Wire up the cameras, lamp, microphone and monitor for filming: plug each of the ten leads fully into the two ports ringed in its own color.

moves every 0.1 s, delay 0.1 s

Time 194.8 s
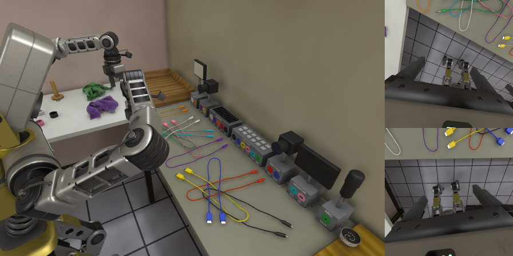C534 R455624421500600500564500423110e474579352 L418611490500600500564500423110e347569488

hold
R500497500 L500497500
R500490500e500491500 L500490500e500491500
R500482500e500482500 L500482500e500482500
R500477500e500478500 L500477500e500478500
R500477500e500478500 L500476500e500478499
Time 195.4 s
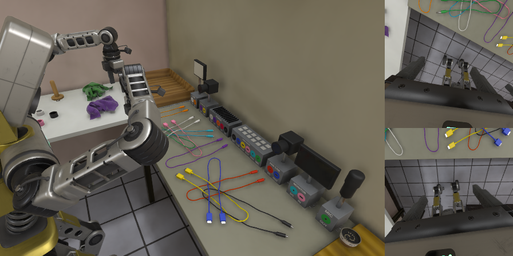C534 R455617421500600500564500423110e474573352 L418604490500600500564500423110e347563488

R500479500e500479500 L500479500e500479500
R500485500e501481500 L500485500e499481501
R500493500
L500499500
hold
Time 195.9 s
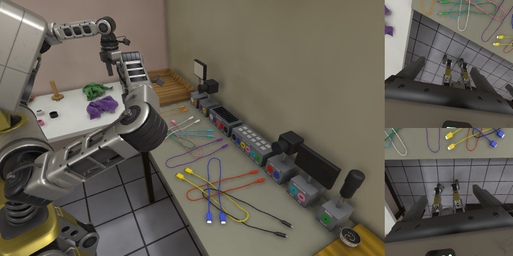C534 R455610421500600500564500423110e474566352 L418598490500600500564500423110e347555488

hold
hold
R500503500502504502460 L498508505501500499460
R501507500504510504460 L497520511501500499460
R502513501507519508460 L493538518502500497460
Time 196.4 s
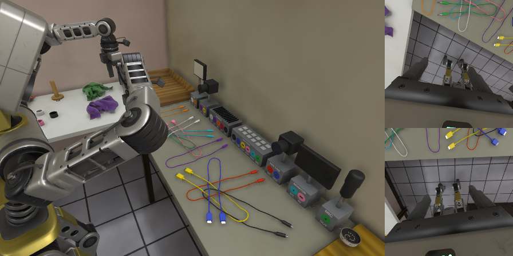C534 R455611421497600503558504419070e475567350 L417601492501600501564500423070e345557489

R503516502511526513460 L488554524505500494460e473522518
R502517504513531516500 L482565527507500490500
R501515506514533518500 L477569526509501486500e451544520
R501510509515533520500 L470564523513500483500e439557516
R502504513516532521500 L466553517515499481500e433557504
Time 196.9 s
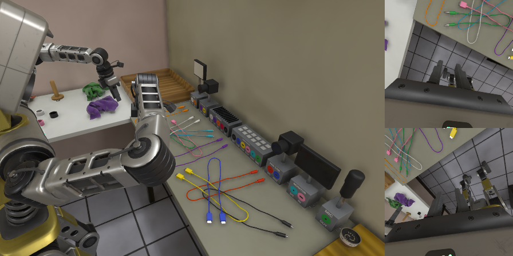C534 R457620424477591533500534406030e479578334 L406635505521596517564499423030e322578499

R503497516518530522500e499518470 L471532509513500484500e443545494
R505489520521528522500e497517472 L480515503510500489500e461534492
R509477525525524521500e497516477 L490505501506500495500
R511464530530521519500e497515482
R514448532535517514500e498511489
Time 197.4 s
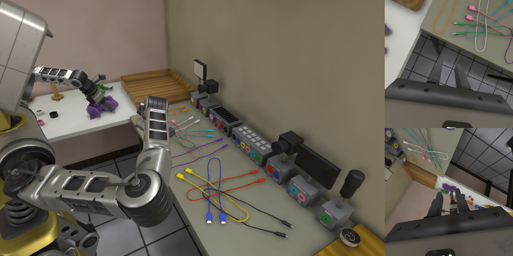C534 R460610436472556578441554440030e478587321 L396644507537587531564500423030e304593496

R517436531538513508500e500508495
R519428523540512505500
R521425513541512504500
R522423499541512504500
R523424488540512504500
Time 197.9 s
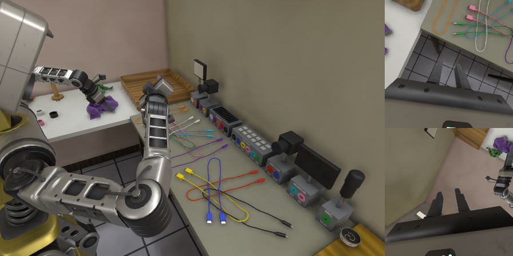C534 R470573446490485598425566503030e478589320 L396644507537588531564500423030e304593496

R525428475540512505500
R527436466539512507500
R532452460535509516500e501507500
R538469458531504525500e500506498
R543487462526500532500
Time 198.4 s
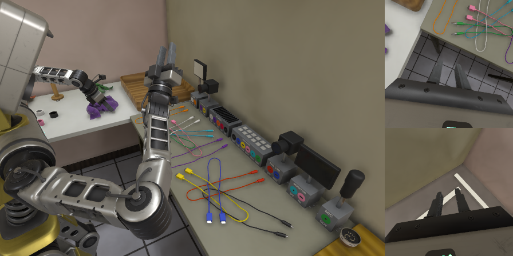C534 R487543428520430568417525550030e478591319 L396644507537588531564500423030e304593496

R545502467522497535500
R545514472519495537500
R544523476518494537500
R541531479518493537500e498506495
R537537480518494537500e497504493
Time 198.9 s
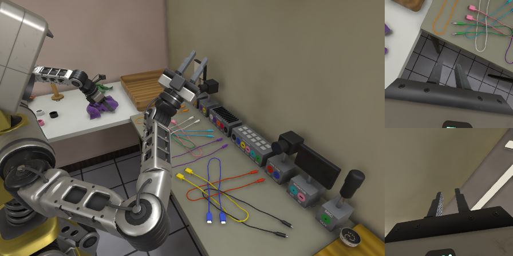C534 R511552414563439548422449538030e478596316 L396644507537588531564500423030e304592496

R533543481518495537500e497506493
R528548484518495537500e496506491
R523551485518497537500
R518553485519498537500
R512555486519500537500
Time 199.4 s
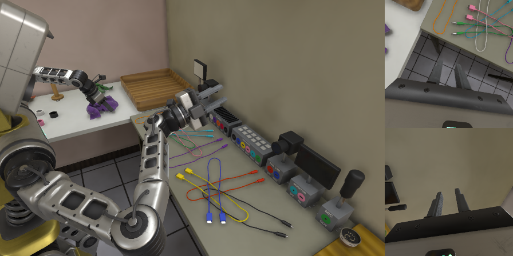C534 R525578405589480540475403507030e476599311 L396644507537588531564500423030e304593496

R507557486519502537500
R500558487520503536500
R495558487520505536500
R488556488519507536500e496499492
R483555488518509536500
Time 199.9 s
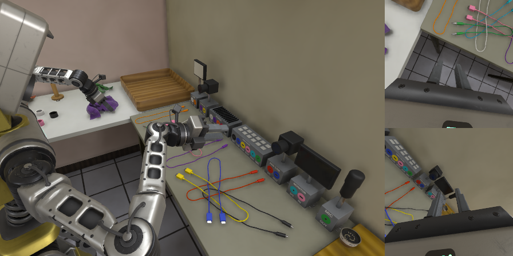C534 R525606398590526536536410476030e474602308 L396644507537588531564500423030e304593496

R477552488518511536500
R472550489517513536500
R467546490516514536500
R463543491515515536500
R461535492512516533500
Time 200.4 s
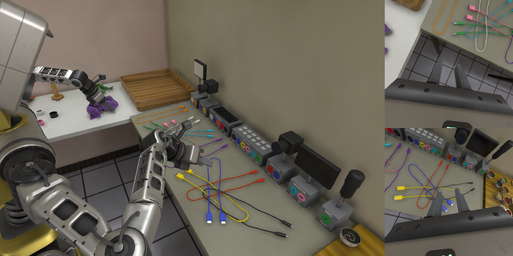C534 R511633392564570532571462441030e471602303 L396644507537588531564500423030e304593496

R463528493510515530500
R472520495507512522500
R483511497504507513500
R492505499501503507500
hold
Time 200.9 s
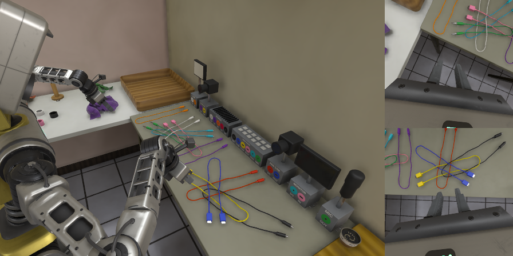C534 R496644388538587531564499424030e469603300 L396644507537588531564500423030e304593496

R500500500500500500500
hold
hold
B506500497
B517500492
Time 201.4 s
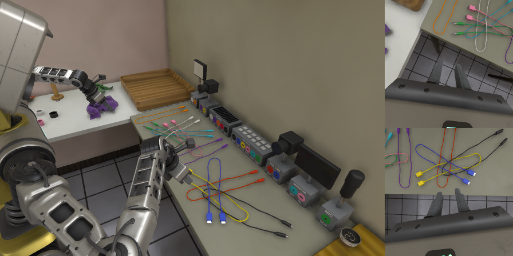C534 R496644388537587531564500423030e469603300 L397644507537588531564500423030e305593496

B530500486
L502501502500500500500 B541499481
L501501501 B550499477
B557499474
L502501500 B562498472
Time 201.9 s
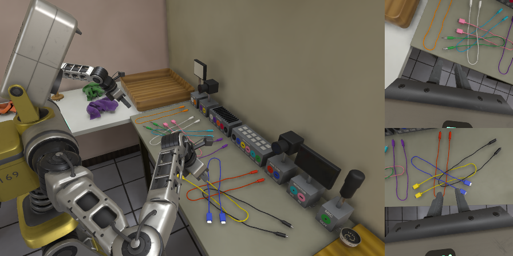C534 R515644392540587528558500419030e481603306 L425644519540587528558500418030e332593514

B564498471
B564498470
R500500499 B561499471
B555499474
B548499478
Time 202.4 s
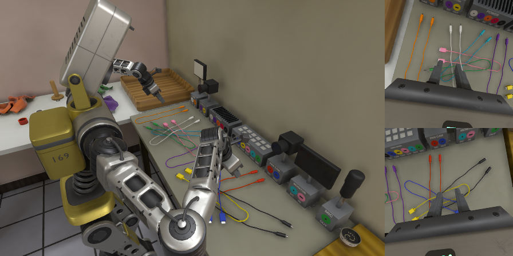C534 R543645396542588524549500413030e499603314 L467645532542588524549500413030e374593537

L498499499 B539499482
R499499500 B528499487
L498499500 B515500493
hold
hold
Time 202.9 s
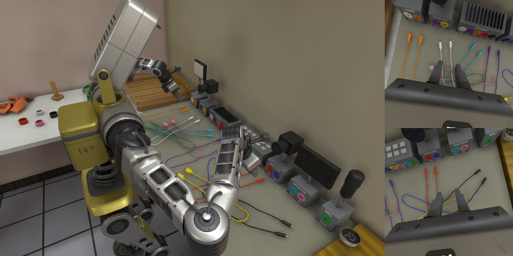C534 R554645397543588522545500411030e507603317 L484645535543588522545500411030e391593545

hold
hold
hold
hold
L501502506500500500494
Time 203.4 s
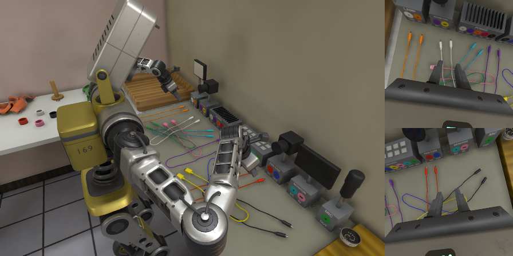C534 R553644397543588522545500411030e506603317 L483644535543587522545500411030e390593545

L502505514
L503512525
L504520534
L505526540500499499500
L506529543
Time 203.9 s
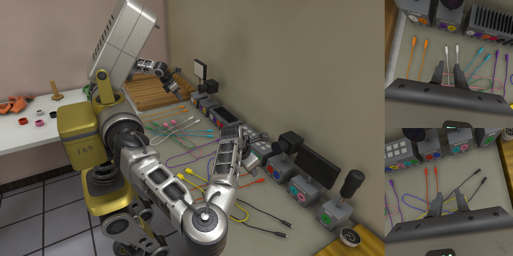C534 R553644397543588522545500411030e507603317 L484651548543588522545500411024e389595545

L506532543
L506534542
L505536541501499499500e514508503
L505535538e516509503
L504529528
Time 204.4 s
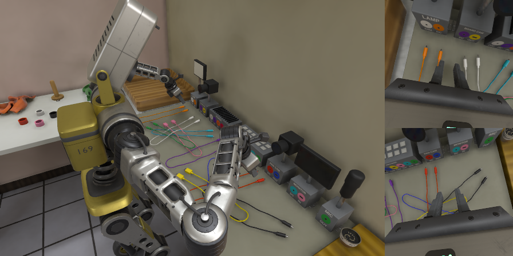C534 R553644397543588522545500411030e507604317 L487671573544587523547500411024e396599546

L503520518
L501510508
L501503502
hold
hold
L502506501500500499500
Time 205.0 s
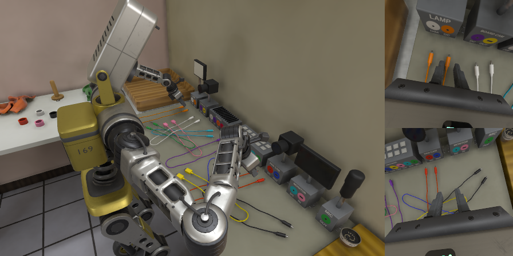C534 R553644397543588522545500411030e507603317 L487677577544587523546500411024e400600547

L504513502
L505518503501500499500
L506519503
L504518502
L502515501500500499500
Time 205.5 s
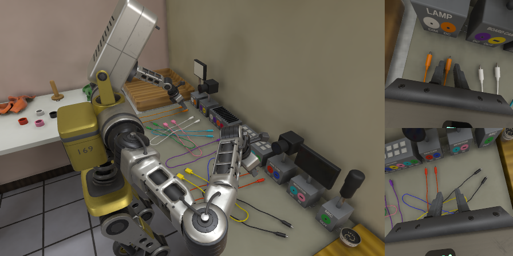C534 R553644397543588522545500411030e507603317 L490685579545586524546500411024e405602547

L501511500
L500506500
L500503500
hold
hold
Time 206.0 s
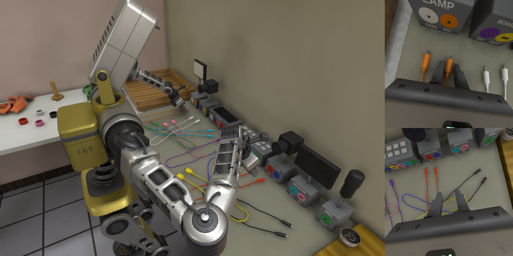C534 R553644397543588522545500411030e507603317 L490689579546585524546500411024e407603547

L500500500500500500476
hold
hold
hold
L500499500
L500494500
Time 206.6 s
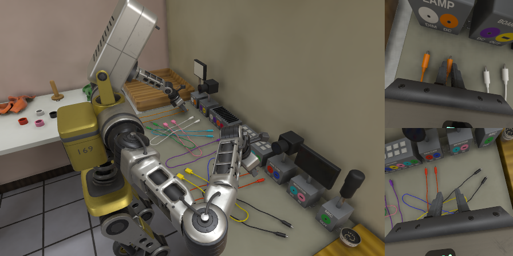C534 R553644397543588522545500411030e507603317 L490689579546585524546500411011e407603547

L500487500
L500478499
L502471495
L508472486
L514478475e504491500
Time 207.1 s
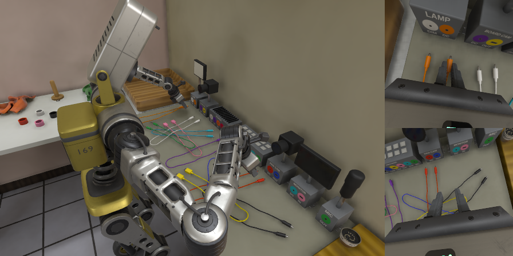C534 R553644397543588522545500411030e507603317 L490680578546585524546500411011e403601547

L519485465e511490500
L522490459500500501500
L522493457
L523495457
L523497457
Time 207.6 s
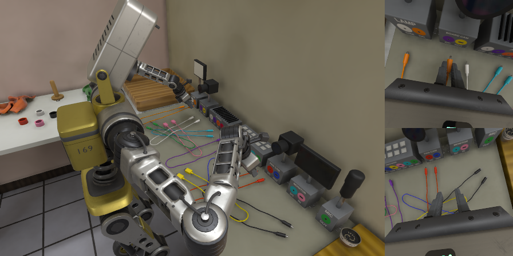C534 R553644397543588522545500411030e507603317 L501672560545586524547500411011e409597547

L523498457
L523499457499500500500e532495494
L523502457499500501500
L526506459
L528512462
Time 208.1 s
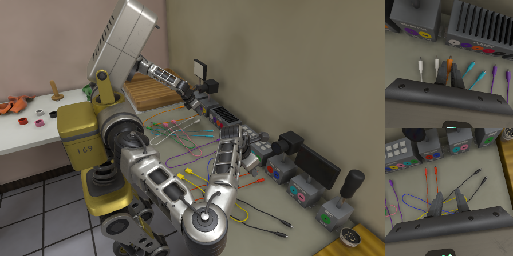C534 R553644397543588522545500411030e507603317 L514671537545586524547500412011e426596545

L528518472
L525520482
L521515494e522507488
L516509502
L510503505
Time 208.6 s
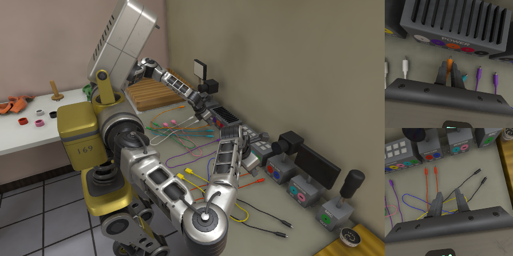C534 R553644397543588522545500411030e507603317 L529680524544586524547500412011e446602537

L506501503
hold
hold
hold
L500500501
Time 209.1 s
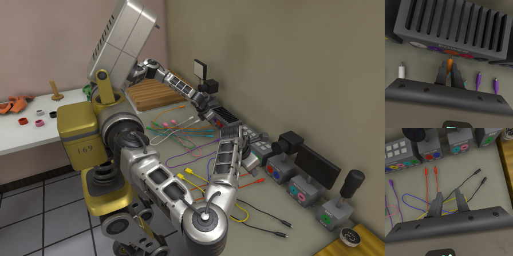C534 R553644397543588522545500411030e507603317 L532681526545586523546500411011e447602537

hold
L502500501500500501500
L504499502
L507499504
L509499505
L509499505500500499500
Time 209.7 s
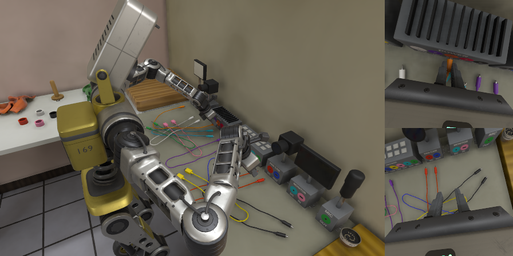C534 R553644397543588522545500411030e507603317 L534681527544587523547500411011e448602536

L511497508501499497500
L513496510
L515495512502499496500
L512495510
hold
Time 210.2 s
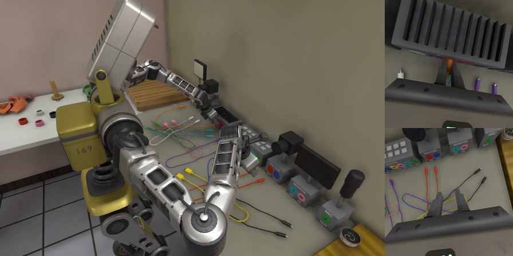C534 R553644397543587522545500411030e507603317 L536681528544587522546500411011e449603535

L506497505502499497500
L500500501501500499500
L499500500
L499500500500500500500
hold
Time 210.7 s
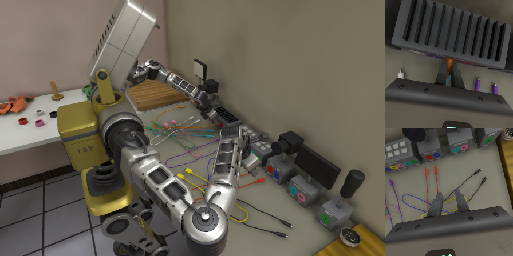C534 R553644397543588522545500411030e507603317 L536681528544587523546500411011e449603535

hold
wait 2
L499500500500499500510
hold
L500500500
hold
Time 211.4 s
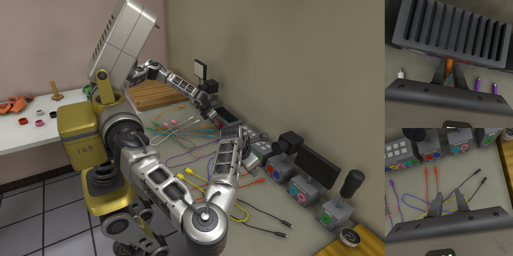C534 R553644397543588522545500411030e507603317 L535681528544587523547500412021e449603535

L498499499
L494496497
L488492495e493491505
Re501498500 L482489493e489488507
L478489500
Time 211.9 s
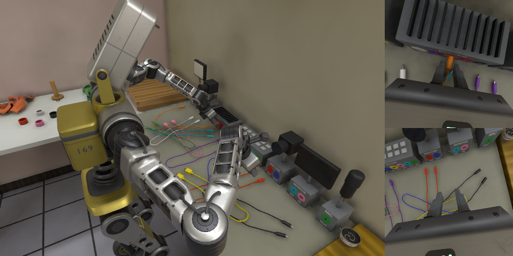C534 R553644397543588522545500411030e507602317 L532678526544587523547500412021e445600537

L476491512500501501500
L475492527500501500503
L473495538500501500500
L471495544500502500500e460495514
L471496545
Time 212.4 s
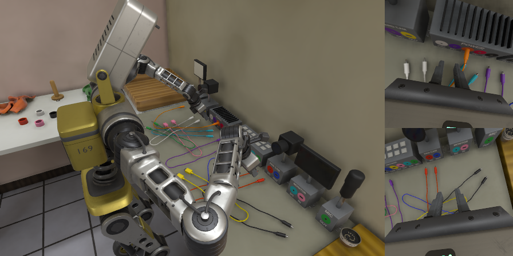C534 R553644397543588522545500411030e507602317 L519674535544587523546500411024e432598543

L471497545500501500500
L470499545500501500500
L470500545500501500500
L471502545501502500500e471502502
Re500502500 L471503545e475501501
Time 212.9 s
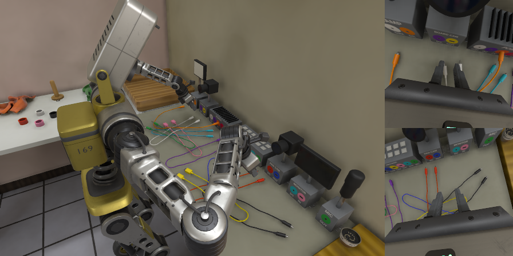C534 R553644397543588522545500411030e507602317 L502673559545587521543500410024e410598547

L470505545500501501500e479503500
L471505544500501500500e481505499
L472505543500502500500
L476506536
L484506525
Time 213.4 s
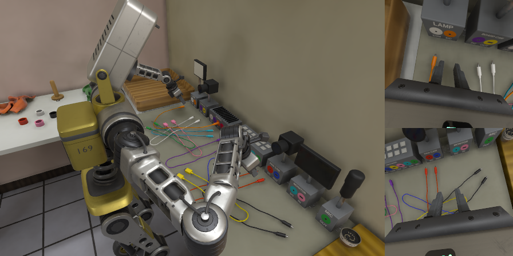C534 R553644397543588522545500411030e507603317 L484675585545587520541500409024e398600547

L492504513501501500500
L497502505
hold
hold
hold
hold
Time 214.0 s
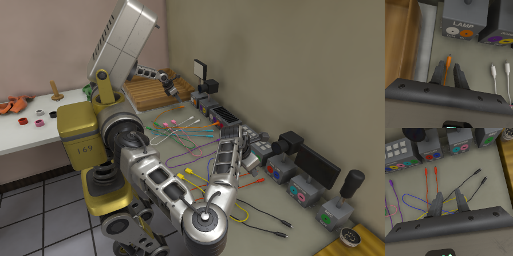C534 R553644397543588522545500411030e507603317 L481677590546587520540500408024e398601547

L503506500
L505513501
L506518502
L506519503
L505518502
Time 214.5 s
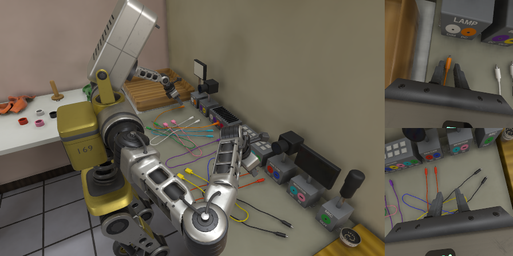C534 R553644397543588522545500411030e507603317 L483683591545587520540500408024e401603547

L503515501500500499500
L501510500
L500507500
hold
hold
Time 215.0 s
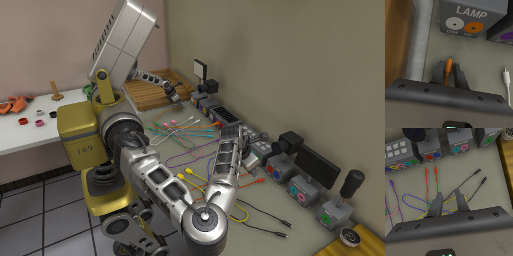C534 R553644397543588522545500411030e507603317 L484689591546586520540500408024e405606547

hold
L500500500500500500476
hold
hold
hold
L500497500
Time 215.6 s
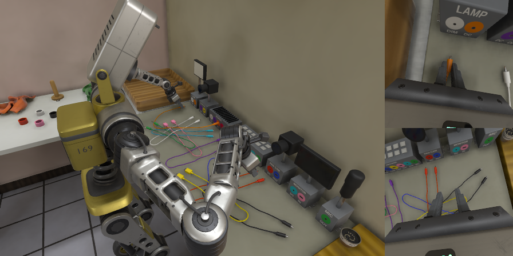C534 R553644397543588522545500411030e507603317 L484689591546586520540500408012e405606547

L500492500
L500482500e495491501
L501470499e491485501
L506466496500498500500e493487500
L514472490500496501500
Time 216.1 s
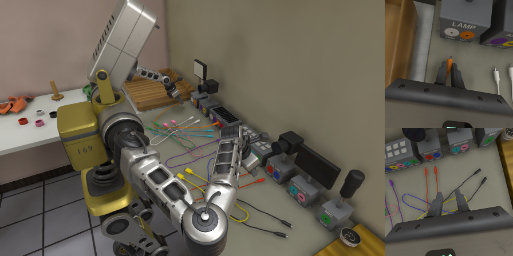C534 R553644397543588522545500411030e507603317 L484679591546586520540500408012e403602547

L521488489500495501500
L524509491500496500500
L522520496500497500500
L518516502
L513508505
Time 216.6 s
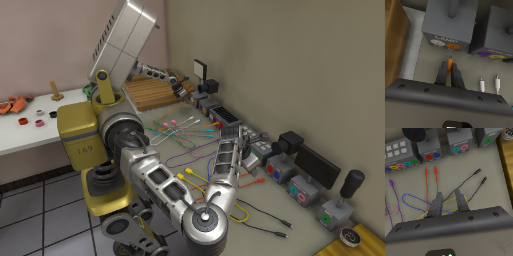C534 R553644397543588522545500411030e507603317 L496680588544587523547500412012e413601547

L508503504
L505500502
hold
hold
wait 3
L499500501
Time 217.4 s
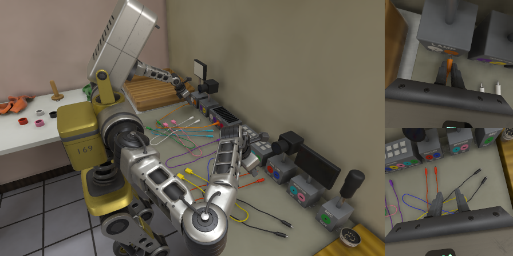C534 R553644397543588522545500411030e507603317 L499681589544587523546500411012e416602547

hold
L499500500
hold
hold
L502500501499500500500
L505500502
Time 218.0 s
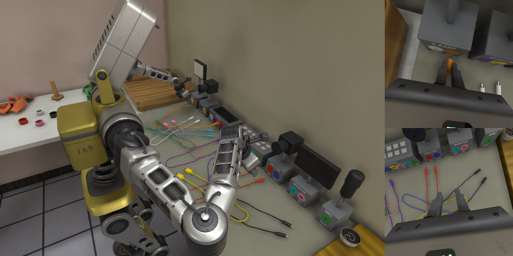C534 R553644397543588522545500411030e507603317 L498681589544587523547500411012e416602547

L508501503
L510500503
L511498503500500499500
L514496504501500497500
L516494503501500496500
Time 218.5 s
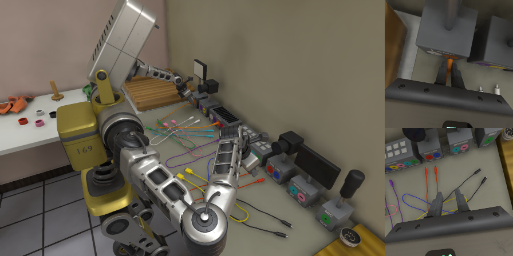C534 R553644397543587522545500411030e507603317 L502681591544587522547499412012e421604546

L516493502502501495500
L517492502
L515493502
L507496501501500497500
L501499500500500500500e499496500
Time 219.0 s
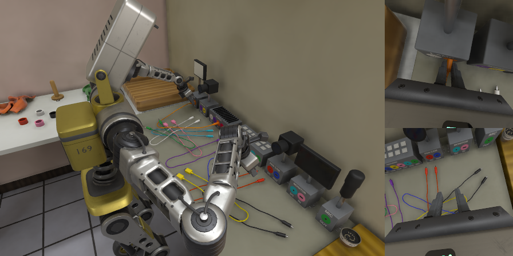C534 R553644397543587522545500411030e507603317 L502681591544587523547500411012e421604546

L499500500e499496500
hold
hold
hold
L499500500
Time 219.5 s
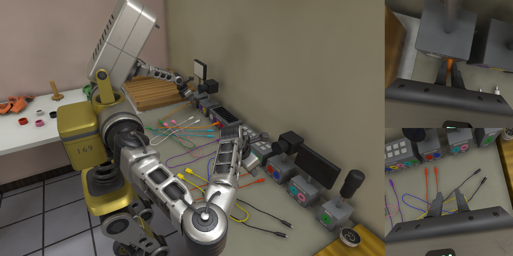C534 R553644397543588522545500411030e507603317 L502681591544587523546500411012e421603546

L500500499
R498500503500501500485 L500500499500500500510
R495501508499502501500
R489504517499505503500 L497499499
R482509528498508506500 L493496498
R476512536497509507500 L488493494
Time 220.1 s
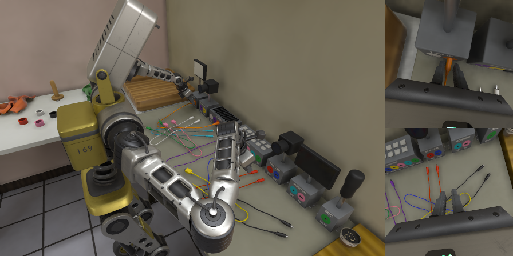C534 R548646404540590517539500408015e514605324 L501680590544587523546500411022e419603547

R475513539497510507500 L482489490
R474514539498511507500 L480484485499500501500
R474515539499511508500e526508550 L482480478499500502500
R475515539499511508500e521509550 L484478469498500503508e474488500
R475515539499511508500e516511550 L484475462498500504500
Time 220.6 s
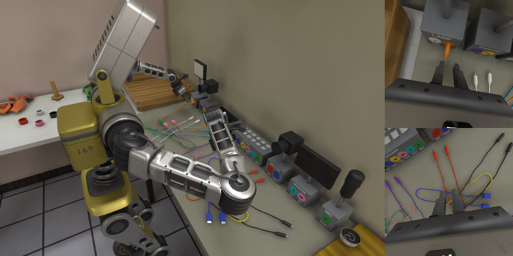C534 R535653423531595507522500402015e527610345 L492672582542588522546500411026e407599547

R473517539499511508500 L485473459498500504500
R473519539500511508500 L484475457498500505500
R474520539500511508500 L484477457498500505500
R474521539500510508500 L484478457498501504500
R474521539501510508500 L484480457497501504500
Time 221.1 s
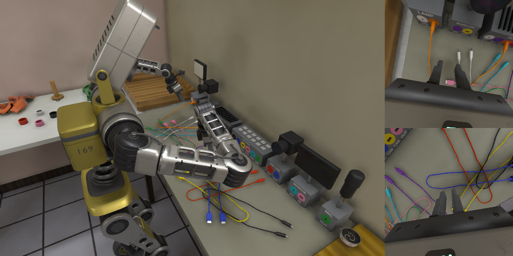C534 R520663444517599499501499400015e531617373 L484659559536591519547500411030e395595546

R474522539502511508500 L484482457497500505500
R475522538502511507500 L485484458497500505500
R476522537502510507500e488512534 L486486459498501504500
R480519531501508506500e488511527 L487489466498501504500
R486513522501506504500e490510518 L491494476
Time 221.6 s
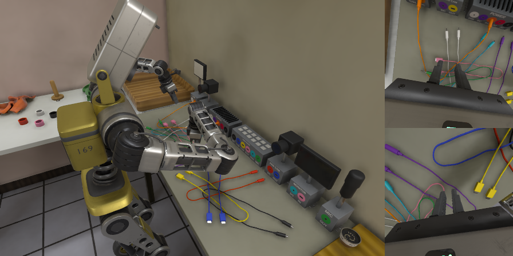C534 R505676465502600499480499402015e524628397 L476649535529595515546500411030e391594545

R492508512501503502500e494507509 L496498487499500502500
R497503505e499501502 L499500495
R500501501501500500500
hold
hold
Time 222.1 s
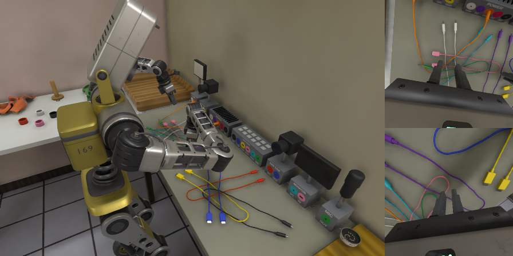C534 R503678468500600500477500403015e522629399 L475649531527595514546500411030e391593545

R500506500500510500500
R501514500500522500500
R501518501500529500500
R501519501500529500500
R500518501500521500500
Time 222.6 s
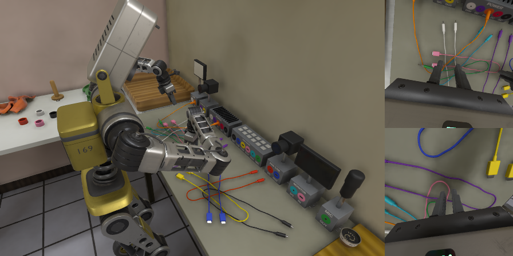C534 R503685469500600500442500418015e520635399 L475649531527595514546500411030e391594545

R500515500501512500500
R500511500
R501507500500501500500
hold
R500501500500500500485
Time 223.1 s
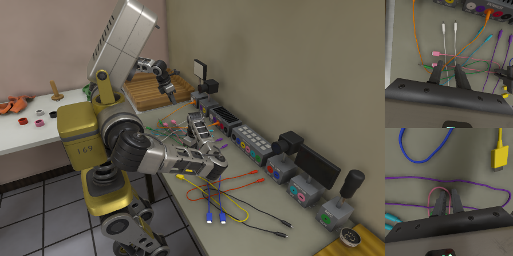C534 R504691469500600500434500425015e518638398 L475649531527595514546500411030e391594545

hold
hold
hold
hold
hold
R500492500
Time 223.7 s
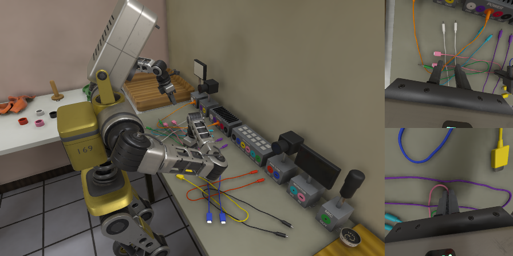C534 R503691469500600500434500425003e518638398 L475649531527595514546500411030e391594545

R501481499
R503465498e509483500
R505451496e512476501
R507441495e512473502
R508437494e516459500
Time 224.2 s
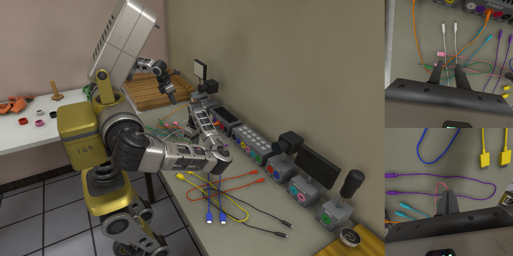C534 R506670467500600501434501425003e523628398 L475649531527595514546500411030e391593545

R508434494e518440500
R508434494e515429497
R508434494e508428493 Le500499500
R509434493e501429491
R509434494500499500500e494433491
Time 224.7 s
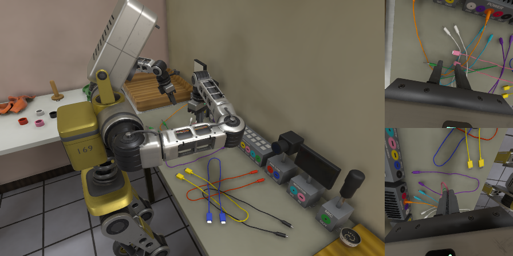C534 R510637465500600500434500425003e529600397 L475649531527595514546500411030e391593545

R508434494500497500500e488438491
R508434495500496500500e483443493
R508434495499495500500e480450496
R508436497499494500500e477456501
R510440500500494500500e473459504
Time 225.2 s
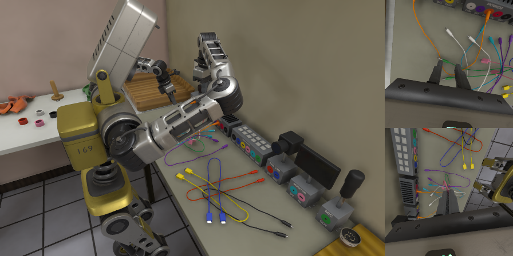C534 R515598462500600500440500420003e520563393 L475649531527595514546500411030e391593545

R512451502500494500500e475468508
R514464503500494500500e480480511
R517481504500494500500e487490511 L500500500
R519493504500494500500e494498510
R519498504500494499500
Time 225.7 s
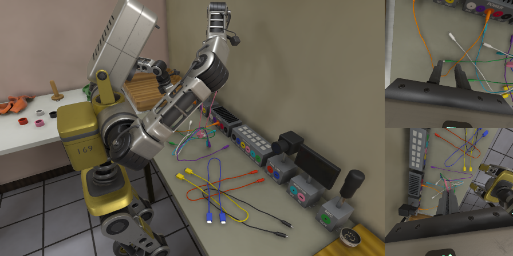C534 R523581464499600500449500414003e511553398 L475649531527595514546500411030e391593545

R519500504500494499500
R519501504500494500500
R518501504500494500500
R518504504500494500500
R517509504500494500500
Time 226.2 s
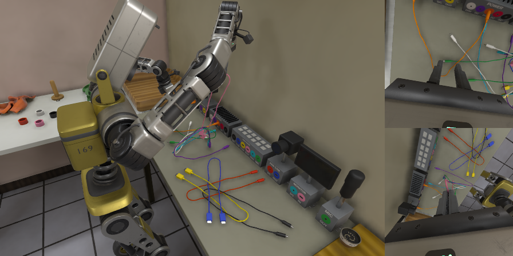C534 R533582466500600500460500409003e510557404 L475649531527595514546500411030e391593545

R513521503500494500500
R510535502500495499500
R506546495e520513476
R502551485500499500500e522513466
R499553471e523515454
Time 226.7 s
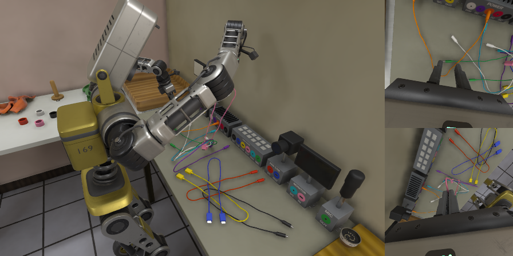C534 R538602464500600500466500406003e519563397 L475649531527595514546500411030e391593545

R497553460
R496553454
R496554453
R496554452
R496553452
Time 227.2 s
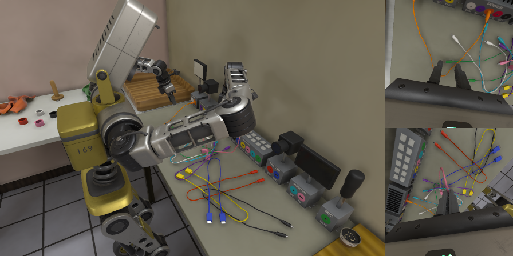C534 R537631440500600500466500406003e528575369 L475649531527595514546500411030e391593545

R496553452
R496554452
R496553452500500500500
R497553452
R497553452e485524461
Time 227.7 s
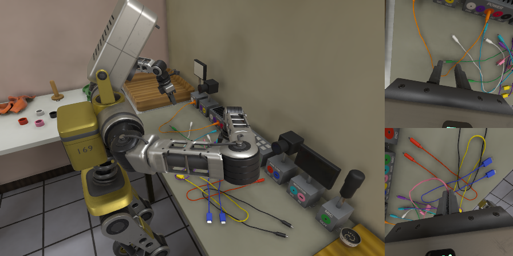C534 R536658417500600500466500406003e527587348 L475649531527595514546500411030e391593545

R497553452e482520463
R497551452e480520466
R497546452e479518470
R496534452
R496521452
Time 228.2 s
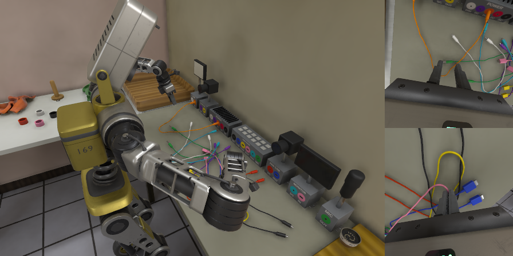C534 R534685390500600500467500406003e518599329 L475648531527595514546500411030e391593545

R497509453
R497504455
R498504465
R499500479
R500499490
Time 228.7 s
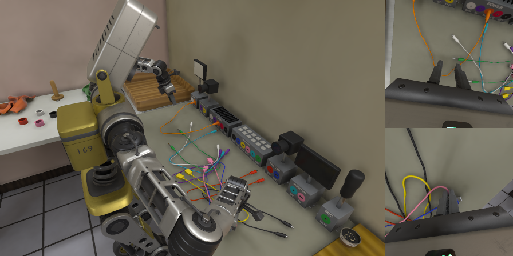C534 R533688368500600501466500406003e500602312 L475649531527595514546500411030e391593545

hold
hold
hold
hold
hold
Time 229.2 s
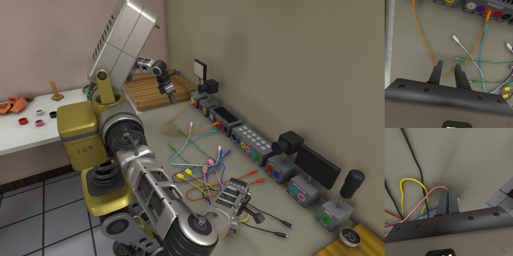C534 R534688367500600500466500406003e499603311 L475649531527595514546500411030e391593545

R500500500500500500540
R500500500500500500540
R500500500500500500540
R500500500500500500540
R500500500500500500540
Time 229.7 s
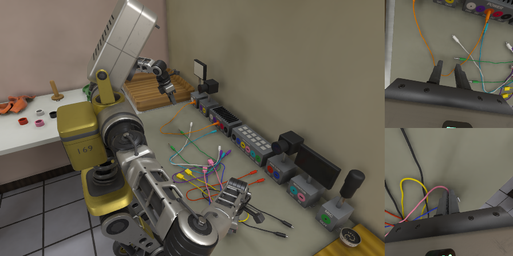C534 R534688367500600500467500406003e499603311 L475649531527595514546500411030e391593545

R500500500500500500540
R500500500500500500527
hold
R500499500
R500494500
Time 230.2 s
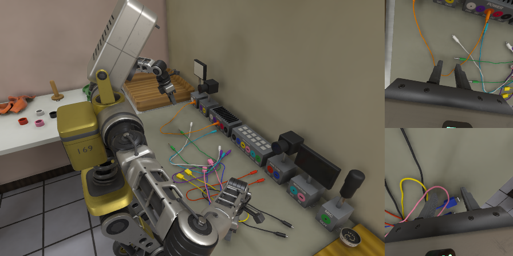C534 R534688367500600500467500406056e499603311 L475649531527595514546500411030e391593545

R500486500
R500475500
R500468501
R499472503500498500500
R499480507499494499476
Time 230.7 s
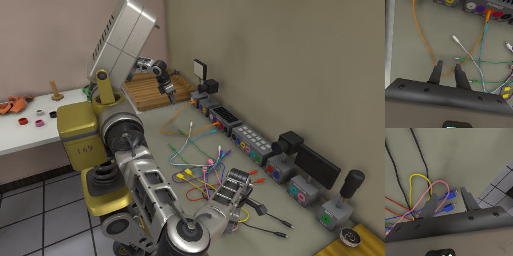C534 R533676368500600500468500405056e495602309 L475649531527595514546500411030e391593545

R499489517499487497500
R499494527499479495500
R499497534499474494500
R498498537499472494500
R497498538500471493500
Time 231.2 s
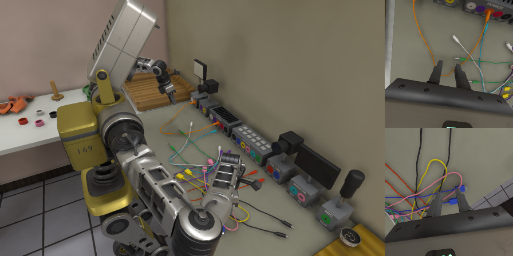C534 R532672382509600500506500400032e505600316 L475649531527595514546500411030e391593545

R498498539502471493500
R498498538502471494500
R497499538503471494500
R497500538504471494500e518496521
R497500538504471494500e517495520
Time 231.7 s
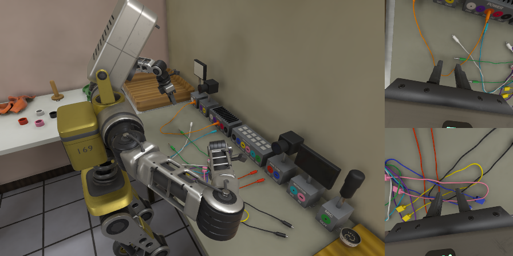C534 R530671401517598511553500415032e514599324 L475649531527595514546500411030e391593545

R497501538504471495500
R497502538505472496500
R497502538506472496500
R496503537506471497500
R496504537507471497500
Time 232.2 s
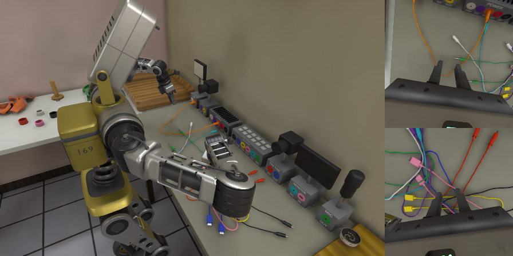C534 R528672424513594531592500461032e524599338 L475649531527595514546500411030e391594545

R496504538507471498500e512499523
R496505537507471499500
R497505537507471499500
R497505535507472500500
R496505533506474500500
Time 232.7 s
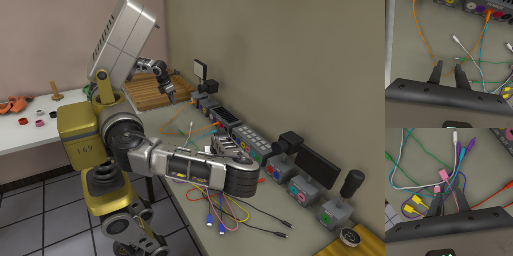C534 R525675444493589545599501514032e530600352 L475649531527595514546500411030e391593545

R497504524505480500500
R498503515503487500500
R499502507502494500500
R500501502501498500500
hold
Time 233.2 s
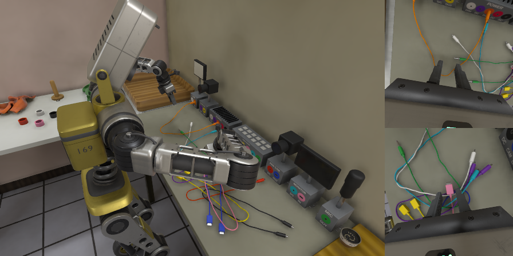C534 R524677452483586547594500535032e531604358 L475649531527595514546500411030e391593545

hold
hold
hold
R499506502499500501497
R498512505497501502500
R497516507497501503500
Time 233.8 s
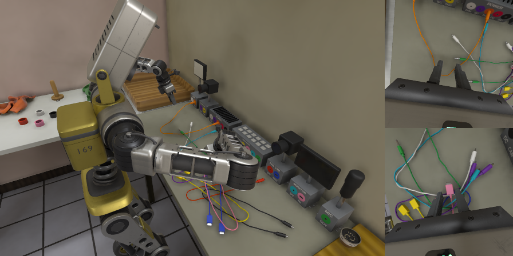C534 R524679453482587546594502534029e532605360 L475649531527595514546500411030e391593545

R497517507497501503500
R498516504498501502500
R499513502499501501500e501503508
R499509501
R500505501
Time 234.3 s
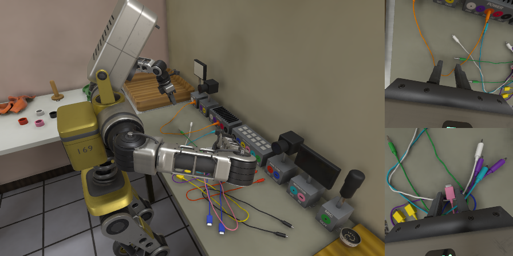C534 R522686455479588543594506533029e532608365 L475649531527595514546500411030e391593545

hold
hold
R500500500500500500471
hold
hold
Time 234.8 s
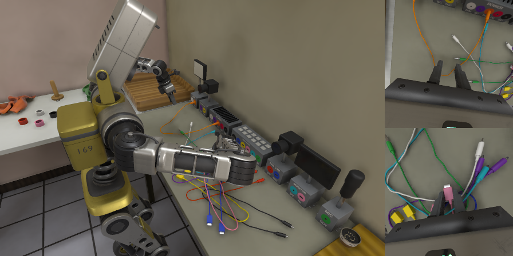C534 R522687455479588543594506532020e532609366 L475649531527595514546500411030e391593545

hold
hold
hold
R500494500
R501488499
R502478498500501500500
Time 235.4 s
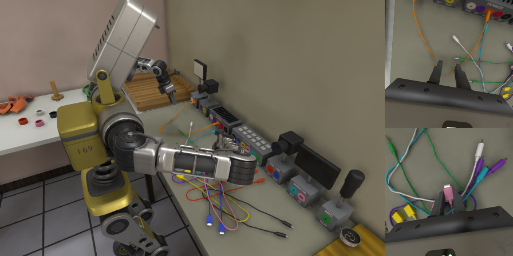C534 R523685455480588543594506532020e532608365 L475649531527595514546500411030e391593545

R505471495500503500500
R516472485500510500500
R529478472500517500500
R540485461500523499500e488488458
R547490454501528499500e484489459
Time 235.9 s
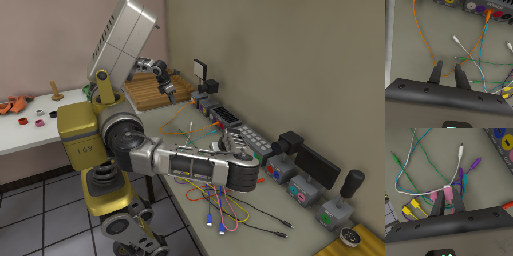C534 R535672444491588547599505509020e529601350 L475649531527595514546500411030e391593545

R549494452501530499500
R550495451500530498500
R550497451499530498500
R550498451499530498500
R550500451500530498500e488497484
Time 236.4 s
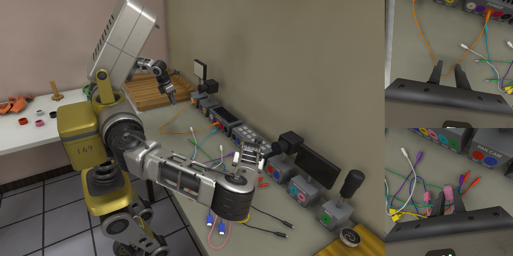C534 R562670418520587544589503454020e520599332 L475649531527595514546500411030e391593545

R551503451500530498500
R553507453499529499500
R553513456499528499500
R548518467499523498500
R540520478499517499500
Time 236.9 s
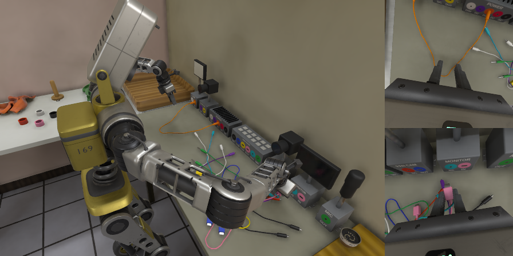C534 R588674396540587529557501418020e519600331 L475649531527595514546500411030e391593545

R529516492499509499500
R519510502500503499500
R510504505e507499512
R506501504500500500500e504497508
Re503501504
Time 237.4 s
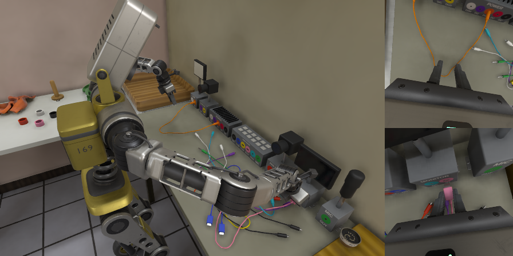C534 R601680394544587523546500411020e525603340 L475648531527595514546500411030e391592545

hold
hold
hold
R500500500
hold
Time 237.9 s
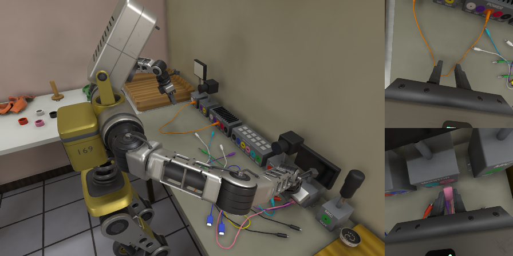C534 R601680394544587523546500411020e525603340 L475649531527595514546500411030e391594545

hold
R501500501498501500500
R504500502497502499500
R508499504
R511498507501500499500
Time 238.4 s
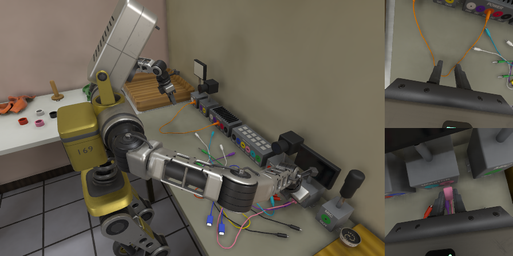C534 R602680395545587520545497411020e526603343 L475649531527595514546500411030e391594545

R513495509502500497500
R515493512503500495500
R515492512
R510493509503499496500
R505496505502499498500 L501501501
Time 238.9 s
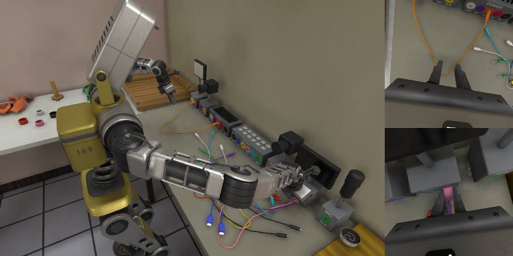C534 R604680396545587520545497410020e527604345 L475648531527595514545500411030e391594545

R500499501501500499500
R498500499500500500500
R499500500500500500500
hold
hold
R499500500500500500510
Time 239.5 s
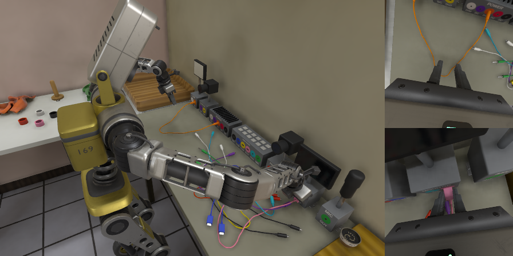C534 R604680396545587520545497410020e527604344 L475649531527595514546500411030e391594545

R499500500500500500509
hold
hold
R498498499
R494496497
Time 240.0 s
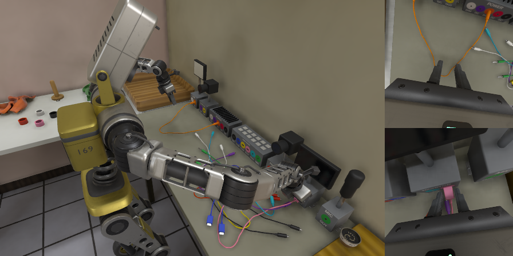C534 R604680396545587520544497410029e527604344 L475649531527595514546500411030e391594545

R487493494
R481489492e490489480
R476487497500498500500
R471488507501496500500
R466491518501495501503
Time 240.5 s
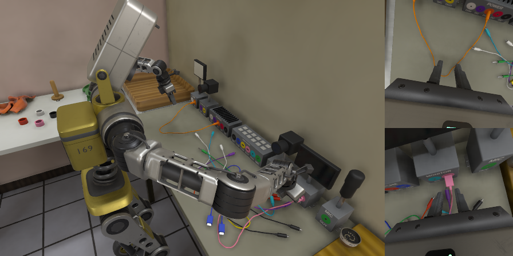C534 R592675394545587522547498412029e522600334 L475649531527595514546500411030e391593545

R461493528501493501500
R457496532501492500500
R456500532501491500500e500497501
R457504532501491501500
R459507532501492501500
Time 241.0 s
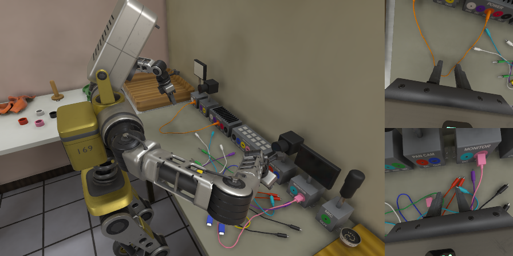C534 R569673410541587529559499420032e521598332 L475649531527595514546500411030e391593545

R465509526500493501500
R476509518500495500500
R487507510501497500500
hold
R499500501
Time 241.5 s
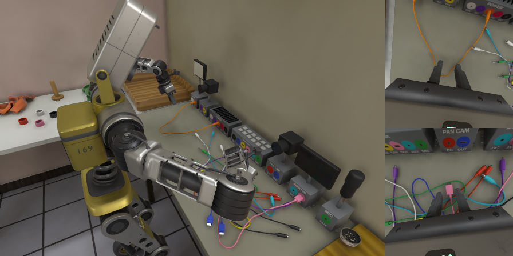C534 R558677418538586533566500425032e522601335 L475649531527595514546500411030e391593545

hold
hold
R502506501497501504500
R504513502494502507500
R505518504492502509500
R505520503492502509500
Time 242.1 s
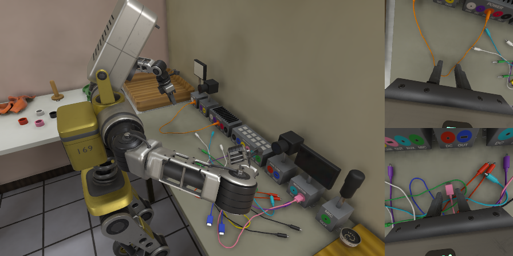C534 R559680419532591527564500423032e524601339 L475649531527595514546500411030e391593545

R504517502495501507500
R502515501497501504500e505502511
R500510501e503500507
R500506500
hold
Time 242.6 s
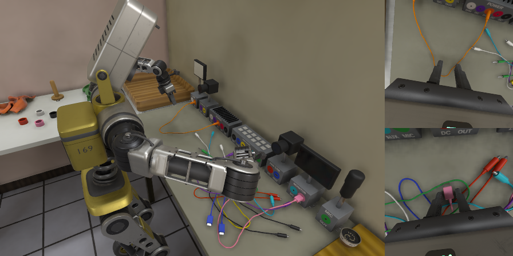C534 R560688420525595520563500422032e528602348 L475649531527595514546500411030e391593545

R500501500
hold
R500500500500500500468
hold
hold
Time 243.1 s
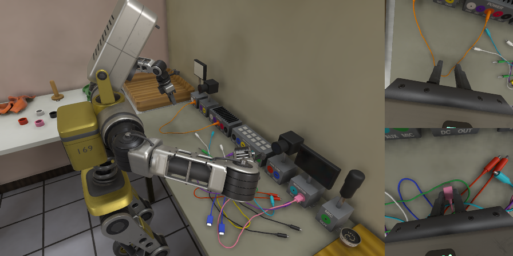C534 R560689420525595520563500422020e528602348 L475649531527595514546500411030e391593545

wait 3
R498500499
R496500497
R494498495
R493494495
R495485496
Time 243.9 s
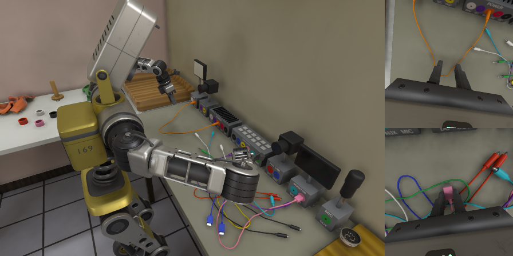C534 R558687418525595520563500422020e527602346 L475649531527595514546500411030e391593545

R498475500
R499470509501501499500
R499470520502502498500
R498477534502504497500e510490525 L500500500
R498485546503506495500e514494538
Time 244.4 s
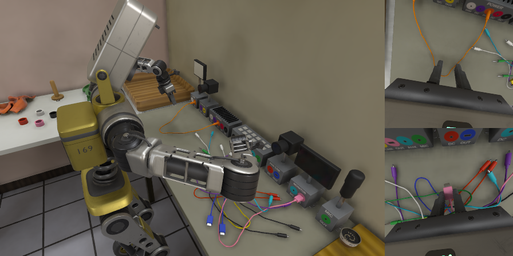C534 R557674424527594521561500421020e527598345 L475649531527595514546500411030e391593545

R499492552504507494500e513497543
R499497552504507495500 Le499502500
R501503553503506495500
R504510553503506494500
R508520545503505495500
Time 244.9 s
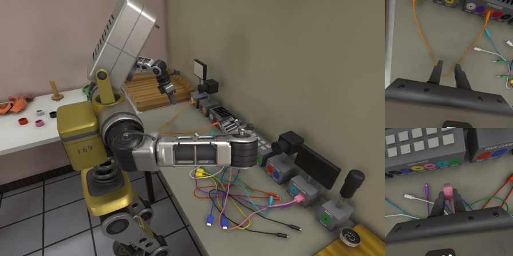C534 R556672452539589522551500414020e533596369 L475648531527595514546500411030e391593545

R512522536503504496500
R514517522
R513510511
R511504505
R507502503
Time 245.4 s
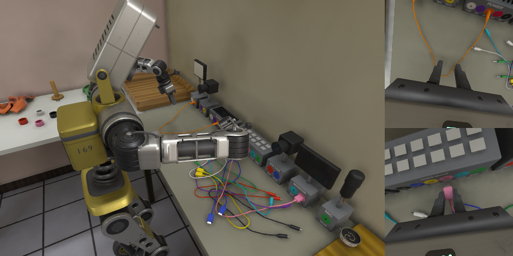C534 R562681466544587523546500411020e532605387 L475649531527595514546500411030e391593545

hold
hold
hold
R502500500499501501500
R504500500
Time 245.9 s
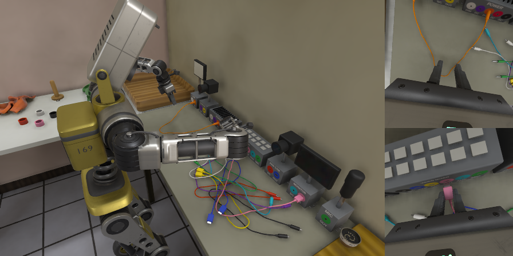C534 R563681467544587522546500411020e531606388 L475649531527595514546500411030e391593545

R506499502
R508499503
R510499504500501499500
R514498503500501497500
R517497503501501496500
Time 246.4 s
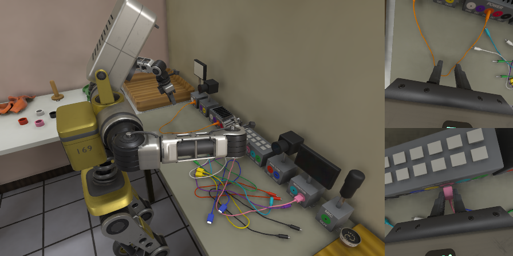C534 R565681468543588521545499411020e531606390 L475648531527595514546500411030e391593545

R520496503502501496500
R519496503
R515496501
R508498500501501497500
R501500499500500499500
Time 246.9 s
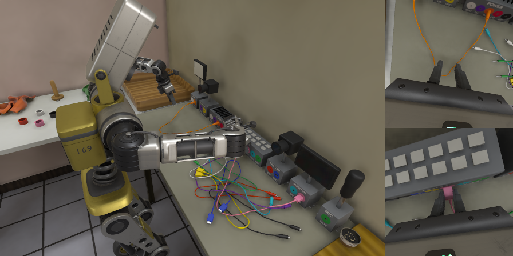C534 R566681468543588521546499411020e531607390 L475648531527595514546500411030e391593545

R499500499e500495499
Re500495500
hold
hold
R500500499500500500510
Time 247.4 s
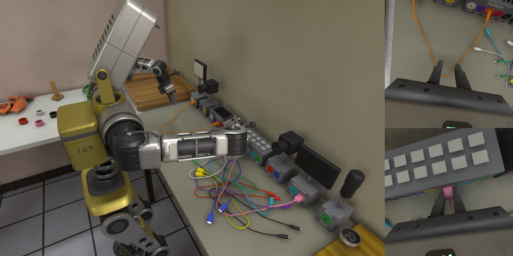C534 R566681468544587522546499411020e531605390 L475649531527595514546500411030e391593545

R500500499500500500509
R499500500
R495498499
R490495496
R485490491
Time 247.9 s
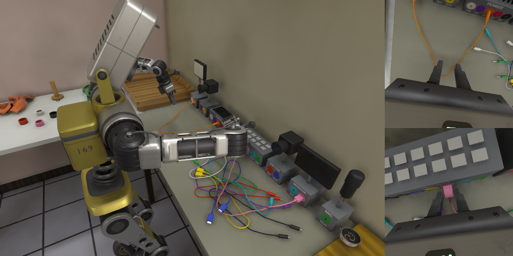C534 R565680467544587522546499411029e531605390 L475649531527595514546500411030e391593545

R482487487 L500500498500500500485
R483484480499500502500 L502501492500497500500
R487481472 L504502482499494501500
R489479463499501503500 L507505466498490503500
R490477456498501504500e498482459 L510509453498486504500
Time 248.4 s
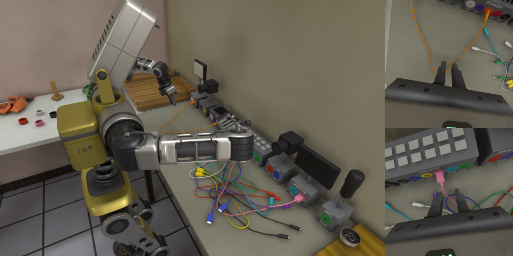C534 R557672456542588521546499411029e533600379 L476649526525596515551500414015e395591546

R491477453498500504500e494480454 L512512445497483504500
R491479453498500504500 L512513442496482504500e569482488
R490480453498500504500 L512514442496482504500e570486481
R490481453498500504500 L513515442496482504500e568492475
R490483453498500504500 L512517441495482503500
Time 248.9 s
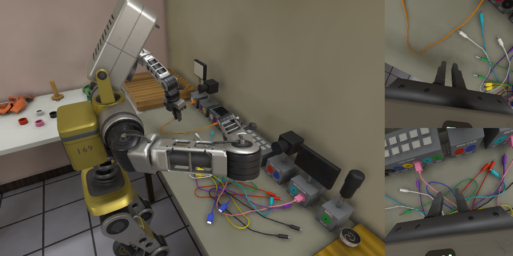C534 R551659428535592518545500411029e528590349 L485657493511598515578501437015e436582539

R491484453498500503500 L512517441495481503500
R491485453498500503500 L512518442495481502500
R490486453498500504500 L512520442495482502500e547514461
R490487455498501504500 L512522441494482502500e542517458
R491490458498501503500 L512522441494482501500
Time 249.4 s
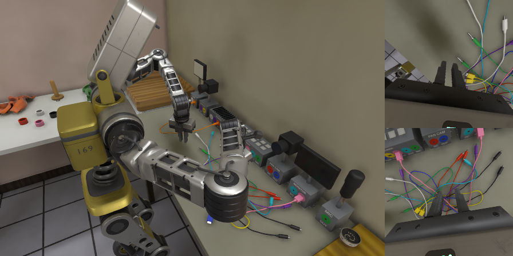C534 R547650403530594515545500411029e514592325 L492668461502600508594501467015e465588519

R494494468499500503500 L512522444494483501500
R496497480499500502500 L511521448495484500500
R499499491 L509517461496488500500
L506512476497493500500
L503506490498496499500
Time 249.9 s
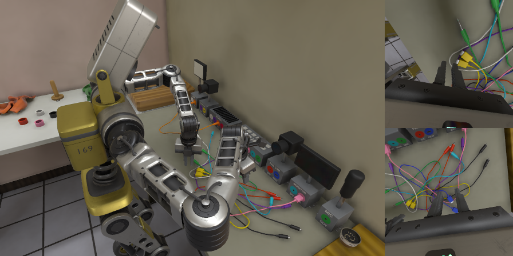C534 R545649393528595514545500411029e507595317 L498678437500600501600500492015e477599502

hold
L500500500500500500500
hold
R500500500
L501501501
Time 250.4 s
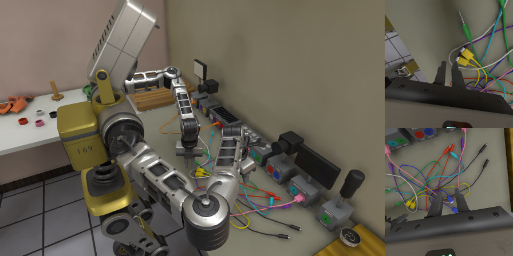C534 R545649393527595513545500411029e507595317 L498678436500600500600500493015e477600501

L501507503
L501513504500499500500e500504500
L501518505
L501519505500498500500
L501518504
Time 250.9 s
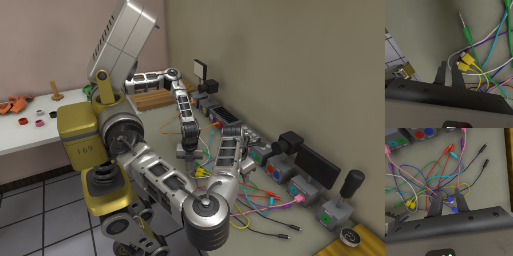C534 R545649393527595513545500411029e507595317 L498685438500600500600500495015e477603502

L501516502
L500511501
L500507500
L500504500
hold
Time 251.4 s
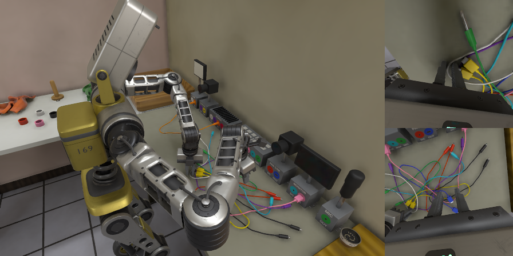C534 R545649393528595513545500411029e507595317 L498691439500600500600500495015e477606501

L500501500500500500485
hold
hold
hold
hold
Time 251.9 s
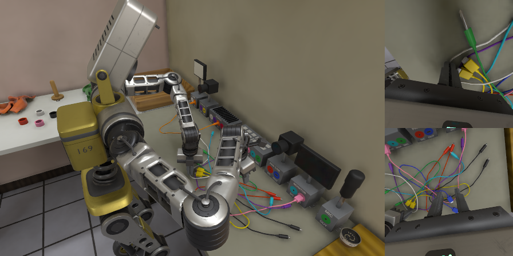C534 R545649393528595513545500411029e507595317 L498691439500600500600500495003e477607501

hold
L499493500
L499482501
L499465502e499477507
L499451503e496468510
L498441504e494463509
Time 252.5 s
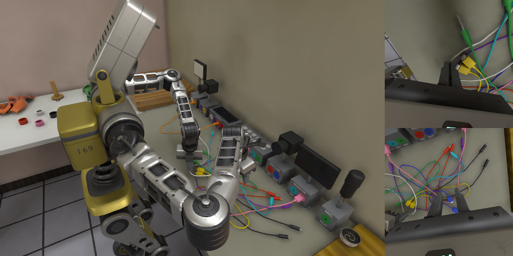C534 R545649393527595513545500411029e507595317 L498680439500600500600500495003e476598504

L497436505
L496434505
L496434506
L497435506
L497435506
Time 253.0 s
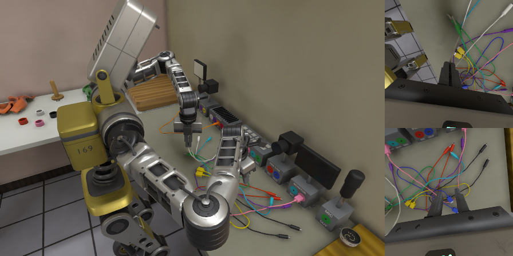C534 R545649393528595513545500411029e507595317 L496644442500600500600500495003e469579509

L497435505500501500500
L498434506500502500500e486469499
L498435506501504500500
L499435506501505500500e484467493
L501437508500506501500e479463491
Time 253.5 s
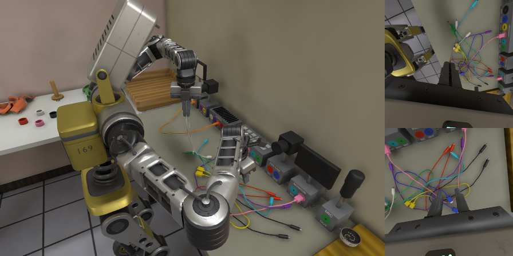C534 R545649393527595513545500411029e507595317 L495609445501600500600499491003e461563509

L504440511500506500500e477465490
L507452516500506500500e484479494
L509467520500506500500e489488498
L512483523500507500500e491493503
L512494525500507500500e494499507
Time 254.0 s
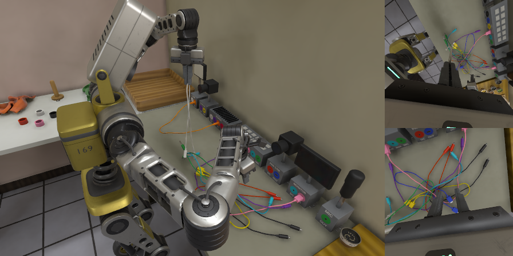C534 R545649393527595513545500411029e507595317 L498583454500600500598500479003e453551506

L512499525501506500500e499505509
L513501525501506500500e503511510
L513501525500507500500
L512501525500506500500
L511504524500506499500
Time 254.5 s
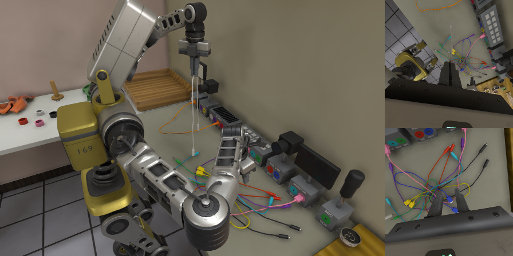C534 R545649393527595513545500411029e507595317 L504582467500600500594500467003e453556511

L511510521500506500500
L509523517500506500500
L506537514501505500500
L498547513
L488552515500501500500
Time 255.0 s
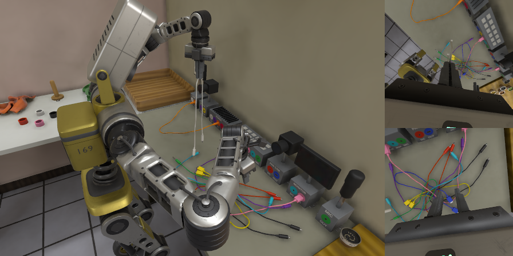C534 R545649393527595513545500411029e507595317 L508595478500600500590500457003e453565520

L477553523e477524536
L469553531e467525539
L464553535e461529538
L462554536e457531534
L462553536
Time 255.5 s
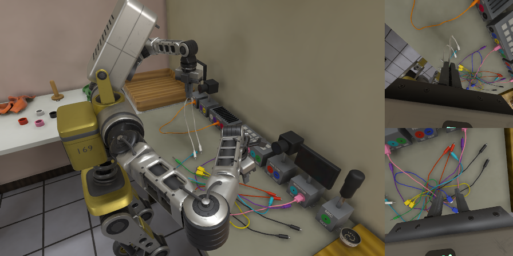C534 R545649393527595513545500411029e507595317 L493624492501600500590499457003e435580539

L462553537
L462553537
L462553536
L462553536
L463553537
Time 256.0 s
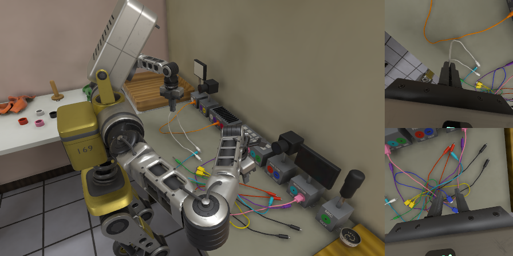C534 R545649393527595514545500411029e507595317 L471653511500600500590500457003e405597547

L463553537
L462553536
L462550536
L463544537
L464530536
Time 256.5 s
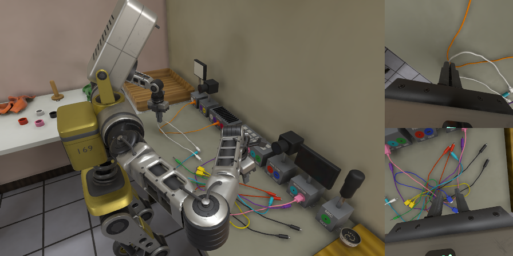C534 R545649393527595513545500411029e507595317 L450682531500600500590500457003e381603542

L466517533
L474507524
L484502515
L494500507
L499500502
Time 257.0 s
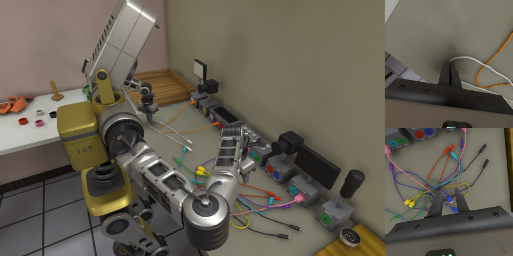C534 R545649393528595513545500411029e507595317 L436689543500600500590500457003e372602538

hold
hold
hold
hold
hold
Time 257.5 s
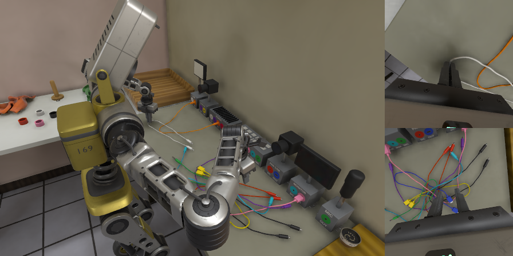C534 R545649393528595513545500411029e507595317 L436689544500600500590500457003e372602538

L501500499
hold
hold
hold
L495495504e492501494
L489491510e485501491
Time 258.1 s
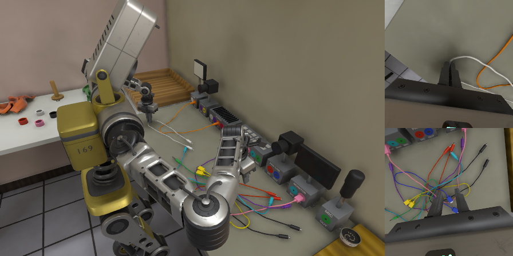C534 R545649393527595513545500411029e507595317 L436688544500600500590500457003e371602537

L481493517e481501488
L476498522
L479505520
L486508514
L493506506
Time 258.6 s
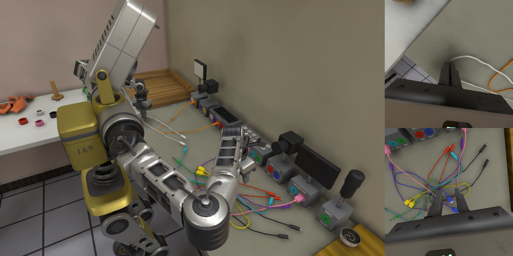C534 R545649393528595513545500411029e507595317 L425688553500600500590500457003e363602532

hold
hold
hold
L500500500500500500540
L500500500500500500540
L500500500500500500536
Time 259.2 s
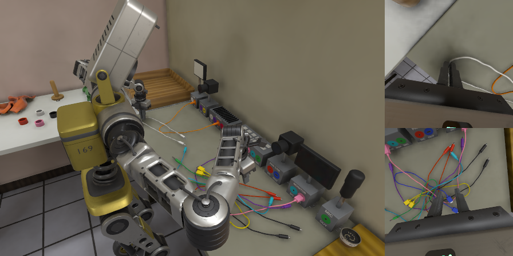C534 R545649393527595513545500411029e507595317 L425688553500600500590500457035e363602532

hold
hold
hold
L501497500
L501490500
L500480500
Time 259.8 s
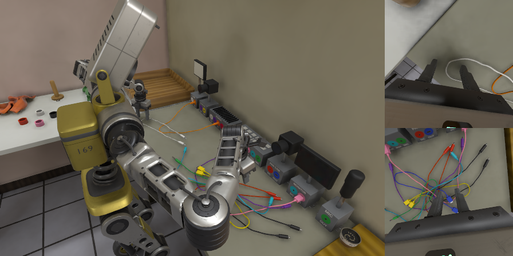C534 R545649393528595513545500411029e507595317 L425687553500600500590500457056e363602532

L499471500
L501468499500501500500
L504472497501503500500
L510478494502509499468
L518483488503516498500
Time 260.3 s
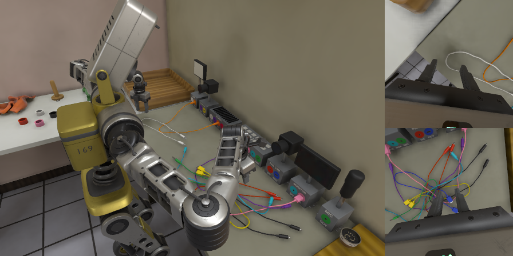C534 R545649393528595513545500411029e507595317 L426674553500600501589500455056e359601529

L525487482505522497500e506503504
L528488479505525495500e508503506
L530488478505527494500e510501507
L530489478505527494500e512500508
L531491478504527494500e513500509
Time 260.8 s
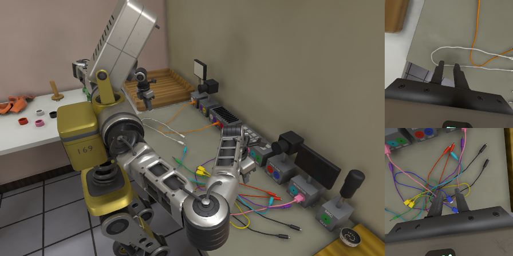C534 R545649393527595513545500411029e507595317 L441665543511599508560500420024e364602533

L530493478503527493500
L530496477502527493500
L529499477501527493500
L529502478501527493500
L529505478500527492500
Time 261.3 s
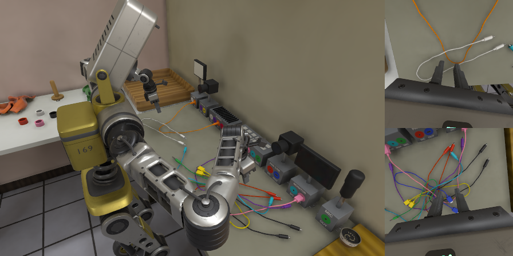C534 R545649393528595513545500411029e507595317 L457663531526596504513500401024e373602538

L530508477499527492500
L529510477498527493500
L529512478498527493500
L529515478497527492500
L528516478496526493500
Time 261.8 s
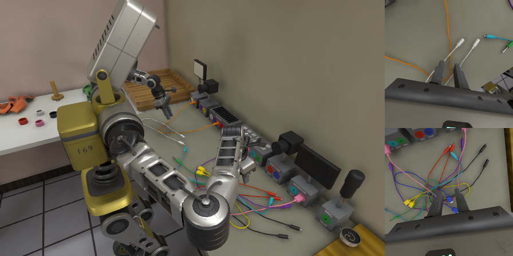C534 R545649393528595513545500411029e507595317 L474668519537592485462500407024e386603544

L527516479496525494500e535502508
L522515482497521495500
L516512488498515496500
L508509493499509498500
L503504498
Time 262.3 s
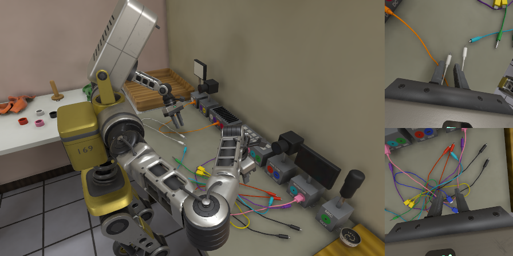C534 R545649393528595513545500411029e507595317 L486676510536587466431500428024e401604547

hold
hold
hold
hold
L501507498
L503514496499501500500
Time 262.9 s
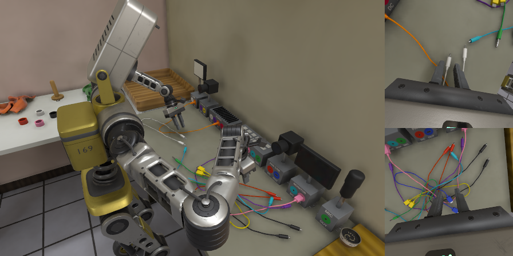C534 R545649393528595513545500411029e507595317 L486677510536587465430501429024e401605547

L504518495499501501500
L504519495500501501500
L502518496
L501515498
L501511499
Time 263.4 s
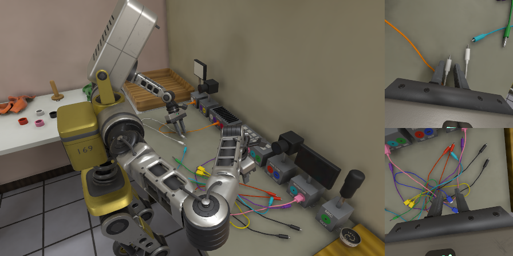C534 R545649393527595513545500411029e507595317 L488687508534587464429499430024e407608547

L501507500
L500503500
L500501500500500500476
hold
hold
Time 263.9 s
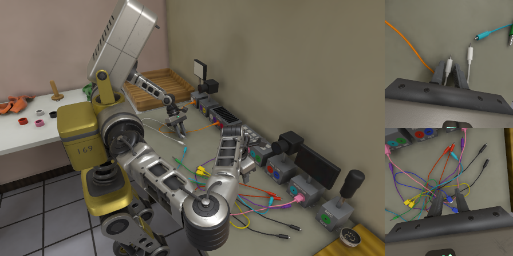C534 R545649393528595513545500411029e507595317 L488689508535587464429500430012e408609547

hold
L499499500
L499495500
L501488500
L501476502500499500500
L500466507500497500500
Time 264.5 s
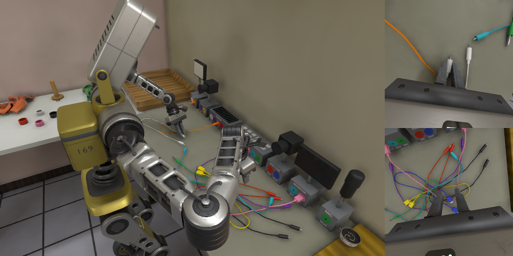C534 R545649393527595513545500411029e507595317 L488686508534587464429499430011e406607547

L500463521500491500500
L500465535500485500500
L500471549500479500500
L500477558500475500500
L500483562500473500500
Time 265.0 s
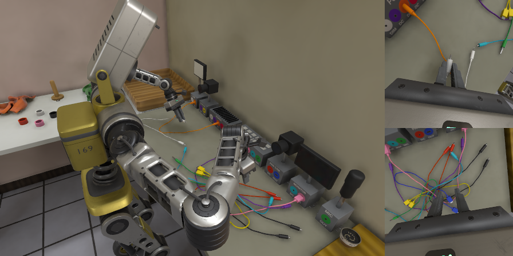C534 R545649393528595513545500411029e507595317 L487668525543587475450500414011e393603546

L500487563500473500500
L500492563500473499500
L499498562500473500500e498497501
L499504562501473500500e503498501
L501509562501473500500e509500502
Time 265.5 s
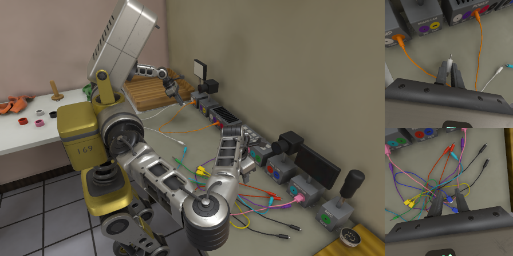C534 R545649393528595513545500411029e507595317 L486663559550587498498499400011e390601545

L503518563501473500500e519502504
L506525563501474500500e528504504
L509532554501479500500e536508504
L512535541500485500500
L514526525501492500500
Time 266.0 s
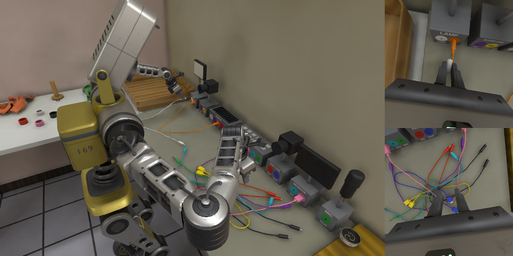C534 R545649393528595513545500411029e507595317 L488675591546587520542499409011e405605547

L514514512501497500500
L511506505
L507502502
L503501501
hold
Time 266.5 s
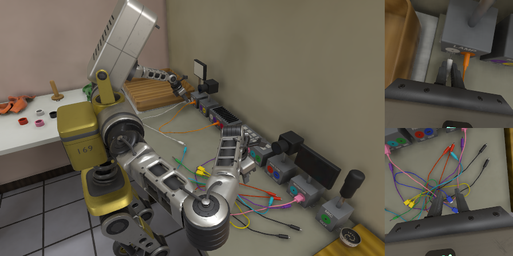C534 R545649393528595513545500411029e507595317 L493681597545586523547500412011e413608547

hold
L502500500500500501500
L505500501
L508500503500500501500
L510500504
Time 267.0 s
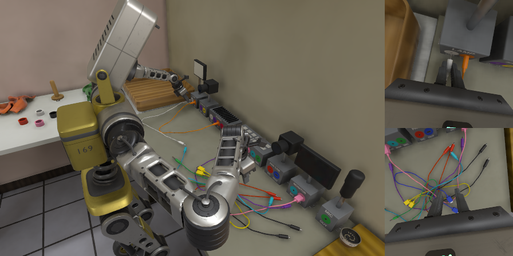C534 R545649393527595513545500411029e507595317 L495681598544587523547500412011e414608547

L512498504500501499500
L515496503501501497500
L518495502501500496500
L521493502502501495500
hold
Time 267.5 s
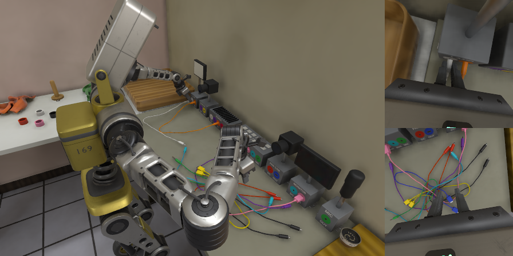C534 R545649393528595513545500411029e507595317 L498681599543587523547500412012e420610546

L515494500501501495500
R501501500 L508497499500500497500
L501500498500500499500
L499500499500500500500
L499500498
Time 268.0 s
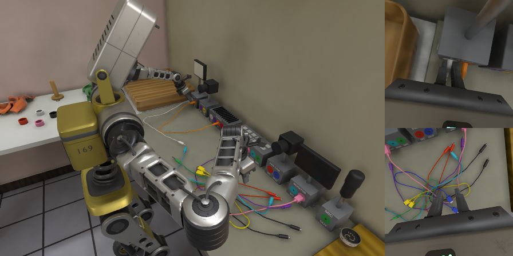C534 R545649393528595513545500411029e507595317 L498681599543587523547500412011e420609546

hold
R500500501 L499500499
hold
hold
R500500499 L499500498500500500510
hold
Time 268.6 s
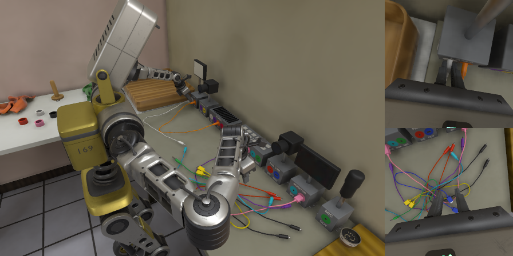C534 R545649393527595513545500411029e507595317 L498681599543587523547500412011e420609546

hold
hold
hold
L496498499
L491495496
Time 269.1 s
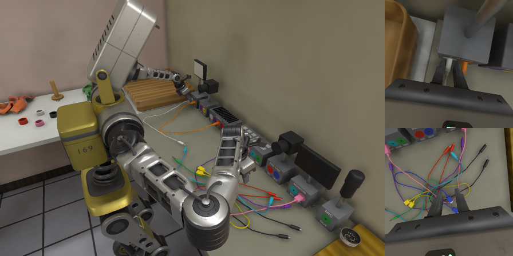C534 R545649393527595513545500411029e507595317 L497681599543587523547500412021e418609546

L485490491500501500500
L481485485500502500500e470485504
L483483474500506500500
L489482461499511500503
L493483448499517500500
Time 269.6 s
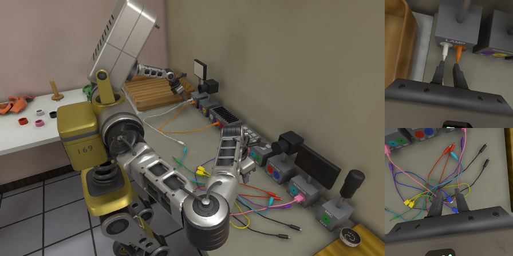C534 R545649393527595513545500411029e507595317 L490674589545587520541500409021e406604547

L494484438500521500500
L494487433500522500500
L495489433500522500500
L495493433499522500500
L495497433499522500500
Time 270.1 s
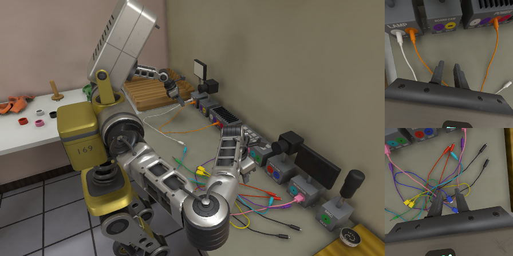C534 R545649393527595513545500411029e507595317 L487666552549587500500500400024e390602545

L494502432499522500500
L494506432499522500500e505500502
L494510433500523500500e511499503
L495512434500522500500
L494515435499521500500
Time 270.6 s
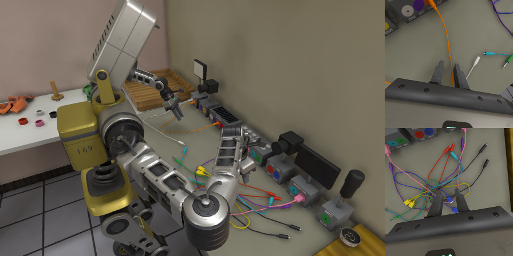C534 R545649393528595513545500411029e507595317 L485670515545587481460501409024e394602546

L494516440499519500500
L495515455499515500500
L497513472499510500500
L499508487
L500503496500501500500
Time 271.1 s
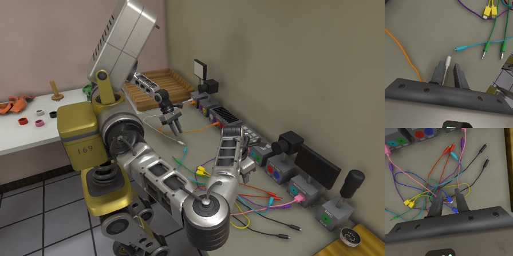C534 R545649393528595513545500411029e507595317 L484677494539587469439499421024e404606547

L500500500
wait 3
L500500501
L500500502
hold
hold
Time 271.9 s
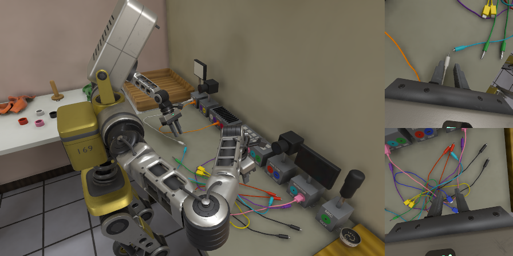C534 R545649393528595513545500411029e507595317 L484677494539587469439500421024e404606547

hold
L502507498
L504514497499501499500
L506518496499502498500
L506519496499501498500e512506499
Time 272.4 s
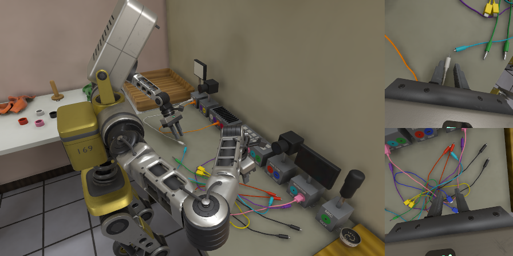C534 R545649393528595513545500411029e507595317 L485682494540586468438500421024e407608547

L504518497e511505499
L502514499500501499500
L500510499
L500507500
hold
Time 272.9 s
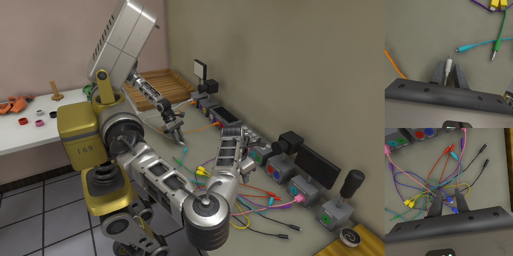C534 R545649393527595513545500411029e507595317 L487689493541585467437500422024e410610547

L500501500500500500476
hold
hold
hold
L500499500
L500495500
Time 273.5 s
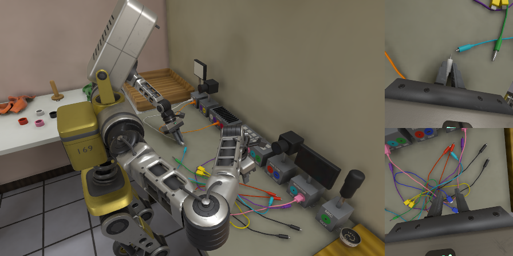C534 R545649393528595513545500411029e507595317 L487689493541585467437500422011e410610547

L500488500
L501476501500499500500
L503466504500496500500
L508463513500490500500
L515465522500484500500
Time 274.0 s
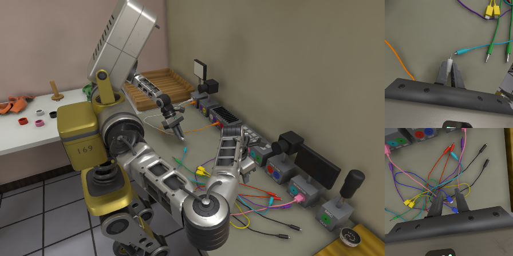C534 R545649393528595513545500411029e507595317 L487677494543585469441501419011e406605547

L520471530500477501500
L524479536500473501500
L525486538500471501500e508492501
L525491538500471501500
L525497538501471501500
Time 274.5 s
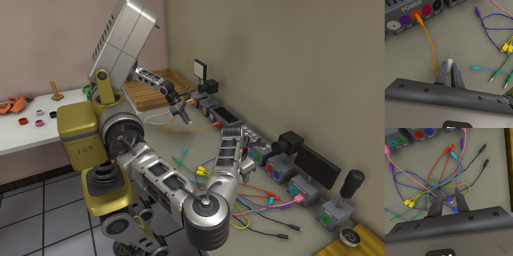C534 R545649393528595513545500411029e507595317 L499665512551586491483500401011e408601547

L525505539501471500500
L527515540500471500500
L529522539500472500500
L529530534500477501500
L526533528500484501500e531511492
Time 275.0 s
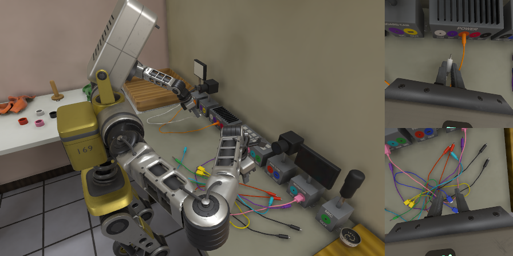C534 R545649393528595513545500411029e507595317 L513672534547586518536500407011e423606546

L521525518500491500500
L516513510
L510506505
L506502503
hold
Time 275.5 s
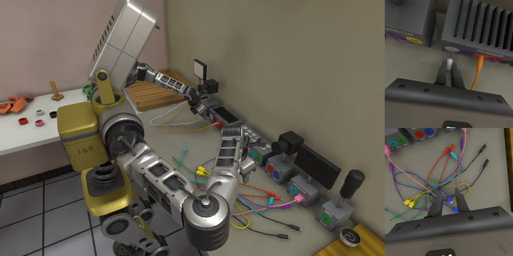C534 R545649393528595513545500411029e507595317 L522681542544587523546500411011e431609543

hold
hold
hold
L502500502500499499500
L504500503501499499500
L507500504
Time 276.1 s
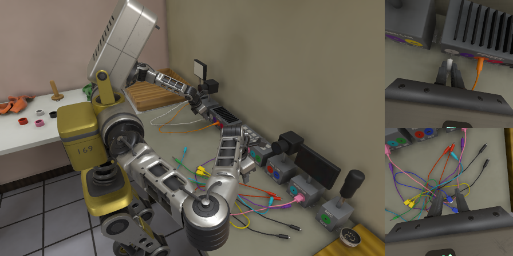C534 R545649393528595513545500411029e507595317 L523681542545586524547500412011e431609543

L509500505
L511499505500500499500
L512497506501500497500
L512495507501500496500
L514494509502500495500
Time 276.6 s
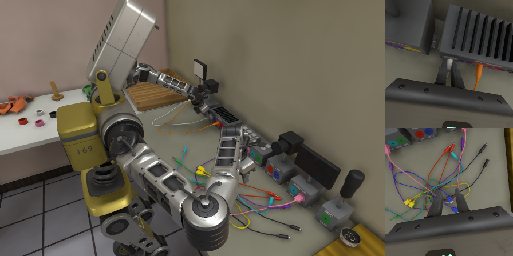C534 R545649393528595513545500411029e507595317 L527681544546586524547500411011e434610542

L512494508502499496500
L511494507
L505497504501499498500
L499500501500500500500
L498500500
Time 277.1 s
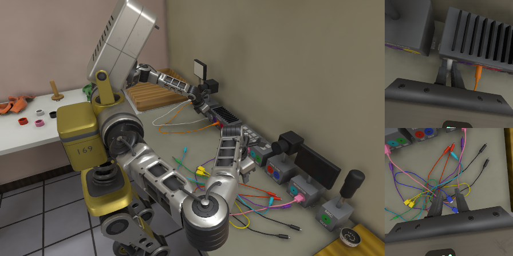C534 R545649393528595513545500411029e507595317 L527681544546586524547500412011e434610542

hold
hold
R497500502500502501486 L499500500500500501510
R493502504499505502500 L498500499
R488506507499510503500 L495498498
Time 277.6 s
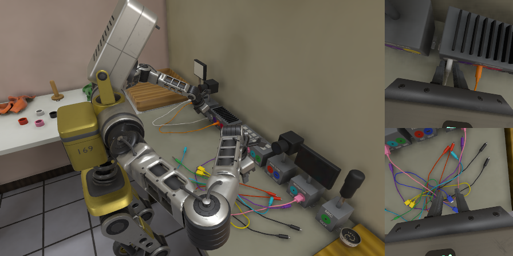C534 R544649394527596512542500409015e508595318 L526681544545586524547500411021e434610542

R484510510499514504500 L491495496
R481512512499515505500 L485490493
R480513513499516505500e517491519 L479485490e483489507
R480514513499517505500 L474480491500500502500
R479515513499517506500 L470477492499500503509
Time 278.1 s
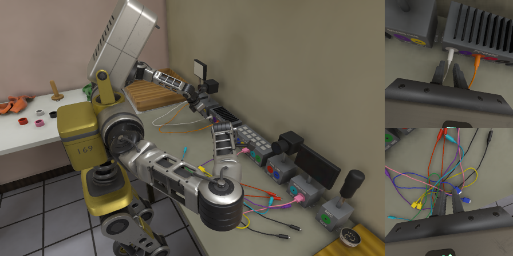C534 R534656400521598503514500401015e516591327 L517674540544586524547501411021e426606545

R479517513500516506500 L466473493497500504500
R480517513501516506500 L462470493497500506500
R479518513501517506500 L459470493497501506500
R479520513501517505500 L459472493497501506500
R480521513501517505500 L459475493497500506500
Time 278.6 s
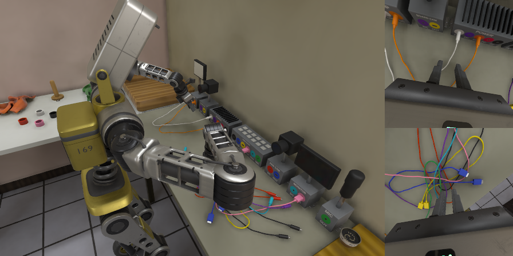C534 R522666407510599498483500401015e524593338 L496659536537591519546500411030e408600547

R480522513502517505500 L459477493498500506500
R480522513503516505500 L460480493498501506500
R481521512502514505500e508508515 L464484494497501506500
R487517509502511504500 L473490495498500505500
R492511506501507502500 L483495497499500503500
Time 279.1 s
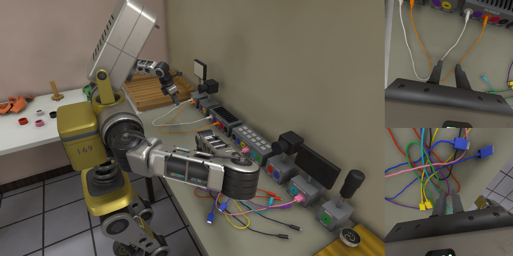C534 R512677413501600500457500410015e528598347 L477649532528595515545501411030e393598546

R496506502501503501500 L492499498499500502500
L497500500
R500500500500500500500
hold
R500501500500501500500
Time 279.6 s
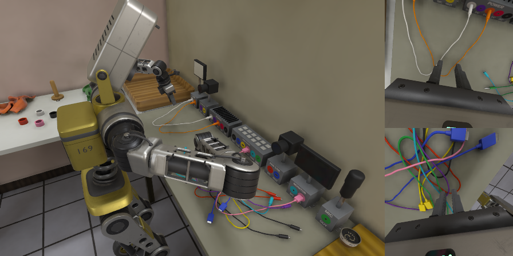C534 R511678413500600500454500411015e528599348 L475649531527595514545501411030e391599545

R501507500500505500500
R501513499500509500500
R500517499500512500500
R500519500500513500500
R500518500500509500500
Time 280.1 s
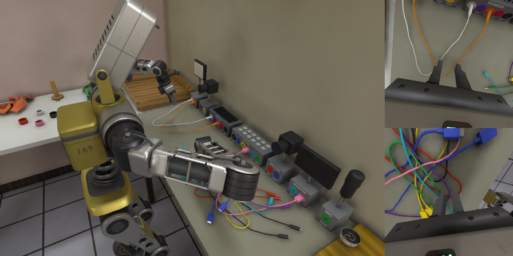C534 R511685413500600500440500420015e529603349 L475649531527595514545501411030e391599545

R501515500500505500500
R500511500
R500507500
R500504500
R500501500
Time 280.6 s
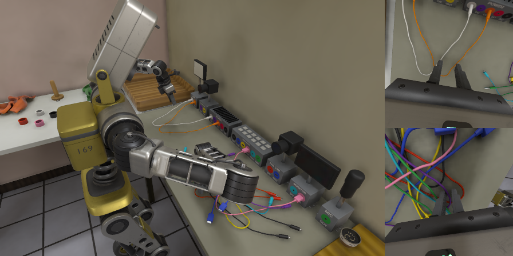C534 R511691413500600500436500423015e529606350 L475649531527595514545501411030e391599545

hold
R500500500500500500485
hold
hold
hold
hold
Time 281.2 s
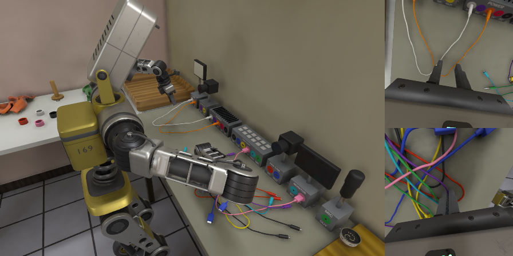C534 R511691413500600500436500423003e529606350 L475649531527595514545501411030e391599545

hold
R500492500
R499481501
R498465502e500480497
R498451504
R497441506
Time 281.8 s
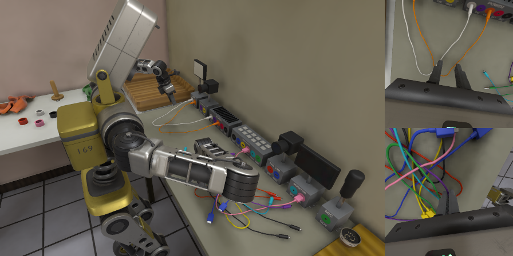C534 R511679414500600500436500423003e528599348 L475649531527595514545501411030e391599545

R496437506
R496435506e496468500
R495434507e495465504
R495434508
R496435507
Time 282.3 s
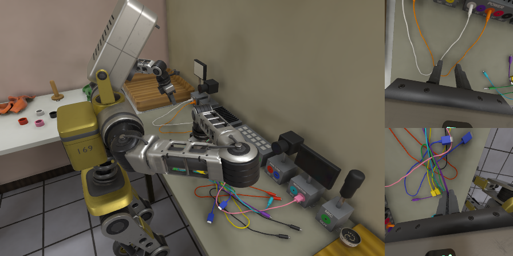C534 R509644417500600500436500423003e526582348 L475649531527595514545501411030e391598545

R496435507500498500500
R496435508500497500500
R497434510499496500500
R499435513500495500500e491469519
R502440522500495500500
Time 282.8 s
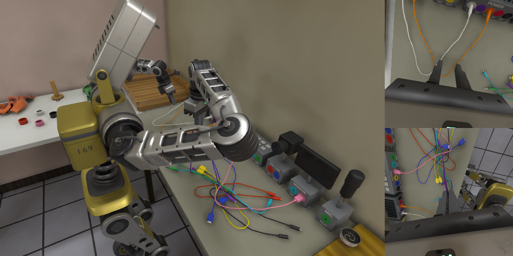C534 R506609422500600500440500420003e522566354 L475649531527595514545501411030e391599545

R504447532500495500500e491469535
R507463543500494500500e490471543
R509478551500494500500e492480549
R510491555500494500500e495491553
R511499557500495500500e495498555
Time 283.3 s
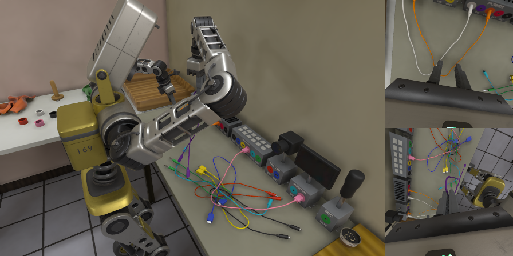C534 R509587443500600500449499414003e517554378 L475649531527595514545501411030e391598545

R511502558501495499500e492502555
R510503558501494499500e488505556
R510503556501494499500e483507557
R511503555500495500500e477511559
R510510550500495500500e475516556
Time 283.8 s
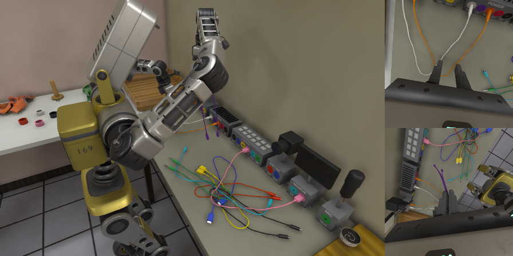C534 R513587473500600500459499409003e507557409 L475649531527595514545501411030e391598545

R509520545501495499500
R507534533501496499500
R505545520500497499500
R504549501
R502546485e533509470
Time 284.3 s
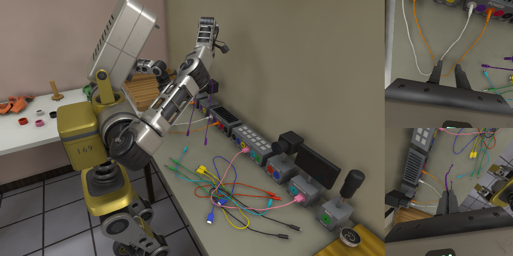C534 R515603491500600499466499406003e506568421 L475649531527595514545501411030e391599545

R499545473501500500500e534506462
R497547464e534513458
R497549458
R496551454
R496553452
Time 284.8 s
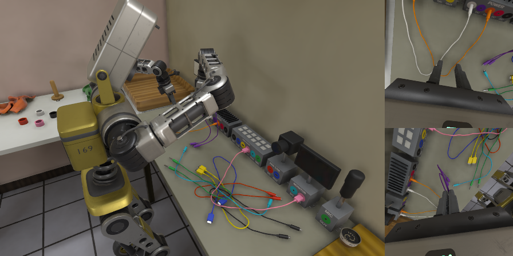C534 R515628473500600501466501406003e524575399 L475649531527595514545501411030e391599545

R496554451
R496554451
R496553451e510519461
R496553452e507520462
R496553452e504521465
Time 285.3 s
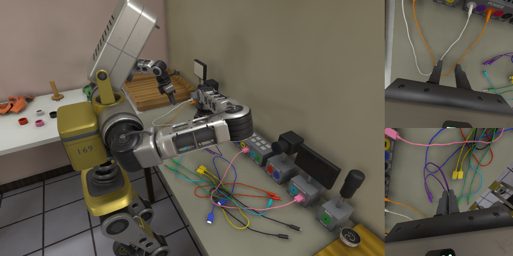C534 R514655449500600500466500406003e531584381 L475649531527595514545501411030e391599545

R496553452e502524463
R496551452e499525464
R496547451e496522462
R497534452
R497521453
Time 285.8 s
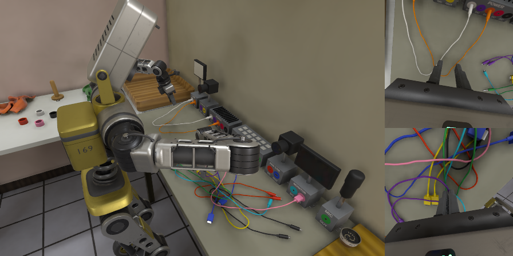C534 R512685420500600500466500406003e531598356 L475649531527595514545501411030e391598545

R497510454e482511451
R497503459e477512451 Le500498499
R498500470e480509463
R499500481e488501480
R500500492e495499492
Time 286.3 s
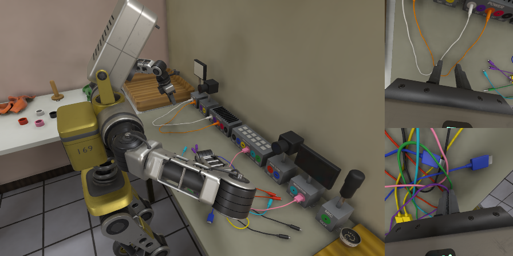C534 R511689399500600501466500406003e522602334 L475649531527595514545501411030e391598545

hold
hold
hold
R500500500500500500540 L504501494500496499494
R500499500500500500540 L509502485501491498500
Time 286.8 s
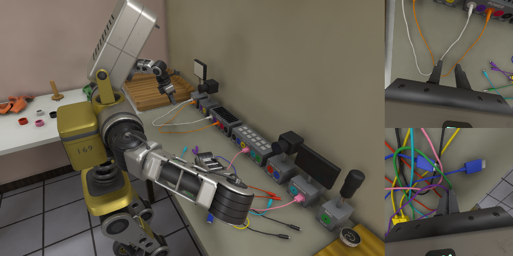C534 R512689398500600500466500406003e521602334 L475649531527595515546501411028e392598546

R501493500500500500540 L516507473502484498500
R501486500500500500517 L521512464502478497500
R500476500 L524517458503475496500
R500468500 L525519456504473496500
R502469499500498500500 L526521455504472496500e583506478
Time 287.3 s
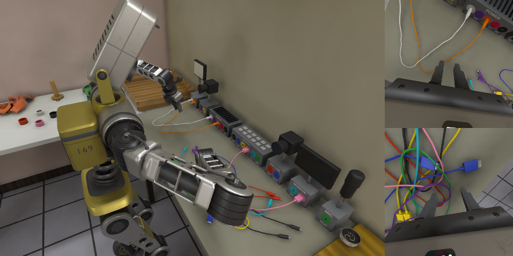C534 R512681398500600500466500406055e519599331 L486655514524593528574501433024e424597546

R505475499499496499475 L526522454504472496500e581510467
R511478498499493497500 L526524454504472497500e575516457
R517479497499488495500 L525527454504472497500e565523451
R522479496498485494500 L524528455504474498500e554526447
R524478496498484494500 L523526458504476498500e543524447
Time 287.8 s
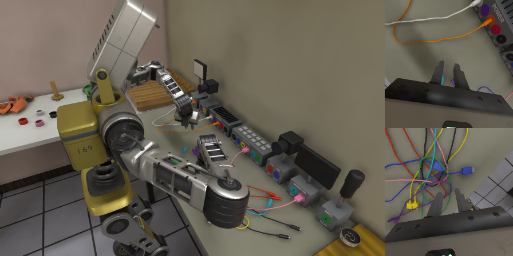C534 R517667397506600499480501402030e517594327 L500668490509589545598501480024e463607523

R525478496499483494500 L517521468503482499500
R525479495500483493500 L510515480502489499500
R525481495500483493500 L505508491501495499500
R525483496500483493500
R524485496500483493500
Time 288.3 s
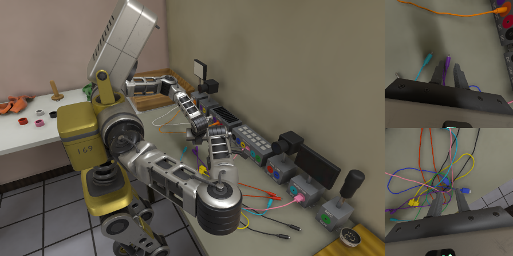C534 R530657395517599502508500400030e513593323 L507677478498586550600500504024e471614510

R524486496501483493500
R523488496502483494500
R522490496502484494500
R517493497501488495500
R510497498500493497500
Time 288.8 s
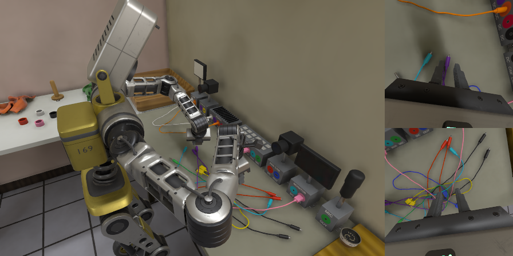C534 R544649393527596512541500409030e507595318 L507677478498586550600500504024e471613510

R505499499500497499500
hold
hold
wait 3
R499501500
hold
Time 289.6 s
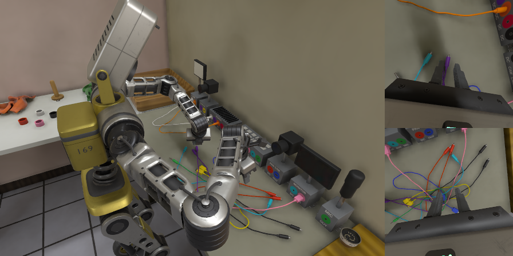C534 R545649393528595513545500411030e507595317 L507677478498586550600500504024e471613510

hold
hold
L500506497500500500497
L500513494
L500517492501499500500
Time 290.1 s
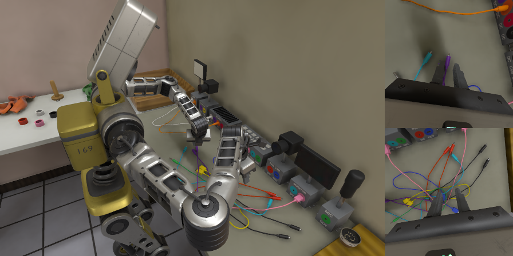C534 R545649393528595513545500411030e507595317 L507680477498586550600500504021e472615509

L501518492
L500517494
L500515498
L500510499
R500500501 L499509500
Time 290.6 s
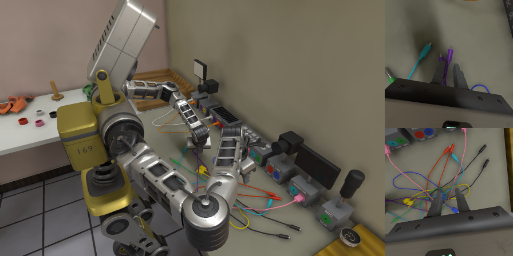C534 R545649393528595514545500411030e507595317 L508686474498586552600500505022e473620505

L499509504
L499509509
L499509513
L498509518
L498509520e495498511
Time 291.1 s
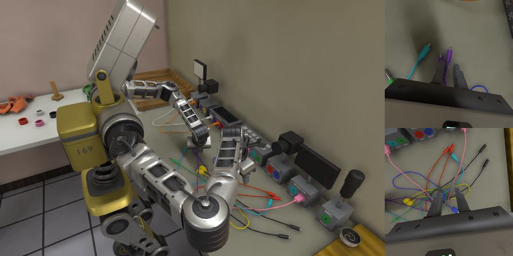C534 R545649393528595514545500411030e507595317 L508686477498586551600500505021e471619507

L498509518
L497509513501500501500
L497509509501500501479
hold
hold
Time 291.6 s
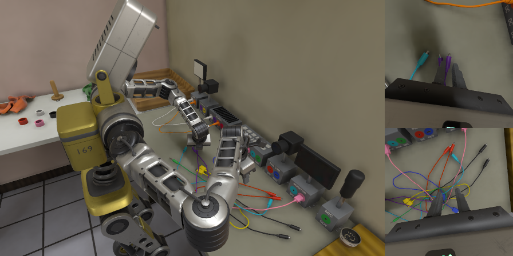C534 R545649393528595514545500411030e507595317 L508686481498586551600500505000e471618510

hold
hold
hold
L497501502
L497494502500500501524
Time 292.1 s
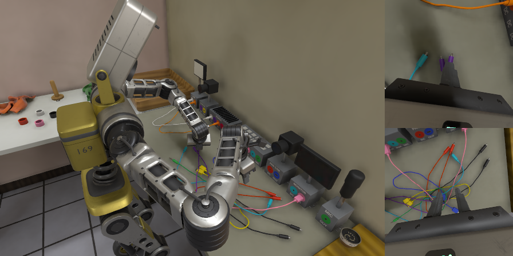C534 R545649393528595514545500411030e507595317 L508686481497586551600500505000e471618510

L499486502499501500500
L501482500499502500500
L502485499499502500500
L502490499499502500500
L501495499499502500500
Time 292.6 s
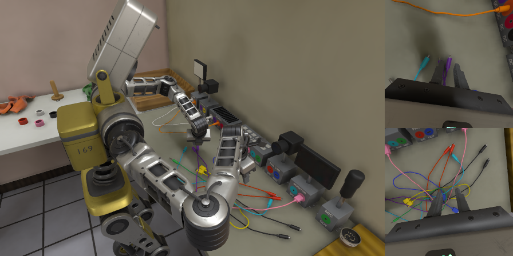C534 R545649393528595513545500411030e507595317 L508679481499587550600500502024e470614512

hold
L500500500
hold
L500501501500500500496
L501506506
L501512512
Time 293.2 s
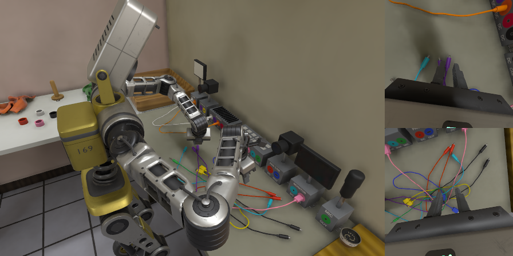C534 R545649393528595513545500411030e507595317 L508679481500587550600500501020e470614512

L501515516
L501516516500501500500
L501516511
L501513507e498502502
L500509502
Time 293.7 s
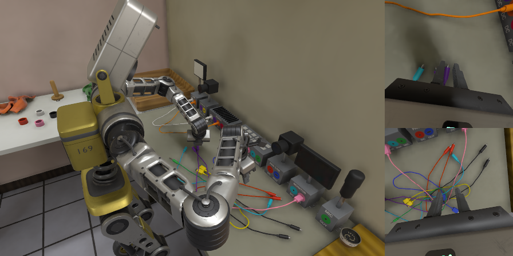C534 R545649393528595513545500411030e507595317 L508688489500587550600500500020e467617516

L500506499
L500503496
L500501494
L500500492
L499500491
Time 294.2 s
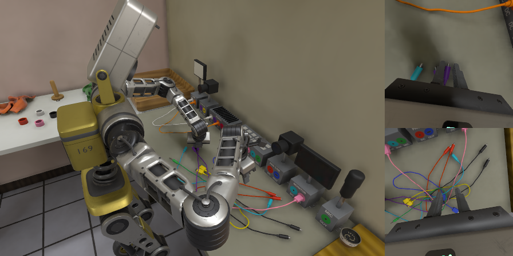C534 R545649393528595513545500411030e507595317 L508689487500587550600500500020e468618514

L499500492
L500500493
hold
L500500499
L500500500500500500480
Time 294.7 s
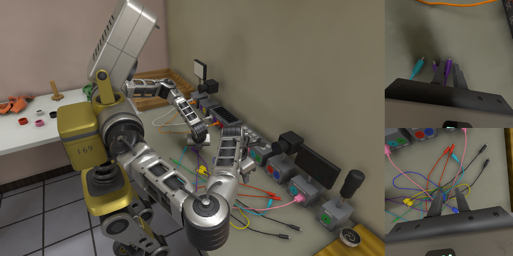C534 R545649393528595513545500411030e507595317 L508689484500587550600500500020e469619512

hold
hold
hold
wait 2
L500495500
L500488500
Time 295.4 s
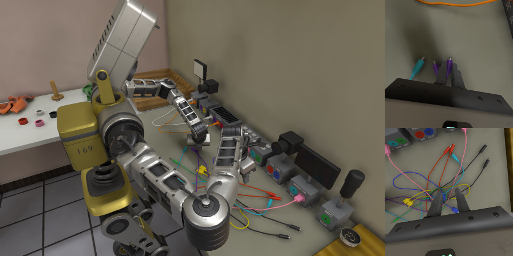C534 R545649393528595513545500411030e507595317 L508689484500587550600500500012e469618512

L500476501500501500500
L501466504500503500500
L503463514500509500500e494472517
L505465523500515500500e488471523
L507472532500521500500e479474530
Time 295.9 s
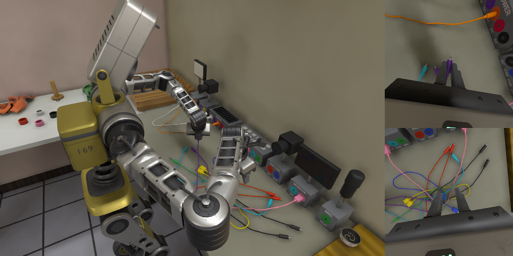C534 R545649393528595514545500411030e507595317 L510672489507587549599500487012e466607520

L508479537500525500500
L508485539501527500500
L508491539501528500500
L508498539501527500500
L509504539500527500500
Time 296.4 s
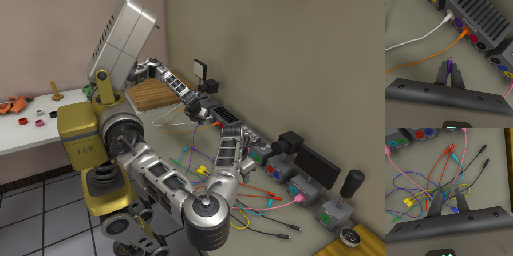C534 R545649393528595514545500411030e507595317 L513665510530586541581500441012e447599537

L512514539500527500500
L514523540500526500500e472505514
L517530535500522500500
L518532528500516500500
L516525518501509500500
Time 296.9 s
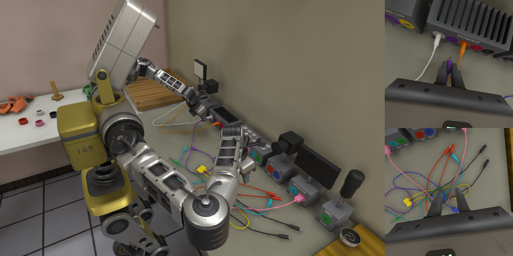C534 R545649393528595514545500411030e507595317 L521677530543587524549500413012e435603542

L514514510
L511505504
L507501502
hold
hold
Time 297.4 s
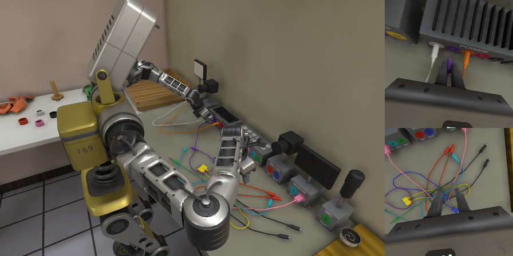C534 R545649393528595513545500411030e507595317 L525681533544586524547500412012e438606541

L500500500
hold
hold
hold
hold
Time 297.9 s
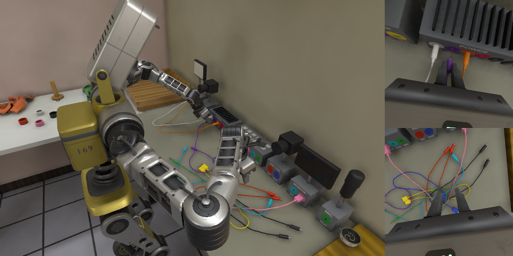C534 R545649393528595513545500411030e507595317 L525681533544586524547501412012e438606541

hold
L505499502499501500500
L510499504
L511500505
L511500505
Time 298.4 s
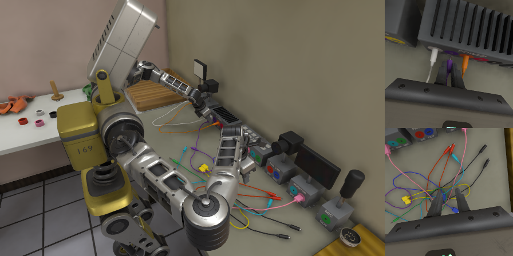C534 R545649393528595513545500411030e507595317 L529681535544587523546500411012e440606540

L510498505500500499500
L510497506501500498500e506497497
L513495508502499496500
R501501500 L515494509
L514494509
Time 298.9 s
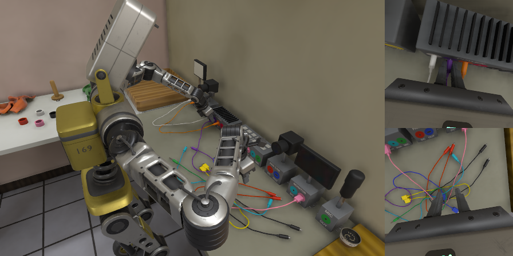C534 R545649393528595514545500411030e507595317 L532681536544587523547500411012e443606539

L510494507
L505496503501500497500
L499499499500500499500
L498499499500500500500
hold
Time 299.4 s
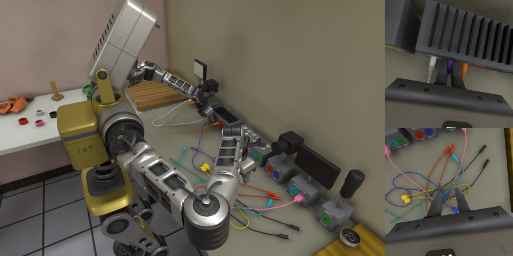C534 R545649393528595513545500411030e507595317 L532681536544587523546500411012e442606539

hold
L499500499500500500510
hold
hold
L499500500
L499499499
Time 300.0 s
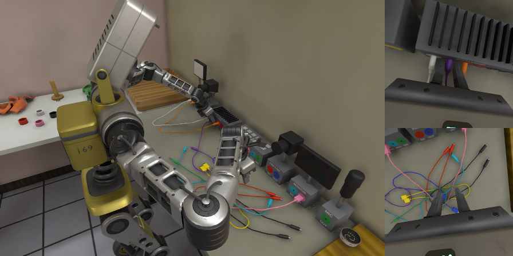C534 R545649393528595513545500411030e507595317 L531681536544587523546500411022e442606539

L496497498
L491495496
L484491493
L478486491
L473480493499501502500
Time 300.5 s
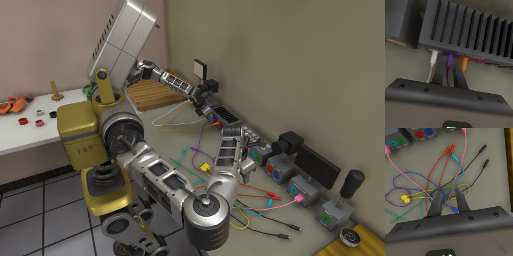C534 R545649393528595513545500411030e507595317 L526678533544587523546500411022e436604542

Re500500501 L468475497499501503508e474483511
L462472499498500504500
L457470500497500505500
L456470501497500506500
L455472501498500506500
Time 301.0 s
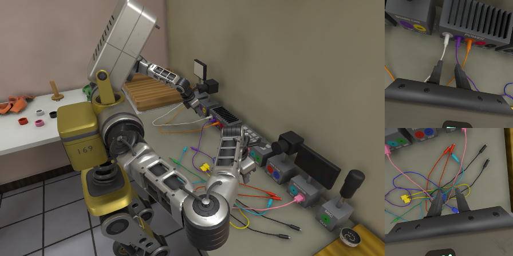C534 R545649393528595514545500411030e507595317 L506663531539590520546499411030e417596547

L455475501498501506500
L455477501497501506500
L456480501497500506500
L459483501498500505500
L469490501499500504500
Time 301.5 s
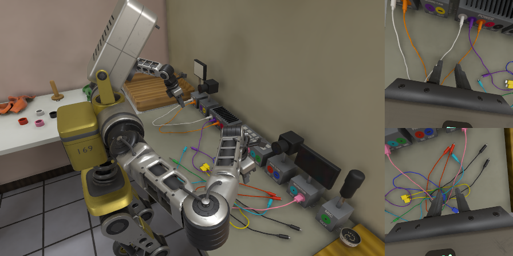C534 R545649393528595514545500411030e507595317 L482651531530594515545500411030e395596546

L481496500499500503500
L491499500
hold
hold
hold
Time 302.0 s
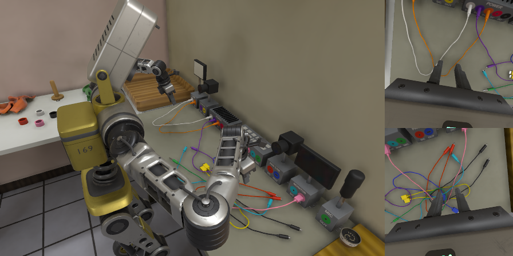C534 R545649393528595513545500411030e507595317 L475649531527595514545500411030e391597545

B499500496
B499500484
B500500468
R500500499 L501500499 B501500452
B500500441
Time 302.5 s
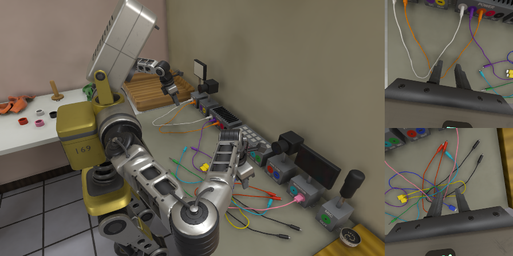C534 R542649382529595511537499407030e498595310 L485649526528595512537500407030e402597547

R500500499 L501500499 B500500435
R499500499 B500500434
B500500437
B500500445
B500500458
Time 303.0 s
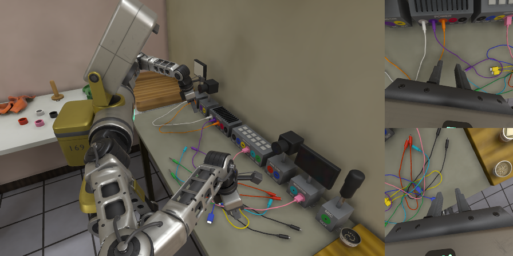C534 R532649357531595505516500401030e475595297 L507649509530595505516500401030e429596549

L500500501 B500500474
R501500501 B500500490
L499500502
hold
hold
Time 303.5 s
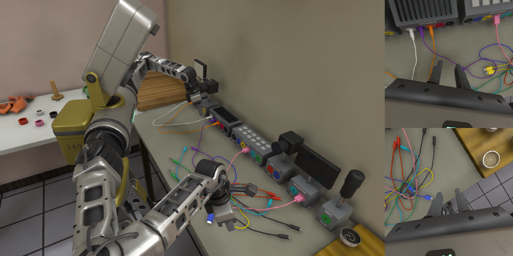C534 R528649350531595503510500400030e465595293 L512649504531595503510500400030e440597548

R500500500
hold
hold
L500500499500504500494
L500501497500509499500
L499503495500517499500
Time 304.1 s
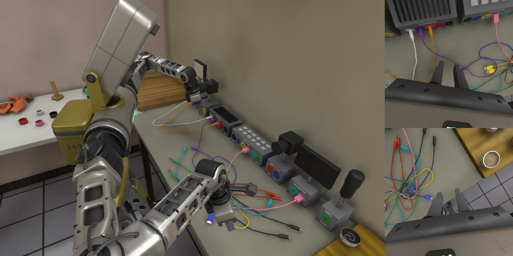C534 R528649350531595502509500400030e465595293 L512649504531595501503500400024e439597548

L498504494500524499500
L499504493499527499500
L499504492499528498500
L498505492499529498500
L498505492500530499500
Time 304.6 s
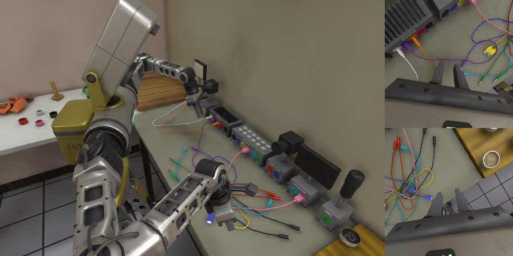C534 R528649350531595503510500400030e465595293 L512651500530594485455500411024e435599548

L498505493499529499500
L498505492499529499500
L498505493499529498500
L497505493499530499500
L497505493499530499500
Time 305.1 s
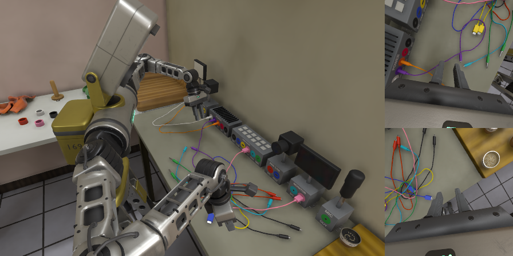C534 R528649350531595502509500400030e465595293 L511654496519593469415500448024e437599548

L498505492498529499500e513497497
L498506492498529500500e515496497
L498506494499529500500e518497496
L497506494499529500500e518500496
L497506493498529500500e519500495
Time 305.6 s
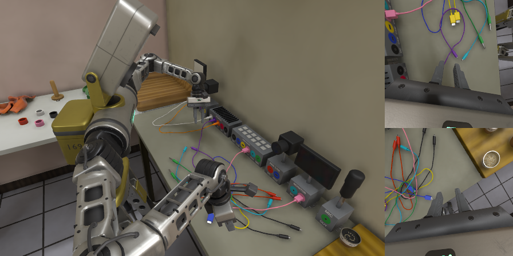C534 R528649350531595502509500400030e465595293 L509657492500592461400500500024e446598547

L497507493498529500500e520500494
L497508494499529500500e523500492
L497508494499530500500e523499491
L498508494498529501500
L498508495499529501500
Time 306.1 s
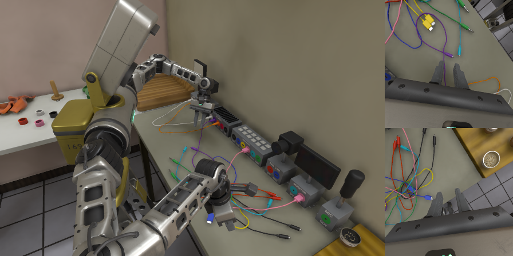C534 R528649350531595502509500400030e465595293 L508661488478591464415500552024e458598543

L497508495499529501500
L497509494499529501500
L498509494499529501500
L499509495499529501500e522501485
L499509495499529501500e521501485
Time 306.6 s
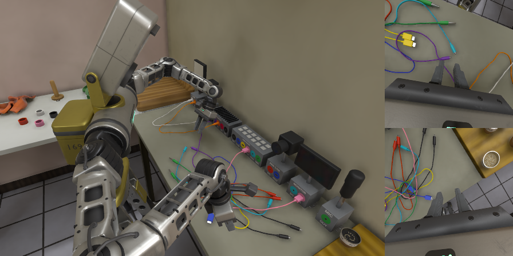C534 R528649350531595502509500400030e465595293 L507665485461589478450500587024e468600537

L498509495500529501500e520503485
L498510495500529501500e520503483
L499510495500529502500e519501482
L499510495500529502500
L499510494500529501500
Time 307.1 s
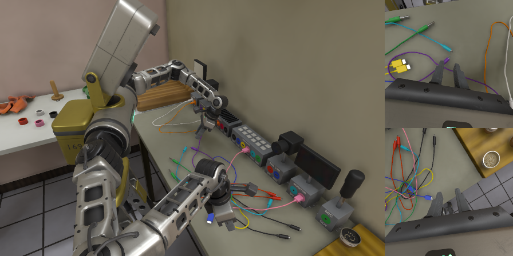C534 R528649350531595502509500400030e465595293 L506671483452588502503500600024e480601529

L498510494500528501500
L498509495501527501500
L499509496501526501500
L500507497500520501500
L500505497500512501500e506497492
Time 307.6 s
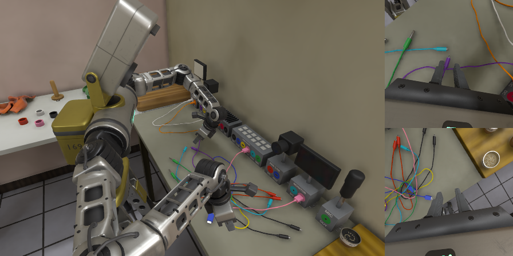C534 R528649350531595502509500400030e465595293 L506676480458587527554500584024e488604519

L500502499500505500500e503497496
hold
L500500500500500500500
hold
L500501500500500500497
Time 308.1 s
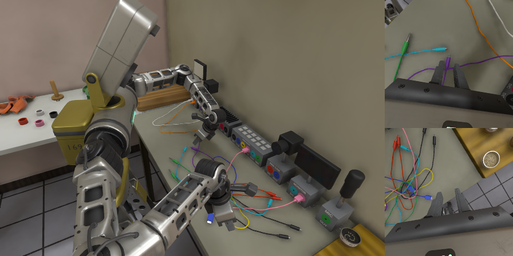C534 R528649350531595502509500400030e465595293 L506677479459587529558500581024e489603518

L498506501
L496513502501500500500
L495517503501501501500
L495518503
L496517502
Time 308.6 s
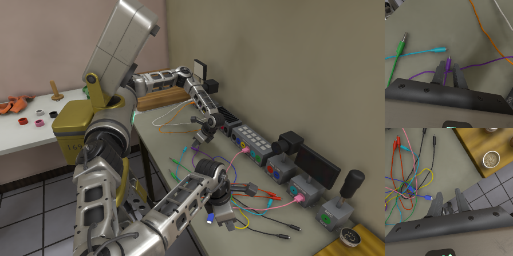C534 R528649350531595502509500400030e465595293 L504683480459586530559500581021e489607518

L498515501
L499511501
L500507500
L500503500
hold
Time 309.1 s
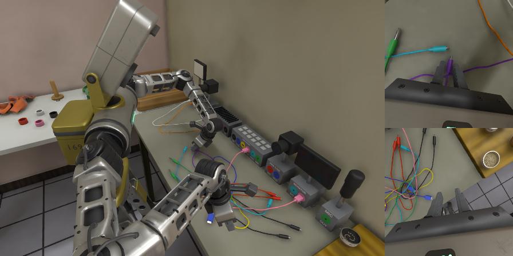C534 R528649350531595502509500400030e465595293 L503689481459586530559500581021e489609518

L500500500500500500479
hold
hold
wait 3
L500494500
L500487500
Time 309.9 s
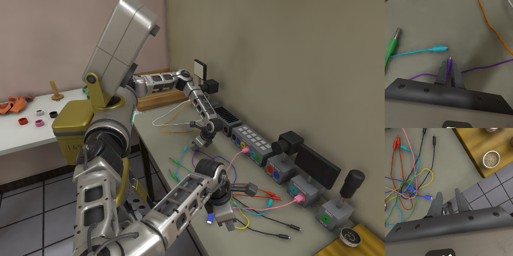C534 R528649350531595502509500400030e465595293 L503688481459586530559500581012e489609518

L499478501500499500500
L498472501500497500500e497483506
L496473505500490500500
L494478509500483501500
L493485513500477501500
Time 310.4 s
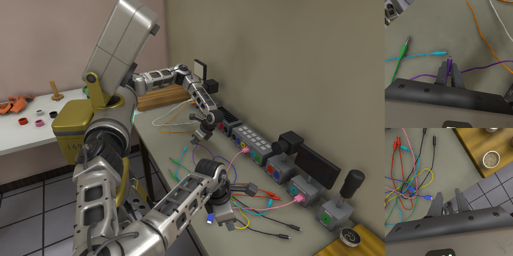C534 R528649350531595503509500400030e465595293 L502676482456586526550500587012e485602523

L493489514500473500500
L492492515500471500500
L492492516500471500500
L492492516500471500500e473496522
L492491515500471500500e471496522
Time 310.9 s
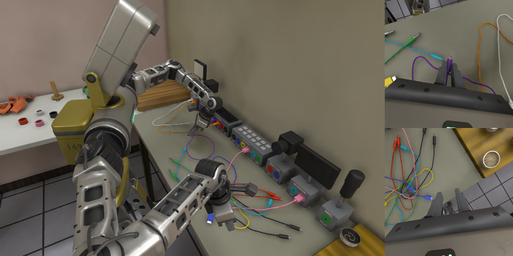C534 R528649350531595503510500400030e465595293 L498671489449586503506500600012e474602533

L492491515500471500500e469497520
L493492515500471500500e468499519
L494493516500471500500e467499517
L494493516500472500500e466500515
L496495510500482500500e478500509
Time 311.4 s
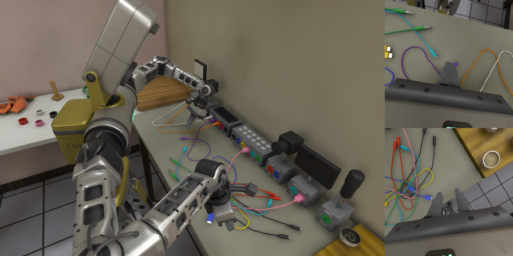C534 R528649350531595503509500400030e465594293 L493666499457586473448500585000e453600545

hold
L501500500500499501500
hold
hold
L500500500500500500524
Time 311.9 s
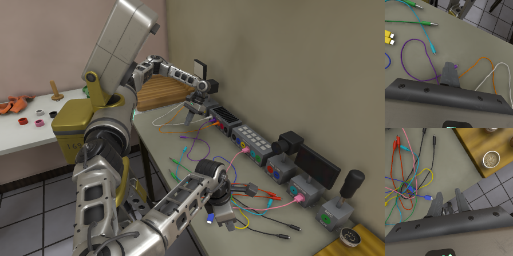C534 R528649350531595502509500400030e465594293 L493665500460586468438500579000e451600545

L500499500500502500500
L500498501500506500500
L499499503500510500500
L499501503500514500500
L499503503500516500500
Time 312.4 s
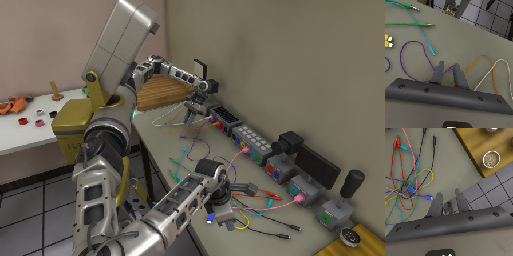C534 R528649350531595502509500400030e465594293 L492665501456586473447500585024e453600545

L498504504500517500500
L498505504500517499500
L499506504500517499500
L499508504500518500500
L499509504501517500500
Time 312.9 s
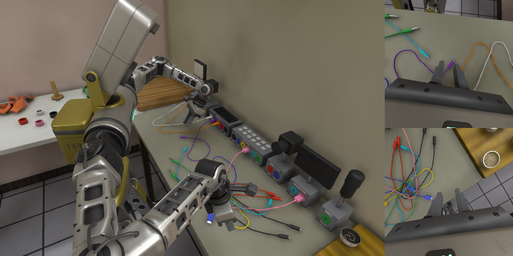C534 R528649350531595502509500400030e465594293 L492667503451586488477500597024e458601543

L499511504500517500500
L499512504500517499500e508501496
L499513504500516499500e508499496
L499513503500515499500
L499511502500512500500
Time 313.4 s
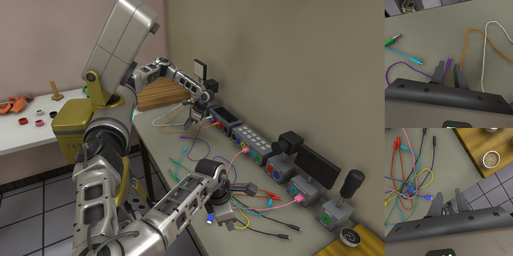C534 R528649350531595502509500400030e465594293 L491673505450587503506500600024e462601541

L500508501500508500500
L500504501
hold
hold
hold
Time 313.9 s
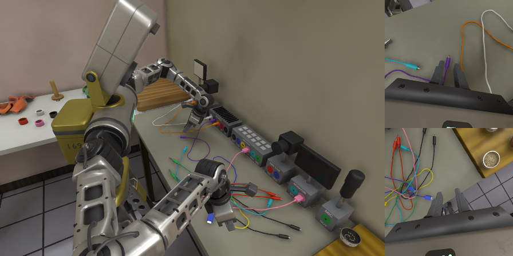C534 R528649350531595502509500400030e465594293 L491677506451587509518500598024e463603540

L499507500
L497514501500501501500
L495518502500501502500
L495519501
L496519501501500501500
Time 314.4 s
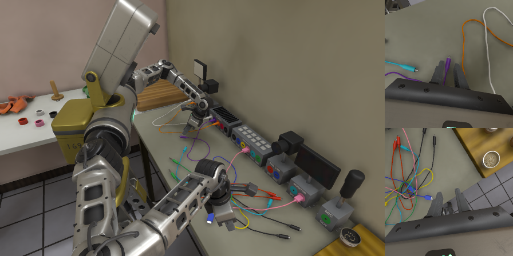C534 R528649350531595502509500400030e465594293 L490681506450586509519500598024e464605540

L498516501
L499511500
L500507500
hold
L500501500500500500476
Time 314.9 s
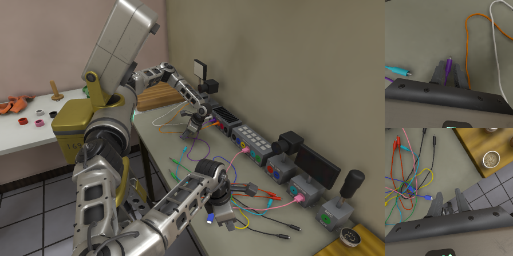C534 R528649350531595502509500400030e465594293 L488689506449585510519500598024e466608538

hold
hold
hold
L500499500
L500494500
L500487500
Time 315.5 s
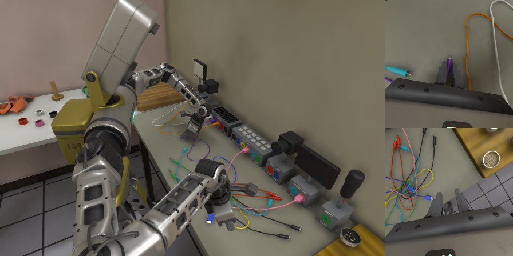C534 R528649350531595502509500400030e465594293 L488689506449585510519500598011e466608539

L500478500
L498472501500497500500
L497472503500490500500
L496477505500483500500
L495484508499477500500e480491510
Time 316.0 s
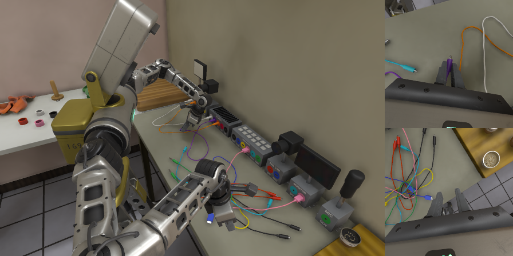C534 R528649350531595503509500400030e465594293 L487675507449586503505500600011e459603542

L495489510499473500500
L495491510500471500500
L495491510500471500500
L496490511500471500500
L496491511500471500500
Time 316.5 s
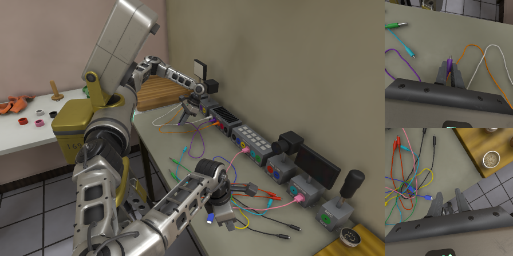C534 R528649350531595503510500400030e465594293 L485670512453586478459500591011e447601546

L496491511500471500500
L497492511500471500500
L498492511500471500500
L498493512501471500500
L498494512501471500500
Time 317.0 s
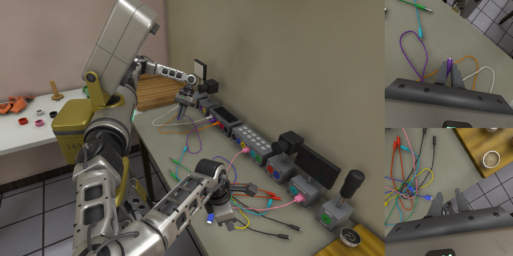C534 R528649350531595503509500400030e465594293 L483665519474586456414500551011e427601549

L499494513500471500500
L501495513500471500500
L502496514500471500500
L502498514500472500500e475503495
L503499515500471500500e475505494
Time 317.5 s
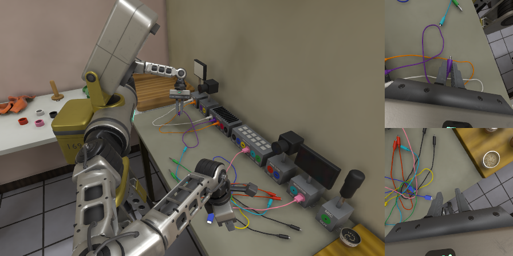C534 R528649350531595503509500400030e465595293 L483663526501586449400500498011e412602547

L504499516500471500500
L505500516500471500500
L506501517501471500500
L507502518501471500500
L507504518500471500500
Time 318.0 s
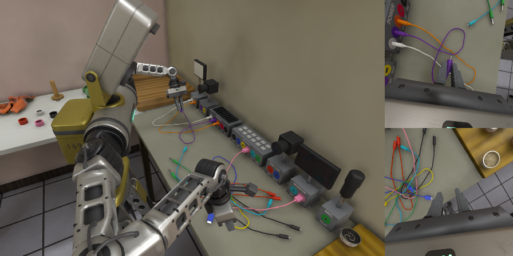C534 R528649350531595502509500400030e465594293 L486663536528586458416500445011e401602543

L508504518500471500500
L509505519500471500500e491501496
L510505520500471500500e493501497
L510506520500471500500e495499498
L510507520500471500500
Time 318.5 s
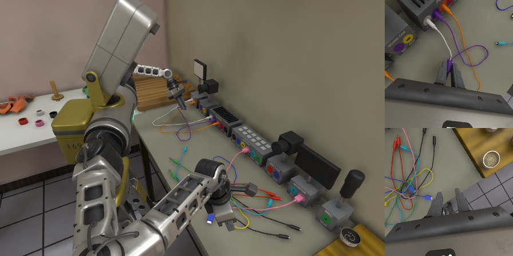C534 R528649350531595502509500400030e465594293 L490666546546586478457500410011e397602541

L510507520500471500500
L511507520500471501500
L511508521500470501500
L511509521500470500500
Re500499500 L514512522500471500500e518502506
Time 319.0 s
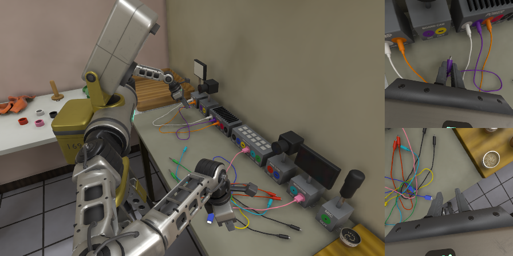C534 R528649350531595502509500400030e465594293 L496670558550587505511500401011e401599543

L516515523500472500500e525504508
L519520522500476500500e531503508
L520522519500483500500
L518517514500490500500
L515509509
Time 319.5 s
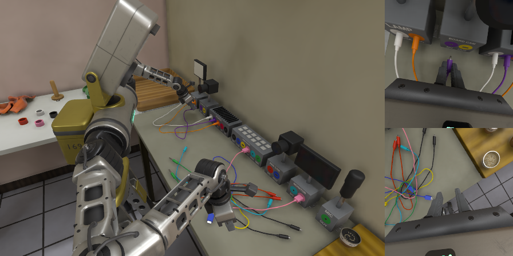C534 R528649350531595502509500400030e465594293 L506680568544587523546500411011e416601547

L510503506
L506501503
L503500501
hold
hold
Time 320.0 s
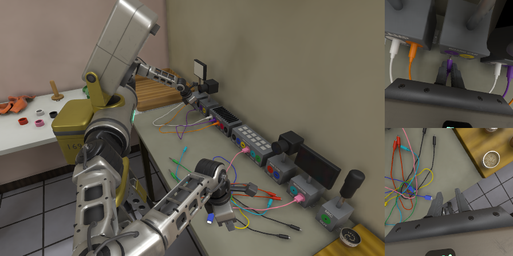C534 R528649350531595502509500400030e465594293 L509681570544587523547500411011e420602548

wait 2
L501500501499500504500
L504500502498500506500
L507499503498500504500
L509499504
L510498504500500499500
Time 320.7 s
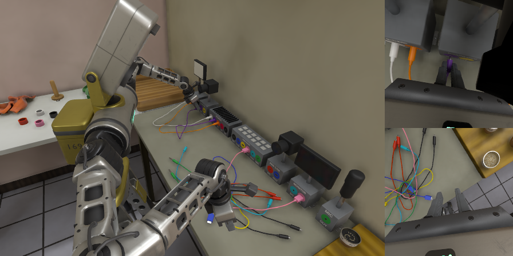C534 R528649350531595503510500400030e465594293 L511681571539590521547500412011e424602548

L513497504501500497500
L516496504501501496500
L518495505502501494500
L518494505
L513495503
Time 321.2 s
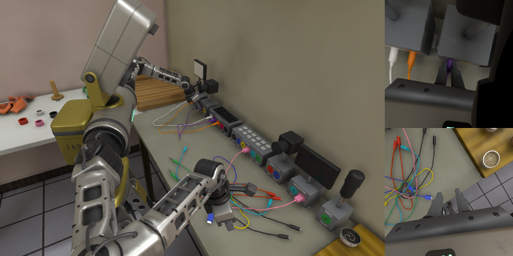C534 R527649350531595503510500400030e465594293 L512681572540589521546500411011e426603548

R501501500 L507497501501500499500
L499500500500500501500
L498500499
R501500500
hold
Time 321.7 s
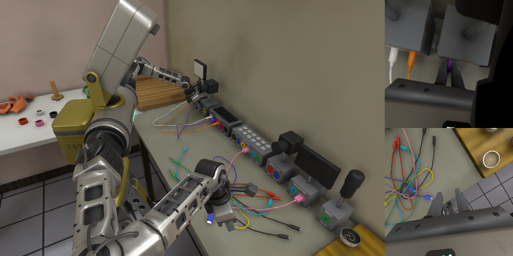C534 R528649350531595502509500400030e464595293 L512681572540589521546500411011e425602549

hold
L499500499500500501510
hold
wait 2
L499500500
L496498498
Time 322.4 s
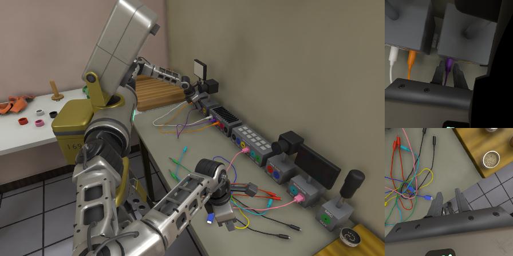C534 R528649350531595502509500400030e465594293 L512681572539589521546501411021e425602548

L491495495
L485491492
L483487486499501500500
L488487474499504501500
L497487461500508501494
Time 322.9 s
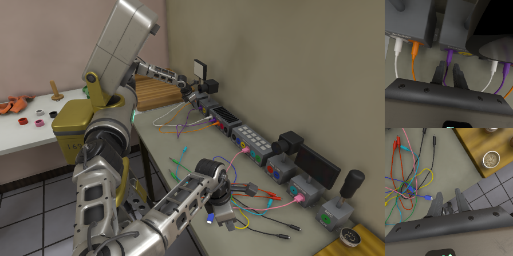C534 R528649350531595502509500400030e465594293 L506676567539590520545500411021e416601547

L504489447500512502500
L507489437499515502500
L509490433499516502500
L509490433499516502500
L509490433499517502500
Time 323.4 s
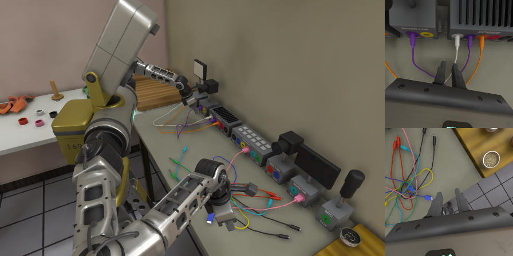C534 R528649350531595502509500400030e465594293 L509670535540591510522501402015e421601548

L509491432499517502500
Re500500501 L510492432500516502500e543499499
L510493433500516502500e549497496
L509494433500516502500e553497491
L508497433500516503500e557499485
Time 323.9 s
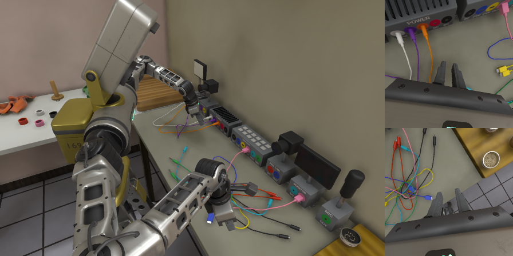C534 R528649350531595502509499400030e465595293 L515665499538592497491501400015e445601547

L509497433500516502500e559497479
L509499433500516502500
L508501433500516502500
L508502432500516502500
L509504432500516501500e550501455
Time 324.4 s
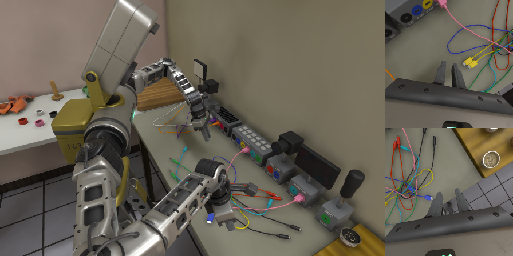C534 R528649350531595502509499400030e465595293 L521665462531594487462500408015e477601531

L509506432500516501500
L508507433501517501500
L508508433501517501500
L508509433501516502500
L508510432501516502500e521508439
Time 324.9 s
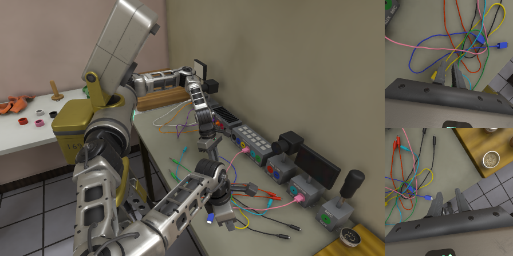C534 R528649350531595502509499400030e465595293 L527669426524595481435501424015e498605502

L508511432501516501500e515507437
L508512434501516500500e508511437
L509512436501516500500e502512435
L508511440501515501500e495511439
L506510455500511500500e493510453
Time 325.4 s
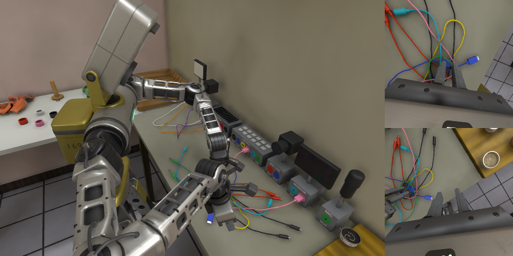C534 R528649350531595502509499400030e465595293 L532674393516596478417500444015e503609473

L504508472500507500500
L503505488
hold
hold
hold
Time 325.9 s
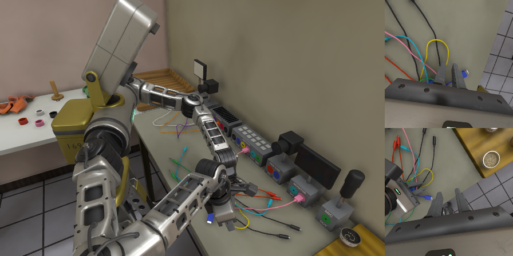C534 R528649350531595502510500400030e465595293 L534678379512597477411500454015e501612458

hold
L503506498500499499500
L504513495499497499500
L504518493499496500500
L505520494499496500500
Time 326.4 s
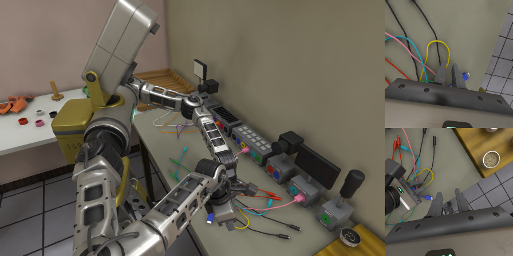C534 R528649350531595502509500400030e465595293 L535680378513596477412500452015e500614456

L503518496
L502515498500499499500
L501511499
L500507499
L500503500
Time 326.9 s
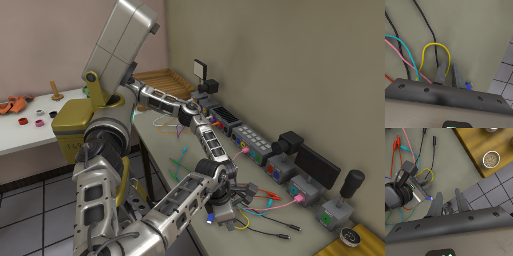C534 R528649350531595502509500400030e465595293 L536689376515596477414501448015e498619452

hold
L500500500500500500485
hold
hold
hold
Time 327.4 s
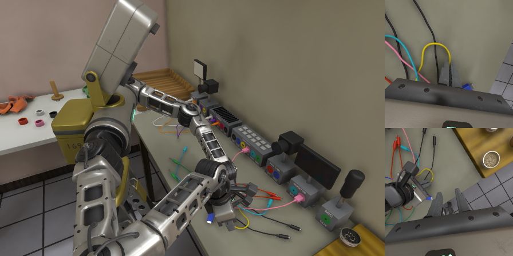C534 R528649350531595502509500400030e465595293 L536690376515596476414501448003e498619452

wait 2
L500492501
L499482501
L499466501e507479508
L499451501e508471510
L498440501499500500500e508468512
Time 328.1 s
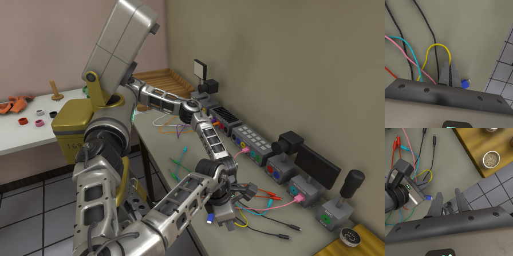C534 R528649350531595503510500400030e465595293 L536679376515596476414501448003e500611455

L498436502e506467511
L498434502498500499500e505466511
L497434502497500499500e503466508
L497435502497500499500e500467508
L498435502497500499500e498468505
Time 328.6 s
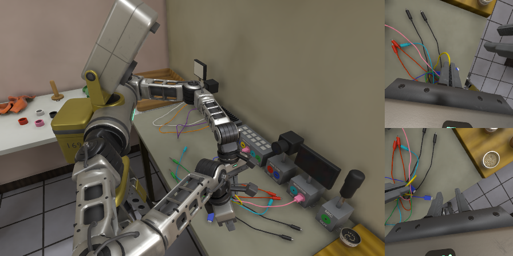C534 R528649350531595502509500400030e465594293 L535647377516595473414500448003e502597460

L498434502498501499500e495468503
L498434502498503498500e493469502
L497435501497507498500e492471500
L497435502497512499500e491473497
L497434504497518499500e490474493
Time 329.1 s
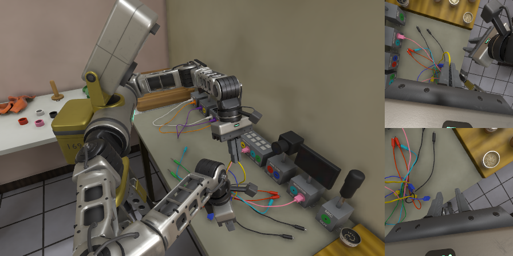C534 R528649350531595503509500400030e465595293 L533608379517593467411500455003e499576461

L497435506497522499500e487474490
L496441511497524499500
L495449516498525500500
L495464523498525500500
L494479528499525500500
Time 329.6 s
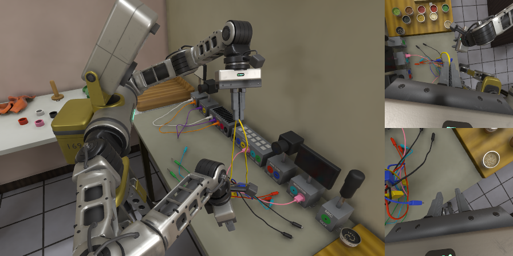C534 R528649350531595502509500400030e465595293 L531576385501591458400500496003e492565456

L495491532500525500500
L494498532500525500500
L493501531500525500500e504500519
L494501531500524500500e501496518
L494500532500525500500e498492516
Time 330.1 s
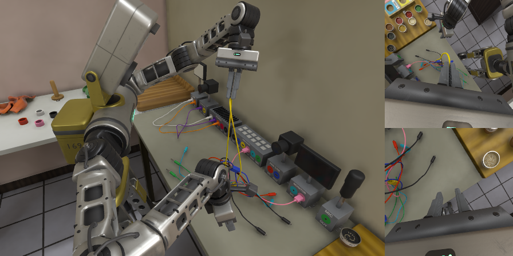C534 R528649350531595503510500400030e465595293 L527573401482590461409500542003e494564465

L493502531501525500500e494487516
L494509529500524500500e496489518
L495519525500522500500e500497521
L497533519500518500500e505507526
L497545516500513500500e509516532
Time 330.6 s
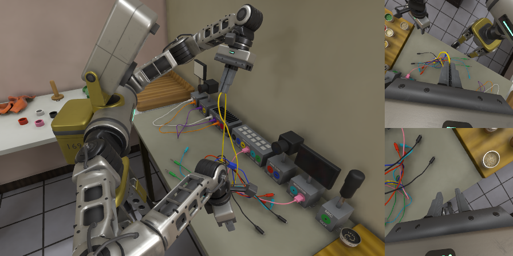C534 R528649350531595503509500400030e465595293 L523579416468591472436500576003e493562476

L495552521501507499500e508521541
L493553529e503523549
L490553538501500498500e497523555
L487554545502500498500e492524556
L486554547502500498500e487524553
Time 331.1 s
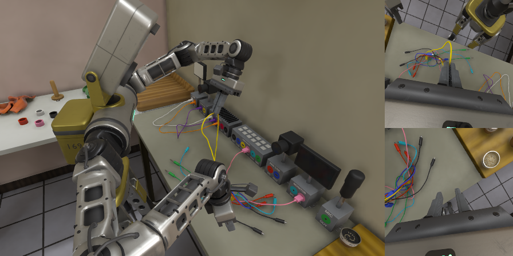C534 R528649350531595503510500400030e465595293 L520604429467591476443501582003e494572497

L486554548502500498500e482525550
L486553548502501497500e479527546
L486553548502501497500e477530542
L486553548502500498500e473529539
L486553548502500498500e470526535
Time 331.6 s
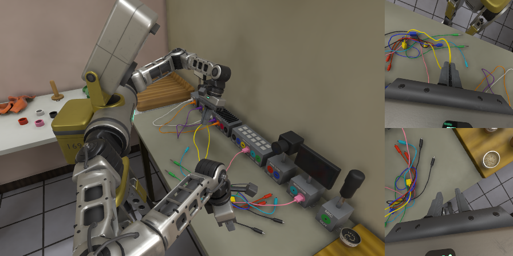C534 R528649350531595503510500400030e465595293 L510637458472594480443501582003e480589528

L487553547502500498500e468523531
L487553547502500497500e467521527
L487554548502500497500e466520523
L486554548502500498500e466516520
L486553548502500498500
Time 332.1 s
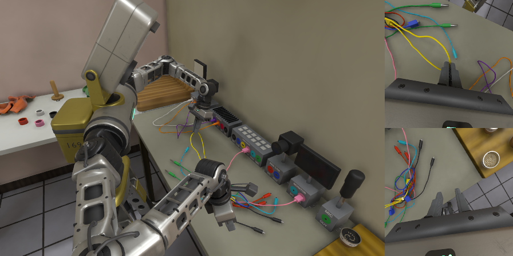C534 R528649350531595503509500400030e465594293 L503663481475595482443501582003e465599539

L487549548502500497500
L487539548502500497500
L486527548502500497500
L487514547502500497500
L488505543502500498500
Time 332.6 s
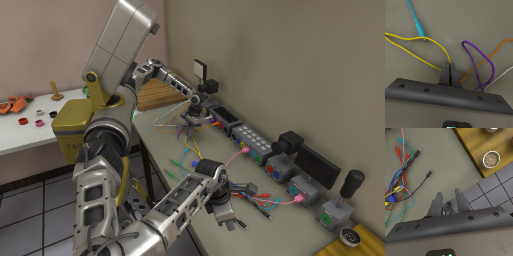C534 R528649350531595503509500400030e465595293 L494688509480597485443501582003e444605547

L491500532
L494500520501500499500
L498500509
hold
L500500500
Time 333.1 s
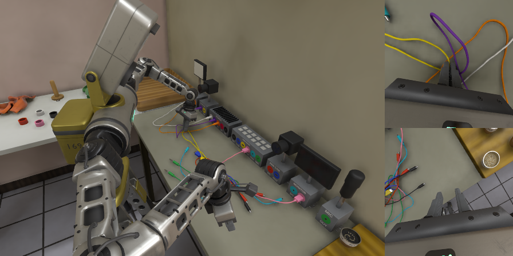C534 R528649350531595503509500400030e465595293 L490688522482598487443501582003e437604548

hold
hold
hold
hold
hold
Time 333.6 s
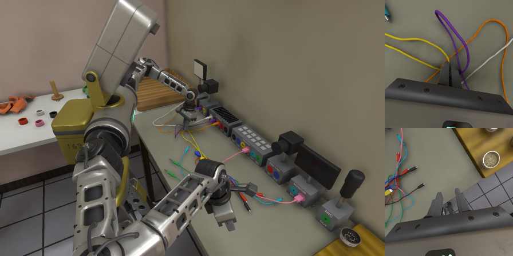C534 R528649350531595502509500400030e465595293 L490688522482598487443501582003e437604548

hold
hold
L501492499
L503482497
L507466493
L510452488
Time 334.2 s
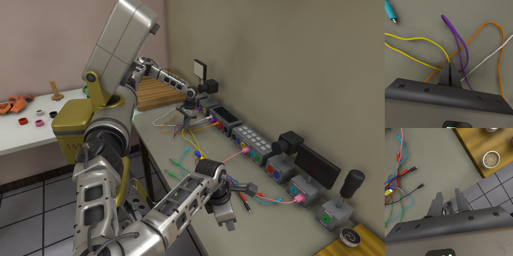C534 R528649350531595502509500400030e465595293 L492680520483598487443501582003e436603548

L514442483501500500500
Re499500500 L517437480501500499500e514487498
L518435479502500498500
L518435478502500497500
L518436478502500497500
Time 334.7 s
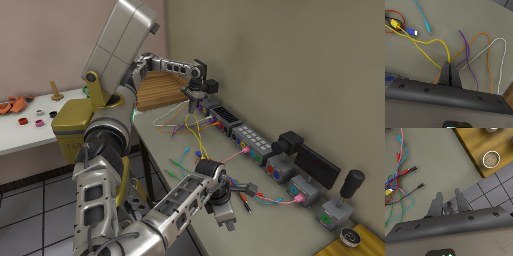C534 R528649350531595502509500400030e465595293 L501646510486599490443500582003e444596547

L519436478502500497500
L519436478502500496500e531474486
L518436478503499496500e529471484
L518436479503498496500e528466480
L518436479502497497500e522457476
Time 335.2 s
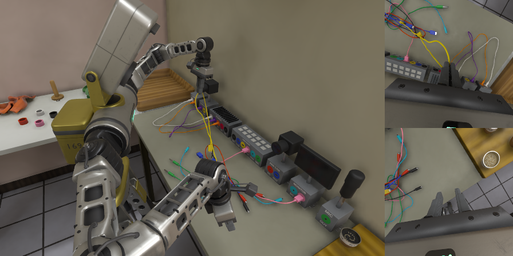C534 R528649350531595502509499400030e465595293 L511611498493600495442500581003e460582540

L516436481502495497500e513448472
L514437482503493496500e504445469
L513441483503493496500e500447465
L514449482502493497500e500454463
L516465479501493498500e502464463
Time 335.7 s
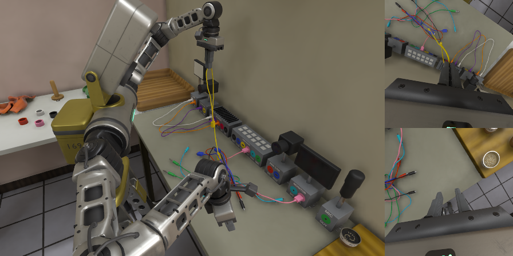C534 R528649350531595502509499400030e465595293 L519579489499600499433500574003e464554522

L518480476501493498500e507476466
L519491475501493499500e513488471
L519498474500493500500e516494474
L519501474500493500500
L519501474500492500500
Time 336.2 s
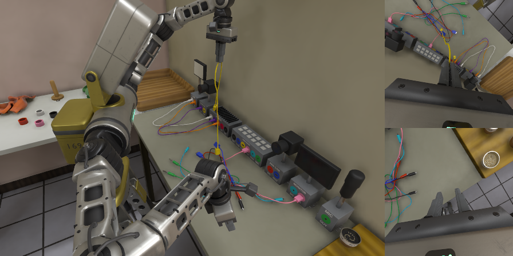C534 R528649350531595502509499400030e465595293 L529573477500600500424500565003e469547508

L518500474500492499500
L518502474500493499500
L517510477500494500500
L514520481500494500500
L509534487500495500500e505506502
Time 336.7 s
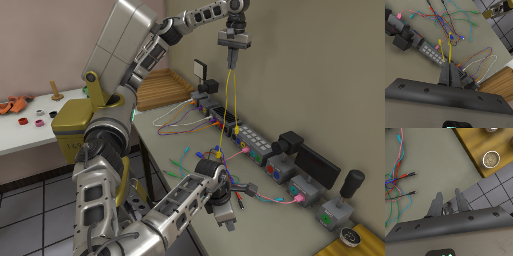C534 R528649350531595502509500400030e465595293 L539576463500600500416500555003e479548494

L503545495499496500500e501507515
L492551507e497513534
L481553518e490515545
L471553527e482515549
L465553531500500500500e477517549
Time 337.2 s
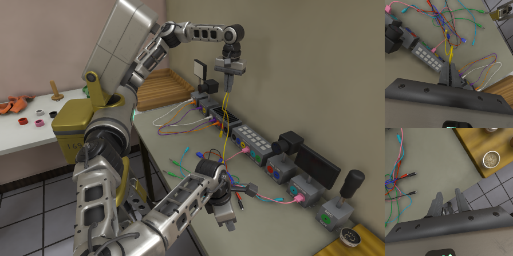C534 R528649350531595503510500400030e465595293 L533605468500600499414501550003e476555512

L462553533e475520547
L462554533e474522543
L462554533e473528540
L462554533e473539539
L462553533e471547537
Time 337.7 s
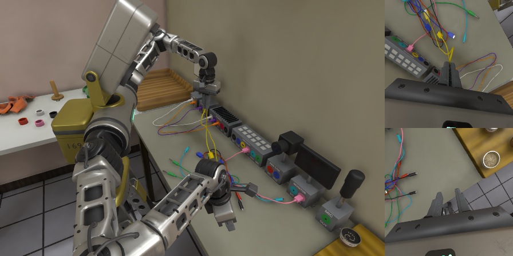C534 R528649350531595503509500400030e465595293 L512635485500600499414501550003e460571535

L463553533e466552534
L463553533e459549528
L463552533e452546522
L463546533e448540515
L463538534e444533508
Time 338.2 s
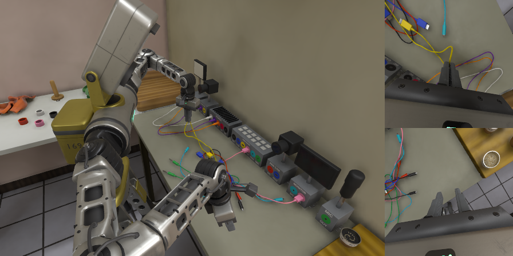C534 R528649350531595503510500400030e465595293 L491663502500600499414501550003e436596548

L464528534e440528503
L463520534e439522495
L463518534e439518489
L463521533
L465528532
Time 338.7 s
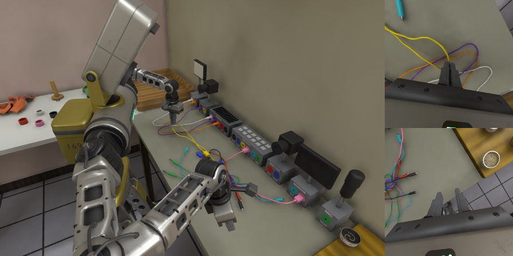C534 R528649350531595503509500400030e465595293 L473674518501600499414501551003e409607546

L467532530
L475526522e474503487
L484518514
R500500500 L493509507
L498503502
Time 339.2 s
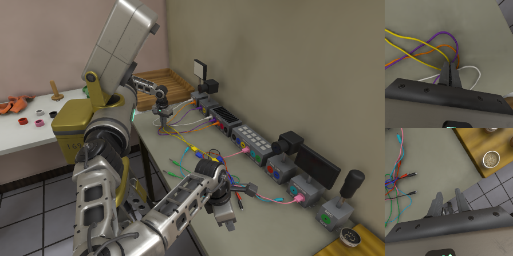C534 R528649350531595503509500400030e465595293 L459687530500600499414500550003e391609538

hold
hold
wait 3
L501500499
hold
hold
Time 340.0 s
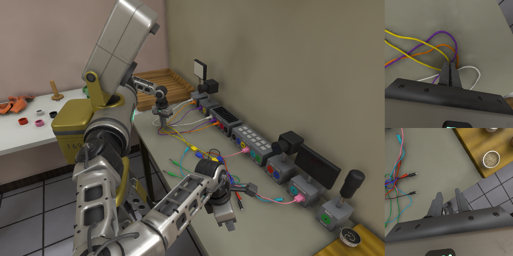C534 R528649350531595502509500400030e465595293 L459687530500600499414500550003e391609538

hold
L497496505
L494492511
L489492519
L484493526e482501488
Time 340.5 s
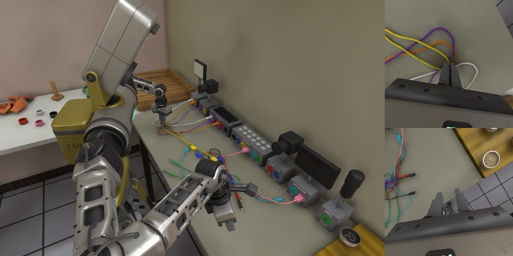C534 R528649350531595503509500400030e465595293 L457685534500600499414501550003e387608535

L482496531e483501488
L482500532e486500490
L481504532e489499492
L483507529e494500495
L488509522
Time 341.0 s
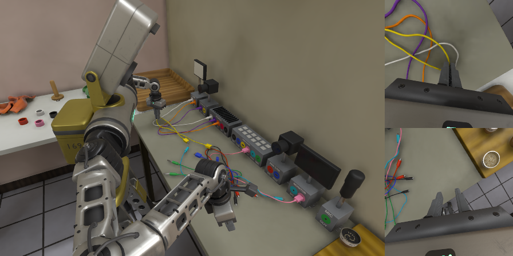C534 R528649350531595503510500400030e465595293 L446685551500600499414501550003e381609530

L493509514
L496505506
hold
L500500500
hold
L500500500500500500540
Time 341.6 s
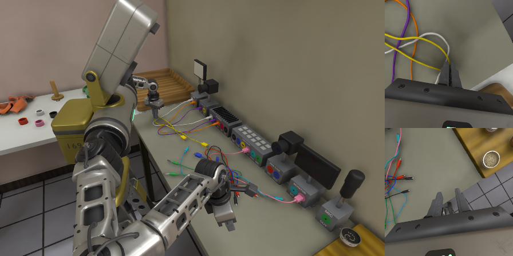C534 R528649350531595502509500400030e465595293 L444688554500600500414500550003e381609530

L500500500500500500540
L500500500500500500533
hold
hold
hold
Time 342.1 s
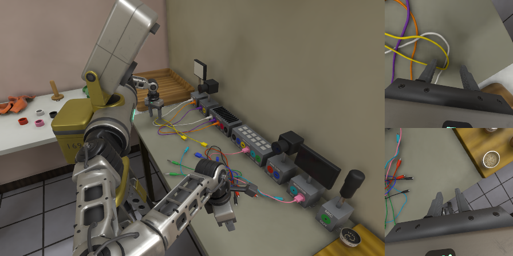C534 R528649350531595502509500400030e465595293 L444688554500600500414500550056e381609530

L500499500
L500493500
L500486499
L500476499e495498496
L500468500e493496495
L504468497500498500500e497496498
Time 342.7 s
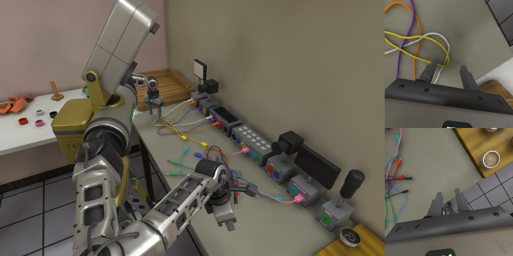C534 R528649350531595502509500400030e465595293 L444680554500600500414500550056e379607528

L508473492499495501476e504498503
L520479481496488502500
L531483471493482503500
L539485463492477503500
L542486459491475503500e535502522
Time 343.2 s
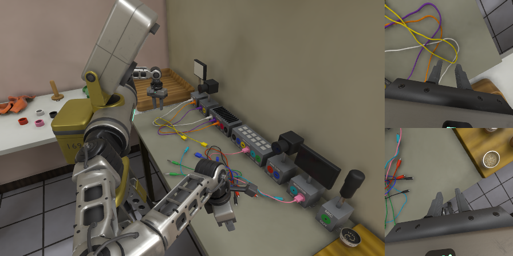C534 R528649350531595502509500400030e465595293 L455667545498600493405501531032e387606535

L543489459490474502500
L544492459490474501500
L544496458490473500500
L544500458490473499500
L544505459491474498500
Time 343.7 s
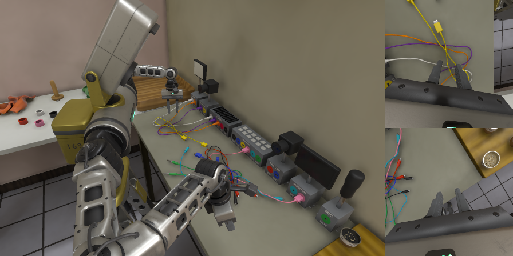C534 R528649350531595502509499400030e465595293 L479662523504597475401500483032e407604545

L544510460491474497500
L544514460491473495500
L543517460491473494500
L542519461492474494500
L540520465493476494500
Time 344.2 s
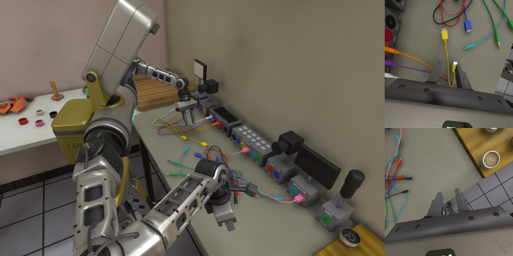C534 R528649350531595502509499400030e465595293 L503669501525591467421500439032e428601549

L530519473495482495500
L518516483497489496500e526499498
L509510493
L503503499499498499500
L500501500
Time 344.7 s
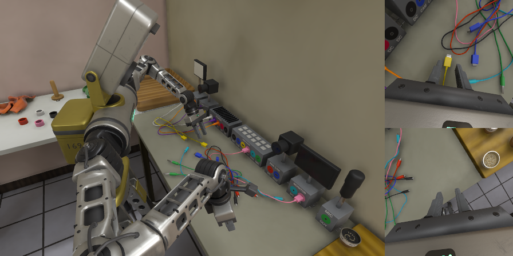C534 R528649350531595502509500400030e465595293 L515677491538587469437500422032e440601548

L500500500500500499500
L500500500
hold
hold
hold
L501506499
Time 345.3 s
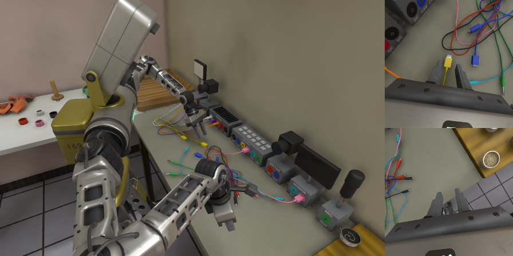C534 R528649350531595502509500400030e465595293 L515677491539587469438500422032e440601548

L502513498
L504518497
L504520497500501500500
L502518497
L501515499
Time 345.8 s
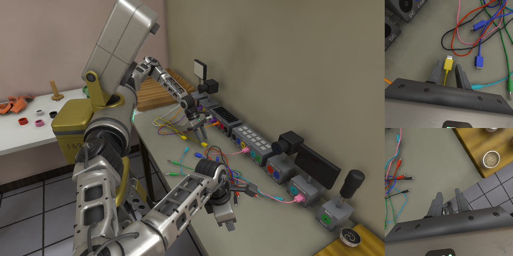C534 R528649350531595502509500400030e465595293 L517685490539587468437500422032e446603547

L500511500
L500507500
hold
L500500500500500500468
hold
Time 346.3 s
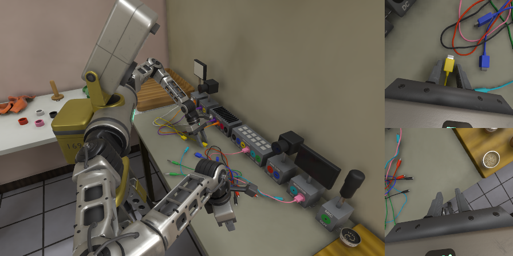C534 R528649350531595502509500400030e465595293 L517689490539586468437500422032e447604546

hold
hold
hold
L500495500
L500487500
L500476502500499500500
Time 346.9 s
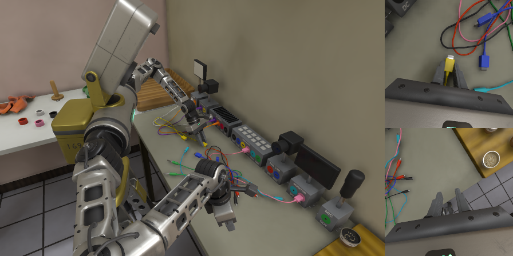C534 R528649350531595502509500400030e465595293 L517688490539587468437500422020e447604546

L499467506500497500500
L497463519500490500500
L495465534500483500500
L493472547500477500500
L492479555500473500500
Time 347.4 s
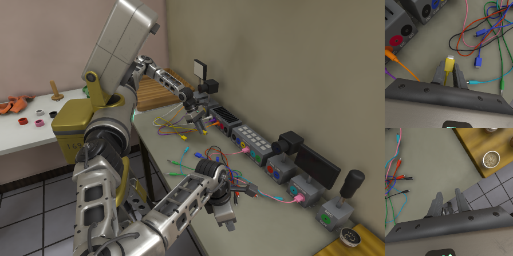C534 R528649350531595503510500400030e465595293 L515670500544586476453500412020e428601549

L492486559500471500500
L492491560500471500500e467506495
L491498560501471501500e474508496
L491505560501471501500
L494514561500471500500
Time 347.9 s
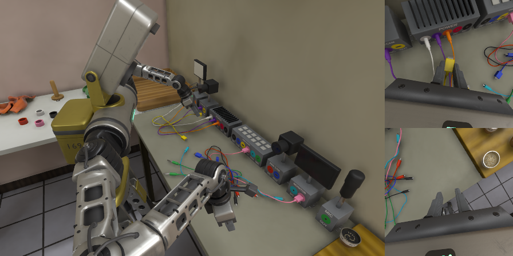C534 R528649350531595503509500400030e465595293 L509665532550587502505500400020e412604546

L498522560500472500500
L503530551500477500500
L508533539501483500500
L511525524501491500500
L512514512
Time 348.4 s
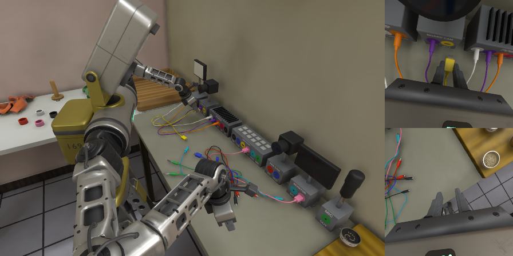C534 R528649350531595502509500400030e465595293 L509677558545587522544500410020e417603548

L510505505500500500500
L507502502
hold
L501500500
hold
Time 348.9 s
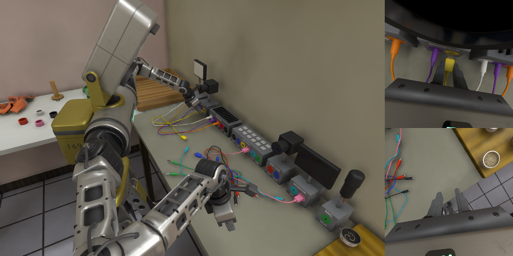C534 R528649350531595502509500400030e465595293 L513681562544587523547500411020e423603548

hold
L502499501
L504499502
L507499502
L509500503
L510498504500500499500
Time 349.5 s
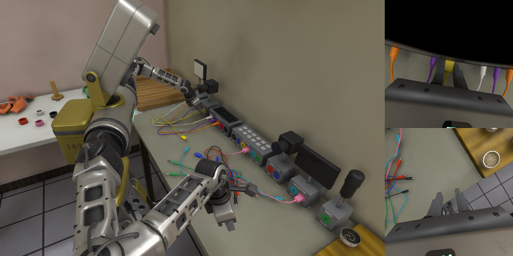C534 R528649350531595503510500400030e465595293 L515681563544587523547500412020e426602548

L512497504501500497500
L515496505502500495500
L516494505
L515494505501500495500
L514494504501500495500
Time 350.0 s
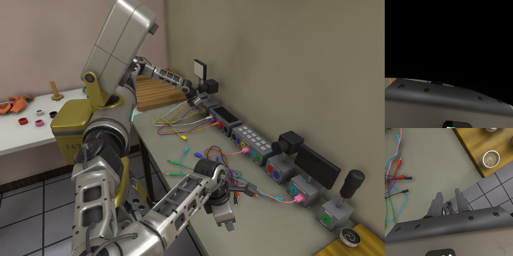C534 R527649350531595503510500400030e465595293 L516681563544587523547500412020e427602549

L507497502501500497500
L500499500500500500500
L499500500
hold
hold
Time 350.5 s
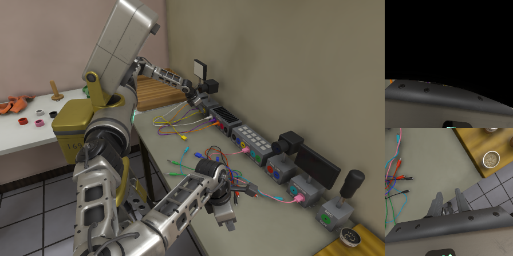C534 R528649350531595502509500400030e465595293 L516681563544587523547500411020e427602549

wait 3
L499500500
L498500500
hold
hold
L498500500500499501510
L498500500500499501509
hold
hold
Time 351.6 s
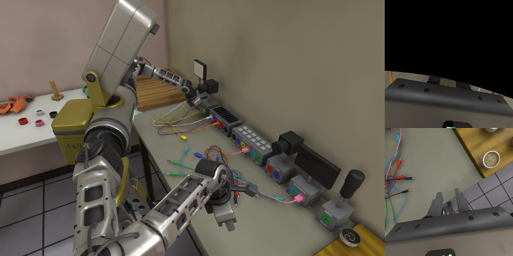C534 R528649350531595502509500400030e465595293 L516681564543587523547500412029e426602549

L498499499
L494496497
L488492493
L482487490500501500500
L481482485500506500500e469505495
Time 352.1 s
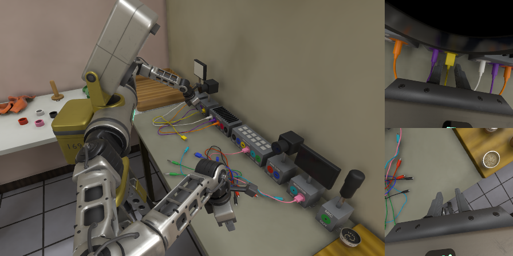C534 R528649350531595502509500400030e465595293 L511677561544587523547500412029e420603548

L482478478500512500500
L484478470500519500503
L484480465500525500500
L483483461500529500500
L483487459500530500500
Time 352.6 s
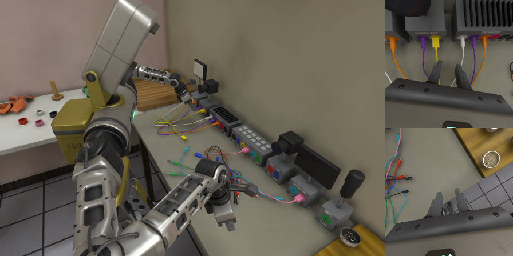C534 R528649350531595502509500400030e465595293 L502666544549587505510500401032e404605544

L483493459500530500500e483502494
L483499459500530500500e488503495
L483505460500530500500e492501497
Re500497500 L483511460500530500500e497500499
L483516460500529500500e501499501
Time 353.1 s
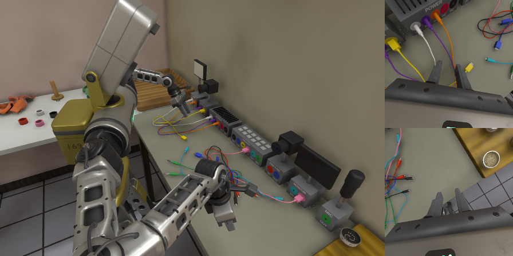C534 R528649350531595503509500400030e465595293 L493667521545587478456501410032e398606542

L483519461500528500500e505497503
L485521468499524500500e509498504
L490519478499517500500e511499504
L494514488500509500500
L498506496500504500500
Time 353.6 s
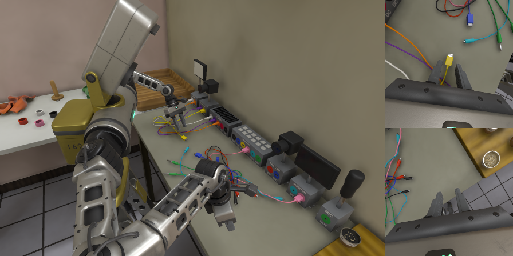C534 R528649350531595502510500400030e465595293 L487676506534586463426500433032e402605543

hold
hold
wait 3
L501500500
hold
hold
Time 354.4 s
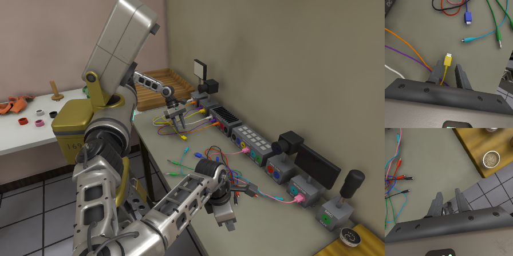C534 R528649350531595502509500400030e465595293 L487677506533586463425500434032e403605544

hold
L502506498
L504514496501500501500
L504519496501501501500
L504519495e521494506
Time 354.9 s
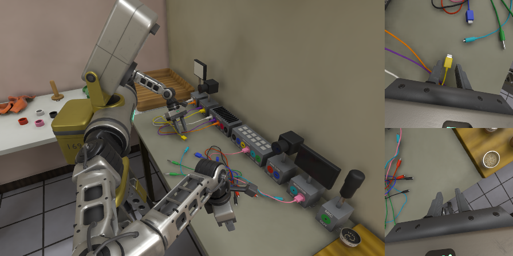C534 R528649350531595502509500400030e465595293 L488682505533587463425500434032e408604545

L503517497e520493505
L502515498e516495504
L501511499
L500507500
L500503500
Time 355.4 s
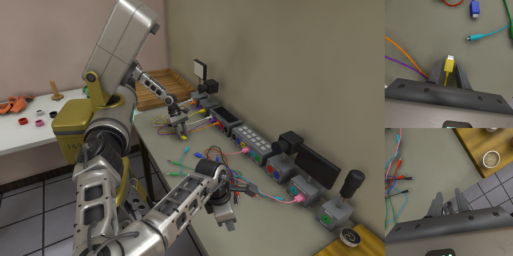C534 R528649350531595502509500400030e465595293 L490689504533587463425500434032e415602547

L499501500500500500468
hold
L500500500
hold
L500499500
L500494500
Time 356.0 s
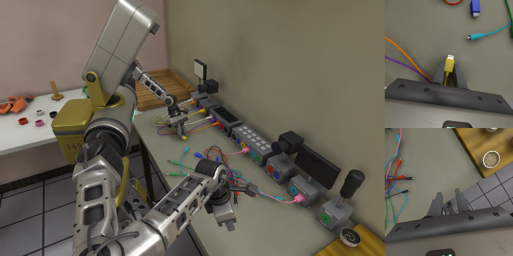C534 R528649350531595502509500400030e465594293 L489689504533587463425500434020e415602547

L500488500
L502477499
L505466497500497500500
L515463491500491500500
L525465485500484500500
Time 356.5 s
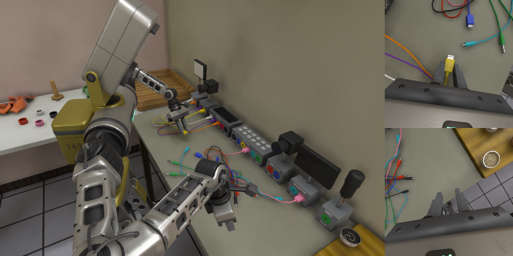C534 R528649350531595502509500400030e465594293 L492675502535587465429500429020e411602546

L535472479500478500500
L540478476500474500500
L543483475499473500500
L544486475499471500500e569495497
L544491474500471500500e575493487
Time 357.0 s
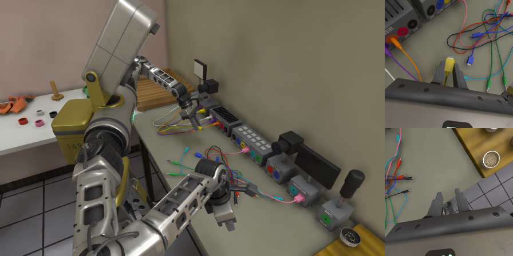C534 R528649350531595502509499400030e465594293 L514664490546587485468500405020e438601548

L543497474500471500500e575494479
L543503474499471499500e572499470
L544508474499471499500e568502462
L545516475500471499500
L547524477500472500500
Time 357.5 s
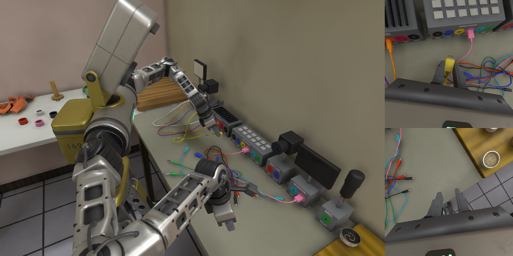C534 R528649350531595502509499400030e465594293 L536665479549587508516500401020e470600537

L543531483499478500500
L537535491499484499500
L527527499500491499500
L518515504500496500500
L511506505
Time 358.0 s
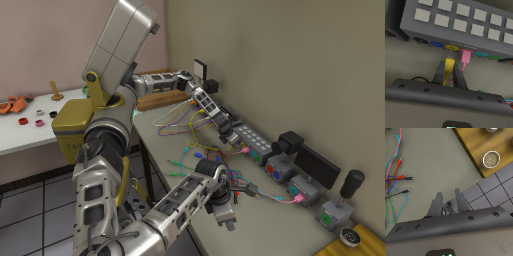C534 R528649350531595502510499400030e465594293 L557680474544587524547501412020e491610515

L507502504
hold
hold
hold
hold
L502500501
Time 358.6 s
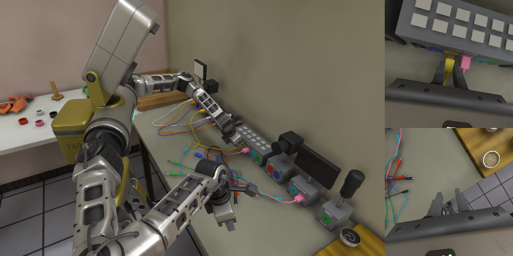C534 R528649350531595502509500400030e465594293 L559681475544587524547500412020e491610515

L504500502
L506500504e502497498
L508500505500499499500
L510499507
L512499509501498498500
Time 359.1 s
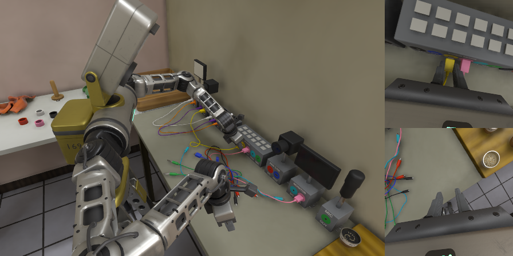C534 R528649350531595503509500400030e465595293 L561681476543587523547500412020e491610514

L514498512502498496500
L516498514503498495500
L513497513
L512498512
L506499506501499498500
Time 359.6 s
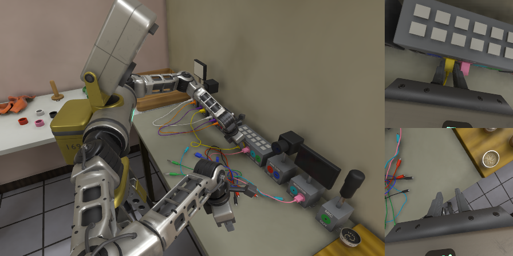C534 R527649350531595503509500400030e464595293 L562681477544587524547500412020e491610514

L501500501500500500500
L499500500
hold
hold
R505501505500501499493 L500500500500500500510
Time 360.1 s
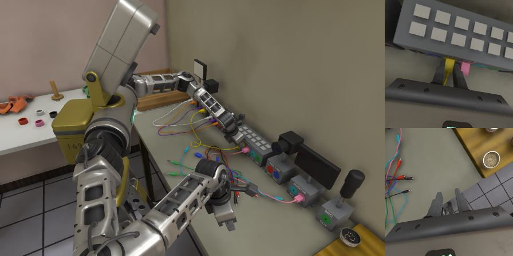C534 R528649350531595503509500400030e465595293 L562681477544587523547500412020e491610514

R511502510500501498500 L499500500500500500509
R521505518500502497500 L495498498
R529508525501503495500 L491495495
R534510530501504494500 L485490493
R536511531500504494500e541492526 L480486493500500501500e497490506
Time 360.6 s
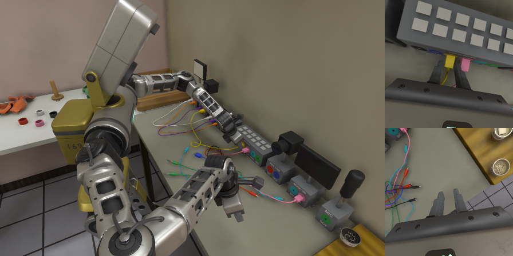C534 R538652359536593502505500400023e475592298 L559679475544587523547500412029e491610515

R536513531500504493500e540494529 L477482500500502502500e492486515
R536514531500504493500 L475480509499505502500e484486524
R535515532500504493500 L473477518498507503500e477486530
R536515532500503493500 L471474524498508505500e472484532
R536517531500503494500 L470474526499509505500
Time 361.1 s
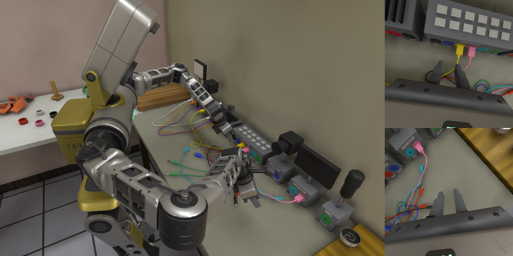C534 R559660379548588498497499400023e499591319 L544667480542589517538500408029e480601528

R536519530500504494500 L469475526499509505500
R536520531500504493500 L469477526499508505500
R536520531500504493500 L469480526499509505500
R535520530500504493500 L469481526499509505500
R532520527499503494500e514518542 L469482526499509505500
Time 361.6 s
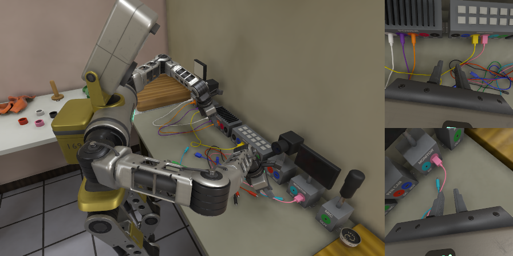C534 R578671396557582494490500401023e511601341 L526654494537593509522500403029e458597543

R524516520499502495500e509512534 L470485524499508505500
R516510512500502497500 L473487523499508505500
R508505505 L480492517500506503500
R503502501500500499500 L487497510500503502500
L494499505
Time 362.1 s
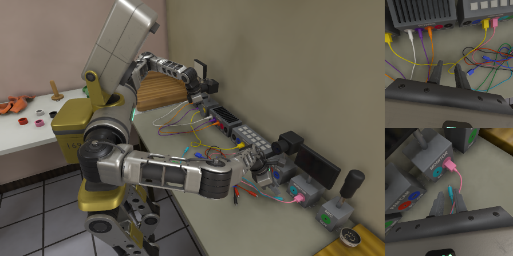C534 R585676403561579492487500401023e513605352 L513649504531595503510500401029e440597548

R500500499
hold
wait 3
R501500499
L500500500500501500500
hold
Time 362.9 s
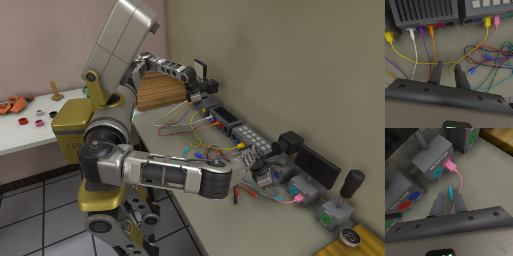C534 R585676402561579492487500401023e513605352 L513649504531595503510500401029e440597548

hold
R502506500500500502497
R504512500500500503500
R506517501501500503500
R506518500501501503500
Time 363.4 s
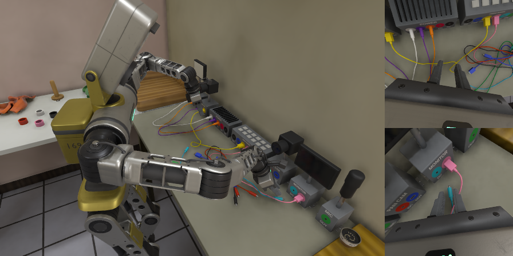C534 R586679402559580492487500401020e513607354 L513649504531595503509500400029e440597548

R504517500500500503500
R502514500
R501510500
R501506500
R500503500
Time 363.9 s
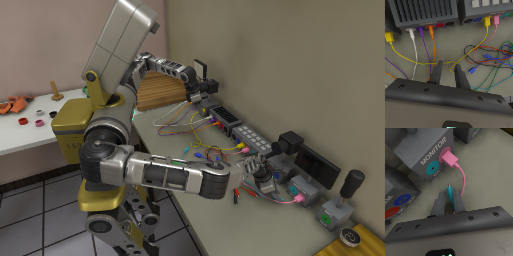C534 R588687402556582493487500401020e513613358 L513649504531595503509500400029e440597548

hold
hold
R500500499500501500479
hold
hold
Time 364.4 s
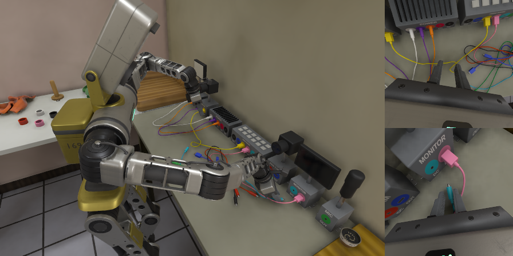C534 R588688402556582492487500401020e513613358 L513649504531595503509500400029e440597548

hold
hold
hold
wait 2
R500495500
R500488500
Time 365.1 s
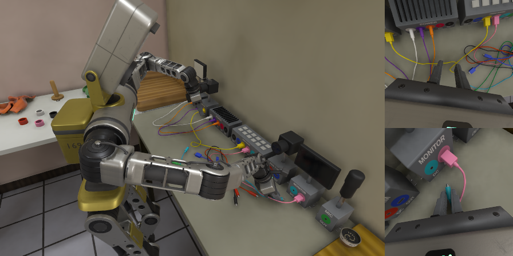C534 R588688402556582492487500401011e513613358 L513649504531595503509500400029e440597548

R500477500500499500500
R500470500500497500500e501481489
R500470499500494500500e499479485
R500475497500490499500e498482482
R500482496500485498500
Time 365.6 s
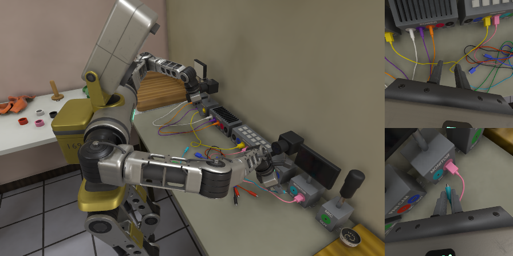C534 R588676402557582495491500400011e514606353 L513649504531595503509500400029e440597548

R499489495500482498500
R499494495500481498500
R500497496501481498500
R503504497501481499500
R506511498500482499500
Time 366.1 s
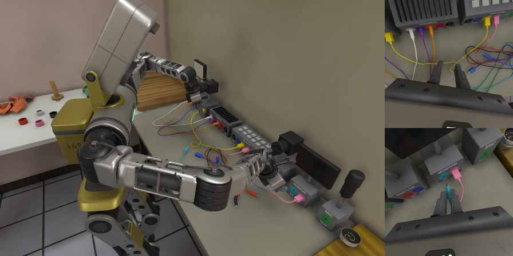C534 R588670400558580516527500404011e511603340 L513649504531595503509500400029e440597548

R510518501500485498500
R512522503500489498500
R513518506500494499500
R513510507500498500500
R510504505
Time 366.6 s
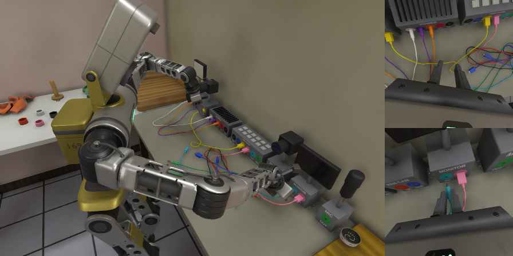C534 R593679401555579528546500411011e511609343 L513649504531595503509500400029e440597548

R506501503
R503499501
hold
hold
R503500499498501503500
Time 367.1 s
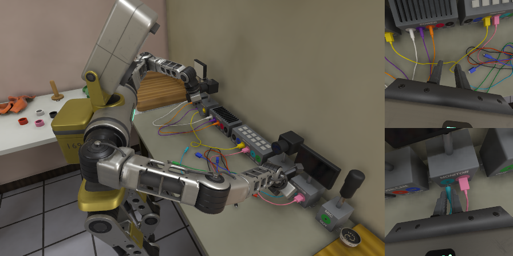C534 R596680403554579528546500411011e512611347 L513649504531595503509500400029e440597548

R505500500497501506500
R508499504
R511499506
R513497508501500498500
R516494510503500495500
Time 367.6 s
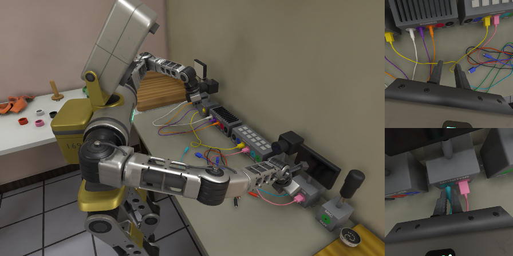C534 R599680404549584525545500411011e513613355 L512648504531595503509500400029e440597548

R515493510
R510495507
R504498503501500497500
R499500499500500499500e500493494
R498501498500500500500e501495496
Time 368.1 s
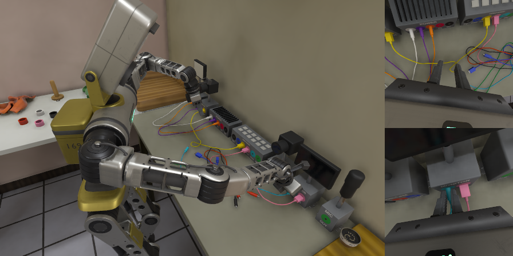C534 R600679404550583525545500411011e513612355 L513649504531595503509500400029e440597548

hold
hold
R499501499500500500510 L501500498500504501486
R498500499 L502501495500509502500
R495498497 L503505491500516503500
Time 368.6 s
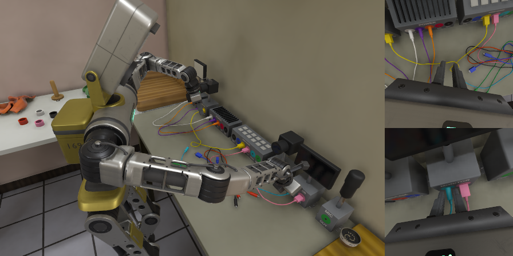C534 R600680404550583526545500411021e513612355 L513649503530596501503500400015e440597548

R491495496 L504508488501522503500
R485491492 L504509486501526504500
R479487489499500501500 L504509485501528504500
R474485484499502502500 L504510485502528504500
R471483481499503503509 L505511485502528504500e519497494
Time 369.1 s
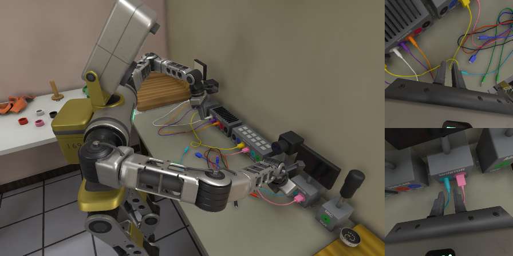C534 R591674399550583524544500410021e511604341 L516654496520597491457500410015e448598546

R468482477499504504500e487477467 L505511486502529503500e521496492
R465481474498506504500 L505511486503529503500
R462480473498506505500 L503513486503528503500
R462481472498506505500 L503514486503528503500
R462482471499506505500 L504515486504528502500
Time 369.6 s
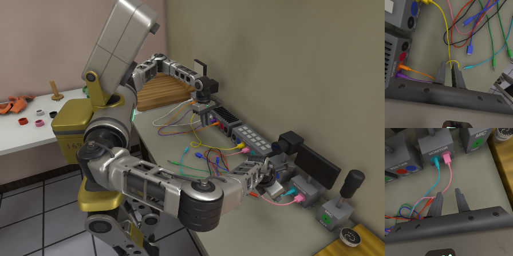C534 R572664384546587517535500406030e502594323 L518661488508599488416500445015e460597542

R462483472499506505500e475487471 L504516486504528501500
R462484472498506506500e474489473 L504516486504528501500
R462485472498507506500e473492475 L504517487504528501500
R462487472499507505500e470495475 L504518487504528500500
R462488472499506505500 L504518486504528499500
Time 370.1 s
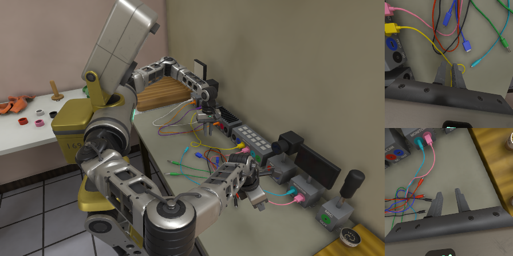C534 R554656370540591510524500403030e491589310 L520669482501600493401500490015e470599537

R462488471499506506500 L504517487504527499500e519502485
R463489471499506506500 L504516488504525499500
R464491473499506505500 L503513491503519499500
R466492475499506505500 L501510494502512499500
R474494481499504504500 L501505498501506499500
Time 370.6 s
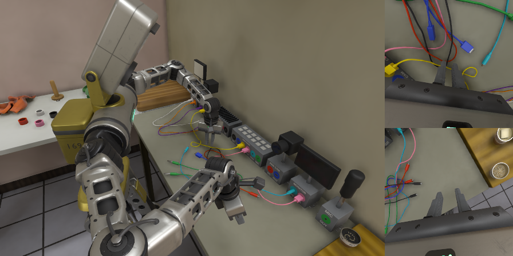C534 R534650355533594505513500401030e472591297 L522677475500600500406500533015e479601530

R484497488500502503500
R493500494
hold
hold
R500500500
L500501500
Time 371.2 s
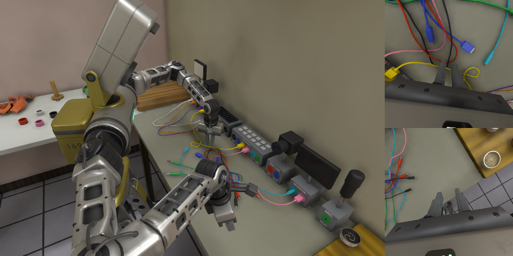C534 R528649350530595503510500401030e464594293 L523678475501600500407500536015e479602529

L500506499
L499513498
L499518497
L499520496500500501500
L499518497
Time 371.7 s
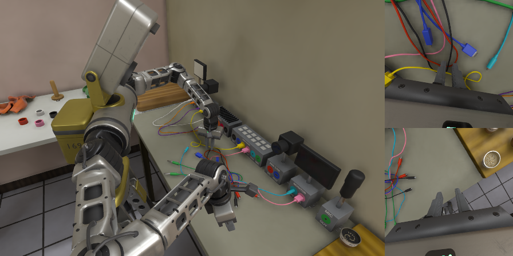C534 R528649350530595503510500401030e464594293 L522685474500600500407500536015e481605527

L499515499
L499511500
L500507500
L501503500
L500503500
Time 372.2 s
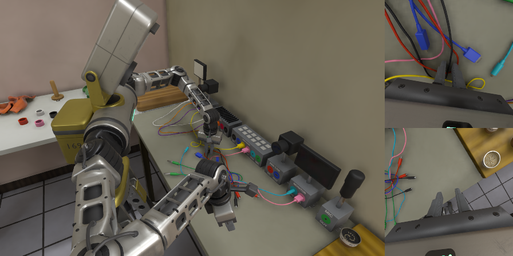C534 R528649350530595503510500401030e464594293 L522690474499600500407499536015e481608526

hold
L500503500500500500485
hold
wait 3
L501503500499500499500
hold
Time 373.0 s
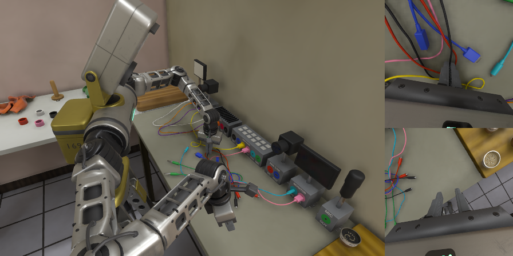C534 R528649350530595503510500401030e464594293 L522690474499600501407499536003e481608526

hold
L501495500
L500484500
L498466500e496482506
L495450501e493475509
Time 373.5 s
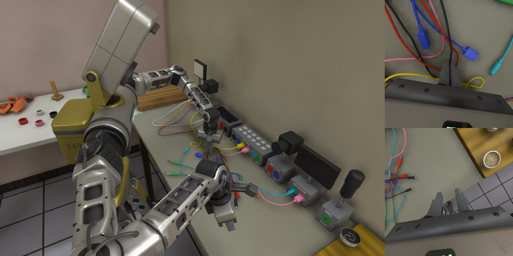C534 R528649350530595503510500401030e464594293 L522685474500600500407500536003e480604528

L494440502498500501500e489474510
R500500500 L493436502496500502500e487474510
L492434502494500503500
L492434501493500504500
L492434501492500504500
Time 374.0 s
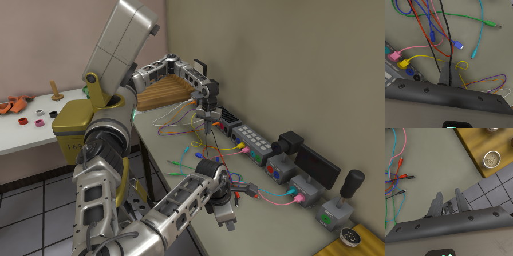C534 R528649350530595503510500401030e464595293 L518651475498600493407501536003e472591534

L493434502492500504500e489480505
L492434502492501504500e491479502
L492435501492501504500e494480499
L492435501492503504500e497483497
L493434501492505504500e501481493
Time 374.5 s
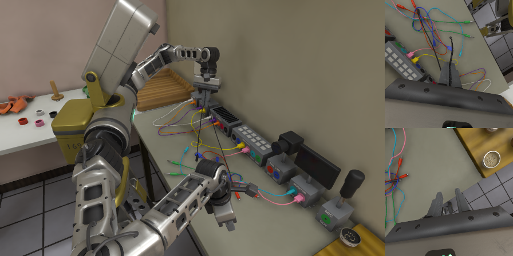C534 R528649350530595503510500401030e464594293 L514615475491597478407500537003e468581535

L493434501492507504500e504479489
L492435498492508505500e507477485
L491440494493509504500e507475483
L489449491495510503500e498465481
L485464488497510503500e491466485
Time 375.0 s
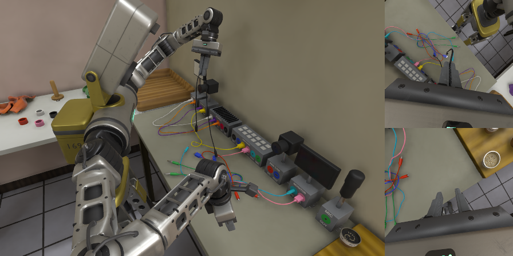C534 R528649350530595503510500401030e464594293 L510583474482592467413500549003e470571529

L482478485498510502500e492476489
L482491484499510501500e496488494
L482499484499509500500e499496497
L482500483499509500500e500497497
L481500484500510500500
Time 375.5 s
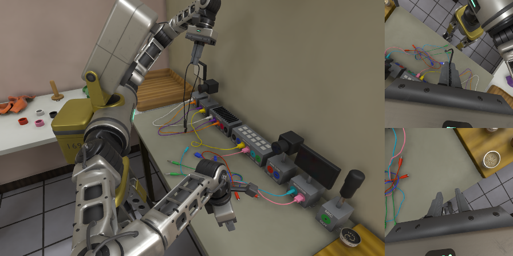C534 R528649350530595503510500401030e464594293 L500573465472591468424500565003e468559523

L481500484500510500500
L482502484500509500500
L484509485500509501500
L486519488500509501500
L490533493500507500500e501511508
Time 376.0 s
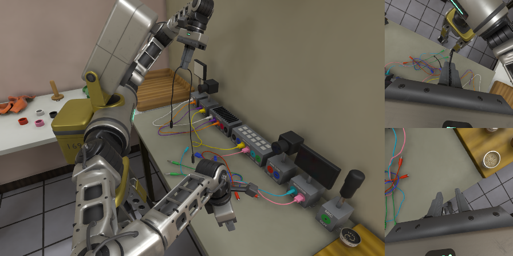C534 R528649350530595503510500401030e464594293 L491574457468591473436500577003e469558521

L492545499500505499500e499516514
L493552512e493524523
L492553526500501499500e485529530
L490553538501500498500e475534535
L487553545502500498500e467536535
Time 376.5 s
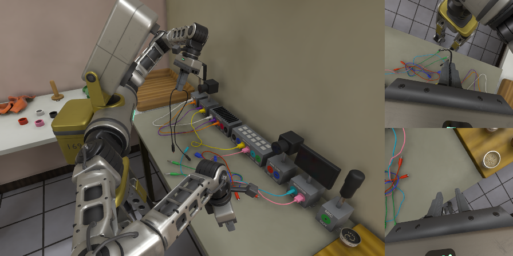C534 R528649350530595503510500401030e464594293 L485601463467591476443500582003e463573535

L486554548502500498500e461538532
L487554548502500497500e456538527
L487553548502500497500
L486553548502500498500
L486553548503500498500
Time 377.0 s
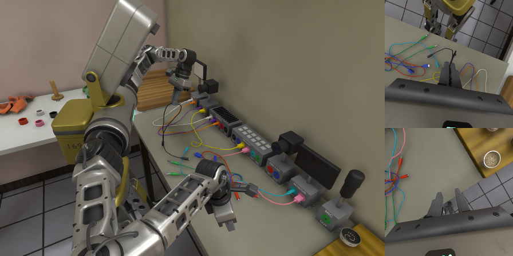C534 R528649350530595503510500401030e464594293 L477631488471593479442501582003e438594548

L487553548503501497500
L487553548502501497500
L487553548502500497500
L487553548502500497500
L487553549503500497500e470509493
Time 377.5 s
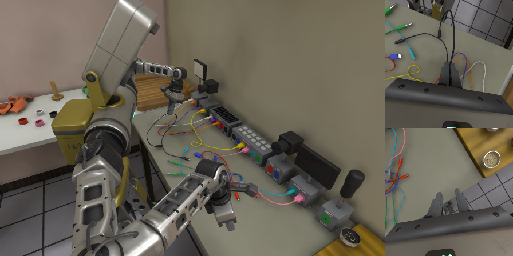C534 R528649350530595503510500401030e464594293 L469660514475595482443500582003e413604547

L487553549503500497500
L488548548502500497500
L487531548502500497500
L488514548502500497500
L488508547502500497500e489503496
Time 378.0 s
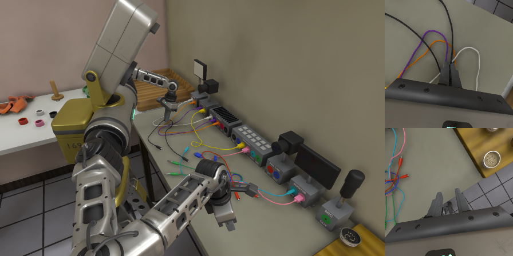C534 R528649350530595503510500401030e464594293 L461683540479597485443500582003e404605544

L489510543502500498500e492504497
L491510532502500498500
L494508521
L498504510
hold
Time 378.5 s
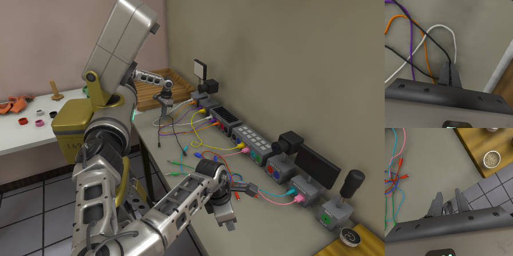C534 R528649350530595503510500401030e464594293 L455687558482598488443500582003e402606543

hold
hold
hold
hold
L500500500500500500540
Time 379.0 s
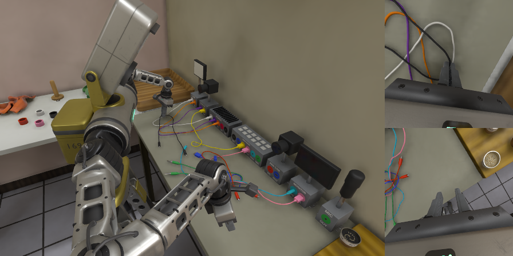C534 R528649350530595503510500401030e464594293 L455687558482598488443500582003e402606543

L500500500500500500540
L500500500500500500539
hold
hold
hold
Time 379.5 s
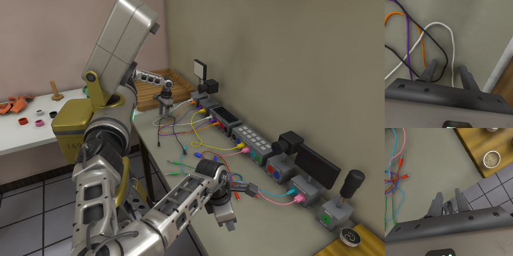C534 R528649350530595503510500401030e464594293 L455687558482598488443500582056e402606543

L500496500
L500490500
L500481500
L500471500
L501467497500498500500
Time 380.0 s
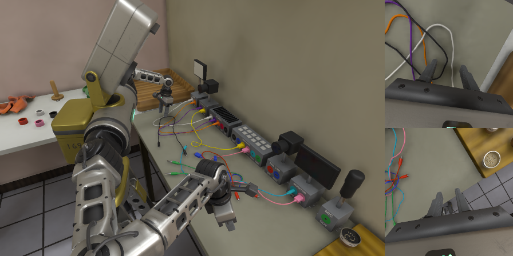C534 R528649350530595503510500401030e464594293 L455681558482598488443500582056e399606542

L502469492500496501500e496503498
L507474481499491502468
L514479465497484503500
L520483451496478504500
L523485443495474504500e513501505
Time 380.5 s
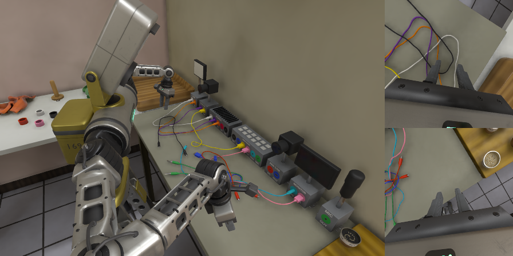C534 R528649350530595503510500401030e464594293 L460666546482597482429500570024e400606543

L523488439494473504500e515502505
L524492439494472504500
L524498438494471503500
L525504438493471502500
L525510439493472501500
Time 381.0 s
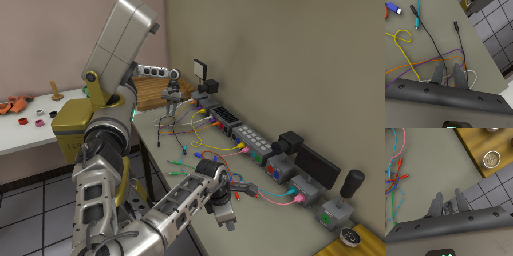C534 R528649350530595503510500401030e464594293 L474662514490593465403499526024e410604546

L525515439493472500500
L524519440493472499500
L524522443493472499500
L520522452494477499500
L514520466496484498500
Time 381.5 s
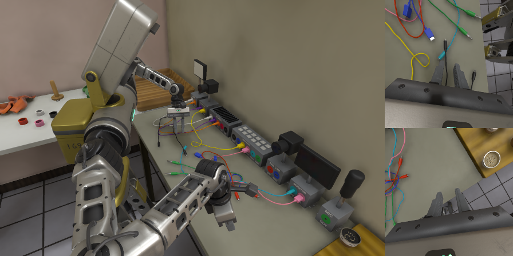C534 R528649350530595503510500401030e464594293 L487672483510588454403499476024e428602549

L508515481497491498500
L503507493
L501502499
hold
hold
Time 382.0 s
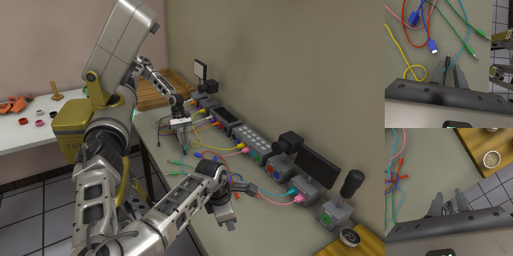C534 R528649350530595503510500401030e464594293 L490677476517587453406500465024e433602548

L502506498503500501497
L503513495506499502500
L504517494508499502500
L504518494509500502500e535499493
L502517495506500502500e528500493
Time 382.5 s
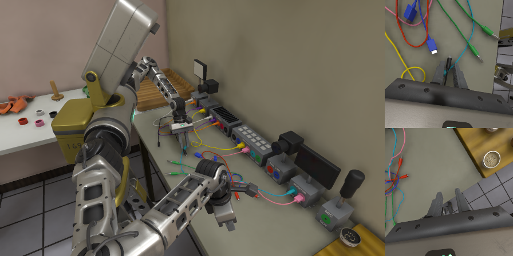C534 R528649350530595503510500401030e464594293 L492683473514592463406500465021e445603547

L501514498503500501500
L499510500
L500506500
hold
L500501500
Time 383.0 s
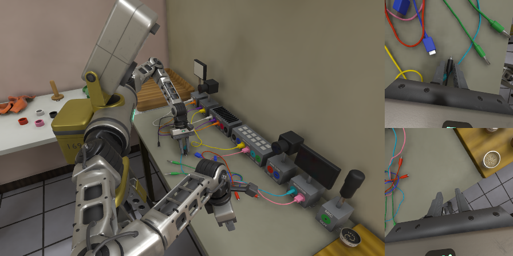C534 R528649350530595503510500401030e464594293 L492688473513593465406500465021e450604546

L500500500501500500479
hold
hold
hold
hold
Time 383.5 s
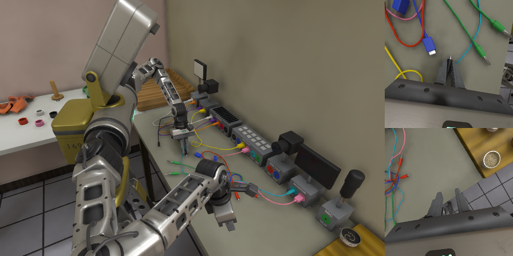C534 R528649350530595503510500401030e464594293 L492688473513593466407500465011e450604545

hold
L500495500
L500488500
L501477500499499500500
L503468502499497500500
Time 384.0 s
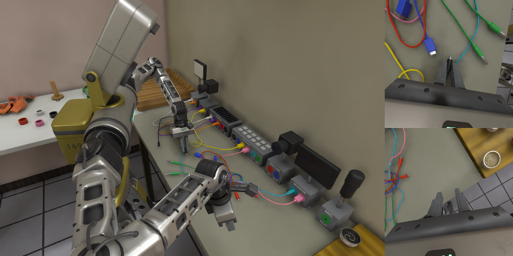C534 R528649350530595503510500401030e464594293 L492684473513593466407500464011e449603546

L507466506499491500500
L513470509499485500500
L519476513499479499500
L522480515498475499500
L523483516498473499500
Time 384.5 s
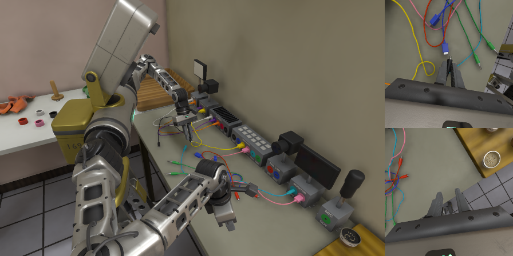C534 R528649350530595503510500401030e464594293 L500667479525592469422500437011e440600548

L523486517499473498500
L523489517499473498500
L523492517499472498500
L523495517499473498500e507494498
L523498517499473498500
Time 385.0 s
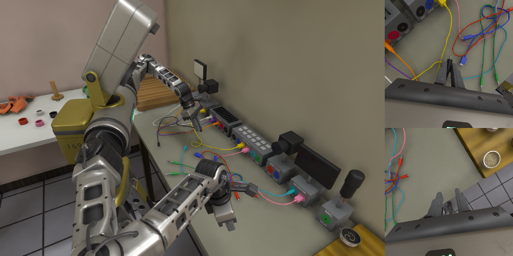C534 R528649350530595503510500401030e464594293 L512662488540590484463500407011e441598548

L523502517499473497500
L522506517499473497500
L522509517500473498500
L523512517500472498500
L525518518500473498500
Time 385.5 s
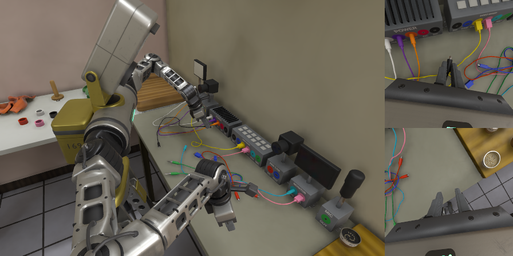C534 R528649350530595503510500401030e464594293 L524666498547588507514500401011e451598545

L526523519501474498500
L526528518501479498500
L525529516500485498500e525507487
L520522512500492499500e518504490
L515512508500497499500e510503494
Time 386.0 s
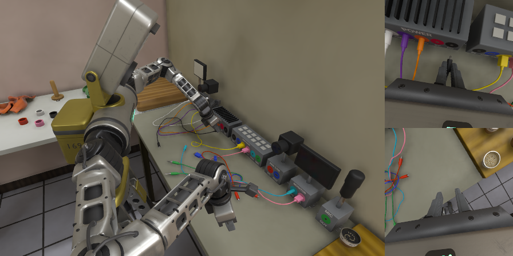C534 R528649350530595503510500401030e464594293 L538679507544587523546500411011e465602539

L510505505500499500500e505502497
L506500503e503501498
L503499501
L501499500
hold
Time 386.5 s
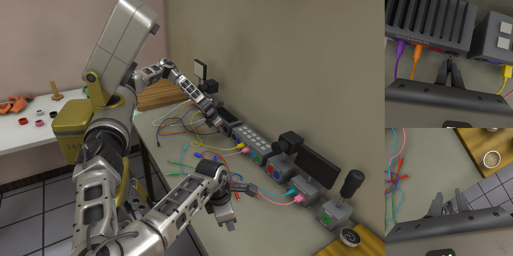C534 R528649350530595503510500401030e464594293 L541680509544587523547500412011e466603539

hold
L501500501500501499500
L503500501
L506500503501500499500
L509500504
L509499505500500499500
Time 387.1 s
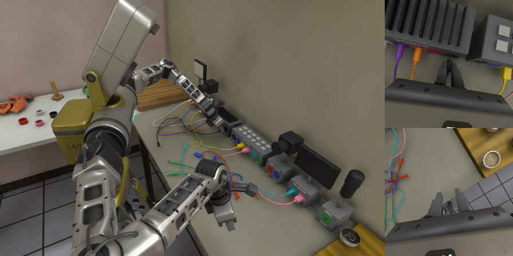C534 R528649350530595503510500401030e464594293 L542680510545586524546500411011e467603538

L510498506501500498500
L513497508501499496500
L513496509502499496500
L512495509502499496500
L511496508
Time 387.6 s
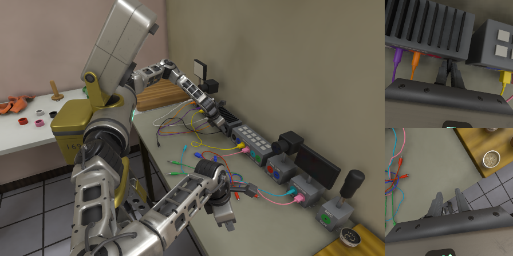C534 R527649350530595503510500401030e464594293 L544680511545586523546500411011e468603538

L505497504501500498500
L499499500500500500500
L498499499
hold
L498499499
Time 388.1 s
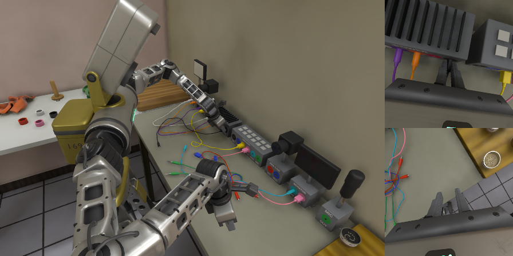C534 R528649350530595503510500401030e464594293 L544680511546586524546500411011e467603538

hold
L498499499500500500510
hold
hold
hold
hold
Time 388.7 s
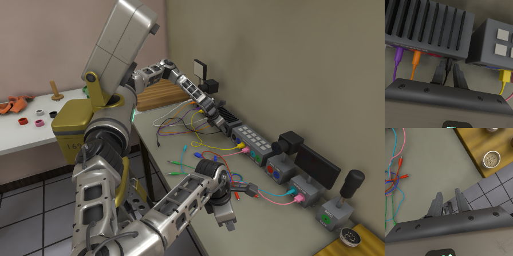C534 R528649350530595503510500401030e464594293 L544680510546586524546500411021e467603538

L496498498
L490495495
L483491492500501500500
L477487490500503500500
L471485489500509500500
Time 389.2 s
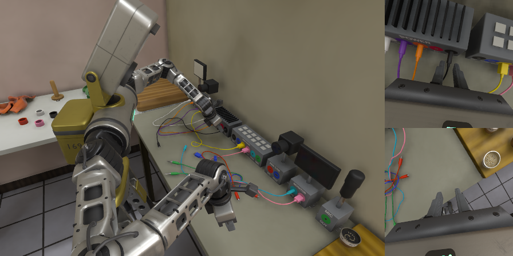C534 R528649350530595503510500401030e464594293 L537676507546586523544500410021e463602541

L465486489501517499503e469493515
L460487489501525499500
L457487488500530498500
L455488489500532498500
L455488489500532498500
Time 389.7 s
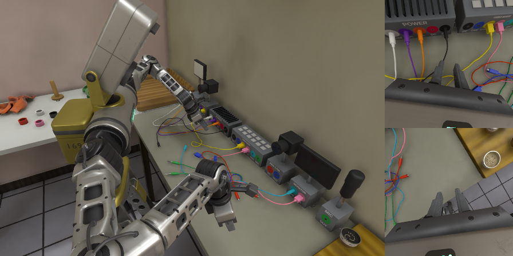C534 R528649350530595503510500401030e464594293 L518670501554584503505500400024e443600547

L456489489499533498500
L458491489499533498500
L460493490499532498500
Re500501500 L462494492499532498500e457491490
L464496494499532498500
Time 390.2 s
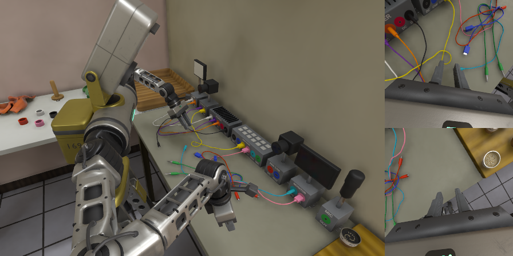C534 R528649350530595503510500401030e464594293 L495664494549582470448500415024e409603546

L465499495499531499500
L467501495499532499500
L467502495498533498500
L469504496498528499500
L471507498498521499500e490503496
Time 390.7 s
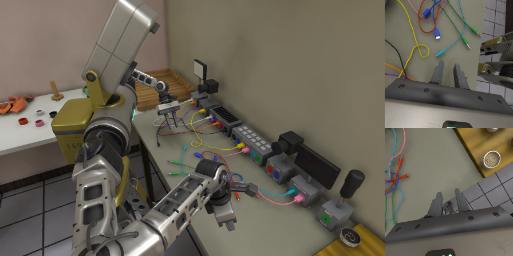C534 R528649350530595503510500401030e464594293 L476664491526580445410500457024e396599541

L473509499499513500500
L475510500
L476512501
L478513501
L479513501
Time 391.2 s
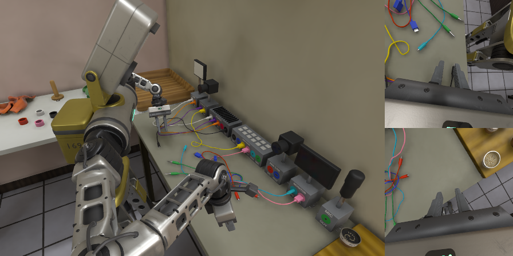C534 R528649350530595503510500401030e464594293 L462670491517579441404500472024e389598537

L480513502
L486512502
L493511503
L498507502
hold
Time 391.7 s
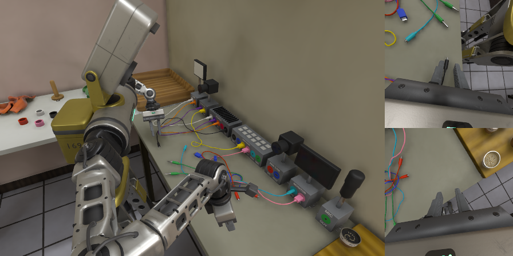C534 R528649350530595503510500401030e464594293 L455676492517579441404500472024e384596533

L500500500
hold
hold
L501505499
L502512497e508508505
L503517495499501500500e512508509
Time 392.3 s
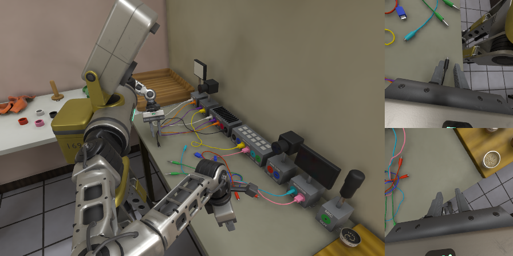C534 R528649350530595503510500401030e464594293 L455678491517579441404500472024e385596534

L503519495
L502518496
L502516498500500499500e518498510
L501512499e518495509
L500508500e513496506
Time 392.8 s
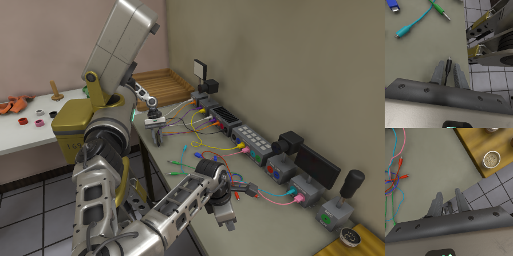C534 R528649350530595503510500401030e464594293 L456688489517578440404500473024e395598540

L500504500
L500501500500500500476
hold
hold
hold
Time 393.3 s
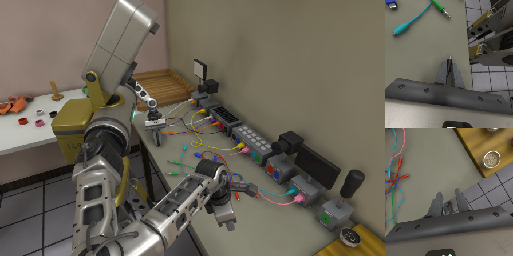C534 R528649350530595503510500401030e464594293 L456689489517578440404500473011e396598541

hold
L500495500
L500489500
L503479501500499500500
L508470502500498500500
L523467503500492500500
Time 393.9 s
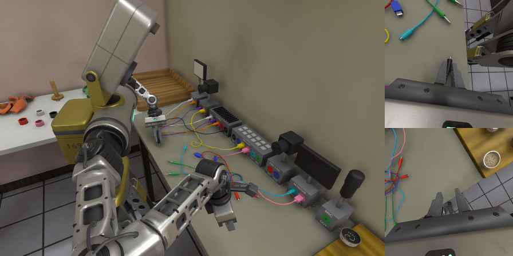C534 R528649350530595503510500401030e464594293 L458680490518578441404500471011e391595538

L539469505499485500500
L553474505499479500500e516507508
L562479505500474500500e527509513
Re500495501 L563483505500472500500
L560485505500472500500
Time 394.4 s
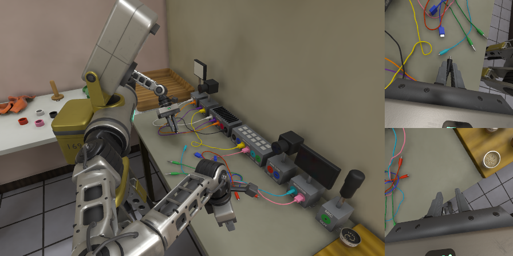C534 R528649350530595503510500401030e464595293 L483668493537579450420500441011e397597541

L556488503500472500500
L552491502500473500500
L549494501500473500500
L546497499500473500500
L543500497500472500500
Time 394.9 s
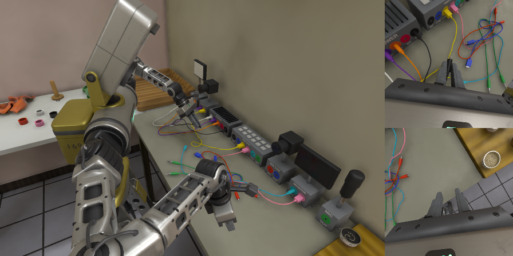C534 R528649350530595503510500401030e464593293 L514662495557579477462500407011e426602548

L540503496501471500500
L537506494500470500500e561508489
L534510492500470499500e561507484
L533514492500471499500
L533520492500472500500
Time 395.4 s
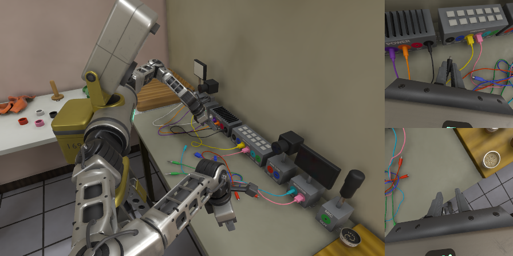C534 R528649350530595503510500401030e464593293 L534667492561578510516500401011e458607542

L531525493499475500500
L525530495499480500500
L520527499500486500500
L515518503
L511509504
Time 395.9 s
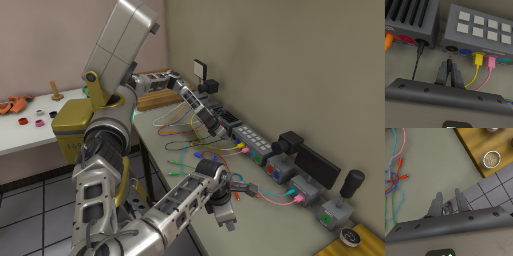C534 R528649350530595503510500401030e464593293 L547680491555579529546500411011e476616530

L507503504
L505500502
hold
hold
hold
L502500501500499500500
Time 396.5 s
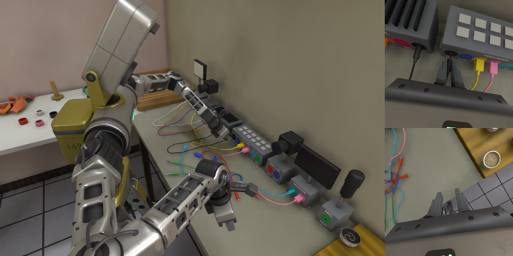C534 R528649350530595503510500401030e464593293 L550680492555579528546500411011e476616530

L504500502
L507500503
L509500505
L510499506500500498500
L513498509501499497500e502497499
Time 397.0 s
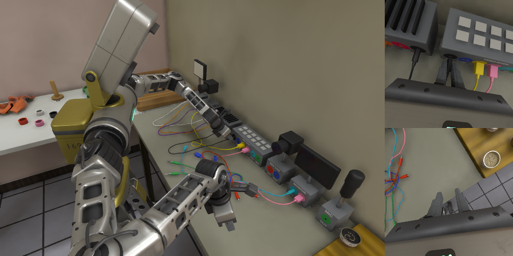C534 R527649350530595503510500401030e464593293 L552680493554579528546500411011e476616529

L515498512502498496500
L517497514
L514497513502498496500
L512497511
L506498506502499497500
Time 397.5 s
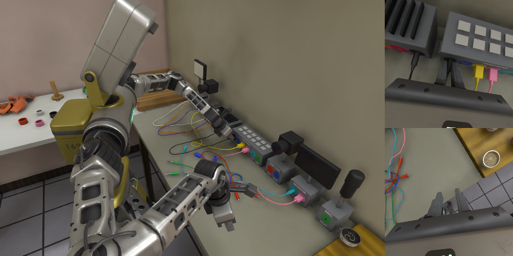C534 R527649350530595503510500401030e464593293 L553680494554579528547500411011e477615529

L500499500501500499500
L498500499
L498500499500500500500
hold
hold
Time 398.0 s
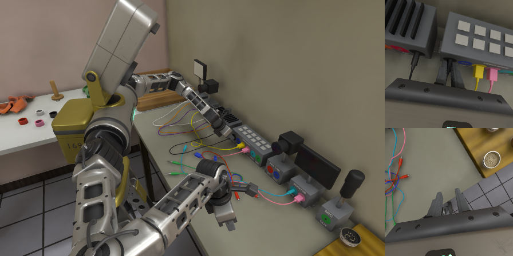C534 R528649350530595503510500401030e464593293 L553680494555578529546500411011e477616529

R499501509500499500484 L498500500500500500510
R498502521500497500500 L498500499
R497504539499494500500 L495498498
R496507554499492500500 L491495496
R495510563500490501500 L485491494
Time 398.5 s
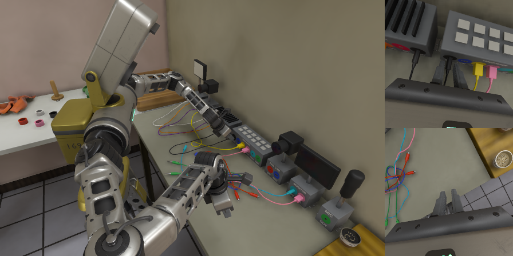C534 R526651366530595505518499402014e477588300 L551679493555578529546500411021e476615530

R494511566501489501500 L479487493500501501500
R494512566501489500500 L475483501499502502500e487487514
R495512566500489500500 L474480512498504503509
R495513567500489500500e543496556 L471477522498506505500
R494514567500490501500 L468474528498507506500
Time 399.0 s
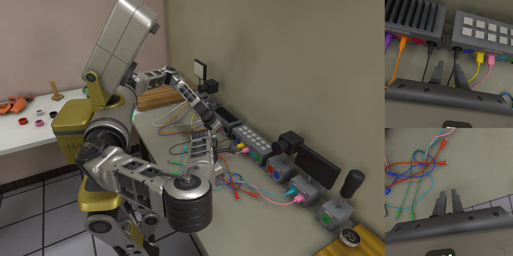C534 R522657401527596510538499407014e503584327 L537670496553581524541500409030e465609538

R494515566500490501500 L466474530497507507500
R495515566501489500500 L466475531497507507500
R495517566501489500500e517512562 L467476531498507507500
R495518566500489500500e511513563 L466477530499507507500
R495519566500489500500e505517562 L466479530498507507500
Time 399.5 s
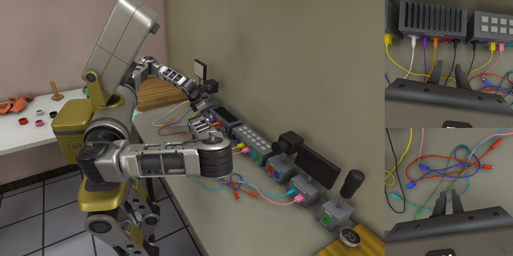C534 R518666437523596515555499417014e514590362 L518656512545588513528500404030e437601548

R496519566500489500500e499519560 L466481531498507507500
R496519564500490500500e493521559 L467482531499508507500
R496518559500490500500e489521552 L467483530499508507500e457500496
R498514544501492499500e490516538 L467485530499507507500
R500509527501495499500 L470487527500506506500
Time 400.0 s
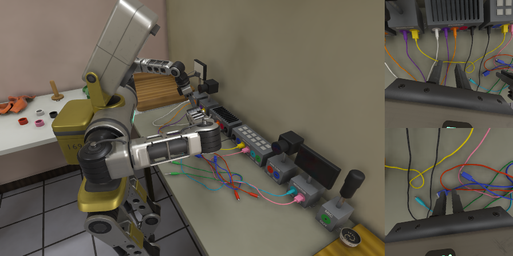C534 R514675468520596518569500427014e511599387 L501647526536593505516499401030e416601547

R502506512 L477492520500505505500
L486495513500504503500
L494498507
L498500502
hold
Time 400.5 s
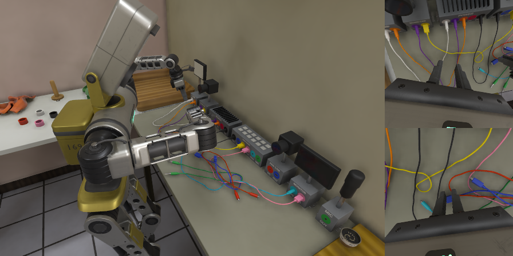C534 R514678473520596519571500429014e508602394 L492644534531595503509500400030e405601544

hold
R502506502500497500500
R505514503500494500500
R507519504500492500500
R507519505500491500500
R504517504500493500500
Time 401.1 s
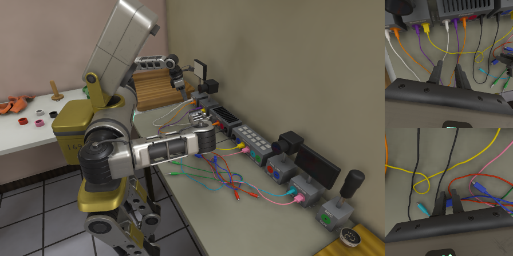C534 R516684474518596521577500436014e507608395 L492644534531595503509500400030e405601544

R502515502
R501511500
R501507500
hold
hold
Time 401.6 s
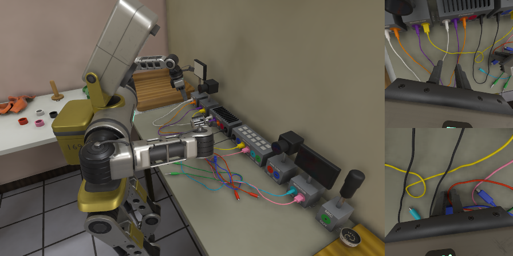C534 R517690475517596522580500440014e506611395 L492644534531595503509500400030e405601544

R500500500500500500485
hold
hold
hold
hold
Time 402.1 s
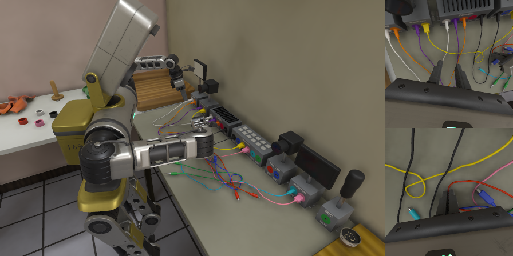C534 R517690475517596522580500440003e506612395 L492644534531595503509500400030e405601544

hold
R499492500
R499482499e503487497
R500465498e505478493
R501451497e506469492
R500441497499500501500e504466492
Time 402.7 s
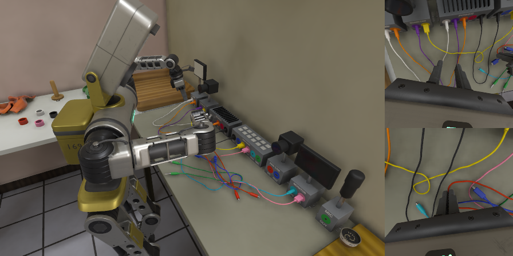C534 R517679474517596522580500440003e508606394 L492644534531595503509500400030e405601544

R499437496498499502500e502466493
R500435495496500503500e499467495
R499435496495500504500e495467500
R500435496495500504500
R499435496495500504500
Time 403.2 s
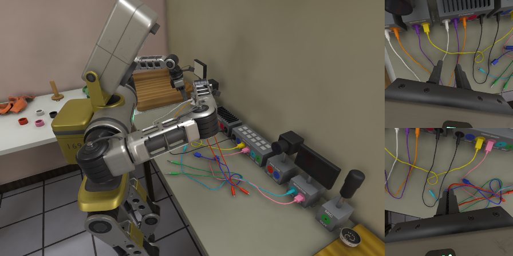C534 R517644472512598516580500440003e508588391 L492644534531595503509500400030e404600544

R500435494495500504500
R501435492495500504500
R503436488495500504500e484468506
R504436483495500503500
R507435477495500503500
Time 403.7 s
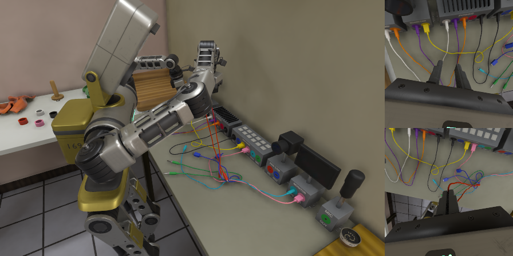C534 R518605466505600506580500440003e500568394 L492644534531595503509500400030e404600544

R510438472496500504500e480472505
R512449467496500503500e484475498
R514460462497500501500e492481490
R517477456498500501500e502485473
R519490450e507487458
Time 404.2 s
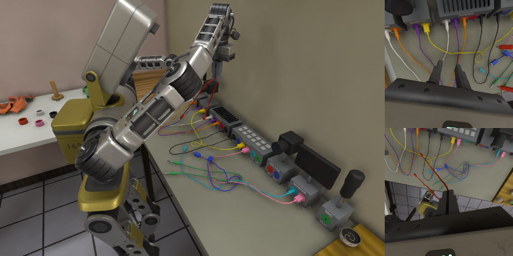C534 R525580447500600500580500440003e494556390 L492644534531595503509500400030e404600544

R522497444e508490449
R523500439e505493447
R524501435e502496448
R525500432e500499452
R525499432e497499457
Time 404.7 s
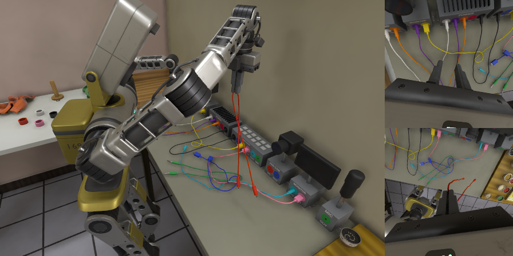C534 R539579414500600500580500440003e498553362 L492644534531595503509500400030e404601544

R525500432e496501463
R524500435e497505469
R523500439e499507475
R522500445e500507482
R519500450e501506488
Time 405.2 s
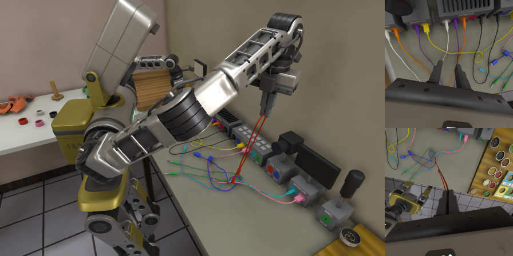C534 R551579383500600501580500440003e497555347 L492644534531595503509500400030e404601544

R516503456e502507491
R514508462e502508490
R513521468e501511483
R510535474e500515475
R504546485e497519470
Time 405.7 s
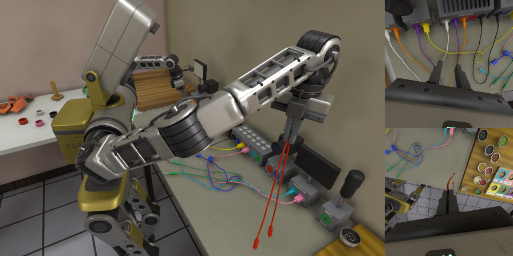C534 R560588360500600500580500440003e498561337 L492644534531595503509500400030e404600544

R496551498e495520469
R485553514e493518472
R476553527e494516477
R471553535e497514484
R469553539e502517490
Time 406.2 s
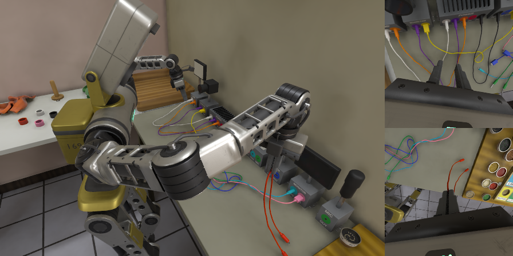C534 R551617369500600499580499440003e496570324 L492644534531595503509500400030e404600544

R469553539e506519496
R469553539e509515503
R469554539e511513508
R469553539e515514514
R469553539e517515519
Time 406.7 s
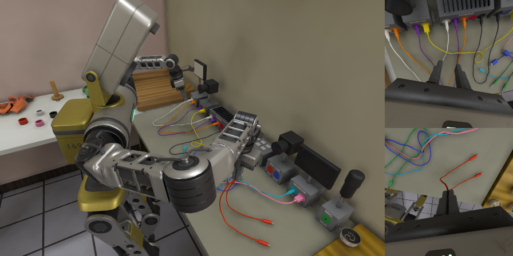C534 R534647389500600499580500440003e501579326 L492644534531595503509500400030e404600544

R469553539e519516524
R469554538e520519529
R469553538
R469551538
R469545538
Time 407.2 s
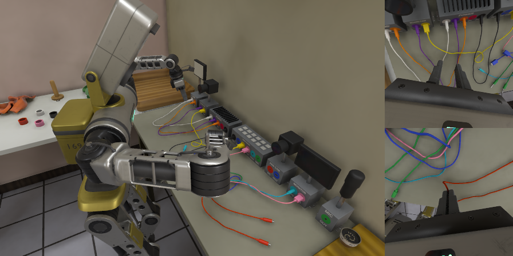C534 R516676410500600499580500440003e511591344 L492644534531595503509500400030e405601544

R469529538
R469513538e507511541
R471508537e504508541
R473509534e502509537
R479509526e501511528
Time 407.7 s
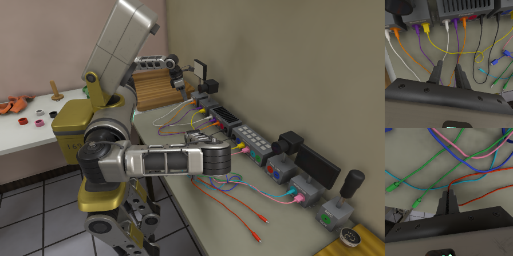C534 R499686429500600500580500440003e514598367 L492644534531595503509500400030e405601544

R487507516e499507518
R494505507
hold
R500500500
hold
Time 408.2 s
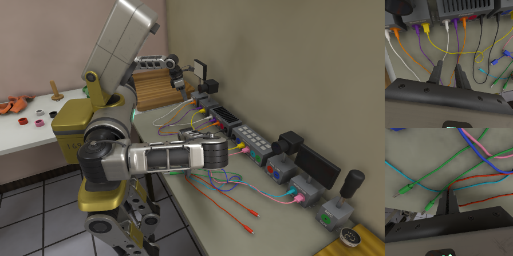C534 R495688434500600500580500440003e514601372 L492644534531595503509500400030e404600544

R500500500500500500540
R500500500500500500540
R500500500500500500536
hold
R500499500
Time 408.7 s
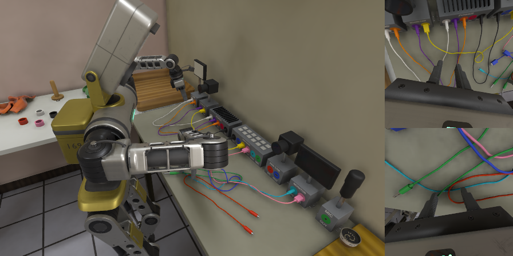C534 R495688434500600500580500440056e514601372 L492644534531595503509500400030e404600544

R501493500
R501485500
R500475500
R500469500
R502471502501499499500
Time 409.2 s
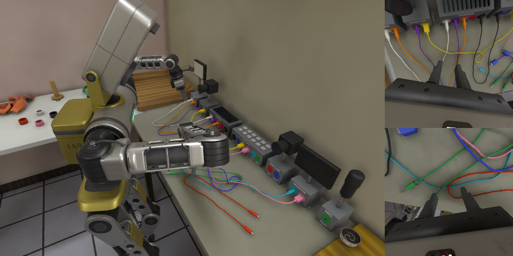C534 R496678434500600500580500440056e514595370 L492644534531595503509500400030e404600544

R506478505503498498476
R513486510506496496500
R521493517509494494500e499494498
R526497522512493492500e500499496
R528500524513492491500e501505494
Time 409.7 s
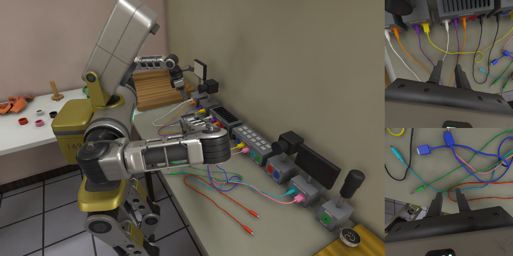C534 R504671441508599514585500447032e514591367 L492644534531595503509500400030e404601544

R530503524514491492500e501509494
R530506523514491492500e501513494
R528508523514492493500
R526510521514492494500
R520510516510494495500
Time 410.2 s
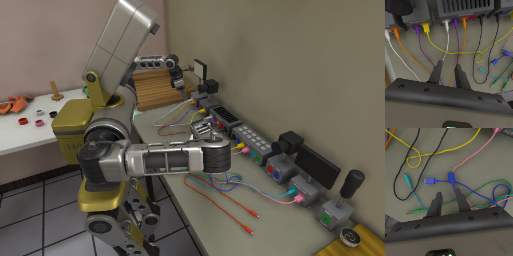C534 R518674453516591538592501460032e514597365 L492644534531595503509500400030e404601544

R512509510507496497500
R505505505
R502502501501500499500
hold
hold
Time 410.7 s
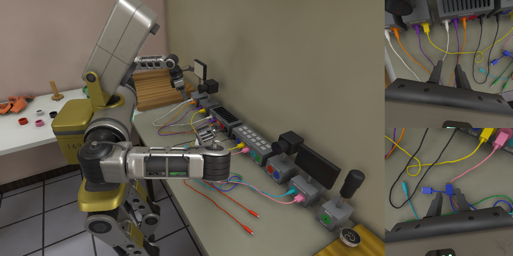C534 R522677457517587547594500465032e514602364 L492644534531595503509500400030e404601544

R501506502495501505497
R503512505490502510500
R504516508487502513500
R503517507487502513500
R501515505491502509500
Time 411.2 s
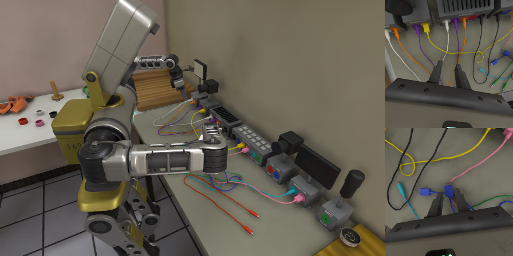C534 R524682459505594533592508462029e514604372 L492644534531595503509500400030e405601544

R500512503495501505500
R500509501
R501506500
hold
R500501500500500500471
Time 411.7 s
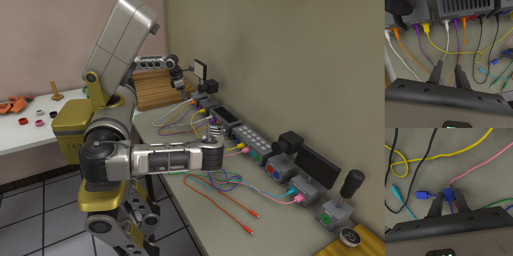C534 R524687460499597526591511460029e512609379 L492644534531595503509500400030e405601544

hold
hold
hold
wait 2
R500494500
R500487500
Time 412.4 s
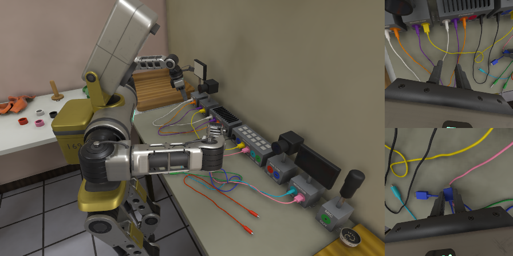C534 R524687460499597526591512460020e512609379 L492644534531595503509500400030e405601544

R502476499500501500500e502483496
R505468496500502499500e503478493
R513465489501505498500e503476483
R521468482502508498500
R530474475504511496500
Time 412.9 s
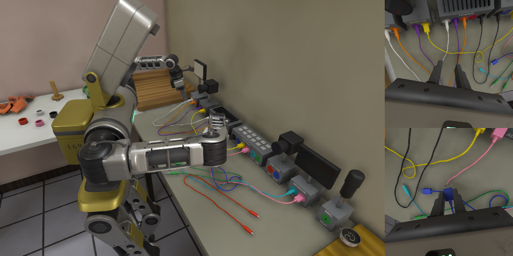C534 R529670456504596528588510454020e514598373 L492643534531595503509500400030e405600544

R535482471504513495500
R538486469503514495500
R538489469503515495500e498491474
R538494469503515494500e498494478
R538499469502515494500e497497480
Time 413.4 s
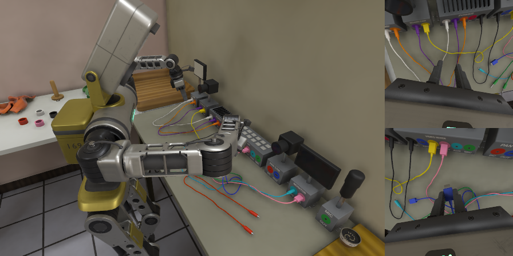C534 R548663442519593531576507435020e514594360 L492644534531595503509500400030e404600544

R538504469502515494500e498500485
R539509469502514493500
R541516470502514493500
R542524473501514494500
R540529481501512495500
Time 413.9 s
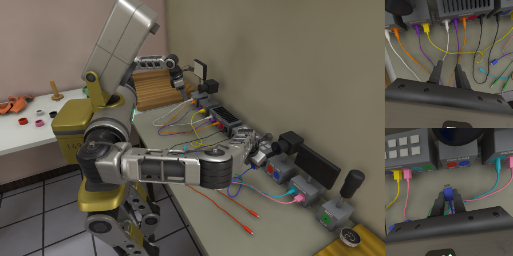C534 R572670424539588526553502415020e514598352 L492644534531595503509500400030e404600544

R534531490500508496500
R525524498500505498500
R517513504500502499500
R510504505
R506501504
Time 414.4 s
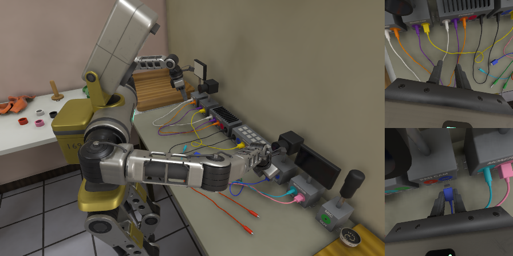C534 R585680423544587523546500411020e514608361 L492644534531595503509500400030e404600544

hold
hold
hold
hold
R502500501498500500500
R505500503496500500500
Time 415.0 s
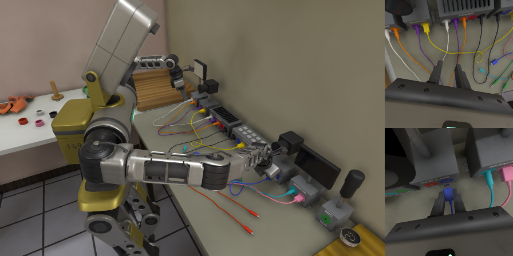C534 R585680423544587523546500411020e514608363 L492644534531595503509500400030e404600544

R508500505
R511499505499500499500
R513497505501500497500
R514494507503500496500
R513494506 L501501500500500501500
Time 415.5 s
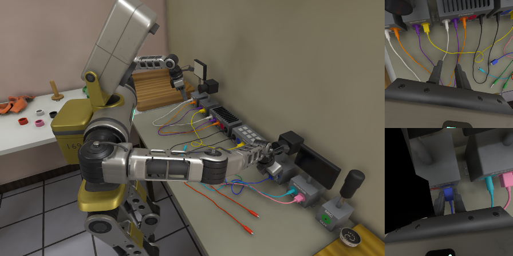C534 R588681425544588519546497411020e513611369 L492643533531595503509500400030e405600544

hold
R504496502501500498500e501495500
R499499500500499499500e501494497
R498499500 L500500501
R498499500
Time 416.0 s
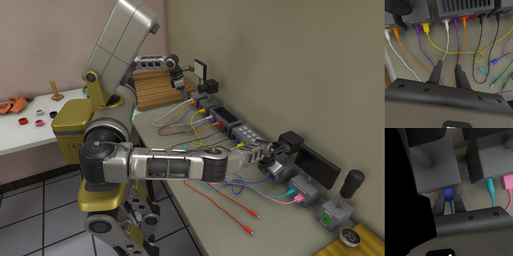C534 R589681425544587520546497411020e514610369 L492644534530595503509500400030e405600545

R498499500500500501500
hold
hold
R498499500500500500510 L503501492500501499494
R497499500500500500509 L508502481500503499500
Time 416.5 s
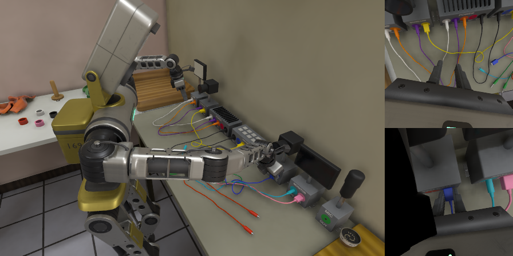C534 R589681425544587520546497411020e514610369 L492644534530595503509500400030e405600545

R494497498 L514504465500506499500
R492495495 L520507452500507498500
R485491491 L523509444500508497500
R479487487 L524509442500509497500
R475483479500502501500 L525509441500510498500
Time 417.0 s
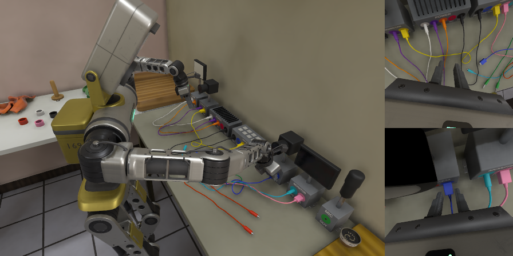C534 R584678423544587520546497411029e514604359 L502647511534594499497500400024e425599548

R472481472499504502500 L525510441499510498500
R469479463499505503500e490473458 L524510441499509497500e562501489
R465478457499506504500e485474454 L524510441499509497500e564500483
R463477453499508505500e480476453 L525510441499510497500
R463478453499508505500e476481454 L524512440499510497500
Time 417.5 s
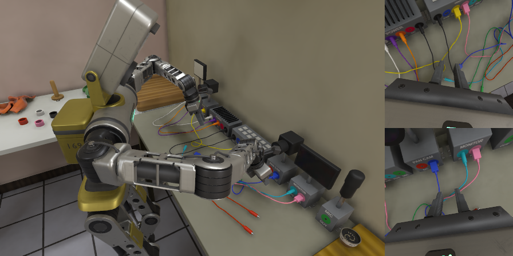C534 R567666404542589515538497408029e508590335 L517653479537593492479500402024e460601542

R464479453499507504500e472483456 L524512441499509497500
R463481453500507504500 L524512441499509498500
R463483453500508505500 L524513441499510498500
R463484453499508505500 L524514441499510497500
R464485453499507505500 L524515442498510497500e533509454
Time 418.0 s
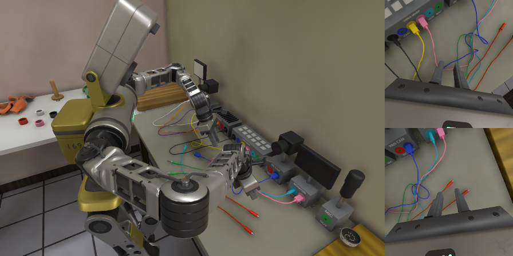C534 R548656378537592509525499403029e491585311 L531660447539591484462500407024e487606521

R464486453500507505500 L524516441498509498500
R464488454500508504500 L525515441499509497500
R467490458499507504500 L525516441498510497500
R475494468499505503500 L525517442498510498500
R484497479500503503500 L525517443498509498500e510510447
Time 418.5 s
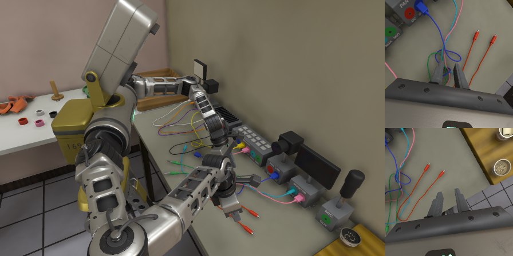C534 R530649354532595504512500401029e467592294 L545668415539589475446500416024e500613493

R493499489 L525516444498509497500
L523515448498509498500
L517512462499506498500
L511508477499504499500
L506504490499502499500
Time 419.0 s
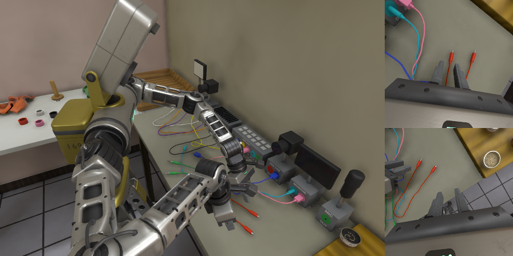C534 R528648350530595504510500401029e464593293 L556676389538587468435500424024e501618468

hold
hold
hold
L501500500
L501501500
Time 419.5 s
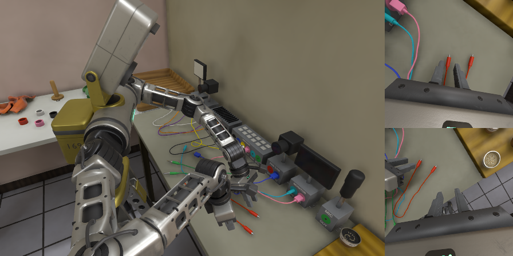C534 R528648350530595503510500401029e464593293 L557677387538586467434500425024e501618468

L502507498
L503513496
L504518495500500499500
L504519496499500499500
L503518497
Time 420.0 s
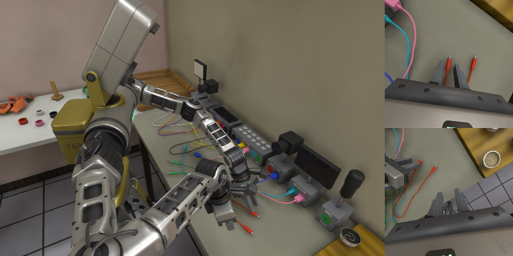C534 R528648350530595503510500401029e464593293 L559684385538586466434500425024e499622464

L502515499
L500511499
L500507499
L500503500
L500501500500500499476
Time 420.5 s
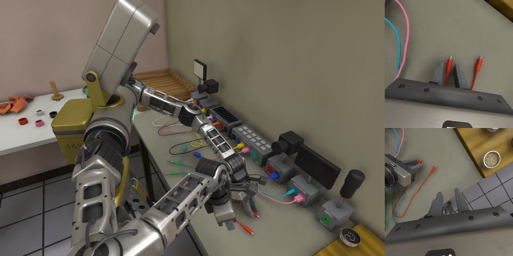C534 R528648350530595503510500401029e464593293 L559689385538586466434500425024e498625461

hold
hold
hold
L500499500
L500494500
L500487501e505489504
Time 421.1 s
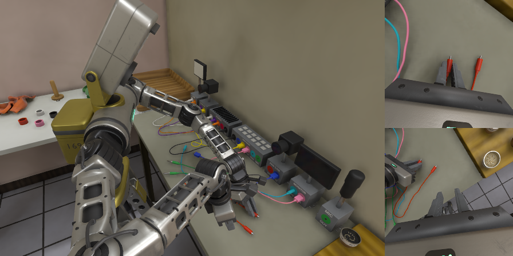C534 R528648350530595503510500401029e464593293 L559689385539585466434500425012e498625462

L500477503
L498469507500499501500
L496468521500494501500
L492471536500490500500
L489477551500487500500
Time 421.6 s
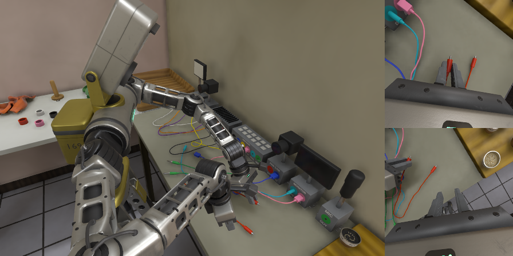C534 R528648350530595504510500401029e464593293 L558675391541586468439500421012e501618469

L487482560500484501500e499487554
L487485564501483501500e494487554
L486486564501482501500e489491552
L486488564500482501500e485492550
L486491564500482501500e482491547
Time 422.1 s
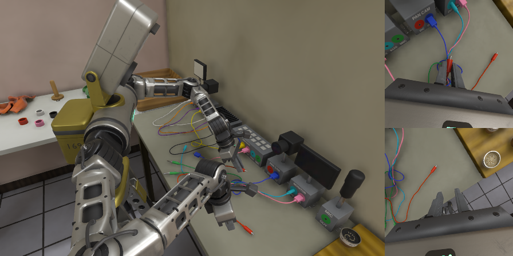C534 R528648350530595504510500401029e464593293 L550665424548586482465500406012e499611498

L486494565501483501500
L486497565501483501500
L486500565500482501500
L486503565500482501500
L486505564501483501500e466497536
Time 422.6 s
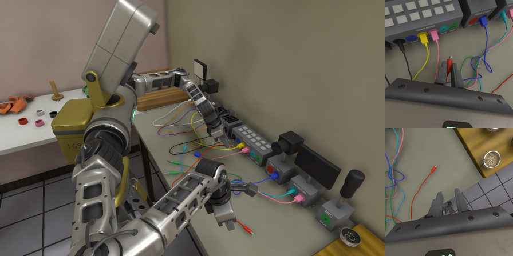C534 R528648350530595504510500401029e464593293 L540663462551586500500499400012e481609527

L486508564501483500500e465496531
R500500500 L487510563500483500500e462499529
L486513564500483501500e461498526
L489517565500483501500
L493521563500483500500
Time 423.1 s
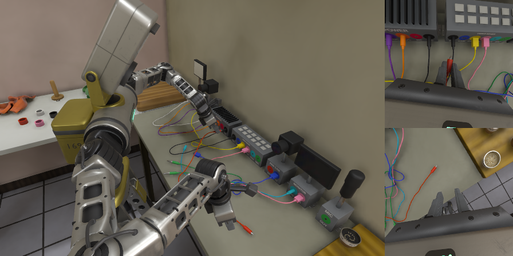C534 R528648350530595504510500401029e464593293 L532669497547587516532500405012e460607542

L499527554500486500500
L505528542501491500500
L510521526501495500500
L512511513500498500500
L510504505
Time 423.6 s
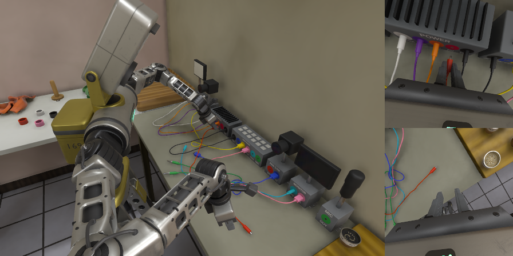C534 R528648350530595503510500401029e464593293 L535681516544587523546500411012e455610543

L507501503
hold
L501499500
hold
hold
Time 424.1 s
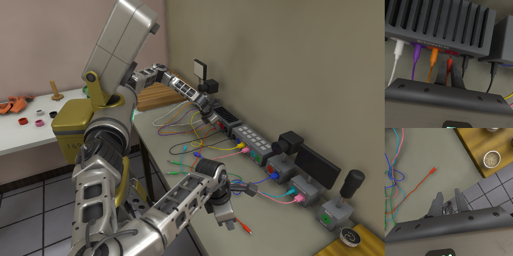C534 R528648350530595503510500401029e464593293 L536681517544587523546500411012e455610543

L502500501
L504500502500499500500
L506499503
L508499504
L510499505501500499500
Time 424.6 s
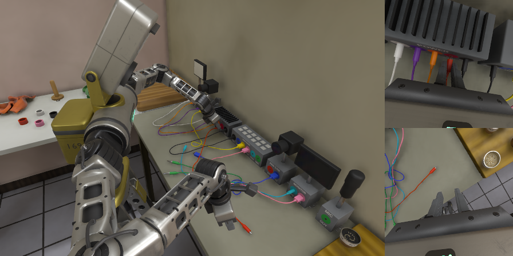C534 R528648350530595503510500401029e464593293 L538681518544587523547500412012e457610542

L511498507501499497500
L513497508501499496500
L514496510502499496500
L513495509502499496500
L512496508
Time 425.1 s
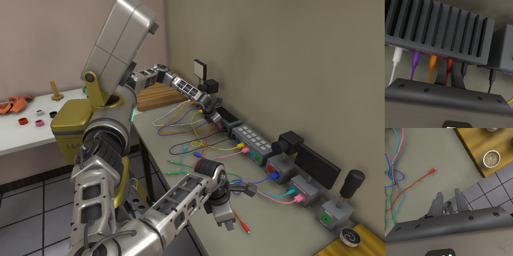C534 R527648350530595504510500401029e464593293 L540681519544587523547500412012e458611542

L506497504501499498500
L500499500501500500500
L499500499e501497500
hold
hold
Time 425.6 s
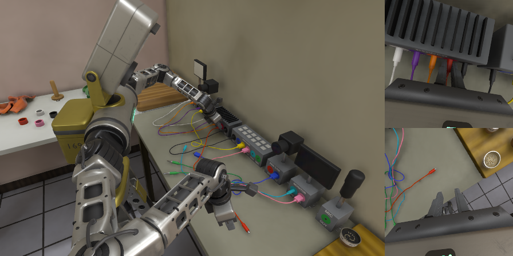C534 R528648350530595503510500401029e464593293 L540681519544586524547501412012e458610542

hold
R502501503500504499495 L499500499499500500510
R505503506500510498500 L498499499
R510508511500517497500e523486511 L495497497
R514513515499524496500e534485516 L491495496
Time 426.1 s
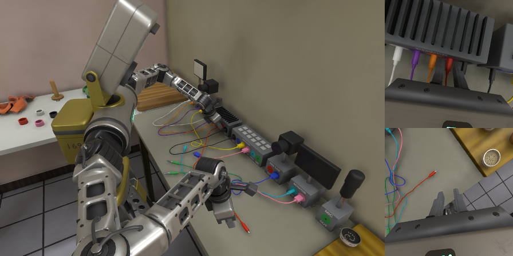C534 R530650353533594499496500400024e469590296 L539680518544587524548500412022e457610542

R517516518499528495500e542487523 L485491493
R517519519499529495500e546490530 L480485491500501501500
R517520518498530495500 L479477490499504502500
R517523519498530495500 L480471490498507504508
R517525520498530495500 L480467489498511505500
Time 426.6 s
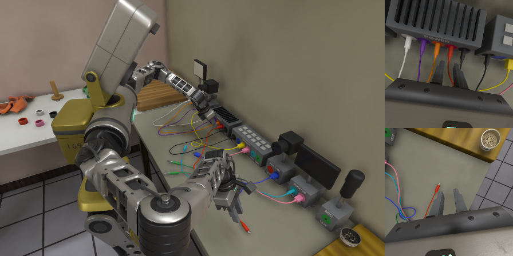C534 R539661363535591476445499417024e493586313 L529670513543588520542500409030e450606545

R516526519497529496500 L478465489498513506500
R516527518496528497500e534516546 L477466489498513507500
R514527517497526497500e528516546 L478468488498513508500
R511522514498520498500e518515534 L479473488498513508500
R506515508498513499500 L480478489498512507500
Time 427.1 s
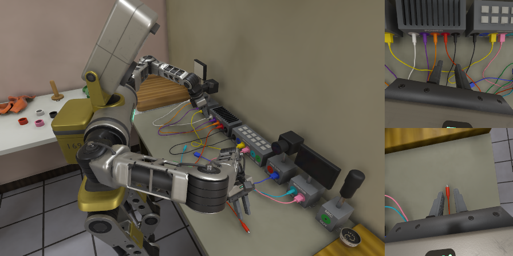C534 R547675372523587456412499452024e509594337 L517653507535593507519500402030e441601548

R503508504499506499500 L484485492499509505500
L490493495500506503500
L496499498500503502500
hold
L500500500
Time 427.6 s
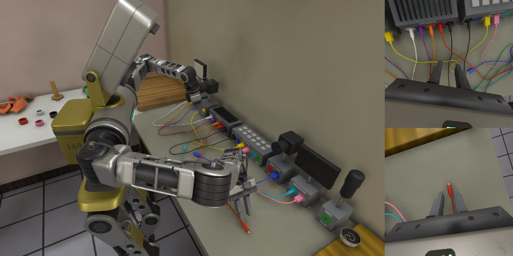C534 R547677373521586454410500457024e511596340 L513649504530595502509500400030e440600548

hold
R500501499
R501506498
R502513496
R502518494500499499500
R503519494499499499500
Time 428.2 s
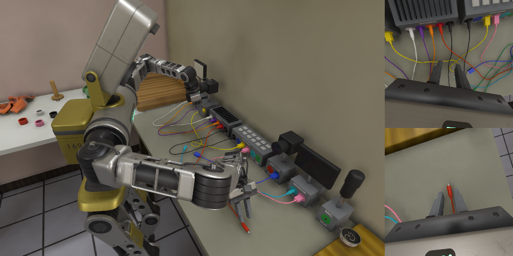C534 R548681372521586454410500457024e511598340 L513649504530595502509500400030e440600548

R502518496
R501515498
R500510499
R500506500
R500503501
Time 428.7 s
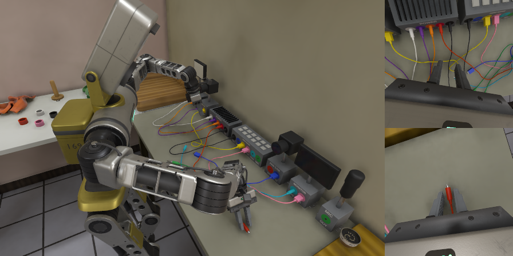C534 R549689371522586454410500456024e511603341 L513649504530595502509500400030e440600548

R500501500500500500476
R500500500
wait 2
R500499500
R500495500
R500488500e500490499
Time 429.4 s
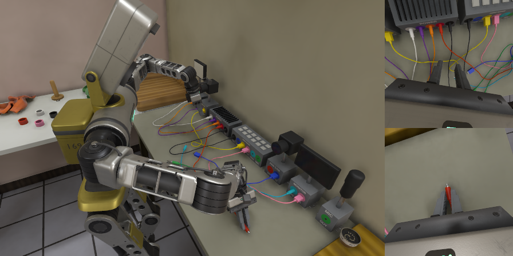C534 R548689371522586454410500456011e511603340 L513649504530595502509500400030e440600548

R501476501500499500500
R502467504500497500500
R505465511500490500500
R509468519500483500500
R513473528500477500500e501481508
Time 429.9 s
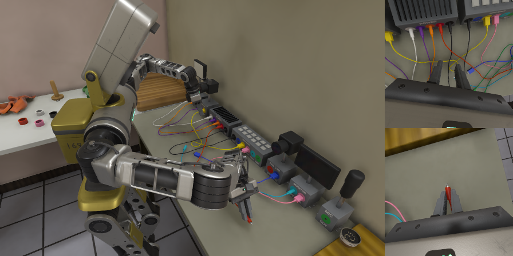C534 R550674374527586457415500447011e510594339 L513649504530595502509500400030e440599548

R516478533500473500500
R516483535500471500500
R517486535501471500500
R516490535501471500500
R516493536500471500500e502496509
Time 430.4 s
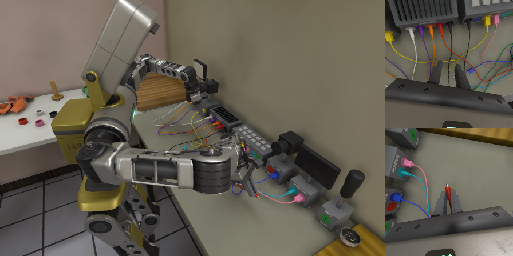C534 R558664392545586476452500412011e511588343 L513649504530595502509500400030e440600548

R516498536500471500500e503499511
R516502535500471500500e503502510
R515507535500471501500
R515512536500470501500
R518518537500471500500
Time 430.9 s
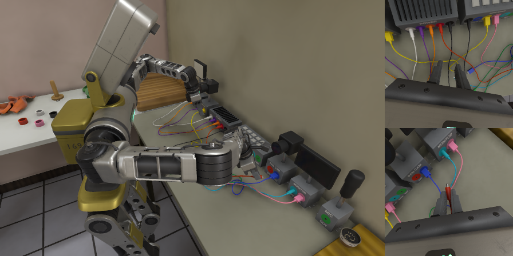C534 R566665412550587502505500400011e513591350 L513649504530595502509500400030e440600548

R521524537501472500500
R522529532500477500500
R522531525500483500500
R518523517500491500500
R514514510
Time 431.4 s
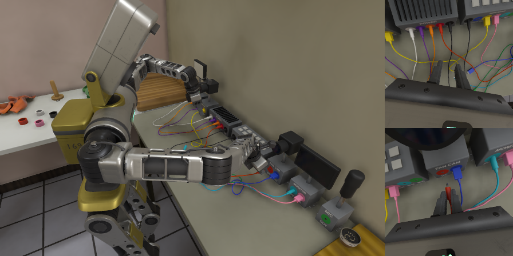C534 R577679429544587523546500411011e514605363 L513649504530595502509500400030e440600548

R510505505
R506502503e500501509
R503500501
hold
R500500499500500500500
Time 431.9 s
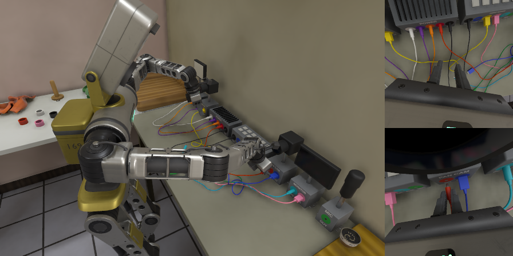C534 R581681432544587523546500411011e514607367 L513649504530595502509500400030e440600548

hold
R501500500
R503500501
R505500502500499499500
R508500503
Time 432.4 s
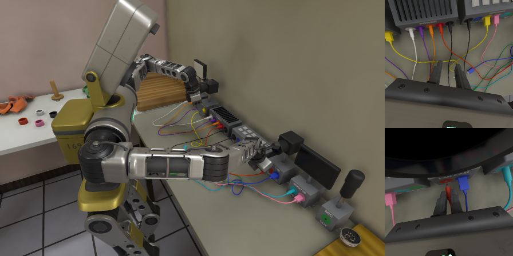C534 R582681432544587523546500411011e514607368 L513649504530595502509500400030e440600548

R511499505501500499500
R513497506501500498500
R517496505502501496500
R516495504
R511495502
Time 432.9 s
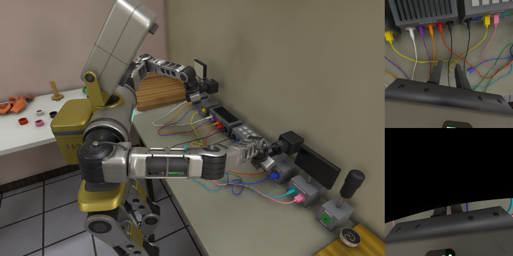C534 R584681434544587524547500412011e513610372 L512648504530595503509500400030e440600548

R506497501501500497500
R501500499500500499500
R500500499
R500500499
hold
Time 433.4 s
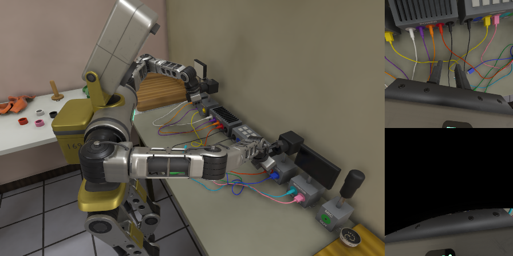C534 R584681434544587524547500412011e514609371 L513649504530595502509500400030e440600548

hold
R500500499500500500510
hold
hold
hold
R498499500
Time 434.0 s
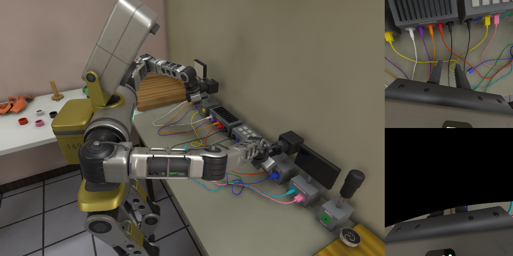C534 R584681433544587524547500412021e514609370 L513649504530595502509500400030e440600548

R494496498
R487493493
R481489489e502479477
R477485483499501501500e500477471
R475482474499503502500e497476465
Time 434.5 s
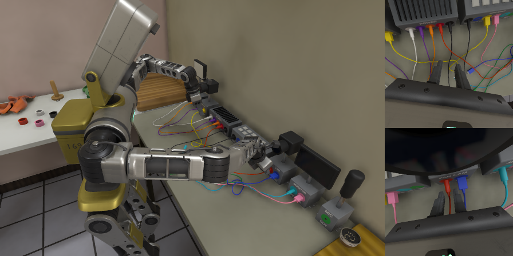C534 R579678430545586524547500412021e514604364 L513649504530595502509500400030e440600548

R473480464499505503509e494474460
R470478454499506503500
R467478449498507504500
R466477448498508505500
R466479448498508505500e474480452
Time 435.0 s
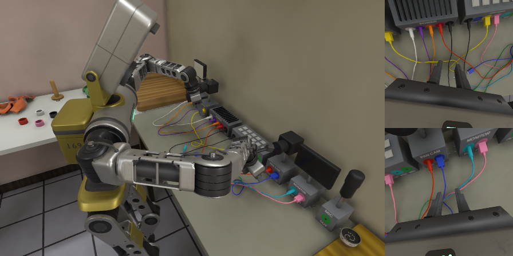C534 R564667409543589518538500408030e510591340 L513649504530595502509499400030e440600548

R467480447499507504500
R466482447499507505500
R466483447498508505500
R467485448498508505500
R467486448499507505500e454501461
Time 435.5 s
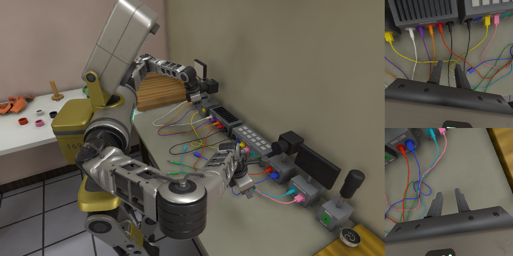C534 R545655378537592509523500403030e489585310 L513649504530595502509499400030e440600548

R467487448499507504500
R468488449499507504500
R473492458499506504500
R481496471499504503500
R490498483499503502500
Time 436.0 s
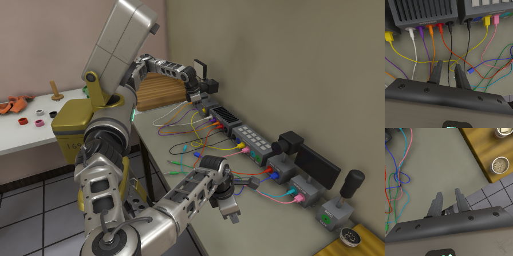C534 R529649353532595504512501401030e466591294 L512648504530595502509499400030e440600548

hold
R500500498
hold
hold
B500500504
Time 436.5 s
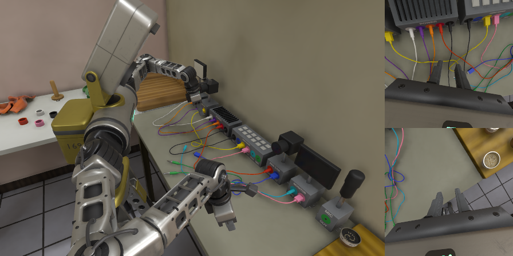C534 R528649350531595503510500400030e464592293 L513649504530595502509500400030e440600548

B500500516
B500500532
R500500501 B500500548
L499500501 B500500559
R500500501 L499500501 B500500566
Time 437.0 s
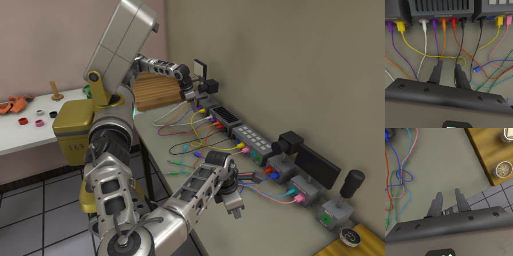C534 R536649365530595507523500403030e481592300 L500649516530595507523500403030e422600549

R500500501500499500500 B500500568
B500500565
R500500500500500500500 B500500557
B500500545
B500500530
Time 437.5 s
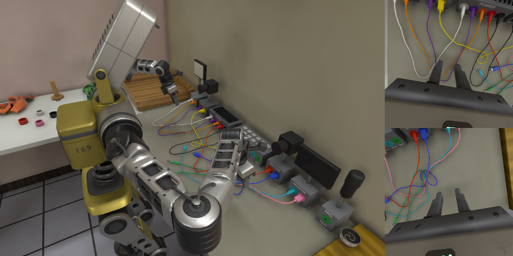C534 R545649392528595514545500411030e506592317 L476649531528595513544499410030e392600545

R500500499 B500500513
R500500498 L502500499
hold
L500500500
hold
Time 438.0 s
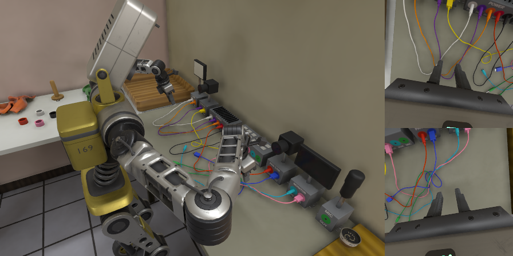C534 R546649395527595515547500412030e508592318 L473649532527595514546500411030e389600545

hold
hold
R498501505500496500500
R495501512500491499500
R491504522501484498500
R487507529502478498500
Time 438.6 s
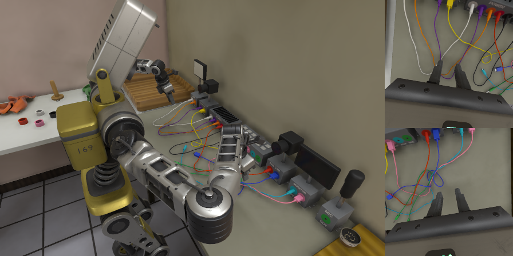C534 R544649398527595517555500417030e510591320 L473649532527595514546500411030e389600545

R485509534502474498500
R484509536502472498500
R484509536502472498500e517493521
R484510536503472499500e517493522
R484511536503472499500e517495523
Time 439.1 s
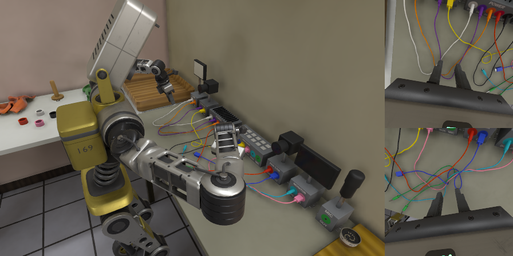C534 R535654417518593532588499453030e518588330 L473648532527595514546500411030e389600545

R484512535503472499500
R484512535503473500500
R484512535503473500500
R483514535503472500500
R483515535503472500500
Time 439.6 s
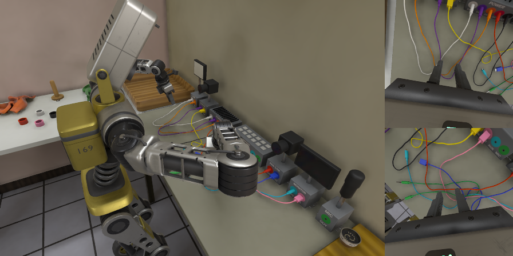C534 R526661436498591541600500504030e527589346 L473648532527595514546500411030e389600545

R484515535504472500500e514509535
R484516535503472501500e513512538
R484517535503472501500e511518539
R484517534503472501500e508520540
R485517533503473501500 Le500499500
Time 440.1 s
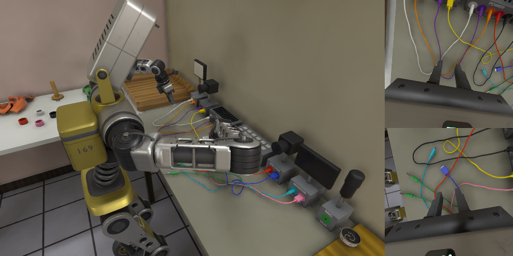C534 R516670455475589539584500554030e533597368 L473649532527595514546500411030e389601545

R486516530502475501500
R489513522502481501500
R493509514501488501500
R497504507
hold
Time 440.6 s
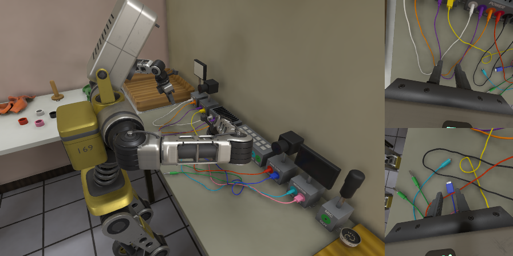C534 R510677467460587530560501580030e533605383 L473649532527595514546500411030e389600545

hold
hold
hold
hold
R498507501
R495514503501499500500
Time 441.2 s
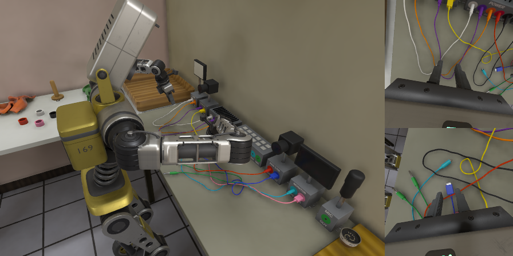C534 R510678467460587530561500580030e533606383 L473649532527595514546500411030e389600545

R493518505
R494519505
R495518503
R498515501
R499511500
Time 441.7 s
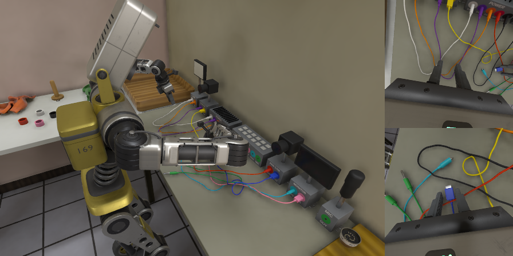C534 R507687469460586530560500580030e532612386 L473649532527595514546500411030e389600545

R500507500
R500504500
hold
hold
R500499501500500500470
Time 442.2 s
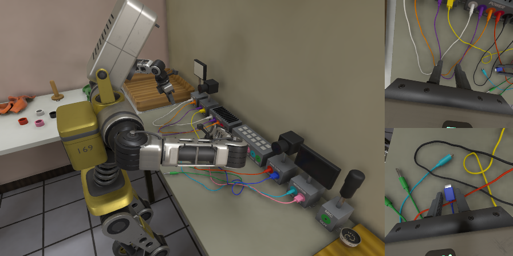C534 R507689469460586530560500580030e531613386 L473649532527595514546500411030e389600545

hold
R500500500
hold
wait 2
R500494500
R500487500
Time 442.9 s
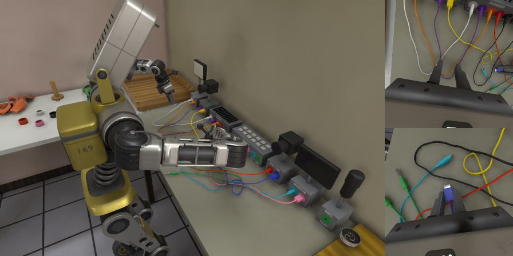C534 R507689469460587530560500580020e531613386 L473649532527595514546500411030e389600545

R501477500500501500500e503483497
R502469500500503500500
R507467502500509500500
R511471503500516500500
R515477504500523500500
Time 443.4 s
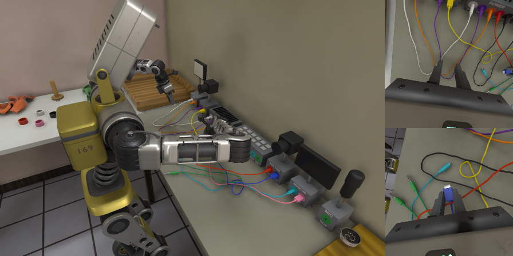C534 R509675470464587534568499574020e533603382 L473649532527595514546500411030e389600545

R518482505500527501500e500476492
R519484505500528501500e499475496 Le500499501
R520485505500529500500e499478496
R520487505500529500500e498478501
R520491505500529500500e497479504
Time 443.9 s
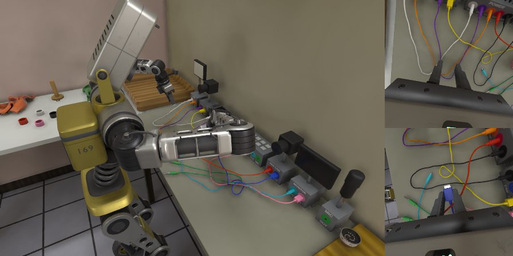C534 R519665473485586548595499531020e533590380 L473648532527595514546500411030e389599545

R520493506500529500500e496479509
R520495505500529500500
R519498504500529500500
R520502504500529501500
R520505504500530501500
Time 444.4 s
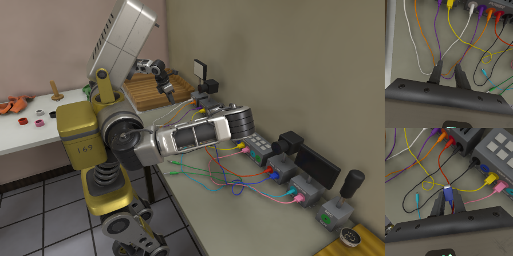C534 R528663475509586549599499483020e531583384 L473648532527595514546500411030e389599545

R520507504500530500500e497501519
R520509504500529500500
R520512504500529500500
R522517505500529500500
R525521506501528500500
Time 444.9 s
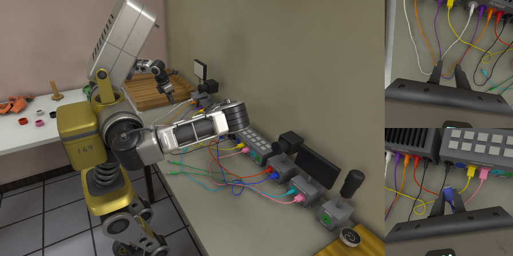C534 R541668478535587535572499430020e529588397 L473649532527595514546500411030e389599545

R525526507501523500500e494521527
R524528508500516500500
R520521508500508500500
R515512507500503500500
R510504505
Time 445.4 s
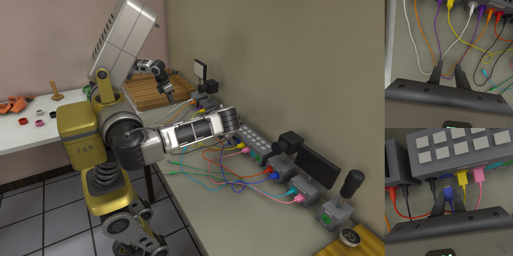C534 R552680482544587523547499412020e526597406 L473649532527595514546500411030e389599545

R506501503
hold
hold
hold
R501499501500501501500
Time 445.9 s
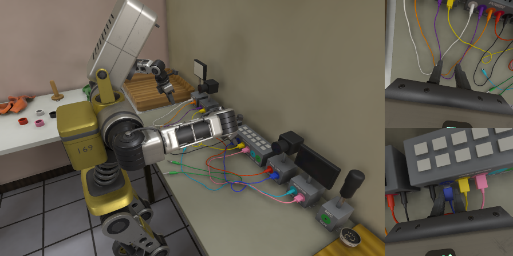C534 R555681484544587523547500412020e526599408 L473649532527595514546500411030e389599545

R503499502499502501500
R505500503499502501500
R508500503
R511498503501501499500
R515497502501501497500
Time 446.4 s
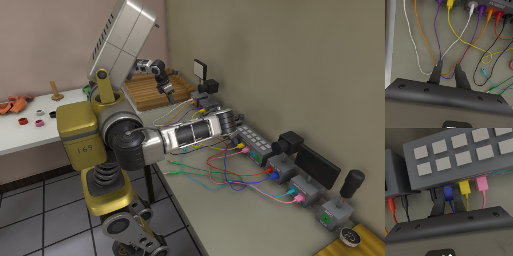C534 R557681485543588521545499410020e525601409 L473648532527595514546500411030e389599545

R519496502501501496500
R522496502502501495500
R519495501
R517495501
R509497501501502497500
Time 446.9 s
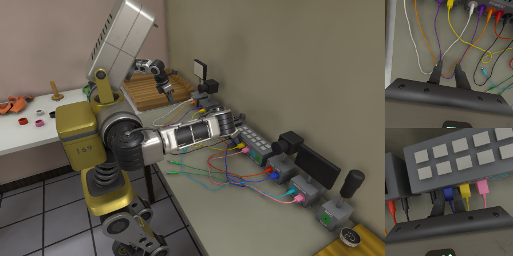C534 R558681485543588522545500411020e525602409 L473648532527595514546500411030e389599545

R501499500500501499500
R499499500
hold
R499499500500500500500
hold
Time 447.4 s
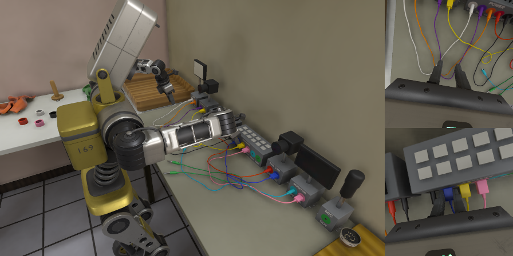C534 R558681485544587521545499411020e525602409 L473649532527595514546500411030e389599545

hold
R499499500500500500510
R499499500500500500509
hold
hold
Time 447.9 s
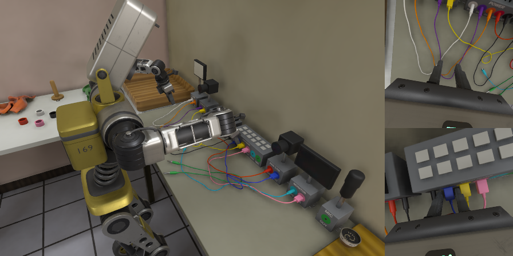C534 R558681485544587521545499411030e525601409 L473649532527595514546500411030e389599545

hold
R496498498e501494499
R491495495e502490495
R485491492e503485492
R480488490500498500500
R478486489500491500500
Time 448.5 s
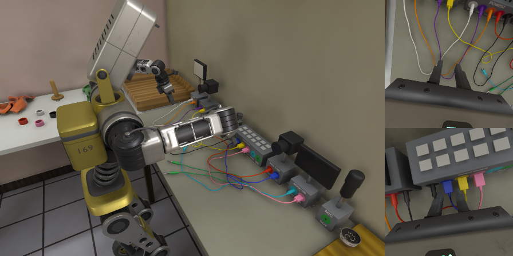C534 R552677482544587522546499411029e526595406 L473649532527595514546500411030e389600545

R478486488499484501495
R477487487499477501500
R475488487500472501500e507483469
R473489486499470501500
R473489485499470501500
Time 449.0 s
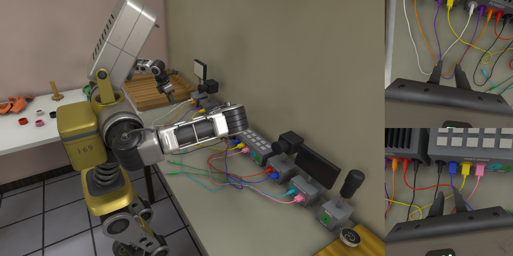C534 R540671475532588536576499435024e530588394 L473648532527595514546499411030e389599545

R474490485499470501500
R474490485499470501500
R473492485499470501500e499490479
R473493485499470500500
R473495485498470500500
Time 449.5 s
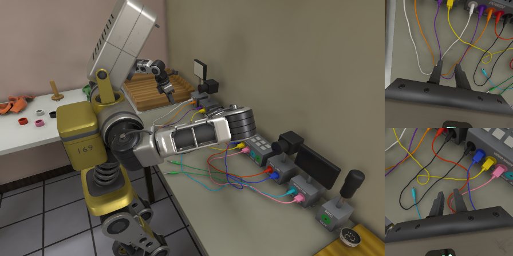C534 R524665466504589546600500491024e531582378 L473649532527595514546500411030e389600545

R473497485498469500500
R473499484499469500500
R473501484499469500500
R473503484499469499500e502511491
R473505484499469499500e502510495
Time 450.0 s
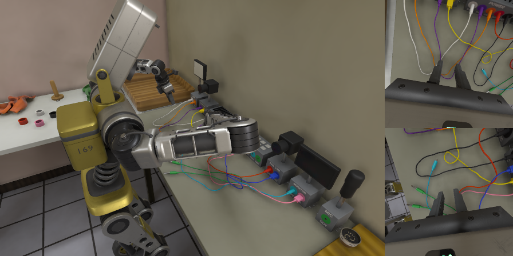C534 R510665457480590539588500547024e532586370 L473648532527595514546500411030e389599545

R473507484499470500500e502511498
R474508484499470500500e502511501
R474510483499469499500e502509504
R474511483499469499500e502508507
R474511484499470499500e501509512
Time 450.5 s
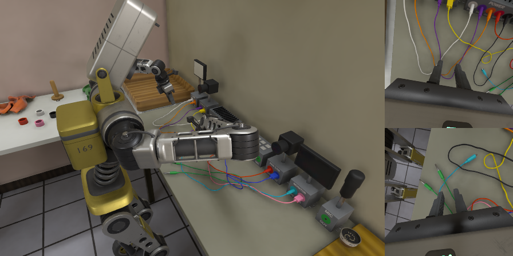C534 R495669447463591521549500587024e533592372 L473649532527595514546500411030e389599545

R474512484500470499500e501508513
R475512484500471499500
R477511484500473499500
R483511488500479499500
R490509493500487499500
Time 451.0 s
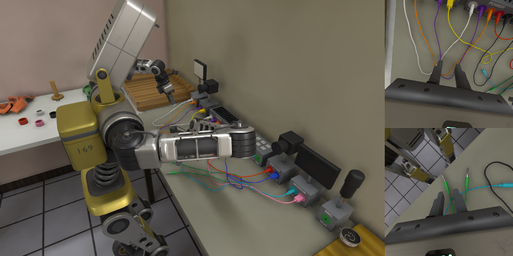C534 R483675439459591501501500600024e533596379 L473649532527595514546500411030e389599545

R495505497499494500500
hold
hold
hold
R498507500501501502500
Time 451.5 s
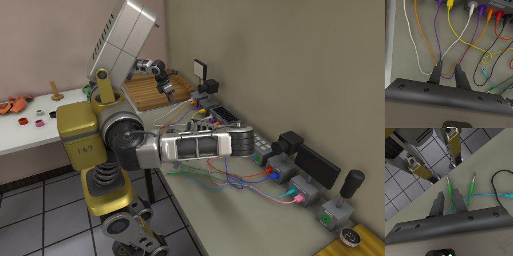C534 R482677438459591497495501600024e533597380 L473649532527595514546500411030e389599545

R496514500501501504500
R495518500500501506500
R495519501500501506500e499517503
R496519500500500504500e499513504
R498516500500500502500
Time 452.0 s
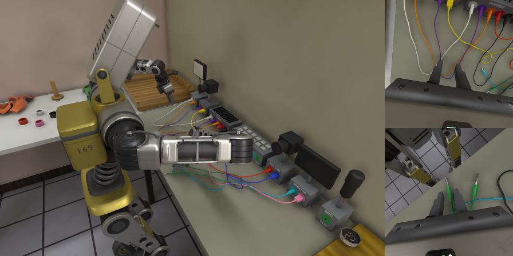C534 R480686438451587498496500600024e533605381 L473648532527595514546500411030e389599545

R499511500
R500507500
hold
R500501500500500500476
hold
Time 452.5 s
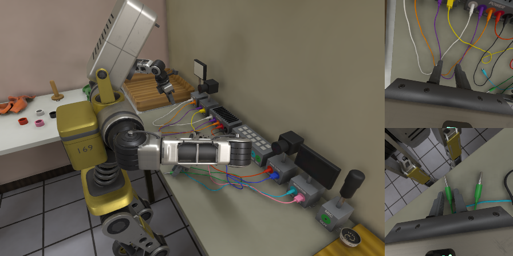C534 R479689438451587499497500600013e533607381 L473649532527595514546500411030e389599545

hold
hold
R500499500
R500494500
R500487500
R501476500500501500500
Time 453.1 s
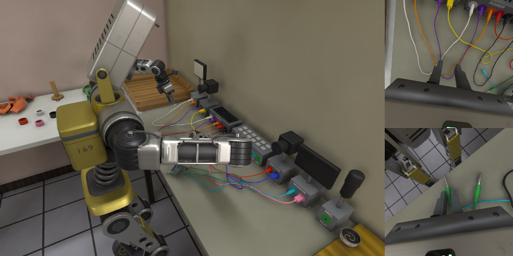C534 R479687438451587498497500600012e533606380 L473649532527595514546500411030e389599545

R503467502500503500500
R510465505500510500500e501477487 Le500501500
R517468509500518500500
R526474514500525500500
R533479518500530501500
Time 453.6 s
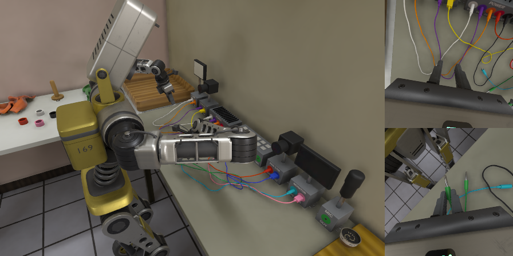C534 R486670442453587511522500598012e533596372 L473649532527595514546500411030e389600545

R537481519500532501500e497486484
R539482519500532500500
R540483518500531500500
R542485516500531500500
R546487506500531500500
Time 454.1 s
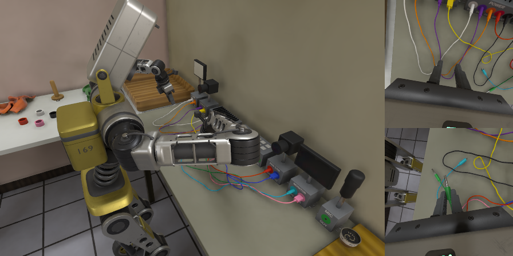C534 R508660453466587536573500568012e532590365 L473648532527595514546500411030e389600545

R551488494500532499500e494488478
R557489482500532499500e491488471
R562491474500531500500e489491467
R564493470500531500500e489497470
R564495468500532500500e490497476
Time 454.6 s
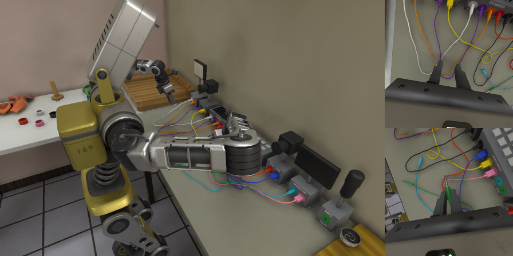C534 R539655444492587549599500515012e528585350 L473649532527595514546500411030e389600545

R560497466500532500500e491497480
R554499464500531499500e492502482
R546501460500531499500e490507478
R538504456500532500500e489510477
R532505452500532500500e487510476
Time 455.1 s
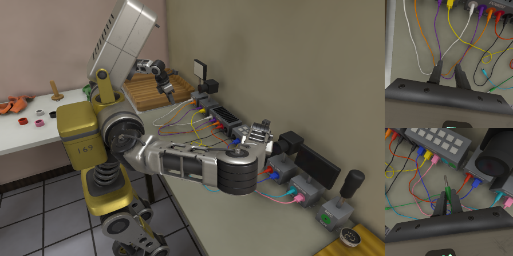C534 R568655423522587545590500457012e523587338 L473649532527595514546500411030e389600545

R527507450500532500500e486508477
R525509449500531500500e488512481
R525511449499530500500e489514483
R525513449499525500500e490511486
R525513450500518500500e490507488
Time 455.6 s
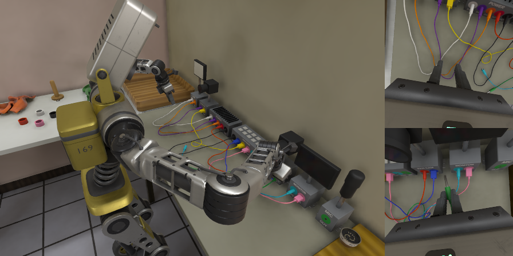C534 R583660396542587527554500416012e516593327 L473648532527595514546499411030e389599545

R525515450500510500500e491508489
R525516451e493508492
R527521453e499507498
R529525458e505508505
R528530470
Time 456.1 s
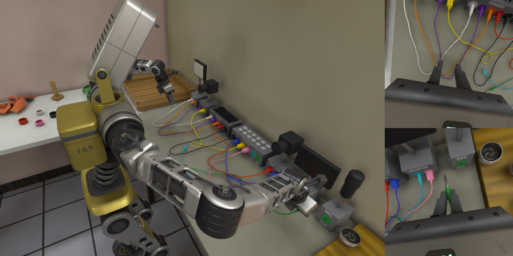C534 R598670371544587523546500411012e515598325 L473648532527595514546500411030e389600545

R525532482
R521524494
R516513502
R510505505
R506501504
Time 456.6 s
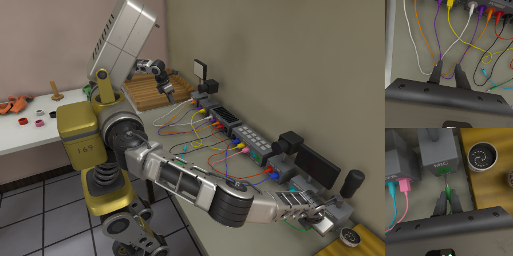C534 R608681367544587523546500411012e522603334 L473649532527595514546500411030e389600545

hold
hold
hold
hold
hold
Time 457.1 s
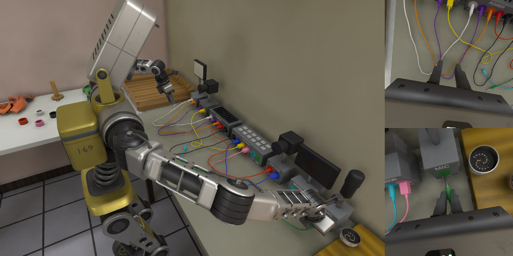C534 R609681368544587523546500411012e522603335 L473649532527595514546500411030e389600545

hold
hold
hold
R501500500500502500500
R503500500500503501500
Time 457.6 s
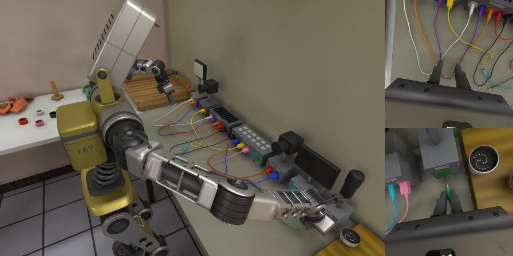C534 R609681368544587522545500411012e522603335 L473649532527595514546500411030e389600545

R507500503
R511500505
R512500506
R513500506
R513498508501500498500
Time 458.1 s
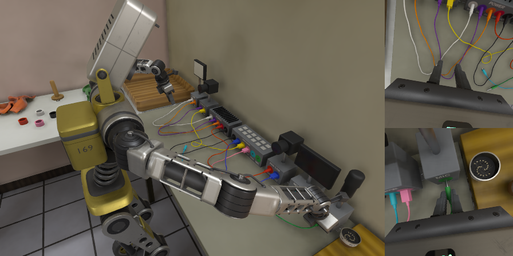C534 R613681370543587522544500410012e525605339 L473649532527595514546500411030e389600545

R514497510502500497500
R515495513502499495500
R517493515503499494500
R514492514
R510493511503500496500
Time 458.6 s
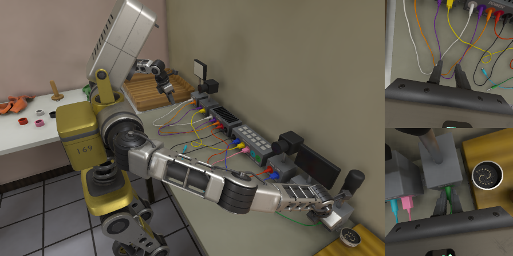C534 R617681372544587522545500411012e527607344 L473648531527595514546500411030e389600545

R505496505502501498500
R499499499500501500500
R499500498e501495499
R499500499e502496501
Re500498500
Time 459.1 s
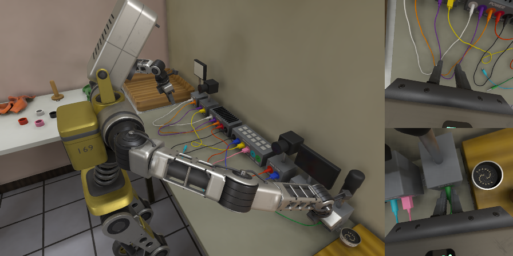C534 R617681372545587522544500410012e527606344 L473648532527595514546500411030e389600545

R499500499
L500500500
R499500498500501501510
hold
R499499500
hold
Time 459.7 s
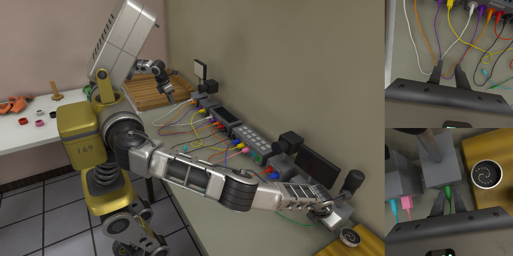C534 R616681371544587522544500410022e527606344 L473649532527595514546500411030e389600545

hold
R497498497
R491495495500499500500
R484490494
R477486495500497500500
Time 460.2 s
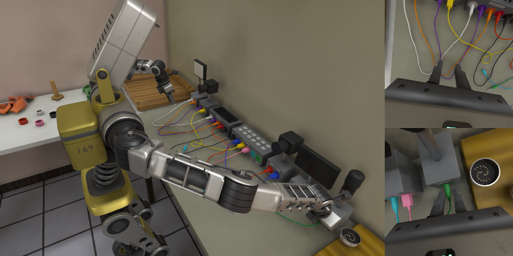C534 R614680370544587522544500410022e526604341 L473649532527595514546500411030e389600545

R470485505500491500500
R463485518499484501503
R455485531499478501500
R449485539499472501500
R446486542499470501500
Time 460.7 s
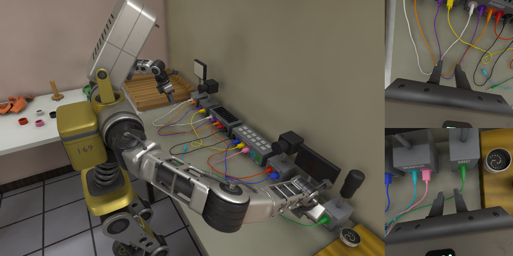C534 R594671378536588532567499425025e515598325 L473649532527595514546500411030e389600545

R445487543499469501500e491496492
R445489543499469502500e496496496
R445491543499469502500e500498500
R444494543499469501500e503497503
R444496543499469501500e508496508
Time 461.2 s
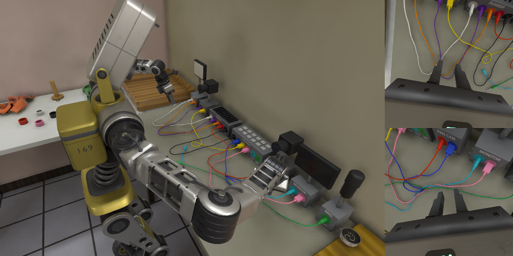C534 R563665400513589544596499473025e513597322 L473648532527595514546500411030e389599545

R445498542499469501500e513494514
R445501542499470501500
R445503542499470500500
R445506541499470500500
R446509540499470500500
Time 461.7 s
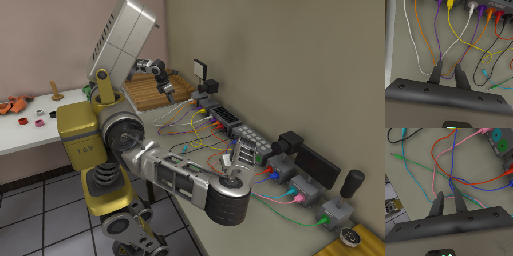C534 R532665422487590542595499530025e522595335 L473648532527595514546500411030e389600545

R446511540499470500500e526498550
R445512541499470500500
R445513540499470499500
R448514539499471499500
R452513536500473499500e508509565
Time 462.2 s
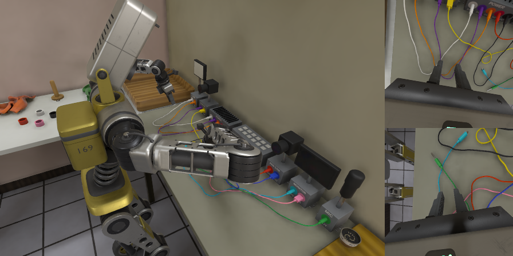C534 R502672443468591526564500577025e533597366 L473649532527595514546500411030e389600545

R464512527500480500500e503508549
R477510516500488500500e500506531
R489506507500494500500
hold
hold
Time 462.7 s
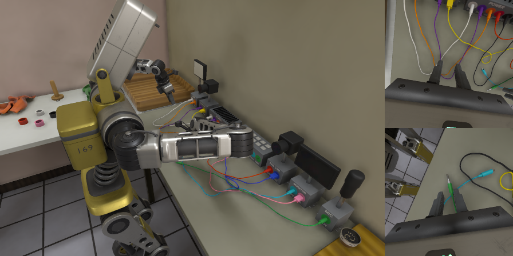C534 R487677453463592516540500591025e533599382 L473648532527595514546500411030e389600545

hold
hold
hold
R499506502501500502496
R497513503502499504500
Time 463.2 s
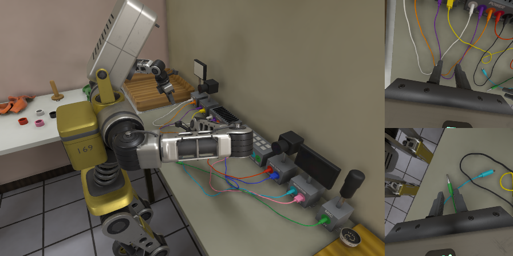C534 R487677453463591516540500591025e533599382 L473649532527595514546500411030e389600545

R495517503503499505500
R495518503503499505500
R497517501502499503500
R498514501
R499510501
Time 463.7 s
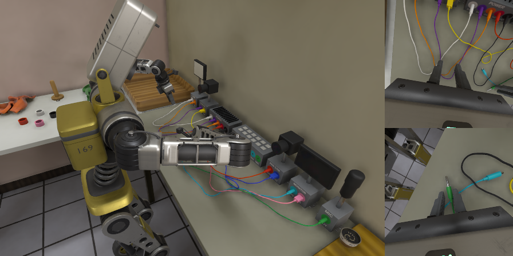C534 R485687454456588519539500592021e533609382 L473648532527595514546500411030e389600545

R500507500500500500500
hold
R500501500500500500479
R500500500
hold
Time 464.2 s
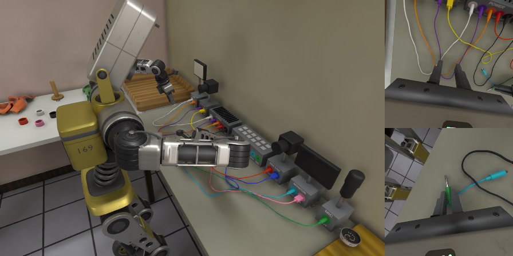C534 R485689454456588519539500592011e532610383 L473649532527595514546500411030e389600545

hold
R500499500
R500494500
R500488500
R501478500500501500500e502485496
R503469500500503501500e502480493
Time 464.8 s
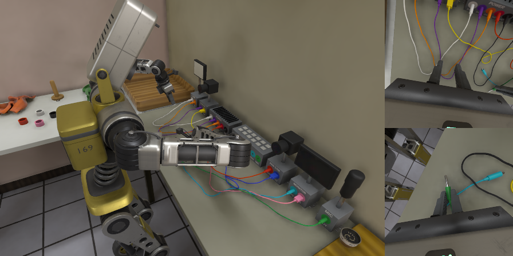C534 R485683454456588519539500592011e533607381 L473649532527595514546500411030e389600545

R510468498500509501500e502478485
R519472497500516500500e502482477
R526478496500523500500e500484471
R530482495500527500500e498484470 Le500500500
R532486494500529500500e496487473
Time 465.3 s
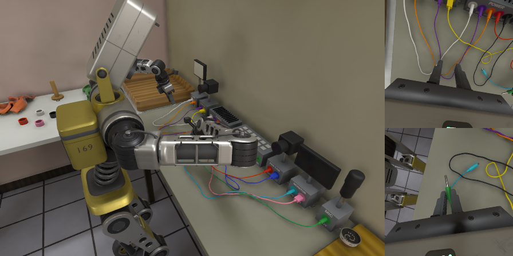C534 R496669453465587533567500574011e533597369 L473648532527595514546499411030e389599545

R532487495500529501500e495486475
R533487495501529500500e495486477
R533489494500529500500e495489480
R533492494500529500500e495491485
R533495495500530500500
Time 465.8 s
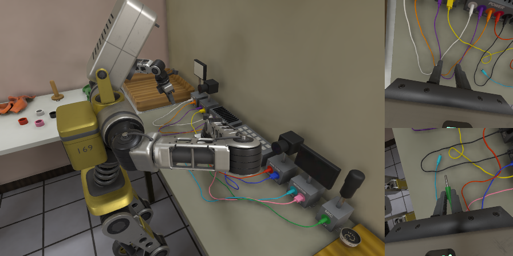C534 R514663450487587547596500528011e531590357 L473649532527595514546500411030e389600545

R533496494500530500500
R532498493500529500500
R533501493500529500500
R533504494500530500500
R533507494500530500500
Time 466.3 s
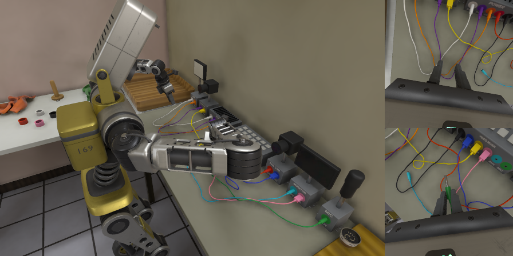C534 R532663448514587547596500473011e530590354 L473648532527595514546500411030e389600545

R532508494501529500500e502504506
R532510493501529500500
R534511493500530500500
R536516495500529500500
R537521497500528499500
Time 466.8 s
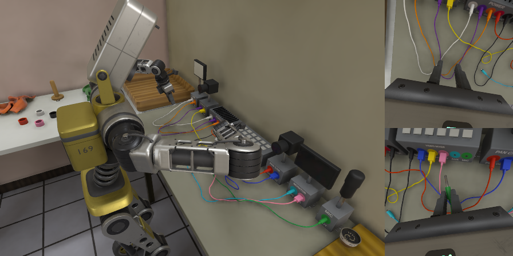C534 R551669445537587534568500426011e532595359 L473648532527595514546500411030e389600545

R534525499500523499500
R530526502500516500500
R524520505500509500500e502510517
R517511506e502504514
R510504505
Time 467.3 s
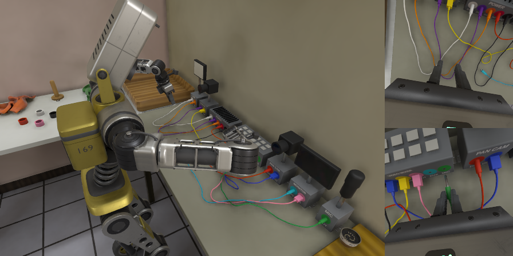C534 R566680447545587522546499411011e533601369 L473649532527595514546500411030e389600545

R505501503
R503498502501500500500
hold
hold
hold
R501500500499500501500
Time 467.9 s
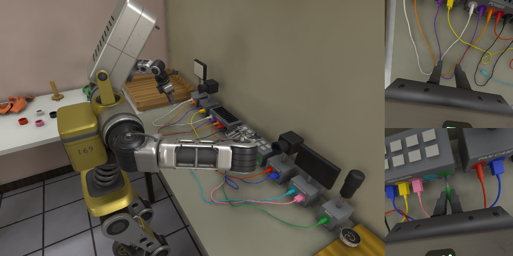C534 R567680447545586523546500411011e533602370 L473648532527595514546500411030e389601545

R502500501499500502500
R506500503
R510500505
R512500506
R512500506
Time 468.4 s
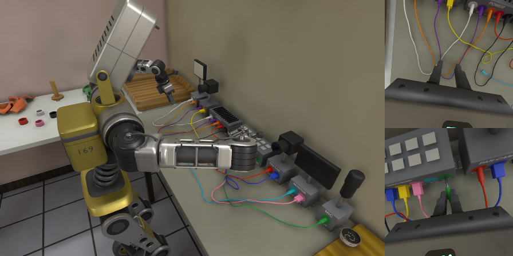C534 R571680449543587522546500411011e533602373 L473649532527595514546500411030e389601545

R514498505
R515497505501500498500
R518495505502501496500
R520494506503501495500
R516495504502501495500
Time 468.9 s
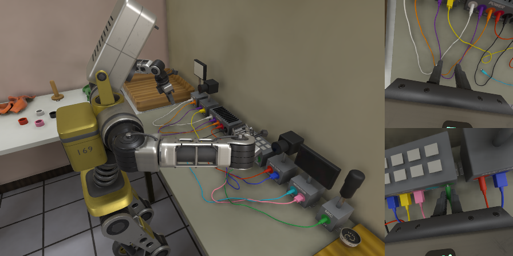C534 R574680451542588522546500411011e533603375 L473648532527595514546500411030e389601545

R513495502
R506497501501501498500
R500499499500500500500
R499500499
hold
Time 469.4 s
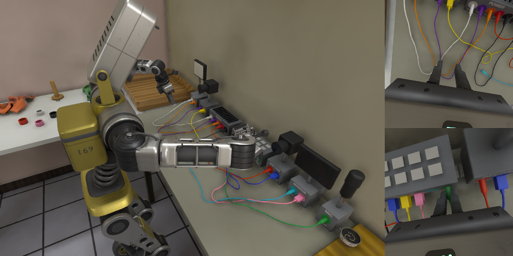C534 R575680451542588523546500411011e534604375 L474649532527595514546500411030e389601545

R499500499
hold
R499500499499500500510
Re500497501
R498499500
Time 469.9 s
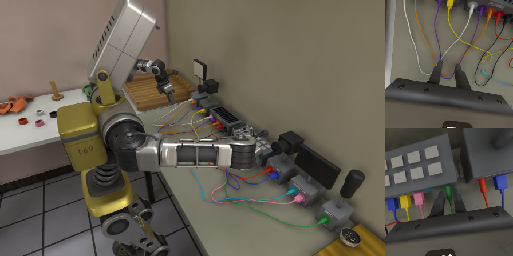C534 R575680451543588522546499411021e533603375 L473649532527595514546500411030e389601545

R495498499
R491495496
R484489493
R478484492500498501500
R470480496499492502500e498483483
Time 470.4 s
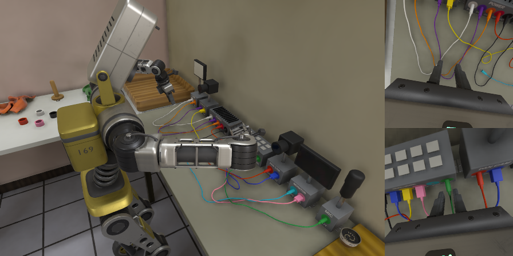C534 R569677449543588522547500412021e533601372 L473649532527595514546500411030e389601545

R463478501498485503494e498483487
R454480506497478504500e498485490
R447483510496473505500e498487495
R444487511495471505500e498486501
R444491511494470505500
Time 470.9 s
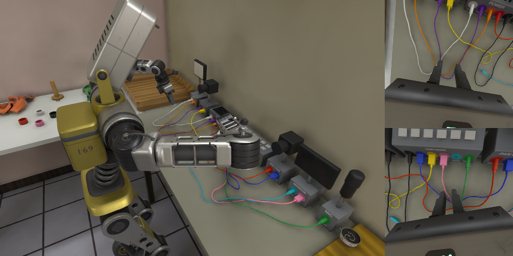C534 R546666450527591530575499434015e533593365 L473649532527595514546500411030e389600545

R444496511494470504500
R444503510494471503500
R443510510494471502500
R444515510494471502500e501502532
R446519510493472501500
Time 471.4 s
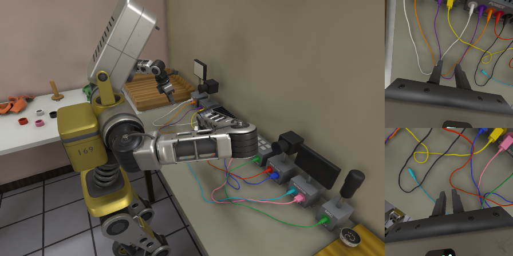C534 R515667455506596528599499485015e533591373 L473648532527595514546500411030e389601545

R450521509494474501500
R462521506496480500500
R476518504497487500500
R489511502
hold
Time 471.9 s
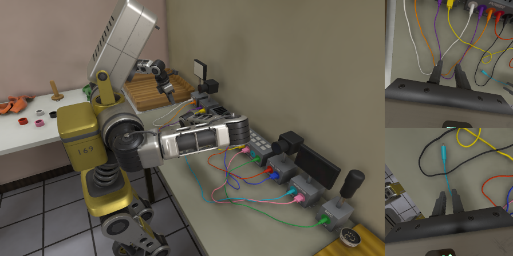C534 R494678458496598520598499522015e531595391 L473649532527595514546500411030e389601545

R500500500
hold
R500501500
R500506502
R500513503500499500500
R500518504
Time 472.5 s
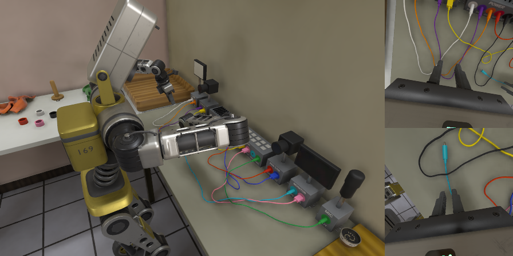C534 R494680458496598520598500522015e531596391 L473648532527595514546500411030e389601545

R501519505
R501518503501500500500
R500515502
R500511501
R500507500
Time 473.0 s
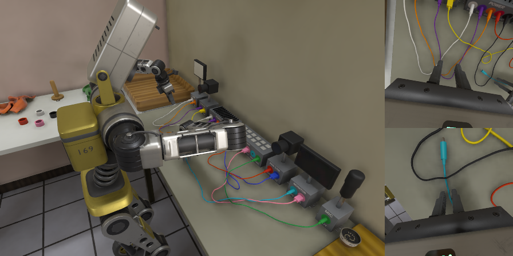C534 R494689460496598521597500523015e531604394 L473648532527595514546500411030e389601545

hold
hold
R500500500500500500485
hold
hold
hold
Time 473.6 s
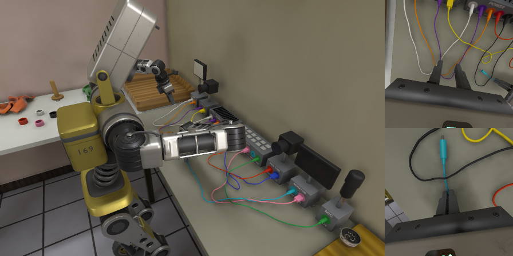C534 R494690460496598521597500523003e531604394 L473649532527595514546500411030e389601545

hold
hold
R500497500e500495501
R501493498e500492500
R502491493
R504491486500501500500
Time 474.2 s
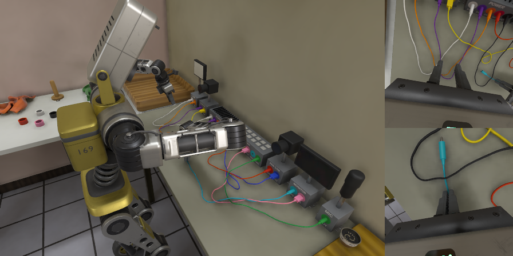C534 R494688459496598521597499523003e531602393 L473649532527595514546499411030e389601545

R506493478500502500500
R508497471500502500500
R509499468500502500500
R509499467499503501500
R509499468499503501500
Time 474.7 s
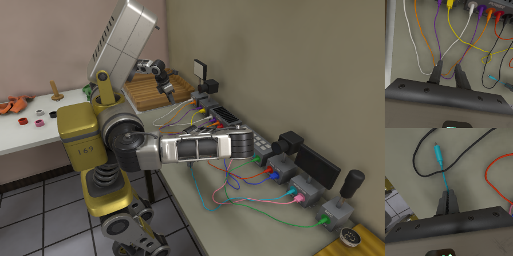C534 R499686444496598521598500518003e533599377 L473649532527595514546499411030e389601545

R509500468500502500500e498494466
R509501468500502499500e497494465
R508502469500502500500
R507506474499502500500e494507470
R505509482e495513476
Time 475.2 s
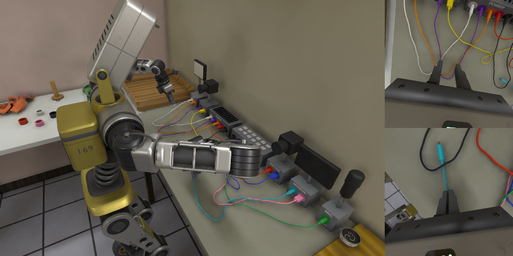C534 R504686429497598521599500515003e532597361 L473648532527595514546500411030e389600545

R503509490500501500500
R502507497
hold
R500501500
hold
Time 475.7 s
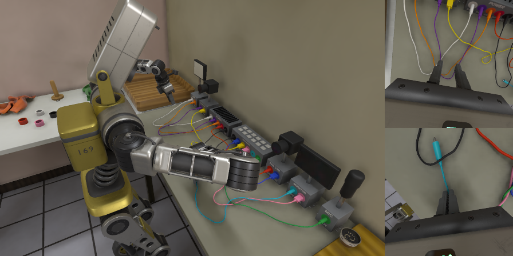C534 R505690425497598521599500513003e531602355 L473648532527595514546500411030e389601545

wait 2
R500492500
R500482500
R501470496
R501463491
R503470482500499500500
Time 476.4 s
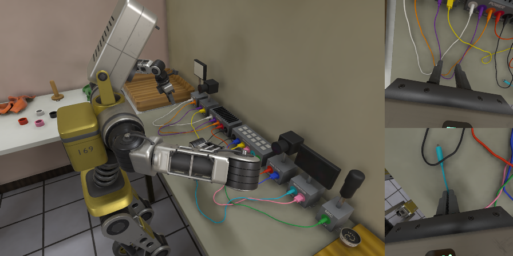C534 R505680424497598521599500513003e529595349 L473649532527595514546500411030e389601545

R504482475
R505492472499499500500
R505499471499499500500e478510462
R506507470e475515463
R506515470500499500500e474516466
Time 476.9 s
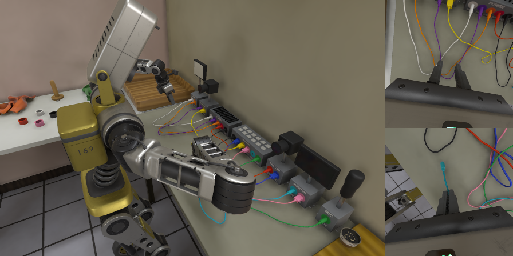C534 R508673410497598521599500515003e518597329 L473649532527595514546499411030e389601545

R505526472e479515475
R505534476e483514484
R503530483500499500500e490512492
R502520491e495509497
R501509497
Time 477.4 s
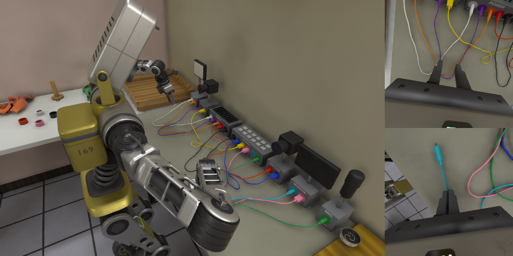C534 R511687398496598521599500517003e510604320 L473649532527595514546500411030e389601545

hold
R500500500
hold
hold
hold
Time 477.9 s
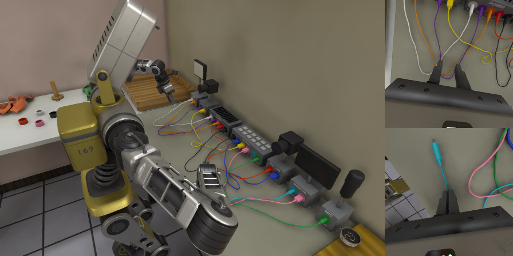C534 R511689397497598521599500517003e510605320 L473649532527595514546500411030e389601545

R500500500500500500540
R500500500500500500540
R500500500500500500536
hold
hold
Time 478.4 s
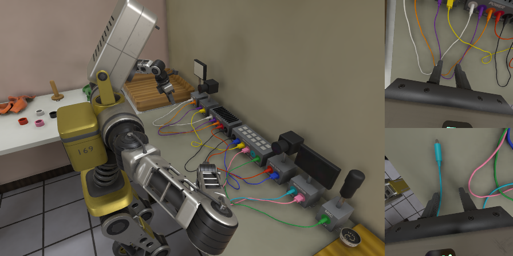C534 R511689397497598521599500517056e510605320 L473649532527595514546500411030e389601545

hold
R500499500
R500493500
R501485500
R502475500
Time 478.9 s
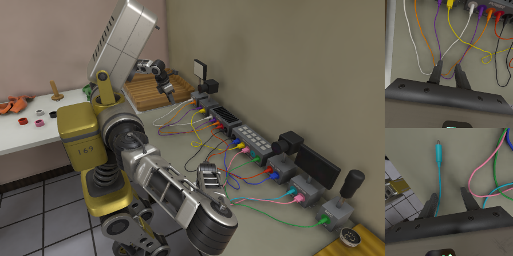C534 R511687397496598521599500517056e509604319 L473649532527595514546500411030e389601545

R503468501
R501470504501500500500
R499476508503500501468
R497485517508499502500
R494494527512498502500
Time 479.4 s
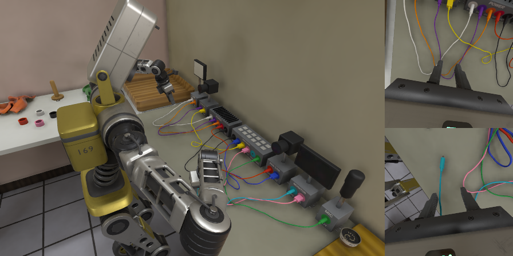C534 R511673399496597523599500517042e506602317 L473649532527595514546500411030e389601545

R492503532515498502500
R492509533516498503500
R493512525512499502500
R496512516508499501500
R498508508
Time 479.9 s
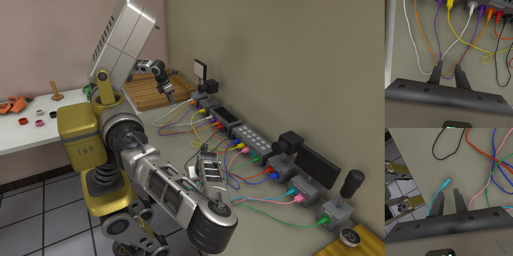C534 R507675414491589545598500520024e511604320 L473649532527595514546500411030e389601545

hold
hold
hold
R504495498500504500506
R509490495499509500500
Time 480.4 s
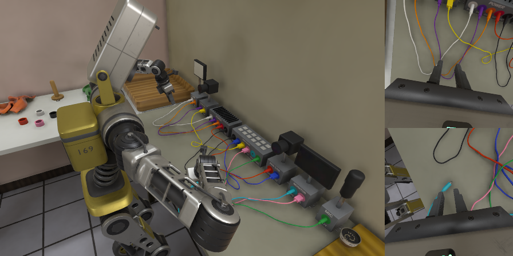C534 R507676416491587549598500518030e511604321 L473649532527595514546500411030e389601545

R516483491498515500500
R522478488497521500500
R525476486496525501500
R527476485496526501500
R527477485496526501500
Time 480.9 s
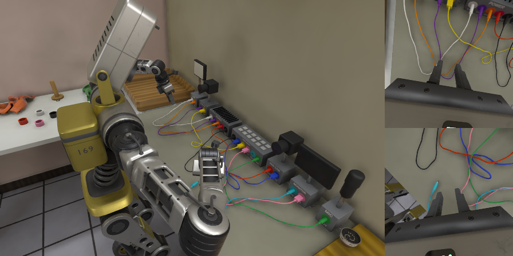C534 R518666410507589544599501484030e506602316 L473649532527595514546500411030e389601545

R527479484496526501500
R528481484496526501500
R527482484496526502500
R527483485497526503500
R527485485497526503500e506492505
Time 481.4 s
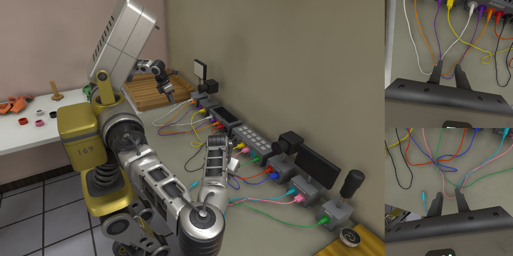C534 R534654401524593529576501435030e505600315 L473649532527595514546500411030e389601545

R526486485497526503500
R524488485497524503500
R517493489498517502500
R511497494499511501500
R505499497
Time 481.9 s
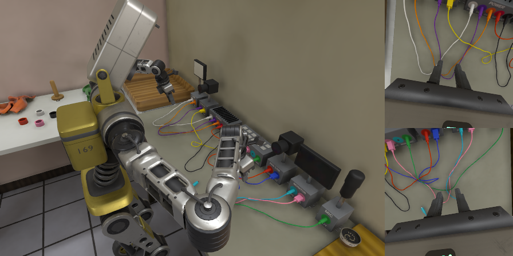C534 R545649395527595515547500412030e508597318 L473649532527595514546500411030e389600545

hold
hold
R500500500
B500500499
B500500491
B500500476
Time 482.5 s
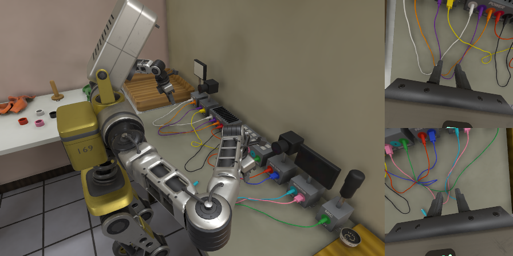C534 R545649394528595514546500411030e507597317 L474649531527595513545499411030e391600545

R500500499 B500500459
L501500499 B500500446
R500500499500501500500 L501500499 B500500437
R500500499 B500500433
B500500433
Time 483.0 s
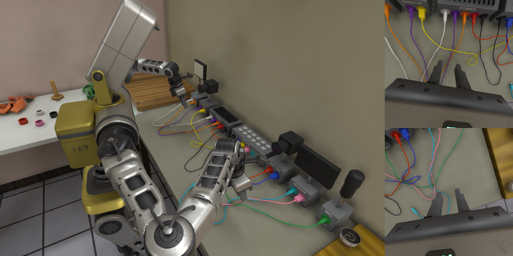C534 R539649372530595509528500404030e491597306 L494649520529595508529500404030e411600549

B500500438
B500500448
B500500463
R500500501 B500500479
L499500501
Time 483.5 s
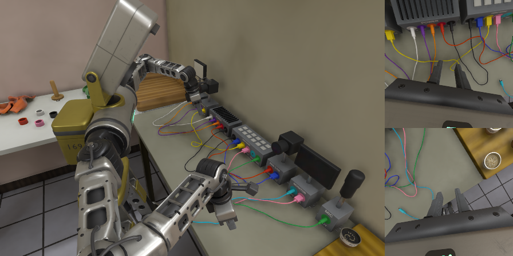C534 R528649350531595503509500400030e464597293 L513649504530595503509500400030e440600548

R500500502500499500500
R500500501
R500500500500500500500
hold
hold
R504499509500498499494
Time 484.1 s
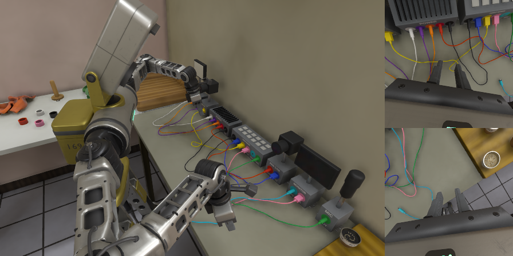C534 R528649350531595503509500400030e464597293 L513649504530595502509500400030e440600548

R508498520500496499500
R509500534500493498500
R507503544501490497500
R504506549501488497500
R502508550501488497500e535496521
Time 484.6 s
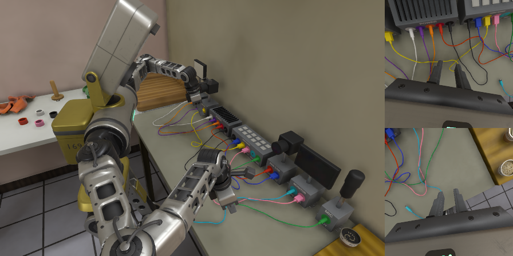C534 R531649366534594508522500402024e475596298 L513649504530595502509500400030e440600548

R499510550501488496500
R495511548501488496500
R490514545502488496500
R486516543502488496500
R481519540502488497500e522509523
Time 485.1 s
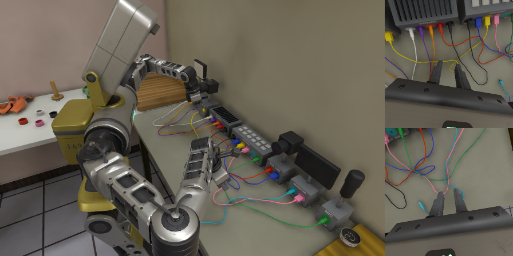C534 R527656392537591518543500410024e493596311 L513649504530595502509500400030e440600548

R478521538502487497500e521511523
R473524536502487497500e518516524
R469525535502488497500e518520525
R467526533503488497500e515523526
R468526529502489498500
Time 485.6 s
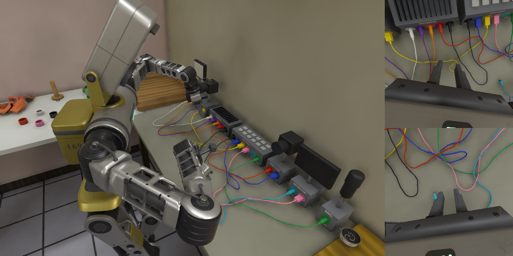C534 R511670414537588531565500424024e505607327 L513649504530595502509500400030e440600548

R472521519502492499500
R479515510501495499500
R488508504
hold
hold
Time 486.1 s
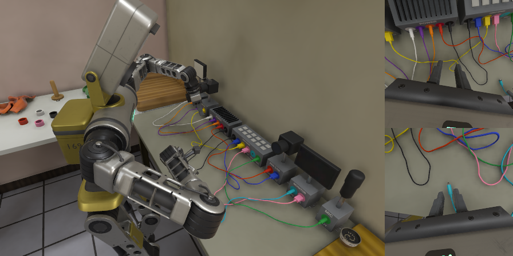C534 R501677419535587535571500429024e507614334 L513649504530595502509500400030e440600548

hold
R503507501501500500500
R504514503501500499500
R505519504
R505519504501499499500
R504518503e499508503
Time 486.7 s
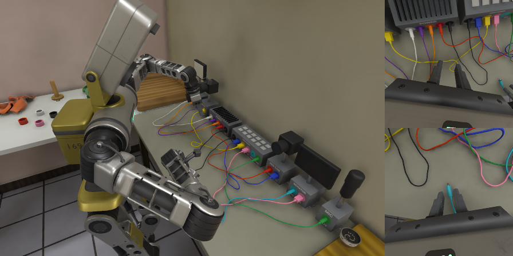C534 R503683420536586536571500429024e506619334 L513649504530595502509500400030e440600548

R502515501
R501511501
R500507500
R500503500
hold
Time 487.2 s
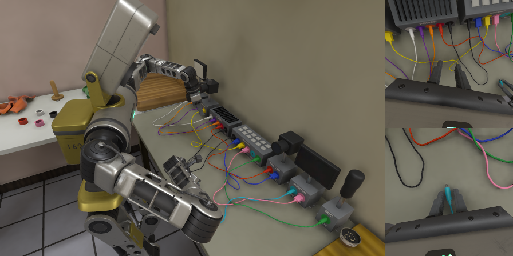C534 R504689421536586537571500430024e505622335 L513648504530595502509500400030e440600548

hold
R500500500500500500476
hold
hold
hold
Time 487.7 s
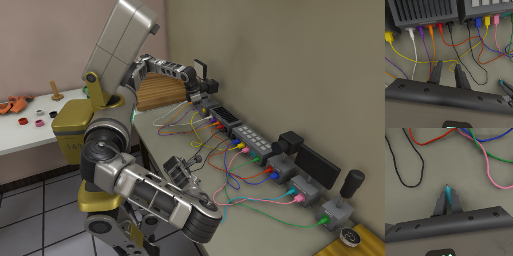C534 R504689421536586537571500430012e505622335 L513649504530595502509500400030e440600548

R500497500
R499492500
R501483500
R503474501500501500500
R509471504500502500500
R518474510500503500500e508481509
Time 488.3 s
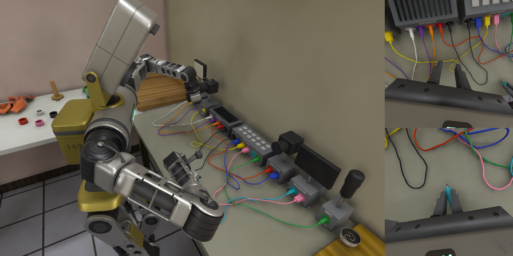C534 R505681422536586537571500429012e507616335 L513649504530595502509500400030e440600548

R528481516500504500500e510482515
R536488520499505500500
R540491522500506500500
R541493522500507500500
R541495522500507500500
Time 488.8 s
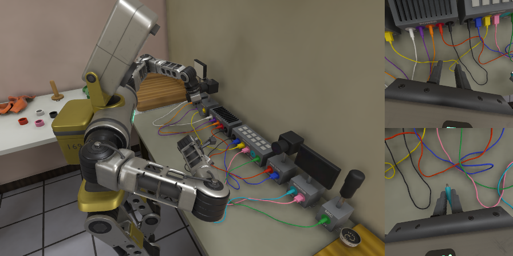C534 R522673432539586533564500423012e512610345 L513649504530595502509500400030e440600548

R540497522500506500500e507495527
R540498522500506500500
R541500522500507500500
R542504523500507500500
R544509524500506500500
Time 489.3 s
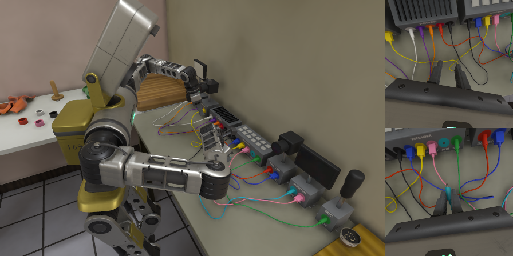C534 R542671443542586527555500416012e514610358 L513648504530595502509500400030e440600548

R544515523500505500500e498509539
R540520520500504500500e495511539
R531519516500503499500
R521514511
R514507506
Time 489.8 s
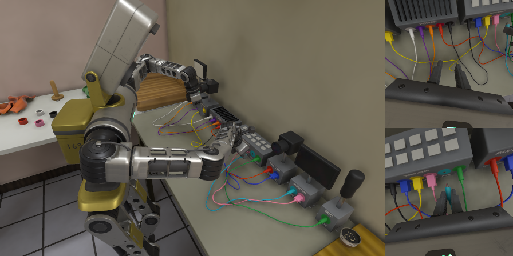C534 R564680456544587523547500411012e511616380 L513649504530595502509500400030e440600548

R509502503
R504501502
hold
hold
hold
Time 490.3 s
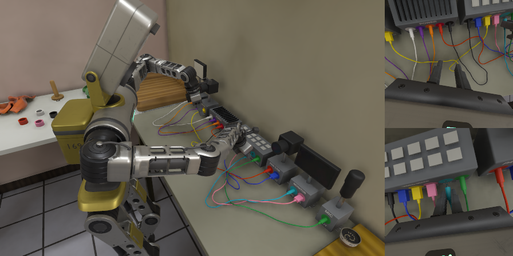C534 R567681458545586523547500412012e510617383 L513649504530595502509500400030e440600548

R502500501
R503500503500501501500
R507500504
R511499504500500499500
R513498503501500498500
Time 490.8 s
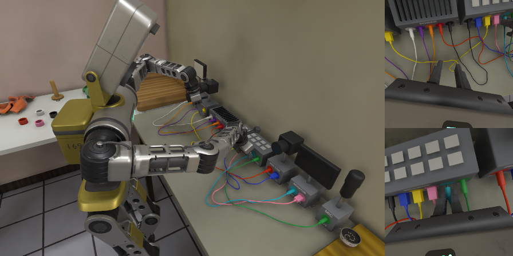C534 R569681459544587523546500411012e509617387 L512648504530595502509500400030e440600548

R518497503502501496500
R516498501
R511498500
R505499499500500498500
R500500499500500499500
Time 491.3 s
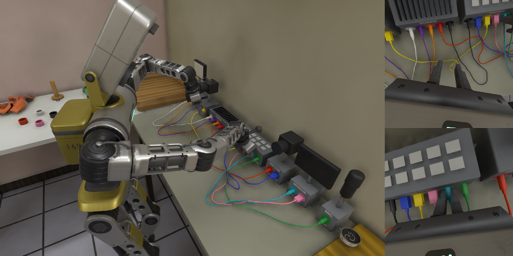C534 R571681460544587523546501411012e508618389 L512648504530595502509500400030e440600548

R498500499500500500500
hold
hold
R499500499499500500510
hold
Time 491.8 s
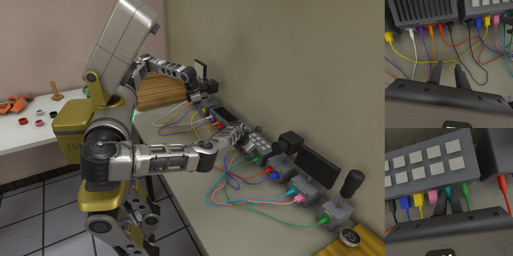C534 R571681460544587523546500411022e508618388 L513649504530595502509500400030e440600548

hold
hold
R499499500
R496497498
R491495496
R485491492e507491477
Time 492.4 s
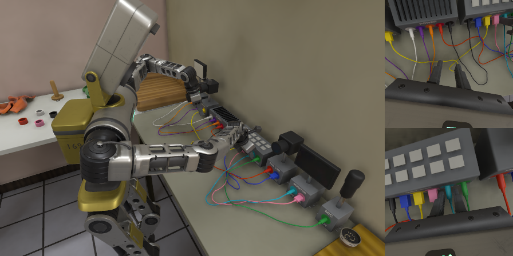C534 R569680459544587523546500411022e509617385 L513649504530595502509500400030e440600548

R480487486500501501500e509487471
R479485475500502501500e509486464
R480483464499503502508
R480481452499505503500
R479480443499506504500
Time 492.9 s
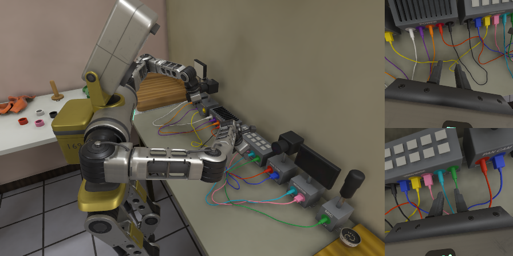C534 R559672446544588521543500410030e514610363 L513648504530595502509499400030e440600548

R479480439498506504500e495483444
R479480439498507504500e490482446
R478481439498507504500e484486445
R478481438499506504500e479486446
R478484438499506504500
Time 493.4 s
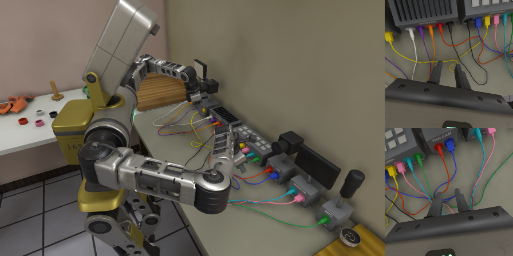C534 R550662416541590514533500406030e510603339 L513648504530595502509499400030e440600548

R478485438498507504500
R478486439498507504500
R478486439499506504500
R478488438499506504500e453493457
R478489438499507504500
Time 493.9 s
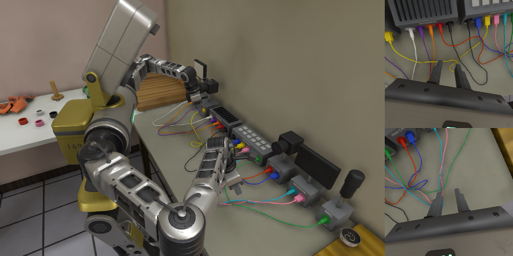C534 R538654383536593508521500402030e493599311 L513649504530595502509499400030e440600548

R479490441499507504500
R481491445499506504500
R485494458499504503500
R490497473499502502500
R496499488
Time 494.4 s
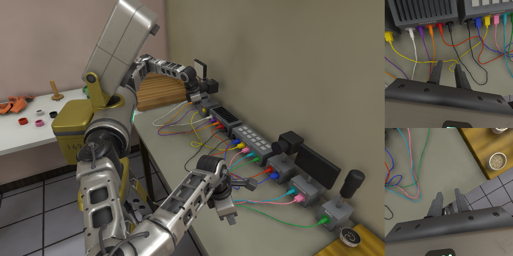C534 R528649352531595503511500401030e465599293 L513648504530595502509500400030e440600548

R500500496500501501500
hold
R500500500
hold
hold
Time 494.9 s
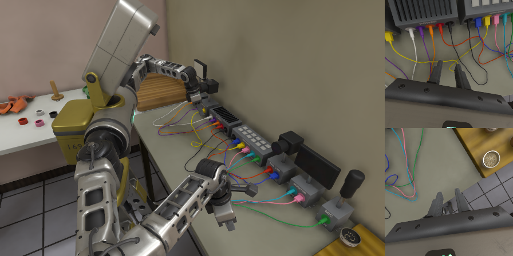C534 R528649350530595503510500400030e465599293 L513649504530595502509500400030e440600548

hold
hold
hold
hold
hold
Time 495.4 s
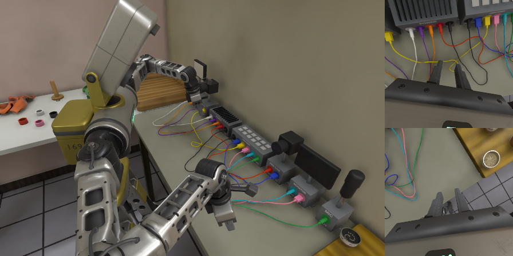C534 R528649350530595503510500400030e465599293 L513649504530595502509500400030e440600548

done
